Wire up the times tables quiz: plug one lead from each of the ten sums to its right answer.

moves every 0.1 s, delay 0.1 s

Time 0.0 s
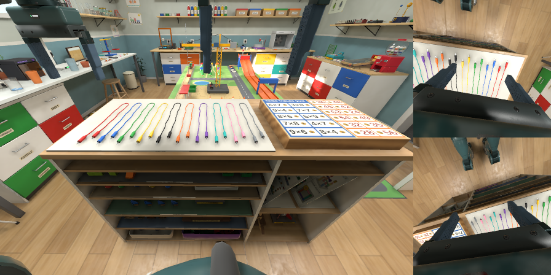C537 R516514306500600500400500509110e575476263 L420526342501600500400501508110e398492273 E505537

hold
E492507
E474523
E459536
E459536
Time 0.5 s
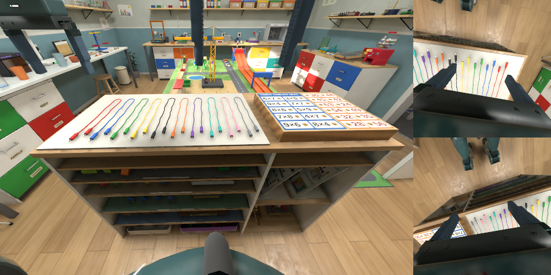C540 R511513307500600500400500503110e572475268 L414524337501600500400501502110e395491268 E502540

hold
hold
hold
hold
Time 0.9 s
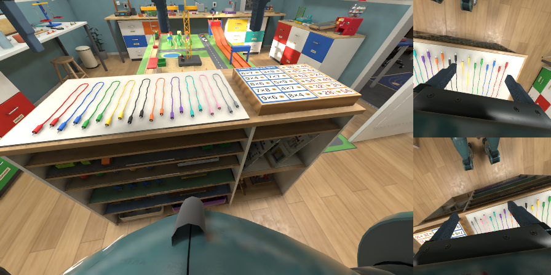C546 R502511309500600500400500492110e567472277 L401522328501600500400501490110e391488256 E495546

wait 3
R500498500 L500498500
R500493500e500493500 L500493500e500493500
R500485500e500484500 L500485500e500484500
R500478500e500479500 L500478500e500479500
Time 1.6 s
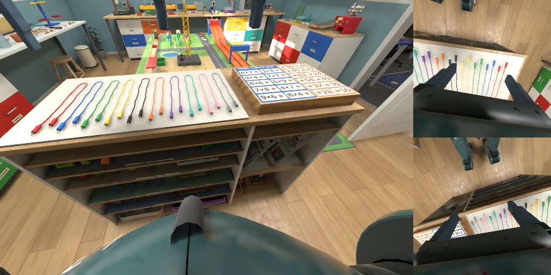C546 R502510309500600500400500491110e567472277 L401522327501600500400501490110e391488256 E495546

R500474500e499478500 L500474500e502477501
R500476500e499479500 L500476500e502478501
R500479500e500480500 L500479500e500480500
R500481500e500480500 L500481500e500480500
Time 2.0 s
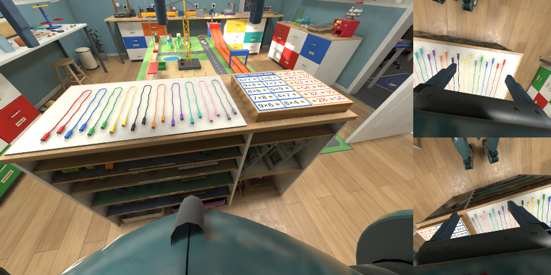C546 R502509309500600500400500491110e567472277 L401520327501600500400501490110e392488256 E495546

R500481500e500480500 L500481500e500480500
R500482500e501480500 L500482500e499481500
R500487500e502481501 L500487500e497482499
R500495500 L500495500
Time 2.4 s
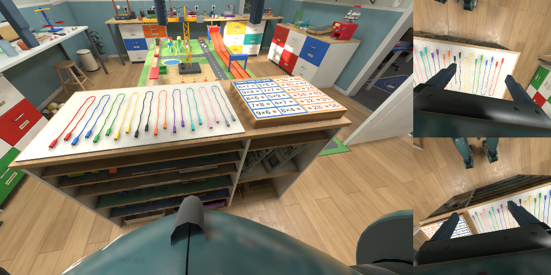C546 R502509309500600500400500491110e567472277 L401520327501600500400501490110e392488256 E495546

hold
hold
hold
hold
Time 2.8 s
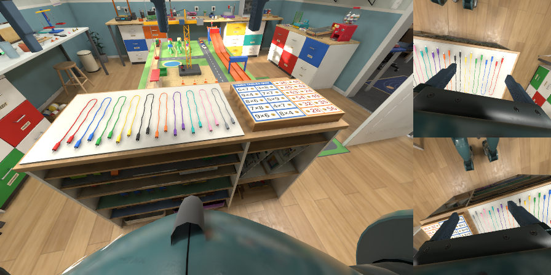C546 R502511309500600500400500491110e567472277 L401522327501600500400501490110e391488256 E495546

B501498500
B505494502
B511489504
B516483505
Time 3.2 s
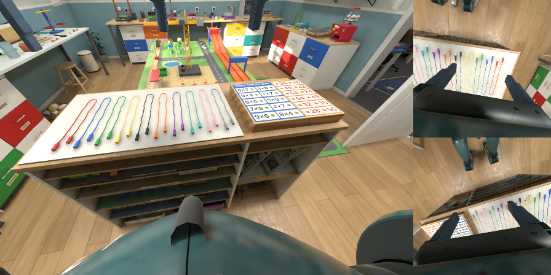C546 R502511309500600500400500491110e567472277 L401522327501600501400501490110e391488256 E495546

B520478506
B524474507
B528470508
B531468509
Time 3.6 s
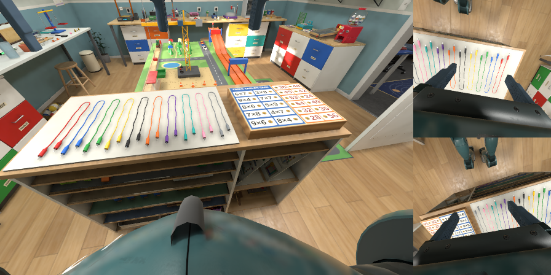C546 R502511309500600500400500491110e566472276 L401522327501600501400501490110e390488255 E495546

B532466510
B532465510
B532465510
B532467510
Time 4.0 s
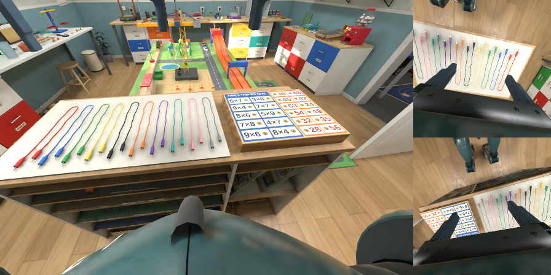C546 R502511309500600500400500491110e565472275 L401522327501600500400501490110e389488254 E495546

B530469509
B527471508
B523475507
B519479506
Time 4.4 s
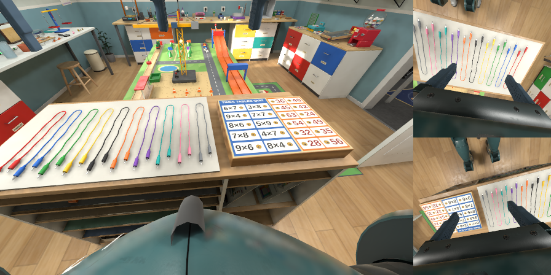C546 R502511309500600500400500491110e566472276 L401522327500600500400501490110e390488255 E495546

B515484505
B510490503
B504495502
hold
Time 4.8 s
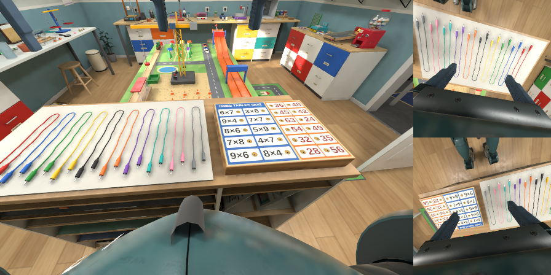C546 R502511309500600500400500491110e567472277 L401522327500600500400500490110e391488255 E495546

hold
hold
hold
hold
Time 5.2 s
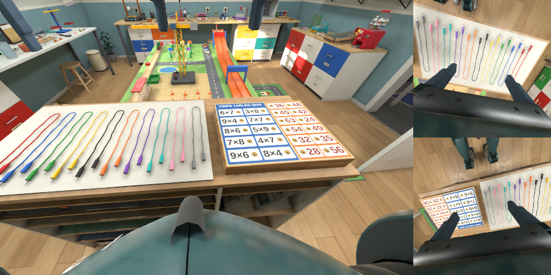C546 R502511309500600500400500491110e567472277 L401522327501600500400501490110e391488256 E495546

hold
R499502502499505500460 L500500500500500500460
R499506504499512500460 L500500500500500500460
R498509506498518499460 L500500500500500500460
R497511507497523499460 L500500500500500500460
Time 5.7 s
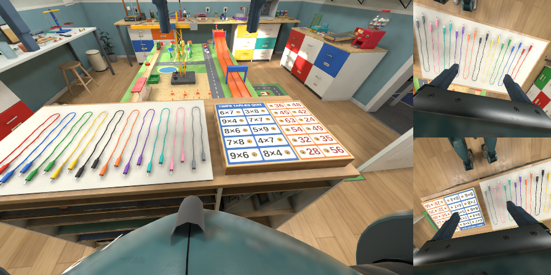C546 R501512310500600499400500500102e567473278 L401522327501600500400501490097e391488256 E495546

R497513507496525499460e492499500 L500500500500500500460
R497514507497525499460e492498499 L500500500500500500460
R497513507497525498460e492499500 L500500500500500500460
R498514507497525498460 L500500500500500500461
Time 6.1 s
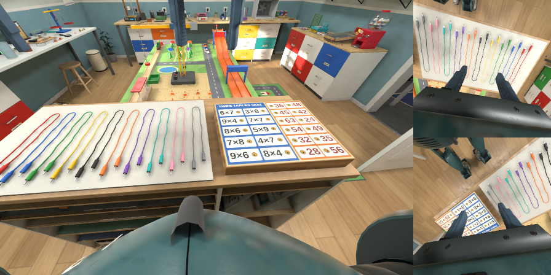C546 R500517313500600494407502536066e563472278 L401522327501600500400501490061e391488256 E495546

R498514507497526498466e495505508
R498514506497525497500e496506510
R497514507497525497500e493504506
R497514506497525497500e494504507
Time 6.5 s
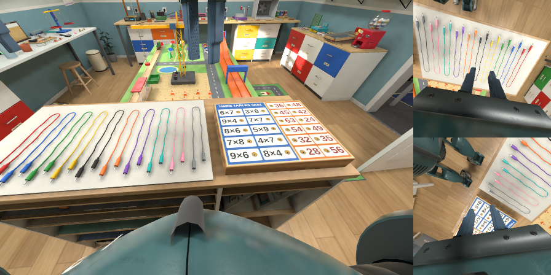C546 R499524316501599489428509569030e560474281 L401522327501600500400501490025e391488256 E495546

R498514506497525496500e496507509
R498514506497525496500e495505507
R498514505498525496500e494504506
R497514504498525495500e496506509
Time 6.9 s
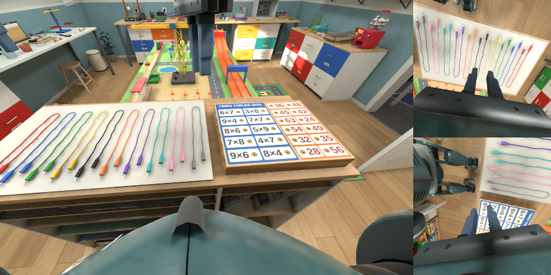C546 R498530319501599483460516590023e558476284 L401522327501600500400501490022e391488256 E495546

R498515505497525495500
R498515505497525495500e496507508
R498515504498524495500e497508509
R498515504498524494500e496506508
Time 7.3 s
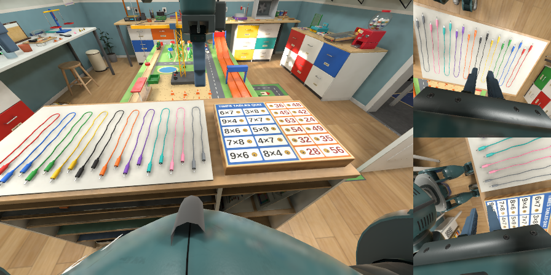C546 R497536321501598479498521598023e556479288 L401522327501600500400501490022e391488256 E495546

R498515504497525494500e496507509
R498516504497525494500e497509509
R499516504498524493500e499511510
R499515503498524493500e498509510
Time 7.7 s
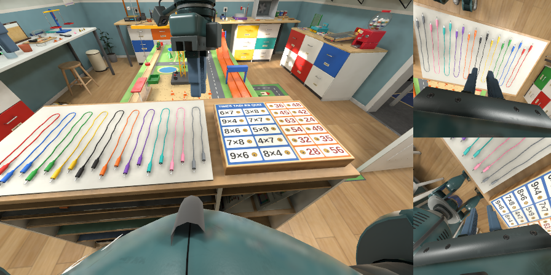C546 R496543323502597474536524590023e554482292 L401522327501600500400501490022e391488256 E495546

R498515502498524493500e499510510
R498516502498525492500e498510510
R499516503498524492500e498511510
R499516502498524492500e498510509
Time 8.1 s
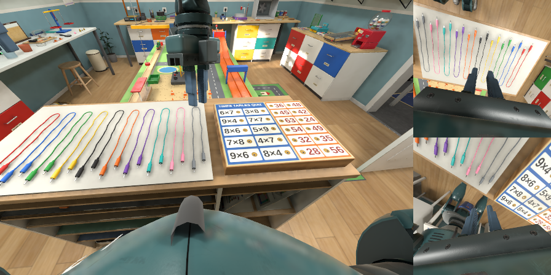C546 R495550324502595470569520570023e553487296 L401522327501600500400501490022e391488256 E495546

R499516501498524492500e499511509
R499516501498524491500e497510508
R499516502498524491500e496509506
R499516501498523491500e497510507
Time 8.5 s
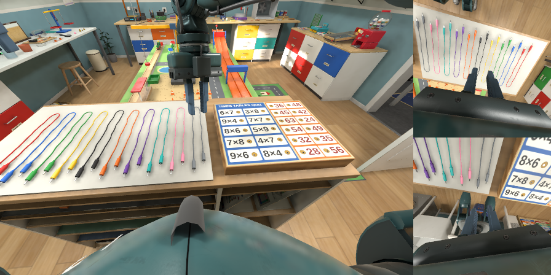C546 R495558325503594466591511539023e552492300 L401522327501600500400501490022e391488256 E495546

R499513500498519493500e498508506
R499509500499513495500e497504503
R499504500500507497500
R500501500
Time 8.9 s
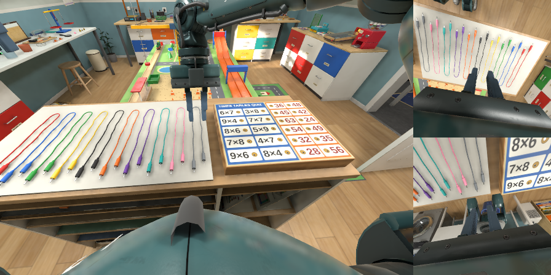C546 R495563325503593463599501511023e551495302 L401522327501600500400501490022e391488256 E495546

hold
hold
hold
hold
L499501500501499500500
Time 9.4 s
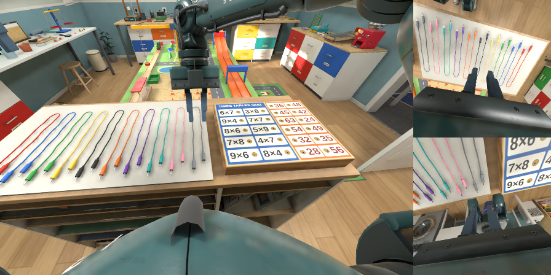C546 R495564325503593463600500509023e551495302 L401522327501600500400501490022e391488256 E495546

L498502501502499500500
L497502501504498500500
L497503501505498500500
L497503501505497499500
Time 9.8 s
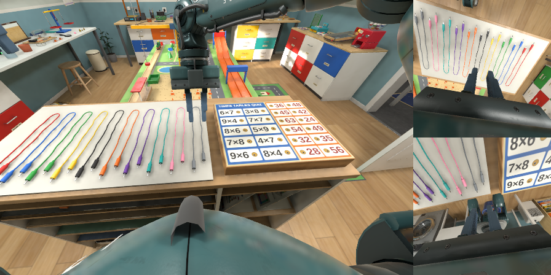C546 R495563325503593463600500509023e551495302 L400523328500600505401501488022e390489254 E495546

L497504502507497499500
L496505503508496499500
L497506503509496498500e491504485
L498506503510496498500
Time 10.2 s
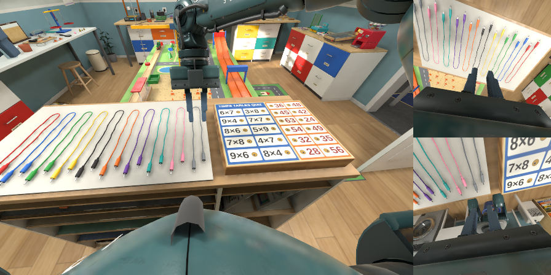C546 R495563325503593463600500509023e551495302 L399525329501599515402504483022e386491250 E495546

L500505504512496497500
L501505505513496496500
L503503507515496495500e486513481
L505499511519497494500e486515480
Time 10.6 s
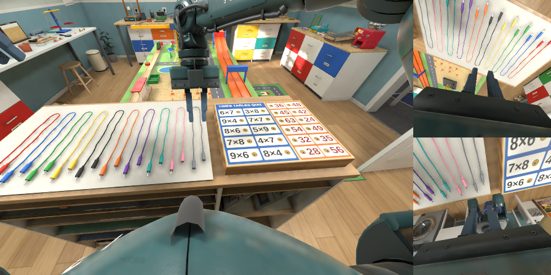C546 R495563325503593463600500509023e551495302 L399527331505594534403513478022e381494243 E495546

L506493515522499493500
L504483519525501493500
L501472522528502494500
L499462522531502495500e486527490
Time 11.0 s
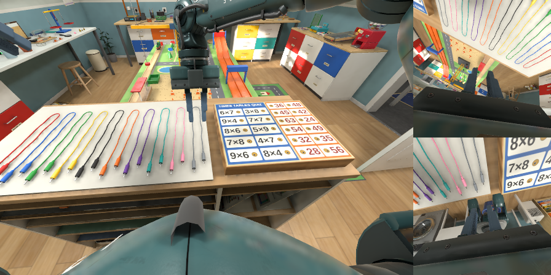C546 R495563325503593463600500509023e551495302 L401522338513575565405529485022e375502235 E495546

L495452518534502496500e486531491
L490443512537501497500e488531490
L486436504539501498500e489533489
L482432493541500500500e491534491
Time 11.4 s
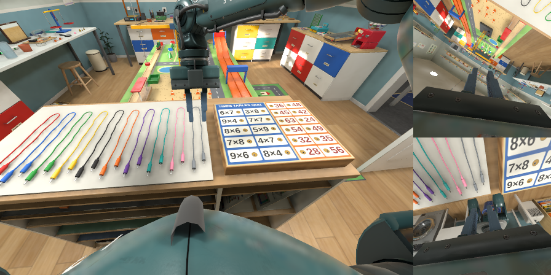C546 R495564325503593463600500509023e551495302 L397499345517531593407536505022e369515230 E495546

L476434483541498503500
L474442477539495508500
L477457478533492514500
L483474484525491518500
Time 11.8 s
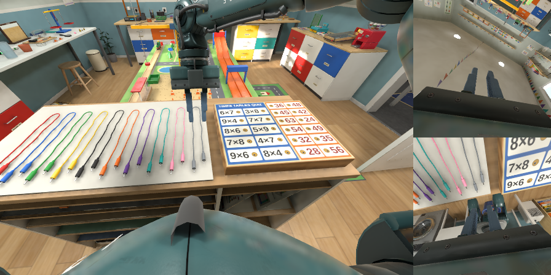C546 R495563325503593463600500509023e551495302 L387472337513474596404520518022e366529226 E495546

L489486489520491521500
L495494492518492521500
Re500500501 L499501495516494519500e500517503
L502508500514498514500e499520508
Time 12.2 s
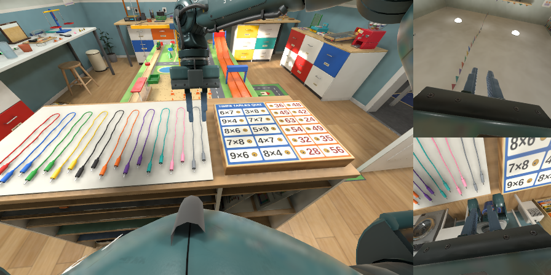C546 R495563325503593463600500509023e551495302 L383467332513450586401485507022e365537225 E495546

Re499500500 L506512503512503510500e500523512
L513518508510506509500e501523516
L518521511508507508500
L526519511508509509500
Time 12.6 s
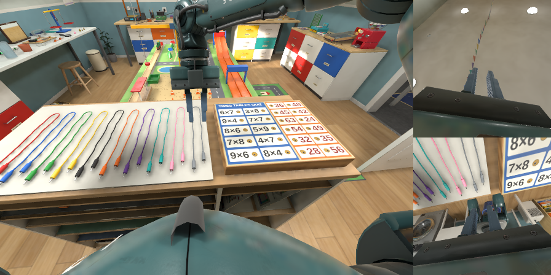C546 R495563325503593463600500509023e551495302 L387472334526440575405469507022e366546229 E495546

L534521510507511510500e504514522
L542522510506512511500e505513524
L549523510506514512500e505508525
L555523507507515514500e506504527
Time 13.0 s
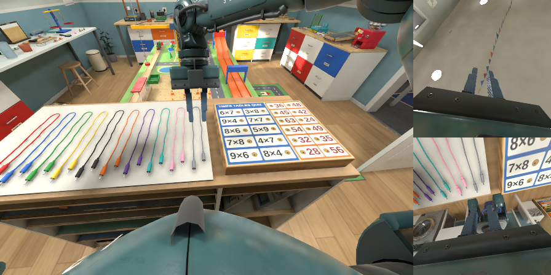C546 R495564325503593463600500509023e551495302 L404482339547438562414453519022e367552238 E495546

L559524504506516515500e507502528
L562526501506517516500e507498527
L564528498506518518500e508495528
L563531494505518520500e509492528
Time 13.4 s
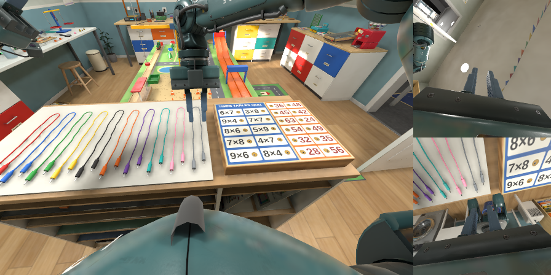C546 R495564325503593463600500509023e551495302 L431493340575447541434432532022e370553251 E495546

L561534490504518521500e509489526
L557536487504518522500e510486526
L552539485505517523500e510483524
L546541484504517523500e510479522
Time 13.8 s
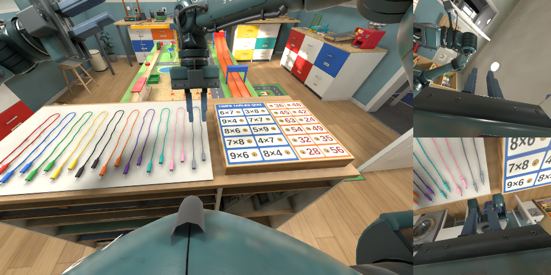C546 R495564325503593463600500509023e551495302 L457508336595473514470413540022e374549263 E495546

L538543483503516524500e511479521
L530544483503515525500e511479519
Re499500500 L522544484503515526500e511476517
L514544485503514526500e511475514
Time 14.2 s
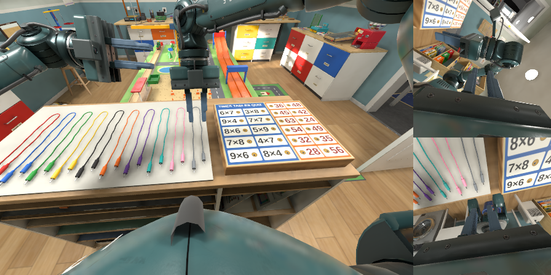C546 R495564325503593463600500509023e551495302 L473527329599510489513408537022e379541272 E495546

L506542487502512526500e511476512
L499539489502511525500e511476510
L492536491502510525500e511475508
L486533493501508525500e511474506
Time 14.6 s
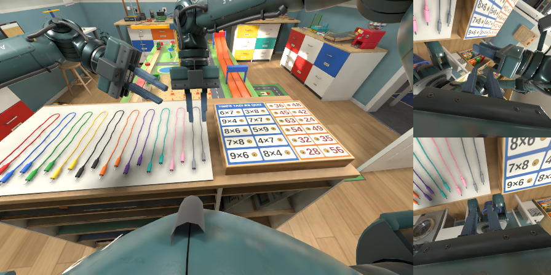C546 R495564325503593463600500509023e551494302 L475545323584547473554420528022e384530277 E495546

L482528495501507524500e510476504
L479524497501506522500e510478503
L476520498501505522500e510478502
L474516498500504521500e509479500
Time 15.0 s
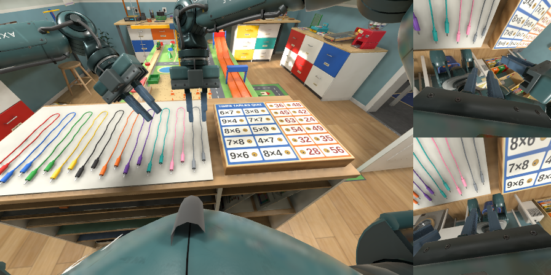C546 R495563325503593463600500509023e551494302 L467557321559573466581444521022e388519279 E495546

L473513498500504520500e509481500
L473510499500504519500e509483500
L473507499500504518500e508485500
L474505499500504516500e507486499
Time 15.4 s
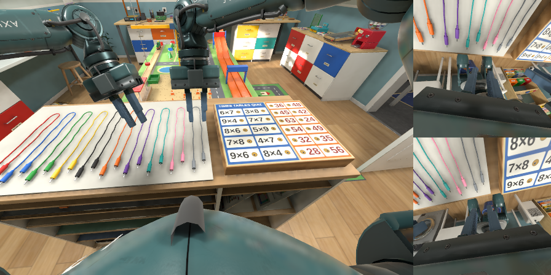C546 R495563325503593463600500509023e551494302 L455563321533587464594471515022e392511280 E495546

L476503499500503515500e507487499
L479501499500503513500e506490499
L483500500500502511500e505492499
L486499500500502509500e505493499
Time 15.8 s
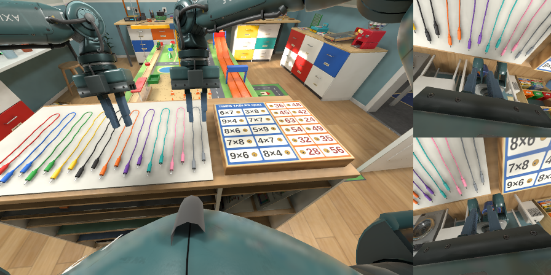C546 R495564325503593463600500509023e551494302 L445564320512592463599492511022e395506279 E495546

L490499500500501506500e503494499
L494500500500501503500
L497500500
L499500500500500501500
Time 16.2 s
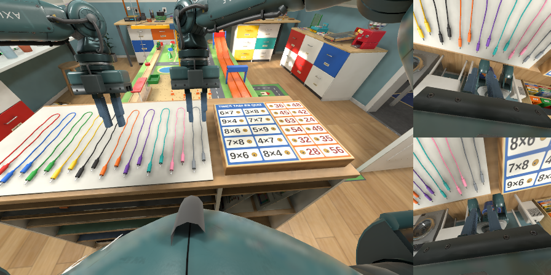C546 R495564325503593463600500509023e551494302 L441564320504593463600500509022e396503279 E495546

hold
hold
R500507500495500499500 L503505498496500499500
R501515501490500499500 L505511495492500499500
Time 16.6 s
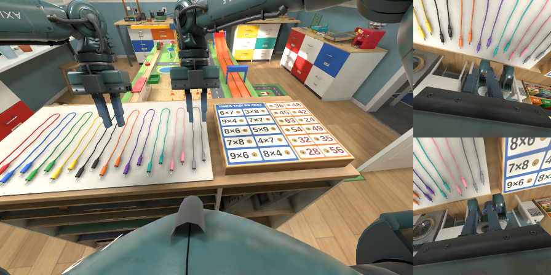C546 R495564325503592462600500509023e551495302 L441564320503593462600500510022e396503279 E495546

R503525502484500499500 L507519494487500499500
R504533502479500498500 L510524492484500498500
R503540502479500498500e485557521 L511526491482500498500
R502543502483500498500e488558516 L511525492482500498500
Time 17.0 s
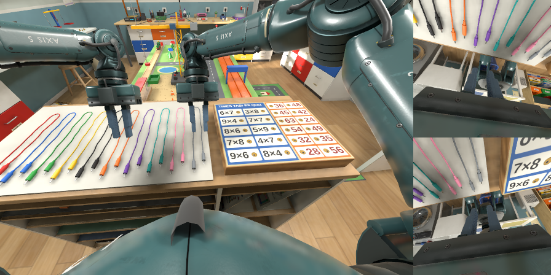C546 R496576326506579439600500509023e546509309 L444573317506583444600500509022e400509285 E495546

R502536501490501499500 L509519493487500499500
R501525500 L505512495492500499500
R500512499500500500500 L502505497496500499500
hold
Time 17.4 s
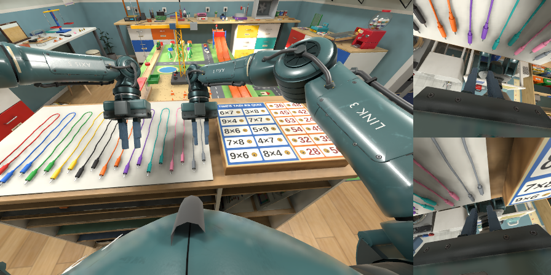C546 R497590326506570429600500509023e543527314 L448580314507571430600499510022e405517292 E495546

hold
R500500500
R500501500
R501508499
R502515498
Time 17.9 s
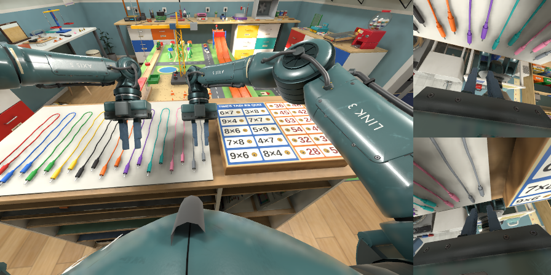C546 R497591326506571429600500509023e543528314 L448580314507571430600499509022e405518293 E495546

R503519498
R503520498
R502518499
R501513500501500500500
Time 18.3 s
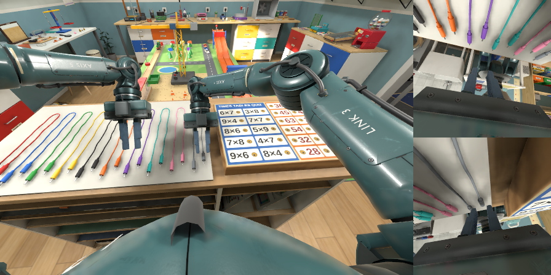C546 R498599325506570429600500509023e543532315 L448580314507571430600499509022e405518293 E495546

R500511500
R500510500e502510501
R500506500
R500504500500500500478
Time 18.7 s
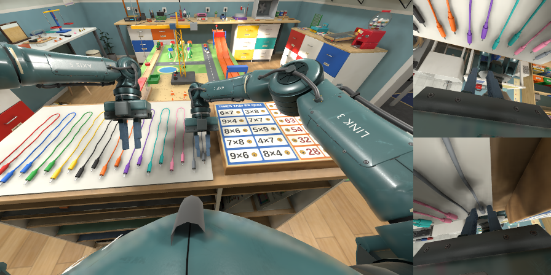C546 R498603325506571430600500509023e543535315 L448580314507571430600499509022e405518293 E495546

hold
hold
hold
R499503499
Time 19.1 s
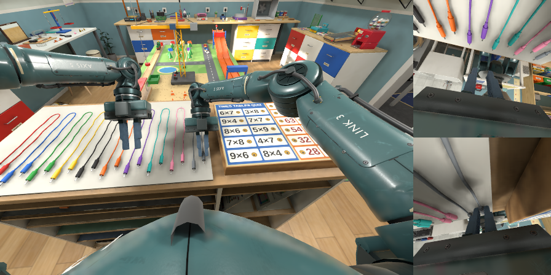C546 R498603325507571430600500509011e543536315 L448580314507571430600499509022e405518293 E495546

R499494499
R500482500501500501500
R505470502507497504500
R510466503512493508500
R513472504516491511500
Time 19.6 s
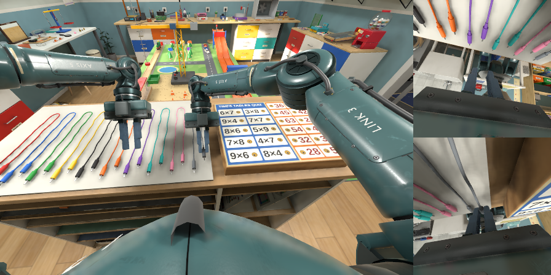C546 R499596325506574433599502511011e547529315 L448580314507571430600499509022e405518292 E495546

R514481506518490512500
R515484506519489512500
R515484506520489512500
R514484507520489512500
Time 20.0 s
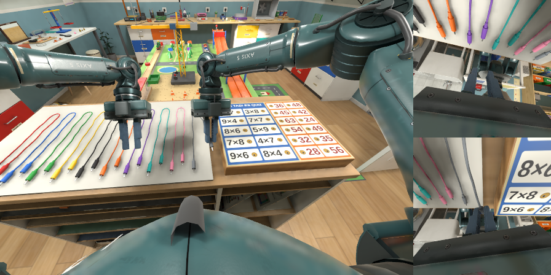C546 R505586327500590456595514528011e563513312 L448580314507571430600499509022e405518293 E495546

R513484507519489512500 L502500500
R513483506519490513500e539484480 L511501501
R514482506519490513500e540487478 L522501502500500501500
R514482506519489512500 L537501503
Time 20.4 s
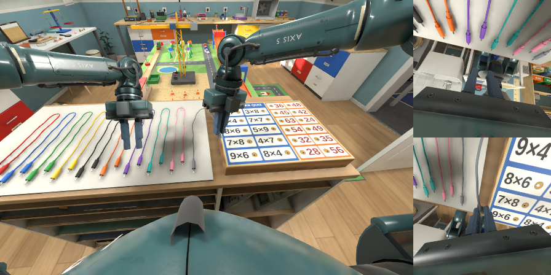C546 R511579330487598483585520548011e581505304 L450580314507571430600499509022e407518293 E495546

R514482506519489512500 L550502505
R514482506520489512500 L556502505
R513481506520489513500 L557503505e544505514
R513480505519490513500 L554509504
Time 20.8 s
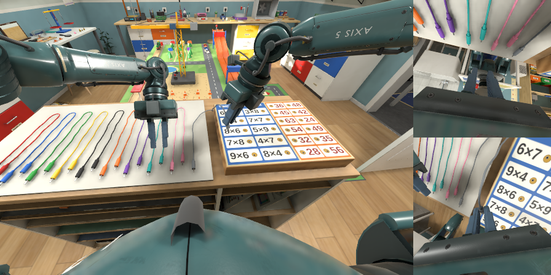C546 R517571333469595509572517568011e599504294 L470581316506571430600500509022e420520300 E495546

R513480505519490512500 L546516504
R512481505519490511500 L527520503
R511481504517490511500 L509521501501499500500
R509485502513492509500e521516479 L500513500
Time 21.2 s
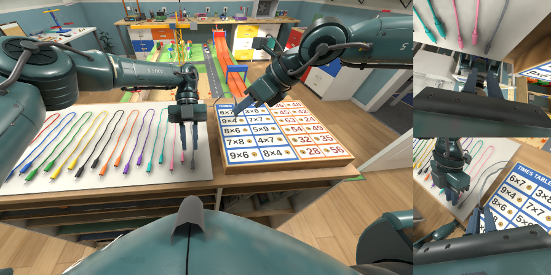C546 R522562335449581529557507582010e615511282 L489586318506570429600500509022e436525304 E495546

R506491502509495506500 L499504500500500500500
R503496501505498503500
hold
R500500500
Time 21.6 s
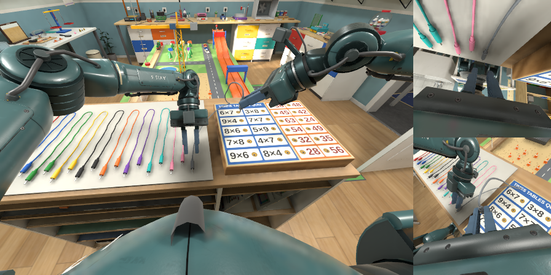C546 R525557336438570535550500587010e621517276 L489590318507571430600500510022e437527304 E495546

hold
hold
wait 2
L500507498
L499515496
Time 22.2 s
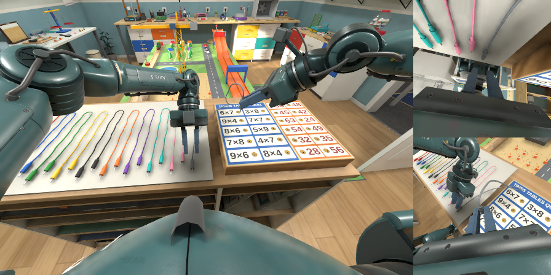C546 R525557336438570535550500587010e621517276 L489590318507571430600500510022e437527304 E495546

L499519495
L500519496
L500516497
L500513498
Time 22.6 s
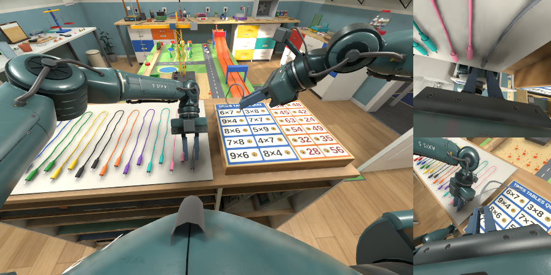C546 R525557336438570535550500587010e621517276 L489597316507571430600500510022e436531305 E495546

L500512499
L500510500
L500506501
L499504501500501500478
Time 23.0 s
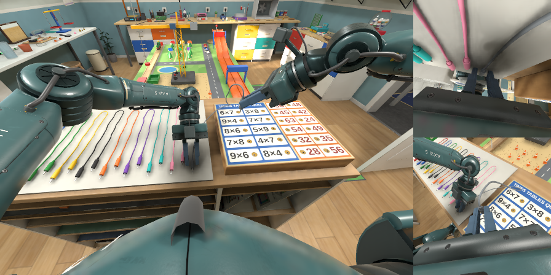C546 R525557336438570535550500587010e621517276 L489602316507571430600500510022e437534305 E495546

hold
hold
L500504499
L500502499
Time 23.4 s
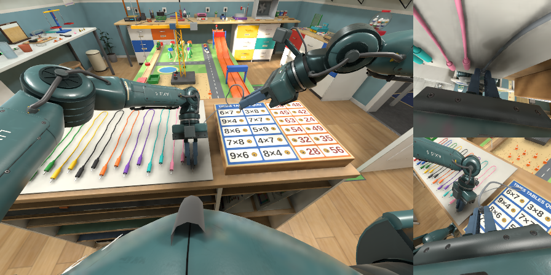C546 R525557336438570535550500587010e621517276 L489602316506570429600500509011e437534305 E495546

L500493499
R501499502 L500482501502500500500
R504497509 L499469510507503497500
R508497518500502500500 L497463519512506495500e495469495
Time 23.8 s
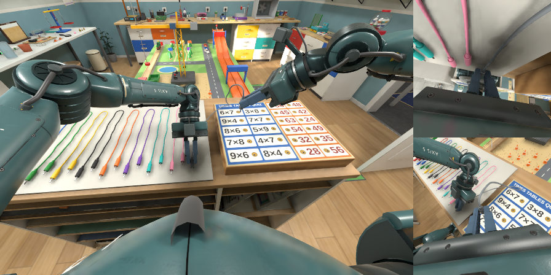C546 R525557336438570535550500587010e621517276 L489598316506571430600500509011e436531305 E495546

R514495531500504500500 L496468527517509493500e494469493
R520493542500506500500 L496475531520510491500
R522492548500507500500 L497479533521511491500
R523492549500507500500 L497479534522511491500
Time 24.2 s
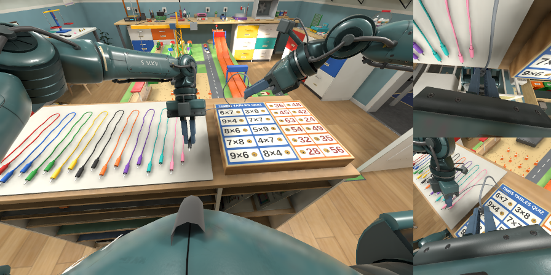C546 R531555349440570539554500584010e620517278 L487585327507586449599489495011e433519302 E495546

R523491550500507500500 L497478534522511491500
R523491550500507500500e485496518 L497478533522510491500
R523492550501507500500e483495519 L497479533521510491500
R523491550501507500500 L497478534521511491500
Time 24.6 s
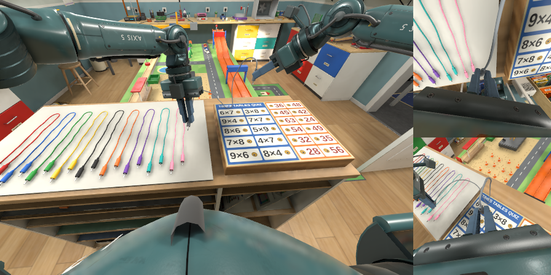C546 R541551371445571544563501578010e614516286 L486575342513597478595481474011e428512299 E495546

R523491550500507500500 L498477533522511491500
R523492549500507500500 L498476533522510491500
R523492548500507499500 L498476533521510491500
R521493545500507499500 L498476533521511491500
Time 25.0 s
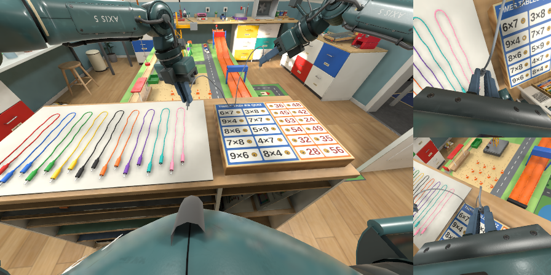C546 R551548393449571549570501571010e604517296 L485565357525596507586481452011e421509296 E495546

R516495535501506500500 L499475533522511491500
R510497523501504500500 L499475532522510491500
R506498511 L499475530521510491500
L498477528519509491500e489508498
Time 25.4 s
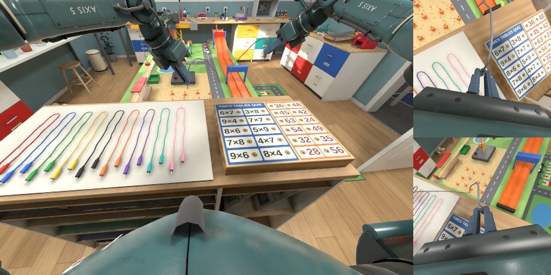C546 R559545408454571553575500566010e590519306 L484554371541585532574490434011e415510294 E495546

L499482522515507493500
L500488514510505496500
L500494507505503498500
hold
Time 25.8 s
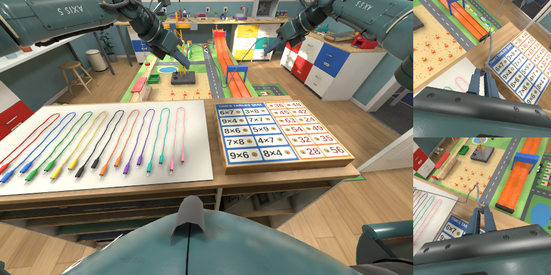C546 R559545409454571554576500565010e589519306 L483545381553572545565499424011e411514294 E495546

hold
L500500500
hold
hold
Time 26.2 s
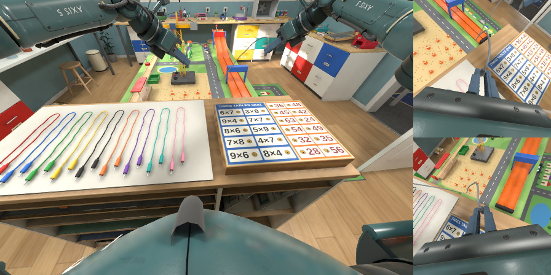C546 R559545409454571554576500565010e589519306 L483545381554571546565500424011e411514294 E495546

B499497500
B498490500
B498483499
B497476499
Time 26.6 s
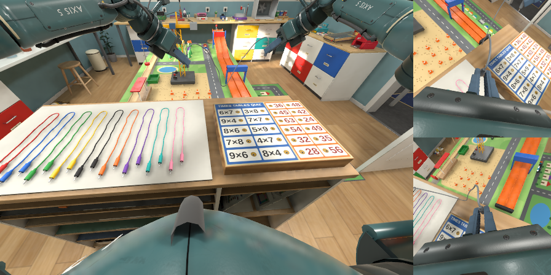C546 R559545409454571554576500565010e590519306 L484545381554571545565499424011e412514294 E495546

B496471499
B495469500
B496468500
B496469499
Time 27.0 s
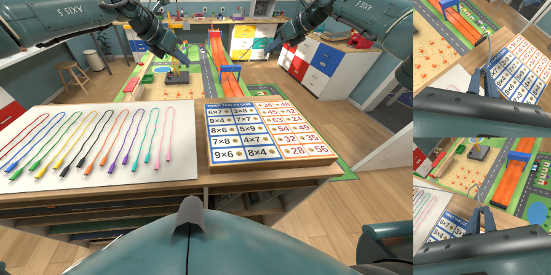C546 R559545409454571554576500565010e589519306 L483545381554571545565500424011e411514294 E495546

B496472499
B497477499
B498483500
B498490500
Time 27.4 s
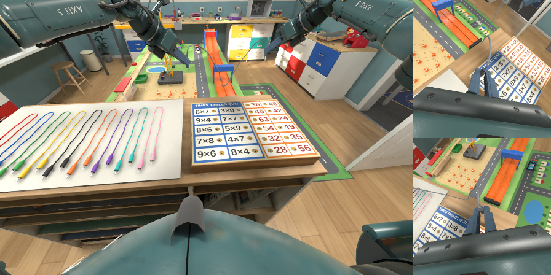C546 R559545409454571554576500565010e589519306 L483545381554571546565500424011e411514295 E495546

hold
hold
hold
hold
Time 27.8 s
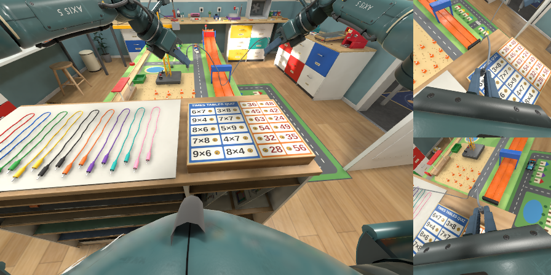C546 R559545409454571554576500565010e589519306 L483545381554571546565500424011e411514295 E495546

hold
hold
hold
hold
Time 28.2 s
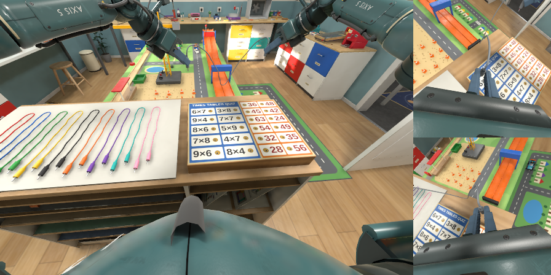C546 R559545409454571554576500565010e589519306 L483545381554571545565500424011e411514294 E495546

R494507494500496500500 L507507494500501500500
R486516487500490500500 L516515488500502500500
R478526479500484500500 L525525481500503500500
R472534472500479500500 L532533475500504500500
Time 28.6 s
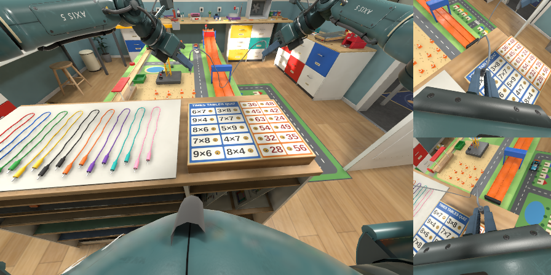C546 R556548407451571550571500570010e592520305 L487548379555571545564500423011e411514294 E495546

R471538471500478500500 L534537473500504500500
R475539475500481501500 L531538475500504500500
R483540484500487501500 L521540483
R492541492500494500500 L511541491500501500500
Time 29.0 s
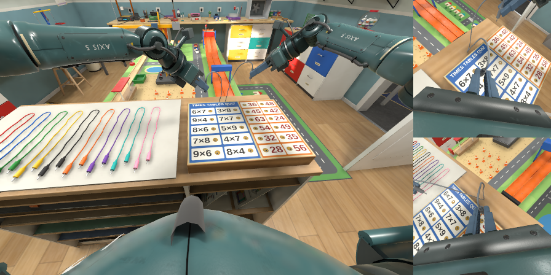C546 R544564395438571533547500588010e597528304 L501564368557571542559500419011e413516296 E495546

R497534497499498500500 L504535496
R500525499 L501526499e503507503
R500513500 L500514500
hold
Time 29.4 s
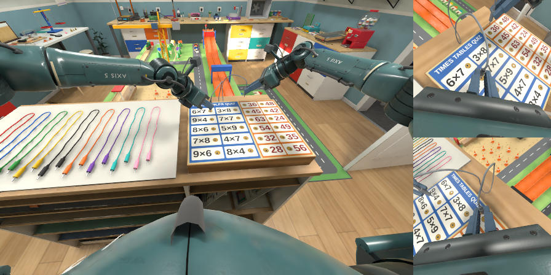C546 R542579392435571529541500591010e597536305 L504579365557571541558500419011e415521298 E495546

hold
hold
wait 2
L499499501
hold
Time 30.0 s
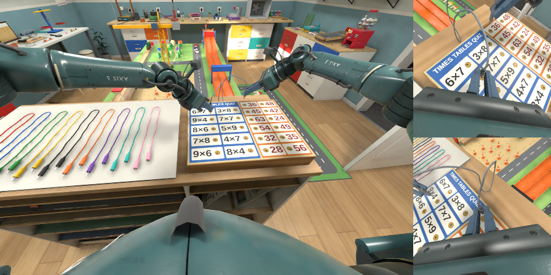C546 R542580393436571529541500591010e597536305 L504580366557571541558500419011e415521298 E495546

hold
hold
R501502498 L501503498
R502505497 L502505497
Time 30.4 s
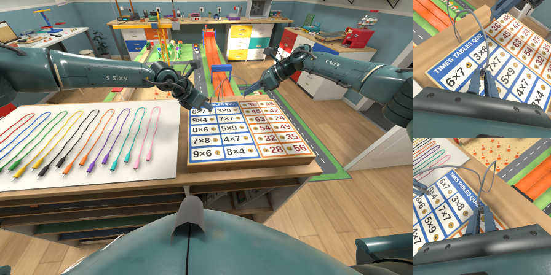C546 R542580392436571529541500591010e597536305 L504580366557571541558500419011e415521298 E495546

R503507497500500501500 L503505497
R502506498 L502504498
R502505498 L501504499
R502505498 L501505499
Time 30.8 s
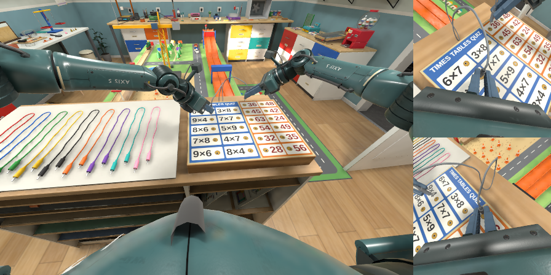C546 R543583391435570529541501591010e599537304 L504582365557571541558500419011e415521298 E495546

R502506499 L501506499500500499500
R501506500 L501506499
R500505500 L500505499
R499504500 L500504499
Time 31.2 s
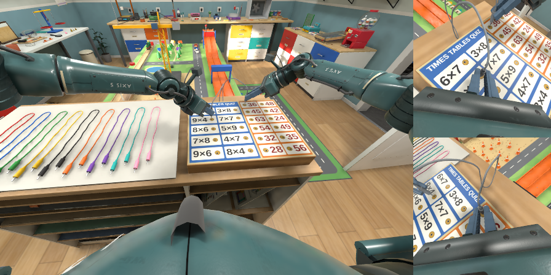C546 R544585391435570529541501591010e600538303 L505584364558570541558500419011e415522299 E495546

R500504500 L500504500
R500505500 L500505500
R500506500 L500506500500500501500
R500507500 L500506500
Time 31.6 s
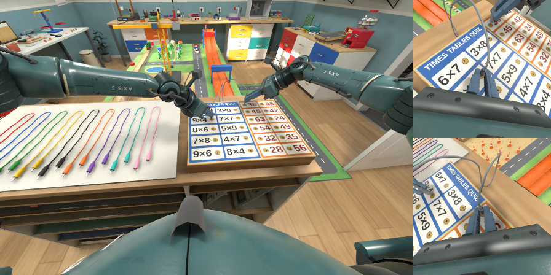C546 R544587391435570529541501591010e600539303 L505586364558570541558500419011e416523299 E495546

L500505500
hold
hold
hold
R501505500 L499505500499500501500
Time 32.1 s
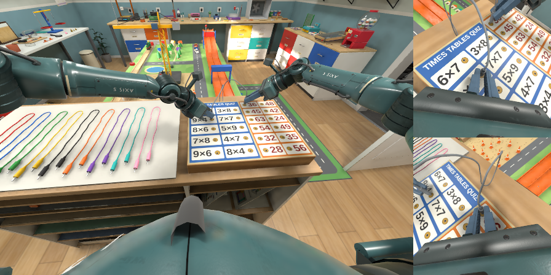C546 R544588391435570529541501591010e600540304 L505587364558570542558500419011e416523299 E495546

R501507499499500499500 L499507499
R501511499 L499510499498500502500
R501514499498500498500 L499514499
R501517499497499497500 L498516499497500502500
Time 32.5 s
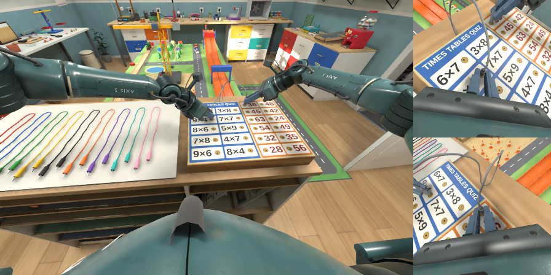C546 R544589391435570530542500591010e600541304 L505588365557571541558500419011e417524300 E495546

R501518499e495501503 L498517499497500503500
R502519499 L498518498
R502521499497500497500 L498520498
R502522499 L498521498496501504500
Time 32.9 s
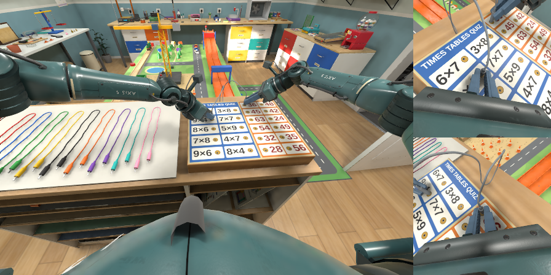C545 R544590392435570530541500591010e599541305 L505589365558570542558501419011e417525301 E495546

hold
R502522499496499496500
hold
hold
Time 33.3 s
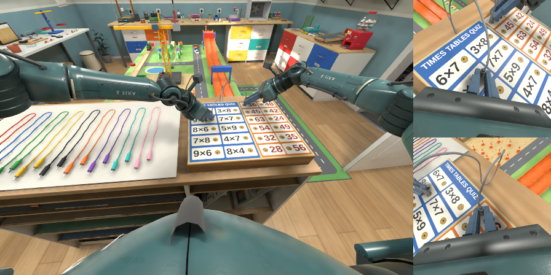C545 R544590392435569530541500591011e599541305 L505589366558570542558501419011e417525301 E495546

R502515499497500497500 L498515499497500503500
R501509499499500498500 L499509499498500501500
R500505499499500499500 L499505499499501501500
R500501499500499500512 L500501500500501500511
R500500499 L500500500
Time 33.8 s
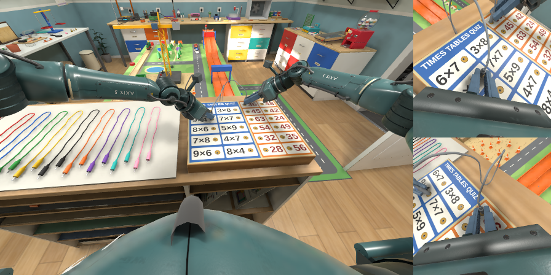C546 R544590391435569530542500591011e600540304 L505589364558570542558501418011e416525300 E495546

hold
hold
R501499500 L499499499
R506493498 L495493496
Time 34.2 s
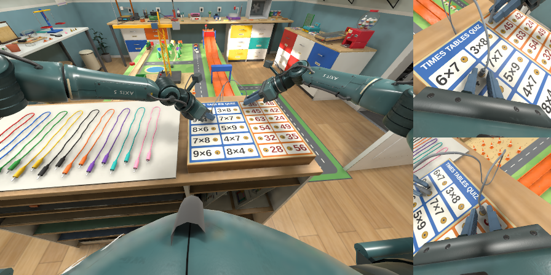C546 R544590391434569530541500591023e600540303 L505589364559570541557500418022e416525299 E495546

R512483495 L490483493
R514467493 L488467492
R511455493499501499500 L488455492499499500500e485475486
R501451489496504497500 L485452490496496502500
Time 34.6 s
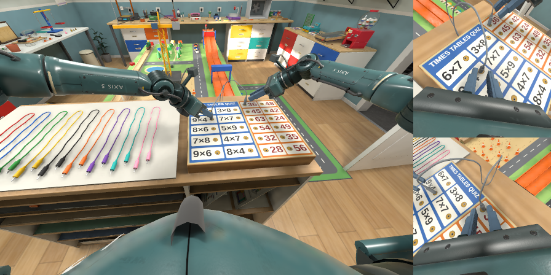C546 R548582389434569530541500591023e604537301 L501581362559570541557500418022e411521296 E495546

R490457482492507495500 L480457487491493504500
R480472474488510491500 L473473483486489506500
R472489469485513489500e492466498 L468489480483486508500
R469498466483515488500 L466498479482485509500
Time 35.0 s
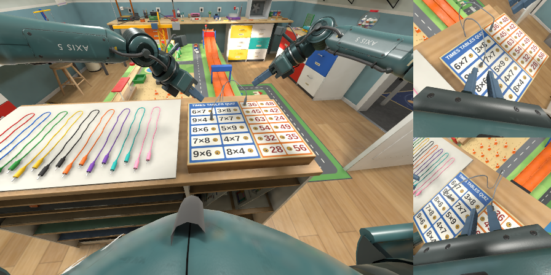C546 R544564381443577528550506586023e605524297 L492563356550578538566494425022e406509289 E495546

R469502465483516488500 L466502479481485509500
R469503465483516488500 L466503478481485508500
R468502465483515488500 L466503478481485509500
R468501465483515488500 L466503478481485509500
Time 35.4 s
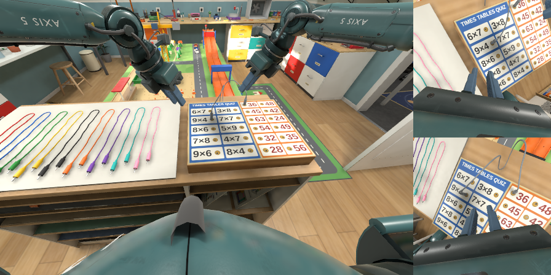C546 R531564366464592517571514569023e597511299 L477563346532592523583485446022e403503284 E495546

R468501464483516489500 L467501478481484509500
R468501463483516489500e461482508 L467501477481484509500e499493494
R468501463483515488500e458485508 L467501477481485509500e499494494
R467500464483515488500e457490508 L467501477481485508500e497497495
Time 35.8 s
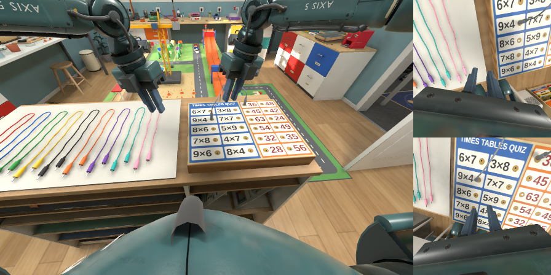C546 R517564350484599499587515546023e582502302 L463564336517599501595485472022e402500281 E495546

R468500464483515489500e458494507 L468500477482485508500
R469499464483515489500 L470499477482486509500
R471499466484514489500 L472499479483487508500e494505499
R477499475488510492500 L478500485487490506500e492510501
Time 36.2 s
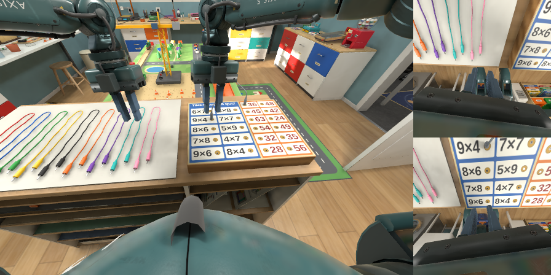C546 R503564334499597475597507522023e564499305 L448564326507597476600492498022e400499279 E495546

R484500484492507495500 L485500489491493504500e494508501
R493500492 L493500495e498503500
R498500497 L499500498499499501500e500501501
R500500499500500500500
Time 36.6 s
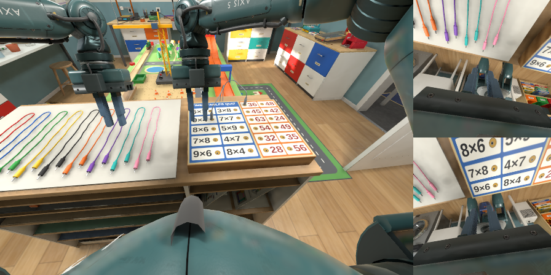C546 R495563326504593463599500510023e555500306 L441563321505593463600499510022e398502279 E495546

R500500500
hold
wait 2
L500501500
hold
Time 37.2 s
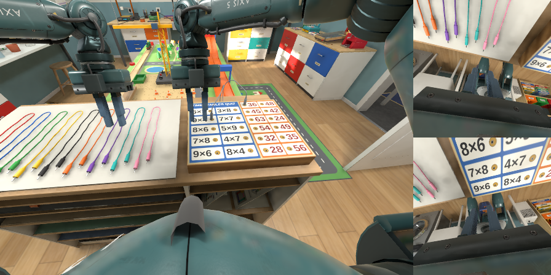C546 R495563326504593463599500510023e555500306 L441563320504593463600499510022e397502279 E495546

hold
hold
B500502500
B500506500
L500500500 B501511500
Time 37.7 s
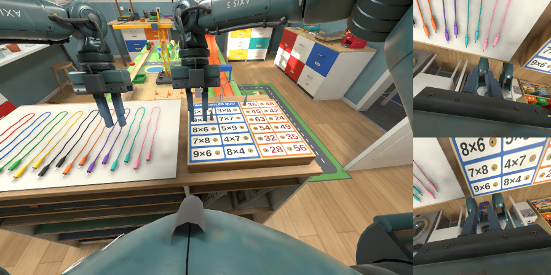C546 R495563326504593463599500510023e554500306 L441564320504593463600499510022e397502279 E495546

B501516500
B502522500
B502526500
B502530499
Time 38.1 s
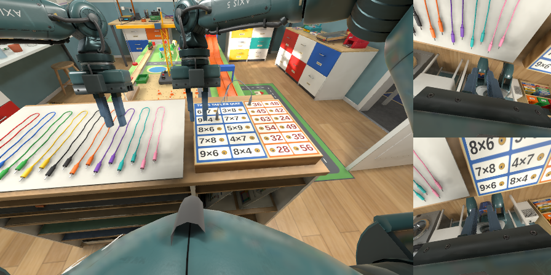C546 R495563326504593463599500510023e554500306 L441564320504593463600499510022e397502279 E495546

B502533499
R500500500 B502534500
B502534500
B502534500
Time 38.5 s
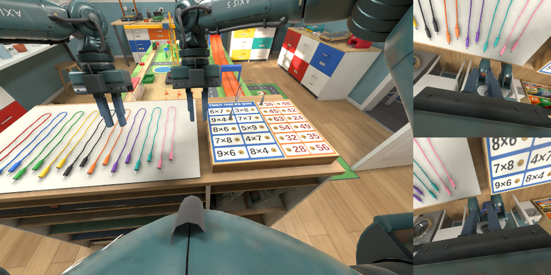C546 R495563326504593463599500510023e555500306 L442564320504593463600499510022e398502279 E495546

B502534499
B502532499
B502529500
B502524500
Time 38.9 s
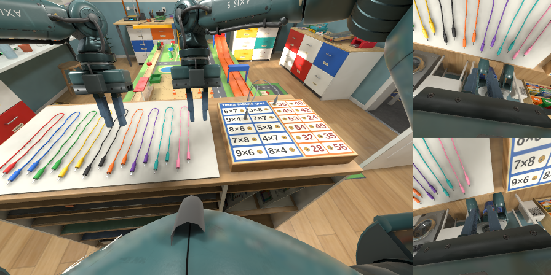C546 R495563326504593463599500510023e555500306 L442564320504593463600499510022e398502279 E495546

B502520500
B501515500
B500510500
hold
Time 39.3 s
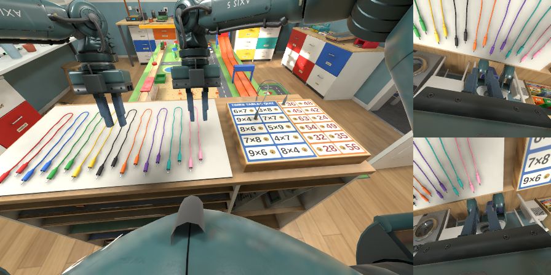C546 R495563326504593463599500510023e555500306 L442564320504593463600499510022e398502279 E495546

hold
hold
hold
hold
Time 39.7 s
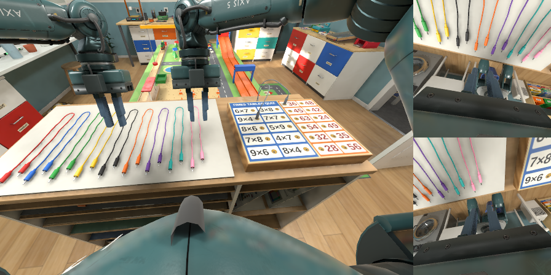C546 R495563326504593463599500510023e555500306 L441564320504593463600499510022e397502279 E495546

hold
hold
R501509500495500500500 L501505498497500500500
R501519500490500499500 L503511496492500499500
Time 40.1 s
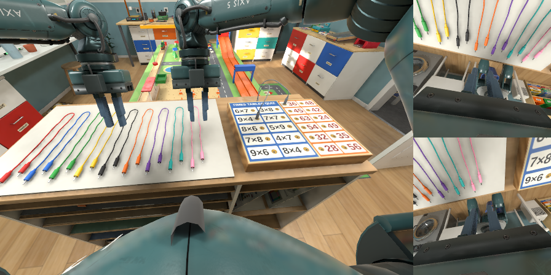C546 R495564326504593462599500510023e555500306 L442564320504593463600499510022e397502279 E495546

R502532501483500498500 L505519494487500499500
R502541501478500498500 L506524492483500499500
R502548501479500498500 L507526491482500499500
R502549501483500498500 L507525491482500499500
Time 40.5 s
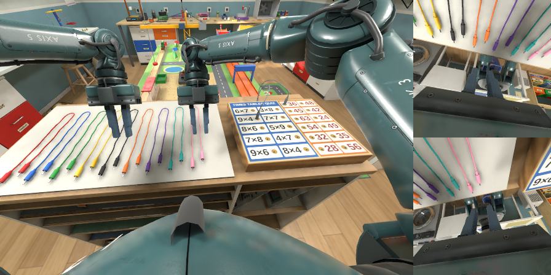C546 R496579326506579439599500510023e550515312 L444573317506583444600500510022e401508285 E495546

R500539499490500499500 L505518492486500499500
R500526499 L503512495492500499500
R500513500 L501505497496500499500
hold
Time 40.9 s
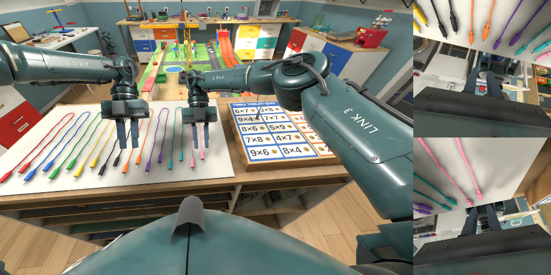C546 R497594326507570429599500510023e543532315 L446580314507571430600500510022e405516292 E495546

hold
hold
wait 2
R500507499
R501514498500501501500
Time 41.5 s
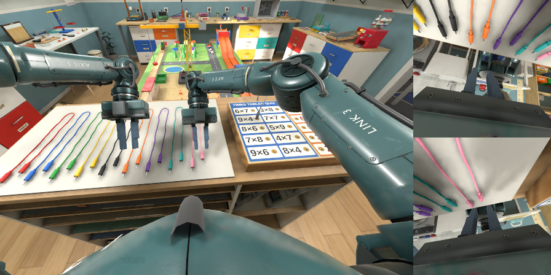C546 R497594326507571430599500510023e543532315 L446580314507571430600500510022e405517292 E495546

R501516498
R500514499
R499513499
R500511500501500500500
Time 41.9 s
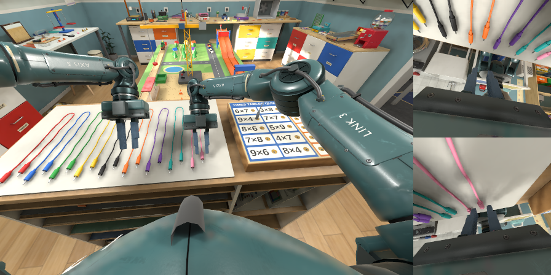C546 R497601325506571429600501509023e543536315 L446580314507571430600500510022e405517292 E495546

R500507500
R500504500500500500478
L500501501
hold
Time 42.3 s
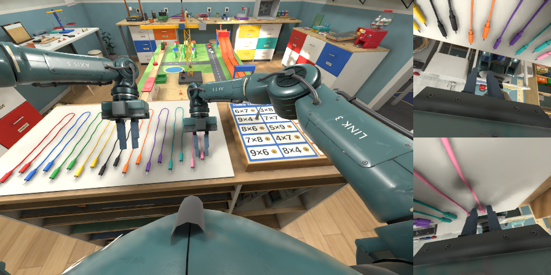C546 R497603326507571430600500509018e543537315 L446580314507571430600500510022e405517292 E495546

R498504499501500500500
R498502499
R498493499
R499482500501500502500e505483500
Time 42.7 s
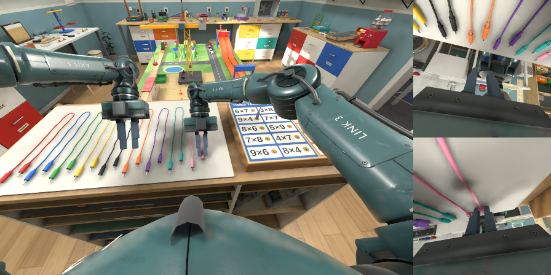C546 R497603325507571430600499510011e543537315 L446580314507571430600500510022e405517292 E495546

R504470502506497504500
R509466503512493507500
R513472505517491511500
R515481506518490512500
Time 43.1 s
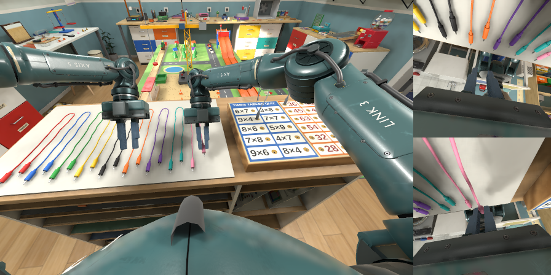C546 R499592326506578437599505515011e549525315 L446580314507571430600500510022e405517292 E495546

R515484506519489512500
R514484506519489513500
R514484506519490513500
R514484506519490512500 L502500500
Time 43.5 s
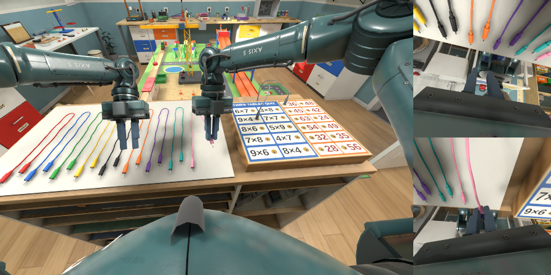C546 R505584328497593462593517534011e567511310 L446580314507571430600500510022e405517292 E495546

R514483506520489512500 L511501501
R514482506520489512500e539487478 L523503502
R514482506519489512500e539491477 L538505504e526502513
R514482506519489512500e540498477 L550506506501500501500
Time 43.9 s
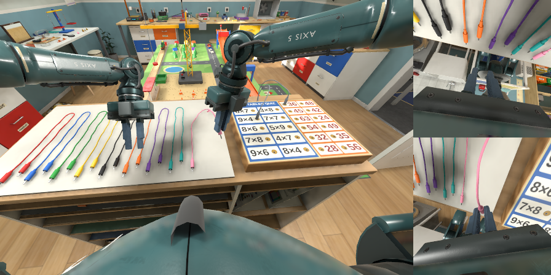C546 R511576331482598490582520554011e585504302 L451581315507571430600500510022e408517294 E495546

R514481506519489513500e541503476 L557507506
R513481505519490513500 L557508505
R513481505519490512500 L553513505
R513480505519489512500 L546520505
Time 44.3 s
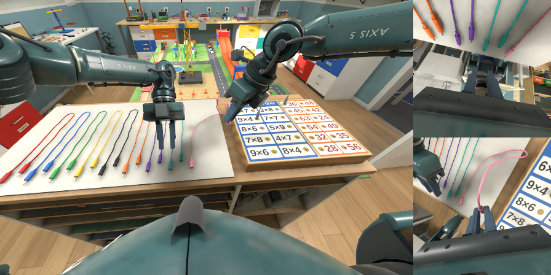C546 R517568333463592514568516572011e602505292 L474584317506571430600501509022e425520301 E495546

R513480505519490512500 L528523503
R512482504518491511500 L509522501
R508486502513492509500 L499513500
R505491502508495506500 L499504500
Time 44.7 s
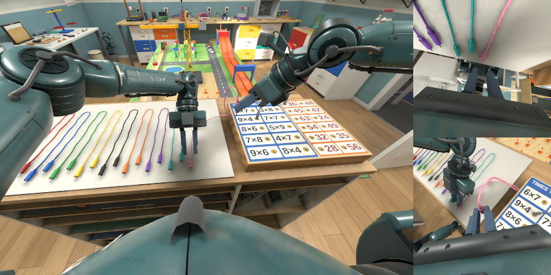C546 R522560335444577532554504584011e617514280 L488593319506571430600501510022e437528305 E495546

R503496501504498503500
hold
hold
R500500500500500500500 L499507499
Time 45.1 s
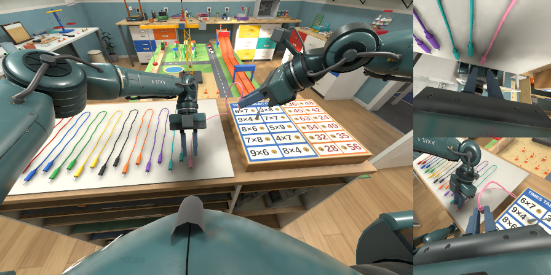C546 R524557336438570535549500587011e621518277 L487594319507571430600500510022e437529305 E495546

L499514497
L499516497499499500500
L500514498
L500513499
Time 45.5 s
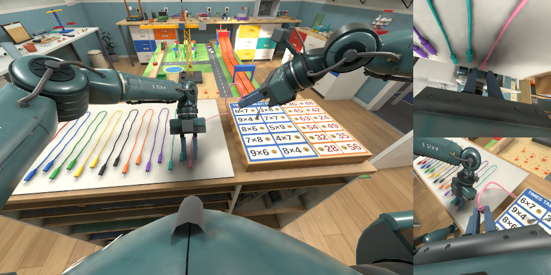C546 R524557336438570535549500587011e621518277 L487599318507571430599500510022e436531305 E495546

L500511500
L500506500
L500504500501500500479
hold
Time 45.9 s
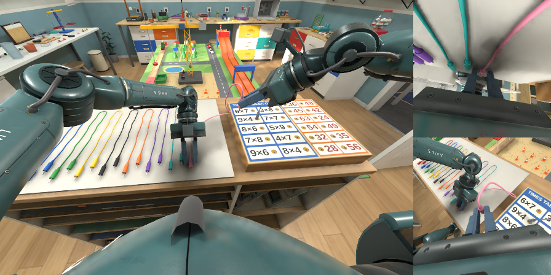C546 R524557336438570535549500587011e621518277 L487602318508570429599500511022e437534305 E495546

hold
hold
hold
hold
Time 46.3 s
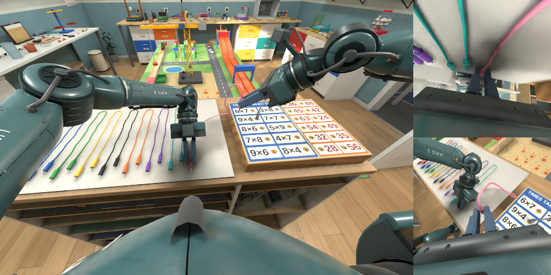C546 R524557336438570535549500587011e621518277 L487602318508571430599500511010e437534305 E495546

L499502499
L499493499
R500499502 L499481501501501500500
R504498509500501500500 L499468508506504497500
R510497519500503500500 L499463515512507495500e493467493
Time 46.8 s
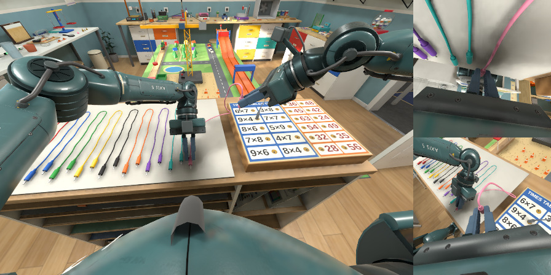C546 R524557336438571535549500587011e621518277 L487597318507572431600499509010e436531305 E495546

R516495531500504500500 L498468520518509493500e491466492
R520492541500506500500e494497508 L498476523520510492500e489471491
R522492547500507500500e492495510 L498479525521510491500
R524492550501507500500 L499479526521511491500
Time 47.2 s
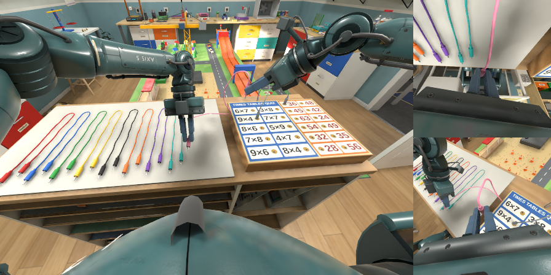C546 R532554352441571539556501583011e620518279 L486584327508588452599488494010e432518302 E495546

R525492550501507500500 L499479526521511491500
R525491550500507500500 L499479525522511491500
R524491550500507500500 L499478525522511491500
R524491550501507499500 L499477526522510491500
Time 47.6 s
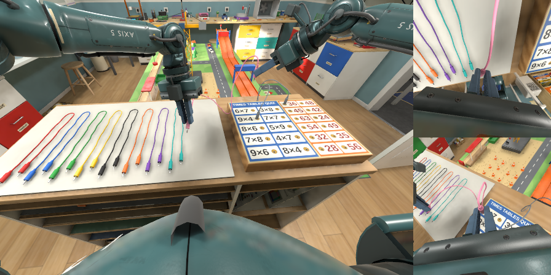C546 R543551374445571545564501577011e614517286 L486574339515597482594480471010e425509297 E495546

R525492550501508499500 L500477526521510491500
R524492550500508500500e473498524 L500476525521511491500
R523492548500507500500e469499525 L500476525521511491500
R522493545501506500500 L500475525522510491500
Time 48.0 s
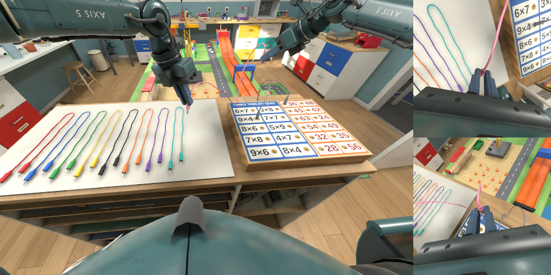C546 R553547396451571550572500570011e604517296 L486563350527596510585481450010e417505293 E495546

R517495534501505500500 L500475525522510491500
R511497522500504500500 L500475524521511491500
R506498511 L501475523521511491500
R502499504 L501477521519510492500
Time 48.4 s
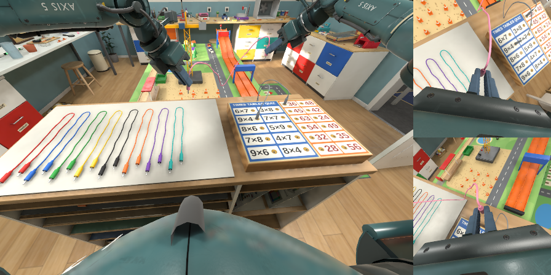C546 R560545409454571553576500565011e591519305 L486552361543583535573490432010e409506289 E495546

L500482516515507494500
L500488511510504495500
L500494505505502497500
hold
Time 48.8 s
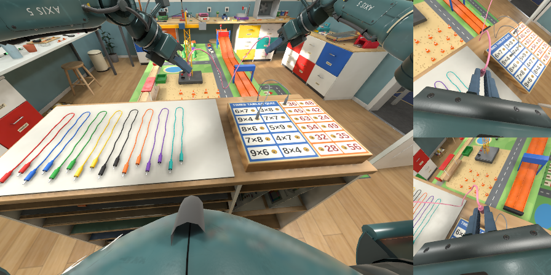C546 R560545409454571554576500565011e589519306 L486545367554571546565499424011e404509288 E495546

hold
hold
hold
B500499500
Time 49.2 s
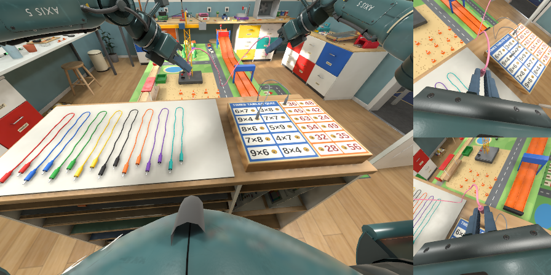C546 R560545409454571554576500565011e589519306 L486545367554570546565499424010e403510288 E495546

B500496500
R500500500 B499491500
B499485500
B499481500
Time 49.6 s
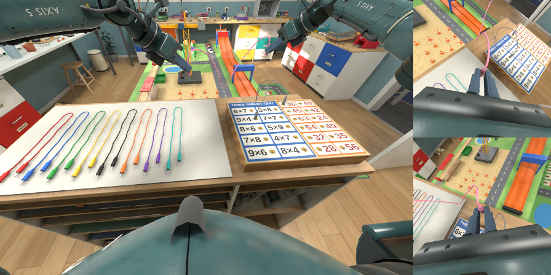C546 R560545409454571554576500565011e589519306 L486545367554570546565499424010e403510288 E495546

B499477500
B498473500
B498470500
B498467500
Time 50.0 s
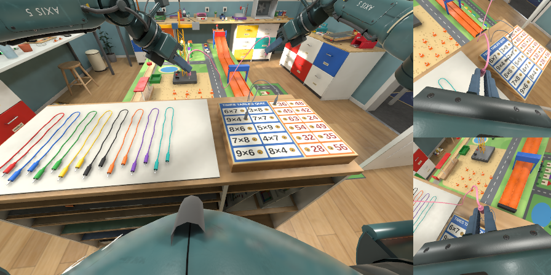C546 R560545409454571554576500565011e588519306 L486545367554571546565499424010e402510288 E495546

B498466500
B498465500
B498464500
B498464501
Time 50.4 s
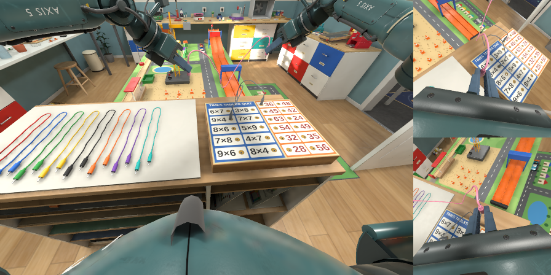C546 R560545409454571554576500565011e588519306 L486545367554571546565499424010e401510288 E495546

B498465501
B498467500
B498469500
B499472500
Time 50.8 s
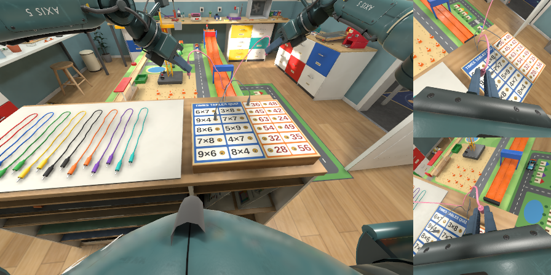C546 R560545409454571554576500565011e588519306 L486545367554571546565499424010e402510288 E495546

B499476500
B499480500
B499484500
B499489500
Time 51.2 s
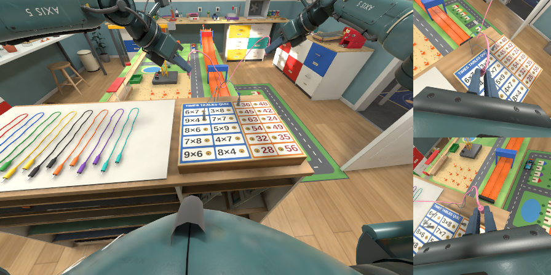C546 R560545409454571554576500565011e588519306 L486545367554571546565499424010e402509288 E495546

B499494500
hold
hold
hold
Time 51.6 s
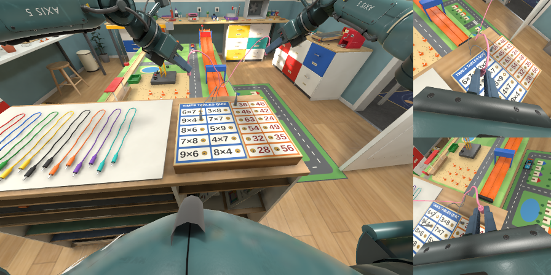C546 R560545409454571554576500565011e590519306 L486545367554571546565499424010e403510288 E495546

hold
hold
R498508494500495500500 L504508493500501500500
R495519486500490500500 L508517486500502500500
R492532478500484500500 L514528477500503500500
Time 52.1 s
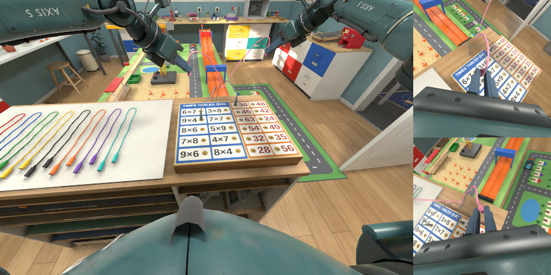C546 R560546408453571552574500567011e591519306 L486546366554571546565499424010e403510288 E495546

R489540472500479500500 L517536471500505500500
R489544471500478501500 L517540470500505500500
R491544474500481501500 L515541473500504500500
R494543483500488500500 L511541482500503500500e505504505
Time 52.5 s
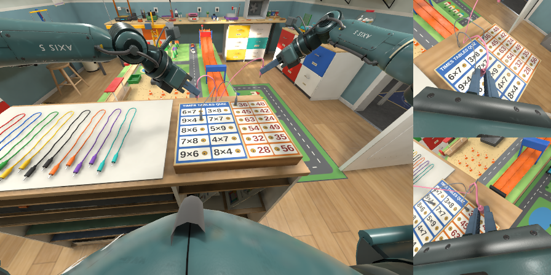C546 R555563397440571537552500585011e599528303 L493561355557571542560500420010e401512288 E495546

R497541492500494500500 L506541491
R499534497 L502534497
R500524500 L500524499
R500513500 L499513499
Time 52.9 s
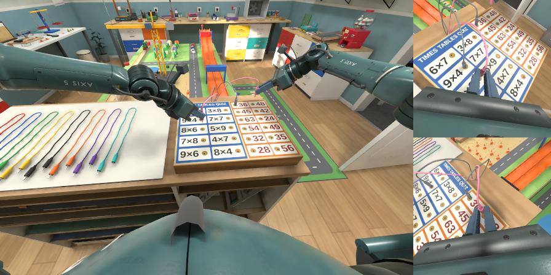C546 R554580392435570530542500591011e601537302 L496578350558571541558500418010e403515290 E495546

hold
hold
hold
hold
hold
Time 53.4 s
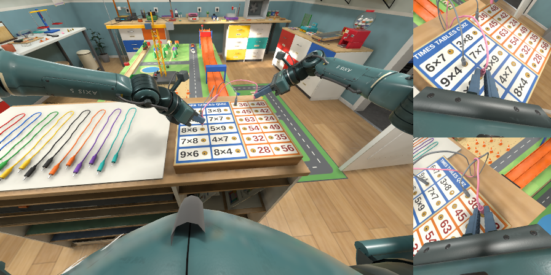C546 R554583392435570530542500591011e601538302 L496581349558571541558500418010e404516291 E495546

L500499501
hold
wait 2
R500502500 L500502499501500500500
R500505500499500500500 L499504499
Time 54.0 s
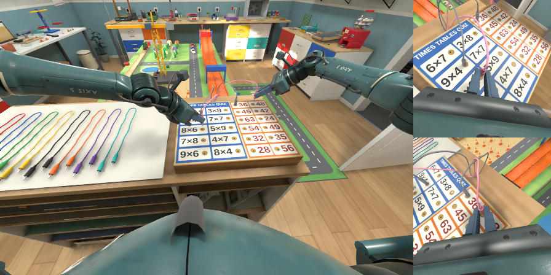C546 R554583392435570530542500591011e601538302 L496581350558571541558500419010e404516291 E495546

R500506500 L499505499501500499500
R500506500 L499506499
R500506500 L500505499
R500505500 L500504500
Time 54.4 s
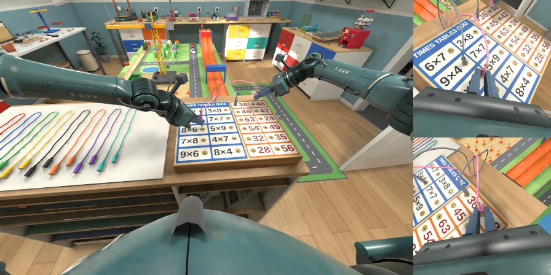C546 R554586392435571529542501591011e601539303 L496583349558569542558500419010e403517291 E495546

R500504500 L500505500
R500505500 L500505500
R500506500500500499500 L500506500500500501500
R500507500499500499500 L499507500
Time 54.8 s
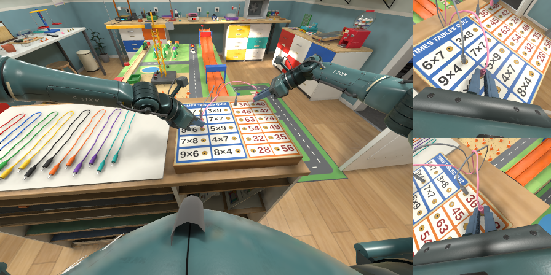C546 R554588392435571529542501591011e601540303 L496585349559569542558500419010e403518291 E495546

R500508499 L499507500
R500510499 L499509500499500501500
R501512499499499499500 L499511500498500502500
R501514499498499498500 L498513499
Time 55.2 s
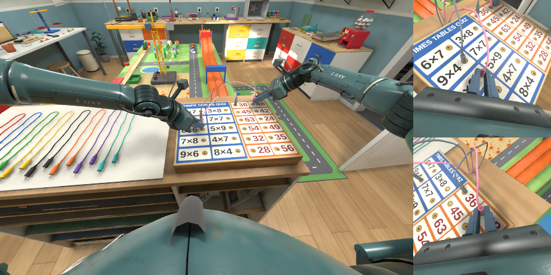C546 R554589393436571529542501591011e600541303 L496587350558569542558501418010e404519292 E495546

R501517499497500497500 L498516499497500502500
R502519499 L498518499497500503500
R502518499 L498519499
R502521499497499497500 L498519499496499503500
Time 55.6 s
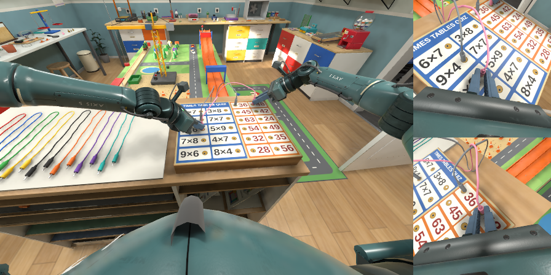C546 R554591393436571529542500591011e600542304 L496589350558569542557501418010e404520293 E495546

L498519499
L498519499496500504500
Le505500503
hold
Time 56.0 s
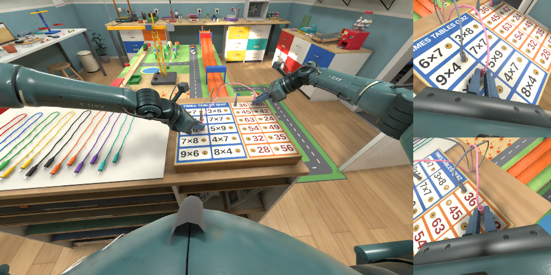C545 R554591393435570529542500591011e599543305 L496589351559569542558501418010e404521294 E495546

hold
R501515499497500497500 L498513499497500503500
R501509500498500498500 L499508500498500502500
R500504500499500499500 L499504500499500501500
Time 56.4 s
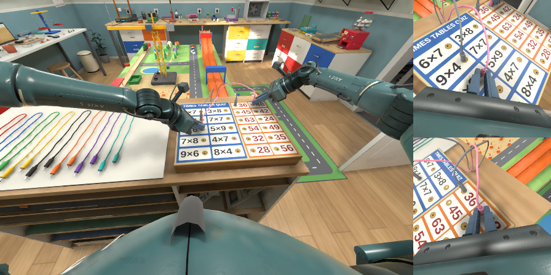C546 R554591393436571529542500591011e600543304 L496589350559569542558501418010e404520293 E495546

R500501500500500500511 L500501500500500500512
R500500500 L500500500
hold
hold
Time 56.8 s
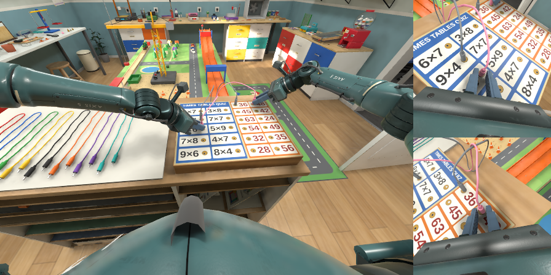C546 R554591392435570529542500591022e601542303 L496589349559569542558501418022e403520292 E495546

R501498499e501496500 L499498499
R506492497e505492497 L494492496
R512483495 L489483493
R514468494 L488468492
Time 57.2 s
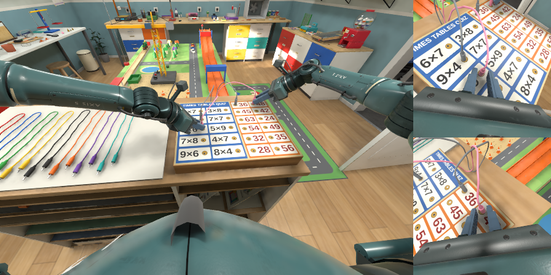C546 R555589392435571529542500591022e601541302 L495587348559569542558501418022e402519291 E495546

R510455493499500499500 L489456492500499501500e487477481
R501451489497503497500 L486452492496496502500e490475480
R489456482493506495500 L482457491491493504500
R477472475488510492500 L477473489486489506500
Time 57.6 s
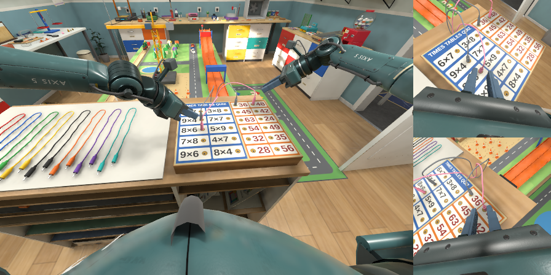C546 R558572388437572529543501590022e606532299 L489570345556571543560501420022e396510283 E495546

R467488469485513489500 L473490488482486508500
R463498466483515488500e490469499 L471499488481485509500
R463501465483516488500e483469503 L471502488481485509500
R463502464483516488500 L472503487481485508500
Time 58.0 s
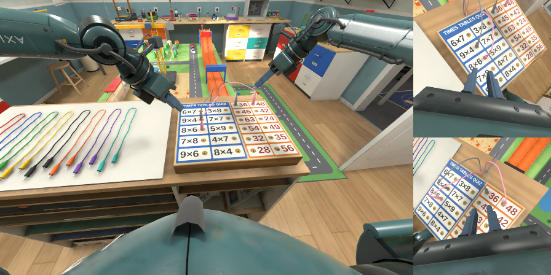C546 R545564375454586523560511579022e605519296 L477562340540586533575490434022e395503278 E495546

R462502464483516489500 L472503487481485508500
R462501463483516489500 L472503487481485509500
R462501463483516488500 L472502486481485509500
R462500463483515488500 L472502486482485509500e506493500
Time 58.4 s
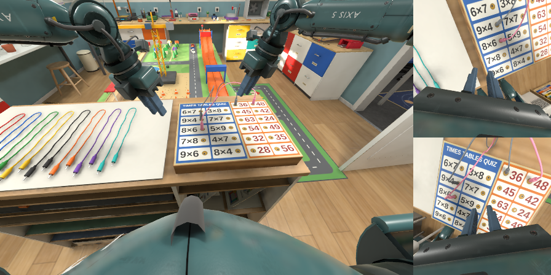C546 R529565359475596508580516558022e593508300 L465563334524596513589484458022e396501277 E495546

R461500463483515489500 L473501486482485509500
R462499463483516489500e455488509 L473500486481485509500
R462499463483516489500e454491507 L473500486481485509500
R462499464484515489500 L474501486482485509500
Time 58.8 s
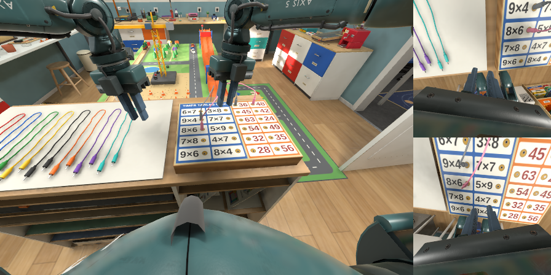C546 R512564343492599487593512534022e574501304 L453564327510599489598488484022e398499277 E495546

R465499466485513490500 L477500487483486508500e498510506
R473499474488510492500 L482500490487490506500e497511506
R482499483492507495500 L488500494491494504500
R492500491496504498500 L495499497496497502500
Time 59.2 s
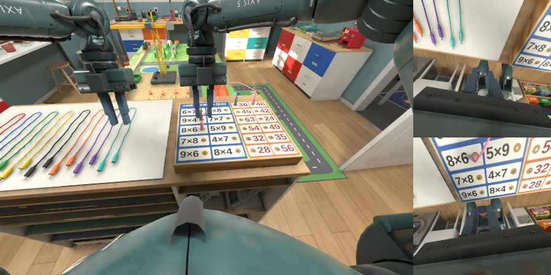C546 R498563328503594466599502513022e558500306 L443564322504594466600498506022e398501279 E495546

R498500497 L499500499499499501500
hold
hold
hold
hold
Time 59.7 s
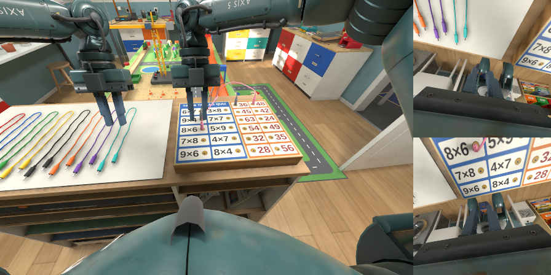C546 R495563326503593463600500509022e555501306 L441563321503593463600500509022e399501280 E495546

L500501499
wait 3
B500501500
B500504500
B500508500
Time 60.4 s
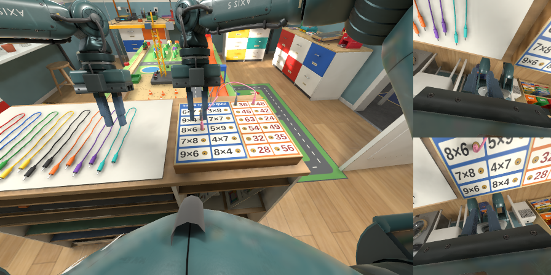C546 R495563326503593463600500510022e555501306 L441564321503593463600500509022e398502279 E495546

B501513500
B501517500
B501520500
B501523500
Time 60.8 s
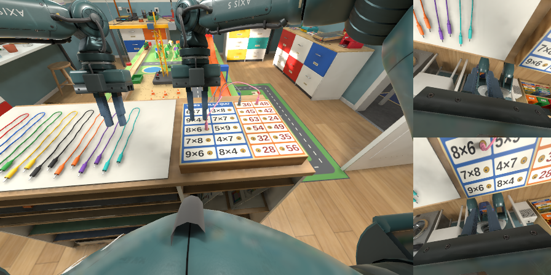C546 R495563326503593463600500510022e555501306 L441564321503593463600500509022e398502279 E495546

B501527500
B501530500
B501532501
B501534501
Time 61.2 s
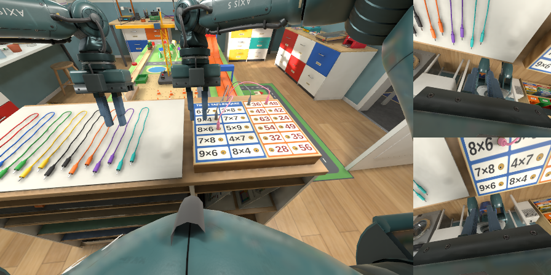C546 R495563326503593463600500510022e555501306 L441564321503593463600500509022e398502279 E495546

B502535500
B502536500
B502537500
B501538500
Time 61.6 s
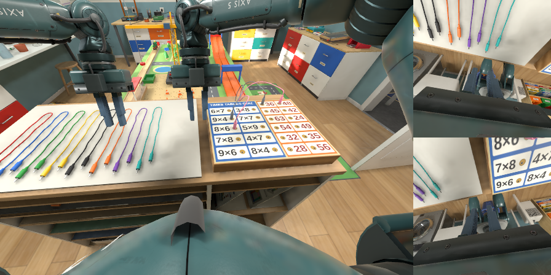C546 R495563326503593463600500510022e555501306 L441564321503593463600500509022e398502279 E495546

L500500500 B501537500
B501536500
B502535500
B502533500
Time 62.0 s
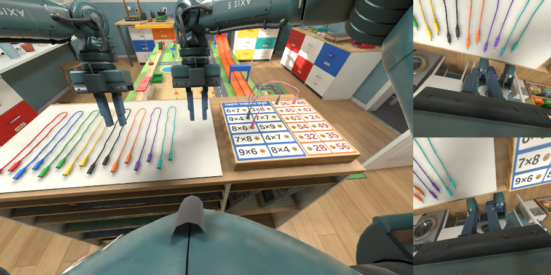C546 R495563326503593463600500510022e555501306 L441564321503593463600500509022e398502279 E495546

B501530501
B501528501
B501525500
B501522500
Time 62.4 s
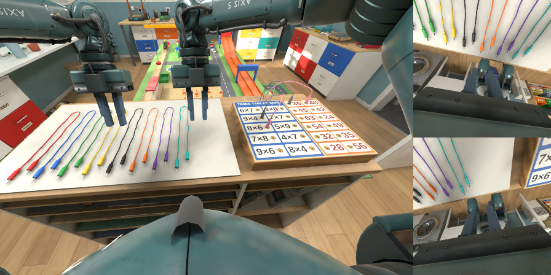C546 R495563326503593463600500510022e555501306 L441564321503593463600500509022e398502280 E495546

B501518500
B501515500
B500511500
B500506500
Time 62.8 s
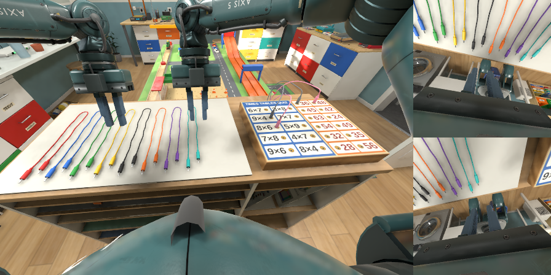C546 R495563326503593463600500510022e555501306 L441564321503593463600500509022e398502279 E495546

hold
hold
hold
hold
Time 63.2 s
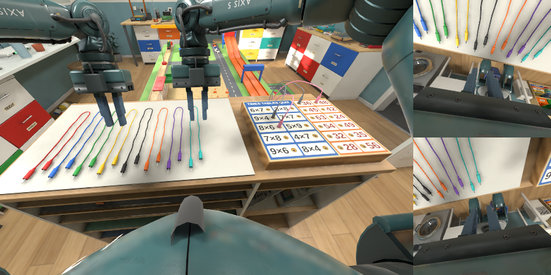C546 R495563326503593463600500510022e555501306 L441564321503593463600500509022e398502279 E495546

R500501500499500500500 L500501500
R500509500495500500500 L501505498497500500500
R500519500490500499500 L502511495492500499500
R500532500484500498500 L504518493487500499500
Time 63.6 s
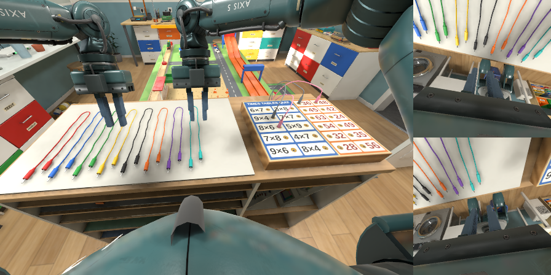C546 R495565326503592460600501509022e555503307 L442564321503592461600500509022e399502280 E495546

R500542500479500498500 L505524490483500499500
R500548500479500498500 L506526489482500498500
R499548500483500498500 L506524490483500498500
R499538499491500499500 L504518492487500499500
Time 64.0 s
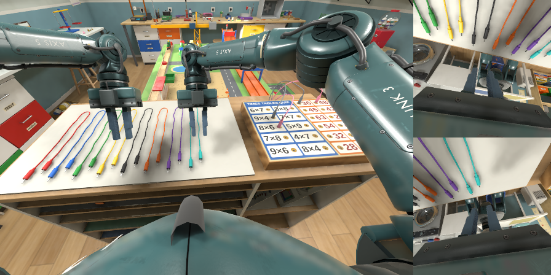C546 R495582326506576436600500509022e547522314 L444574316505580441600500509022e402510287 E495546

R500526499497500500500 L503512495491500499500
R501513500 L501505497
L500502499
L500500500
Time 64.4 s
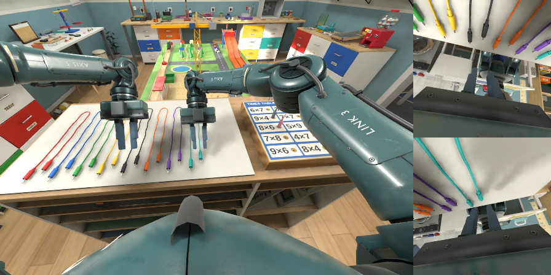C546 R495594326507570429600500509022e542533315 L445580314507571429600500509022e405516292 E495546

hold
hold
hold
R499508499
R499515498
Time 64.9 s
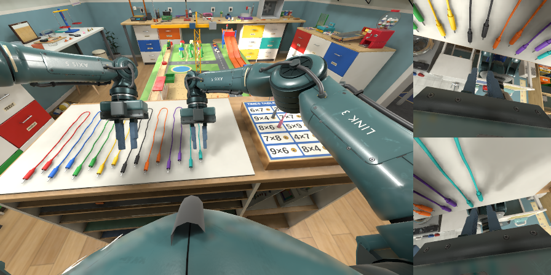C546 R495595326506571430600500509022e543533315 L445580314507571430600500509022e405516292 E495546

R500517498
R500515500
R500513500
R500511500
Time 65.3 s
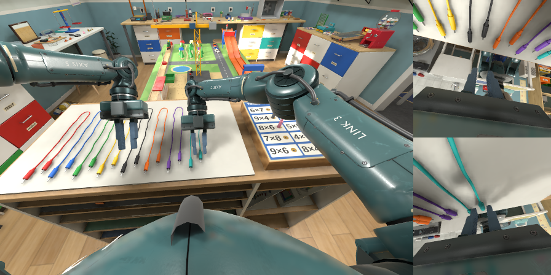C546 R495602326506571430600500509022e542537315 L445580314507571430600500509022e405516292 E495546

R500506500
R500505500501501500478
hold
R500505500500500500500
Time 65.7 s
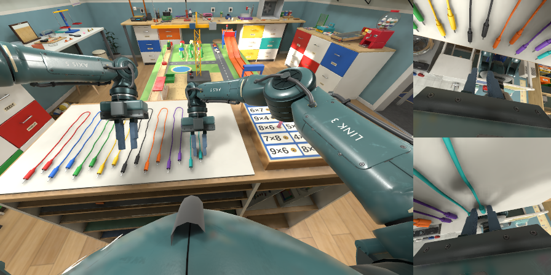C546 R495603326506571430600500509018e541539315 L445580314507571430600500509022e405516292 E495546

hold
hold
hold
R499503499
R499494499
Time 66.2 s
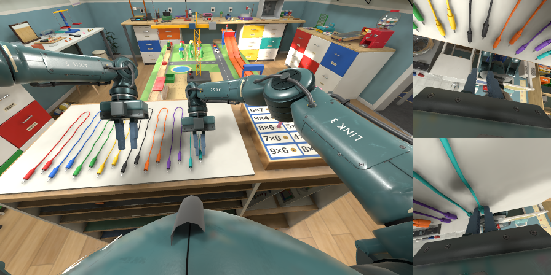C546 R495603326507570429600500509010e541539315 L445580314507571430600500509022e405516292 E495546

R500483500501500501500e504482500
R505470502506497504500e516467500
R510466503512493508500
R513472504517491511500
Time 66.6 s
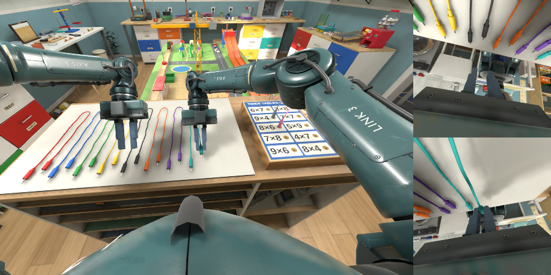C546 R497594326506575435599503512010e545531315 L445580314507571430600500509022e405516292 E495546

R514481505519490512500
R514484506519489512500
R514484506519489512500
R514484506519489512500
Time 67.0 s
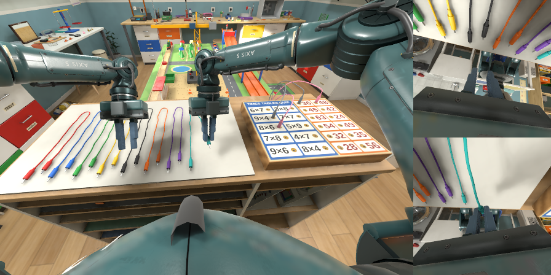C546 R503585328499591459594515531010e561515312 L445580314507571430600500509022e405516292 E495546

R515484506519489513500 L502500500
R514483506519490513500 L511501501
R514482506520490512500 L523503502
R514482506520489512500 L537505502e525501513
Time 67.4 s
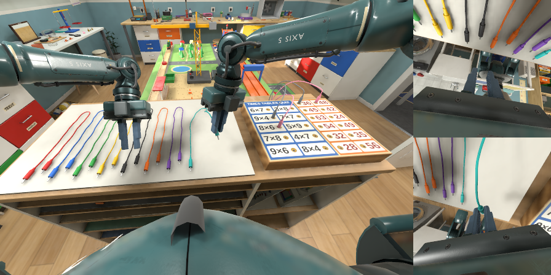C546 R509578331484598486584521551010e579507305 L448580314507571430600500509022e406517292 E495546

R514482505519489512500e539496477 L549506503
R514482505519490512500e539500476 L556506504500499501500
R513481505519490512500e540506475 L558508504
R513481505519489513500e539512474 L553514504
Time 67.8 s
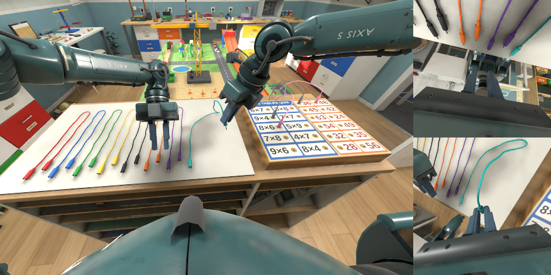C546 R515570333466593512570517569011e597505295 L470583316506571430600501509022e420518299 E495546

R513480505519489512500 L546519504
R513481504519490512500 L527522502
R512481503518490511500 L509521500
R509485502513492509500 L500513500
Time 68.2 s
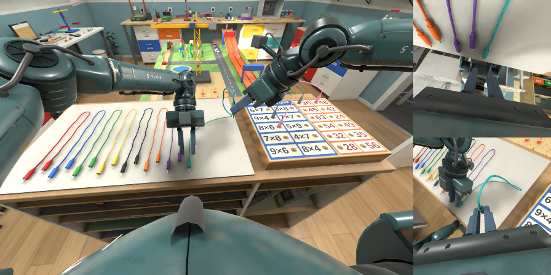C546 R520561335446579530555506583010e613511284 L486591317506571429600501510022e435525304 E495546

R506491502508495506500 L499505500
R503496501504498503500
L499500500
hold
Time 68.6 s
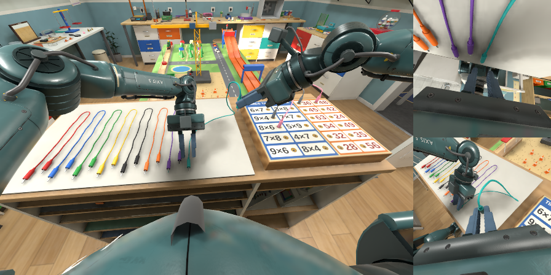C546 R523557335438571535549501587010e620518278 L486594317507571430600500510022e435527304 E495546

hold
hold
hold
L499507500
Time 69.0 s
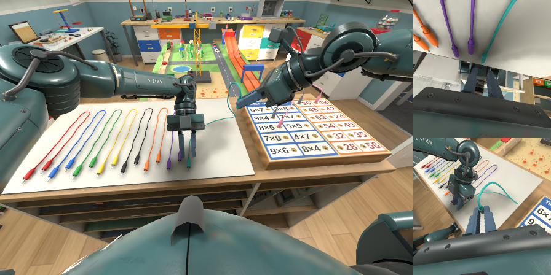C546 R523557335438571535550501587010e621518278 L486593317507571430600500510022e435527304 E495546

R500500500501500500500 L498515500500501500500
L498517500
L499515500
L500513500
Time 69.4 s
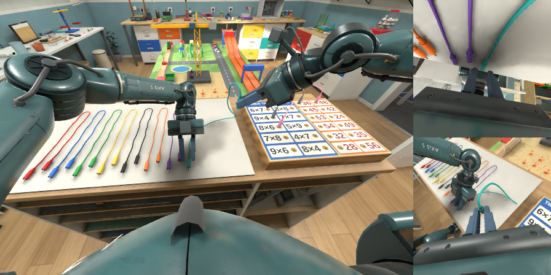C546 R523557335438570535550500587010e621518277 L485599317506571429600500509022e435530305 E495546

L500511500
L500506500
L500504500500500500478
hold
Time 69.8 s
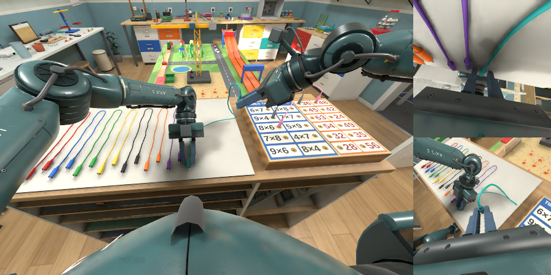C546 R523557335438570535550500587010e621518278 L486602317506571429600500509022e436533305 E495546

hold
hold
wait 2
L500502500
L500493500
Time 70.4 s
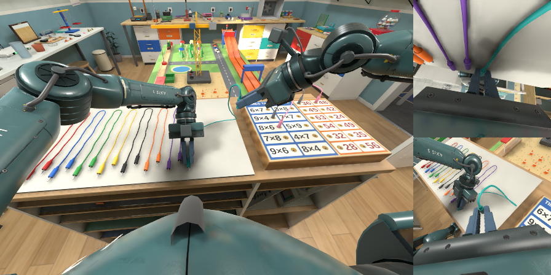C546 R523557335438570535550500587010e621518278 L486602317506570429600500509011e436533305 E495546

R501500502 L499482502501500500500
R505497509 L499469511506503497500
R511496519 L498463522513507494500
R520494532 L498468532517509493500
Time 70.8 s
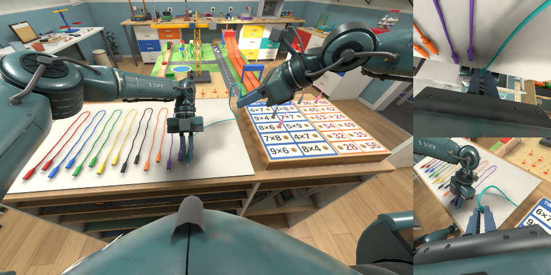C546 R524557337438570535550500587010e621518278 L485595319506573432600498507011e435528304 E495546

R526491542 L497476538520510492500
R529490548e493500511 L498479540521511491500e498481494
R529490549e490498514 L498479540522511491500e497481494
R530490549 L498479540522510491500e495483494
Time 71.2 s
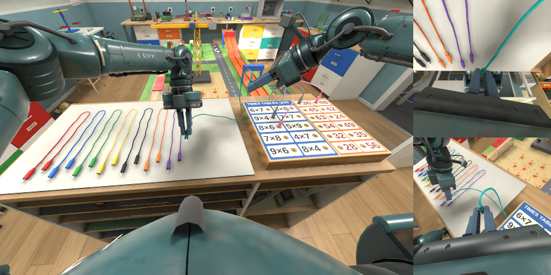C546 R534553354438570535549500587010e619519281 L484582335507589455599486489011e434518302 E495546

R531490550 L498479540522510491500
R531490550 L498478540522511491500
R530491549 L499477540521511491500
R527492545 L499478537520510492500
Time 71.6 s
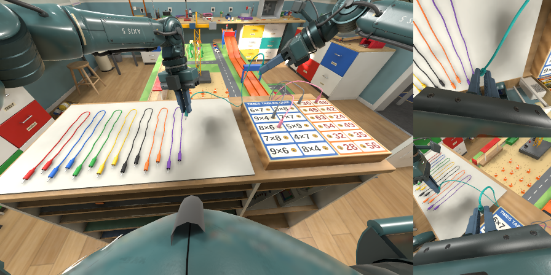C546 R547549376438570535549500587010e612520290 L483573352515598485593481468011e431512300 E495546

R525493542 L499480535519509492500
R521493535 L499479535519509492500
R516495526500501499500 L500477537520510491500
R510497515 L500476539521510491500
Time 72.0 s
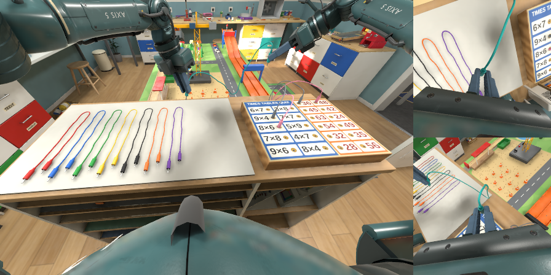C546 R558546394438570535549500587010e598521301 L483563369527596511584482449011e428511299 E495546

R504499506 L499476539522510491500
L500475538522510491500
L501475536521510491500
L500479530517509493500
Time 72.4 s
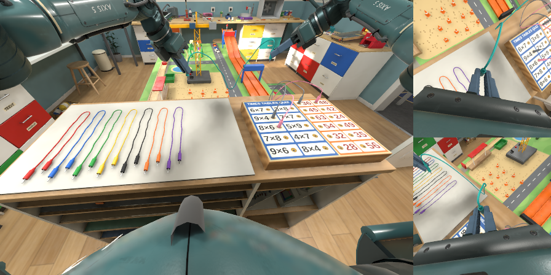C546 R561545398439571535550499587010e592521305 L483552386543583535573491432011e426514299 E495546

L500485521512506495500
L501492512507503497500
hold
hold
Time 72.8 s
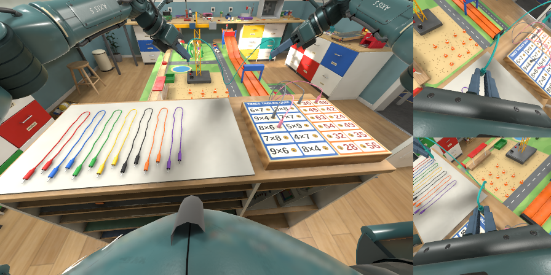C546 R561545398439571535550499587010e593521305 L483545395553572545565500424011e427518301 E495546

L500500500501500500500
hold
hold
hold
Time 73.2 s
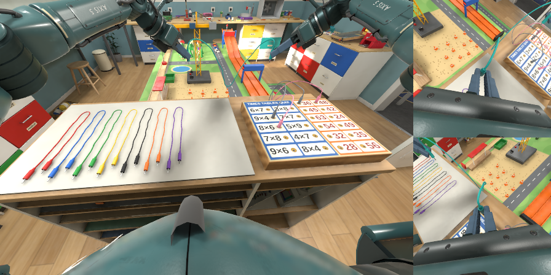C546 R561545398439571535550499587010e593521305 L483545396553571546565501424011e427518301 E495546

hold
hold
hold
L501499500
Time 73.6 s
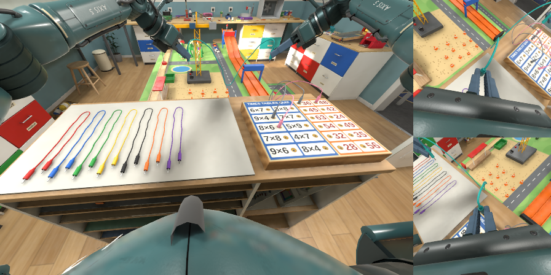C546 R561545398439571535550499587010e593521305 L483545396553571546565501424011e427518301 E495546

hold
hold
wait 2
B500497500
B500493500
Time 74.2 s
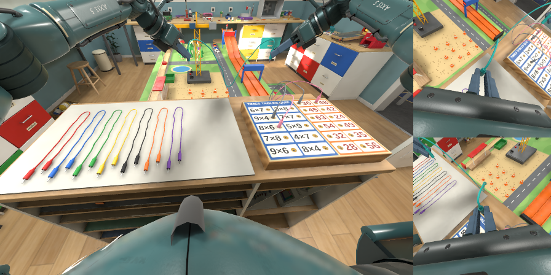C546 R561545398439571535550499587010e593521305 L483544396553571546565501424011e427518301 E495546

B500489500
B499485500
B499481500
R501500500 B499478500
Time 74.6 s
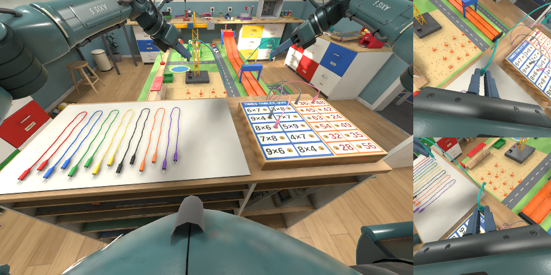C546 R561545398439571535550499587010e593521305 L483545396553571546565501424011e427518301 E495546

B499475500
B499471500
L500500499 B499468500
B499467500
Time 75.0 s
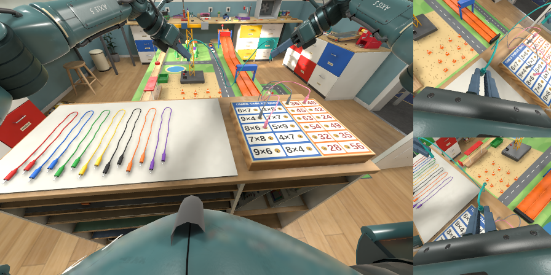C546 R561545398439571535550499587010e593521305 L483545396553571546565501424011e427518301 E495546

B499465500
B499464500
B499463499
B499463499
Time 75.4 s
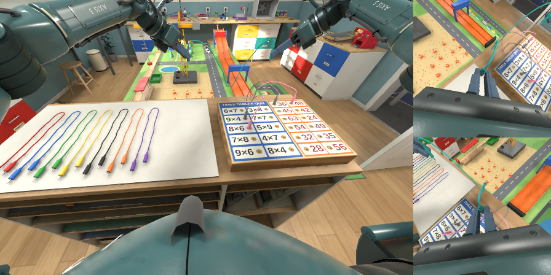C546 R561545398439571535550499587010e593521305 L483545396553571546565501424011e427518301 E495546

B499463500
B499464500
B498465500
B498467500
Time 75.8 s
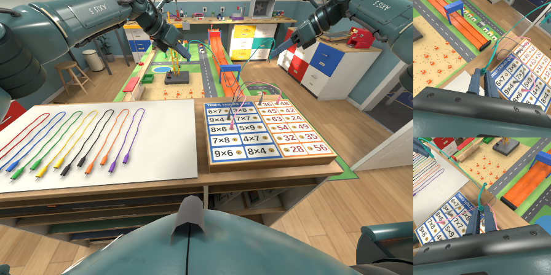C546 R561545398439571535550499587010e592521305 L483545396553571546565501424011e426518301 E495546

L500500500 B499469500
B500471500
B499474500
B499478500
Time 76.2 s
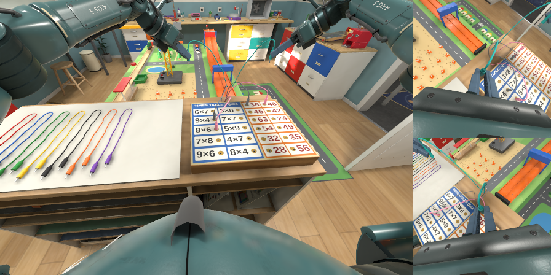C546 R561545398439571535550499587010e592521305 L483545396553571546565501424011e427518301 E495546

B499481500
B500485500
B500489500
B500494500
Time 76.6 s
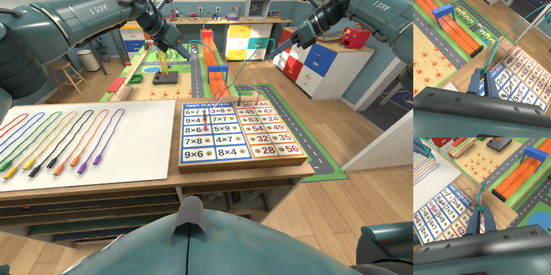C546 R561545398439571535550499587010e592521305 L483545396553571546565501424011e427518301 E495546

hold
hold
hold
hold
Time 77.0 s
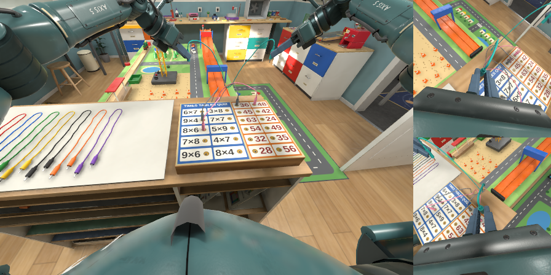C546 R561545398439571535550499587010e593521305 L483545396553571546565501424011e427518301 E495546

hold
R499508493500499500500 L504508494500501500500
R497518485500498500500 L509517486500502500500
R495530474500497500500 L516528477500503500500
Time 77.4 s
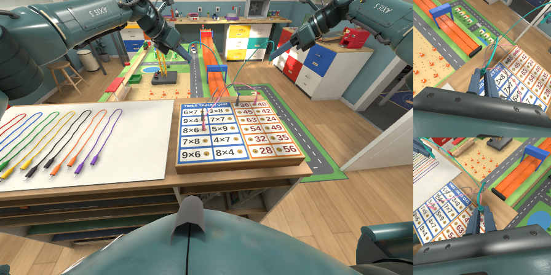C546 R560547396439571535549499587010e595521304 L484547394554571546564501423011e425518301 E495546

R493538467500495501500 L520536470500504499500
R493542466500495501500 L520540469499505499500
R493543470499496500500 L517541473499504500500
R495544479499497500500 L512542482500503500500
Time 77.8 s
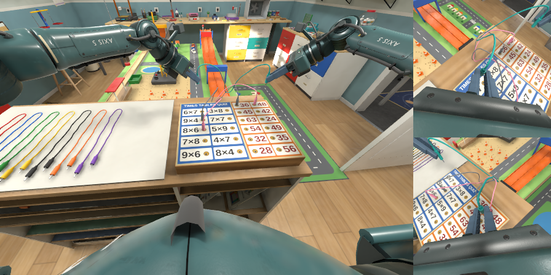C546 R557564382436571531544500590010e610528294 L492563382557571542560500420011e416521299 E495546

R498542489 L506541491
R499535497500499500500e502509498 L502535496
R499525499 L500525499
R500513500 L500513499
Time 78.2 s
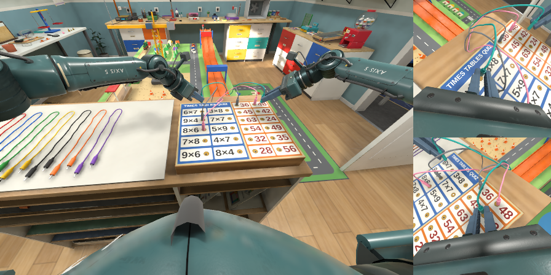C546 R556581378436571529541500591010e614534291 L495579378558571541558500419011e414527299 E495546

L500504500
hold
hold
hold
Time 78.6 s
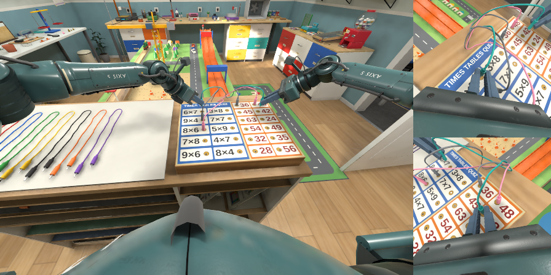C546 R557583378436571529542500591010e614535291 L495581378558571541558500419011e414529299 E495546

R500500500
L500499500
hold
hold
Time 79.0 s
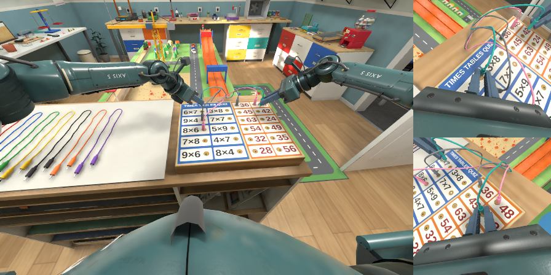C546 R556583378436571529541500591010e614535291 L495581378558571541558500419011e414529299 E495546

hold
hold
hold
hold
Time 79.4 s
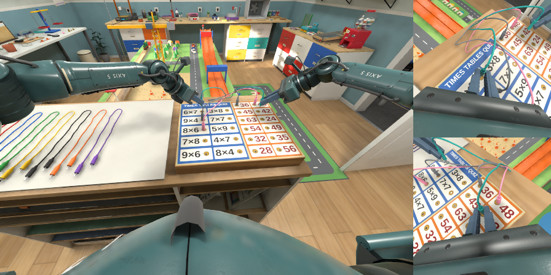C546 R556583378436571529541500591010e614535291 L495581378558571541558500419011e414529299 E495546

hold
hold
R500503500 L500503500499500500500
R499506500500500501500 L500506499498500500500
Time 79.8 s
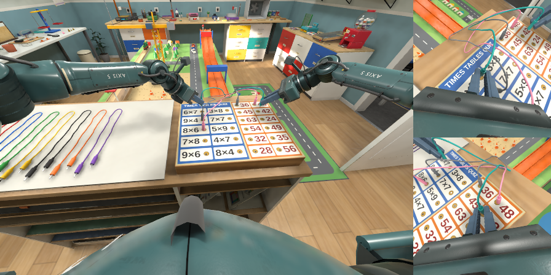C546 R556583378436571529541500591010e614535291 L495581378558571541558500419011e414529299 E495546

R499507500 L500507499
R500506500499500501500 L500506500
R500505500 L500505500
R499504500500500500500 L500505500
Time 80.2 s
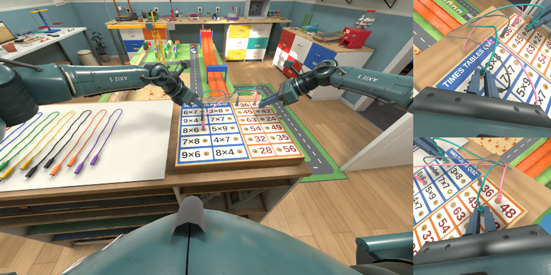C546 R556586378435570529541501591010e614536291 L495584378558571540558499419011e415530300 E495546

R499505499 L500505500499500500500
R500506499 L499505500
R501506500 L499506500
R501507500499500499500 L499507500500500501500
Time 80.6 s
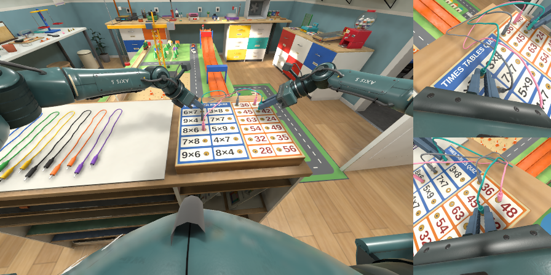C546 R556588378435570529541501591010e614537292 L495586378558571540558498419011e415532300 E495546

R500508500 L499508499499500501500
R501509499 L499510499
R501510499499500499500 L499512499498500502500
R501513499498500498500 L499514499
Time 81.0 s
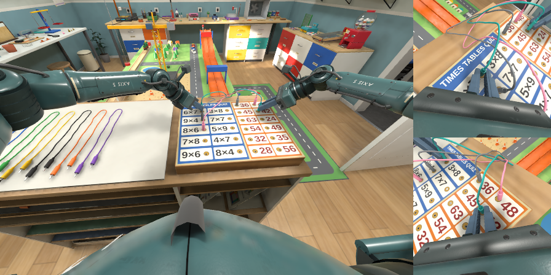C546 R556590378435570529542501591010e613538292 L495588378558571540558499419011e415533300 E495546

R502516499 L498517499497501503500
R502518499497499497500 L498520498
R502518499 L498520498496500503500
R502521499 L498521498496500504500
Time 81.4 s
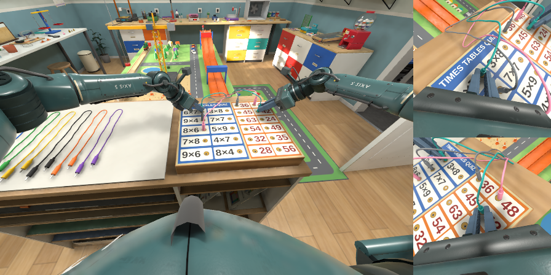C546 R556591379435570529541500591010e613539293 L495589379558571540558499418011e415534301 E495546

R502521499496500497500 L498522498
hold
hold
R502515499497500498500 L499515499496500503500e504498501
R501509499498500499500 L499509499498500502500
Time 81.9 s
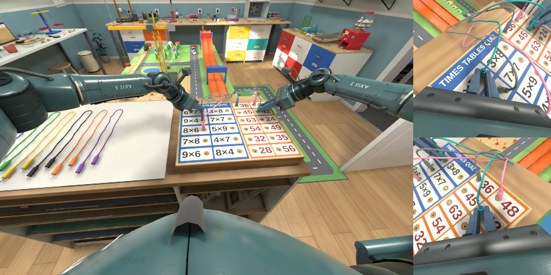C545 R556591379435570529542500591010e613539294 L495589379558571541558499419011e416534302 E495546

R500504499499500499500 L499505500499500501500
R500501500500500499512 L500501500499500500511
R500500500 L500500500
L500499500500500500500
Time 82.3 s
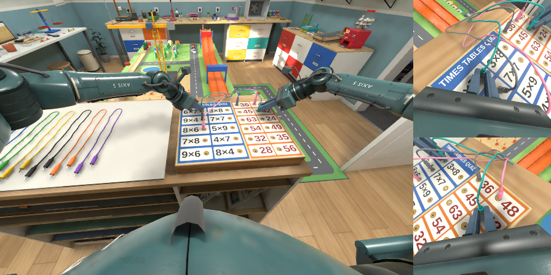C546 R556591378435570530542500591015e614539292 L495589378558571541558499419013e415532300 E495546

L500499500
R501499499 L499499500
R506493497 L494493497
R512483495 L489483493
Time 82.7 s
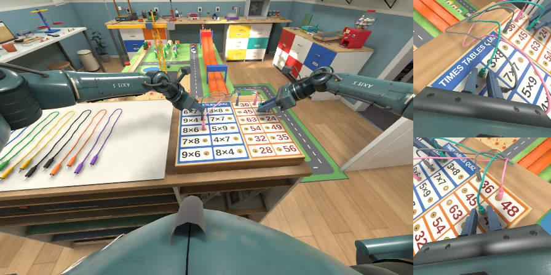C546 R556590378435570530542500591022e614538291 L495589378558571541558499419022e415532300 E495546

R514467494 L488468491
R510455493 L489456491499500500500
R500451490496503498500e504477492 L486452489496497502500
R488456486492507495500e499472497 L483456484492493504500
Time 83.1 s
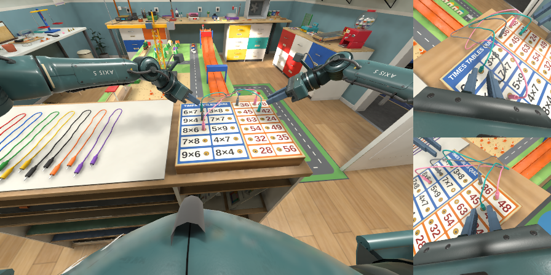C546 R561577375435570530542500591022e617534287 L490576374558571540558499419022e409525296 E495546

R474471480488511491500e495473500 L477471478487489506500
R465488476485514489500e489472505 L472488473483486508500
R461497474483515488500 L471498471481485509500
R461501473483516488500 L472502470481485509500
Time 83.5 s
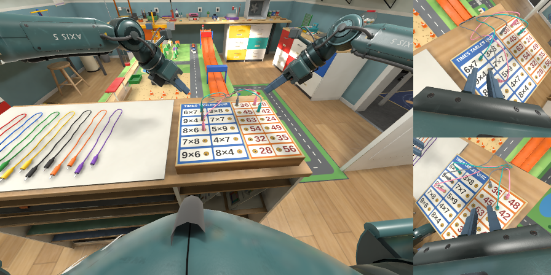C546 R551564367449582526556509583022e615522287 L480563365545582535571491430022e405511290 E495546

R461502472483516489500 L472503470481485509500
R461502472483515489500 L472502470481485509500
R461501472483515488500 L472502470481485509500e499486491
R460501472483516488500 L472502470481485509500e499489492
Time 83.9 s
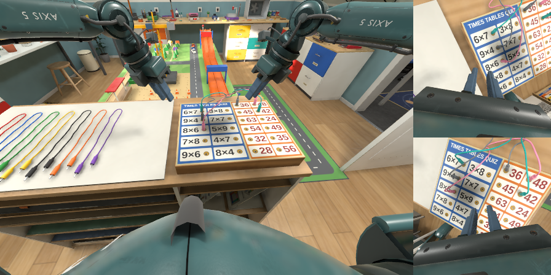C546 R534564355470594513575516564022e603511294 L467563352527595517586484452022e404504285 E495546

R460500471483516489500 L473501469482485509500e499491493
R460500471483515489500 L473501469482485509500e498493493
R460499471483515489500 L473500469481485508500e497495494
R460500470483515489500 L473500470481486508500e494501496
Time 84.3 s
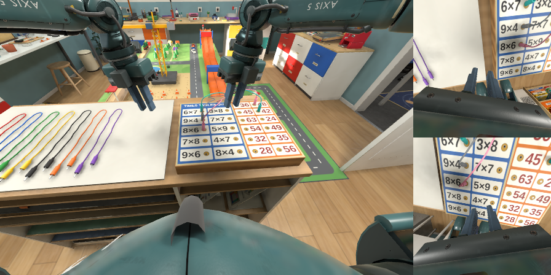C546 R517564342488599493591514540022e583502302 L455564338513599495597486479022e403499281 E495546

R461499471484515489500 L474499471482486508500e491506498
R464499473485514489500 L477499472483487508500e491506497
R472499480488510492500 L482499478487490506500
R482499487492506495500 L488500486491493505500
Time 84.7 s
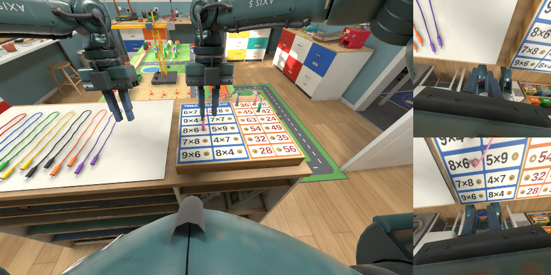C546 R500564329501595470599504516022e562501306 L444563325506595470600495503022e399501279 E495546

R491499493496503498500 L495500493
hold
L500500500500500500500
hold
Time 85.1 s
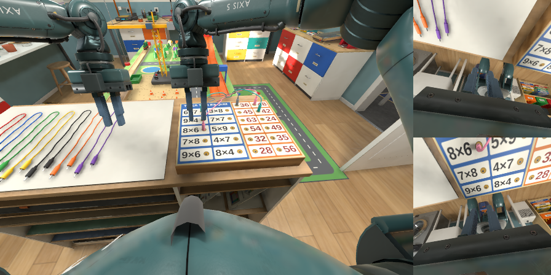C546 R495563326504593463600500510022e555502307 L441563321504593463600500510022e398501279 E495546

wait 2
B500501500
B500503500
L500500500 B500507500
B500511500
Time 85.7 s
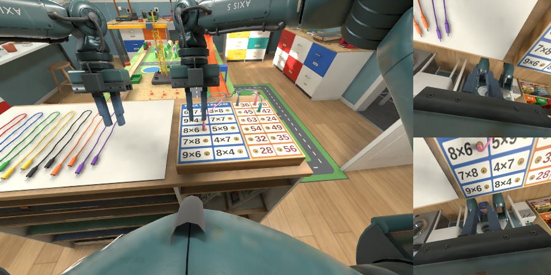C546 R495563326504593463600500510022e556502307 L441563321504593463600500510022e398501279 E495546

B501514500
B501517500
B501520500
B500524500
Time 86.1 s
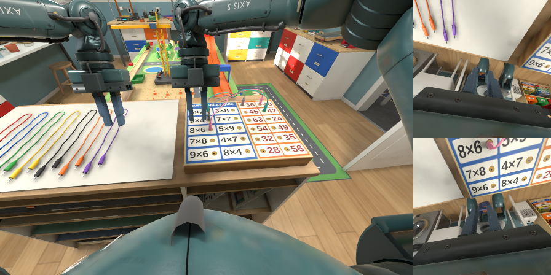C546 R495563326504593463600500510022e556502307 L441563321504593463600500510022e399501279 E495546

B500526500
B501529500
B501531500
B501533500
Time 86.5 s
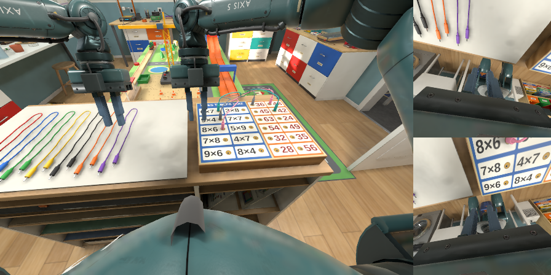C546 R495563326504593463600500510022e557502307 L441563321504593463600500510022e400501279 E495546

B501534500
B501535500
B501537501
B501538501
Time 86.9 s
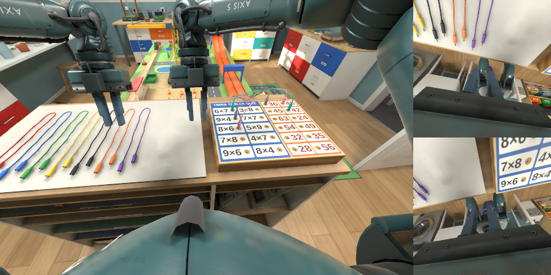C546 R495563326504593463600500510022e557502307 L441563321504593463600500510022e400501279 E495546

B501538500
B501538500
B501538500
B501537500
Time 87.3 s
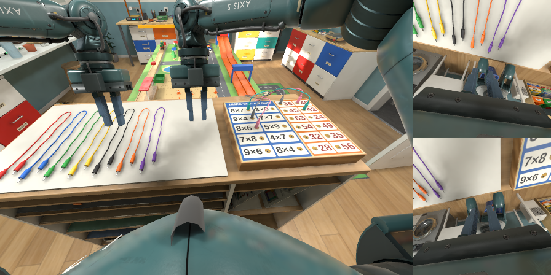C546 R495563326504593463600500510022e557502307 L441563321504593463600500510022e400501279 E495546

B501536500
B501535500
B501534500
B501532500
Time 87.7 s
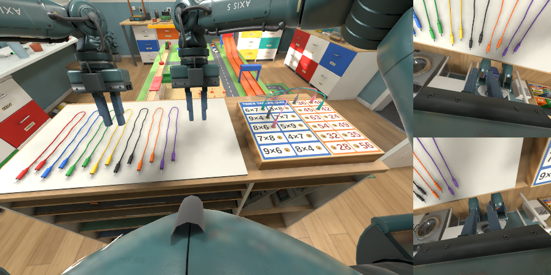C546 R495563326504593463600500510022e557502307 L441563321504593463600500510022e400501279 E495546

B501530500
B501527500
B501524500
B501521500
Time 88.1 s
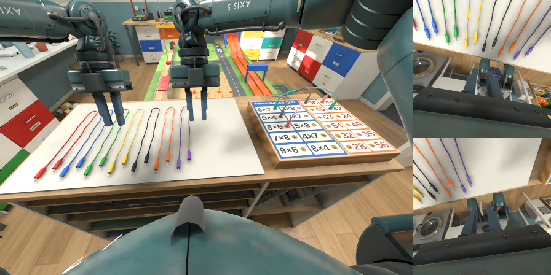C546 R495563326504593463600500510022e557502307 L441563321504593463600500510022e400501279 E495546

B500518500
B500515500
B500512500
B501509500
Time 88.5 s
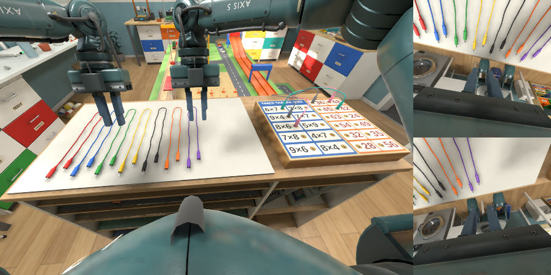C546 R495563326504593463600500510022e556502307 L441563321504593463600500510022e399501279 E495546

B500505500
hold
hold
hold
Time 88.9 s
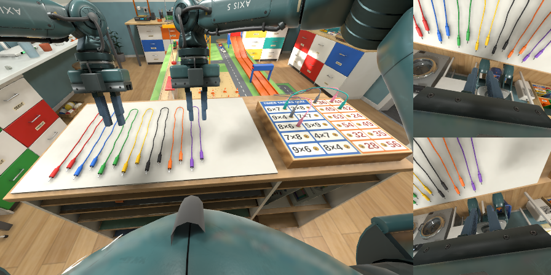C546 R495563326504593463600500510022e555502307 L441563321504593463600500510022e398501279 E495546

hold
hold
hold
R501509500495500500500 L502505498497500500500
R501520500490500499500 L503511496492500499500
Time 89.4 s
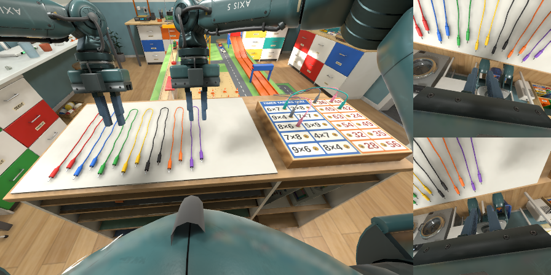C546 R495563326504593463600500510022e555502307 L441563321504593463600500510022e398501279 E495546

R501533501483500498500 L505519494487500499500
R501542501478501498500 L507525491483500499500
R502548500479501498500 L508527490482500498500
R502548500483500499500 L507525490483500498500
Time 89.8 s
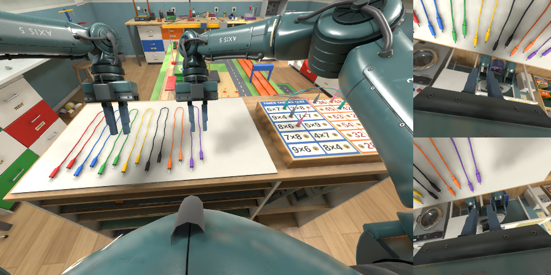C546 R495576326505581442600500509022e550517313 L443571318505584447600500510022e402507285 E495546

R501539499491500499500 L505518492487500499500
R500527500 L504512495491500499500
R500513500 L502506497
L501502499499500500500
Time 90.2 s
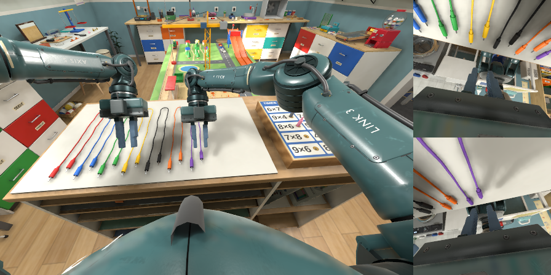C546 R496593326507571429600500509022e544533315 L446579315507571430600500509022e405515292 E495546

hold
hold
R500507500
R500514499
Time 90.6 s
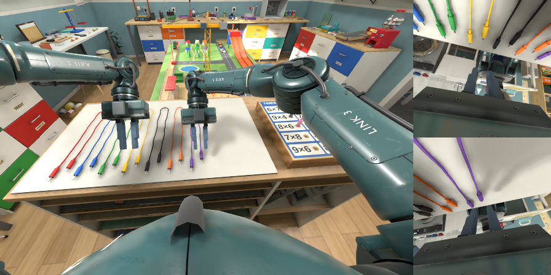C546 R496594326506571430600500509022e544534315 L446580314507571430600500509022e406516292 E495546

R501516498499500500500
R501514499
R500513500
R499511500
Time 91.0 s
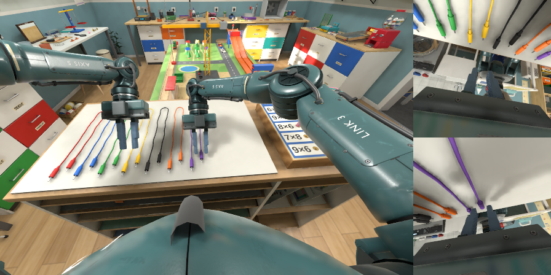C546 R496601325506570429600500509022e543538315 L446580314507571430600500509022e406516292 E495546

hold
R500504500501500501478
hold
hold
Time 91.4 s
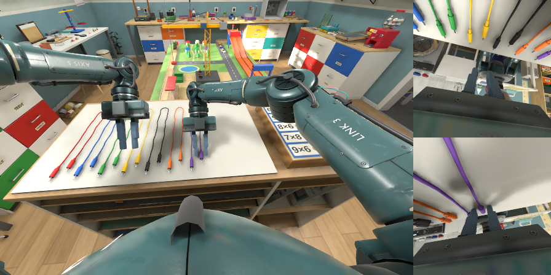C546 R496603326506570429600500509020e543539315 L446580314507571430600500509022e406516292 E495546

R497504499
R497502499
R498493499
R499482499501500501500
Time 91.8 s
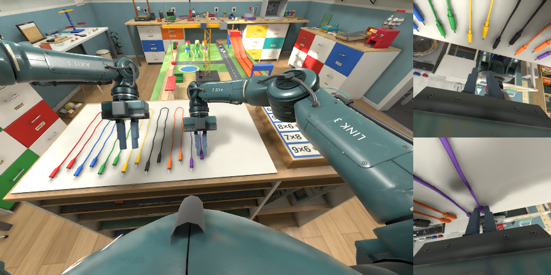C546 R496603326506571430600500509011e543539315 L446580314507571430600500509022e406516292 E495546

R505470502506497504500e516468500
R510466503512493508500
R513472504516491510500
R514481505518490511500 L500500500
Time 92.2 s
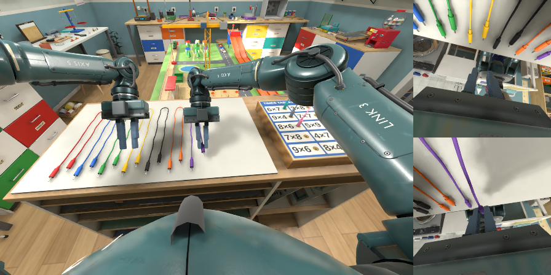C546 R498592326505578437599505514011e550527315 L446580314507571430600500509022e406516292 E495546

R515485506519489512500
R514484507519489513500
R514483507519489513500
R514484506519490512500 L502500500
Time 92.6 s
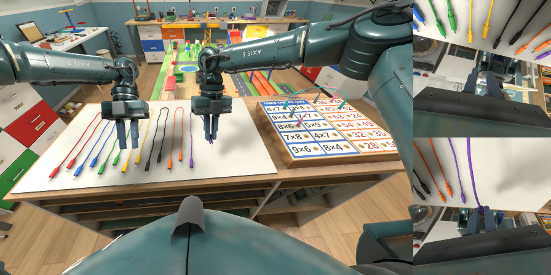C546 R504584329497592462593517533011e567514311 L446580314507571430600500510022e406516292 E495546

R514483506520490512500 L510501501
R514482506520489512500 L522503502
R514482506519489513500 L537505503e525501513
R514482506519489513500 L550506504
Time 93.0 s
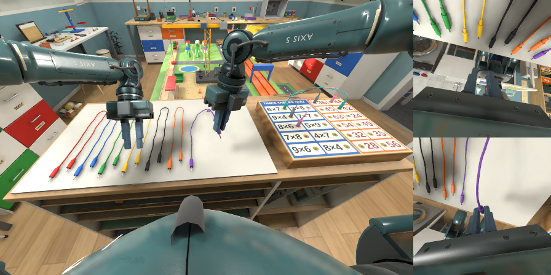C546 R511576331483598490582520554011e585508304 L451580315507571430600500509022e409516294 E495546

R514482505519489512500 L556507504
R513481505519490512500 L556508504500501500500
R513481505519490512500 L552514503
R513480505520489512500e535513472 L545520502
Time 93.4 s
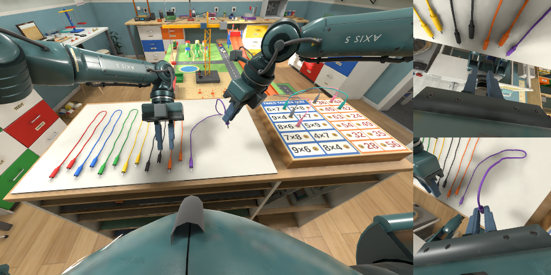C546 R516568334464592514568516572011e603509294 L474584317506571429600500508022e425520301 E495546

R512481504519489512500e532516472 L527522502
R511482504517491511500 L509521501
R509485503513493509500 L500513500
R506490502509495506500
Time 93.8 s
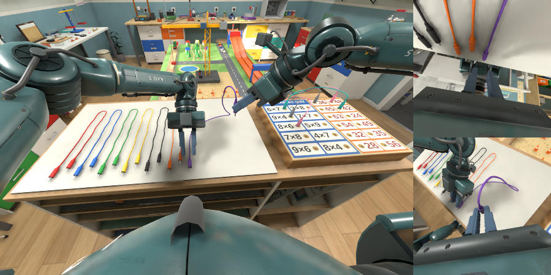C546 R522560335444577531554505584011e617516282 L487592317506570429600500508022e436527304 E495546

R503495501505497503500
hold
hold
hold
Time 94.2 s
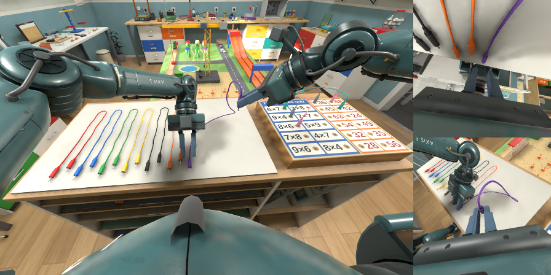C546 R523557336438571535549500587011e621520278 L486593317506571429600500508022e436528304 E495546

hold
L500508500500499500500
L500516500500498500500
L500518499500498500500
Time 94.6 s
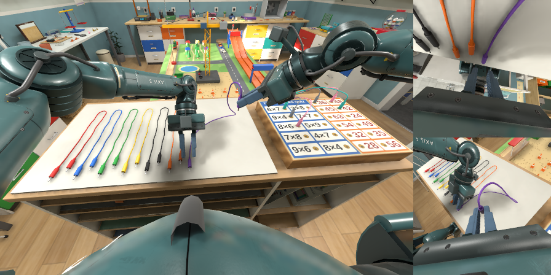C546 R523557336438571535549500587011e621520278 L486595317506571430600500509022e436528305 E495546

L500515499
L500513500e505504501
L500512500e504503500
Le500504500
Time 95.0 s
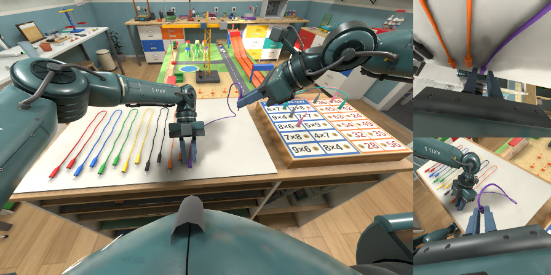C546 R523557336439571535549500587011e621520278 L486602317508571430599500511022e436532305 E495546

L500505500501500500478
hold
hold
hold
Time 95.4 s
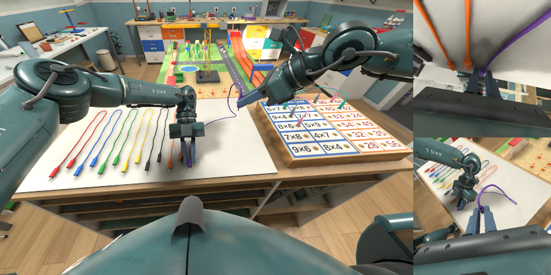C546 R523557336438571535549500587011e621520278 L486602318508571430599500511012e436532305 E495546

L500503499
L500495499
R501500501 L500483501501500500500
R507497508 L500469511506503498500
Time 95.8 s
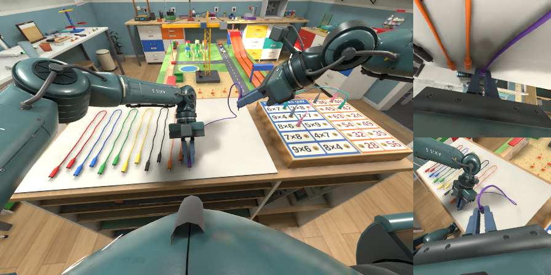C546 R523557336438571535549500587011e621520278 L486601317508571430599500511011e436531305 E495546

R515495518 L498463523512507495500
R525493531 L497468532517509493500
R532490541 L497475538520510491500
R536489545e496500507 L497479540522511491500e498480495
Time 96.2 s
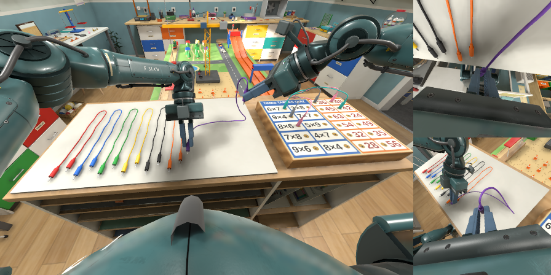C546 R530555344438571535549500587011e621521278 L486587326507581442600492501011e434522303 E495546

R536488545500501500500e493497510 L498480540522511491500e497481494
R537489546 L498479540522510491500
R537489547 L498478540522510491500
R536489546 L498478540522511491500
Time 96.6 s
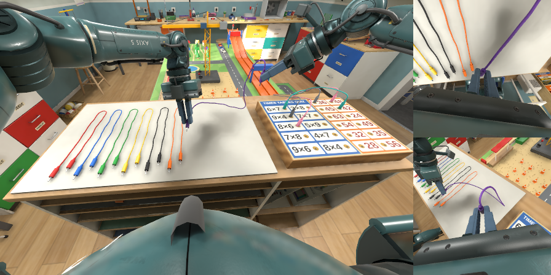C546 R546550364438571534549501587011e619521282 L484578344512595470596482481011e433514301 E495546

R534489542 L498477540522511491500
R526492533 L499477540521511491500
R517495522 L499477540521511492500
R509497512 L499476540522510491500
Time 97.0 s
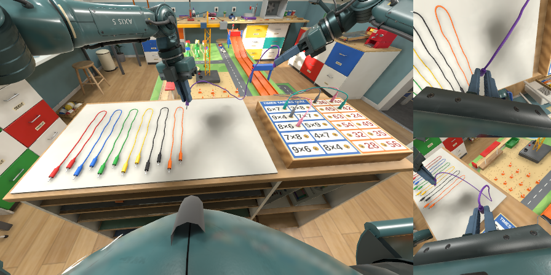C546 R560546382438571534549500587011e611521291 L484568362523597500588479458011e429511299 E495546

L500475540522510491500
L499475539522511491500
L499475538522511491500
L500475537521510491500
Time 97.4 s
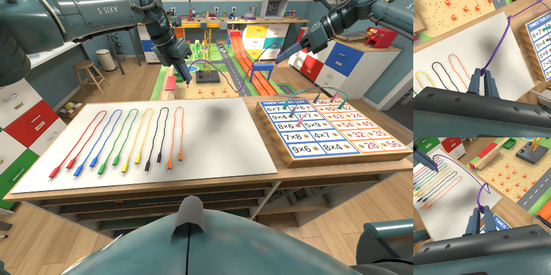C546 R562545385439571535550500587011e609521294 L483556379537589526577486438011e426512299 E495546

L501476535520510492500
L500482527516508494500
L500488517510505496500
L500494508505502498500
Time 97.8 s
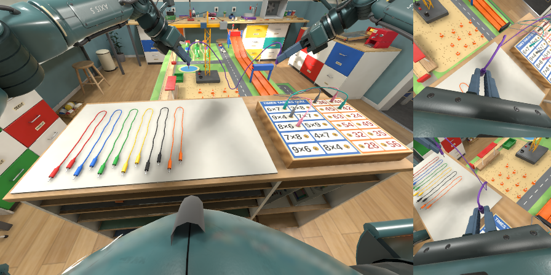C546 R562545385439571535550500587011e609521293 L483546394552574544566498425011e427517301 E495546

L500499503
R500500500499500500500
hold
hold
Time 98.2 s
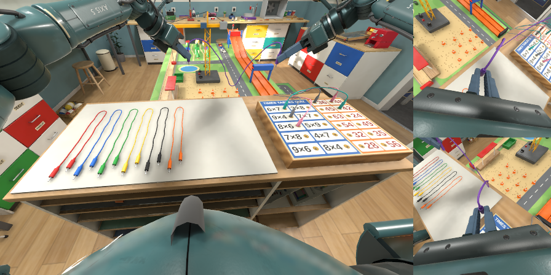C546 R562545385439571535550500587011e609521294 L483545396554571546565500424011e428518301 E495546

hold
hold
B500499500
B500497500
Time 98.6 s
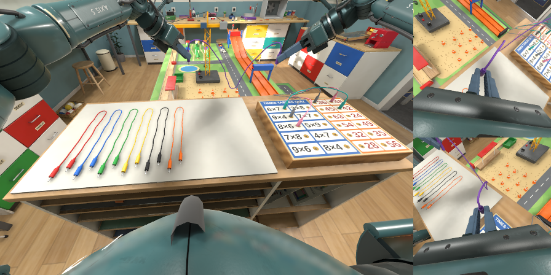C546 R562545385439571535550501587011e608521294 L483545396554571546565500424011e428518301 E495546

B500494500
B500491500
B500488500
B499485500
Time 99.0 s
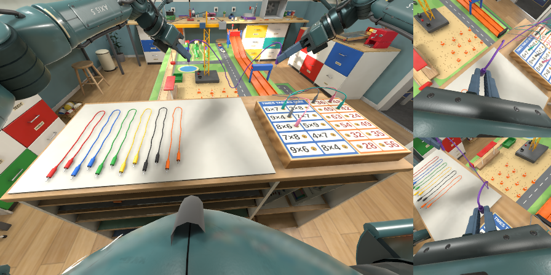C546 R562545385439571535550501587011e608521294 L483545396554571546565500424011e428518301 E495546

B499482500
B499480499
B500477499
L500500500 B500474500
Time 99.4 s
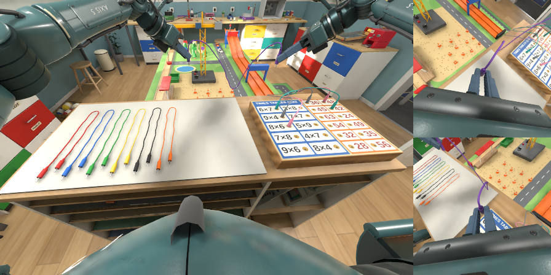C546 R562545385439571535550501587011e608521294 L483545396554571546565500424011e428518301 E495546

B499472500
B499470500
B499468500
B499467500
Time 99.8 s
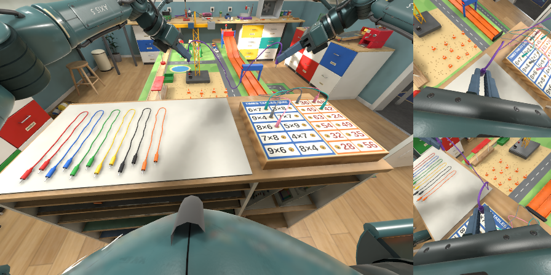C546 R562545385439571535550501587011e608521294 L483545396554571546565500424011e428518301 E495546

B499465499
B499464499
B499463500
B499462500
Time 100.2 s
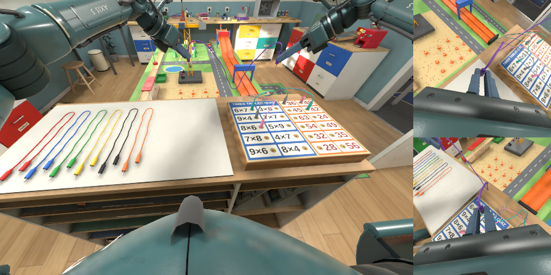C546 R562545385439571535550501587011e608521294 L483545396554571546565500424011e428518301 E495546

B499462499
B499462499
B499461500
B499461500
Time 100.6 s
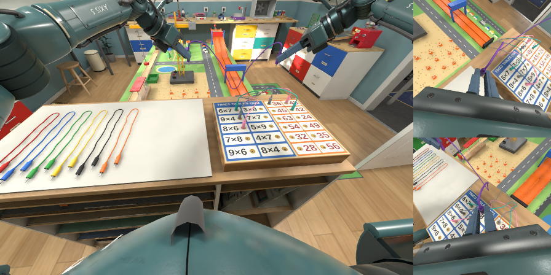C546 R562545385439571535550501587011e608521294 L483545396554571546565500424011e427518301 E495546

B499463499
B499464499
B499464500
B499465500
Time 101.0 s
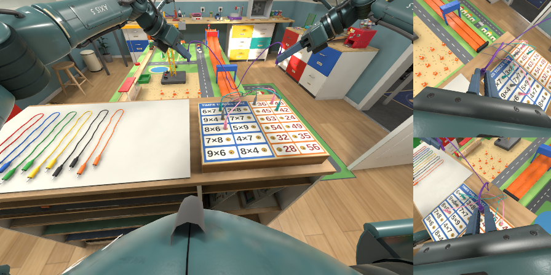C546 R562545385439571535550501587011e608521294 L483545396554571546565500424011e427518301 E495546

B499467500
B499469499
B499471499
B499473500
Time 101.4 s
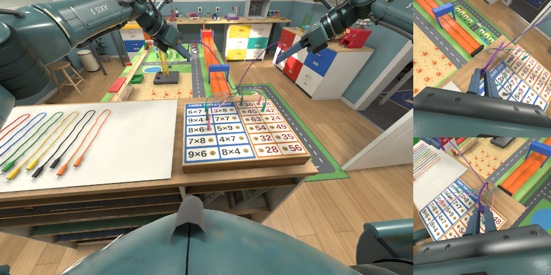C546 R562545385439571535550501587011e608521294 L483545396554571546565500424011e427518301 E495546

B500475500
B500478500
B499481500
B499483500
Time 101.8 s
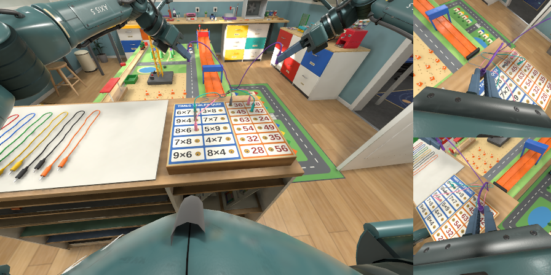C546 R562545385439571535550501587011e608521294 L483545396554571546565500424011e427518301 E495546

B500486500
B500489500
B500493500
B500496500
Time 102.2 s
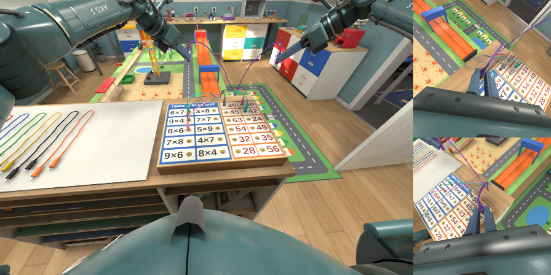C546 R562545385439571535550501587011e608521294 L483545396554571546565500424011e427518301 E495546

hold
hold
hold
hold
R495506495500499500500 L506505496500498500500
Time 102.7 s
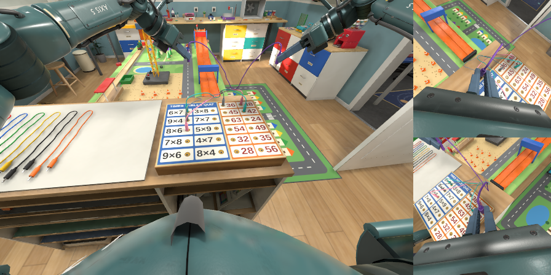C546 R562545385439571535550501587011e608521294 L483545396554571546565500424011e428518301 E495546

R489513488 L513512491500496500500
R482521480500498500500 L522519485500493500500
R476528475500497500500 L529525480500491500500
R472533471500496500500 L533529477500490500500
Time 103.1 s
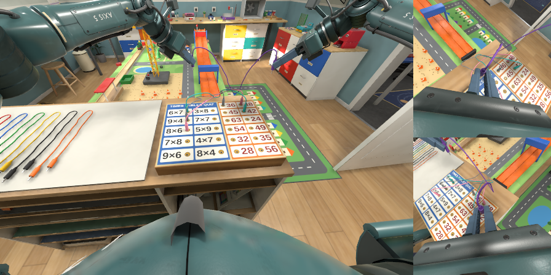C546 R557550380438571534548500588011e612523291 L489550392551571549570500428011e424517300 E495546

R472533471501496501500 L534531476500490500500
R476533474501497501500 L530532478500491500500
R481535479500497500500 L523533483500492500500
R487536487e502508499 L514535490500494500500
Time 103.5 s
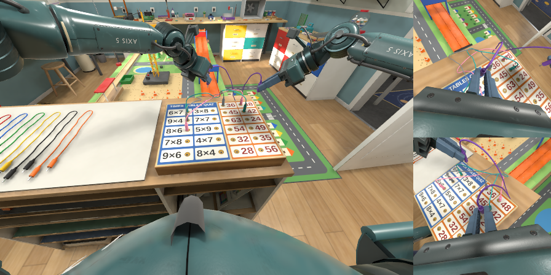C546 R545565368436570531544500590011e618528286 L503563382543571556579500439011e428509298 E495546

R494536495e501508500 L506536495
R498531499e500509502 L502531498e504513506
R500523500e499507502 L500522500e497516506
R500512500 L500511500
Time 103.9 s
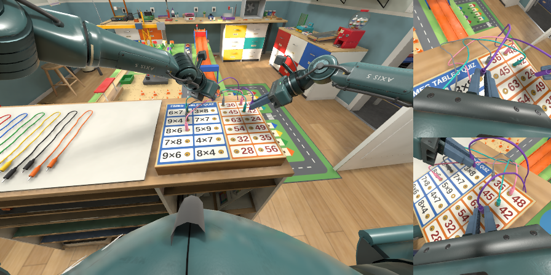C546 R542580364436571530542500591011e618532286 L507578379540571558582501443011e434510300 E495546

hold
hold
hold
R500502500 L500503500500500499500
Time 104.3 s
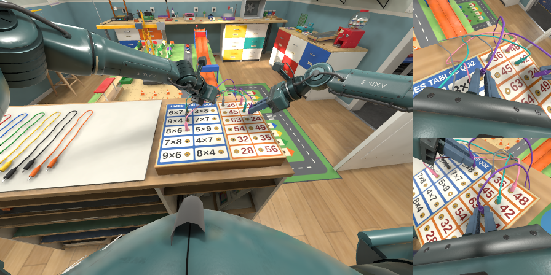C546 R542583364436571530542500591011e618533286 L507581379540571558582500443011e434513300 E495546

R500505500500499501500 L500506499500500498500e495507502
R500507500 L499508499500500498500e493510503
R499506500500500501500 L499506500e495508502
R499505500 L501505499e498505501
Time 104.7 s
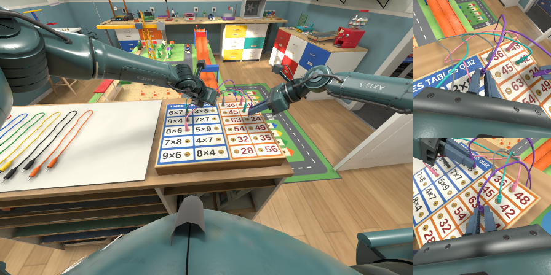C546 R542585364435570529541500591011e618534286 L507583379541570558582499443011e432515301 E495546

R500505500 L500504500
R501504500 L500505500
R500505500 L500506500
R500506500 L500506499
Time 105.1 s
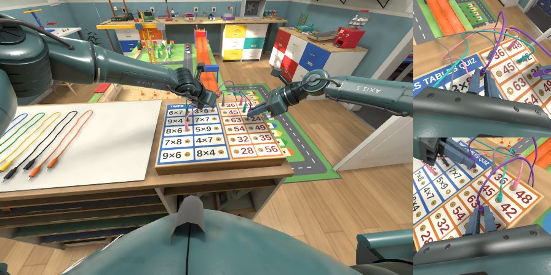C546 R542587364435570529542501591011e618535286 L507585379542570558582499443011e432517302 E495546

R501507500499500499500 L500507500499500500500
R501507499 L500508500499500501500
R501509499 L500509499
R501512499498500499500 L500510499499500501500
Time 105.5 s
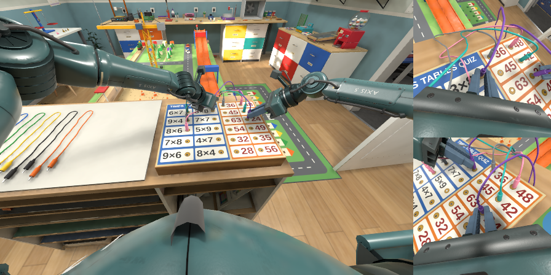C546 R542589364435570530542500591011e618535287 L507588379542570558582498443011e432518302 E495546

R501514499497500498500 L500513499497500501500
R501516499 L499516499497500502500
R502519498497499497500 L499518499497500502500
R502521498 L499518498
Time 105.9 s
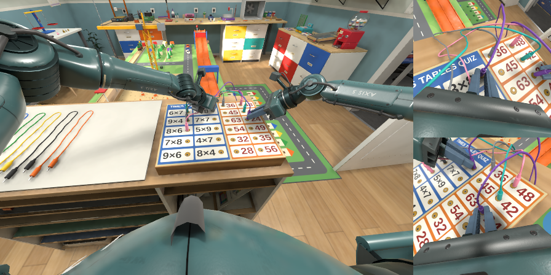C546 R542590365435570530542500591011e618536288 L507589380542570558582499443011e433520303 E495546

R502522498496500497500 L499521498496500502500e501512503
R502520498 Le500513503
hold
hold
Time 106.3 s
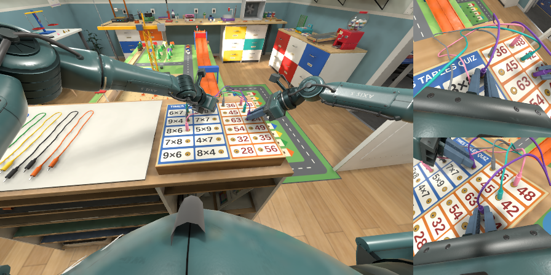C545 R542591365435570530542500591011e618537289 L507589380542569559582499443011e432521304 E495546

hold
R501514499497499497500 L499515499497500502500
R501508499498499498500 L499509499498500501500
R500504500499500499500 L500505500
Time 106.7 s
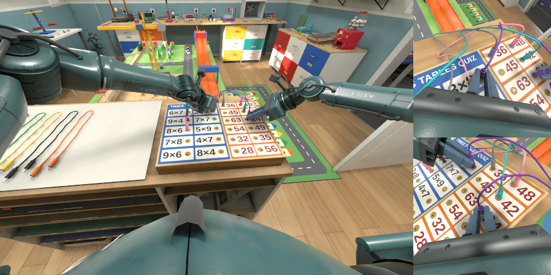C546 R542591365435570530542500591011e618537288 L507589380542569559582499443011e432521304 E495546

R500500500500500500511 L500501500499500500511
L500500500
R500499500
hold
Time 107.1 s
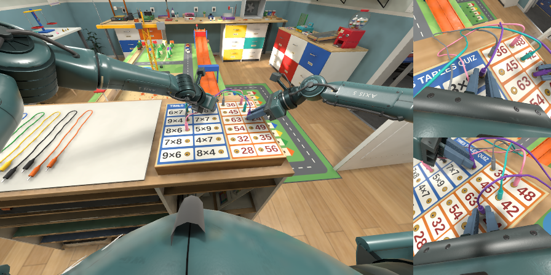C546 R542591364435569530542500591020e618536286 L507589379542569559582498443020e431520302 E495546

R501499499 L499499499
R506493497 L496492495
R512483495 L492482490
R513468494 L491467488
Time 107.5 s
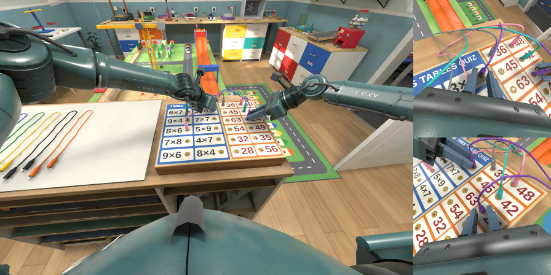C546 R543589363435570530542500591022e619536285 L506587378542570558582498443022e430519302 E495546

R511456494 L491455489500499500500
R502452492496503497500e501479495 L486452486495497501500
R490456488491507494500e495473502 L479458481490495503500
R479471485487511491500e488472510 L469474473484492504500
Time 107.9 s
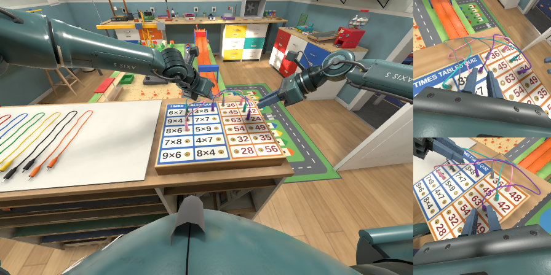C546 R547572360436571529543502590022e621530281 L501570373540571558583497445022e422508296 E495546

R473488482485514489500e481471516 L462490468479490506500
R470498481484515489500 L459499466477489506500
R470501481483516489500 L459502465477488506500
R470502480483516488500 L459504465477488507500e487493489
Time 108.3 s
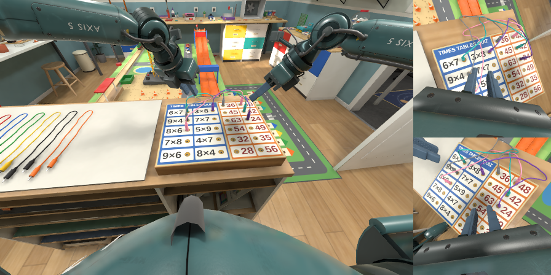C546 R536564353454585523561512579022e614518287 L486562359527588540591490459022e414502290 E495546

R470501480483515488500 L459504465477488507500e488494490
R469501480483515488500 L458503464477488507500e487497490
R469500479483515489500 L459502464477488506500e487499491
R469501478483516489500 L459501464476488506500
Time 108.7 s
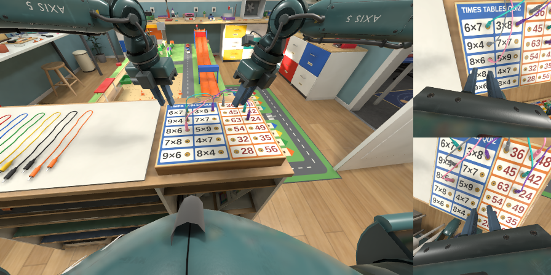C546 R523564344475596508580516558022e597507296 L468563344514598512597489480022e407499285 E495546

R469500479483516489500 L459501465476488507500
R469500479483515488500 L460501466477488507500
R469499478483514488500 L464500468479489506500
R470499478484514489500 L472500475484492505500
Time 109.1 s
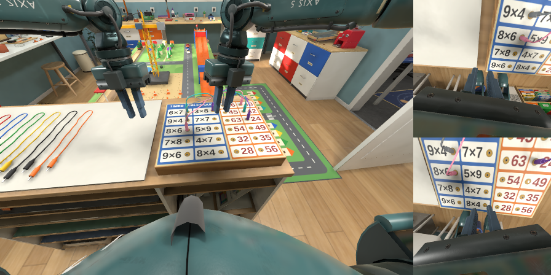C546 R509564335492599487594512533022e577501303 L450563328506598479600494500022e401500281 E495546

R472499480485514490500 L481500484489495504500
R478499485488511493500 L490501492494497502500
R486499491492507495500 L497501498
R493499496
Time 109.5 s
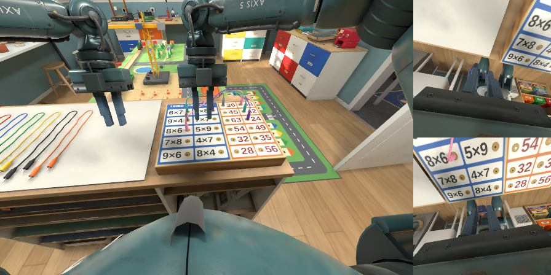C546 R497563326502594466599502512022e560503307 L442563320504593463600499510022e398501279 E495546

hold
hold
R501501500500500500500
hold
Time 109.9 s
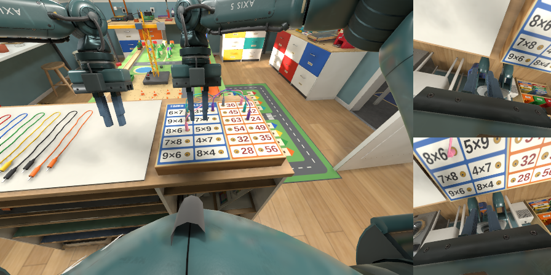C546 R495563325503593463600501509022e557503307 L441563320504593463600500510022e398502279 E495546

hold
hold
L501501500
hold
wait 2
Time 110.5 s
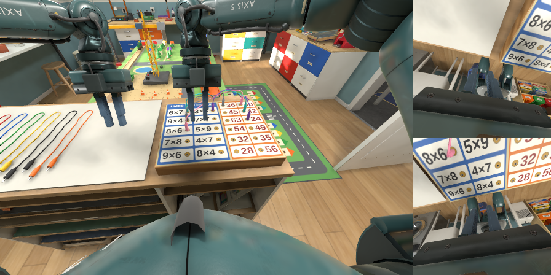C546 R496563325503593463600500509022e557503307 L442563320504593463600500510022e398502279 E495546

hold
B500502500
B500505500
R500500500 B500508500
B500511500
B501513500
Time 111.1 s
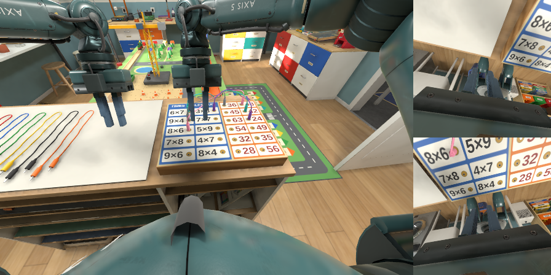C546 R496563325503593463600500509022e557503307 L442563320504593463600500510022e398502279 E495546

B501516500
B500518500
B500520500
B501523501
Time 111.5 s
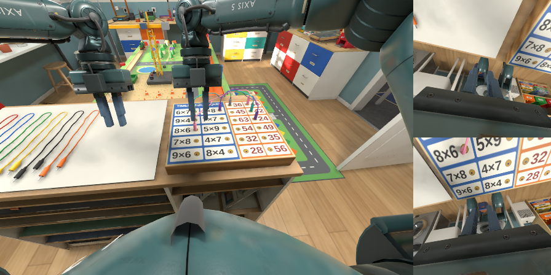C546 R496563325503593463600500509022e558503307 L442563320504593463600500510022e398502279 E495546

B501525501
B501527500
B501529500
B501531500
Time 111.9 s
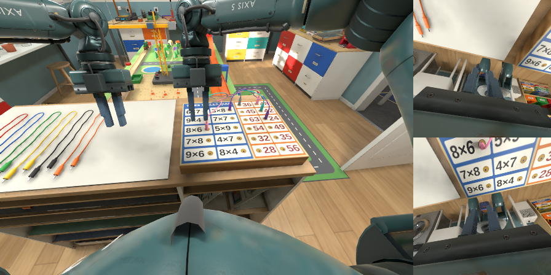C546 R496563325503593463600500509022e558503307 L442563320504593463600500510022e398502279 E495546

B500532500
B500533500
B501535501
B501536501
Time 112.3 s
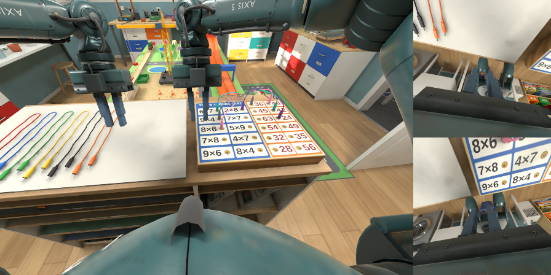C546 R496563325503593463600500509022e557503307 L442563320504593463600500510022e398502279 E495546

B501537500
B501538500
B501538501
B501539501
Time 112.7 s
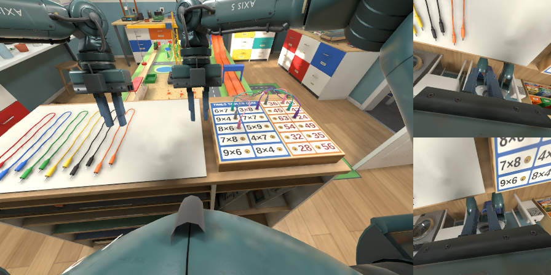C546 R496563325503593463600500509022e557503308 L442563320504593463600500510022e398502279 E495546

B501539500
B501539500
L500500500 B501539500
B501539500
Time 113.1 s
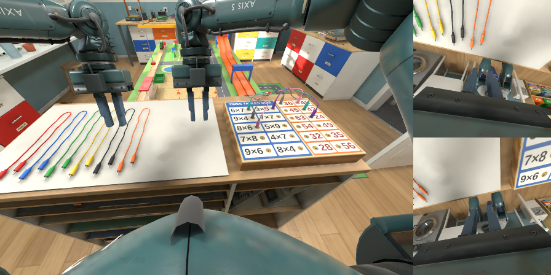C546 R496563325503593463600500509022e558503307 L442563320504593463600500510022e398502279 E495546

B501538501
B501538501
B501537500
B501536500
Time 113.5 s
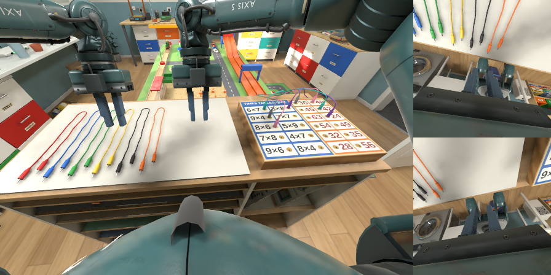C546 R496563325503593463600500509022e558503307 L442563320504593463600500510022e398502279 E495546

B501534500
B501533500
B501532501
B501530501
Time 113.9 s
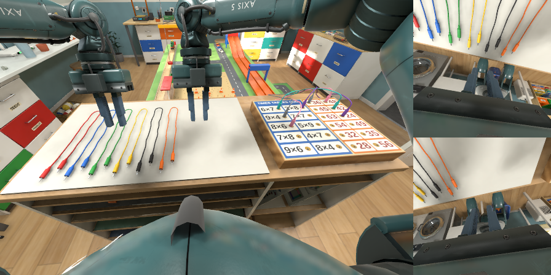C546 R496563325503593463600500509022e558503307 L442563320504593463600500510022e398502279 E495546

B501528500
B501526500
B501524500
B500522500
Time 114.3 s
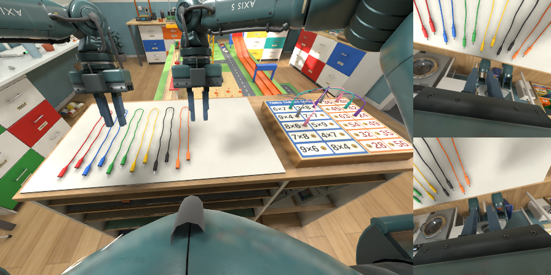C546 R496563325503593463600500509022e558503307 L442563320504593463600500510022e398502279 E495546

B500520500
B501518500
B501515500
B500512501
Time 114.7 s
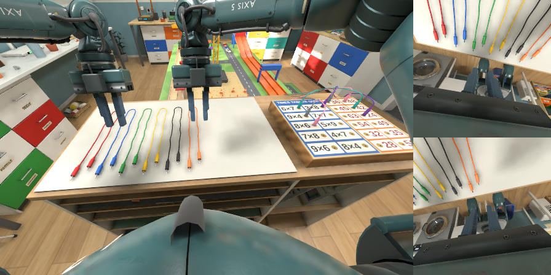C546 R496563325503593463600500509022e558503308 L442563320504593463600500510022e398502279 E495546

B500510501
B500507500
B500505500
hold
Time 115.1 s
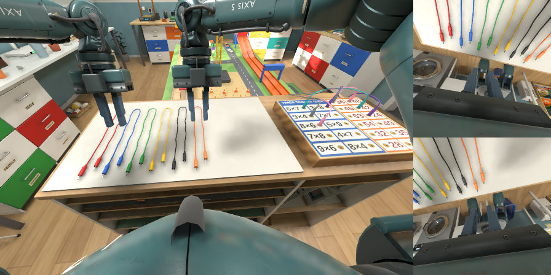C546 R496563325503593463600500509022e558503308 L442563320504593463600500510022e398502279 E495546

hold
hold
R502509500495500500500 L503505499497500500500
R504520500490500499500 L505511496492500499500
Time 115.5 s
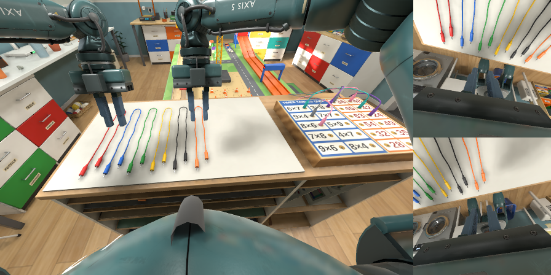C546 R496563325503593463600500509022e557503307 L442563320504593463600500510022e398502279 E495546

R507533501483500498500 L509519495487500499500
R508542501478500498500 L512524493483500499500
R508548501479500498500 L513526493482500499500
R507548501483500498500 L512525493483500498500
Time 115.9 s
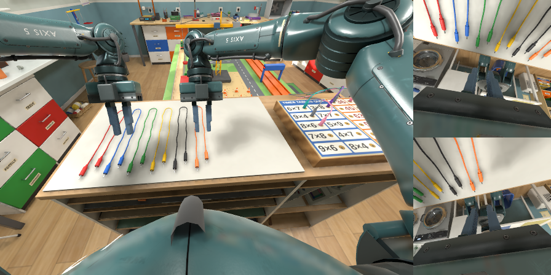C546 R499576326505581442600500509022e554517313 L446571318505584446600500510022e402508286 E495546

R504538500491500499500 L510519494487500498500
R501527500 L507512495491500499500
R500513500
hold
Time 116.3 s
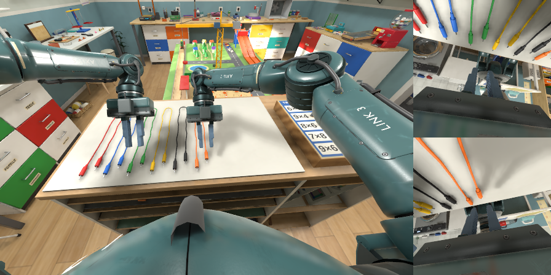C546 R500593326506571429600500509022e549533316 L450579315507571430600500510022e408517293 E495546

L500500500
R500500500500500500500
R500501500
R499507499
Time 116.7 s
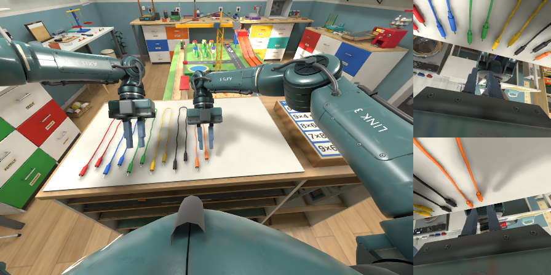C546 R500594326506571430600500509022e549533316 L450580315507571430600500510022e408517294 E495546

R499514499
R500516499
R500514500
R500513500
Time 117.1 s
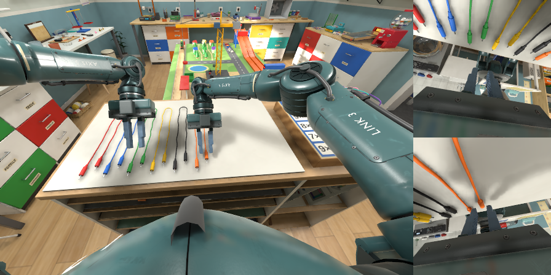C546 R500600325507571430600500509022e548536316 L450580315507571430600500510022e408517294 E495546

R500511499
R500506500
R500504500500500500478
hold
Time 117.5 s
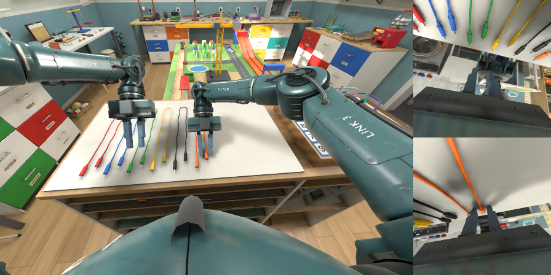C546 R500603326507571430600500509022e548538316 L450580315507571430600500510022e408517294 E495546

hold
hold
R498503499
R498494499
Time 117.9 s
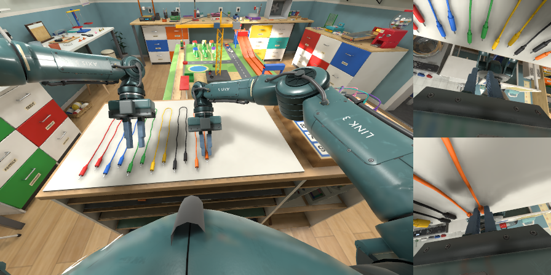C546 R501603326507570429600500509011e547539316 L450580315507571430600500510022e408517294 E495546

R499482499501500501500
R504470502506497504500e515470499
R510466504512493508500
R513472505516491510500
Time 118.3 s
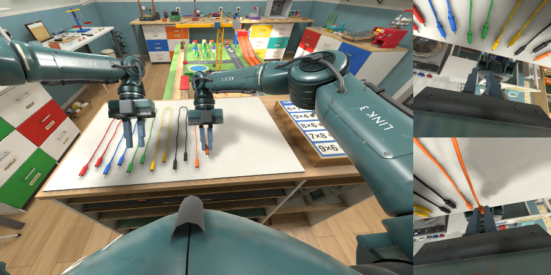C546 R502593326506575434599504513011e551532316 L450579315507571430600500510022e408517294 E495546

R514481506518490512500
R514485507519489513500
R515484507520489513500
R514483507520490512500
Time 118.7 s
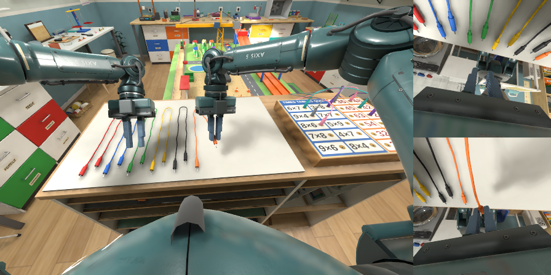C546 R508585328499591458594515531011e567517312 L450579315507571430600500510022e408517294 E495546

R514483507519490512500 L501500500
R514484507519489512500 L510502501
R514483507519489512500 L522503502
R514482506520489513500 L538505502e526501512
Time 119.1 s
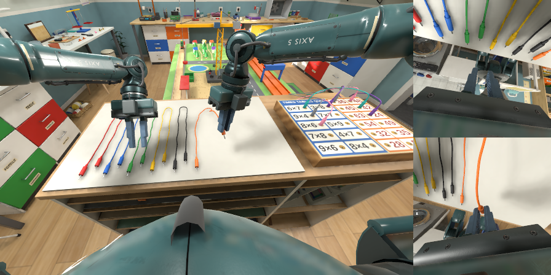C546 R514577331485598486584520551011e585510305 L453580316507571430600500510022e409517294 E495546

R513482506520489513500 L550506502
R513481506519490512500e537502475 L555507502500501500500
R513481506519490512500e536506474 L556509503
R513481506519489512500e537512472 L553514503
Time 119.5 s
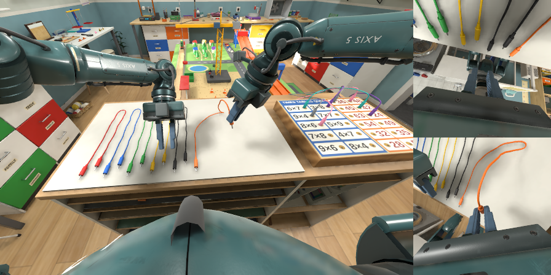C546 R520569334466593512570516570011e602511295 L475583317506571429600500509022e423519300 E495546

R513481505519489512500 L546520502
R513480505519490512500 L527523501
R512481504517491511500 L508521500
R508485503513492509500 L500513500
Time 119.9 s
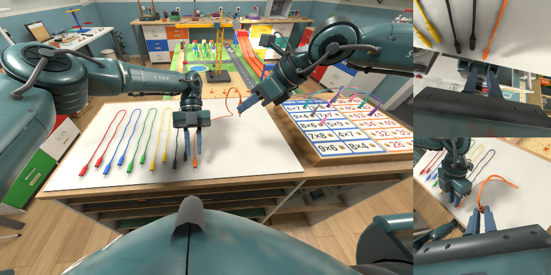C546 R525561336447579530555506583011e617517283 L491591317506570429600500509022e438527304 E495546

R505491502509495506500
R503496501505498503500
L499500500
R500500500
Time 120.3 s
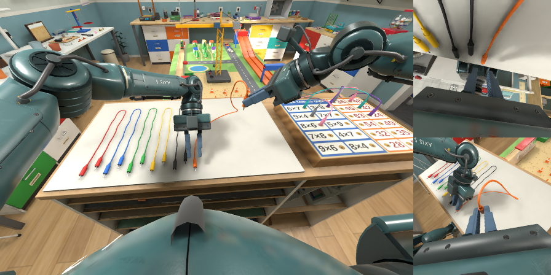C546 R527557337439571535550499587011e623523276 L491594317506571429600500509022e439529305 E495546

hold
hold
hold
L500508499500499501500
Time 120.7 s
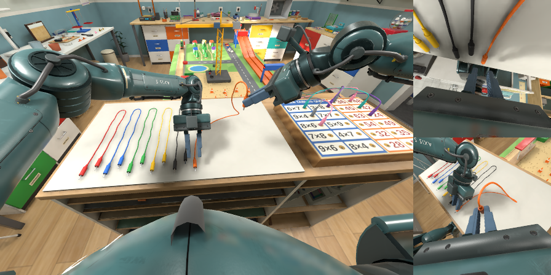C546 R527557337439571535550500587011e623523276 L491594317507571430600500509022e439529305 E495546

L500515498
L500516499500499500500
L500514500
L500513499
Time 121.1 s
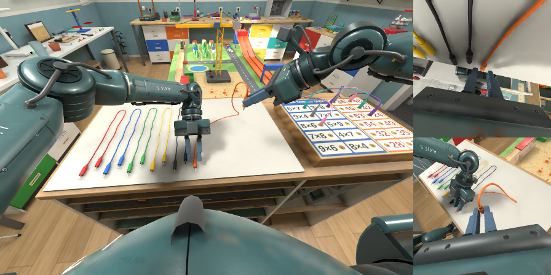C546 R527557337439571535550500587011e623523276 L491599317507571430599500510022e439531305 E495546

L500511499
L500506500
L500505500501500501478
hold
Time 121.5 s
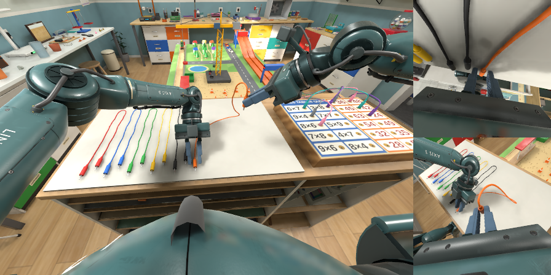C546 R527557337439571535550500587011e623523276 L491602317507571429599500510022e439534306 E495546

L498505500500500501500
L497505500
L497503500
L497495500
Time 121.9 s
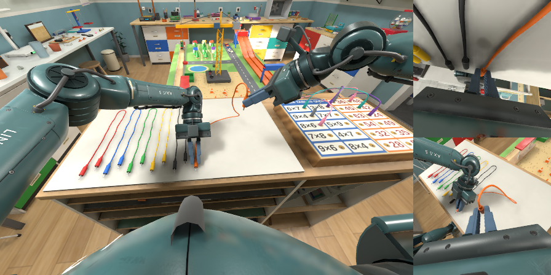C546 R527557337439571535550500587011e623523276 L491602317508570429599500511011e439534306 E495546

R500499502 L497483501502501501500
R504497509 L498469507507503497500
R510496518 L497462515513506495500
R517494532 L496468521517509493500e491466492
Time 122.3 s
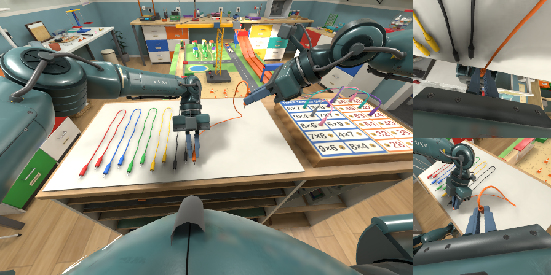C546 R529556340439571535550500587011e623523276 L490593319507576435600497507011e437528305 E495546

R523492542 L497476525520511492500
R526490547 L496479526521511491500
R526490549500500500500e488497517 L496478526521511491500
R526490550e485495519 L497478526522510491500
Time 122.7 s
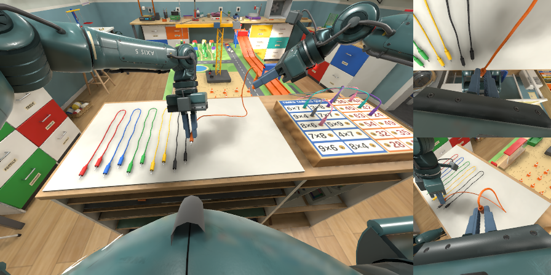C546 R539552358439571535549500587011e620523281 L488581330509591460598485488011e432515301 E495546

R527491550e482496522 L497478526522510491500
R527490550 L497477526522511491500
R526490549500500500500 L497478526521511491500
R524492544 L498479524519510492500
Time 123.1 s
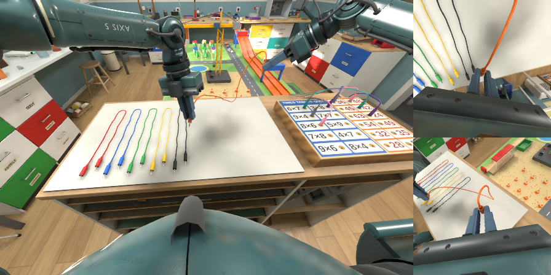C546 R551548380438571534549500587011e612522291 L487571341517598490592480466011e425507296 E495546

R521493540 L499480522518509493500
R518494533 L499480521518509493500
R514495526 L498477524520510492500
R509497516500501500500 L498476525521510491500
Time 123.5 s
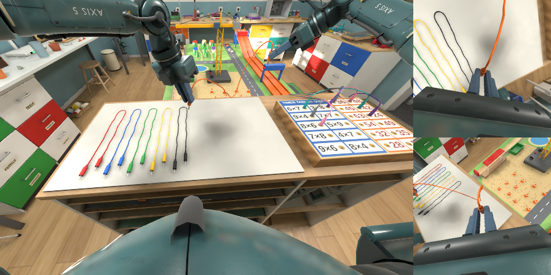C546 R559545396438571534549500587011e597522303 L486562351529595514583483448011e417504292 E495546

R504499507 L498475525522511491500
L498475524521510491500
L499475523520510491500
L499479520517509493500
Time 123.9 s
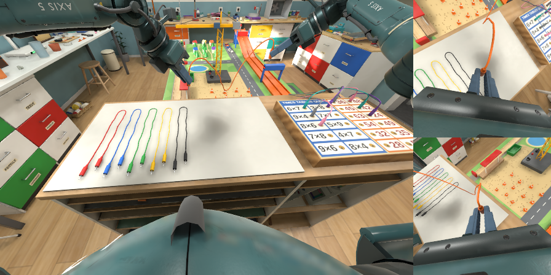C546 R561545399438571534549500587011e589522307 L486551362545581538572492431011e408506289 E495546

L499484514513506495500
L499491508508503497500
L500496503
hold
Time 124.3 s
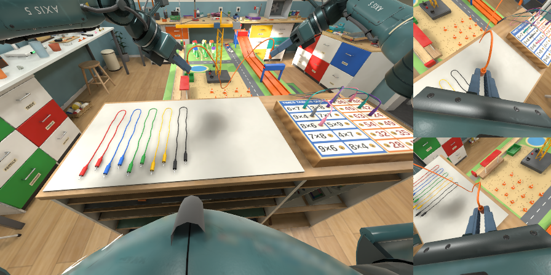C546 R561545399439571535549500587011e589522307 L485545368553571546566500425011e404509288 E495546

hold
hold
hold
hold
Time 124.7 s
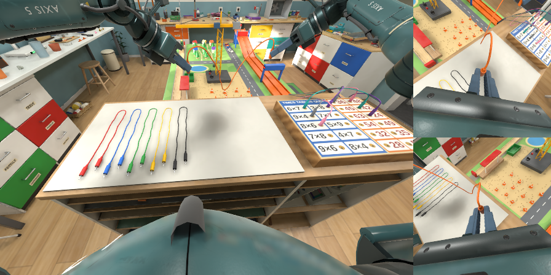C546 R561545399439571535549500587011e589522307 L485545368553571546566500425011e404509288 E495546

R499500500
hold
hold
hold
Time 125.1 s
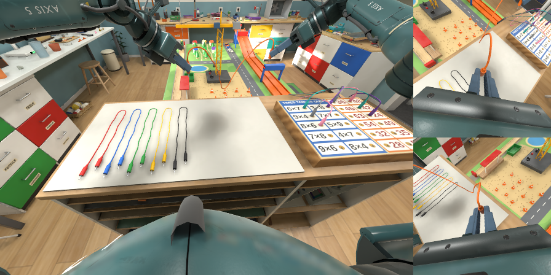C546 R561545399439571535549500587011e589522307 L485545368553571546566500425011e404509288 E495546

hold
B500498500
B500495500
B500491500
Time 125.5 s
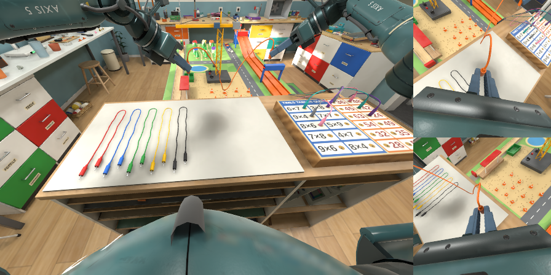C546 R561545399439571535549500587011e589522307 L485545368553571546566500425011e404509288 E495546

B499488500
B499486500
L500500500 B499484500
B500481500
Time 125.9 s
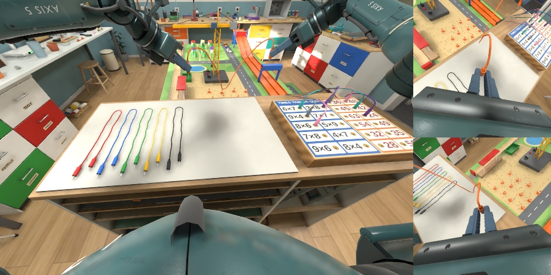C546 R561545399439571535549500587011e588522307 L485545368553571546566500425011e403509288 E495546

B500478500
R501500500 B499476500
B499474500
B499472499
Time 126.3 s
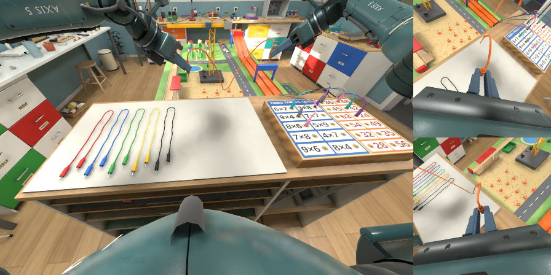C546 R561545399439571534549500587011e588522307 L485545368553571546566500425011e402509288 E495546

B499469499
B499467500
B499466500
B498465500
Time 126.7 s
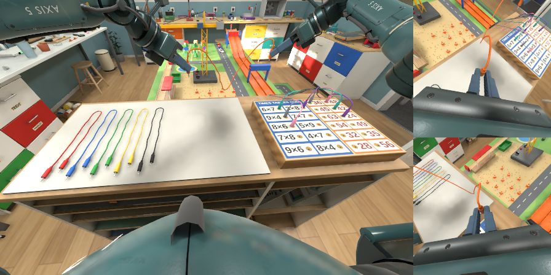C546 R561545399439571535549500587011e587522307 L485545368553571546566500425011e402509288 E495546

B498464500
B499463500
B499463500
B499462500
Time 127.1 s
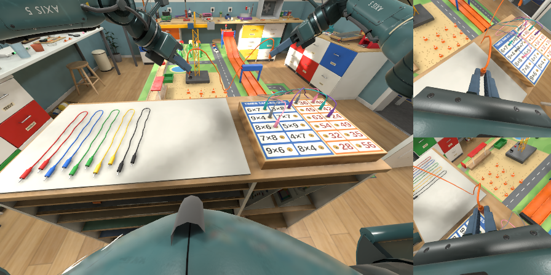C546 R561545399439571535549500587011e587522307 L485545368553571546566500425011e402509288 E495546

B498461499
B498461499
B499461500
B499462500
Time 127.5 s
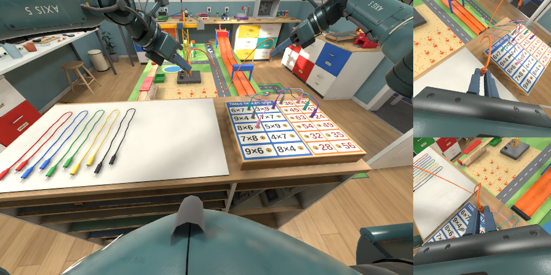C546 R561545399439571535549500587011e587522307 L485545368553571546566500425011e401509288 E495546

B499462500
B498463500
B498464500
B499465500
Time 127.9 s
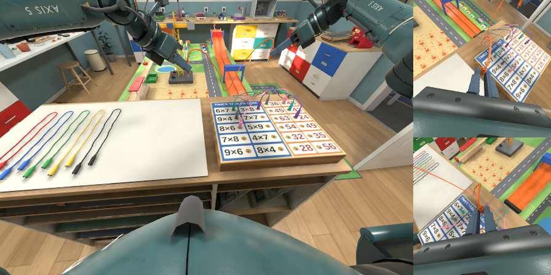C546 R561545399439571535549500587011e587522307 L485545368553571546566500425011e402509288 E495546

B499466500
B499468500
B499470499
B499472499
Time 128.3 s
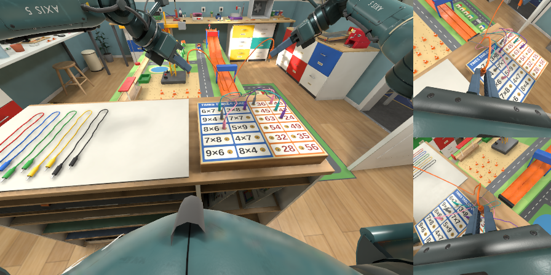C546 R561545399439571535549500587011e587522307 L485545368553571546566500425011e402509288 E495546

B499474500
B499476500
L499500500500501499500 B499479500
B499481500
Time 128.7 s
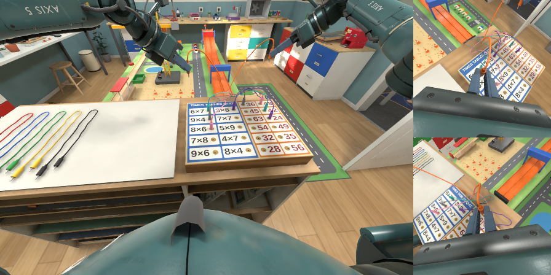C546 R561545399439571535549500587011e588522307 L485545368553571546565500424011e402509288 E495546

L499500500500500500500 B500484500
B500486500
B499489500
B499492500
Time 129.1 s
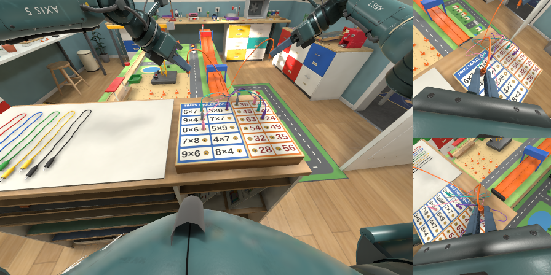C546 R561545399439571535549500587011e588522307 L485545368554571546565500424011e403509288 E495546

B500495500
hold
hold
hold
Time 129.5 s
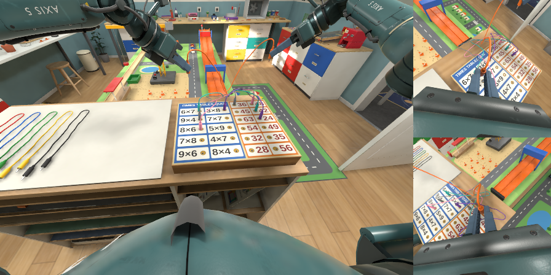C546 R561545399439571535549500587011e589522307 L485545368554571546565500424011e403509288 E495546

hold
R500500500
hold
hold
R494505495500503500500 L509505496500501500500
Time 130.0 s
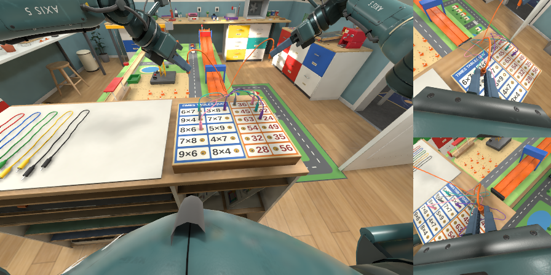C546 R561545399439571535549500587011e589522307 L485545368554571546565500424011e404509288 E495546

R487511490500506500500 L518511492
R482515485500509500500 L527515489500502500500
R477518481500511500500 L531517487500502500500
R473522478501512500500 L535521485500503500500
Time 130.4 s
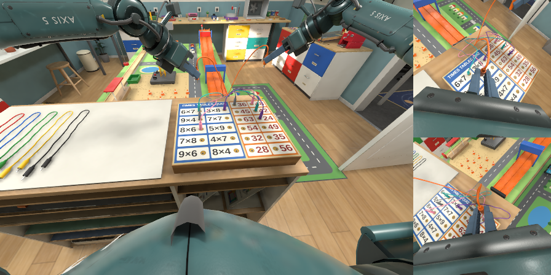C546 R554550394443571541559500581011e600522301 L494550364555571545563500423011e406509290 E495546

R468526475501514500500 L541524483500503500500
R465529472500515501500 L546527481500503500500
R465531471500515501500 L545529481500504500500e532497511
R470533475499513501500 L538530484500503500500
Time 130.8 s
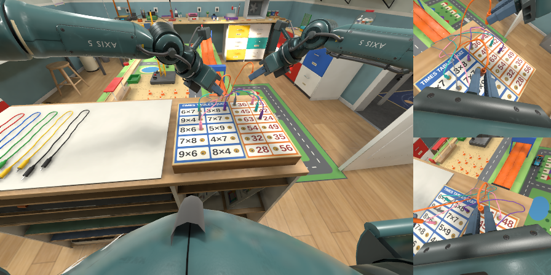C546 R541562383453570553575499566011e609521293 L513561356557571542560500420011e416508294 E495546

R480537484499508500500e493493504 L525535489500502500500
R490540493499504500500 L513539494
R496534498 L505533498
R499525499500501500500 L501524499
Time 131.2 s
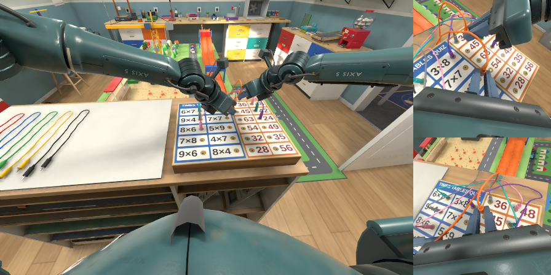C546 R533578377459571557582500558011e607518294 L523577352558571540557500418011e427510298 E495546

R500512499 L500512499
R500503500 L499504500
R500500500
hold
hold
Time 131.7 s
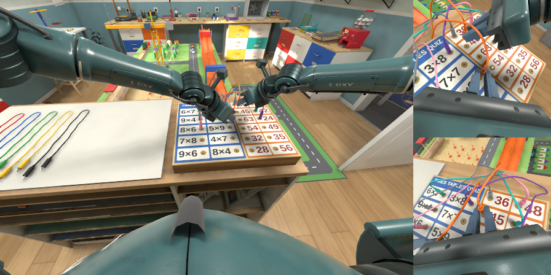C546 R533583377460571558582500557011e606521296 L523581352558571540558500418011e429512300 E495546

hold
hold
L500499500
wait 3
R500503500 L499503500501500499500
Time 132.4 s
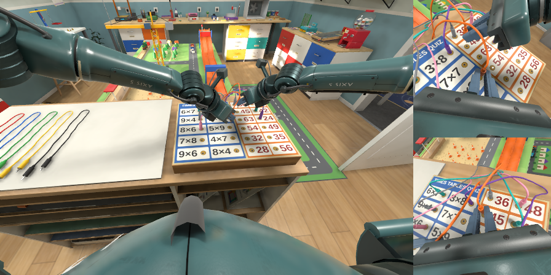C546 R533583377460571558582500557011e606521296 L523581352558571540558500418011e429512299 E495546

R501506501500500501500 L498506499
R501507501 L499508499500500499500
R500506500 L499508500
R500506500499500500500 L499506500
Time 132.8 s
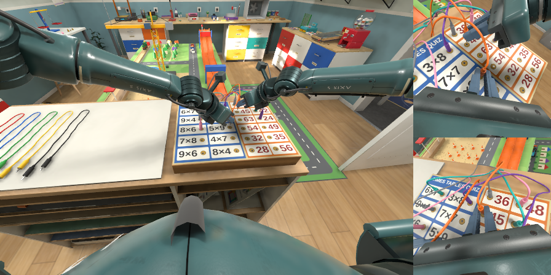C546 R533585377459570558582501557011e607522296 L522584352559570541557499418011e428513300 E495546

R500505500 L500504500
R500504500 L500504500e503499500
R500505500 L500505500
R500506500 L500505500
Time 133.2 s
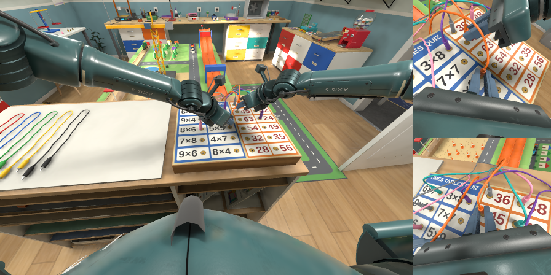C546 R533587377459571557582501557011e606523296 L522586352559570541557499418011e429514300 E495546

R501507500499500499500 L500507500499500500500
R501508499 L499507500499500501500
R501510499 L499508500
R502512499498500499500 L499510499
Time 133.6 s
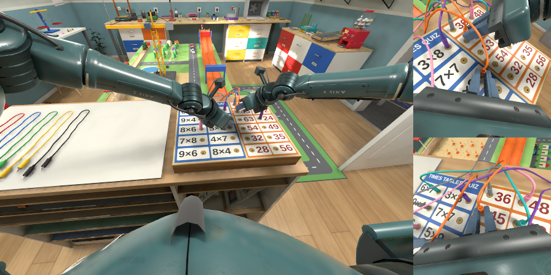C546 R533589377459571557582501558011e606524297 L522588352559570540557499418011e430515301 E495546

R502514499 L499511499499500502500
R502517499497501498500 L499514499498500503500
R503520499496501498500 L498516499497500503500
R503520499 L498516499
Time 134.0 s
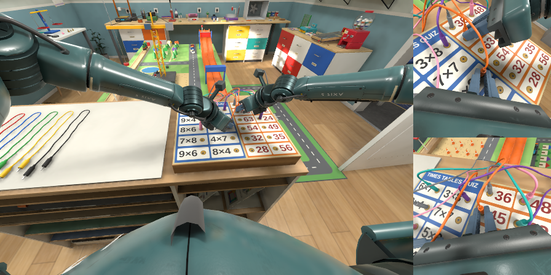C546 R533591378459571557582501558011e606525298 L522590352558570541557500418011e430516302 E495546

R503521499496501498500e499510503 L498518499
Re499510503
hold
hold
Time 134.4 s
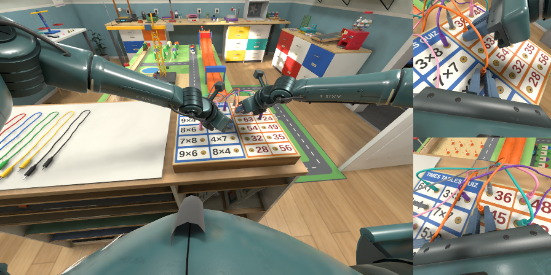C545 R533591378459571558582500557011e606527299 L522590353559570541557500418011e430517302 E495546

R503515499497500499500 L499513499498500502500
R502509500498500499500 L499508499499500501500
R501504500499501499500 L499504500499500501500
R500501500500501500511 L500501500500500500512
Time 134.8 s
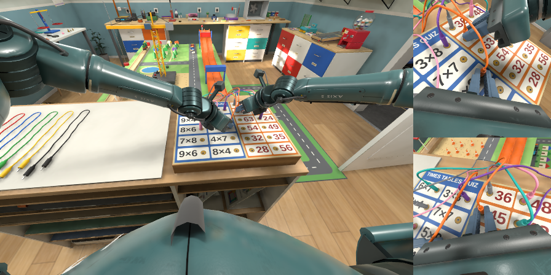C546 R533591377459571558582500558011e607527297 L522590352559569541557500418011e429517301 E495546

R500500500 L500500500
hold
R500499500
R501498499 L499499500
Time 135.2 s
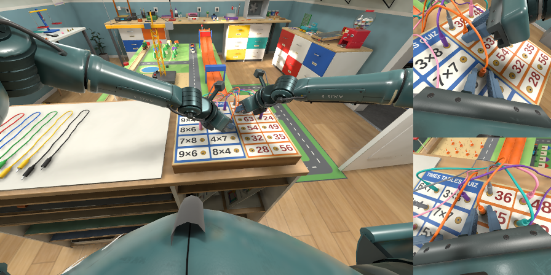C546 R533591377459571558582500557022e607527297 L522589352559569541557500418023e429517301 E495546

R505491494 L494492497
R509481489 L489483493e489484492
R509464488 L488467491e487474487
R505451488499500499500 L488455492499499500500
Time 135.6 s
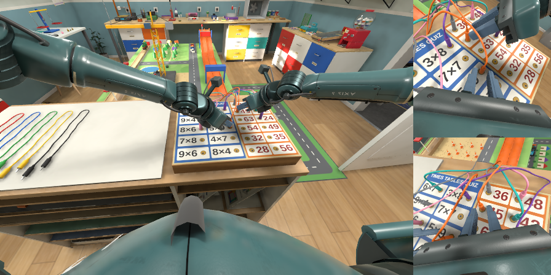C546 R536585374460571558582500557022e610525294 L519584350559569541557500418023e426513299 E495546

R495451483493503497500e498474493 L483452492496496502500
R485460477486506495500e486469502 L475458491492493504500
R475477472480508493500e474469512 L466473488486490506500
R471492468477509492500e465473518 L460488486482487508500
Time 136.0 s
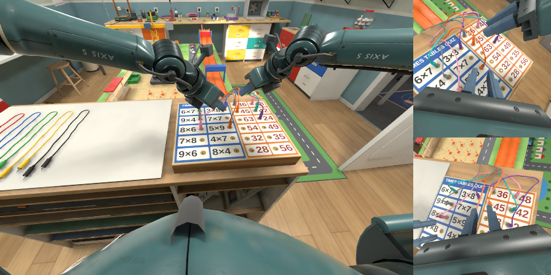C546 R532565365467580550585504552022e609515290 L510564346553575540564496423023e418502292 E495546

R469500467476510491500 L457498486481485509500
R469502467476510491500 L457502486481485509500
R469501467476510492500 L457503486481485509500
R469501466476509492500 L457503486481484509500
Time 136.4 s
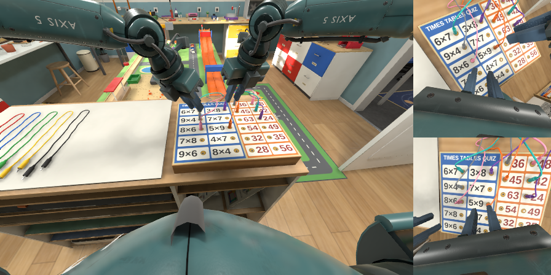C546 R519565351484597521593508536022e593505299 L491563339535590525580485442023e410499286 E495546

R469501466476509491500 L457502485482484510500
R469500466476510491500 L457502485482485510500e493495492
R469499466476510492500 L456502485481485509500e494496493
R471499468478509492500 L457501485481484509500
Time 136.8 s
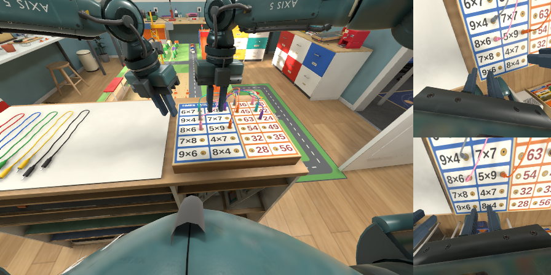C546 R505564336498599486598505519022e573503305 L472564333519598505593484466023e406497282 E495546

R477498476483507494500 L458501484481484509500
R485499484489504496500 L458500484482485509500
R493499492494502498500 L460499485482486509500e491509500
L463499486483487509500e491511501
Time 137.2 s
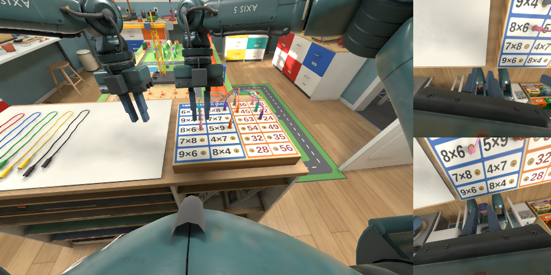C546 R496563326504593464600499509022e559506309 L453564325508598480599491493023e402497279 E495546

L472500490487489507500
L481500493491493505500
L491500496
R500501500 L497500499499499501500
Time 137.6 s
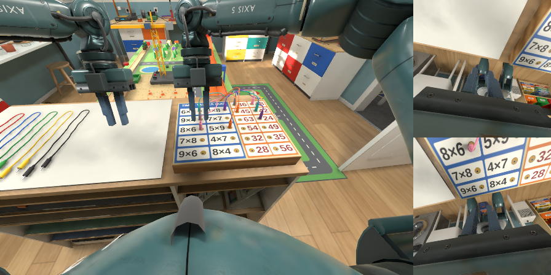C546 R496563326504593463600500509022e558506309 L442563321503593464600500508023e399501279 E495546

L500500500
hold
hold
hold
hold
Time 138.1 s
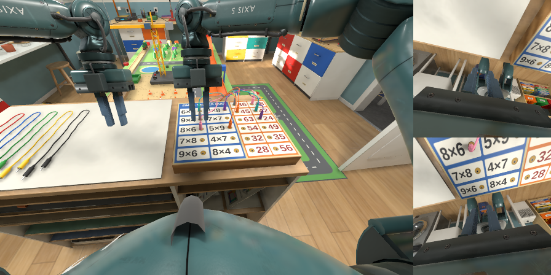C546 R496563326504593463600500509022e558506309 L442563321503593463600500509023e399501279 E495546

B500502500
B500505500
B500508500
B500511500
B500513500
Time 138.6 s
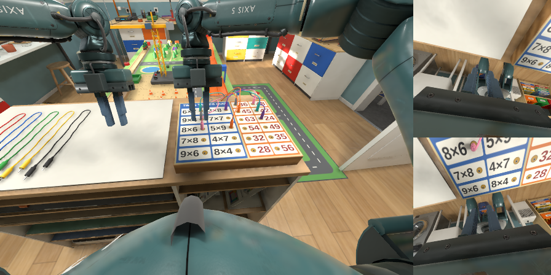C546 R496563326504593463600500509022e558506309 L442563321503593463600500509023e399501279 E495546

B501515500
B501518500
B501520501
B500522501
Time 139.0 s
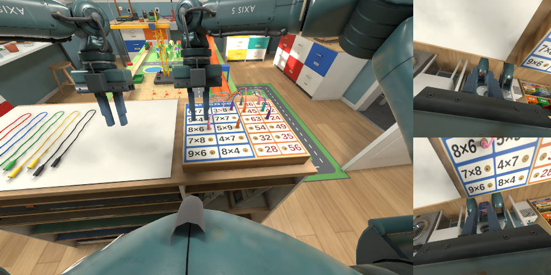C546 R496563326504593463600500509022e558506309 L442563321503593463600500509023e399501279 E495546

B500524500
B500526500
B501528500
B501530500
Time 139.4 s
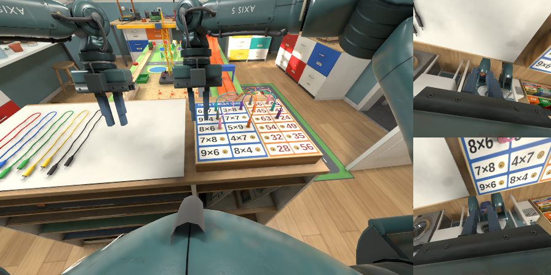C546 R496563326504593463600500509022e558506309 L442563321503593463600500509023e399501279 E495546

B501531500
B501533501
B501534501
B501536500
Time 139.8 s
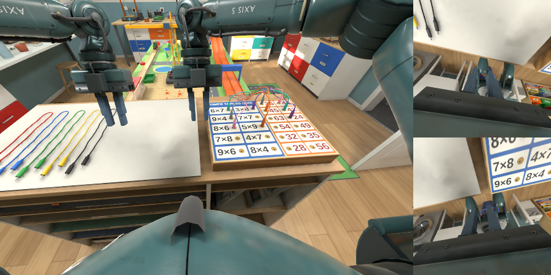C546 R496563326504593463600500509022e558506309 L442563321503593463600500509023e399501279 E495546

B501537500
B500538501
B500538501
B501538500
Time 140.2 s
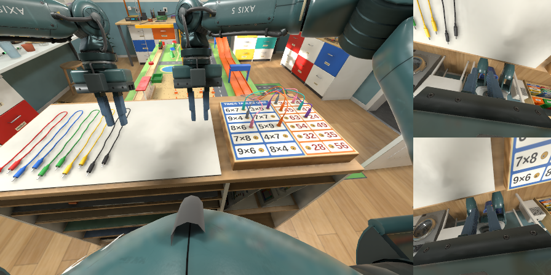C546 R496563326504593463600500509022e558506309 L442563321503593463600500509023e399501279 E495546

B501538500
B501539501
B501540501
B501540500
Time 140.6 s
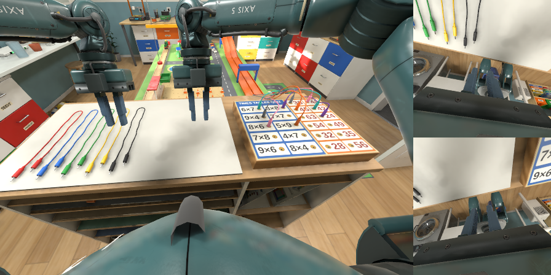C546 R496563326504593463600500509022e558506309 L442563321503593463600500509023e399501279 E495546

B501539500
B501538500
B501537501
B501537501
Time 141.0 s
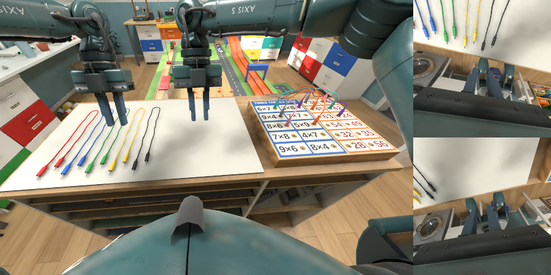C546 R496563326504593463600500509022e558506309 L442563321503593463600500509023e399501279 E495546

B501536500
B501534500
B501533501
B500532501
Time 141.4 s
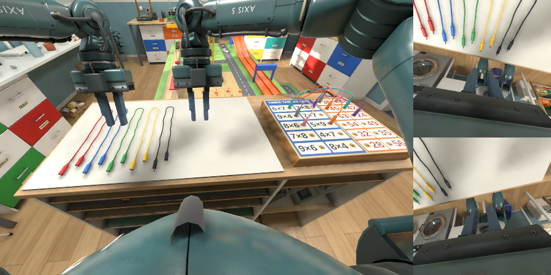C546 R496563326504593463600499509022e558506309 L442563321503593463600500509023e399501279 E495546

B500530500
B501528500
B501526500
B501525500
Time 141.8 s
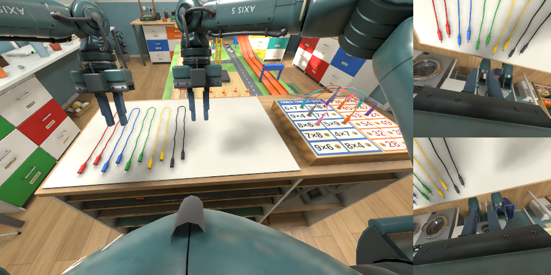C546 R496563326504593463600499509022e558506309 L442563321503593464600500509023e399501279 E495546

B500523500
B500521501
B500518501
B501515500
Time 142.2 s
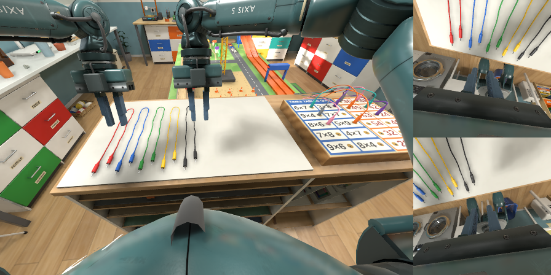C546 R496563326504593463600499509022e558506309 L442563321503593463600500509023e399501279 E495546

B501513500
B500511500
B500508500
B500506500
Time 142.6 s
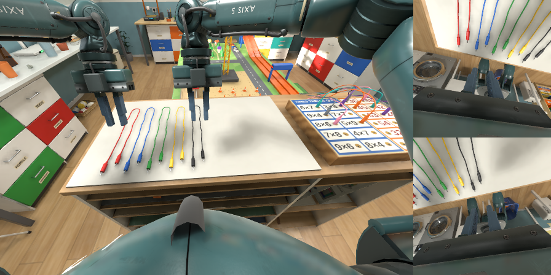C546 R496563326504593463600499509022e558506309 L442563321503593463600500509023e399501279 E495546

hold
hold
hold
R502509500495500500500 L502505498497500500500
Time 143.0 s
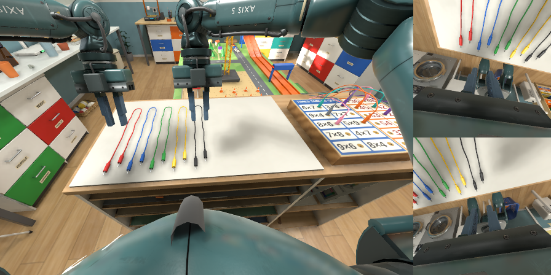C546 R496563326504593463600499509022e558506309 L442563321503593463600500509023e399501279 E495546

R503520501490500499500 L504511496492500499500
R504532502483500499500 L508519495487500499500
R505541502478500499500 L511524493483500499500
R505548502479500498500 L511526491481500499500
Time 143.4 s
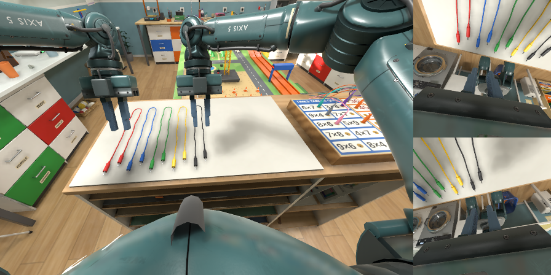C546 R497571326505586449600500509022e556514312 L444568320504588453600500509023e401504284 E495546

R504549502483500498500 L510525492482500498500
R502539500491500499500 L508519493486500498500
R501526500 L505512495491500499500
R501513500 L503505498
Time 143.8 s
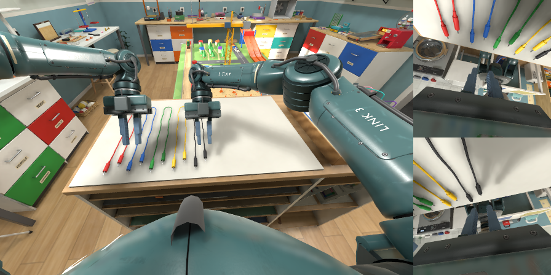C546 R499591327506571429600500509022e548534315 L448578316506573432600500509023e407515292 E495546

R500504500
R500500500500500500500 L500500500
hold
R500501500
R499507499
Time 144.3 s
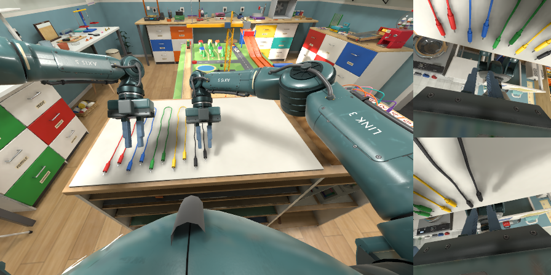C546 R499594327506571430600500509022e548536316 L449580316506571430600500509023e408516294 E495546

R499514499
R500516499499500501500
R500514500
R500513500
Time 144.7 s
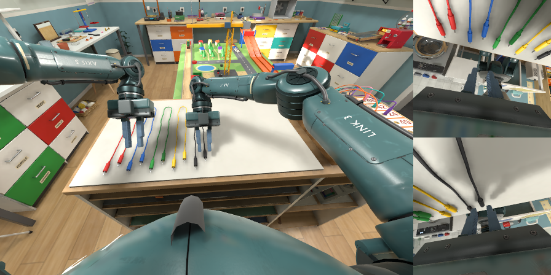C546 R499599327506570429600500509022e547539316 L449580316506571430600500509023e408516294 E495546

R500511500
R500507500
R500505500501501499478
hold
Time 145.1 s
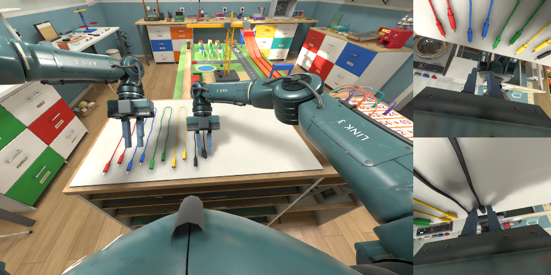C546 R499603327506570429600501509022e546541316 L449580316506571430600500509023e408516294 E495546

hold
R499504500500500501500
R500503500
R499494500
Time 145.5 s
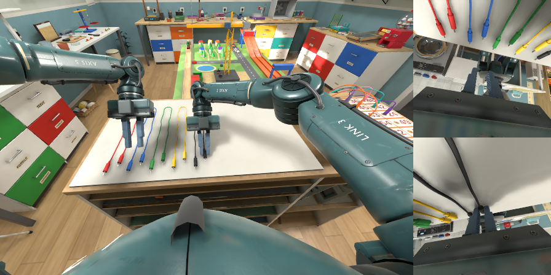C546 R499603327506570429600500508011e546541316 L449580316506571430600500509023e408516294 E495546

R500483500502499501500
R505470501507496504500
R510465503512494508500e528460500
R513472505516492510500e534463497
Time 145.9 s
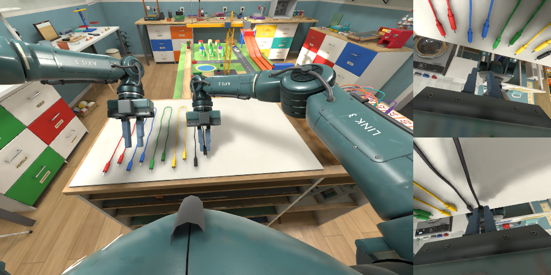C546 R500596327506574433599502511011e551535316 L449580316506571430600500509023e408516294 E495546

R515481506518490512500e538470494
R515485506519489512500
R514484506519489512500 L500500500
R514483506520489513500
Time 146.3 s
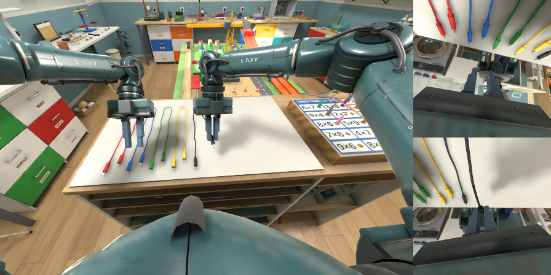C546 R506586329500589455595514528011e567520313 L449580316506571430600500509023e408516294 E495546

R514483506520489513500 L501501500
R514483506519489512500 L510502501
R514483506519490512500 L522503501
R514483506519490512500 L538505503e526502512
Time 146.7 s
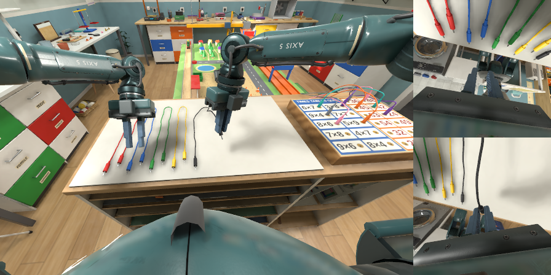C546 R512578332487598483585520549011e585514307 L451580316506571430600500509023e409516294 E495546

R514481506519489512500 L550506504499499500500
R514481506520489512500 L555507504
R513481505520490513500 L556509504
R513480505519489513500 L553514503501500500500
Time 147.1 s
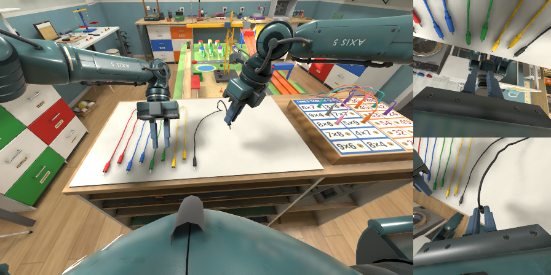C546 R518570334469595508572518567011e602514297 L471583317506570429600500509023e423519300 E495546

R513480505519489512500e533512471 L545520503
R512481504519490511500 L526523502
R512482503517491511500 L508522500
R509486502513492509500 L500513500
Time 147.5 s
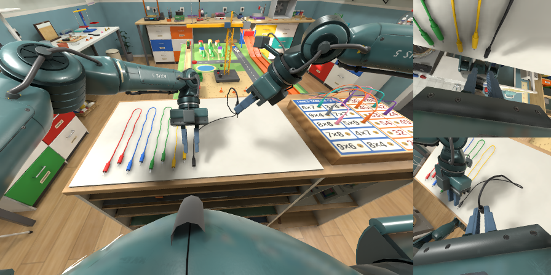C546 R523562336449581528557507582011e617520284 L489591319506570429600500509023e438527305 E495546

R506490502509495506500
R503495501504498503500
R501499500501499501500 L499500500
hold
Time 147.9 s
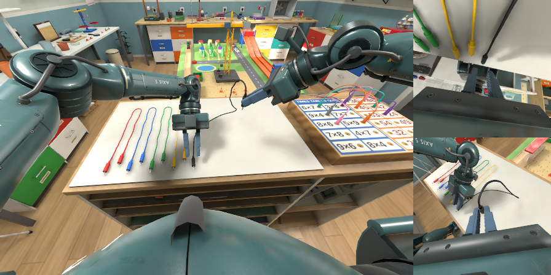C546 R527557337439571535550500587011e623525277 L490594319507571430600500509023e439529305 E495546

hold
hold
hold
L500508499
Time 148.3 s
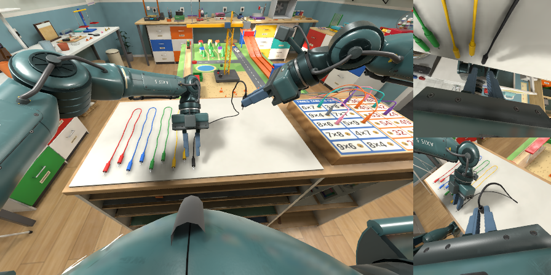C546 R527557337438571535549500587011e623525277 L489594319507571430600500509023e439529305 E495546

L501515498
L501516498
L500514499
L500513499
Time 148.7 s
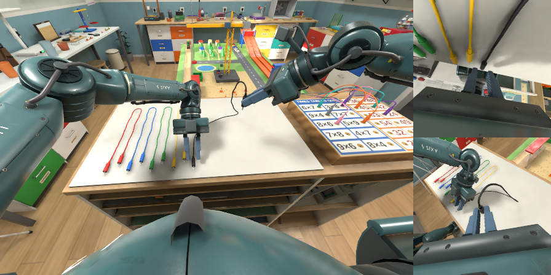C546 R527557337438571535549500587011e623525277 L490599318507571430600500509023e439532305 E495546

L500511500
L500507501
L500505501500500501478e505500500
hold
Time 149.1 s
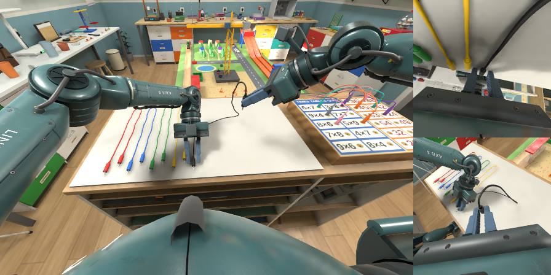C546 R527557337438571535549500587011e623525278 L490602318507570429600500509022e440534306 E495546

hold
hold
L499504499
L499495499
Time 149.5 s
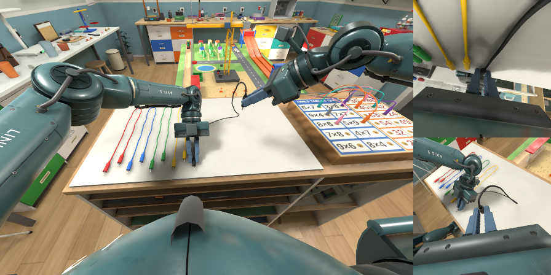C546 R527557337438571535549500587011e623525277 L490602318507570429600500509011e441534306 E495546

R501500502 L498483501502500500500
R506497506 L498469510507503497500
R513495512 L498463519512507494500
R523493521 L497468526517509493500
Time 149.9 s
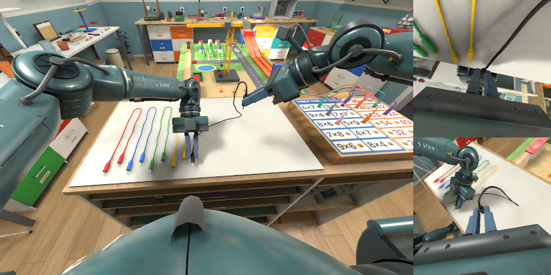C546 R528556338438571535549500587011e623525277 L489595320506574433600498507011e439528305 E495546

R531490529 L497475531520510492500
R536488533 L497479532521511491500
R537489534e499497501 L497479533522511491500
R537488535e497496504 L497478533522510491500
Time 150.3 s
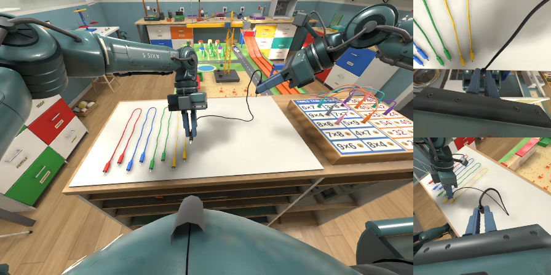C546 R540552350438571534549501587011e623526276 L488583332507589455599487490011e435517302 E495546

R537487535 L497478533521510491500
R535489533 L498478533521511491500
R532490531 L498477533522511491500
R525492523 L498476533522511491500e484488491
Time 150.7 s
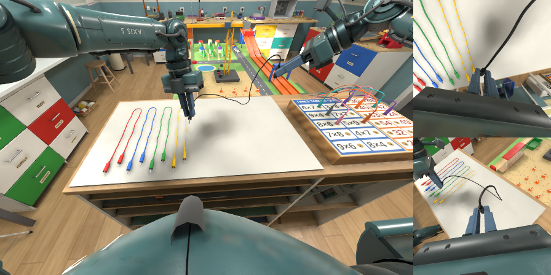C546 R556547365438571534549501587011e621525280 L487573347515598485593480468011e430510299 E495546

R516495515 L498476532522510491500
R508498508 L498476532522510491500
L499476532521511491500
L499475533521511491500
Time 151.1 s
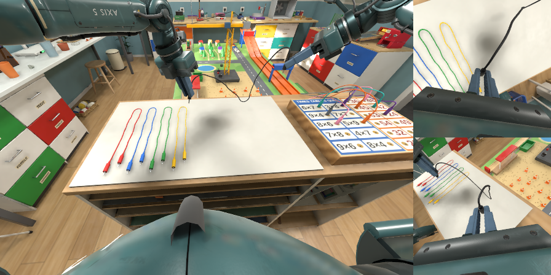C546 R564545372438571535549500587011e618524284 L486562362528595514583483447011e422507296 E495546

L499475532521510491500
L499475530521510491500
L499477528520510491500
L499482522515508493500
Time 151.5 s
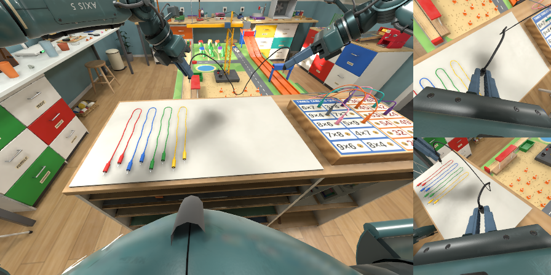C546 R564545372439571535549500587011e618524284 L485551375545582537571493430011e416509295 E495546

L499488514510505496500
L500493507505502498500
L500498502
hold
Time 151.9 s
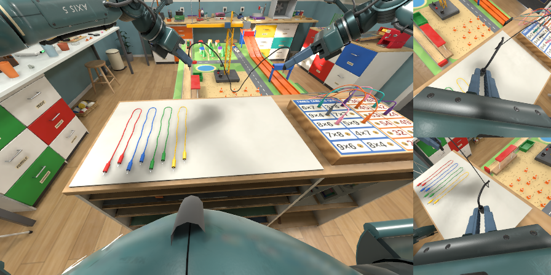C546 R564545372439571535549500587011e618524284 L485545382554571546565500424011e414513295 E495546

L500501500500500500500
L500500500
hold
B500497500
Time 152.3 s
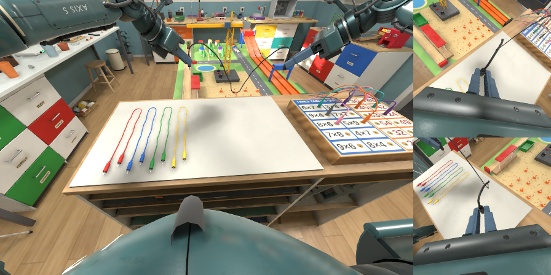C546 R564545372439571535549500587011e618524284 L485545383554571546565500424011e414513295 E495546

B500494500
R501500500 B500492500
B500490500
B500487500
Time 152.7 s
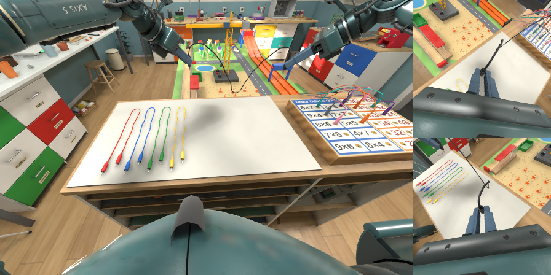C546 R564545372439571535549500587011e618524284 L485545382554571546565500424011e414513295 E495546

B499484500
B499482500
B500480500
B500478500
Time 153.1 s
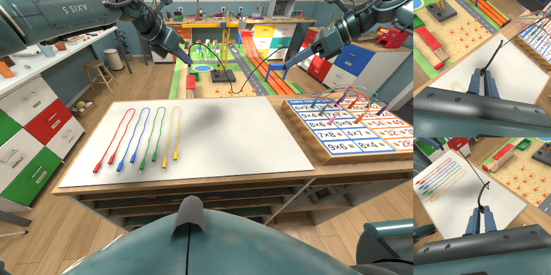C546 R564545372439571535549500587011e618524284 L485545382554571546565500424011e414513295 E495546

B499476500
B499475500
B499473500
B500471500
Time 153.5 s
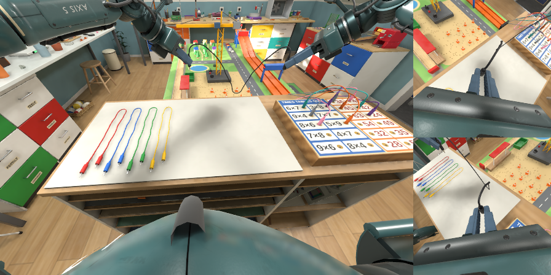C546 R564545372439571535549500587011e618524284 L485545382554571546565500424011e414513295 E495546

B500469500
B499467500
B499466500
B499465500
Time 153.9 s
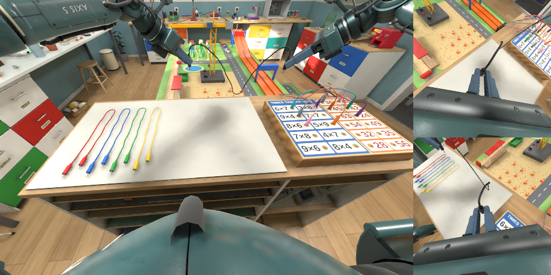C546 R564545372439571535549500587011e618524284 L485545382554571546565500424011e414513295 E495546

B499464500
B499463500
B499462500
B499461500
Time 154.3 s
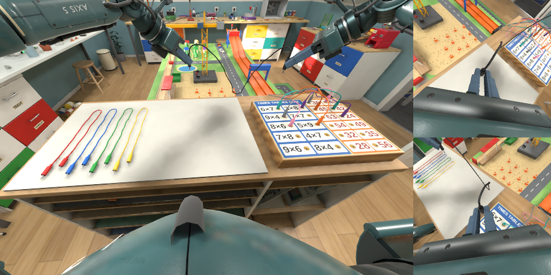C546 R564545372439571535549500587011e618524284 L485545382554571546565500424011e414513295 E495546

B499461500
B499461500
B499461500
B500461500
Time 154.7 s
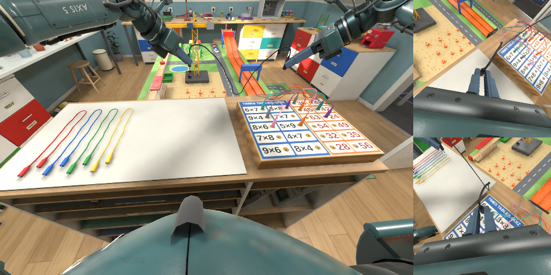C546 R564545372439571535549500587011e618524284 L485545382554571546565500424011e414513295 E495546

B500461500
B499461500
B499461500
B499462500
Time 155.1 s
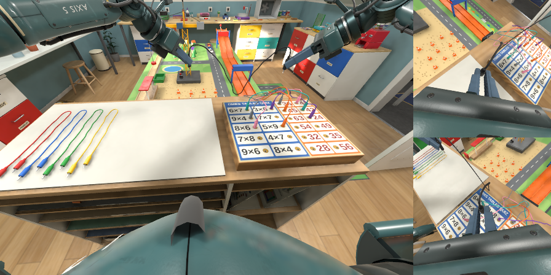C546 R564545372439571535549500587011e618524284 L485545382554571546565500424011e414513295 E495546

B499463500
B499464500
B499465500
B499466500
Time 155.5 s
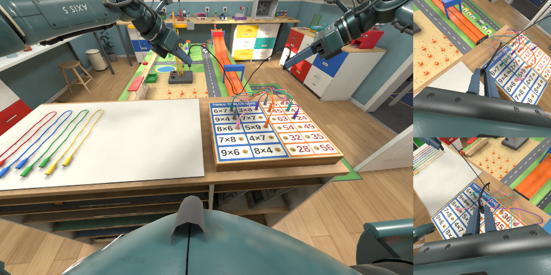C546 R564545372439571535549500587011e618524284 L485545382554571546565500424011e414513295 E495546

B499468500
B500469500
B500471500
B499472500
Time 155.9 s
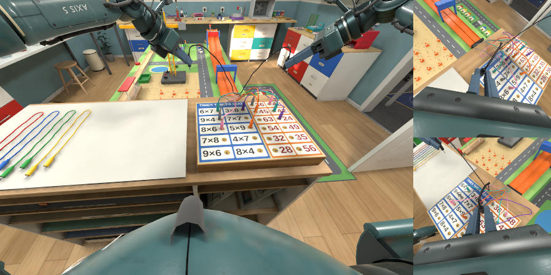C546 R564545372439571535549500587011e618524284 L485545382554571546565500424011e414513295 E495546

B499474500
B499476500
B500478500
B500480500
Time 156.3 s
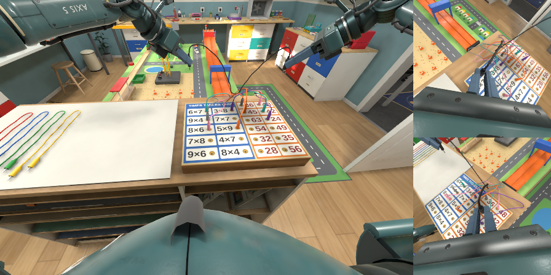C546 R564545372438571535549500587011e618524284 L485545382554571546565500424011e414513295 E495546

B500483500
B499485500
B499487500
B500489500
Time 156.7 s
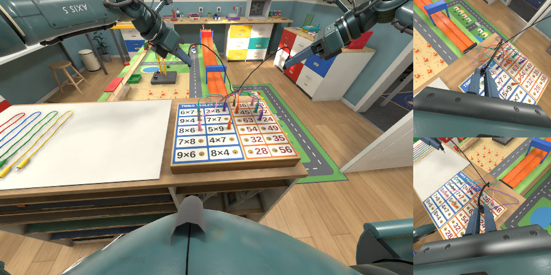C546 R564545372439571535549500587011e618524284 L485545382554571546565500424011e414513295 E495546

B500492500
B500495500
B500497500
hold
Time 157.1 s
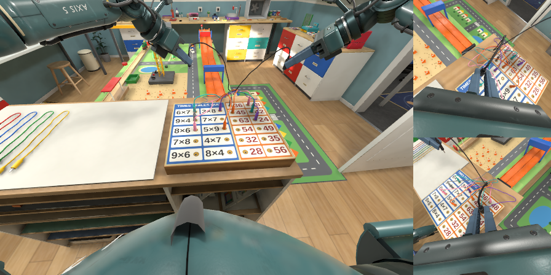C546 R564545372438571535549500587011e618524284 L485545382554571546565500424011e414513295 E495546

hold
hold
R496506494 L507505495500498500500
R492513487500499500500 L517512490500496500500
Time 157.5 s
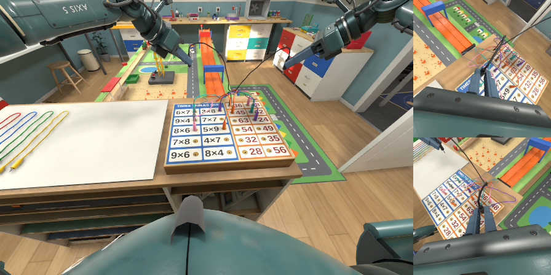C546 R564545372439571535549500587011e618524284 L485545382553571546565500424011e414513295 E495546

R488522479500497500500 L528519484500493500500
R484529473500496500500 L536525480500491500500
R482533469500496500500 L540528477500491500500
R481534468500497500500 L541528476500490500500
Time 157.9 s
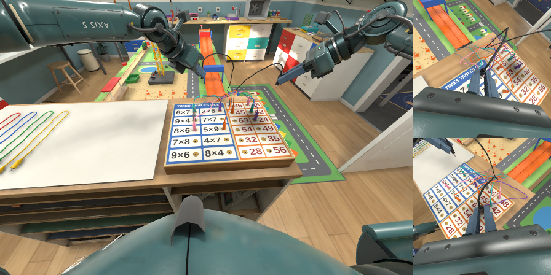C546 R558556362437571532546500589011e623528278 L499555375548571552573500432011e417508294 E495546

R483534472500497500500 L537529478500490500500
R487535478500497501500 L531531481500492500500
R492536487 L521536487500495499500e526503506
R496536495 L511538494500497499500e509521513
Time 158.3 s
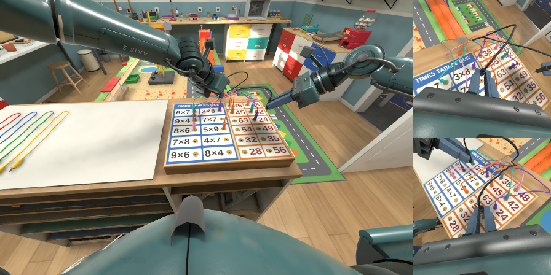C546 R551571351435570530542500591011e627534272 L514568366541571557581501441011e434499294 E495546

R498530499 L504534498e502523512
R500521500 L501524500500499500500
R501511499 L500512500
L499503500
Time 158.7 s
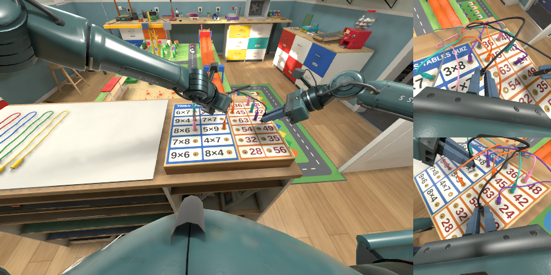C546 R550583350435570530542500591011e627537272 L516581365540571558582500443011e436507298 E495546

R500500500500500499500
hold
hold
R499502500 L500503500500500499500
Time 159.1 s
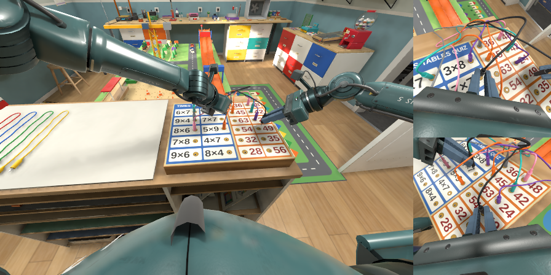C546 R551583350436571530542500591011e627537272 L516581365540571558582500443011e436507299 E495546

R498505501500500501500 L500507500
R499507501 L500509500500500499500
R500506500 L500508500
R500505500 L500506499
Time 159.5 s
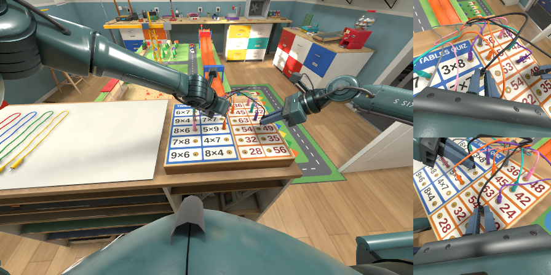C546 R550585350435570530542500591011e627537272 L515584365541570558582499443011e436509299 E495546

R500505500 L500504499
R500505500 L500504500
R500505500 L500505500
R500505500499500499500 L500506500
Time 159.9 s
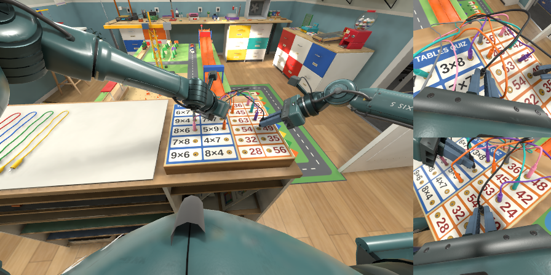C546 R550588350435570530542500591011e627538272 L515586365541570558582499443011e436511300 E495546

R501506500e498498503 L500507500
R501507500e499497502 L500508500499500500500e497509503
R501508500 L500510500e496513504
R501511500498500499500 L500512500498500501500e499510503
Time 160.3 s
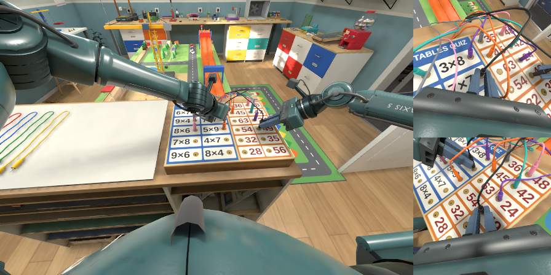C546 R550590350436571529542500591011e627537273 L516588365541570558582499443011e435513301 E495546

R501512499498500498500 L499513499498500502500
R501515499 L499516499
R502517499497499498500 L499519499497500502500
R502517499 L499519499496500502500
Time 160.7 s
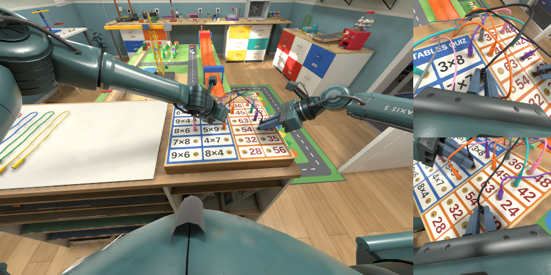C546 R550591350436571530542500591011e626538274 L516590365541570559582499443011e434516302 E495546

R502518499497500497500 L499520499
hold
R502519499
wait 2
R501513499497500498500 L499514499497500502500
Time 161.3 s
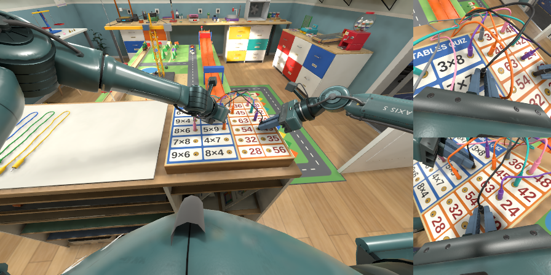C545 R550591351435570530542500591011e627538275 L516590366542569559582499443011e435517303 E495546

R501508500498500499500 L500509500498500501500
R500504500499500499500 L500504500499500500500
R500500500500500500511 L500501500500500500511
L500500500
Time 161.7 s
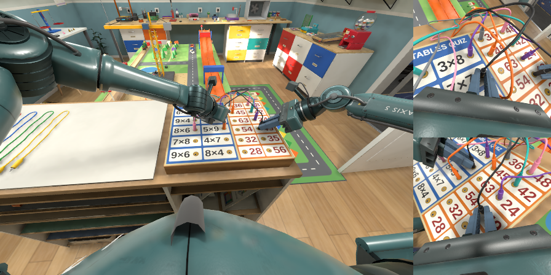C546 R550591350435570530542500591011e627538273 L516590365542569559582499443011e433517302 E495546

hold
hold
R501498500 L500499499
R506492498 L496492495
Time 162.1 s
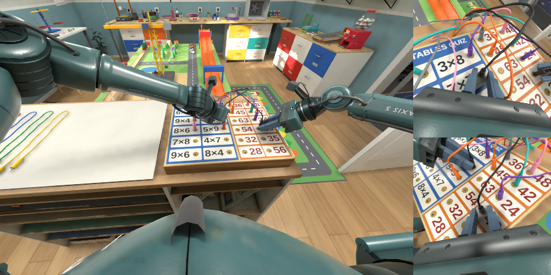C546 R550591350435570530542500591022e627538273 L515590365542569559582499443022e433517302 E495546

R512483495 L492482490e490483493
R513468493 L492467488e489472488
R510456493499500499500 L491455489e489465483
R500452493496503497500 L484452488495497501500e486464479
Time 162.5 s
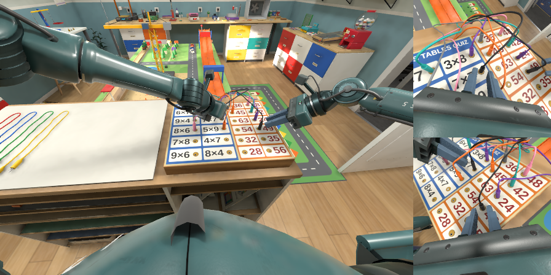C546 R554583348435570530542500591022e629537268 L513582361542569559582499443022e430510299 E495546

R488456493492507494500 L475458486490494503500
R476471492488511492500 L464473482484492504500
R468488490485514490500 L456490477479490505500
R465498490483515488500 L453500475477489506500
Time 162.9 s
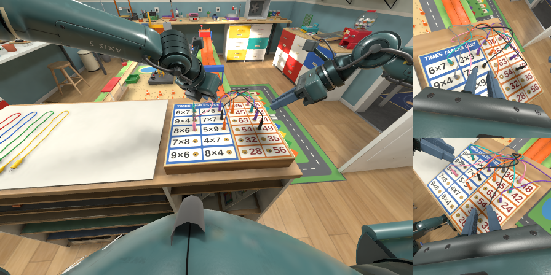C546 R550565345444578528551506586022e627531272 L502564355535578552587495450022e421497290 E495546

R465501489483516488500e471472536 L453503475477489507500
R465502489484516489500e466471535 L453503475477488507500
R465501488483516489500 L452502475476488507500
R464501487483516489500 L452502475476488506500
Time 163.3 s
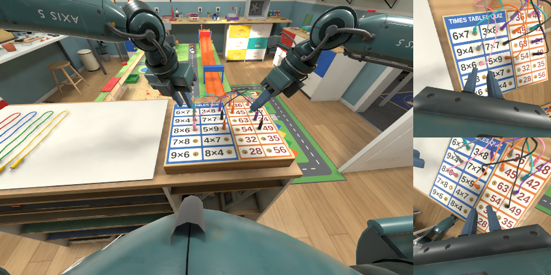C546 R535564340465592517571515569022e614519287 L482563343520594527594489468022e411497285 E495546

R464501487483515489500 L452503474477488506500
R464500487483515489500 L452502474477488507500e487502493
R464500487483515489500 L454501475477488507500
R464500487483515488500 L455500475477488507500
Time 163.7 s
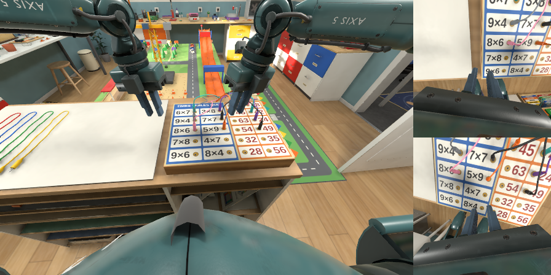C546 R519565334484599498588515546022e594510301 L461564332510599496599490489022e403499281 E495546

R464499487484515488500 L457500477479489507500
R465499487484515489500 L467500482484492505500
R468499487485513490500 L479500488489494504500
R475499490489510493500 L489501494494497503500
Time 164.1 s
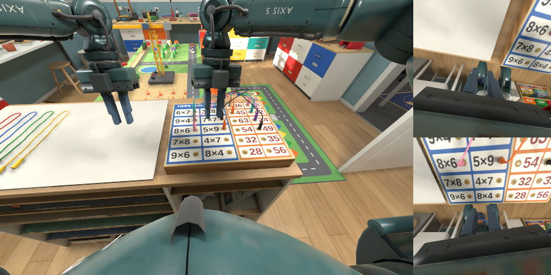C546 R503564329499597475598507521022e570508308 L444563322505595468600497506022e398501279 E495546

R483499494493507495500
R492499497496504498500 L500500500
L500500501500500500500
hold
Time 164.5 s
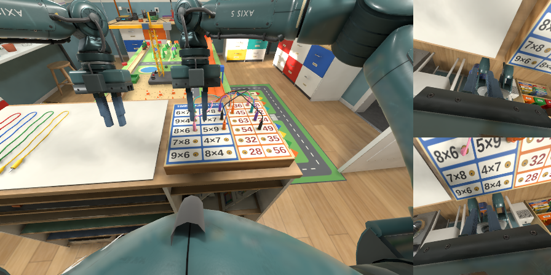C546 R495563326503593463600500509022e559509310 L441564321503593463600500509022e398502279 E495546

hold
hold
B500501500
B500503500
B500506500
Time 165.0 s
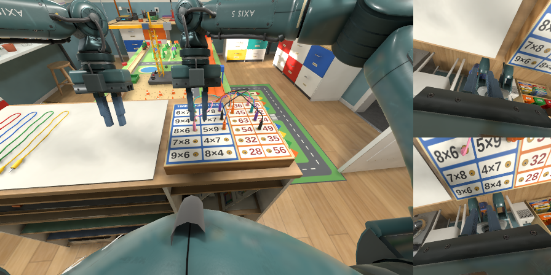C546 R495563326503593463600501509022e559509310 L441564321503593463600500509022e398502279 E495546

B500508500
B500510500
B501512500
B501514500
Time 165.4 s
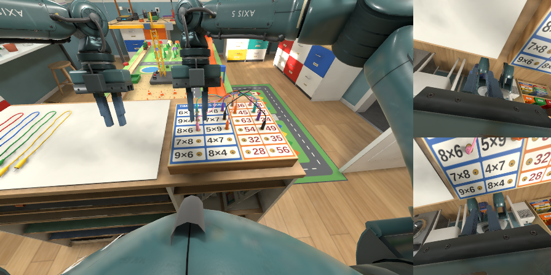C546 R495563326503593463600501509022e559509310 L441564321503593463600500509022e398502279 E495546

B500517500
B500519500
B500521500
B501522499
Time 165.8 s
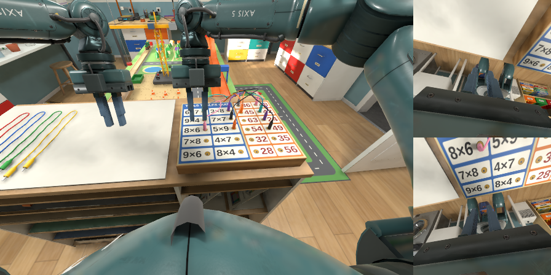C546 R495563326503593463600501509022e559509310 L441564321503593463600500509022e398502279 E495546

B501524499
B501526500
B500528500
B500530500
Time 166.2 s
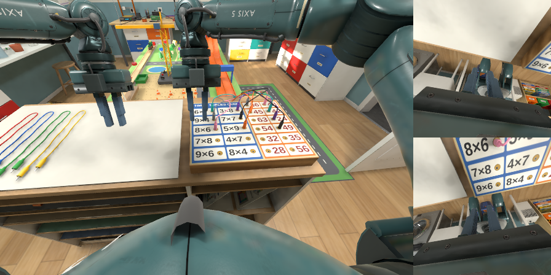C546 R495563326503593463600501509022e559509310 L441564321503593463600500509022e398502279 E495546

B501531500
B501532500
B501533499
B501535499
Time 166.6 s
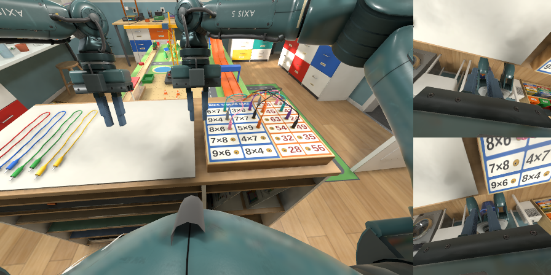C546 R495563326503593463600501509022e559509310 L441564321503593463600500509022e398502279 E495546

B501536500
B501537500
B501537500
B501538500
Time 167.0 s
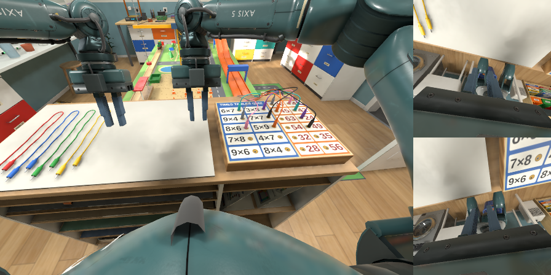C546 R495563326503593463600501509022e559509310 L441564321503593463600500509022e398502279 E495546

B501539500
B501539499
B501539499
B500539500
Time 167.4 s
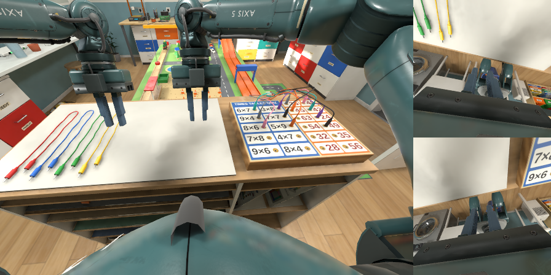C546 R495563326503593463600501509022e559509310 L441564321503593463600500509022e398502279 E495546

B500540500
B501540500
B501539500
B501539500
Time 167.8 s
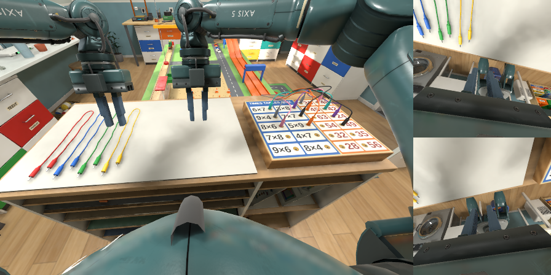C546 R495563326503593463600501509022e559509311 L441564321503593463600500509022e398502279 E495546

B501539499
B501538499
B501537500
B501536500
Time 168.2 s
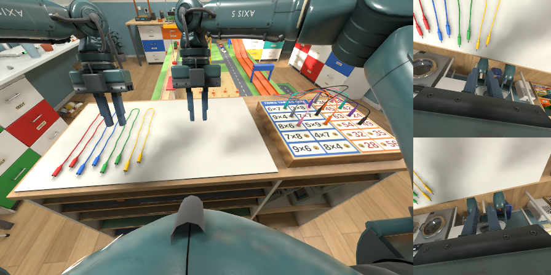C546 R495563326503593463600500509022e559509310 L441564321503593463600500509022e398502279 E495546

B501535500
B501534500
B501533499
B501532499
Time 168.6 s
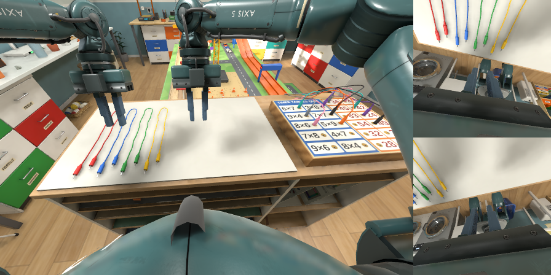C546 R495563326503593463600501509022e559509310 L441564321503593463600500509022e398502279 E495546

B500530500
B500528500
B501526500
B501525500
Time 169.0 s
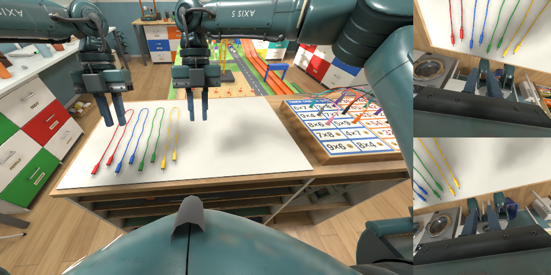C546 R495563326503593463600500509022e559509310 L441564321503593463600500509022e398502279 E495546

B501524500
B500522500
B500519500
B500517499
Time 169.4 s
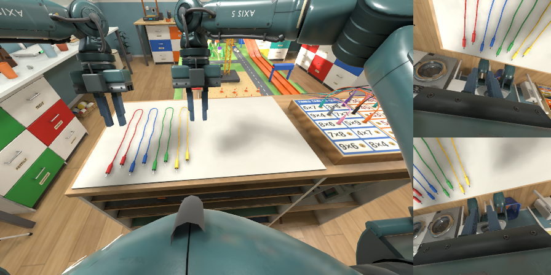C546 R495563326503593463600501509022e559509310 L441564321503593463600500509022e398502279 E495546

B501515499
B501513500
B500511500
B500509500
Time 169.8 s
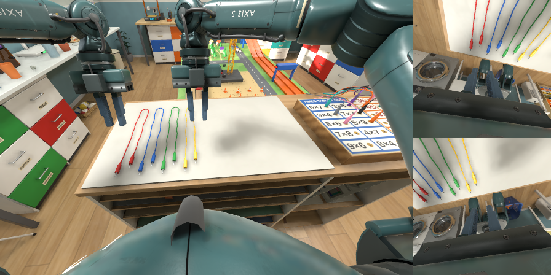C546 R495563326503593463600501509022e559509310 L441564321503593463600500509022e398502279 E495546

B500507500
B500504500
hold
hold
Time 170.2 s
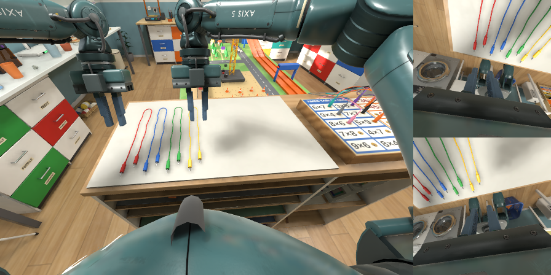C546 R495563326503593463600500509022e559509310 L441564321503593463600500509022e398502279 E495546

hold
hold
R500509500495500499500 L501505498497500500500
R499520500490500499500 L502511495492500499500
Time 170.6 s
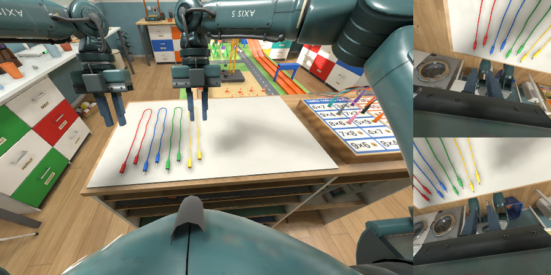C546 R495563326503593463600501509022e559509310 L441564321503593463600500509022e398502279 E495546

R498533500483499499500 L503519492487500499500
R499542500478499498500 L503525490483500499500
R499549500479500497500 L504527489481500498500
R499549500484500498500 L504525489482500498500
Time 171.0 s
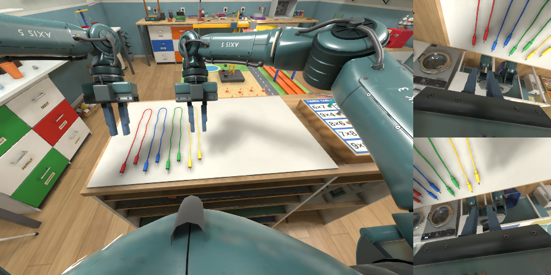C546 R495577326505581442600500510022e552523315 L443571318505585447600500509022e400508285 E495546

R499539500491499499500 L504519491487500499500
R500526500 L503512494492500499500
R500513500500500500500 L501505497496500499500
R500504500
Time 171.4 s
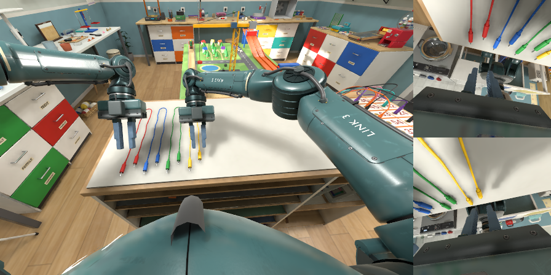C546 R494594326507571430599500510022e544538315 L444580314506572430600500509022e404516291 E495546

L500500500
hold
hold
hold
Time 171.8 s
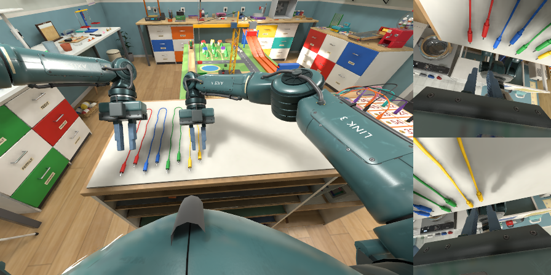C546 R494595326507571430599500510022e544539315 L444580314507571430600500509022e404517291 E495546

R500507500
R500515499500501500500
R500516499
R500514499
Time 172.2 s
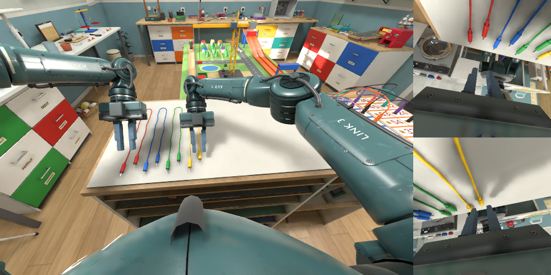C546 R495599325507571430600500509022e544541315 L444580314507571430600500509022e404517291 E495546

R500513499
R500511500
R500506500
R499504500501500500478
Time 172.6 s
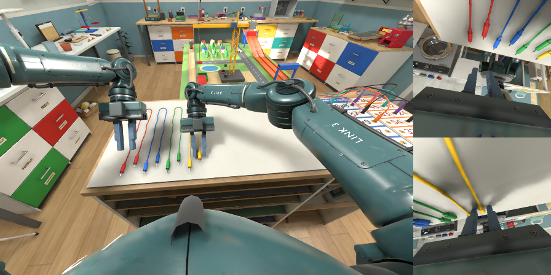C546 R495603325507570429600500509022e543544315 L444580314507571430600500509022e404517291 E495546

hold
hold
hold
R500503500
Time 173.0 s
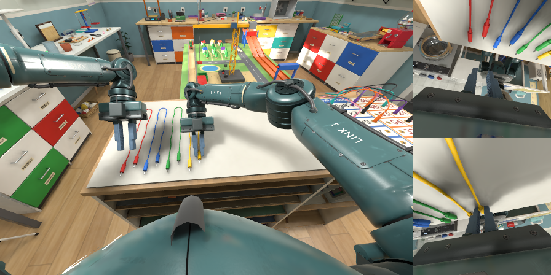C546 R494603326507571430600500509011e543544315 L444580314507571430600500509022e404517291 E495546

R500494500
R501483500501500501500
R505470502506497505500
R510466503512493508500
R513472504516491510500e536463499
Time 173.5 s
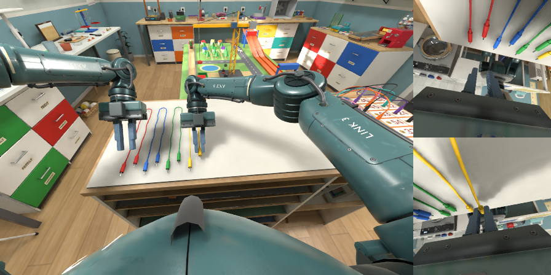C546 R495596326506574433599502511011e548538316 L444580314507571430600500509022e404517291 E495546

R514480505518490512500
R515484506520489513500
R515485506520489512500
R514484506519490512500
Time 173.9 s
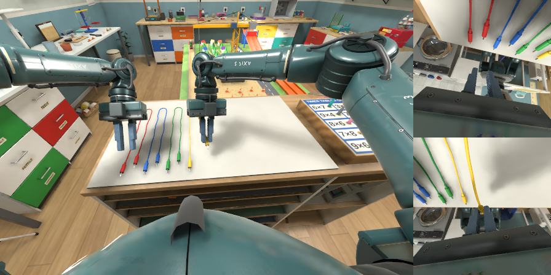C546 R502586328500590456595514529011e565524314 L444580314507571430600500509022e404517291 E495546

R513483506519490513500 L502500500
R514483506519489513500 L511501501
R514482505519489512500 L522503502
R514482505519489512500 L537505504500500501500
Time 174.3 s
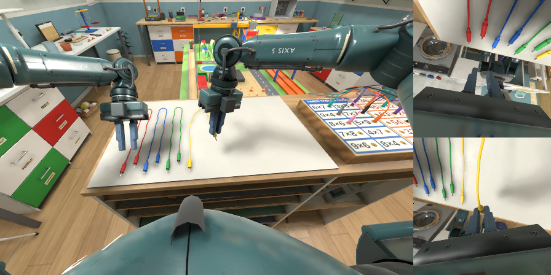C546 R508579330486598483585520549011e583518309 L446581314507571430600500509022e405517292 E495546

R514482506519490512500 L550506505e534504517
R514482506519490512500 L556507505500499500500e540504517
R513480505519489513500e537504474 L556509505
R513480504519489513500 L552514504
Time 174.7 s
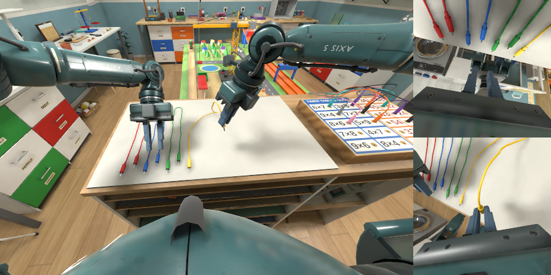C546 R514571333469595509572518567011e600517300 L466583316507571430600500510022e419519299 E495546

R513480504520490512500 L546519503
R513481504519490512500 L527523502
R512482504517490511500 L509522501
R508486503513492509500 L500513501
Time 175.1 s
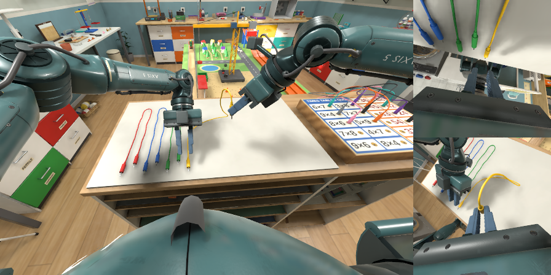C546 R519562334448581528557508582011e615522287 L485591317507570429600500510022e433526304 E495546

R505491501509495506500 L499504500
R503495500
R501498501501500501500
R500500501
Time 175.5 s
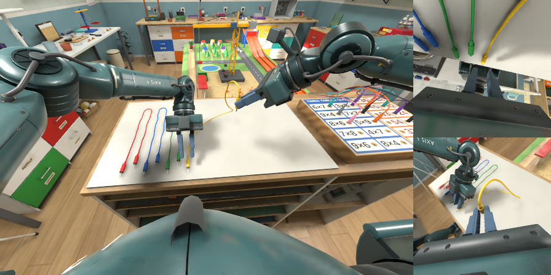C546 R522557335438571535549500587011e621526280 L485594317507571430599500510022e434528304 E495546

R500501500500500500500
hold
hold
R500500500 L500508499500499500500
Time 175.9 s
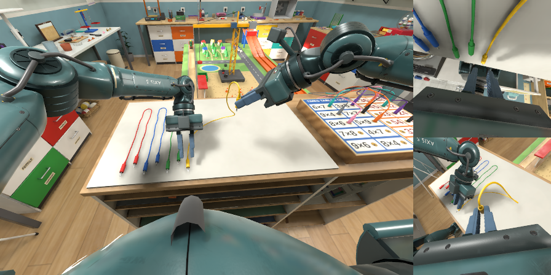C546 R522557335438570535549500587011e621526280 L485594317507571430599500510022e434528304 E495546

L500515498
L500517499
L500515500500499501500
L500513499
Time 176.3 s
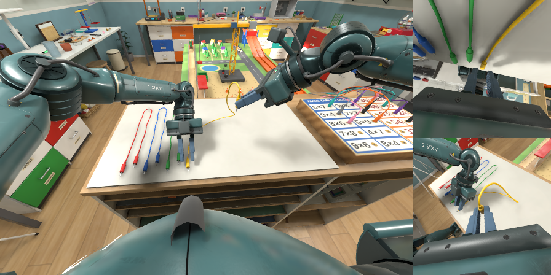C546 R522557335438570535549500587011e621526280 L485599317508571430599500511022e434531305 E495546

L500511499500500500500
L500507500
L499506500501500500478
hold
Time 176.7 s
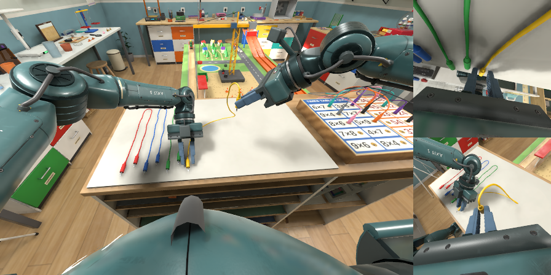C546 R522557335438570535549500587011e621526281 L485602317508570429599500512022e434533305 E495546

hold
hold
L499504500
L499495500
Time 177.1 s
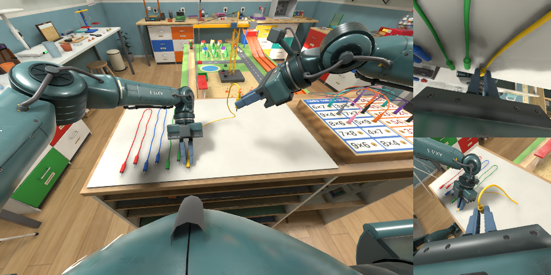C546 R522557335438570535549500587011e621526281 L485602317509570430599500512011e434533305 E495546

R501499502 L499483500501501500500
R507497506 L500469503507503497500
R516495512 L500463506513506495500
R526493522 L501467509518509493500e488462490
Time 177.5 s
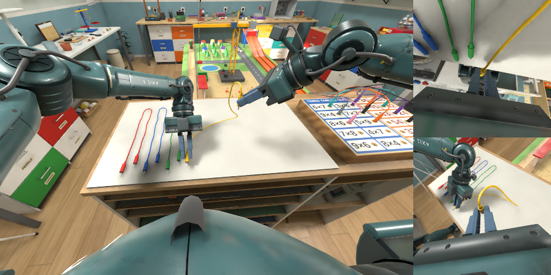C546 R524556337438571535549500587011e621527280 L485593318508576435600497508011e432527304 E495546

R535490530 L501475510520511492500
R539489533 L501479511521511492500
R541488534500500499500 L501479511521511491500
R541488534e499497501 L501478511521511491500
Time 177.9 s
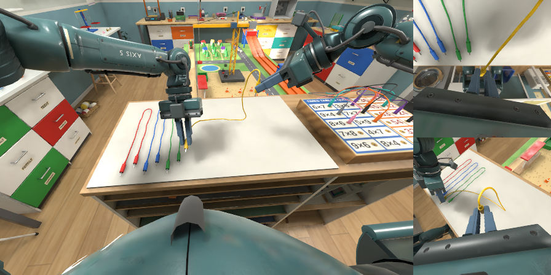C546 R540552350438570534549501587011e623529278 L485582322509591460598485489011e425512299 E495546

R540488534 L502478511522511491500
R539489534 L502477511522511491500
R536490531 L502477512521511491500
R528493524 L502476512521511491500
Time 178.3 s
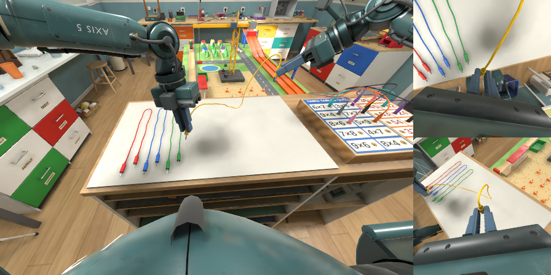C546 R557547365438571534549500587011e621528280 L486572327518598490592480466011e417503292 E495546

R518495516 L502476511521510492500
R509497508 L503476510522510491500
L503475510522511491500
L503474510521511491500e480495483
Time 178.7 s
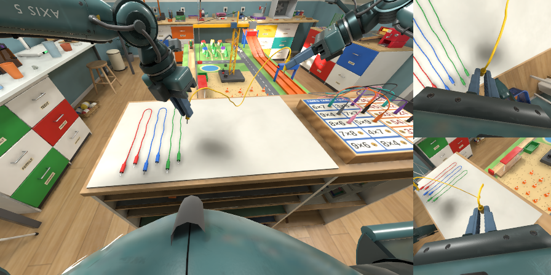C546 R564545371438571535549500587011e619527283 L487561332531593518582483446011e407499284 E495546

L503475511521511492500
L503476510521510492500
L503476508519510492500
L502481506515508494500
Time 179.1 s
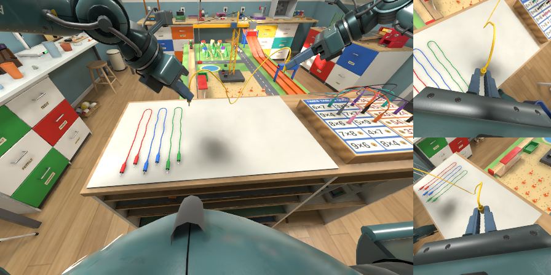C546 R564545371439571535549500587011e619527283 L488550336547579540570494429011e399499278 E495546

L501488504510505496500
L501494502505502497500
hold
L500501500500500500500
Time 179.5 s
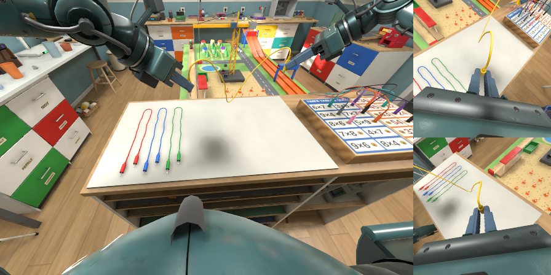C546 R564545371439571535549500587011e619527283 L489545338554570546565500424011e394501275 E495546

hold
hold
L500500500
hold
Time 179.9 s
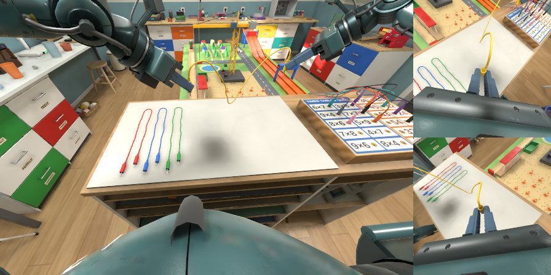C546 R564545371439571535549500587011e619527283 L489545338554571546565500424011e394501275 E495546

B500498500
B500495500
B500492500
B500490500
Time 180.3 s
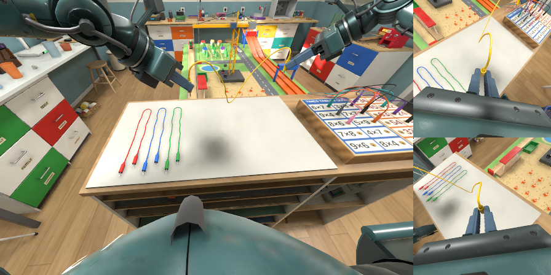C546 R564545371439571535549500587011e619527283 L489545338554571546565500424011e394501275 E495546

B500488500
B500485500
B499483500
R501500500 B499481500
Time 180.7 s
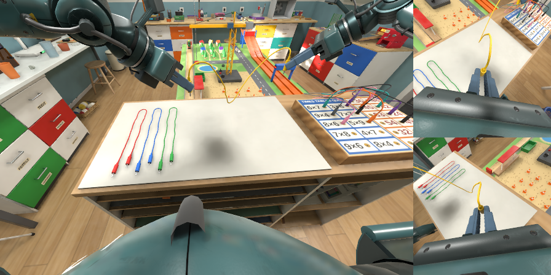C546 R564545371439571535549500587011e618527283 L489545338554571546565500424011e393501275 E495546

B500478500
B500476500
B500475500
B499473500
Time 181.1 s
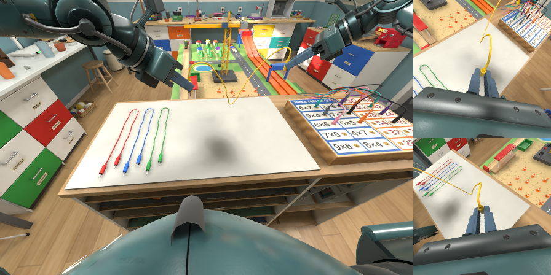C546 R564545371439571535549500587011e618527283 L489545338554571546565500424011e393501275 E495546

B499471500
B500469500
B500467500
B499466500
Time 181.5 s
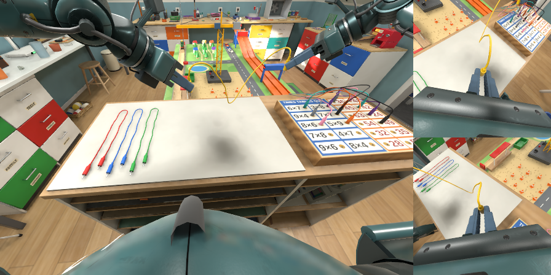C546 R564545371439571535549500587011e617527283 L489545338554571546565500424011e392501275 E495546

B499465500
B500464500
B500463500
B499462500
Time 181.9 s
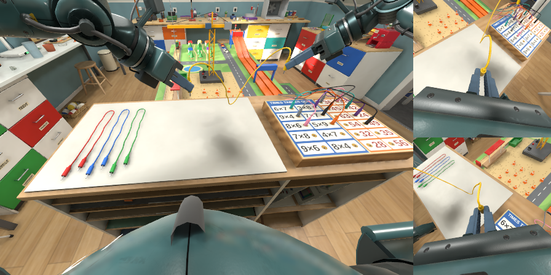C546 R564545371439571535549500587010e617527283 L489545338554571546565500424011e392501275 E495546

B499462500
B499461500
B500461500
B500461500
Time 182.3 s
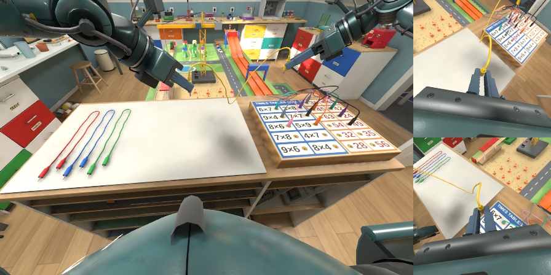C546 R564545371439571535549500587011e617527283 L489545338554571546565500424011e392501275 E495546

B499461500
B499461500
B499461500
B500462500
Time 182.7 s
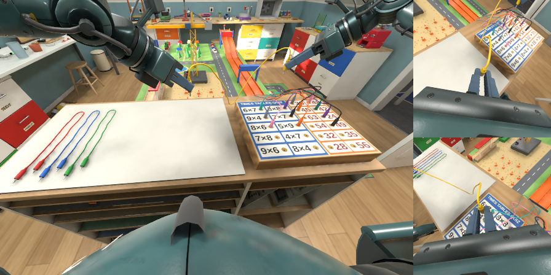C546 R564545371439571535549500587011e617527283 L489545338554571546565500424011e392501275 E495546

B500463500
B499463500
B499464500
B500466500
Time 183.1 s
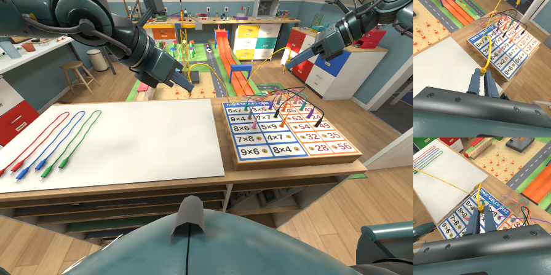C546 R564545371439571535549500587011e617527283 L489545338554571546565500424011e392501275 E495546

B500467500
B499469500
B499471500
B500472500
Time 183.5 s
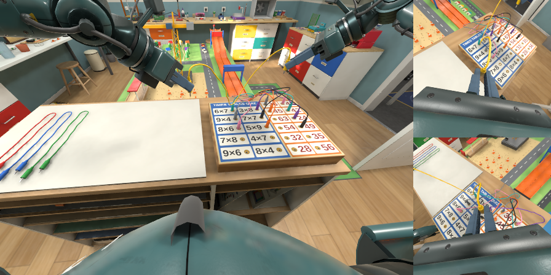C546 R564545371439571535549500587011e617527283 L489545338554571546565500424011e392501275 E495546

B500474500
B500476500
B499478500
B499480500
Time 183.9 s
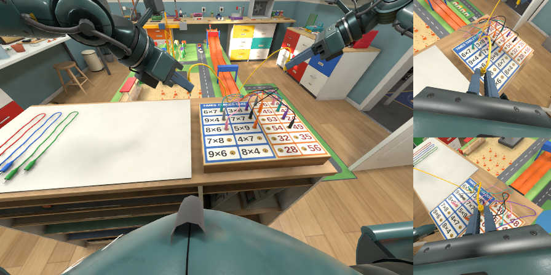C546 R564545371439571535549500587011e618527283 L489545338554571546565500424011e393501275 E495546

B500482500
B500485500
B500487500
B500490500
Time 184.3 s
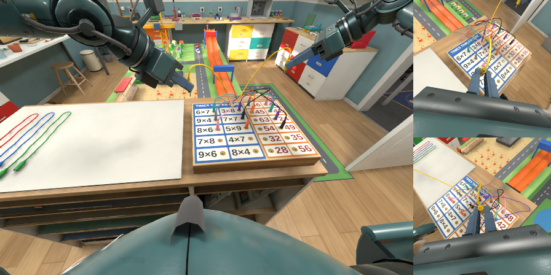C546 R564545371439571535549500587011e618527283 L489545338554571546565500424011e393501275 E495546

B500492500
B500495500
B500497500
hold
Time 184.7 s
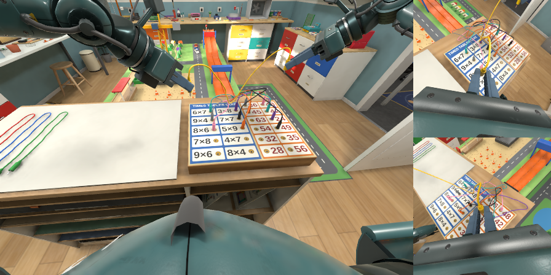C546 R564545371439571535549500587011e619527283 L489545338554571546565500424011e394501275 E495546

hold
hold
hold
hold
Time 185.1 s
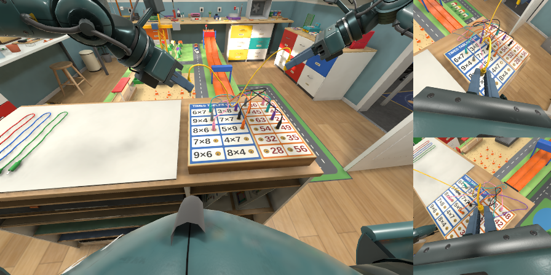C546 R564545371439571535549500587011e619527283 L489545338554571546565500424011e394501275 E495546

hold
hold
hold
hold
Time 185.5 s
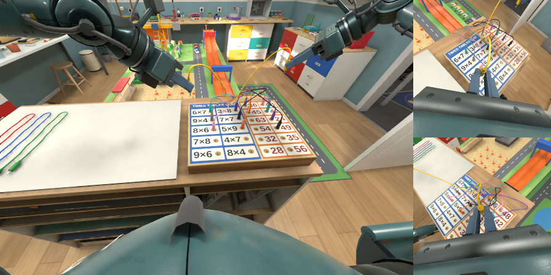C546 R564545371439571535549500587011e619527283 L489545338554571546565500424011e394501275 E495546

hold
hold
hold
R496506494500499500500 L505505495500501500500
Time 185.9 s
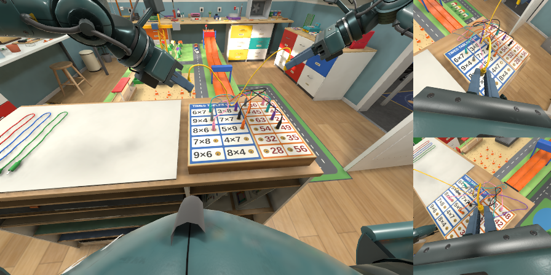C546 R564545371439571535549500587011e619527283 L489545338554571546565500424011e394501275 E495546

R490513488 L512512490500503500500
R485522480500498500500 L520521484500505500500
R480529474500497500500 L525527479500506500500
R476532470500496500500 L529530475500507500500
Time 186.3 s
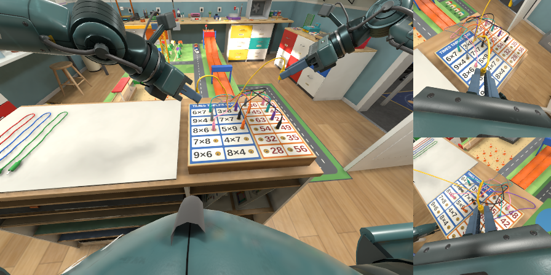C546 R559553364438571533547500588011e622529280 L495552332556571543561500421011e396501277 E495546

R476534469500496501500 L529532474500508500500
R479534474500497501500 L525533478500507500500e520503517
R483534480500497500500 L520534484500505500500e518508517
R490536488 L512536490500503500500e511518518
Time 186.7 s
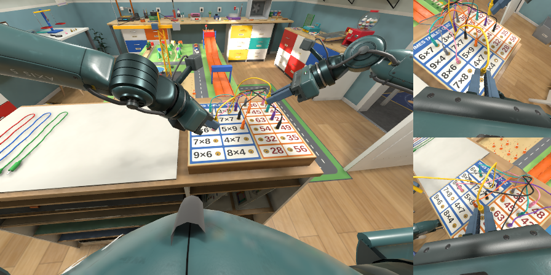C546 R549568352436570531543500590011e626534274 L507566322560571537552500415011e404501284 E495546

R496537494 L504535496e504524516
R499530498 L501528499
R500521500 L500520499
R500511500 L500510500
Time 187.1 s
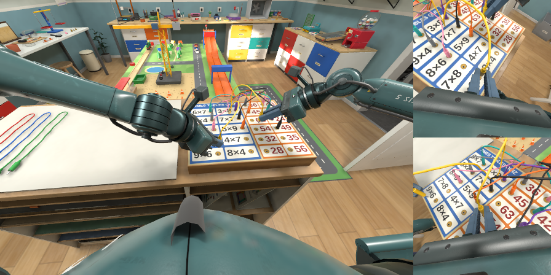C546 R547582349436571530542500591011e627538273 L510580320561571536551500414011e408510291 E495546

L500503500
L500500500
hold
hold
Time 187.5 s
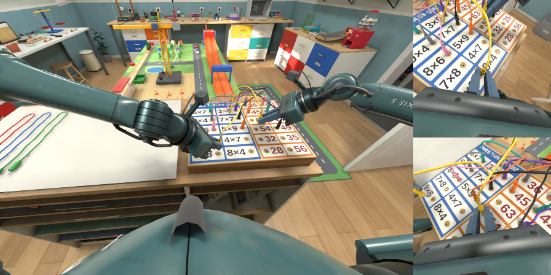C546 R547583349436571530542500591011e626538273 L509582320561571536551500414011e407513292 E495546

hold
hold
hold
hold
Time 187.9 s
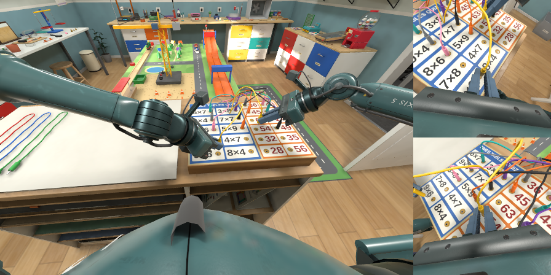C546 R547583349436571530542500591011e626538273 L509582320561571536551500414011e407513292 E495546

hold
R500504501499500501500 L499503500
R501507501499500502500 L499507500
R501508500500500502500 L499509500500500499500
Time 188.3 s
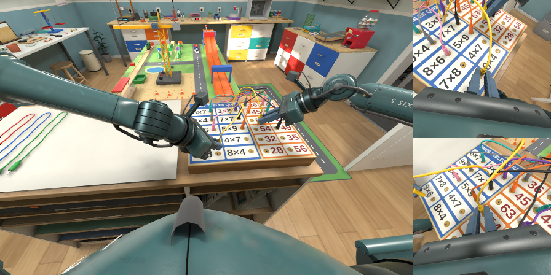C546 R547584350435570529542501591011e626539273 L509583320561571536551500414011e407514292 E495546

R500507500 L499508499
R499506500 L499506499
R500505500 L500505500
R500505500 L500504501
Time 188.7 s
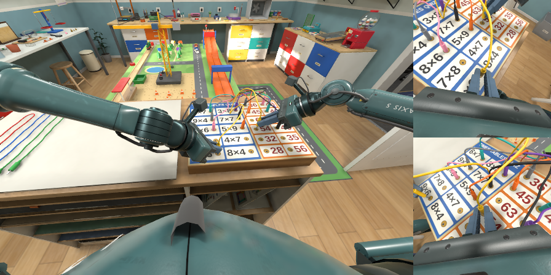C546 R547587350434569529542501591011e626540273 L509586320561570536551500414011e406518293 E495546

R500505500499500500500 L500504500
R500506500 L500506500500500501500
R500507499 L499506500e504502502
R501508499 L499507500e501500501
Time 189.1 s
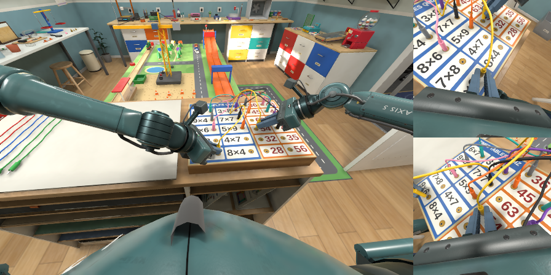C546 R547589350434569529542502591011e626540274 L509588320561570536551500414011e406520294 E495546

R501509500499500499500 L499509500499500501500e503504502
R501511500498500498500 L499511500e502504502
R501513499e498499504 L499512499498500502500e504503503
R501515499498499498500 L499514499
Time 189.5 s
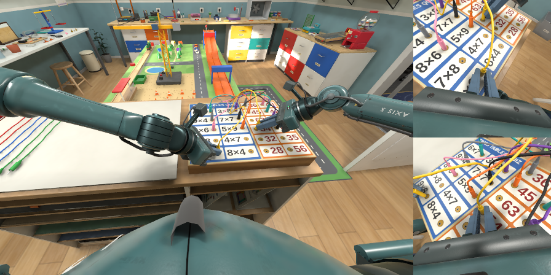C546 R547591350434569529542501591011e626541274 L509589321562570537551501414011e407520295 E495546

R502518499497499497500 L498517499497500503500
R501517499 L498518499
R502519499496500497500 L498517499497500504500
hold
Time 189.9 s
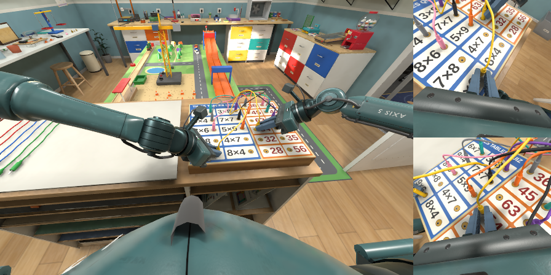C546 R547592351434569529541501591010e626541275 L509591321562569537550501414011e407523296 E495546

hold
R502514499497500498500 L499512500497500503500
R501508500498500499500 L499507500498500502500
R501504500498500499500 L499504500499500501500
R501501501499500499512 L500501500500500500511
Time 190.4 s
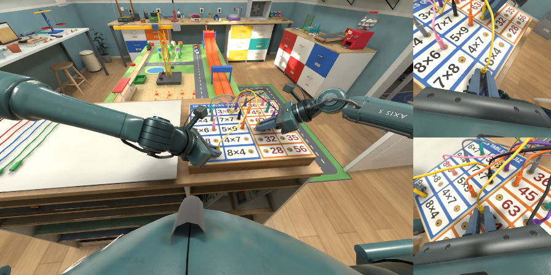C546 R547592350434569529541501591010e626541274 L509590321562569537550501413011e406522295 E495546

R501500501 L500500500
R500499500500500500500
L500499500
R501498499 L499499500
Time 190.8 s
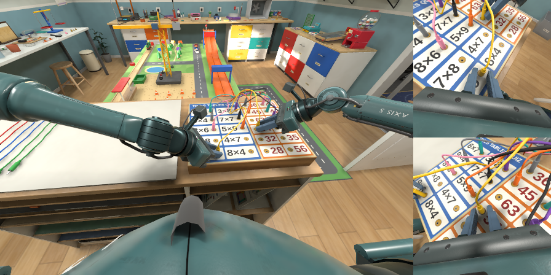C546 R548592350434569529541501591022e626541274 L509590320562569537550501413022e406523294 E495546

R506492498 L494492497
R511483495 L488482493e490481488
R513468493 L487466492e489465481
R511456494499501499500 L488454493499499501500e492453474
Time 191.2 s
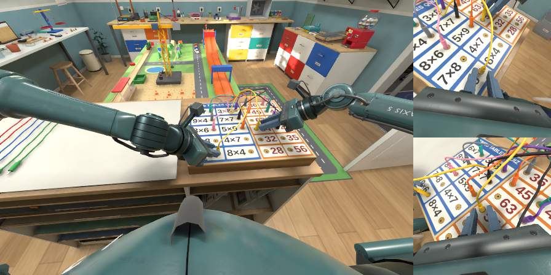C546 R550588349434569529541501591022e627540271 L506586319562569537550501413022e403518291 E495546

R501453494496503497500 L484453497495496503500
R490457493492506495500 L478459501491492504500e489468471
R478471492488510492500 L471473503487488506500e485488479
R470486491485514489500 L466489502483485508500
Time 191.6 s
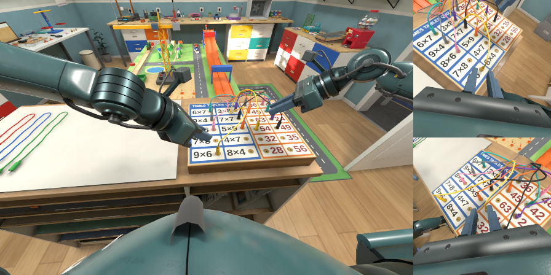C546 R551569346438573528546505589022e628535270 L499566317557574536556498417022e399500279 E495546

R467497490484515488500 L465499502481484509500
R467500489484516488500e472475536 L465502503481484510500
R467502489483516489500 L465503503481484510500
R467501488483515489500 L465502502481483509500
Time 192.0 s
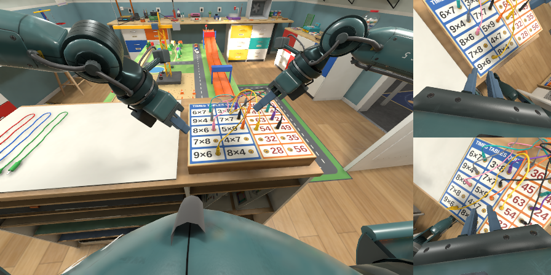C546 R537565341458589520566514574022e618526284 L483564318539589525574486435022e395499274 E495546

R466501487483515488500 L465502502482483509500
R466500488483515488500 L465501502482484510500
R466500487483515489500 L466501501482484510500e505496502
R466500487484515489500 L467501501482484510500e506496503
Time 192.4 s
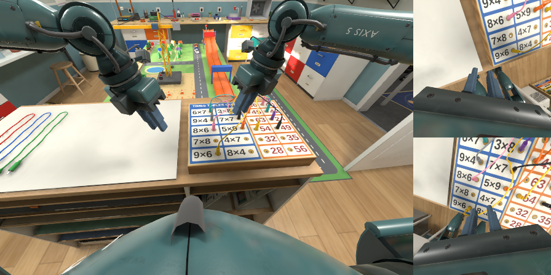C546 R522565336479598503584517552022e600516299 L468564319522597506590483460022e395499274 E495546

R466499487484515488500 L466500502482484510500e506499504
R466499487483515488500 L466500502482484509500
R466499487483515489500 L468499501482484509500
R468499487485514490500 L470499501483485509500
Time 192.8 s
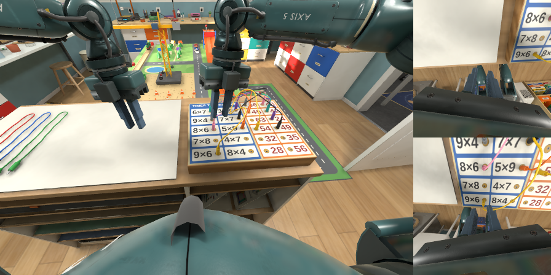C546 R507564330495598481596510528022e577511308 L453564320509598482599489488022e397499276 E495546

R476498490488510492500 L476500501487488507500
R484499493492507494500 L484500500491492505500
R492500496496504497500 L492499500496496503500
R497500499 L498500500499499501500
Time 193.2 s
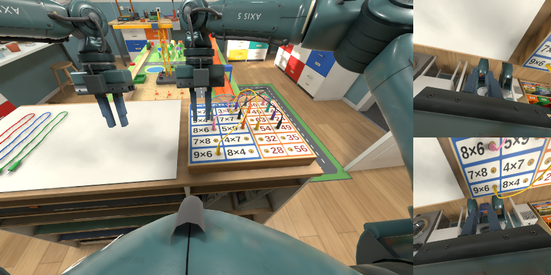C546 R496563326503593464599501510022e561512311 L442564320505593463600498508022e399500278 E495546

L500500500
R500500500
hold
B500501500
B500503500
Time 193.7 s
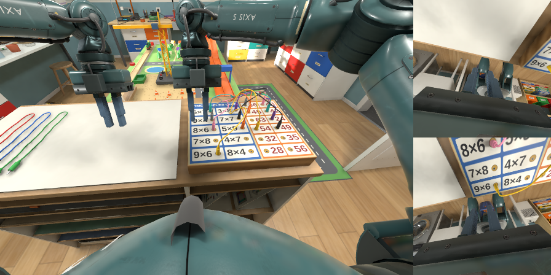C546 R496563326503593463600500509022e560512311 L442563320504593463600499509022e399500279 E495546

B500505500
B500507500
B500510500
B500512500
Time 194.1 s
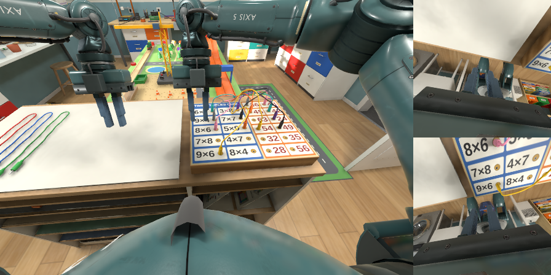C546 R496563326503593463600500509022e560512312 L442563320504593463600499509022e399500279 E495546

B500514500
B501516500
B501518500
B500520500
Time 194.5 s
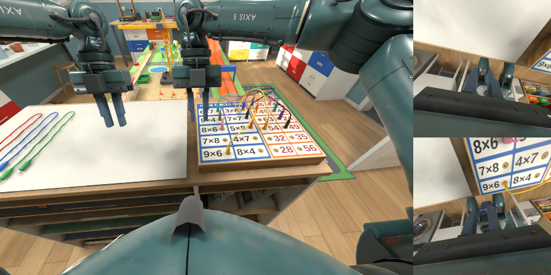C546 R496563326503593463600500509022e561512312 L442563320504593463600499509022e399500279 E495546

B500522499
B500524499
B501526500
B501528500
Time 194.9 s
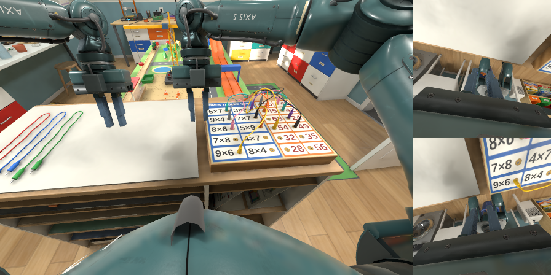C546 R496563326503593463600500509022e561512312 L442563320504593463600499509022e400500279 E495546

B500529500
B500530500
B500531500
B501533500
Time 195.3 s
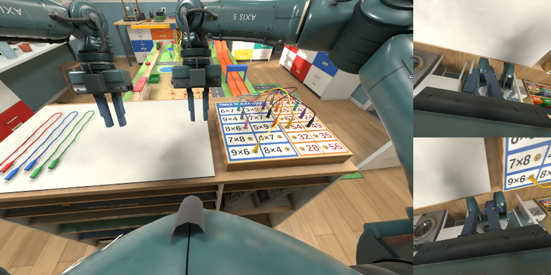C546 R496563326503593463600500509022e562512312 L442563320504593463600499509022e400500279 E495546

B501535500
B501536499
B500536499
B500537500
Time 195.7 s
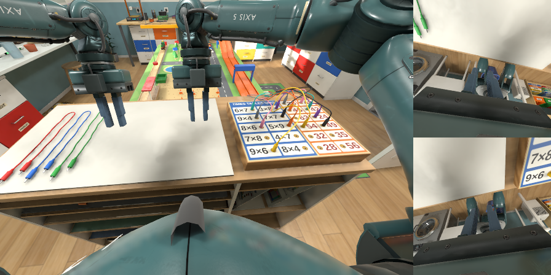C546 R496563326503593463600500509022e562512312 L442564320504593463600499509022e401500279 E495546

B501538500
B501538500
B501539500
B500539499
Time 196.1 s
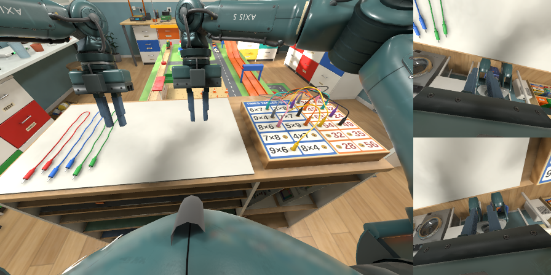C546 R496564326503593463600500509022e562512312 L442564320504593463600499509022e401500279 E495546

B500540499
B501540500
B501539500
B501539500
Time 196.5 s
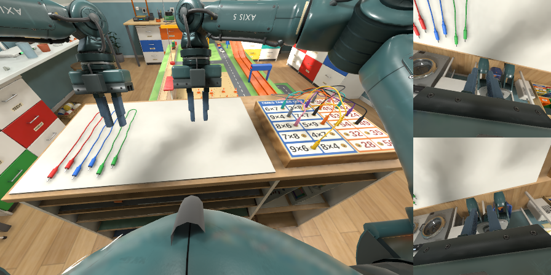C546 R496563326503593463600500509022e562512312 L442564320504593463600499509022e401500279 E495546

B501539500
B500539499
B500539499
B501538500
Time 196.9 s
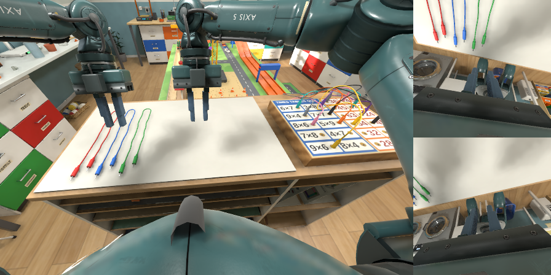C546 R496563326503593463600500509022e562512312 L442564320504593463600499509022e401500279 E495546

B501537500
B501535500
B500535500
B500534500
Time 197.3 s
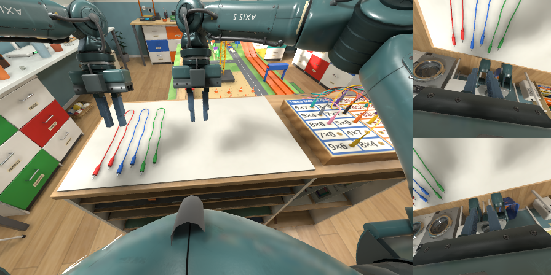C546 R496563326503593463600500509022e562512312 L442564320504593463600499509022e400500279 E495546

B500532499
B501531499
B501530500
B501528500
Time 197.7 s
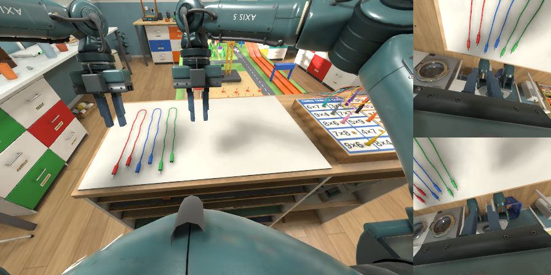C546 R496563326503593463600500509022e562512312 L442563320504593463600499509022e400500279 E495546

B500526500
B500525500
B500523500
B501521500
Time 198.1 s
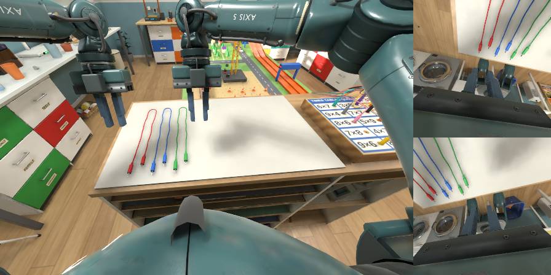C546 R496563326503593463600500509022e561512312 L442563320504593463600499509022e400500279 E495546

B501519500
B500518500
B500515499
B500513499
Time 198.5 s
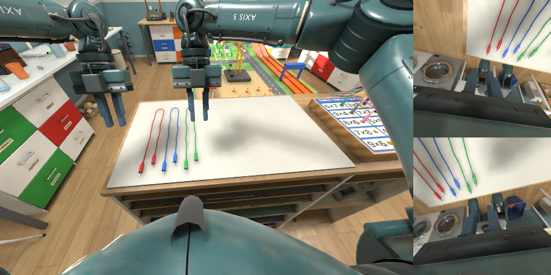C546 R496563326503593463600500509022e561512312 L442564320504593463600499509022e399500279 E495546

B500511500
B500509500
B500506500
B500504500
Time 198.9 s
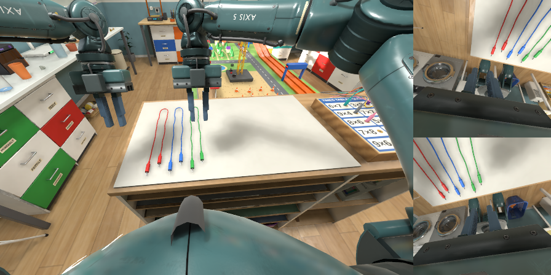C546 R496563326503593463600500509022e561512312 L442564320504593463600499509022e399500279 E495546

hold
hold
hold
R501509500495500500500 L502505498497500500500
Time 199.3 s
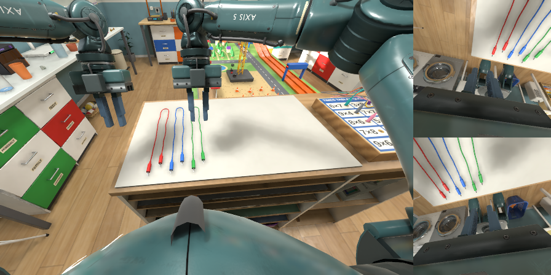C546 R496563326503593463600500509022e560512311 L442564320504593463600499509022e399500279 E495546

R501520499490500499500 L503511496492500499500
R502533499483499498500 L505519494487500499500
R503542499478499498500 L507525492484500499500
R503548499479499498500 L508527492482500499500
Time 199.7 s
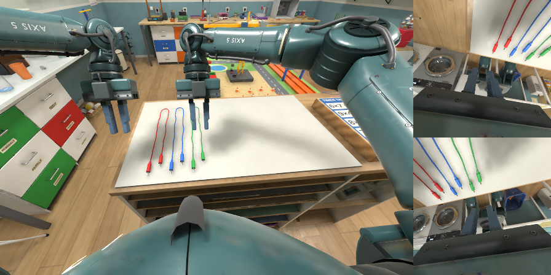C546 R496574325505584445600500510022e557520314 L443570318505586450600500509022e401504283 E495546

R502549499483499498500 L507525492482500499500
R501539499491500499500 L505518493487500499500
R501527500 L504512496492500499500
R500513500 L503505498496500499500
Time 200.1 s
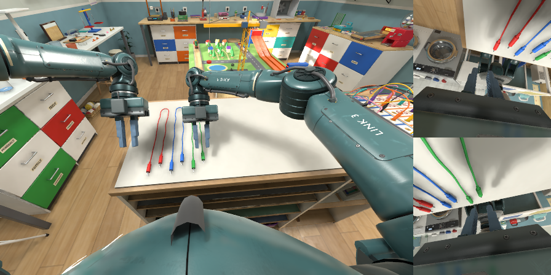C546 R497593325507570429599500510022e549538316 L446579315506572431600500509022e406514291 E495546

L501502499
hold
hold
R501507500
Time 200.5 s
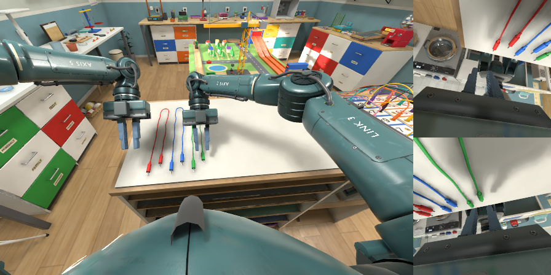C546 R497595325507571430599500510022e549540316 L447580315507571430600500509022e407516293 E495546

R500514500
R500516500499500500500
R500514500
R500513500
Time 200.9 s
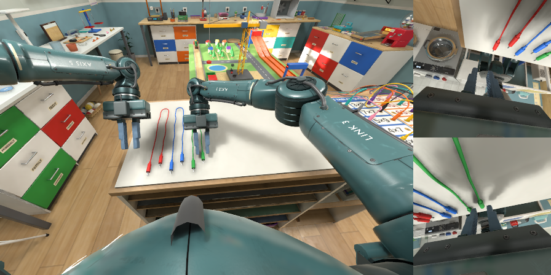C546 R497600325507570429599500510022e548543316 L447580315507571430600500509022e407516292 E495546

R499511500
R499506500
R500505500501500500477
hold
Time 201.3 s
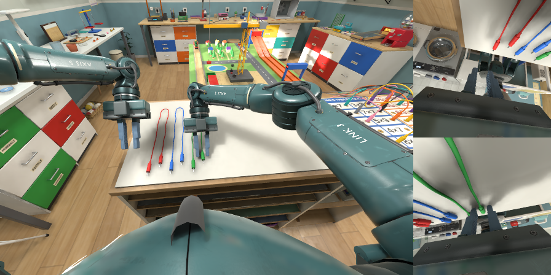C546 R497603325507570429599500510023e546545316 L447580315507571430600500509022e406516293 E495546

hold
hold
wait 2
R498503499
R498494499
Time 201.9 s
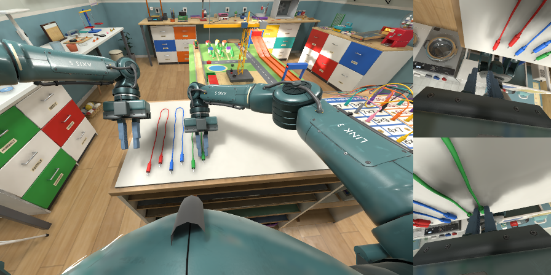C546 R498603325508570429599500511011e547545316 L447580315507571430600500509022e406516293 E495546

R499483500501500501500
R505470502506497504500
R510466503512493507500
R513472505516491510500
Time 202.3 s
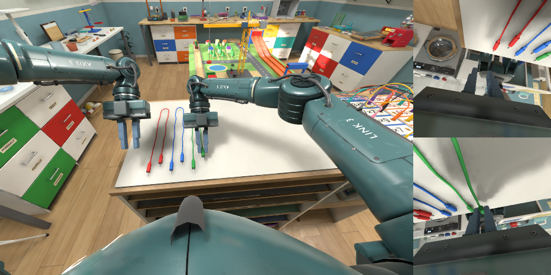C546 R498596325507574433599502512011e551539316 L447580315507571430600500509022e407516292 E495546

R514481506518490512500e538472496
R515484506519489513500e540474493
R515484506519489513500
R515484507519490513500
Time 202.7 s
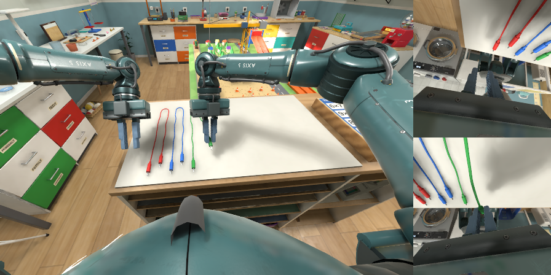C546 R504586327501590456595513529011e567527315 L447580315507571430600500509022e406516292 E495546

R514484507519490512500 L501500500
R514483506519490512500 L510501501
R514482506520489512500 L523503501500500501500
R514482507520489513500 L539505502
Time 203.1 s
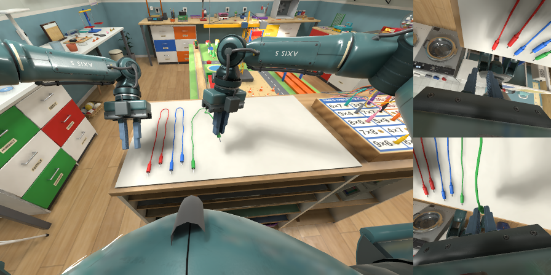C546 R511579330488598483585519549011e585521309 L448581315507571430600500509022e408516293 E495546

R514482507519489513500 L550507502e534503515
R513481506519490512500 L556508502
R513481505519490512500 L557508503500499500500
R513480505519489513500 L553514502
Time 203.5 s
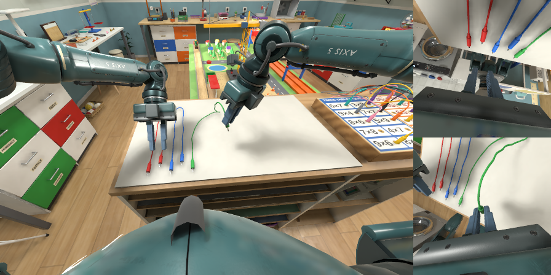C546 R516571333469595509572517568011e602521299 L469583316506571430600501509022e421518299 E495546

R513481505519489513500 L546520501
R513481505519490512500 L527523501
R512481504517491511500 L509522501
R508485503513493508500e519508477 L500513500
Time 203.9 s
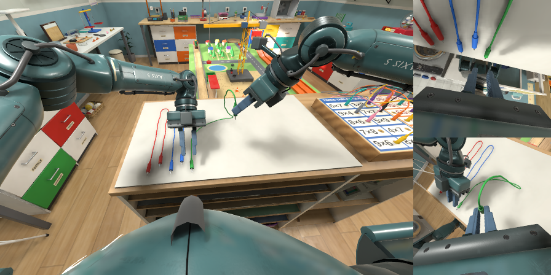C546 R522562335449581529557507582011e616527287 L488591316506570429600501510022e436525304 E495546

R506491502509495506500e511504484
R503495501
R501499500501499501500
hold
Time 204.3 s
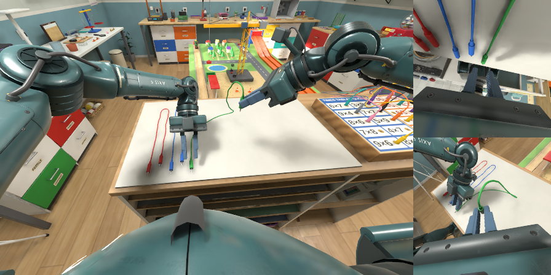C546 R525557336439571535550500587011e622529280 L488594316507571429599501510022e436527304 E495546

hold
hold
hold
L500508500
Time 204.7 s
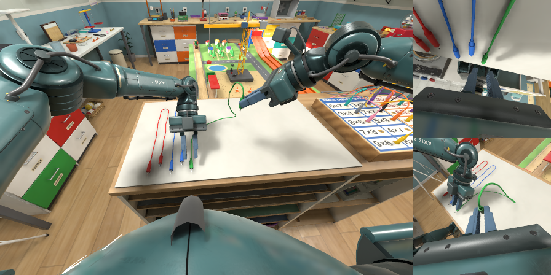C546 R525557336439571535549500587011e622529279 L488594316507571430599500510022e436527304 E495546

L500516499500499500500
L500517499
L500514499
L500513500
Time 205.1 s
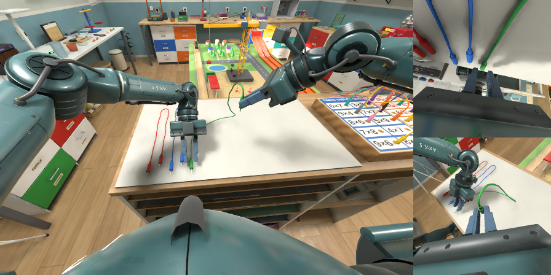C546 R525557336439571535549500587011e622529279 L488599316508571429599500511022e436530305 E495546

L500511500
L500506500
L500506500501500500478
hold
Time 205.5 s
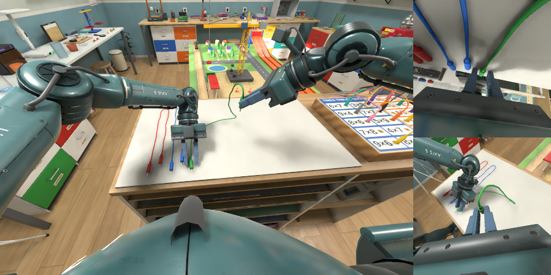C546 R525557336439571535549500587011e622529280 L488602317508570429599500511022e437533305 E495546

hold
R500500501
L500505499
L500496499e500492499
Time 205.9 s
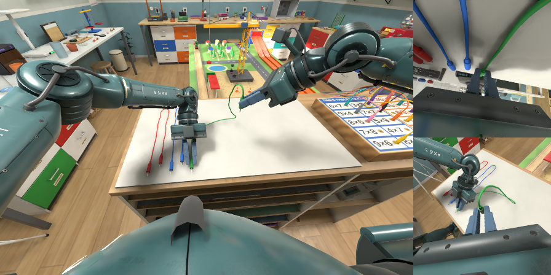C546 R525557336439571535549500587011e622529280 L488602317508570430599500511011e437533305 E495546

R501499501 L499484500502501500500
R509497502 L499469505507504498500
R519494504 L499462511513506495500
R533490506 L499467515517509492500
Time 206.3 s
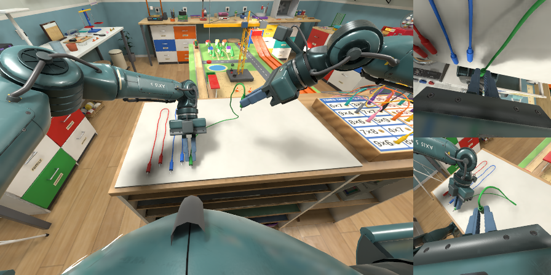C546 R526557336439571535550500587011e623530278 L488595317507574433600498509011e435526304 E495546

R544487509 L498475517520511492500
R549486510 L499479519521511491500
R550485510 L499479519522511491500
R549485510 L498478519522510491500
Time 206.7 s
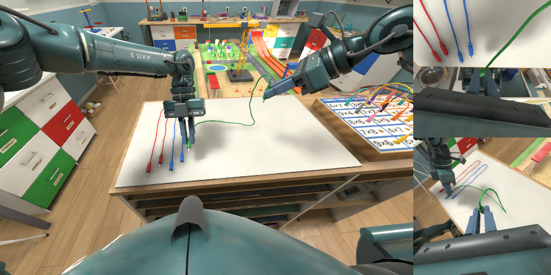C546 R544551340438571535549500587011e628532269 L487583325509589456599486491011e429513300 E495546

R546487509 L499477519521510491500e482478485
R535490507500501500500 L500478519521511491500
R523493505 L500477519522511491500
R510497503 L500477519522511491500
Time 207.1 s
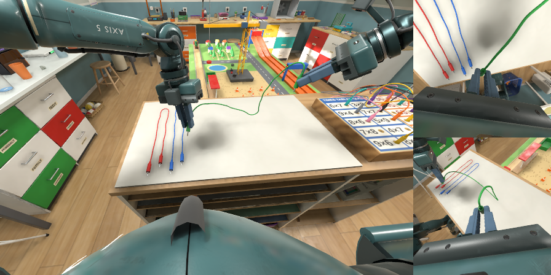C546 R563546344438570535550500587011e630533263 L487573333517598486593480469011e421504294 E495546

R503499501 L500476519521511491500
L500476519521510491500
L500475518522510492500
L500474518522511492500
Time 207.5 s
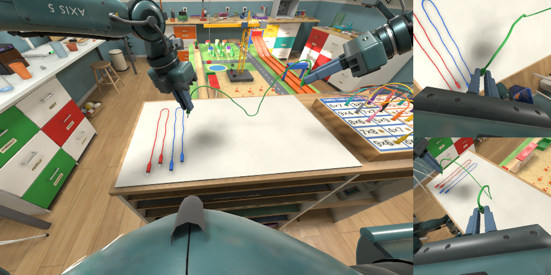C546 R566545345439571535550500587011e630534263 L487562341530594514583482448011e411500287 E495546

L501474518521511491500
L501476517520511491500
L501477515519510492500
L500482512515507494500
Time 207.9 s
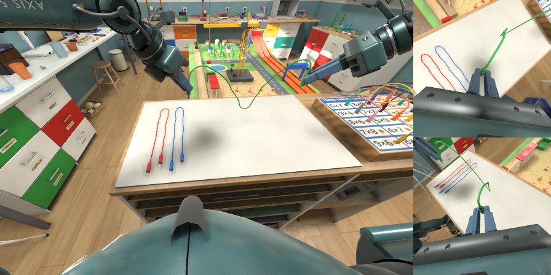C546 R566545345439571535550500587011e630534263 L487551349545581537571492430011e402501283 E495546

L500488508510505495500e492502495
L501494504505502497500e496500497
L500498501502500499500
L500500500
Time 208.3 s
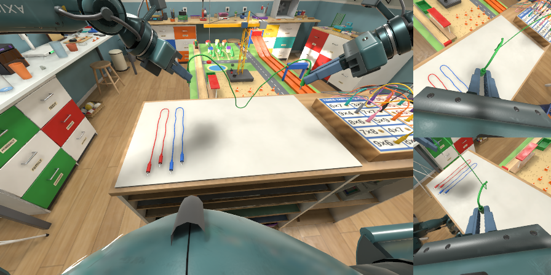C546 R566545345439571535550500587011e630534263 L487545353554570546565499424010e398503280 E495546

hold
hold
B500499500
B500497500
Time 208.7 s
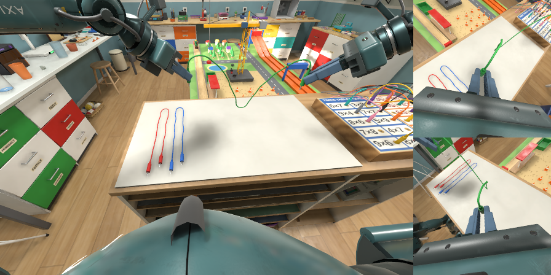C546 R566545345439571535550500587011e630534263 L487545353554570546565500424010e398503280 E495546

B500495500
B500493500
B500491500
B500489500
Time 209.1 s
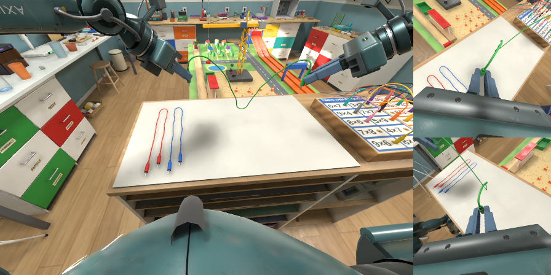C546 R566545345439571535550500587011e630534263 L487545353554570546565500424010e398503280 E495546

B500487500
B499485500
B499483500
R500500500 B500481500
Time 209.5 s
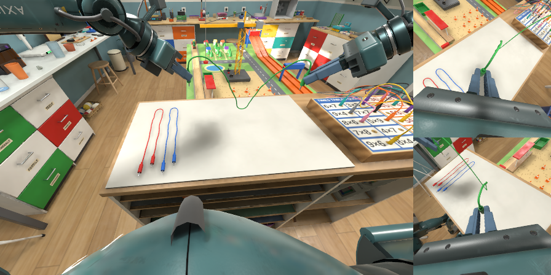C546 R566545345439571535550500587011e630534263 L487545353554570546565500424010e398503280 E495546

B500479500
B500477500
B499476500
B499474500
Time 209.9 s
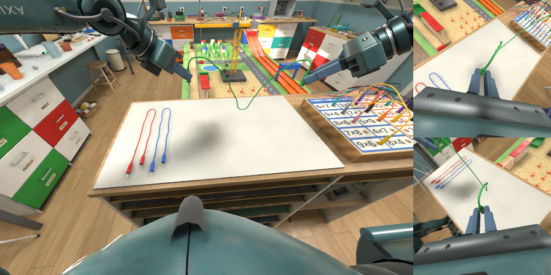C546 R566545345439571535550500587011e631534263 L487545353554570546565500424010e398503280 E495546

B500472500
B500471501
B499470501
B499468500
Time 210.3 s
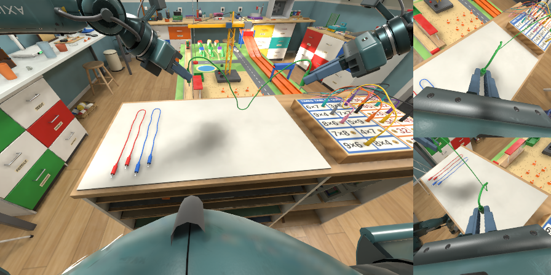C546 R566545345439571535550500587011e630534263 L487545353554570546565500424010e398503280 E495546

B500467500
B500466500
B499465500
B499464500
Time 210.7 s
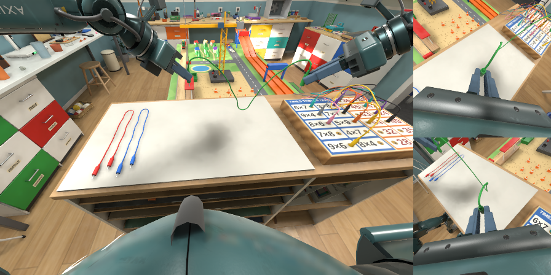C546 R566545345439571535550500587011e630534263 L487545353554570546565500424010e398503280 E495546

B499463500
B499462500
B499462500
B500461500
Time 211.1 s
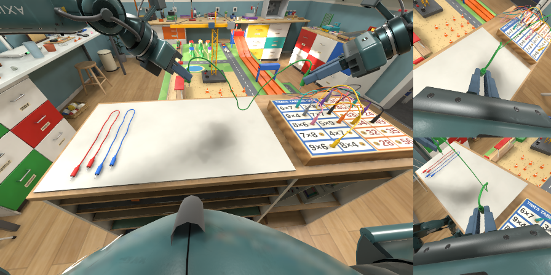C546 R566545345439571535550500587011e630534263 L487545353554570546565500424010e398503280 E495546

B500461500
B499461500
B499461501
B499460501
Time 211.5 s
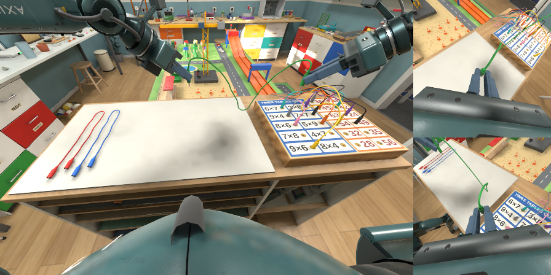C546 R566545345439571535550500587011e630534263 L487545353554570546565500424010e398503280 E495546

B499460500
B500460500
B500460500
B499461500
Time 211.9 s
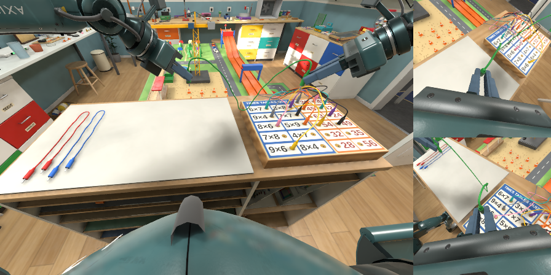C546 R566545345439571535550500587011e630534263 L487545353554570546565500424010e398503281 E495546

B499462500
B499462500
B499463500
B500464500
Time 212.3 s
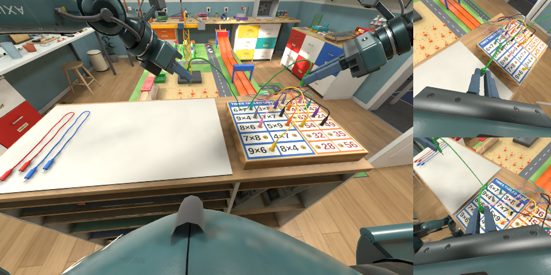C546 R566545345439571535550500587011e630534263 L487545353554570546565500424010e398503280 E495546

B500464500
B499465500
B499467501
B499468501
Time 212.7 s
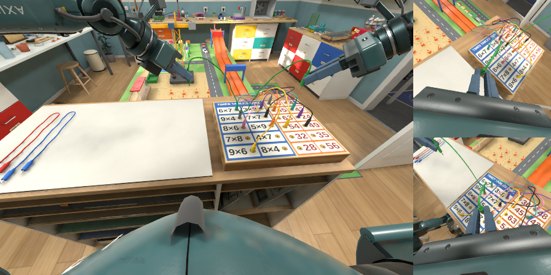C546 R566545345439571535550500587011e630534263 L487545353554570546565500424010e398503280 E495546

B500469500
B500470500
B500472500
B499473500
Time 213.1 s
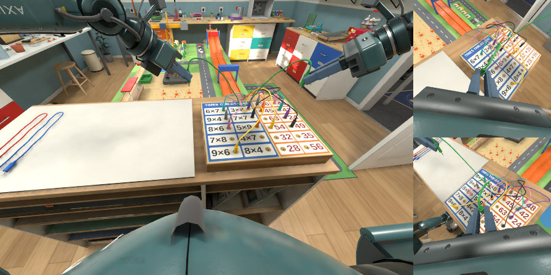C546 R566545345439571535550500587011e630534263 L487545353554570546565500424010e398503280 E495546

B499475500
B499477500
B500479500
B500480500
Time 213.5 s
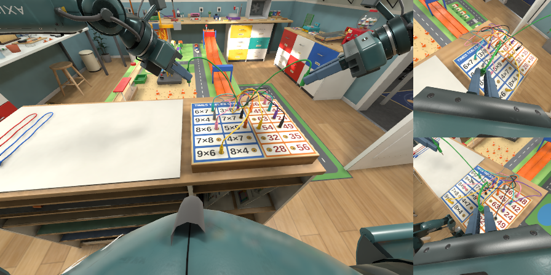C546 R566545345439571535550500587011e630534263 L487545353554570546565500424010e398503280 E495546

B500482500
B500484500
B500486500
B499488500
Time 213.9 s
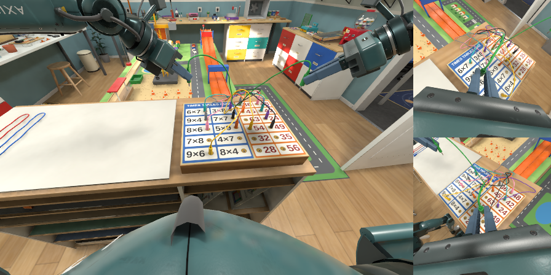C546 R566545345439571535550500587011e630534263 L487545353554570546565500424010e398503280 E495546

B499490500
B500492500
B500494500
B500497500
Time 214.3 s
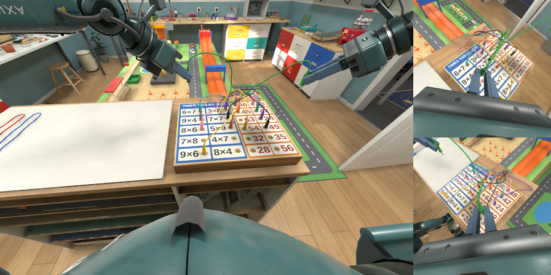C546 R566545345439571535550500587011e630534263 L487545353554570546565500424010e398503281 E495546

hold
hold
hold
hold
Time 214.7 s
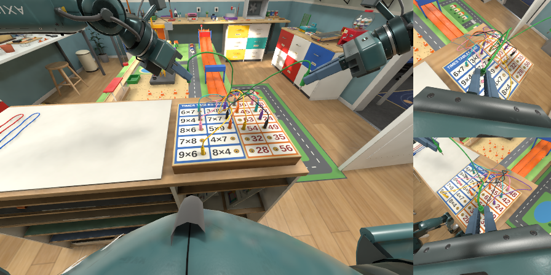C546 R566545345439571535550500587011e630534263 L487545353554570546565500424010e398503280 E495546

hold
hold
R493506495500497500500 L508504497500498500500
R484513488500494500500 L517508493500497500500
R475521480500491500500 L529512488500494500500
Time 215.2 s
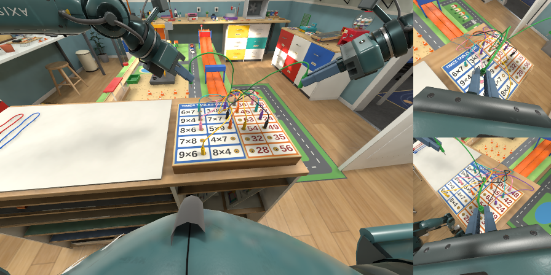C546 R564547343438571534547500588011e631534263 L490546352553570547567500425010e399502281 E495546

R467527474500488500500 L538517483500492500500
R463531471500486500500 L543519481500491501500
R462532471500486500500 L544520481500491500500
R465533473500487500500 L544521481500491500500
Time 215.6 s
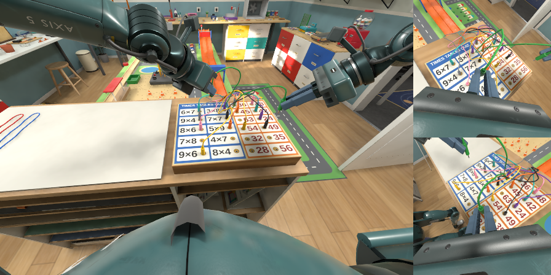C546 R549559332433571522531500595011e631536262 L506554345547571553575500434010e414492283 E495546

R471533477500489500500 L542522482500491500500e552491507
R481536485499493500500 L533526486500493500500e543501509
R491538493500497500500 L521531491500496499500e529511513
R497533498 L509537496500498499500e516519517
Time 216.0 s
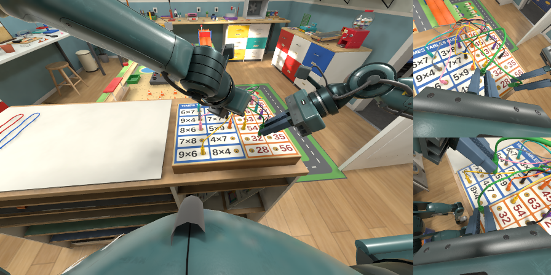C546 R538574323431571512517500599011e630538265 L522565338540571558582501442011e435488287 E495546

R500524500500500500500 L502538499e508523518
R501512500 L500532500e504521515
R500504500 L500522500
L500511499
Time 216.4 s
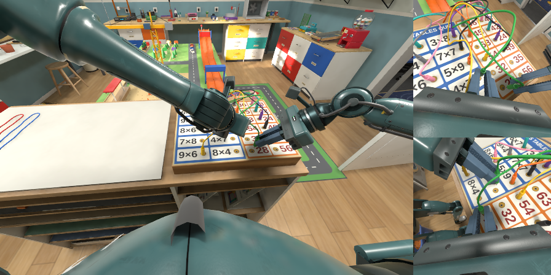C546 R538583323430571512517500599011e630540264 L524580337540570558582500443011e441498294 E495546

hold
R500499500 L500500500
hold
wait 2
R500502500 L499503500499500500500
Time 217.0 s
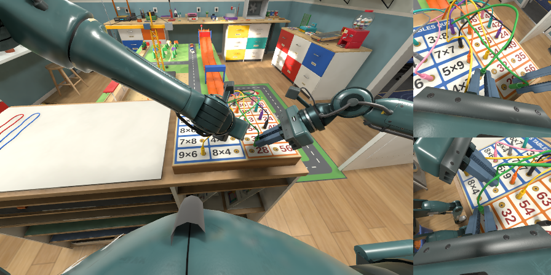C546 R538583323430571512517500599011e630540265 L524582337540570558582500443011e441500295 E495546

R499505500 L498507499498500499500
R499507501 L498508500
R499506501 L499508500
R500505500 L500506500
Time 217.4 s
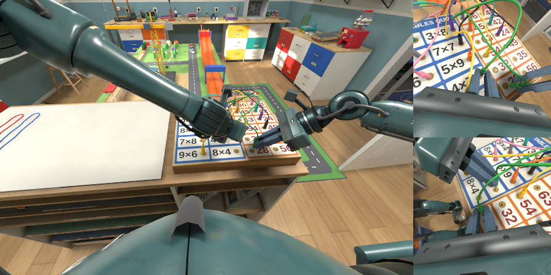C546 R538585323430571512517500599011e630540265 L523584337541571557582498443011e440502296 E495546

R500505500 L500505500
R500505500 L500505500
R500505500 L500505499499500500500
R500505500 L500505499
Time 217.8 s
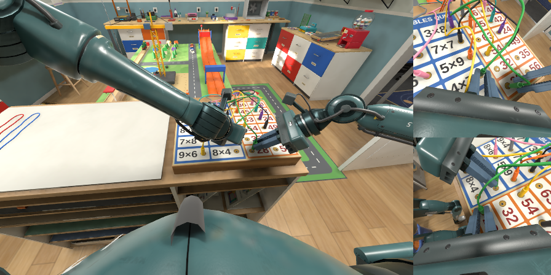C546 R538588323431571512517500599011e630541265 L523587337541571557582498443011e440504297 E495546

R500506500499500499500 L500507499e504501500
R500507500 L499508500499500501500e504501500
R501507500 L499509499
R501508500 L499510499498500501500
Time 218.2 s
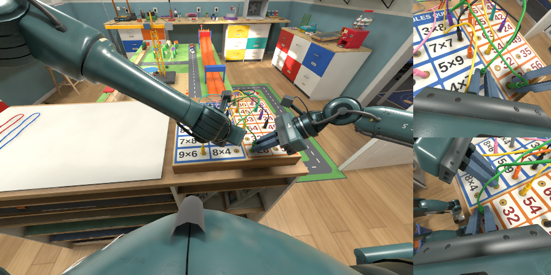C546 R538589323431571512517500599011e630541266 L523588337541571557582498443011e440505298 E495546

R501510499499500498500 L499513499
R501511499 L499515499497500502500
R502511499498499498500 L499518498
R502514499 L499517498496500502500
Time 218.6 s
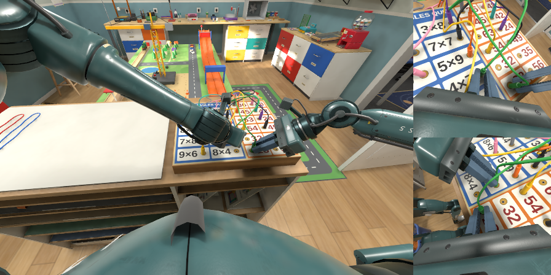C546 R538591323431571512517500599011e630542266 L523590338541571557582499443011e440506299 E495546

R502516499 L499519498
R502517499497500496500
L499519498
L499518498495500503500
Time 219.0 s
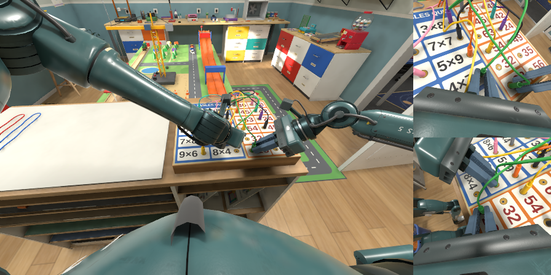C546 R538591324431571512517500599012e630542267 L524590338541571558582499443011e441508300 E495546

hold
hold
R501510499498499498500 L499512499497500502500
R501506499499500499500 L499508499498500501500e503499500
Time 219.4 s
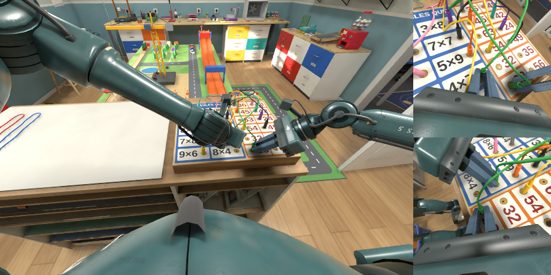C546 R538591324431571512517500599011e630542267 L524590338541571558582499443011e441507300 E495546

R500503500 L499504500499500500500
R500500500500500500511 L500501500499500500511
hold
L500500501
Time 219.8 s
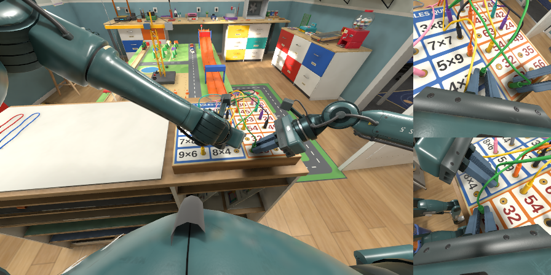C546 R538591323430571512517500599016e630542265 L523590337541571557582498443018e440507298 E495546

hold
R501498500 L499498499
R508491499 L496492494
R514481497 L493483489
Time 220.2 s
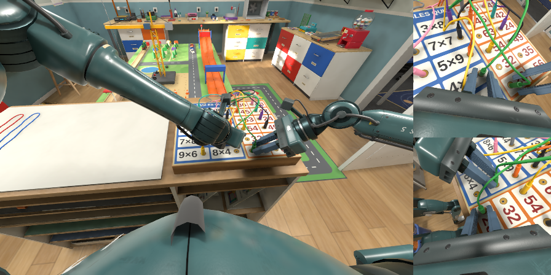C546 R538590323430571512517500599022e630542265 L523590336541571557582498443022e440506298 E495546

R515465496 L492468488e490473484
R511451498499501499500 L491455490500499500500e489462475
R499450500495505495500 L483452492496497502500e485458468
R487459502491511492500e492485525 L474457494490495503500e480463467
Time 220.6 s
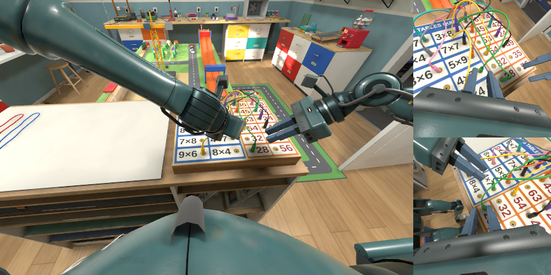C546 R544573322432572513519501598022e631539260 L518574332540572557583499444022e435495292 E495546

R478476503487515489500 L461473495484492504500
R474491504486518487500 L451489494480489505500
R472499504485519487500 L448499494478488506500
R472501503485519487500 L447503493477489506500
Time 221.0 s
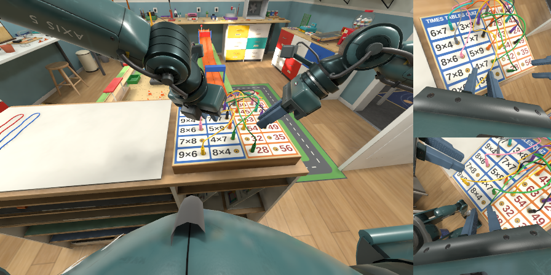C546 R534564323449585511542513590022e625532274 L501563329528586542590492457022e423485281 E495546

R472502503485519487500 L447504492477489506500
R472501503485519487500 L447503492477488507500
R472501502485519487500 L447503492477488507500
R472500501485519487500 L447503492477488507500
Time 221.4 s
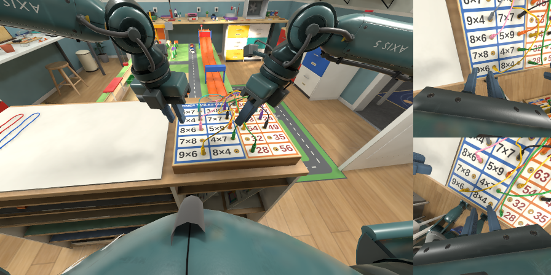C546 R522564324470595502569520569022e610523293 L478564326515598514596489476022e409492279 E495546

R472500501485518487500 L447502493477488507500e487509498
R472500501486518486500 L448501493477488507500
R472500501486518486500 L450499493478488507500
R471499500485518487500 L453499493480489507500
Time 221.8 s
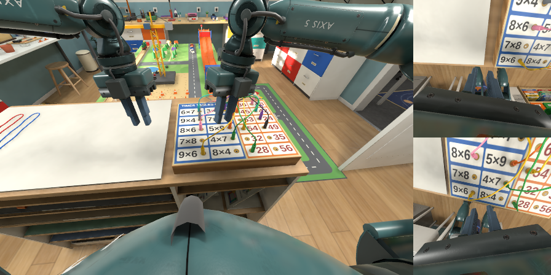C546 R509564325489598486589516543022e588516306 L455564322507598482600493497022e401496278 E495546

R472499500485518488500 L464500495484492505500
R474500500487517488500 L476500496489494503500
R479499500490513490500 L488500498495497502500
R486499500493509494500
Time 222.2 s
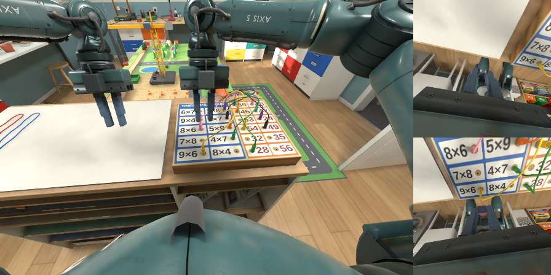C546 R498564325502594467599504515022e566514311 L441563320504593463600499510022e398500278 E495546

R494500500
R499500500499501499500 L501501500500500501500
R500500500500500500500 L500500500
hold
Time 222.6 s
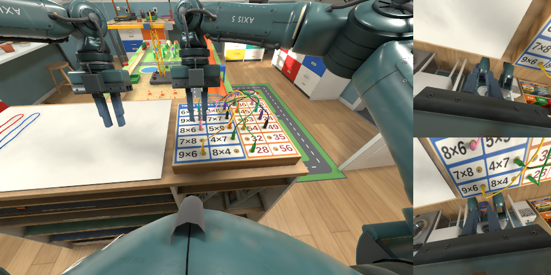C546 R495563325504593462600500509022e560515312 L441563320504593462600500510022e398500279 E495546

hold
B500501500
B500503500
B500505500
B500507500
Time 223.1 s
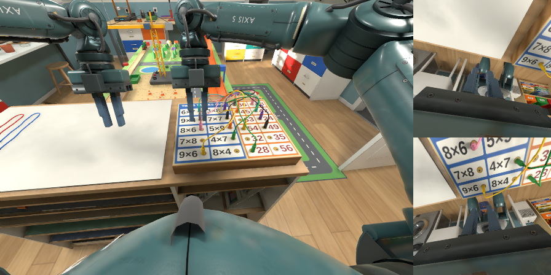C546 R495563325503593463600501509022e560515312 L441563320503593462600500510022e398500279 E495546

B500508500
B500510500
B500512500
B500514500
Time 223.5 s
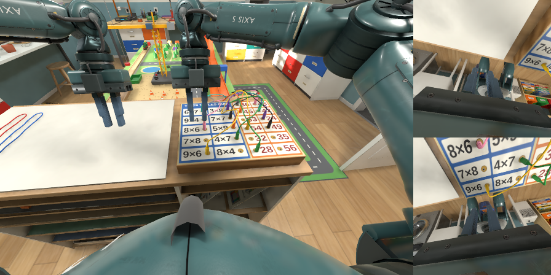C546 R495563325503593463600501509022e560515312 L441563320503593462600500510022e398500279 E495546

B501516500
B501518500
B500519500
B500521501
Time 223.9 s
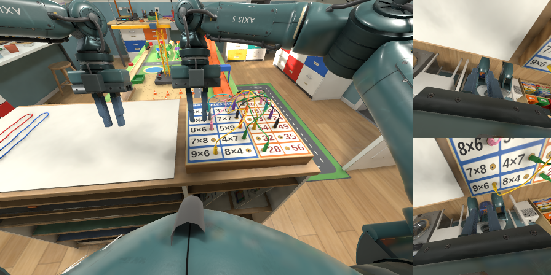C546 R495563325503593463600501509022e560515312 L441563320503593462600500510022e398500278 E495546

B500523501
B500524500
B501526500
B501527500
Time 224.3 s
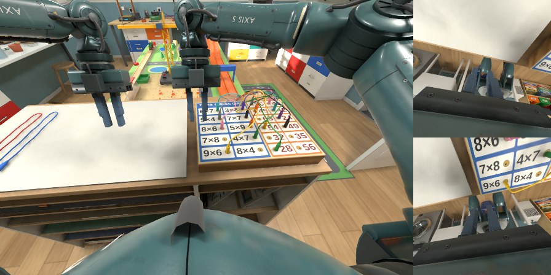C546 R495563325503593463600500509022e560515312 L441563320503593462600500510022e399500278 E495546

B500528500
B500530500
B501531500
B501532500
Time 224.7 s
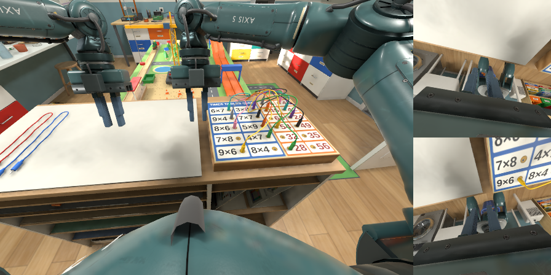C546 R495563325503593463600501509022e560515312 L441563320503593462600500510022e398500279 E495546

B500533501
B500534501
B501535500
B501536500
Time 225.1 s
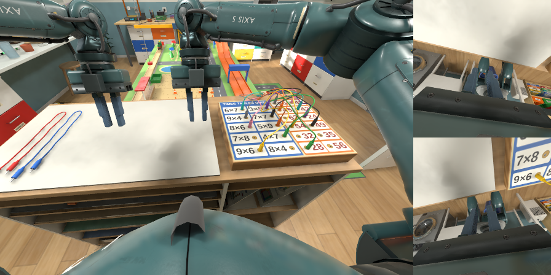C546 R495563325503593463600501509022e560515312 L441563320503593463600500510022e398500279 E495546

B500537500
B500538500
B501539500
B501539501
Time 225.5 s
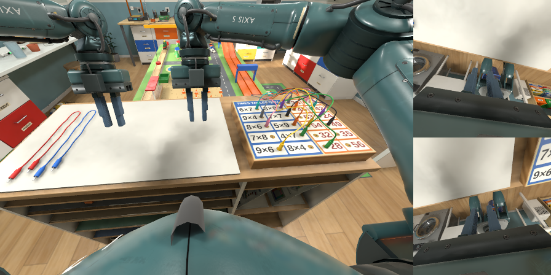C546 R495563325503593463600501509022e560515312 L441563320503593463600500510022e398500279 E495546

B501539501
B500539500
B500539500
B501540500
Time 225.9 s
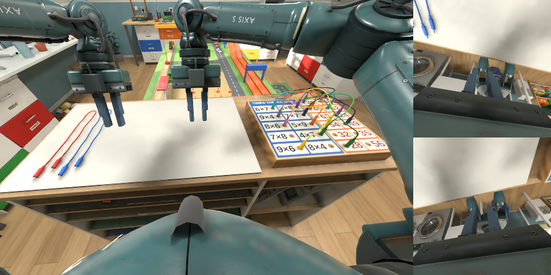C546 R495563325503593463600500509022e560515312 L441563320503593462600500510022e399500279 E495546

B501540500
B501540500
B500540501
B500540501
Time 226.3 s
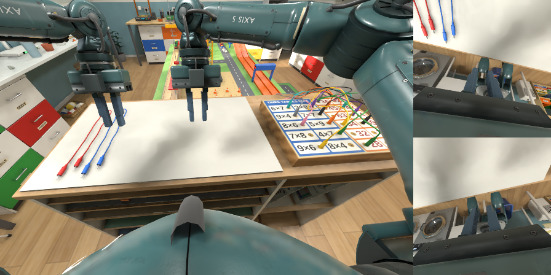C546 R495563325503593463600500509022e560515312 L441563320503593462600500510022e399500278 E495546

B501539500
B501539500
B500538500
B500538500
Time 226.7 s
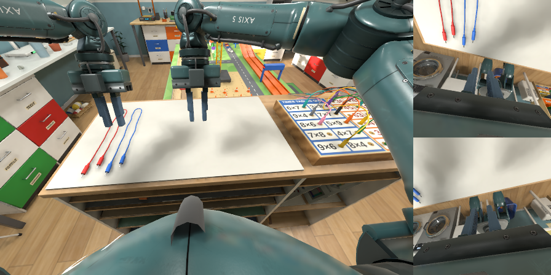C546 R495563325503593463600500509022e560515312 L441563320503593462600500510022e398500278 E495546

L500500500 B501537500
B501537501
B501536501
B500535500
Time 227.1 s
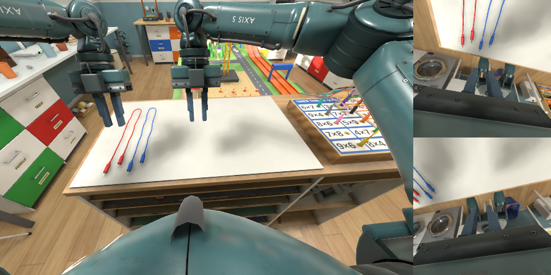C546 R495563325503593463600500509022e560515312 L441563320503593462600500510022e399500278 E495546

B500533500
B500532500
B501532500
B501531500
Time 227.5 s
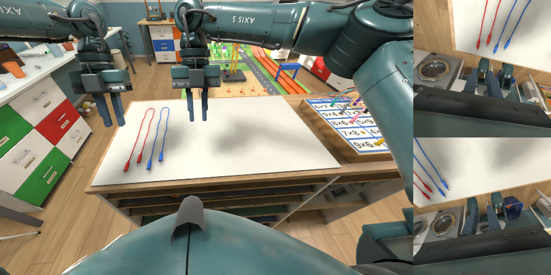C546 R495563325503593463600500509022e560515312 L441563320503593462600500510022e399500279 E495546

B501529501
B500527501
B500526500
B500525500
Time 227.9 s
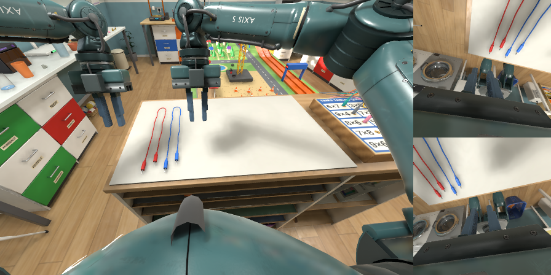C546 R495563325503593463600500509022e560515312 L441563320503593462600500510022e399500279 E495546

B500524500
B501522500
B501520500
B500518500
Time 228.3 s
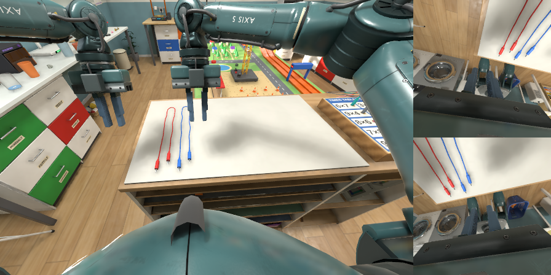C546 R495563325503593463600500509022e560515312 L441563320503593463600500510022e399500279 E495546

B500516500
B500515500
B500513500
B500511500
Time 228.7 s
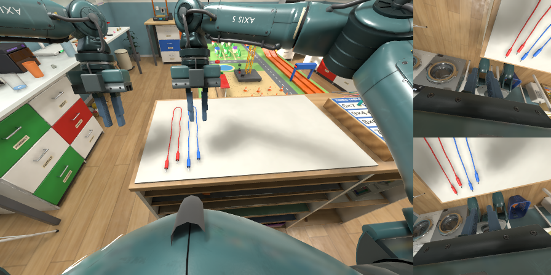C546 R495563325503593463600500509022e560515312 L441563320503593463600500510022e399500279 E495546

B500509500
B500507500
B500506500
B500504500
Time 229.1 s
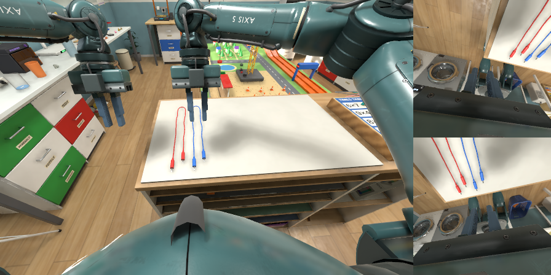C546 R495563325503593463600500509022e560515312 L441563320503593462600500510022e399500279 E495546

hold
hold
R502509500495500500500 L503505499497500500500
R504520501490500499500 L505511497492500499500
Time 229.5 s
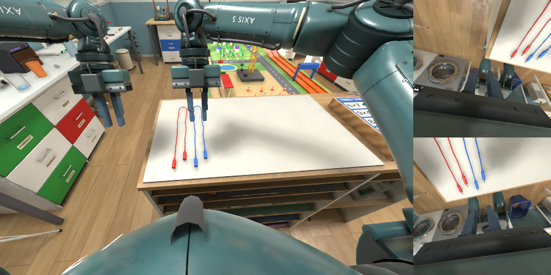C546 R495563325503593463600500509022e560515312 L441563320503593462600500510022e399500279 E495546

R506533502483500498500 L509519495487500499500
R507542502478500498500 L512524493484500499500
R507549502479500498500 L513526492482500498500
R506549502483500498500 L512525493482500498500
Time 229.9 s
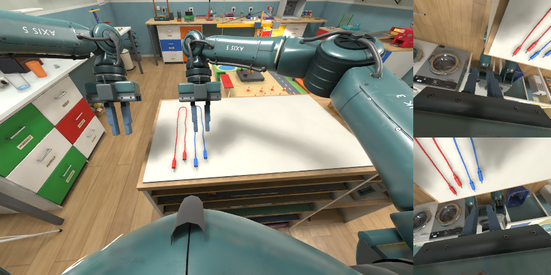C546 R497577326505581442600500509022e556527315 L445571318505584447600501510022e403506286 E495546

R504538501491500499500 L510519495487500499500
R501526500 L507512496492500499500
R500513500 L503505498496500499500
hold
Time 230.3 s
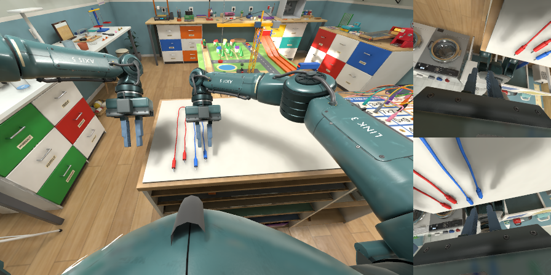C546 R499594326506570429600500509022e550541316 L449579316506571430600500509022e408515293 E495546

L500500500
hold
hold
hold
R500507500
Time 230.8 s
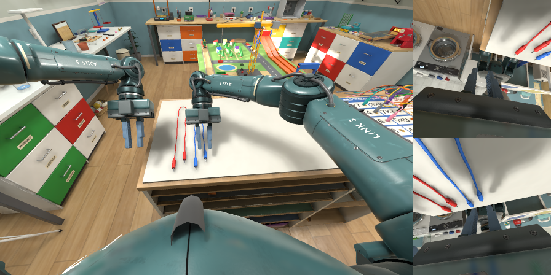C546 R499595326506571430600500509022e550541316 L449580316507571429600500509022e409516294 E495546

R500514500500501500500
R500516499
R500515500
R500513500
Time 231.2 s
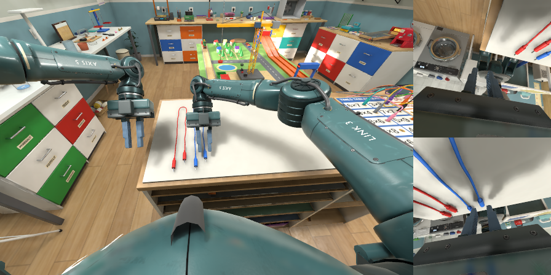C546 R499599326506571430600500508022e550544316 L449580316507571430600500509022e409516294 E495546

R500511500
R500506500
R500504500500500500478
hold
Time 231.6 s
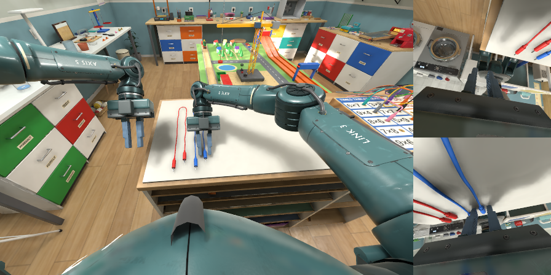C546 R499603327506571429600500508022e549546316 L449580316507571430600500509022e409516294 E495546

hold
hold
R499503500
R499494500
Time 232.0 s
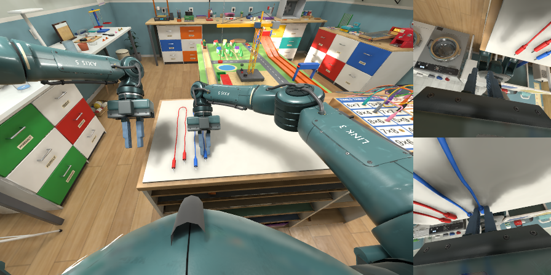C546 R499603327506570429600500509011e548546316 L449580316507571430600500509022e408516294 E495546

R499482500502500501500
R504470501507497504500
R510466503512493508500
R513472505516491510500
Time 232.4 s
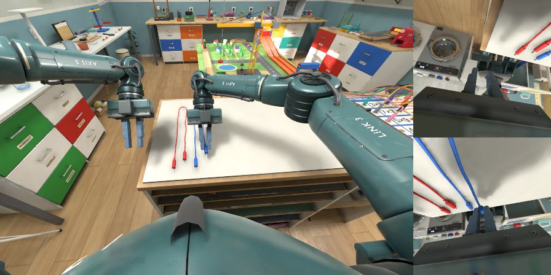C546 R501594327505576435599504512011e553541316 L449580316507571429600500509022e409516294 E495546

R514481506518490512500
R515485506519489512500
R515484506519489512500e539479490
R514483506519490512500
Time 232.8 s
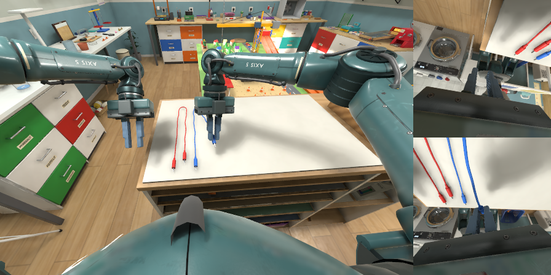C546 R507585329499591459594515530011e570530315 L449580316507571429600500510022e409516294 E495546

R514484506519490513500 L502500500
R514483506520489513500 L511502501
R514482506520489512500 L522503501
R514482506519489512500 L537505502e525501511
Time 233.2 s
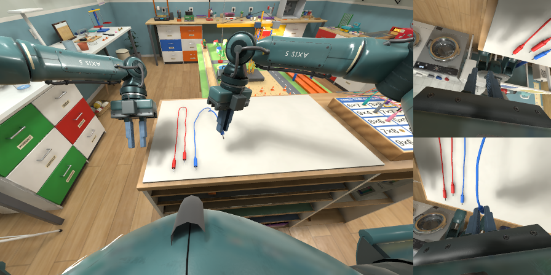C546 R513578332484598487584520551010e587524309 L452580316507571429600500509022e410516294 E495546

R513482506519489512500 L549507503
R513482506519490512500 L555508504
R513481505519490513500 L556509504501501500500
R513480505520489513500 L552514503
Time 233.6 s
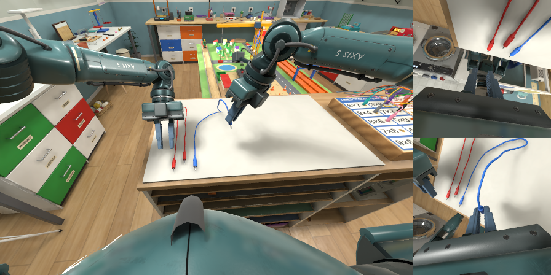C546 R519570334466593511570517569010e603524299 L474583317506571429600500509022e423519300 E495546

R513480505520489512500 L545520502
R513481504519490512500 L527523501
R512482503517490511500 L509521500
R508485502513492508500 L500513500
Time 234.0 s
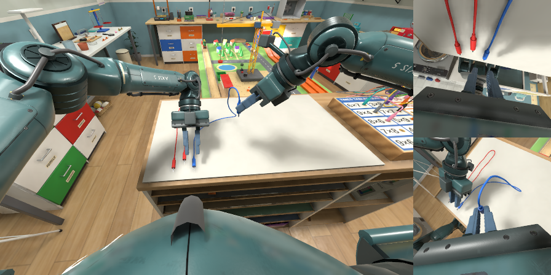C546 R524561336446579530556506583010e617529286 L490592318506571430600500508022e438526304 E495546

R505490502509495506500
R503496501
R501499500501499501500
hold
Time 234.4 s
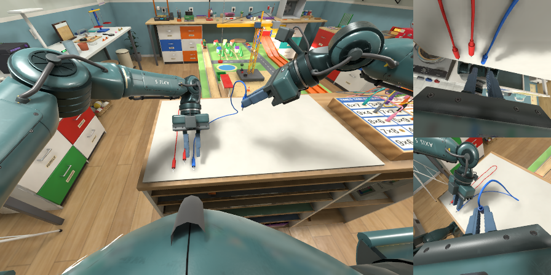C546 R527557337439571535550501587010e623532279 L490594318506571430600500508022e439528305 E495546

hold
hold
hold
L500507500500499500500
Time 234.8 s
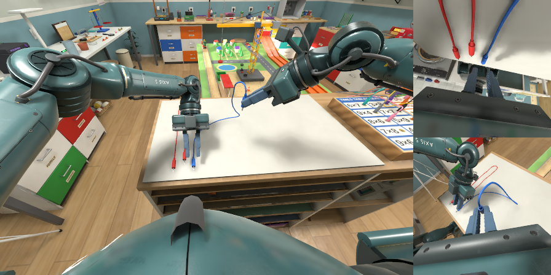C546 R526557337438571535549500587010e623532279 L490594318506571430600500508022e439528305 E495546

L500514500
L499516500499499500500
L500515500
L500513500e505506501
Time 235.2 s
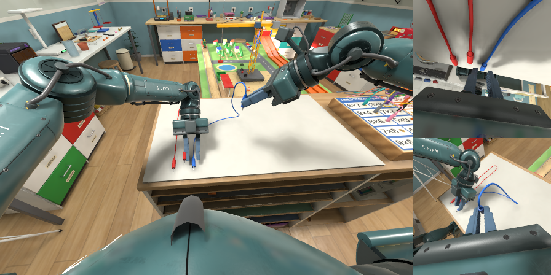C546 R526557337438571535549500587010e623532279 L489600318507570429600500510022e439531305 E495546

L500511500
L501506500
L500505500500500501478
hold
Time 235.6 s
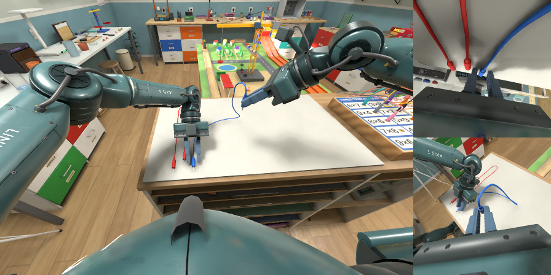C546 R526557337438571535549500587010e623532279 L490602318507570429600500510022e440533306 E495546

hold
L499505499501500500500
hold
hold
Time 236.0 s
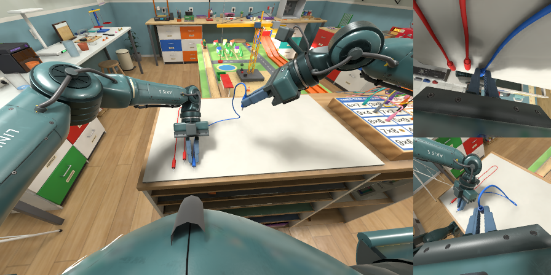C546 R526557337438571535549500587010e623532279 L490602318507570429599500510011e441533306 E495546

L499503499
L499495499
R501499501 L499483500501501500500
R509496505 L499469503507503497500
R519494510e505497491 L499463506513506495500
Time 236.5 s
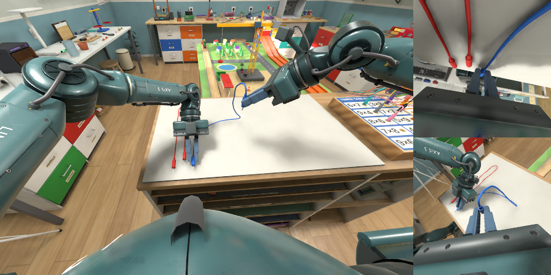C546 R527557337438571534549501587010e623532279 L490599318507571430600500509011e440531305 E495546

R531490517 L499467509517509493500
R541487523 L499475510520511492500
R546487526 L499479511521511491500
R547485527 L499478511521510491500
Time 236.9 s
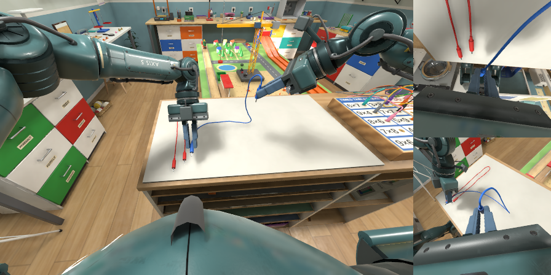C546 R539553344438571534549501587010e625533275 L489585322507586449599489495011e432515301 E495546

R546485526 L499478511521510491500
R543487524 L499478511522511491500
R533490519501501499500 L499478511521511491500e479478482
R521493513 L500477511521511491500
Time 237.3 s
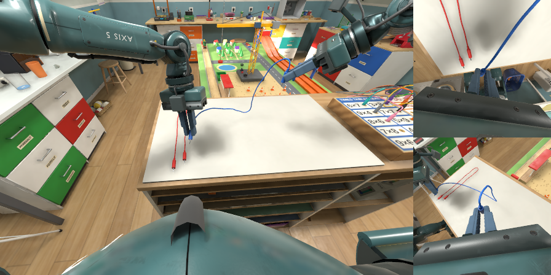C546 R560547355438571534549501587010e626533274 L488576327513597478595481474011e423505295 E495546

R510497506 L500476511521510491500
R503499502500500500500 L500476511521510491500
R500500500 L500476511521511491500
L501475511522511491500
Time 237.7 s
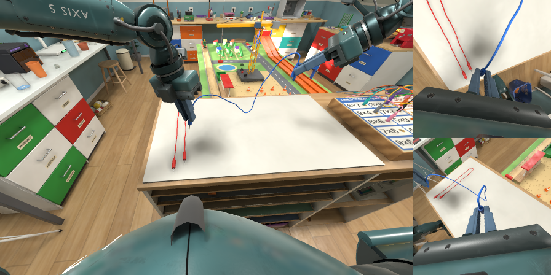C546 R566545359439571535550500587010e625532275 L488565331525597507586481453011e413498287 E495546

L501475510522510491500
L501474510521510491500
L501475510520511491500
L500476509519510492500
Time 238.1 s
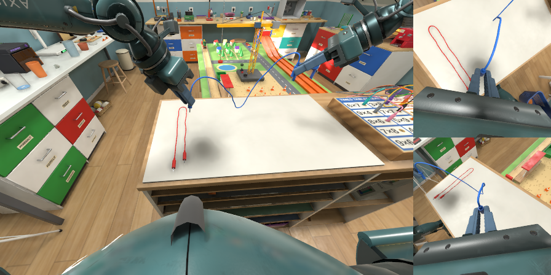C546 R565545359439571535550500587010e625532275 L489554336541585532575489434011e403497279 E495546

L500482506515507494500
L501488504510505496500
L501494503505503497500
hold
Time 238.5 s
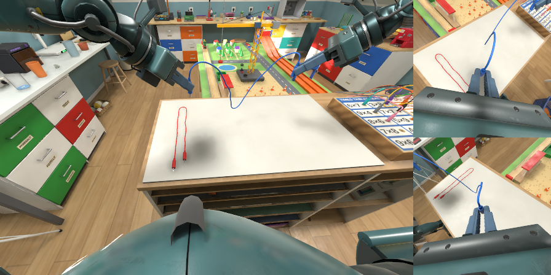C546 R565545359439571535550500587010e625532275 L489545339553572545565499424011e396499275 E495546

hold
hold
hold
hold
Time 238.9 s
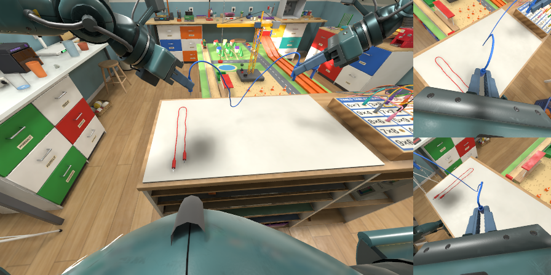C546 R565545359439571535550500587010e625532275 L489545339554571545565499424011e395500275 E495546

hold
hold
hold
B500499500
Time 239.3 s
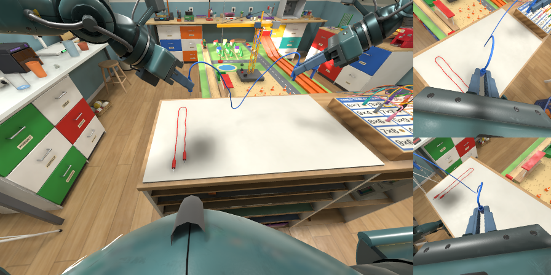C546 R565545359439571535550500587010e625532275 L489545339554571545565499424011e395500275 E495546

B500497500
L500501499 B500494500
B500492500
L500500500 B500491500
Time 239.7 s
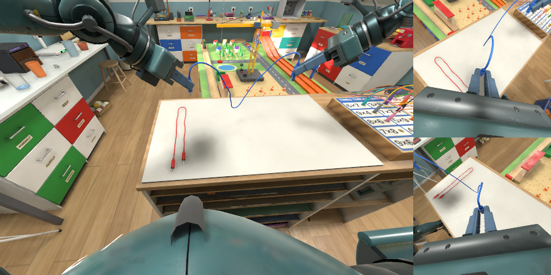C546 R566545359439571535550500587010e625532275 L489545339554571545565499424011e395500275 E495546

B500490500
B500488500
B499485500
B499483500
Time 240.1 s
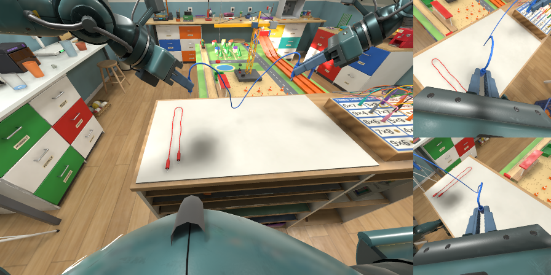C546 R566545359439571535550500587010e625532275 L489545339554571545565499424011e395500275 E495546

B500482500
B500481500
B500479500
B499477500
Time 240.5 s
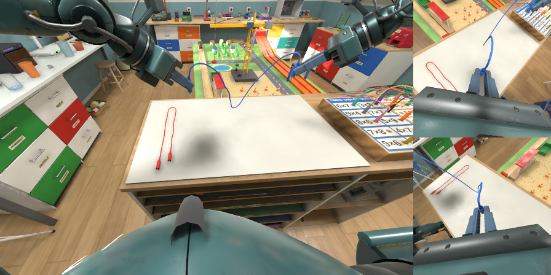C546 R565545359439571535550500587010e625532275 L489545339554571545565499424011e395500275 E495546

B499476500
B499475500
B500473500
B500471500
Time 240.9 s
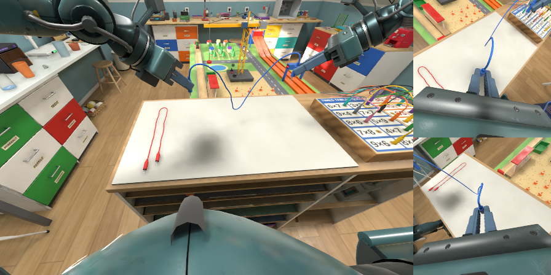C546 R565545359439571535550500587010e625532275 L489545339554571545565499424011e395500275 E495546

B500470500
B499469500
B499468500
B499467500
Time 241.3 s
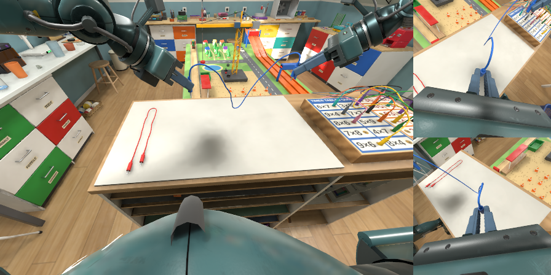C546 R565545359439571535550500587010e625532275 L489545339554571545565499424011e395500275 E495546

B499466500
B500465500
B500464500
B499463500
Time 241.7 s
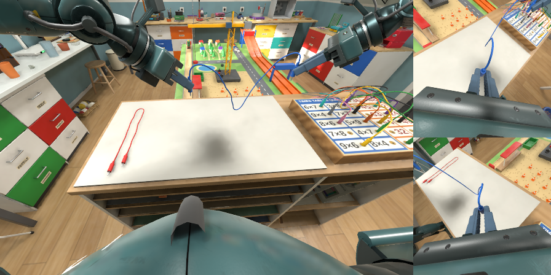C546 R565545359439571535550500587010e625532275 L489545339554571545565499424011e395500275 E495546

B499462500
B499462500
B499462500
B499461500
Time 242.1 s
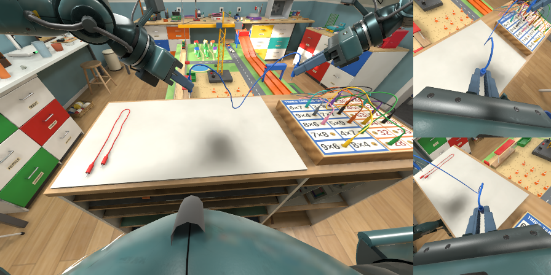C546 R565545359439571535550500587010e625532275 L489545339554571545565499424011e395500275 E495546

B500460500
B500460500
B499460500
B499460500
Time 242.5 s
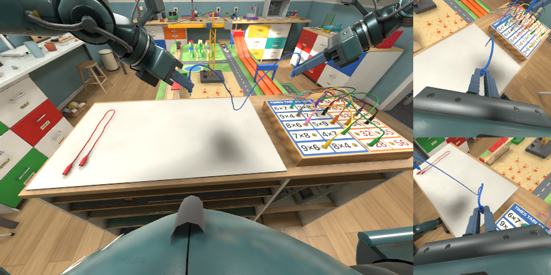C546 R565545359439571535550500587010e625532275 L489545339554571545565499424011e395500275 E495546

B499460500
B499460500
B499460500
B499460500
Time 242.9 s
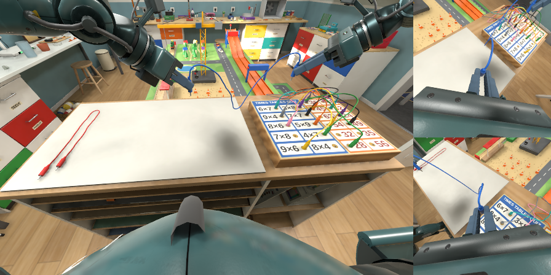C546 R565545359439571535550500587010e625532275 L489545339554571545565499424011e395500275 E495546

B499461500
B500461500
B500462500
B499462500
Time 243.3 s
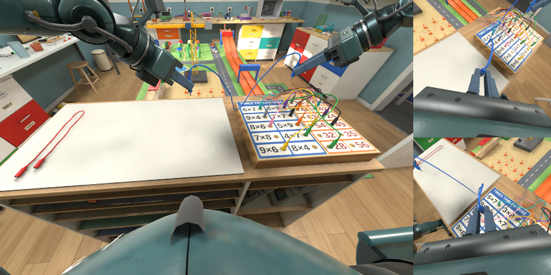C546 R565545359439571535550500587010e625532275 L489545339554571545565499424011e395500275 E495546

B499463500
B499464500
B499465500
B499465500
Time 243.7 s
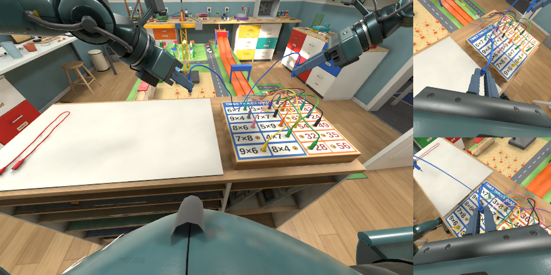C546 R565545359439571535550500587010e625532275 L489545339554571545565499424011e395500275 E495546

B500466500
B500467500
B499469500
B499470500
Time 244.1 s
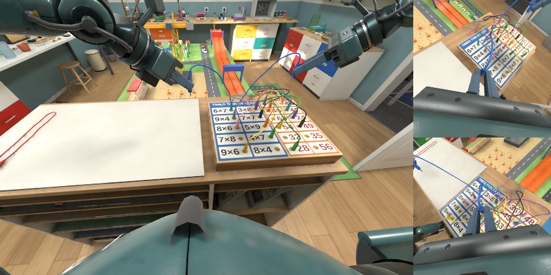C546 R565545359439571535550500587010e625532275 L489545339554571545565499424011e395500275 E495546

B500471500
B500472500
B499474500
B499475500
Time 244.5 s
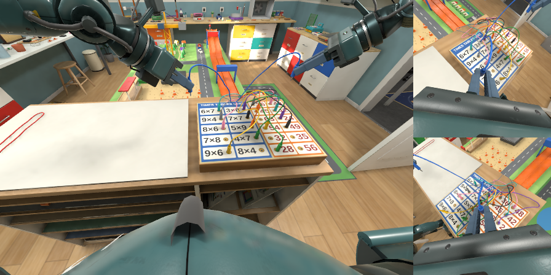C546 R565545359439571535550500587010e625532275 L489545339554571545565499424011e395500275 E495546

B500477500
B500478500
B500480500
B499481500
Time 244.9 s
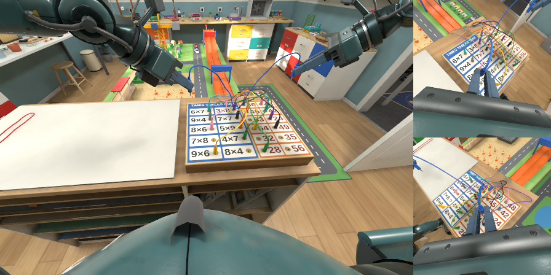C546 R565545359439571535550500587010e625532275 L489545339554571545565499424011e395500275 E495546

B499483500
B500485500
B500487500
B500488500
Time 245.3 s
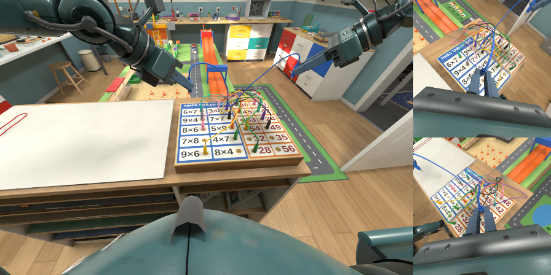C546 R565545359439571535550500587010e625532275 L489545339554571545565499424011e395500275 E495546

B500490500
B500492500
B500494500
B500496500
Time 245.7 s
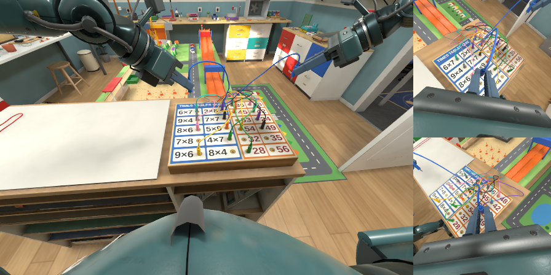C546 R565545359439571535550500587010e625532275 L489545339554571545565499424011e395500275 E495546

hold
hold
hold
R492504495 L508505496500501500500
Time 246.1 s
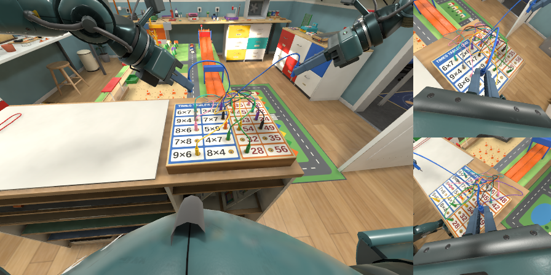C546 R565545359439571535550500587010e625532275 L489545339554571545565499424011e395500275 E495546

R483508488500499500500 L518512491
R473513480500498500500 L529520484500502500500
R464517475500497500500 L537524480501503500500
R459520472500496500500 L541528478501503500500
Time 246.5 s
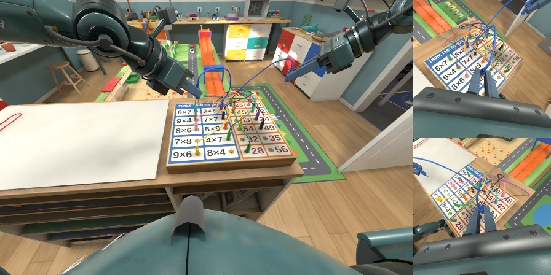C546 R558548354438571535549500587010e626533273 L496550335555571544563499422011e400498278 E495546

R458521471500496500500 L542529477500503500500
R459522471500497501500 L539531478500503500500
R462523473500497501500 L533531482500503500500e532508521
R473529481 L522535488e522519522
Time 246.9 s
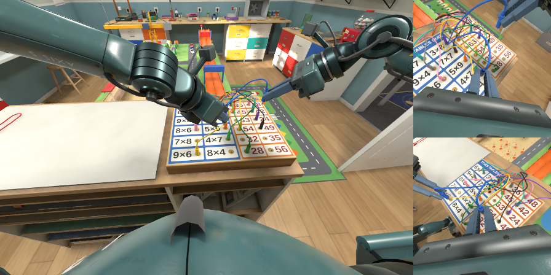C546 R540558341437571531544500590010e626535273 L514563325557571542560500420011e416495286 E495546

R485536490 L511538494e511529522
R494539496500499500500 L503533498e503529517
R499539499 L500523500e500521511
R500532500 L500512500e500511505
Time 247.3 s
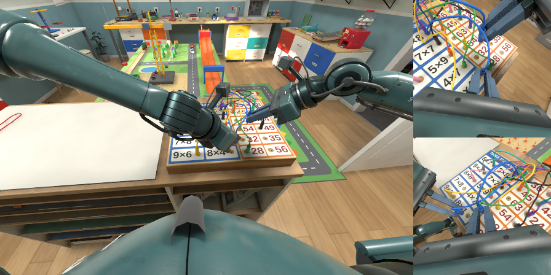C546 R532572335436571530542500591010e626539273 L521579322557571541558500419011e422505295 E495546

R501523501 L500504500501501500500e500503501
R501513500 Le499500500
R500504500 L499499500500500500500
hold
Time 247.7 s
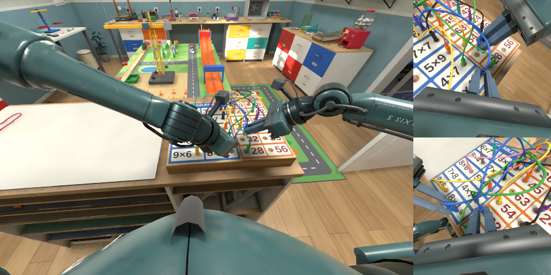C546 R532583335436570530542500591010e626541273 L521582322558571541557500418011e422508296 E495546

L500500501
hold
R500502500499500500500 L500503500
R501505501 L499505500500500501500
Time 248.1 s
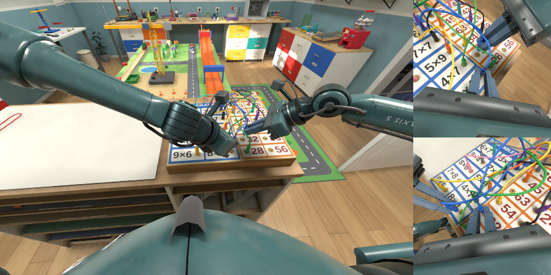C546 R532583335436571530542500591010e626541273 L520582322558571541558500418011e422508296 E495546

R501507501499500500500 L499507500
R500507500 L500507500
R500506500 L500505500
R500505500 L499504500
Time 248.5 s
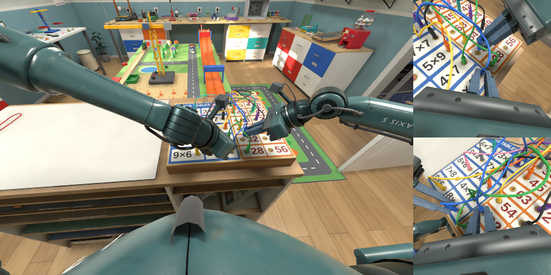C546 R532586336436571529542501591010e626542274 L520585322557571541558501418011e422510297 E495546

R500504500 L499504500
R500505500 L500505500499500500500
R500506500499500499500 L500506500
R500506500 L500507499499500501500
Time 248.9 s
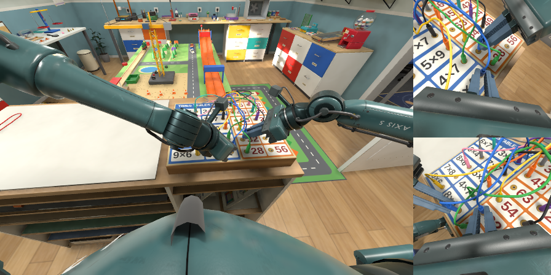C546 R532588336436571529542501591010e626542274 L520586322557571541558500418011e422512298 E495546

R501507500 L500507500
R501509500 L500508500
R501511500498500499500 L499509500499500501500
R501512499498500498500 L499511499e505503502
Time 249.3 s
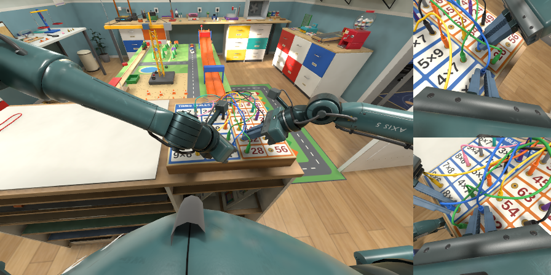C546 R532590336436571529542501591010e626543274 L520588322557572540558500418011e422514299 E495546

R501515499497500497500 L499514499498500502500e506502502
R502517499e498501504 L499515499497500503500
R502517499e498499504 L499515499
R502518499497500497500e499501503 L498517499
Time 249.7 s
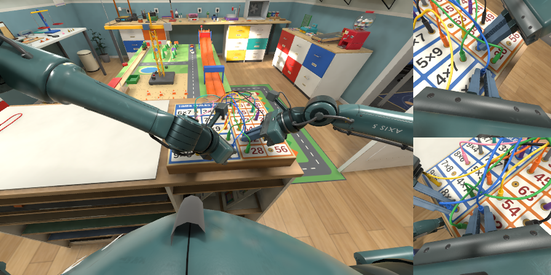C546 R532591336436571529542501591010e626543275 L520590323557571541558501418011e423515300 E495546

L498518499
hold
hold
hold
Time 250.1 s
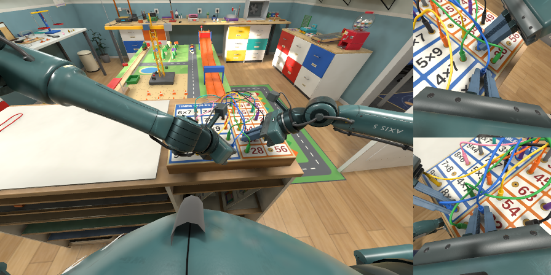C546 R532591337436571529542500591010e626543275 L520590323558571541558501418011e422516300 E495546

R502513499497500497500 L499512500497500503500
R501508500498500498500 L500507500498500502500
R501504500499500499500 L500503500499500501500
R500501500499500500512 L501501501500500500511
R500500500 L501500501
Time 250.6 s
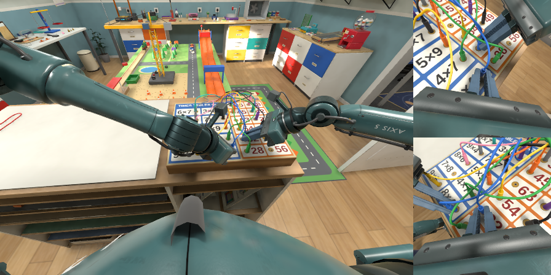C546 R532591336436571529542500591010e626543274 L520589322558571541557501418011e422515299 E495546

hold
L500499499
R501498500 L499499499
R506492498 L494492496
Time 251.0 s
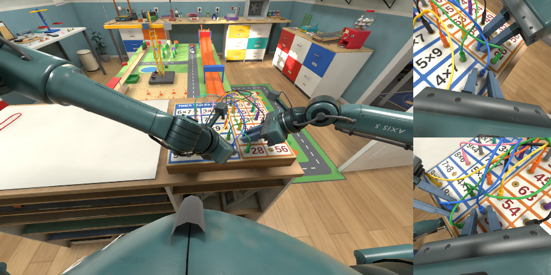C546 R532591335436571529542501591022e626543274 L520589322558571541557501418022e422516299 E495546

R512484495 L490483493
R513469493 L489468491e489470484
R511456494500500499500 L488456493499499500500e490455475
R503452495497503497500 L482453496496496502500e489450466
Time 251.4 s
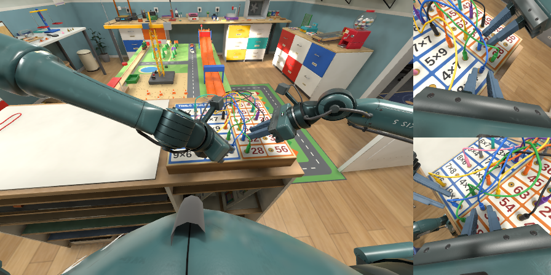C546 R536583334436571529542501591022e628540269 L517581319558571541557501418022e418508295 E495546

R493456496492507495500 L475457499492493504500e483465468
R483471497487511492500 L467472501487489506500e478484476
R477488498484514489500 L460489502482486508500e477496484
R475498498484516488500 L457499502480485508500
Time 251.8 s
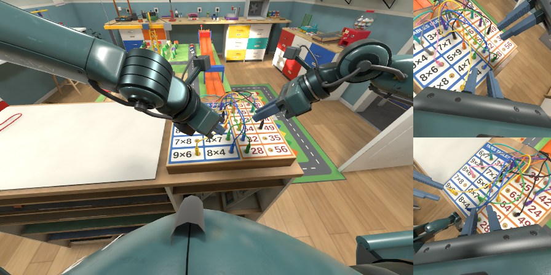C546 R534565332444579526551507586022e625534276 L506564319549578539566495425022e410493282 E495546

R475501497484516488500 L457502502481485508500
R475502496484515489500 L457503501481485509500
R475501496483515489500 L458503501481484509500
R475501496483516489500 L458503501481484509500
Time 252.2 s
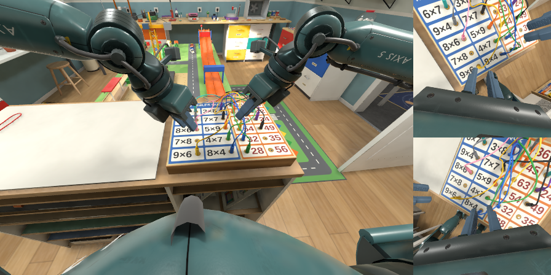C546 R523564331465593516571515568022e610526294 L487563320531592523582485445022e402496278 E495546

R475501495484516489500e456481526 L458502501482485509500e494501496
R474500495484515488500 L458501501482485509500
R475500495483515488500 L459500500482485509500
R474500495483515489500 L458501501481485509500
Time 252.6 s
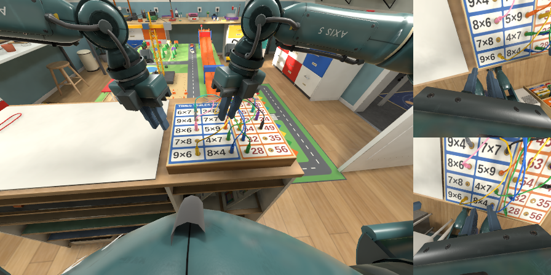C546 R512564329485599497588515545022e590518306 L468564320516599501594485471022e399497276 E495546

R474499494484515489500 L459500501481484509500
R475499494484514489500 L461500500482485509500
R477499495486513490500 L464499500484487508500
R482500496489510493500 L472499501488490506500e502502503
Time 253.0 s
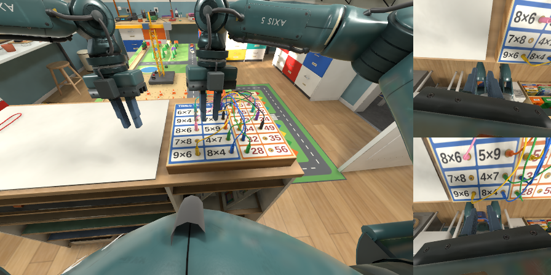C546 R501564326499597474598507521022e570517312 L450564320506597475600493497022e398500277 E495546

R488500497492507495500 L481500500491493505500
R495499499 L492500500
L498500500499499501500
R500500500500500500500
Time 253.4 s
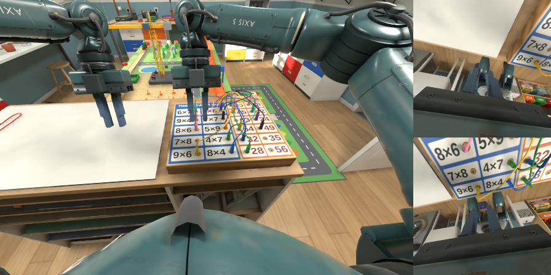C546 R495563325503593462600500509022e560517313 L441564320504593463600500509022e399500279 E495546

L500500500
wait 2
B500502500
B500505500
B500507500
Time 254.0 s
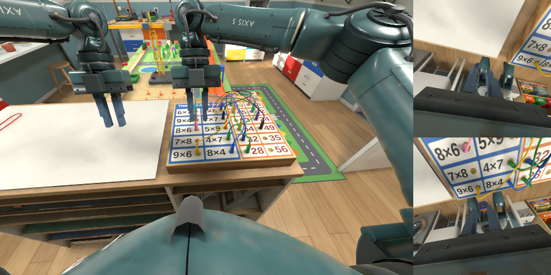C546 R495563325503593462600500509022e560517313 L441563320503593463600500509022e398500279 E495546

B500508500
B500509500
B500511500
B501513500
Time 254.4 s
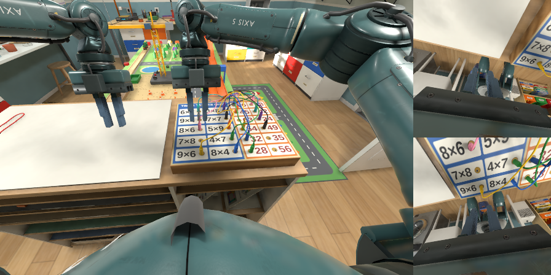C546 R495563325503593462600500509022e560517313 L441564320503593463600500509022e398500279 E495546

B501515500
B500516500
B500517500
B500519500
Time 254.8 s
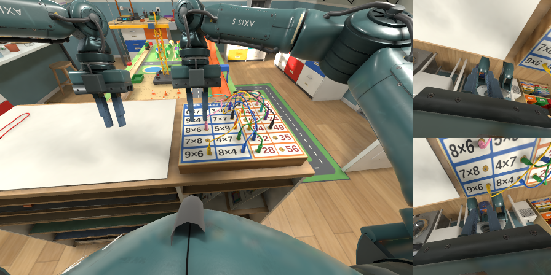C546 R495563325503593462600500509022e560517313 L441564320503593463600500509022e398500279 E495546

B500521500
B501523500
B501524500
B500525500
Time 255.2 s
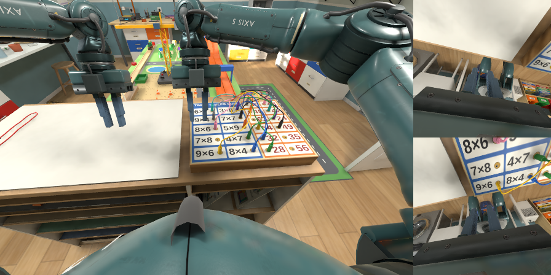C546 R495563325503593462600500509022e560517313 L441563320503593463600500509022e398500279 E495546

B500526500
B501528500
B501529500
B501531500
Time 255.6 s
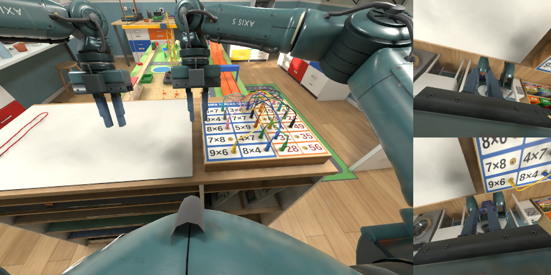C546 R495563325503593462600500509022e560517313 L441563320503593463600500509022e398500279 E495546

B500532500
B500532500
B501533500
B501534499
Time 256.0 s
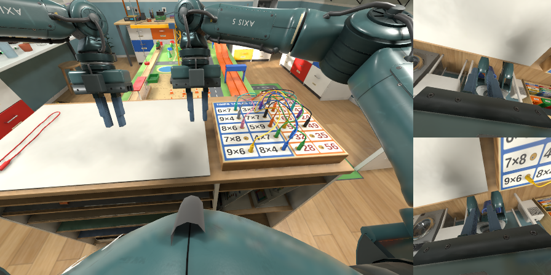C546 R495563325504593462600500509022e560517313 L441564320503593463600500509022e399500279 E495546

B501535499
B500536500
B500537500
B501537500
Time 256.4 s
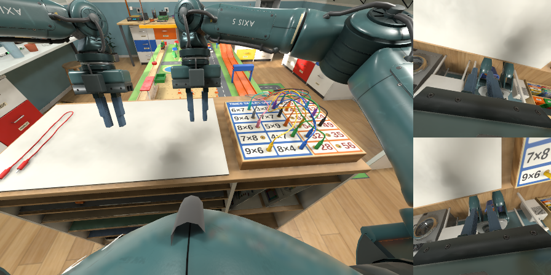C546 R495563325503593462600500509022e560517313 L441564320503593463600500509022e398500279 E495546

B501538500
B501539500
B501540500
B501540500
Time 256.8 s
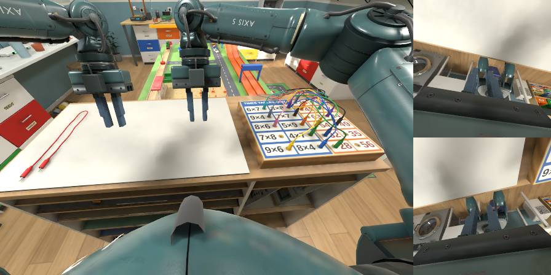C546 R495563325503593462600500509022e560517313 L441564320503593463600500509022e398500279 E495546

B500539500
B500539500
B501540500
B501540500
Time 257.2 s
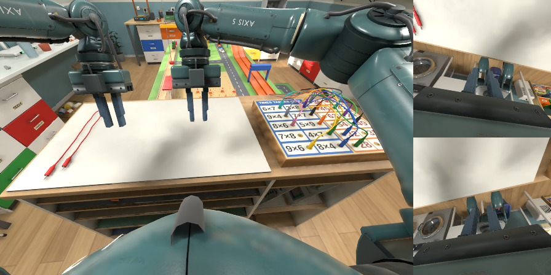C546 R495563325503593462600500509022e560517313 L441564320503593463600500509022e398500279 E495546

B501540500
B501540500
B501540500
B501540500
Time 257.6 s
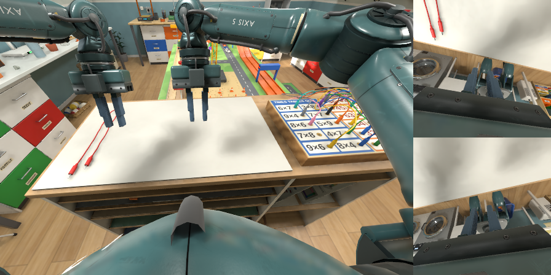C546 R495563325503593462600500509022e560517313 L441563320503593463600500509022e398500279 E495546

B500540500
B500539500
B501538500
B501538499
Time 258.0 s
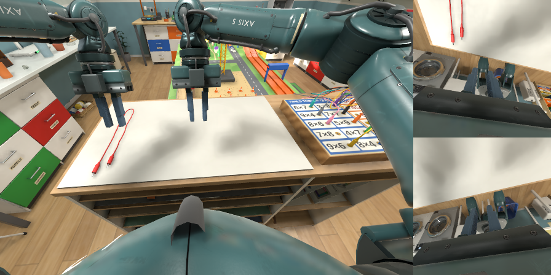C546 R495563325504593462600500509022e560517313 L441564320503593463600500509022e399500279 E495546

B501538499
B501537500
B501536500
B500535500
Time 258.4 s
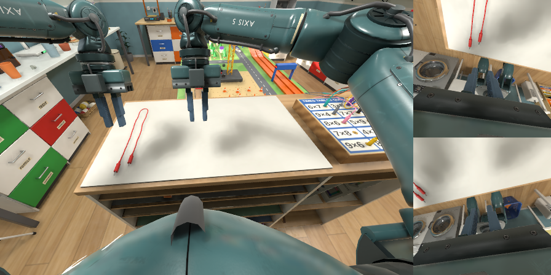C546 R495563325504593462600500509022e560517313 L441564320503593463600500509022e399500279 E495546

B500534500
B501533500
B501532500
B500531500
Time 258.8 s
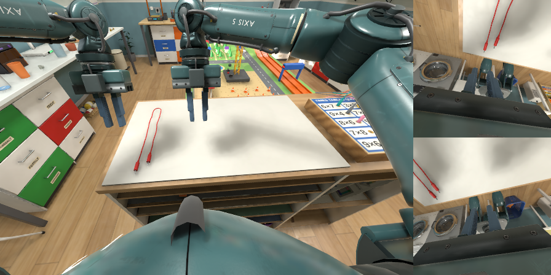C546 R495563325503593462600500509022e560517313 L441563320503593463600500509022e398500279 E495546

B500530500
B501529500
B501528500
B501527500
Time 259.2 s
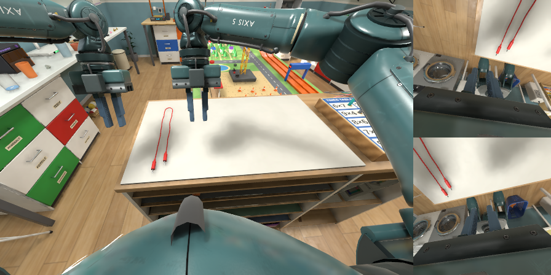C546 R495563325504593462600500509022e560517313 L441563320503593463600500509022e399500279 E495546

B500525500
B500523500
B500522500
B501521500
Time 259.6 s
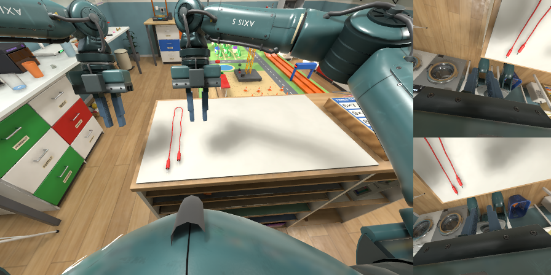C546 R495563325504593462600500509022e560517313 L441564320503593463600500509022e399500279 E495546

B501519500
B500517500
B500516500
B500514500
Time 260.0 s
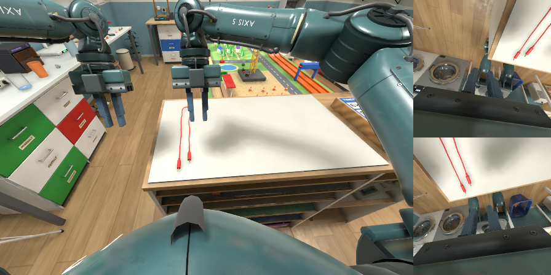C546 R495563325504593462600500509022e560517313 L441564320503593463600500509022e399500279 E495546

B500513500
B500511500
B500509500
B500507500
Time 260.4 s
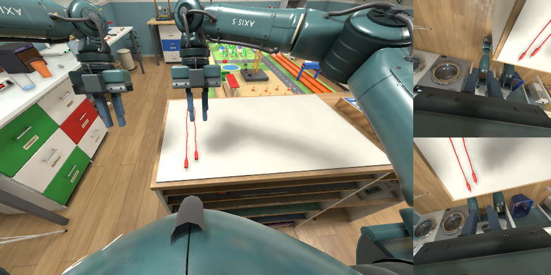C546 R495563325504593462600500509022e560517313 L441564320503593463600500509022e399500279 E495546

B500506500
B501504500
B500502500
hold
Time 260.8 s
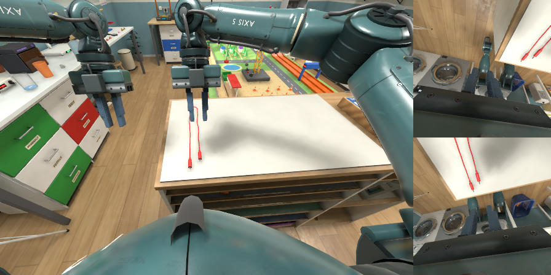C546 R495563325504593462600500509022e560517313 L441564320503593463600500509022e399500279 E495546

hold
hold
hold
R500509500495500500500 L501505498497500500500
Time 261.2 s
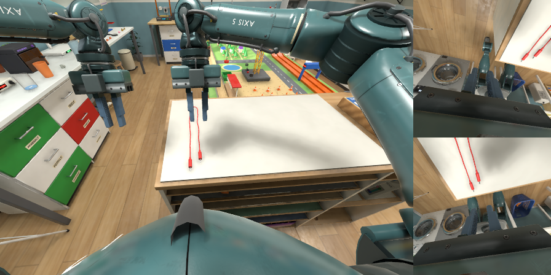C546 R495563325503593462600500509022e560517313 L441564320503593463600500509022e398500279 E495546

R500520500490500499500 L502511496492500499500
R499533502483499498500 L503519494487500499500
R499543502478499498500 L504525492483500499500
R499549501479500498500 L505527491482500498500
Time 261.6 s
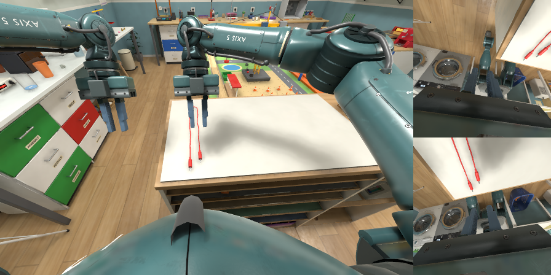C546 R495572326505586449600500510022e556525315 L442568319504588453600500509022e400504283 E495546

R500548501484500498500 L505525492483500498500
R500538500491500499500 L503518493487500499500
R500526500 L502511496491500499500
R500513500 L501506498
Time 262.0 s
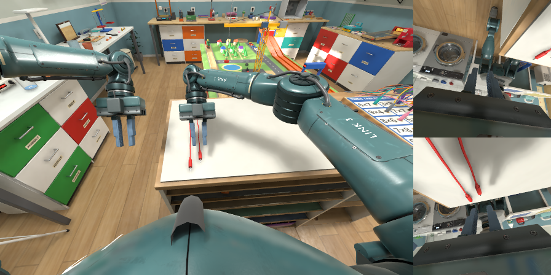C546 R495591326507570429600500510022e546542315 L444579315506573432600500509022e405514290 E495546

R500504500 L501502499499500500500
hold
hold
hold
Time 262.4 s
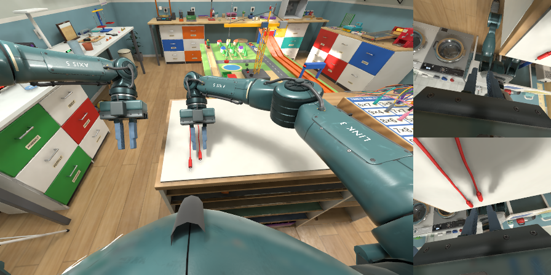C546 R495595326507570429600500510022e546544315 L444580314507571429600500509022e405516292 E495546

hold
R500507500
R499514500
R499516500
R500515499
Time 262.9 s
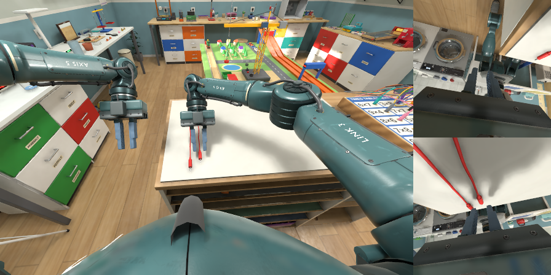C546 R495598326507571429600500510022e545545315 L444580314507571430600500509022e405516292 E495546

R500513499
R500511500
R500506500
R500505500501500500478
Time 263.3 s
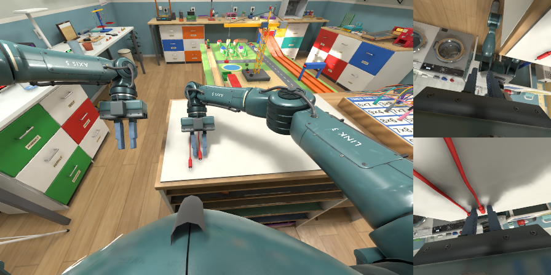C546 R495603326507570429600500510022e544548315 L444580315507571430600500509022e405516292 E495546

hold
hold
hold
R498503500
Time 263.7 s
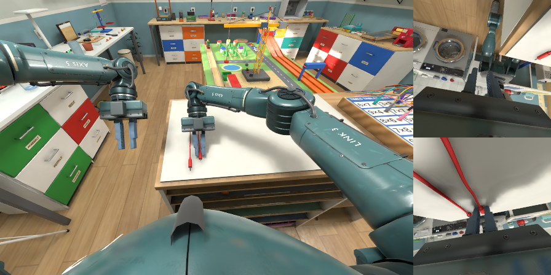C546 R495603326507570429600500510011e544548315 L444580315507571430600500509022e405516292 E495546

R498494500
R499483500502500502500
R505471502506497504500
R510466503512493508500
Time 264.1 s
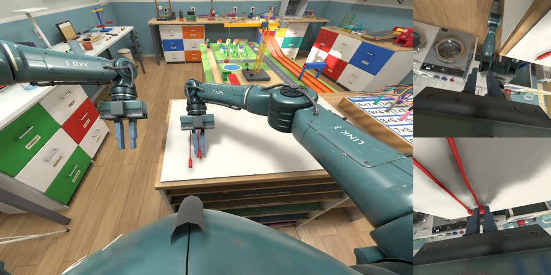C546 R495600326507572430599500510011e546546315 L444580314507571430600500509022e405516292 E495546

R513472504516491511500
R515480505518490512500
R515484506519490512500
R514484506520490512500
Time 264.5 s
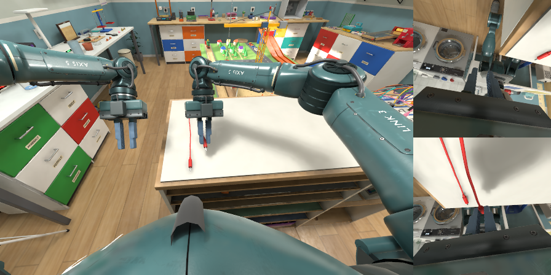C546 R500588327503586449596511524011e562535316 L444580314507571430600500509022e405516292 E495546

R514483506520489512500
R514483506519489513500 L502500500
R514483506519489513500e539490486 L510502501
R514483506519489512500e537490484 L522503502
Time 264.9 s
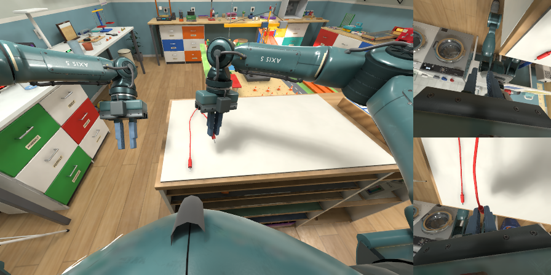C546 R506581330491597477588519544011e579528312 L445580315507571430600500509022e406516292 E495546

R514482506519490512500 L537505502
R514482505519490512500 L550507503e533504516
R514482505519489513500 L556507504e540505517
R513480505520489513500 L557508504
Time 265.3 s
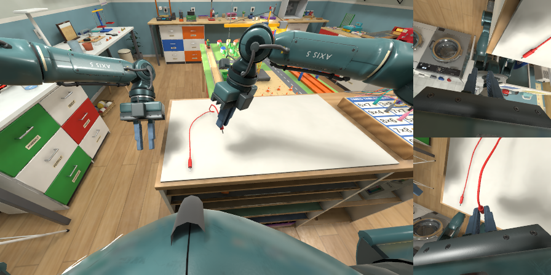C546 R512573332474597503575518563011e596526304 L460582316506571429600500509022e415517297 E495546

R513480505520490512500 L553514503
R513481505519490512500 L545520503
R512481504518489512500 L527523502
R512481503517490511500 L509522500
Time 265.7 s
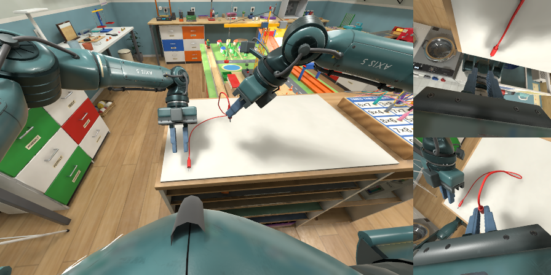C546 R518564335454585525561510579011e612529293 L483588317506570429600500509022e433523303 E495546

R509485502514493509500 L500513500
R505491502509495506500 L499504500
R503495501
R501499500501500501500
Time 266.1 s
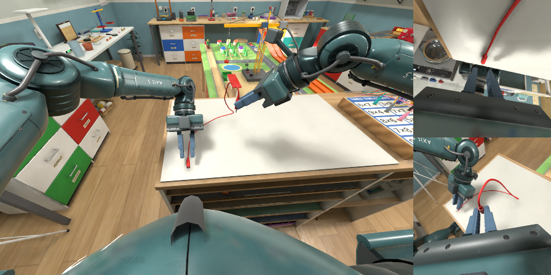C546 R522558336439571535550500587011e620533283 L485594317507571429600500509022e435527304 E495546

hold
R500501500500500500500
hold
hold
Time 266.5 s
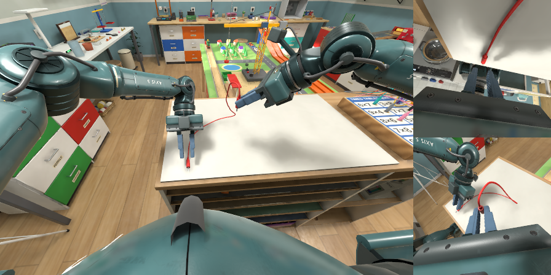C546 R522557336439570536550500587011e621533282 L485594317507571429600500509022e435527304 E495546

hold
L500508499
L500515499500499500500
L500516499
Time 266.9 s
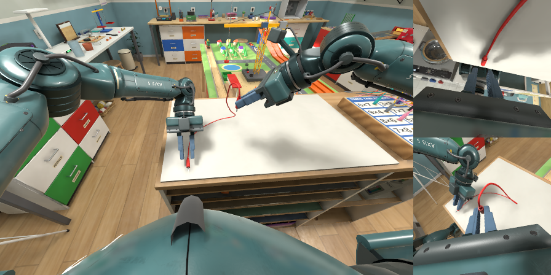C546 R522557336439570535550500587011e621533282 L485596317507571429600500509022e435528304 E495546

L500514499
L500513499
L500511500
L500507500
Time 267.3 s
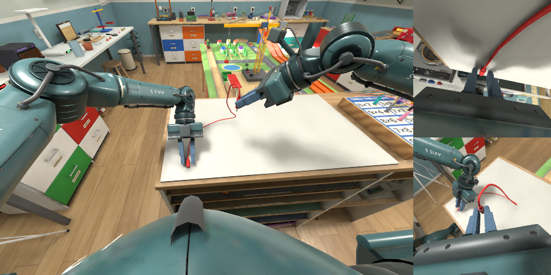C546 R522557336439571535550500587011e621533282 L485602317507570429599500510022e435532305 E495546

L500506500501500501478
hold
hold
hold
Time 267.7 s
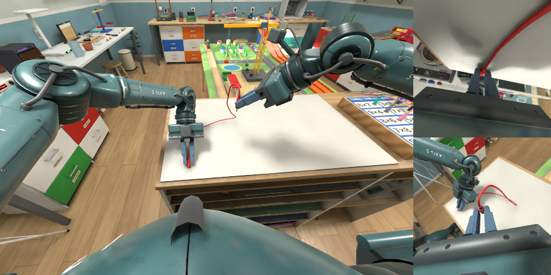C546 R522557336439570536550500587011e621533282 L486602317507571429599500510011e436532305 E495546

L498504500
L498495500
R501499501 L498483501502500500500
R509496502 L499469505507503497500e492472495
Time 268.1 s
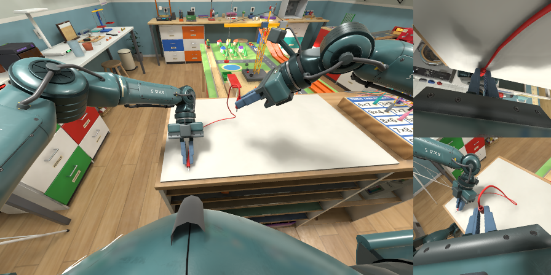C546 R522557336439571535550500587011e621533282 L485600317507571430599500510011e435532305 E495546

R521494504 L500463510512507495500e492464492
R536490507 L500468515517509493500
R546487509 L500476518520510491500
R551486510 L500478518521511491500
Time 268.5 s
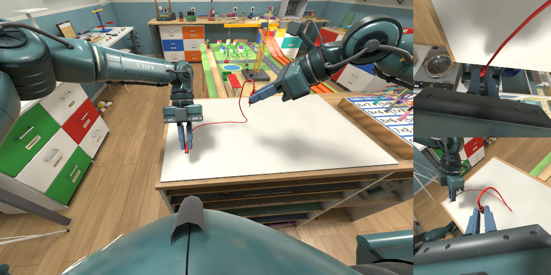C546 R534554338438570536550500587011e624534276 L485587322507584446600491498011e431518302 E495546

R553486511499500499500 L500478518522511491500
R552486510 L500478519522511491500
R548486509 L500478519521510491500
R537489508 L501478519521510491500
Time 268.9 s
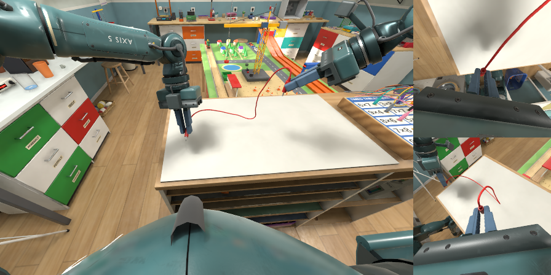C546 R557548343439571535550500587011e629535266 L485577330513596475595481477011e424508297 E495546

R525493506 L501477519522511491500
R512497503 L501477518521511492500
R503499501500500500500 L501476518521511491500e482489485
L502476519522511491500e481492485
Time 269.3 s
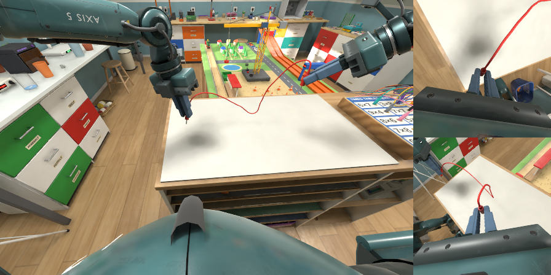C546 R566545345439571535550500587011e630535264 L486566338524597504587481455011e415502291 E495546

L502475518522510491500
L502475518521510491500
L502475518521511491500
R500501500 L502475517521511492500
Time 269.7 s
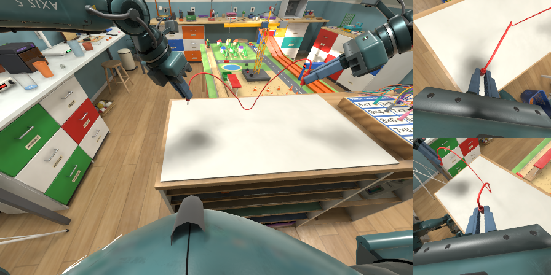C546 R566545345439571535549500587011e630535264 L486555346539587530576488436011e407500285 E495546

L502476515519510492500
L501482511515507493500
L501488508510505496500
L501494504505502498500
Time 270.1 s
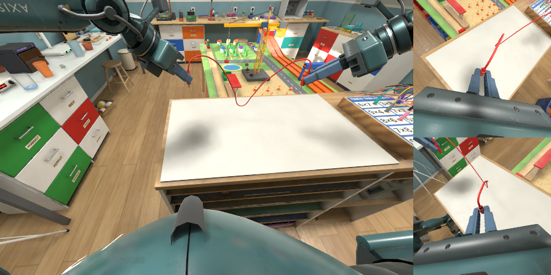C546 R566545345439571535549500587011e630535264 L487546352552572545566499425011e399503281 E495546

hold
L500500500500500500500
hold
hold
hold
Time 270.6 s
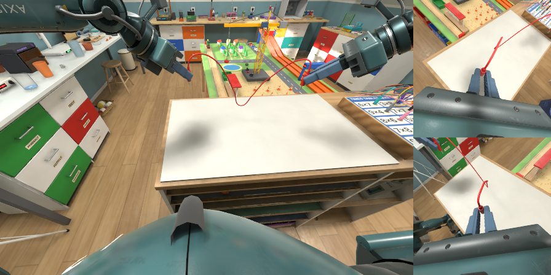C546 R566545345439571535549500587011e630535264 L487545353554571546565500424011e398504281 E495546

B500499500
B500498500
B500496500
B500494500
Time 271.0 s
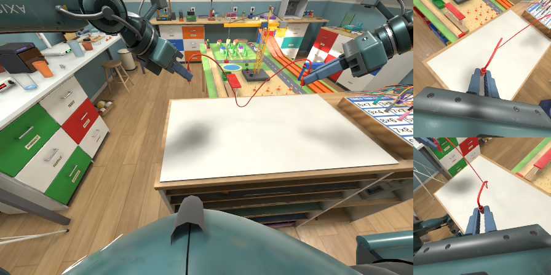C546 R566545345439571535549500587011e630535264 L487545353554571546565500424011e398504281 E495546

B500492500
L500500500 B500490500
B500488500
B500486500
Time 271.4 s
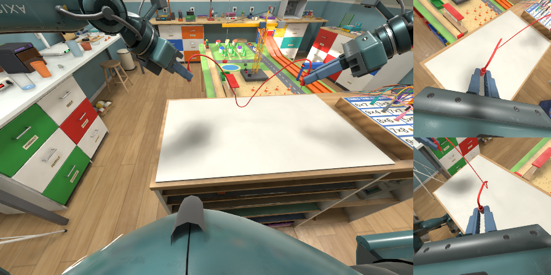C546 R566545345439571535549500587011e630535264 L487545353554571546565500424011e398504281 E495546

B499485500
B499483500
B500482500
B500480500
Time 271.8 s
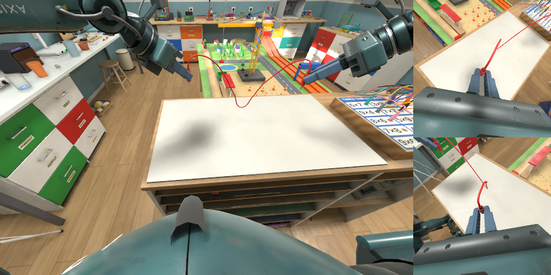C546 R566545345439571535549500587011e629535264 L487545353554571546565500424011e398504281 E495546

B500478500
B500477500
B499476499
B499474499
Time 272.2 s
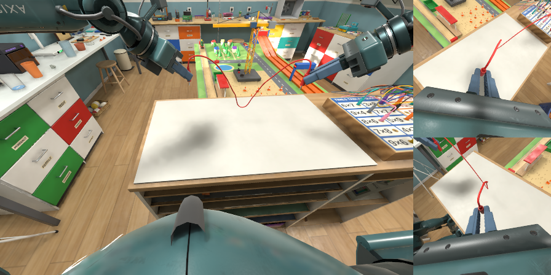C546 R566545345439571535549500587011e629535264 L487545353554571546565500424011e397504281 E495546

B500472500
B500471500
B499470500
B499469500
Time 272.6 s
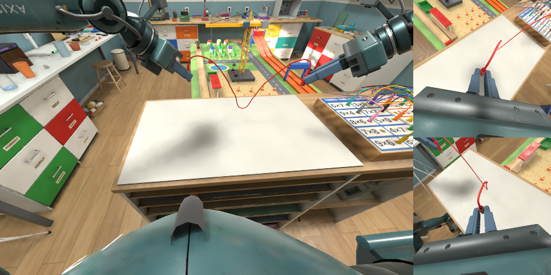C546 R566545345439571535549500587011e628535264 L487545353554571546565500424011e397504281 E495546

B500468500
B500467500
B499466500
B499465500
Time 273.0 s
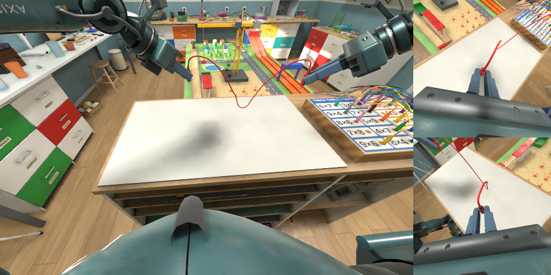C546 R566545345439571535549500587011e628535264 L487545353554571546565500424011e397504281 E495546

B500463500
B500463500
B499463499
B499462499
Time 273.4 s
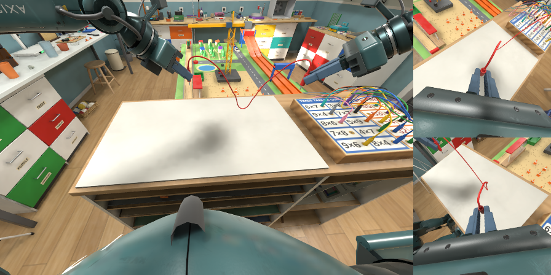C546 R566545345439571535549500587011e628535264 L487545353554571546565500424011e396504281 E495546

B499461500
B500461500
B500461500
B499460500
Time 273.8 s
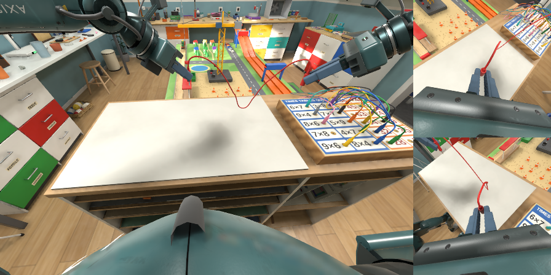C546 R566545345439571535549500587011e628535264 L487545353554571546565500424011e396504281 E495546

B499460500
B499460500
B500460500
B500460500
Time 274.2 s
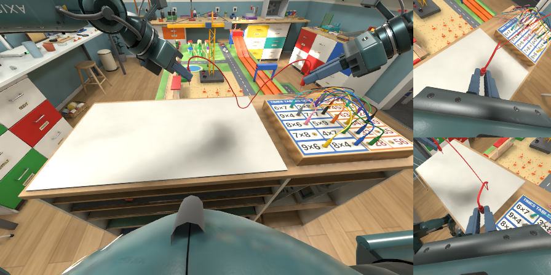C546 R566545345439571535549500587011e628535264 L487545353554571546565500424011e396504281 E495546

B499460499
B499460499
B499461500
R500500500 B500461500
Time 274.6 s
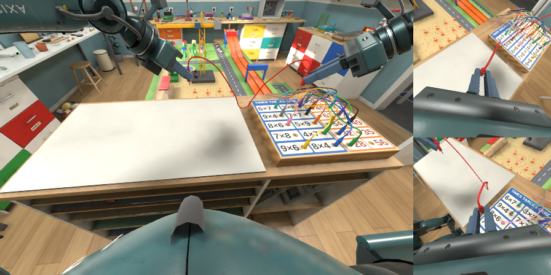C546 R566545345439571535549500587011e628535264 L487545353554571546565500424011e396504281 E495546

B500461500
B499462500
B499463500
B499464500
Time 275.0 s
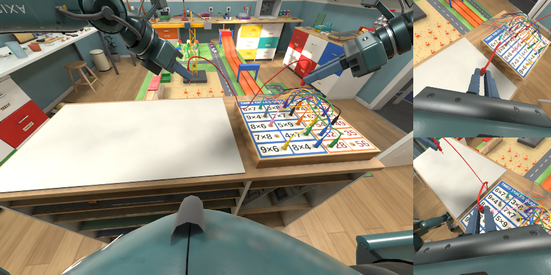C546 R566545345439571535549500587011e628535264 L487545353554571546565500424011e396504281 E495546

B500464500
B500465500
B499466500
B499467499
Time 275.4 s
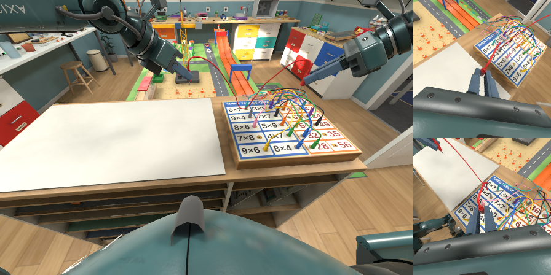C546 R566545345439571535549500587011e628535264 L487545353554571546565500424011e396504281 E495546

B500468499
B500469500
B499471500
B499472500
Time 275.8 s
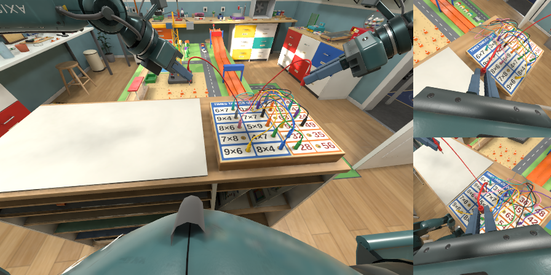C546 R566545345439571535549500587011e628535264 L487545353554571546565500424011e397504281 E495546

B500473500
B500475500
B500476500
B500478500
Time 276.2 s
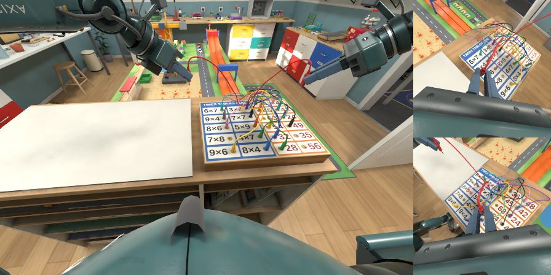C546 R566545345439571535549500587011e629535264 L487545353554571546565500424011e397504281 E495546

B499479500
B499481500
B500482500
B500484500
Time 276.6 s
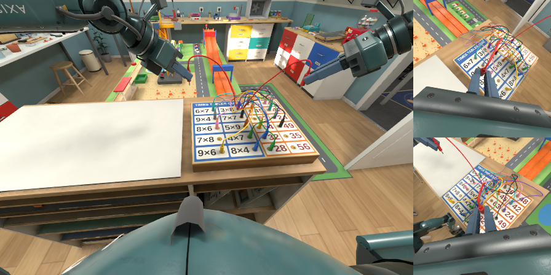C546 R566545345439571535549500587011e629535264 L487545353554571546565500424011e397504281 E495546

B500486500
B500488500
B500489500
B500491500
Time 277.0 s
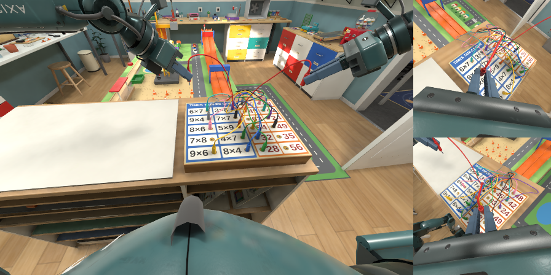C546 R566545345439571535549500587011e630535264 L487545353554571546565500424011e398504281 E495546

B500493500
B500495500
B500496500
hold
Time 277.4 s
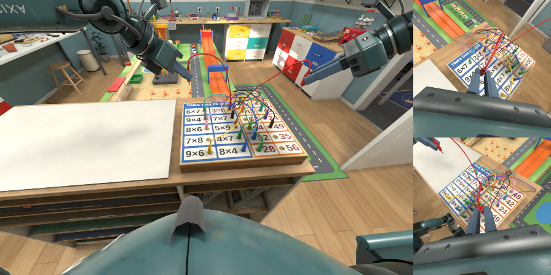C546 R566545345439571535549500587011e630535264 L487545353554571546565500424011e398504281 E495546

hold
hold
R498508493500499500500 L505508493500501500500
R498519485500498500500 L511517486500502500500
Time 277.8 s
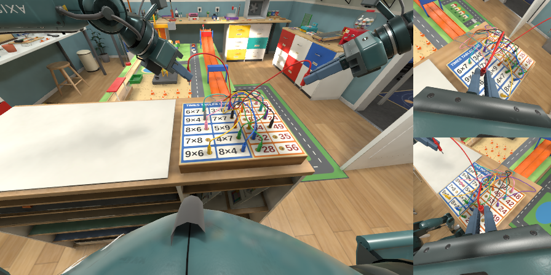C546 R566545344439571535549500587011e630535264 L488545353554571546565500424011e399504281 E495546

R497530476500497500500 L517528478500503500500
R495539469500496500500 L522536471500505500500
R495543468500496500500 L523540470500505500500
R495543471500496500500 L521541473500504500500e514498509
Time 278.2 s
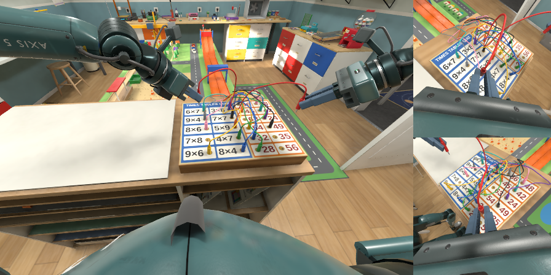C546 R564560333437571532545500589011e633538253 L496559342556571543560500420011e400504282 E495546

R497543481 L514542482e513503511
R499542491500499500500 L507541490499501500500e508513513
R499534497500499500500 L502534496e503518512
R499525499 L500526499e500517509
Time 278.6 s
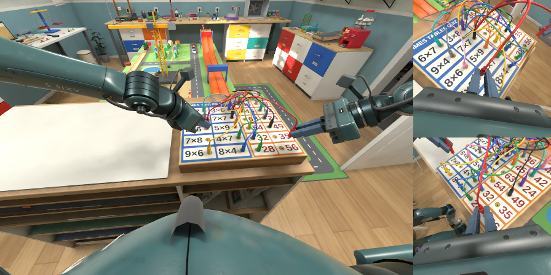C546 R563578325436571530542500591011e634538244 L501577335558571540558500418011e405506287 E495546

R500513500 L500514500e500510505
Le499502501
R500500500
R500500500
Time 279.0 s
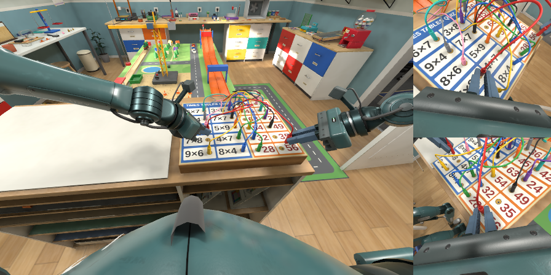C546 R563583325436571530542500591011e634538244 L501582335558571541558500418011e405511290 E495546

hold
hold
hold
L500499501
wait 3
R500503500 L500503500
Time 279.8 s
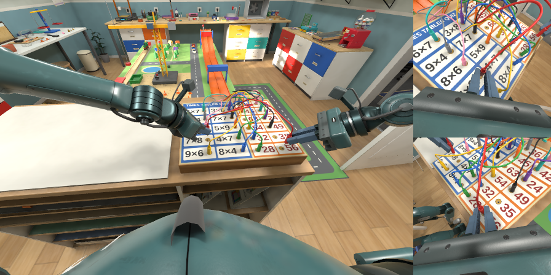C546 R563583325436571530542500591011e634538244 L501582335557571541558500418011e405510290 E495546

R500506500 L500507500500501499500
R500507500 L500508500
R500506500 L500507500
R500505499 L500506500
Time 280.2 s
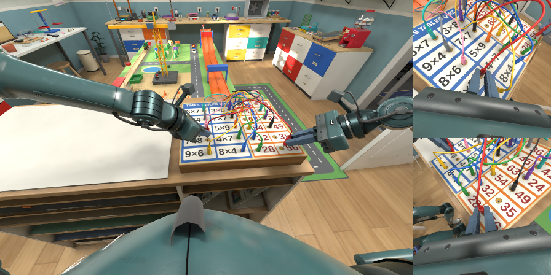C546 R563585325436571530542500591011e634538244 L501584335559570540557499418011e405513290 E495546

R500505500 L500505500
R500505500 L500504500
R500505500 L500505500
R501505500499500500500 L499506500
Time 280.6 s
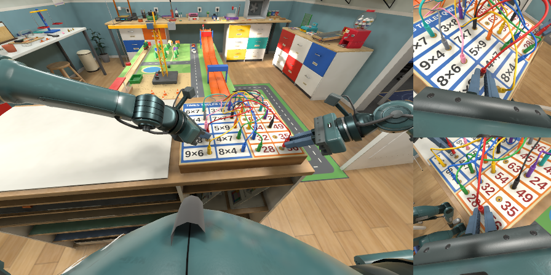C546 R563588325436571530542500591011e634538244 L501586335558571540557499418011e405515291 E495546

R501506500 L499506500
R500507499499500499500 L500507500499499501500
R500508499 L500508500e503500502
R501510499 L499509499499500502500
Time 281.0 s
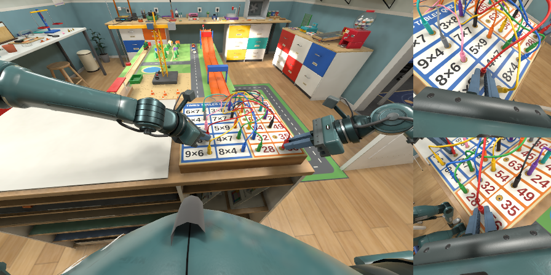C546 R563589325436571529542500591011e634539245 L501589336558571540558499418011e404517292 E495546

R501512499498500499500 L499512499
R501514499497500498500 L499514499498500502500
R501516499497500497500 L498515499497500502500
R501515499 L498515499497500503500
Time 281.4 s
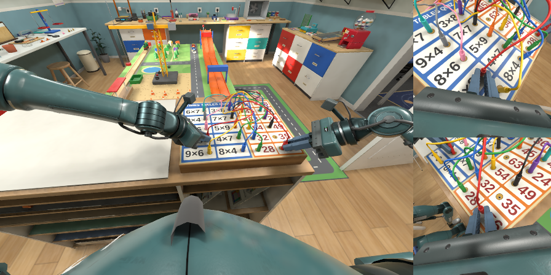C546 R563591326436571530542500591011e634539246 L501590336558570541557500418011e405519293 E495546

R501517499 L498518499
R501517498496499497500 L498518499496499504500
R501517498
hold
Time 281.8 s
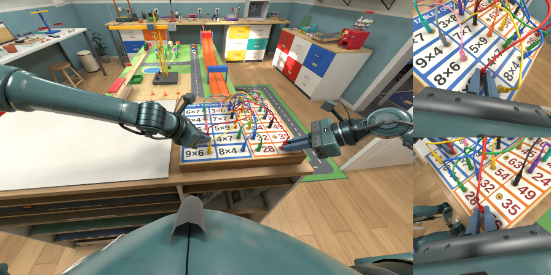C546 R563591326436570530542500591011e634539246 L501590336559570541557500418011e405519293 E495546

hold
R501511499497500498500 L499513499497500503500
R501507499498500499500 L499508499499500501500
R501503500500500499500 L500504500
R500501500500500499511 L500501500500500500511
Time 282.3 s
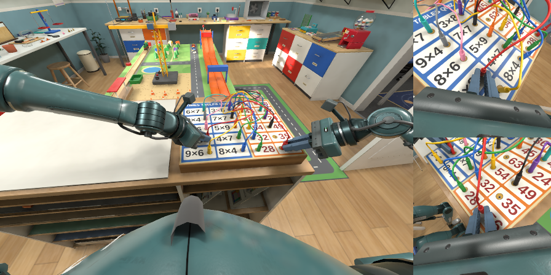C546 R563591326435570530542500591011e634539245 L501590336559569541557500418011e404520293 E495546

R500500500500500500500 L501500500
hold
hold
R502499499 L499499499
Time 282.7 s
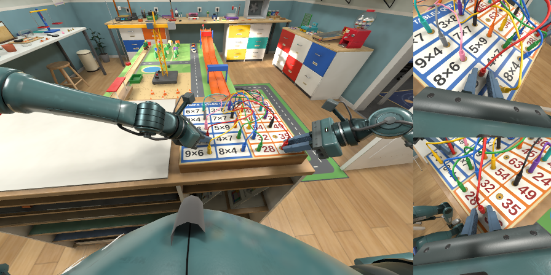C546 R563591325435570530542500591022e634538245 L501590335559569541557500418022e403520292 E495546

R507492497 L493492496e496489494
R512482494 L488482492e491479487
R513466493 L488465491e491465480
R510453495 L489451493
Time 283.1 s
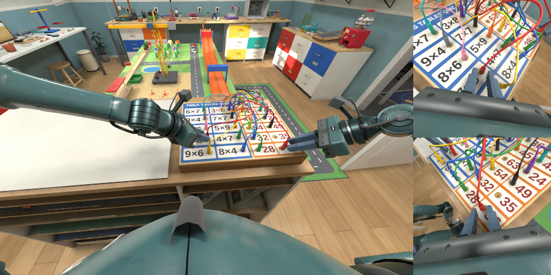C546 R566587324436570530542500591022e634538241 L498586333559569541557500418022e401515289 E495546

R502447499 L484447495
R493445504500501500540 L477448497
R481448511500502500540 L466455498499498500500
R471453516500503500540 L456463498499498500540
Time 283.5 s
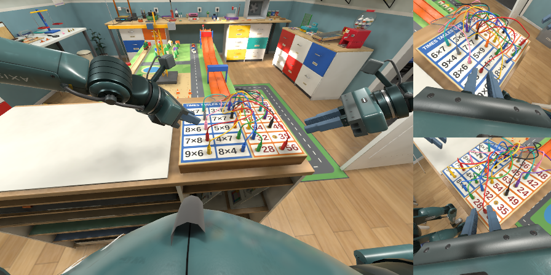C546 R567564324436570531543499590022e634537240 L491563331559569542557501418022e395500276 E495546

R466457518500503500540 L451468498499498500540
R464458519500503500540e488493551 L448470498500498500540
R464460519499503500540e485487549 L448471498500498501540
R466463518499503500540e482485546 L448471499499497501540
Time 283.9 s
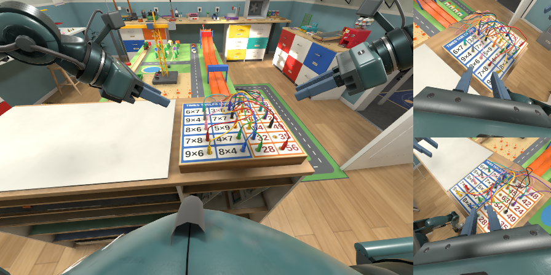C546 R553545331438571533547499588028e631536261 L470548330557569543560500420046e379507259 E495546

R474472514500503500540 L449472499499497501540
R483481509500502501540 L452473499500498501540
R492491504501501501540 L463480499500498500537
R498498502501500500540 L475487500499498500500
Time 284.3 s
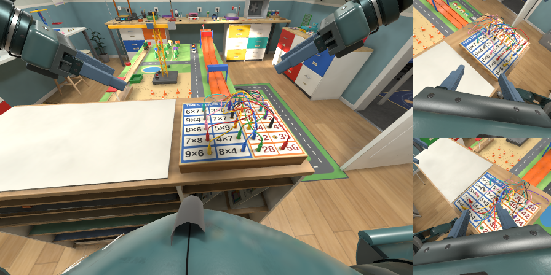C546 R542532337439571535550500587064e624530276 L448535329555570545563501422082e372514247 E495546

R500501501500500500537 L488494500
L497498500
L499500501
hold
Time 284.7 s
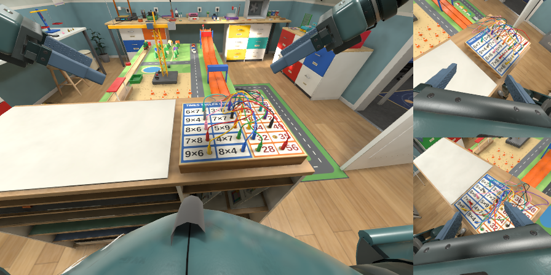C546 R541531338439571536550500586100e624530277 L441531328555570546564500423110e370516244 E495546

hold
hold
hold
hold
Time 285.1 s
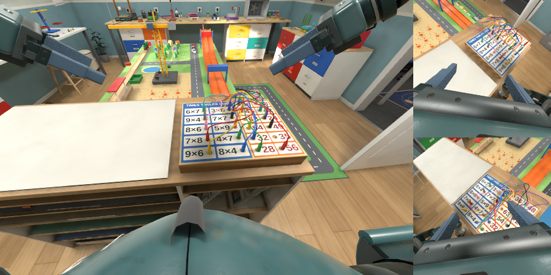C546 R541531338439571536550500586110e624530277 L441531329555570546564500423110e370516244 E495546

hold
hold
hold
hold
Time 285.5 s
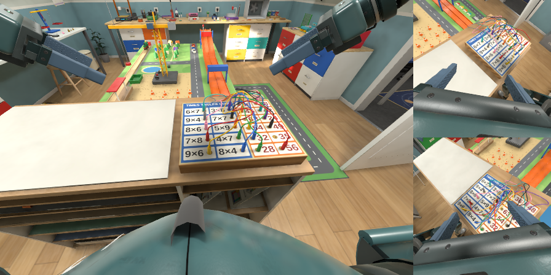C546 R541531338439571536550500586110e624530277 L441531329555570546564500423110e371516244 E495546

done
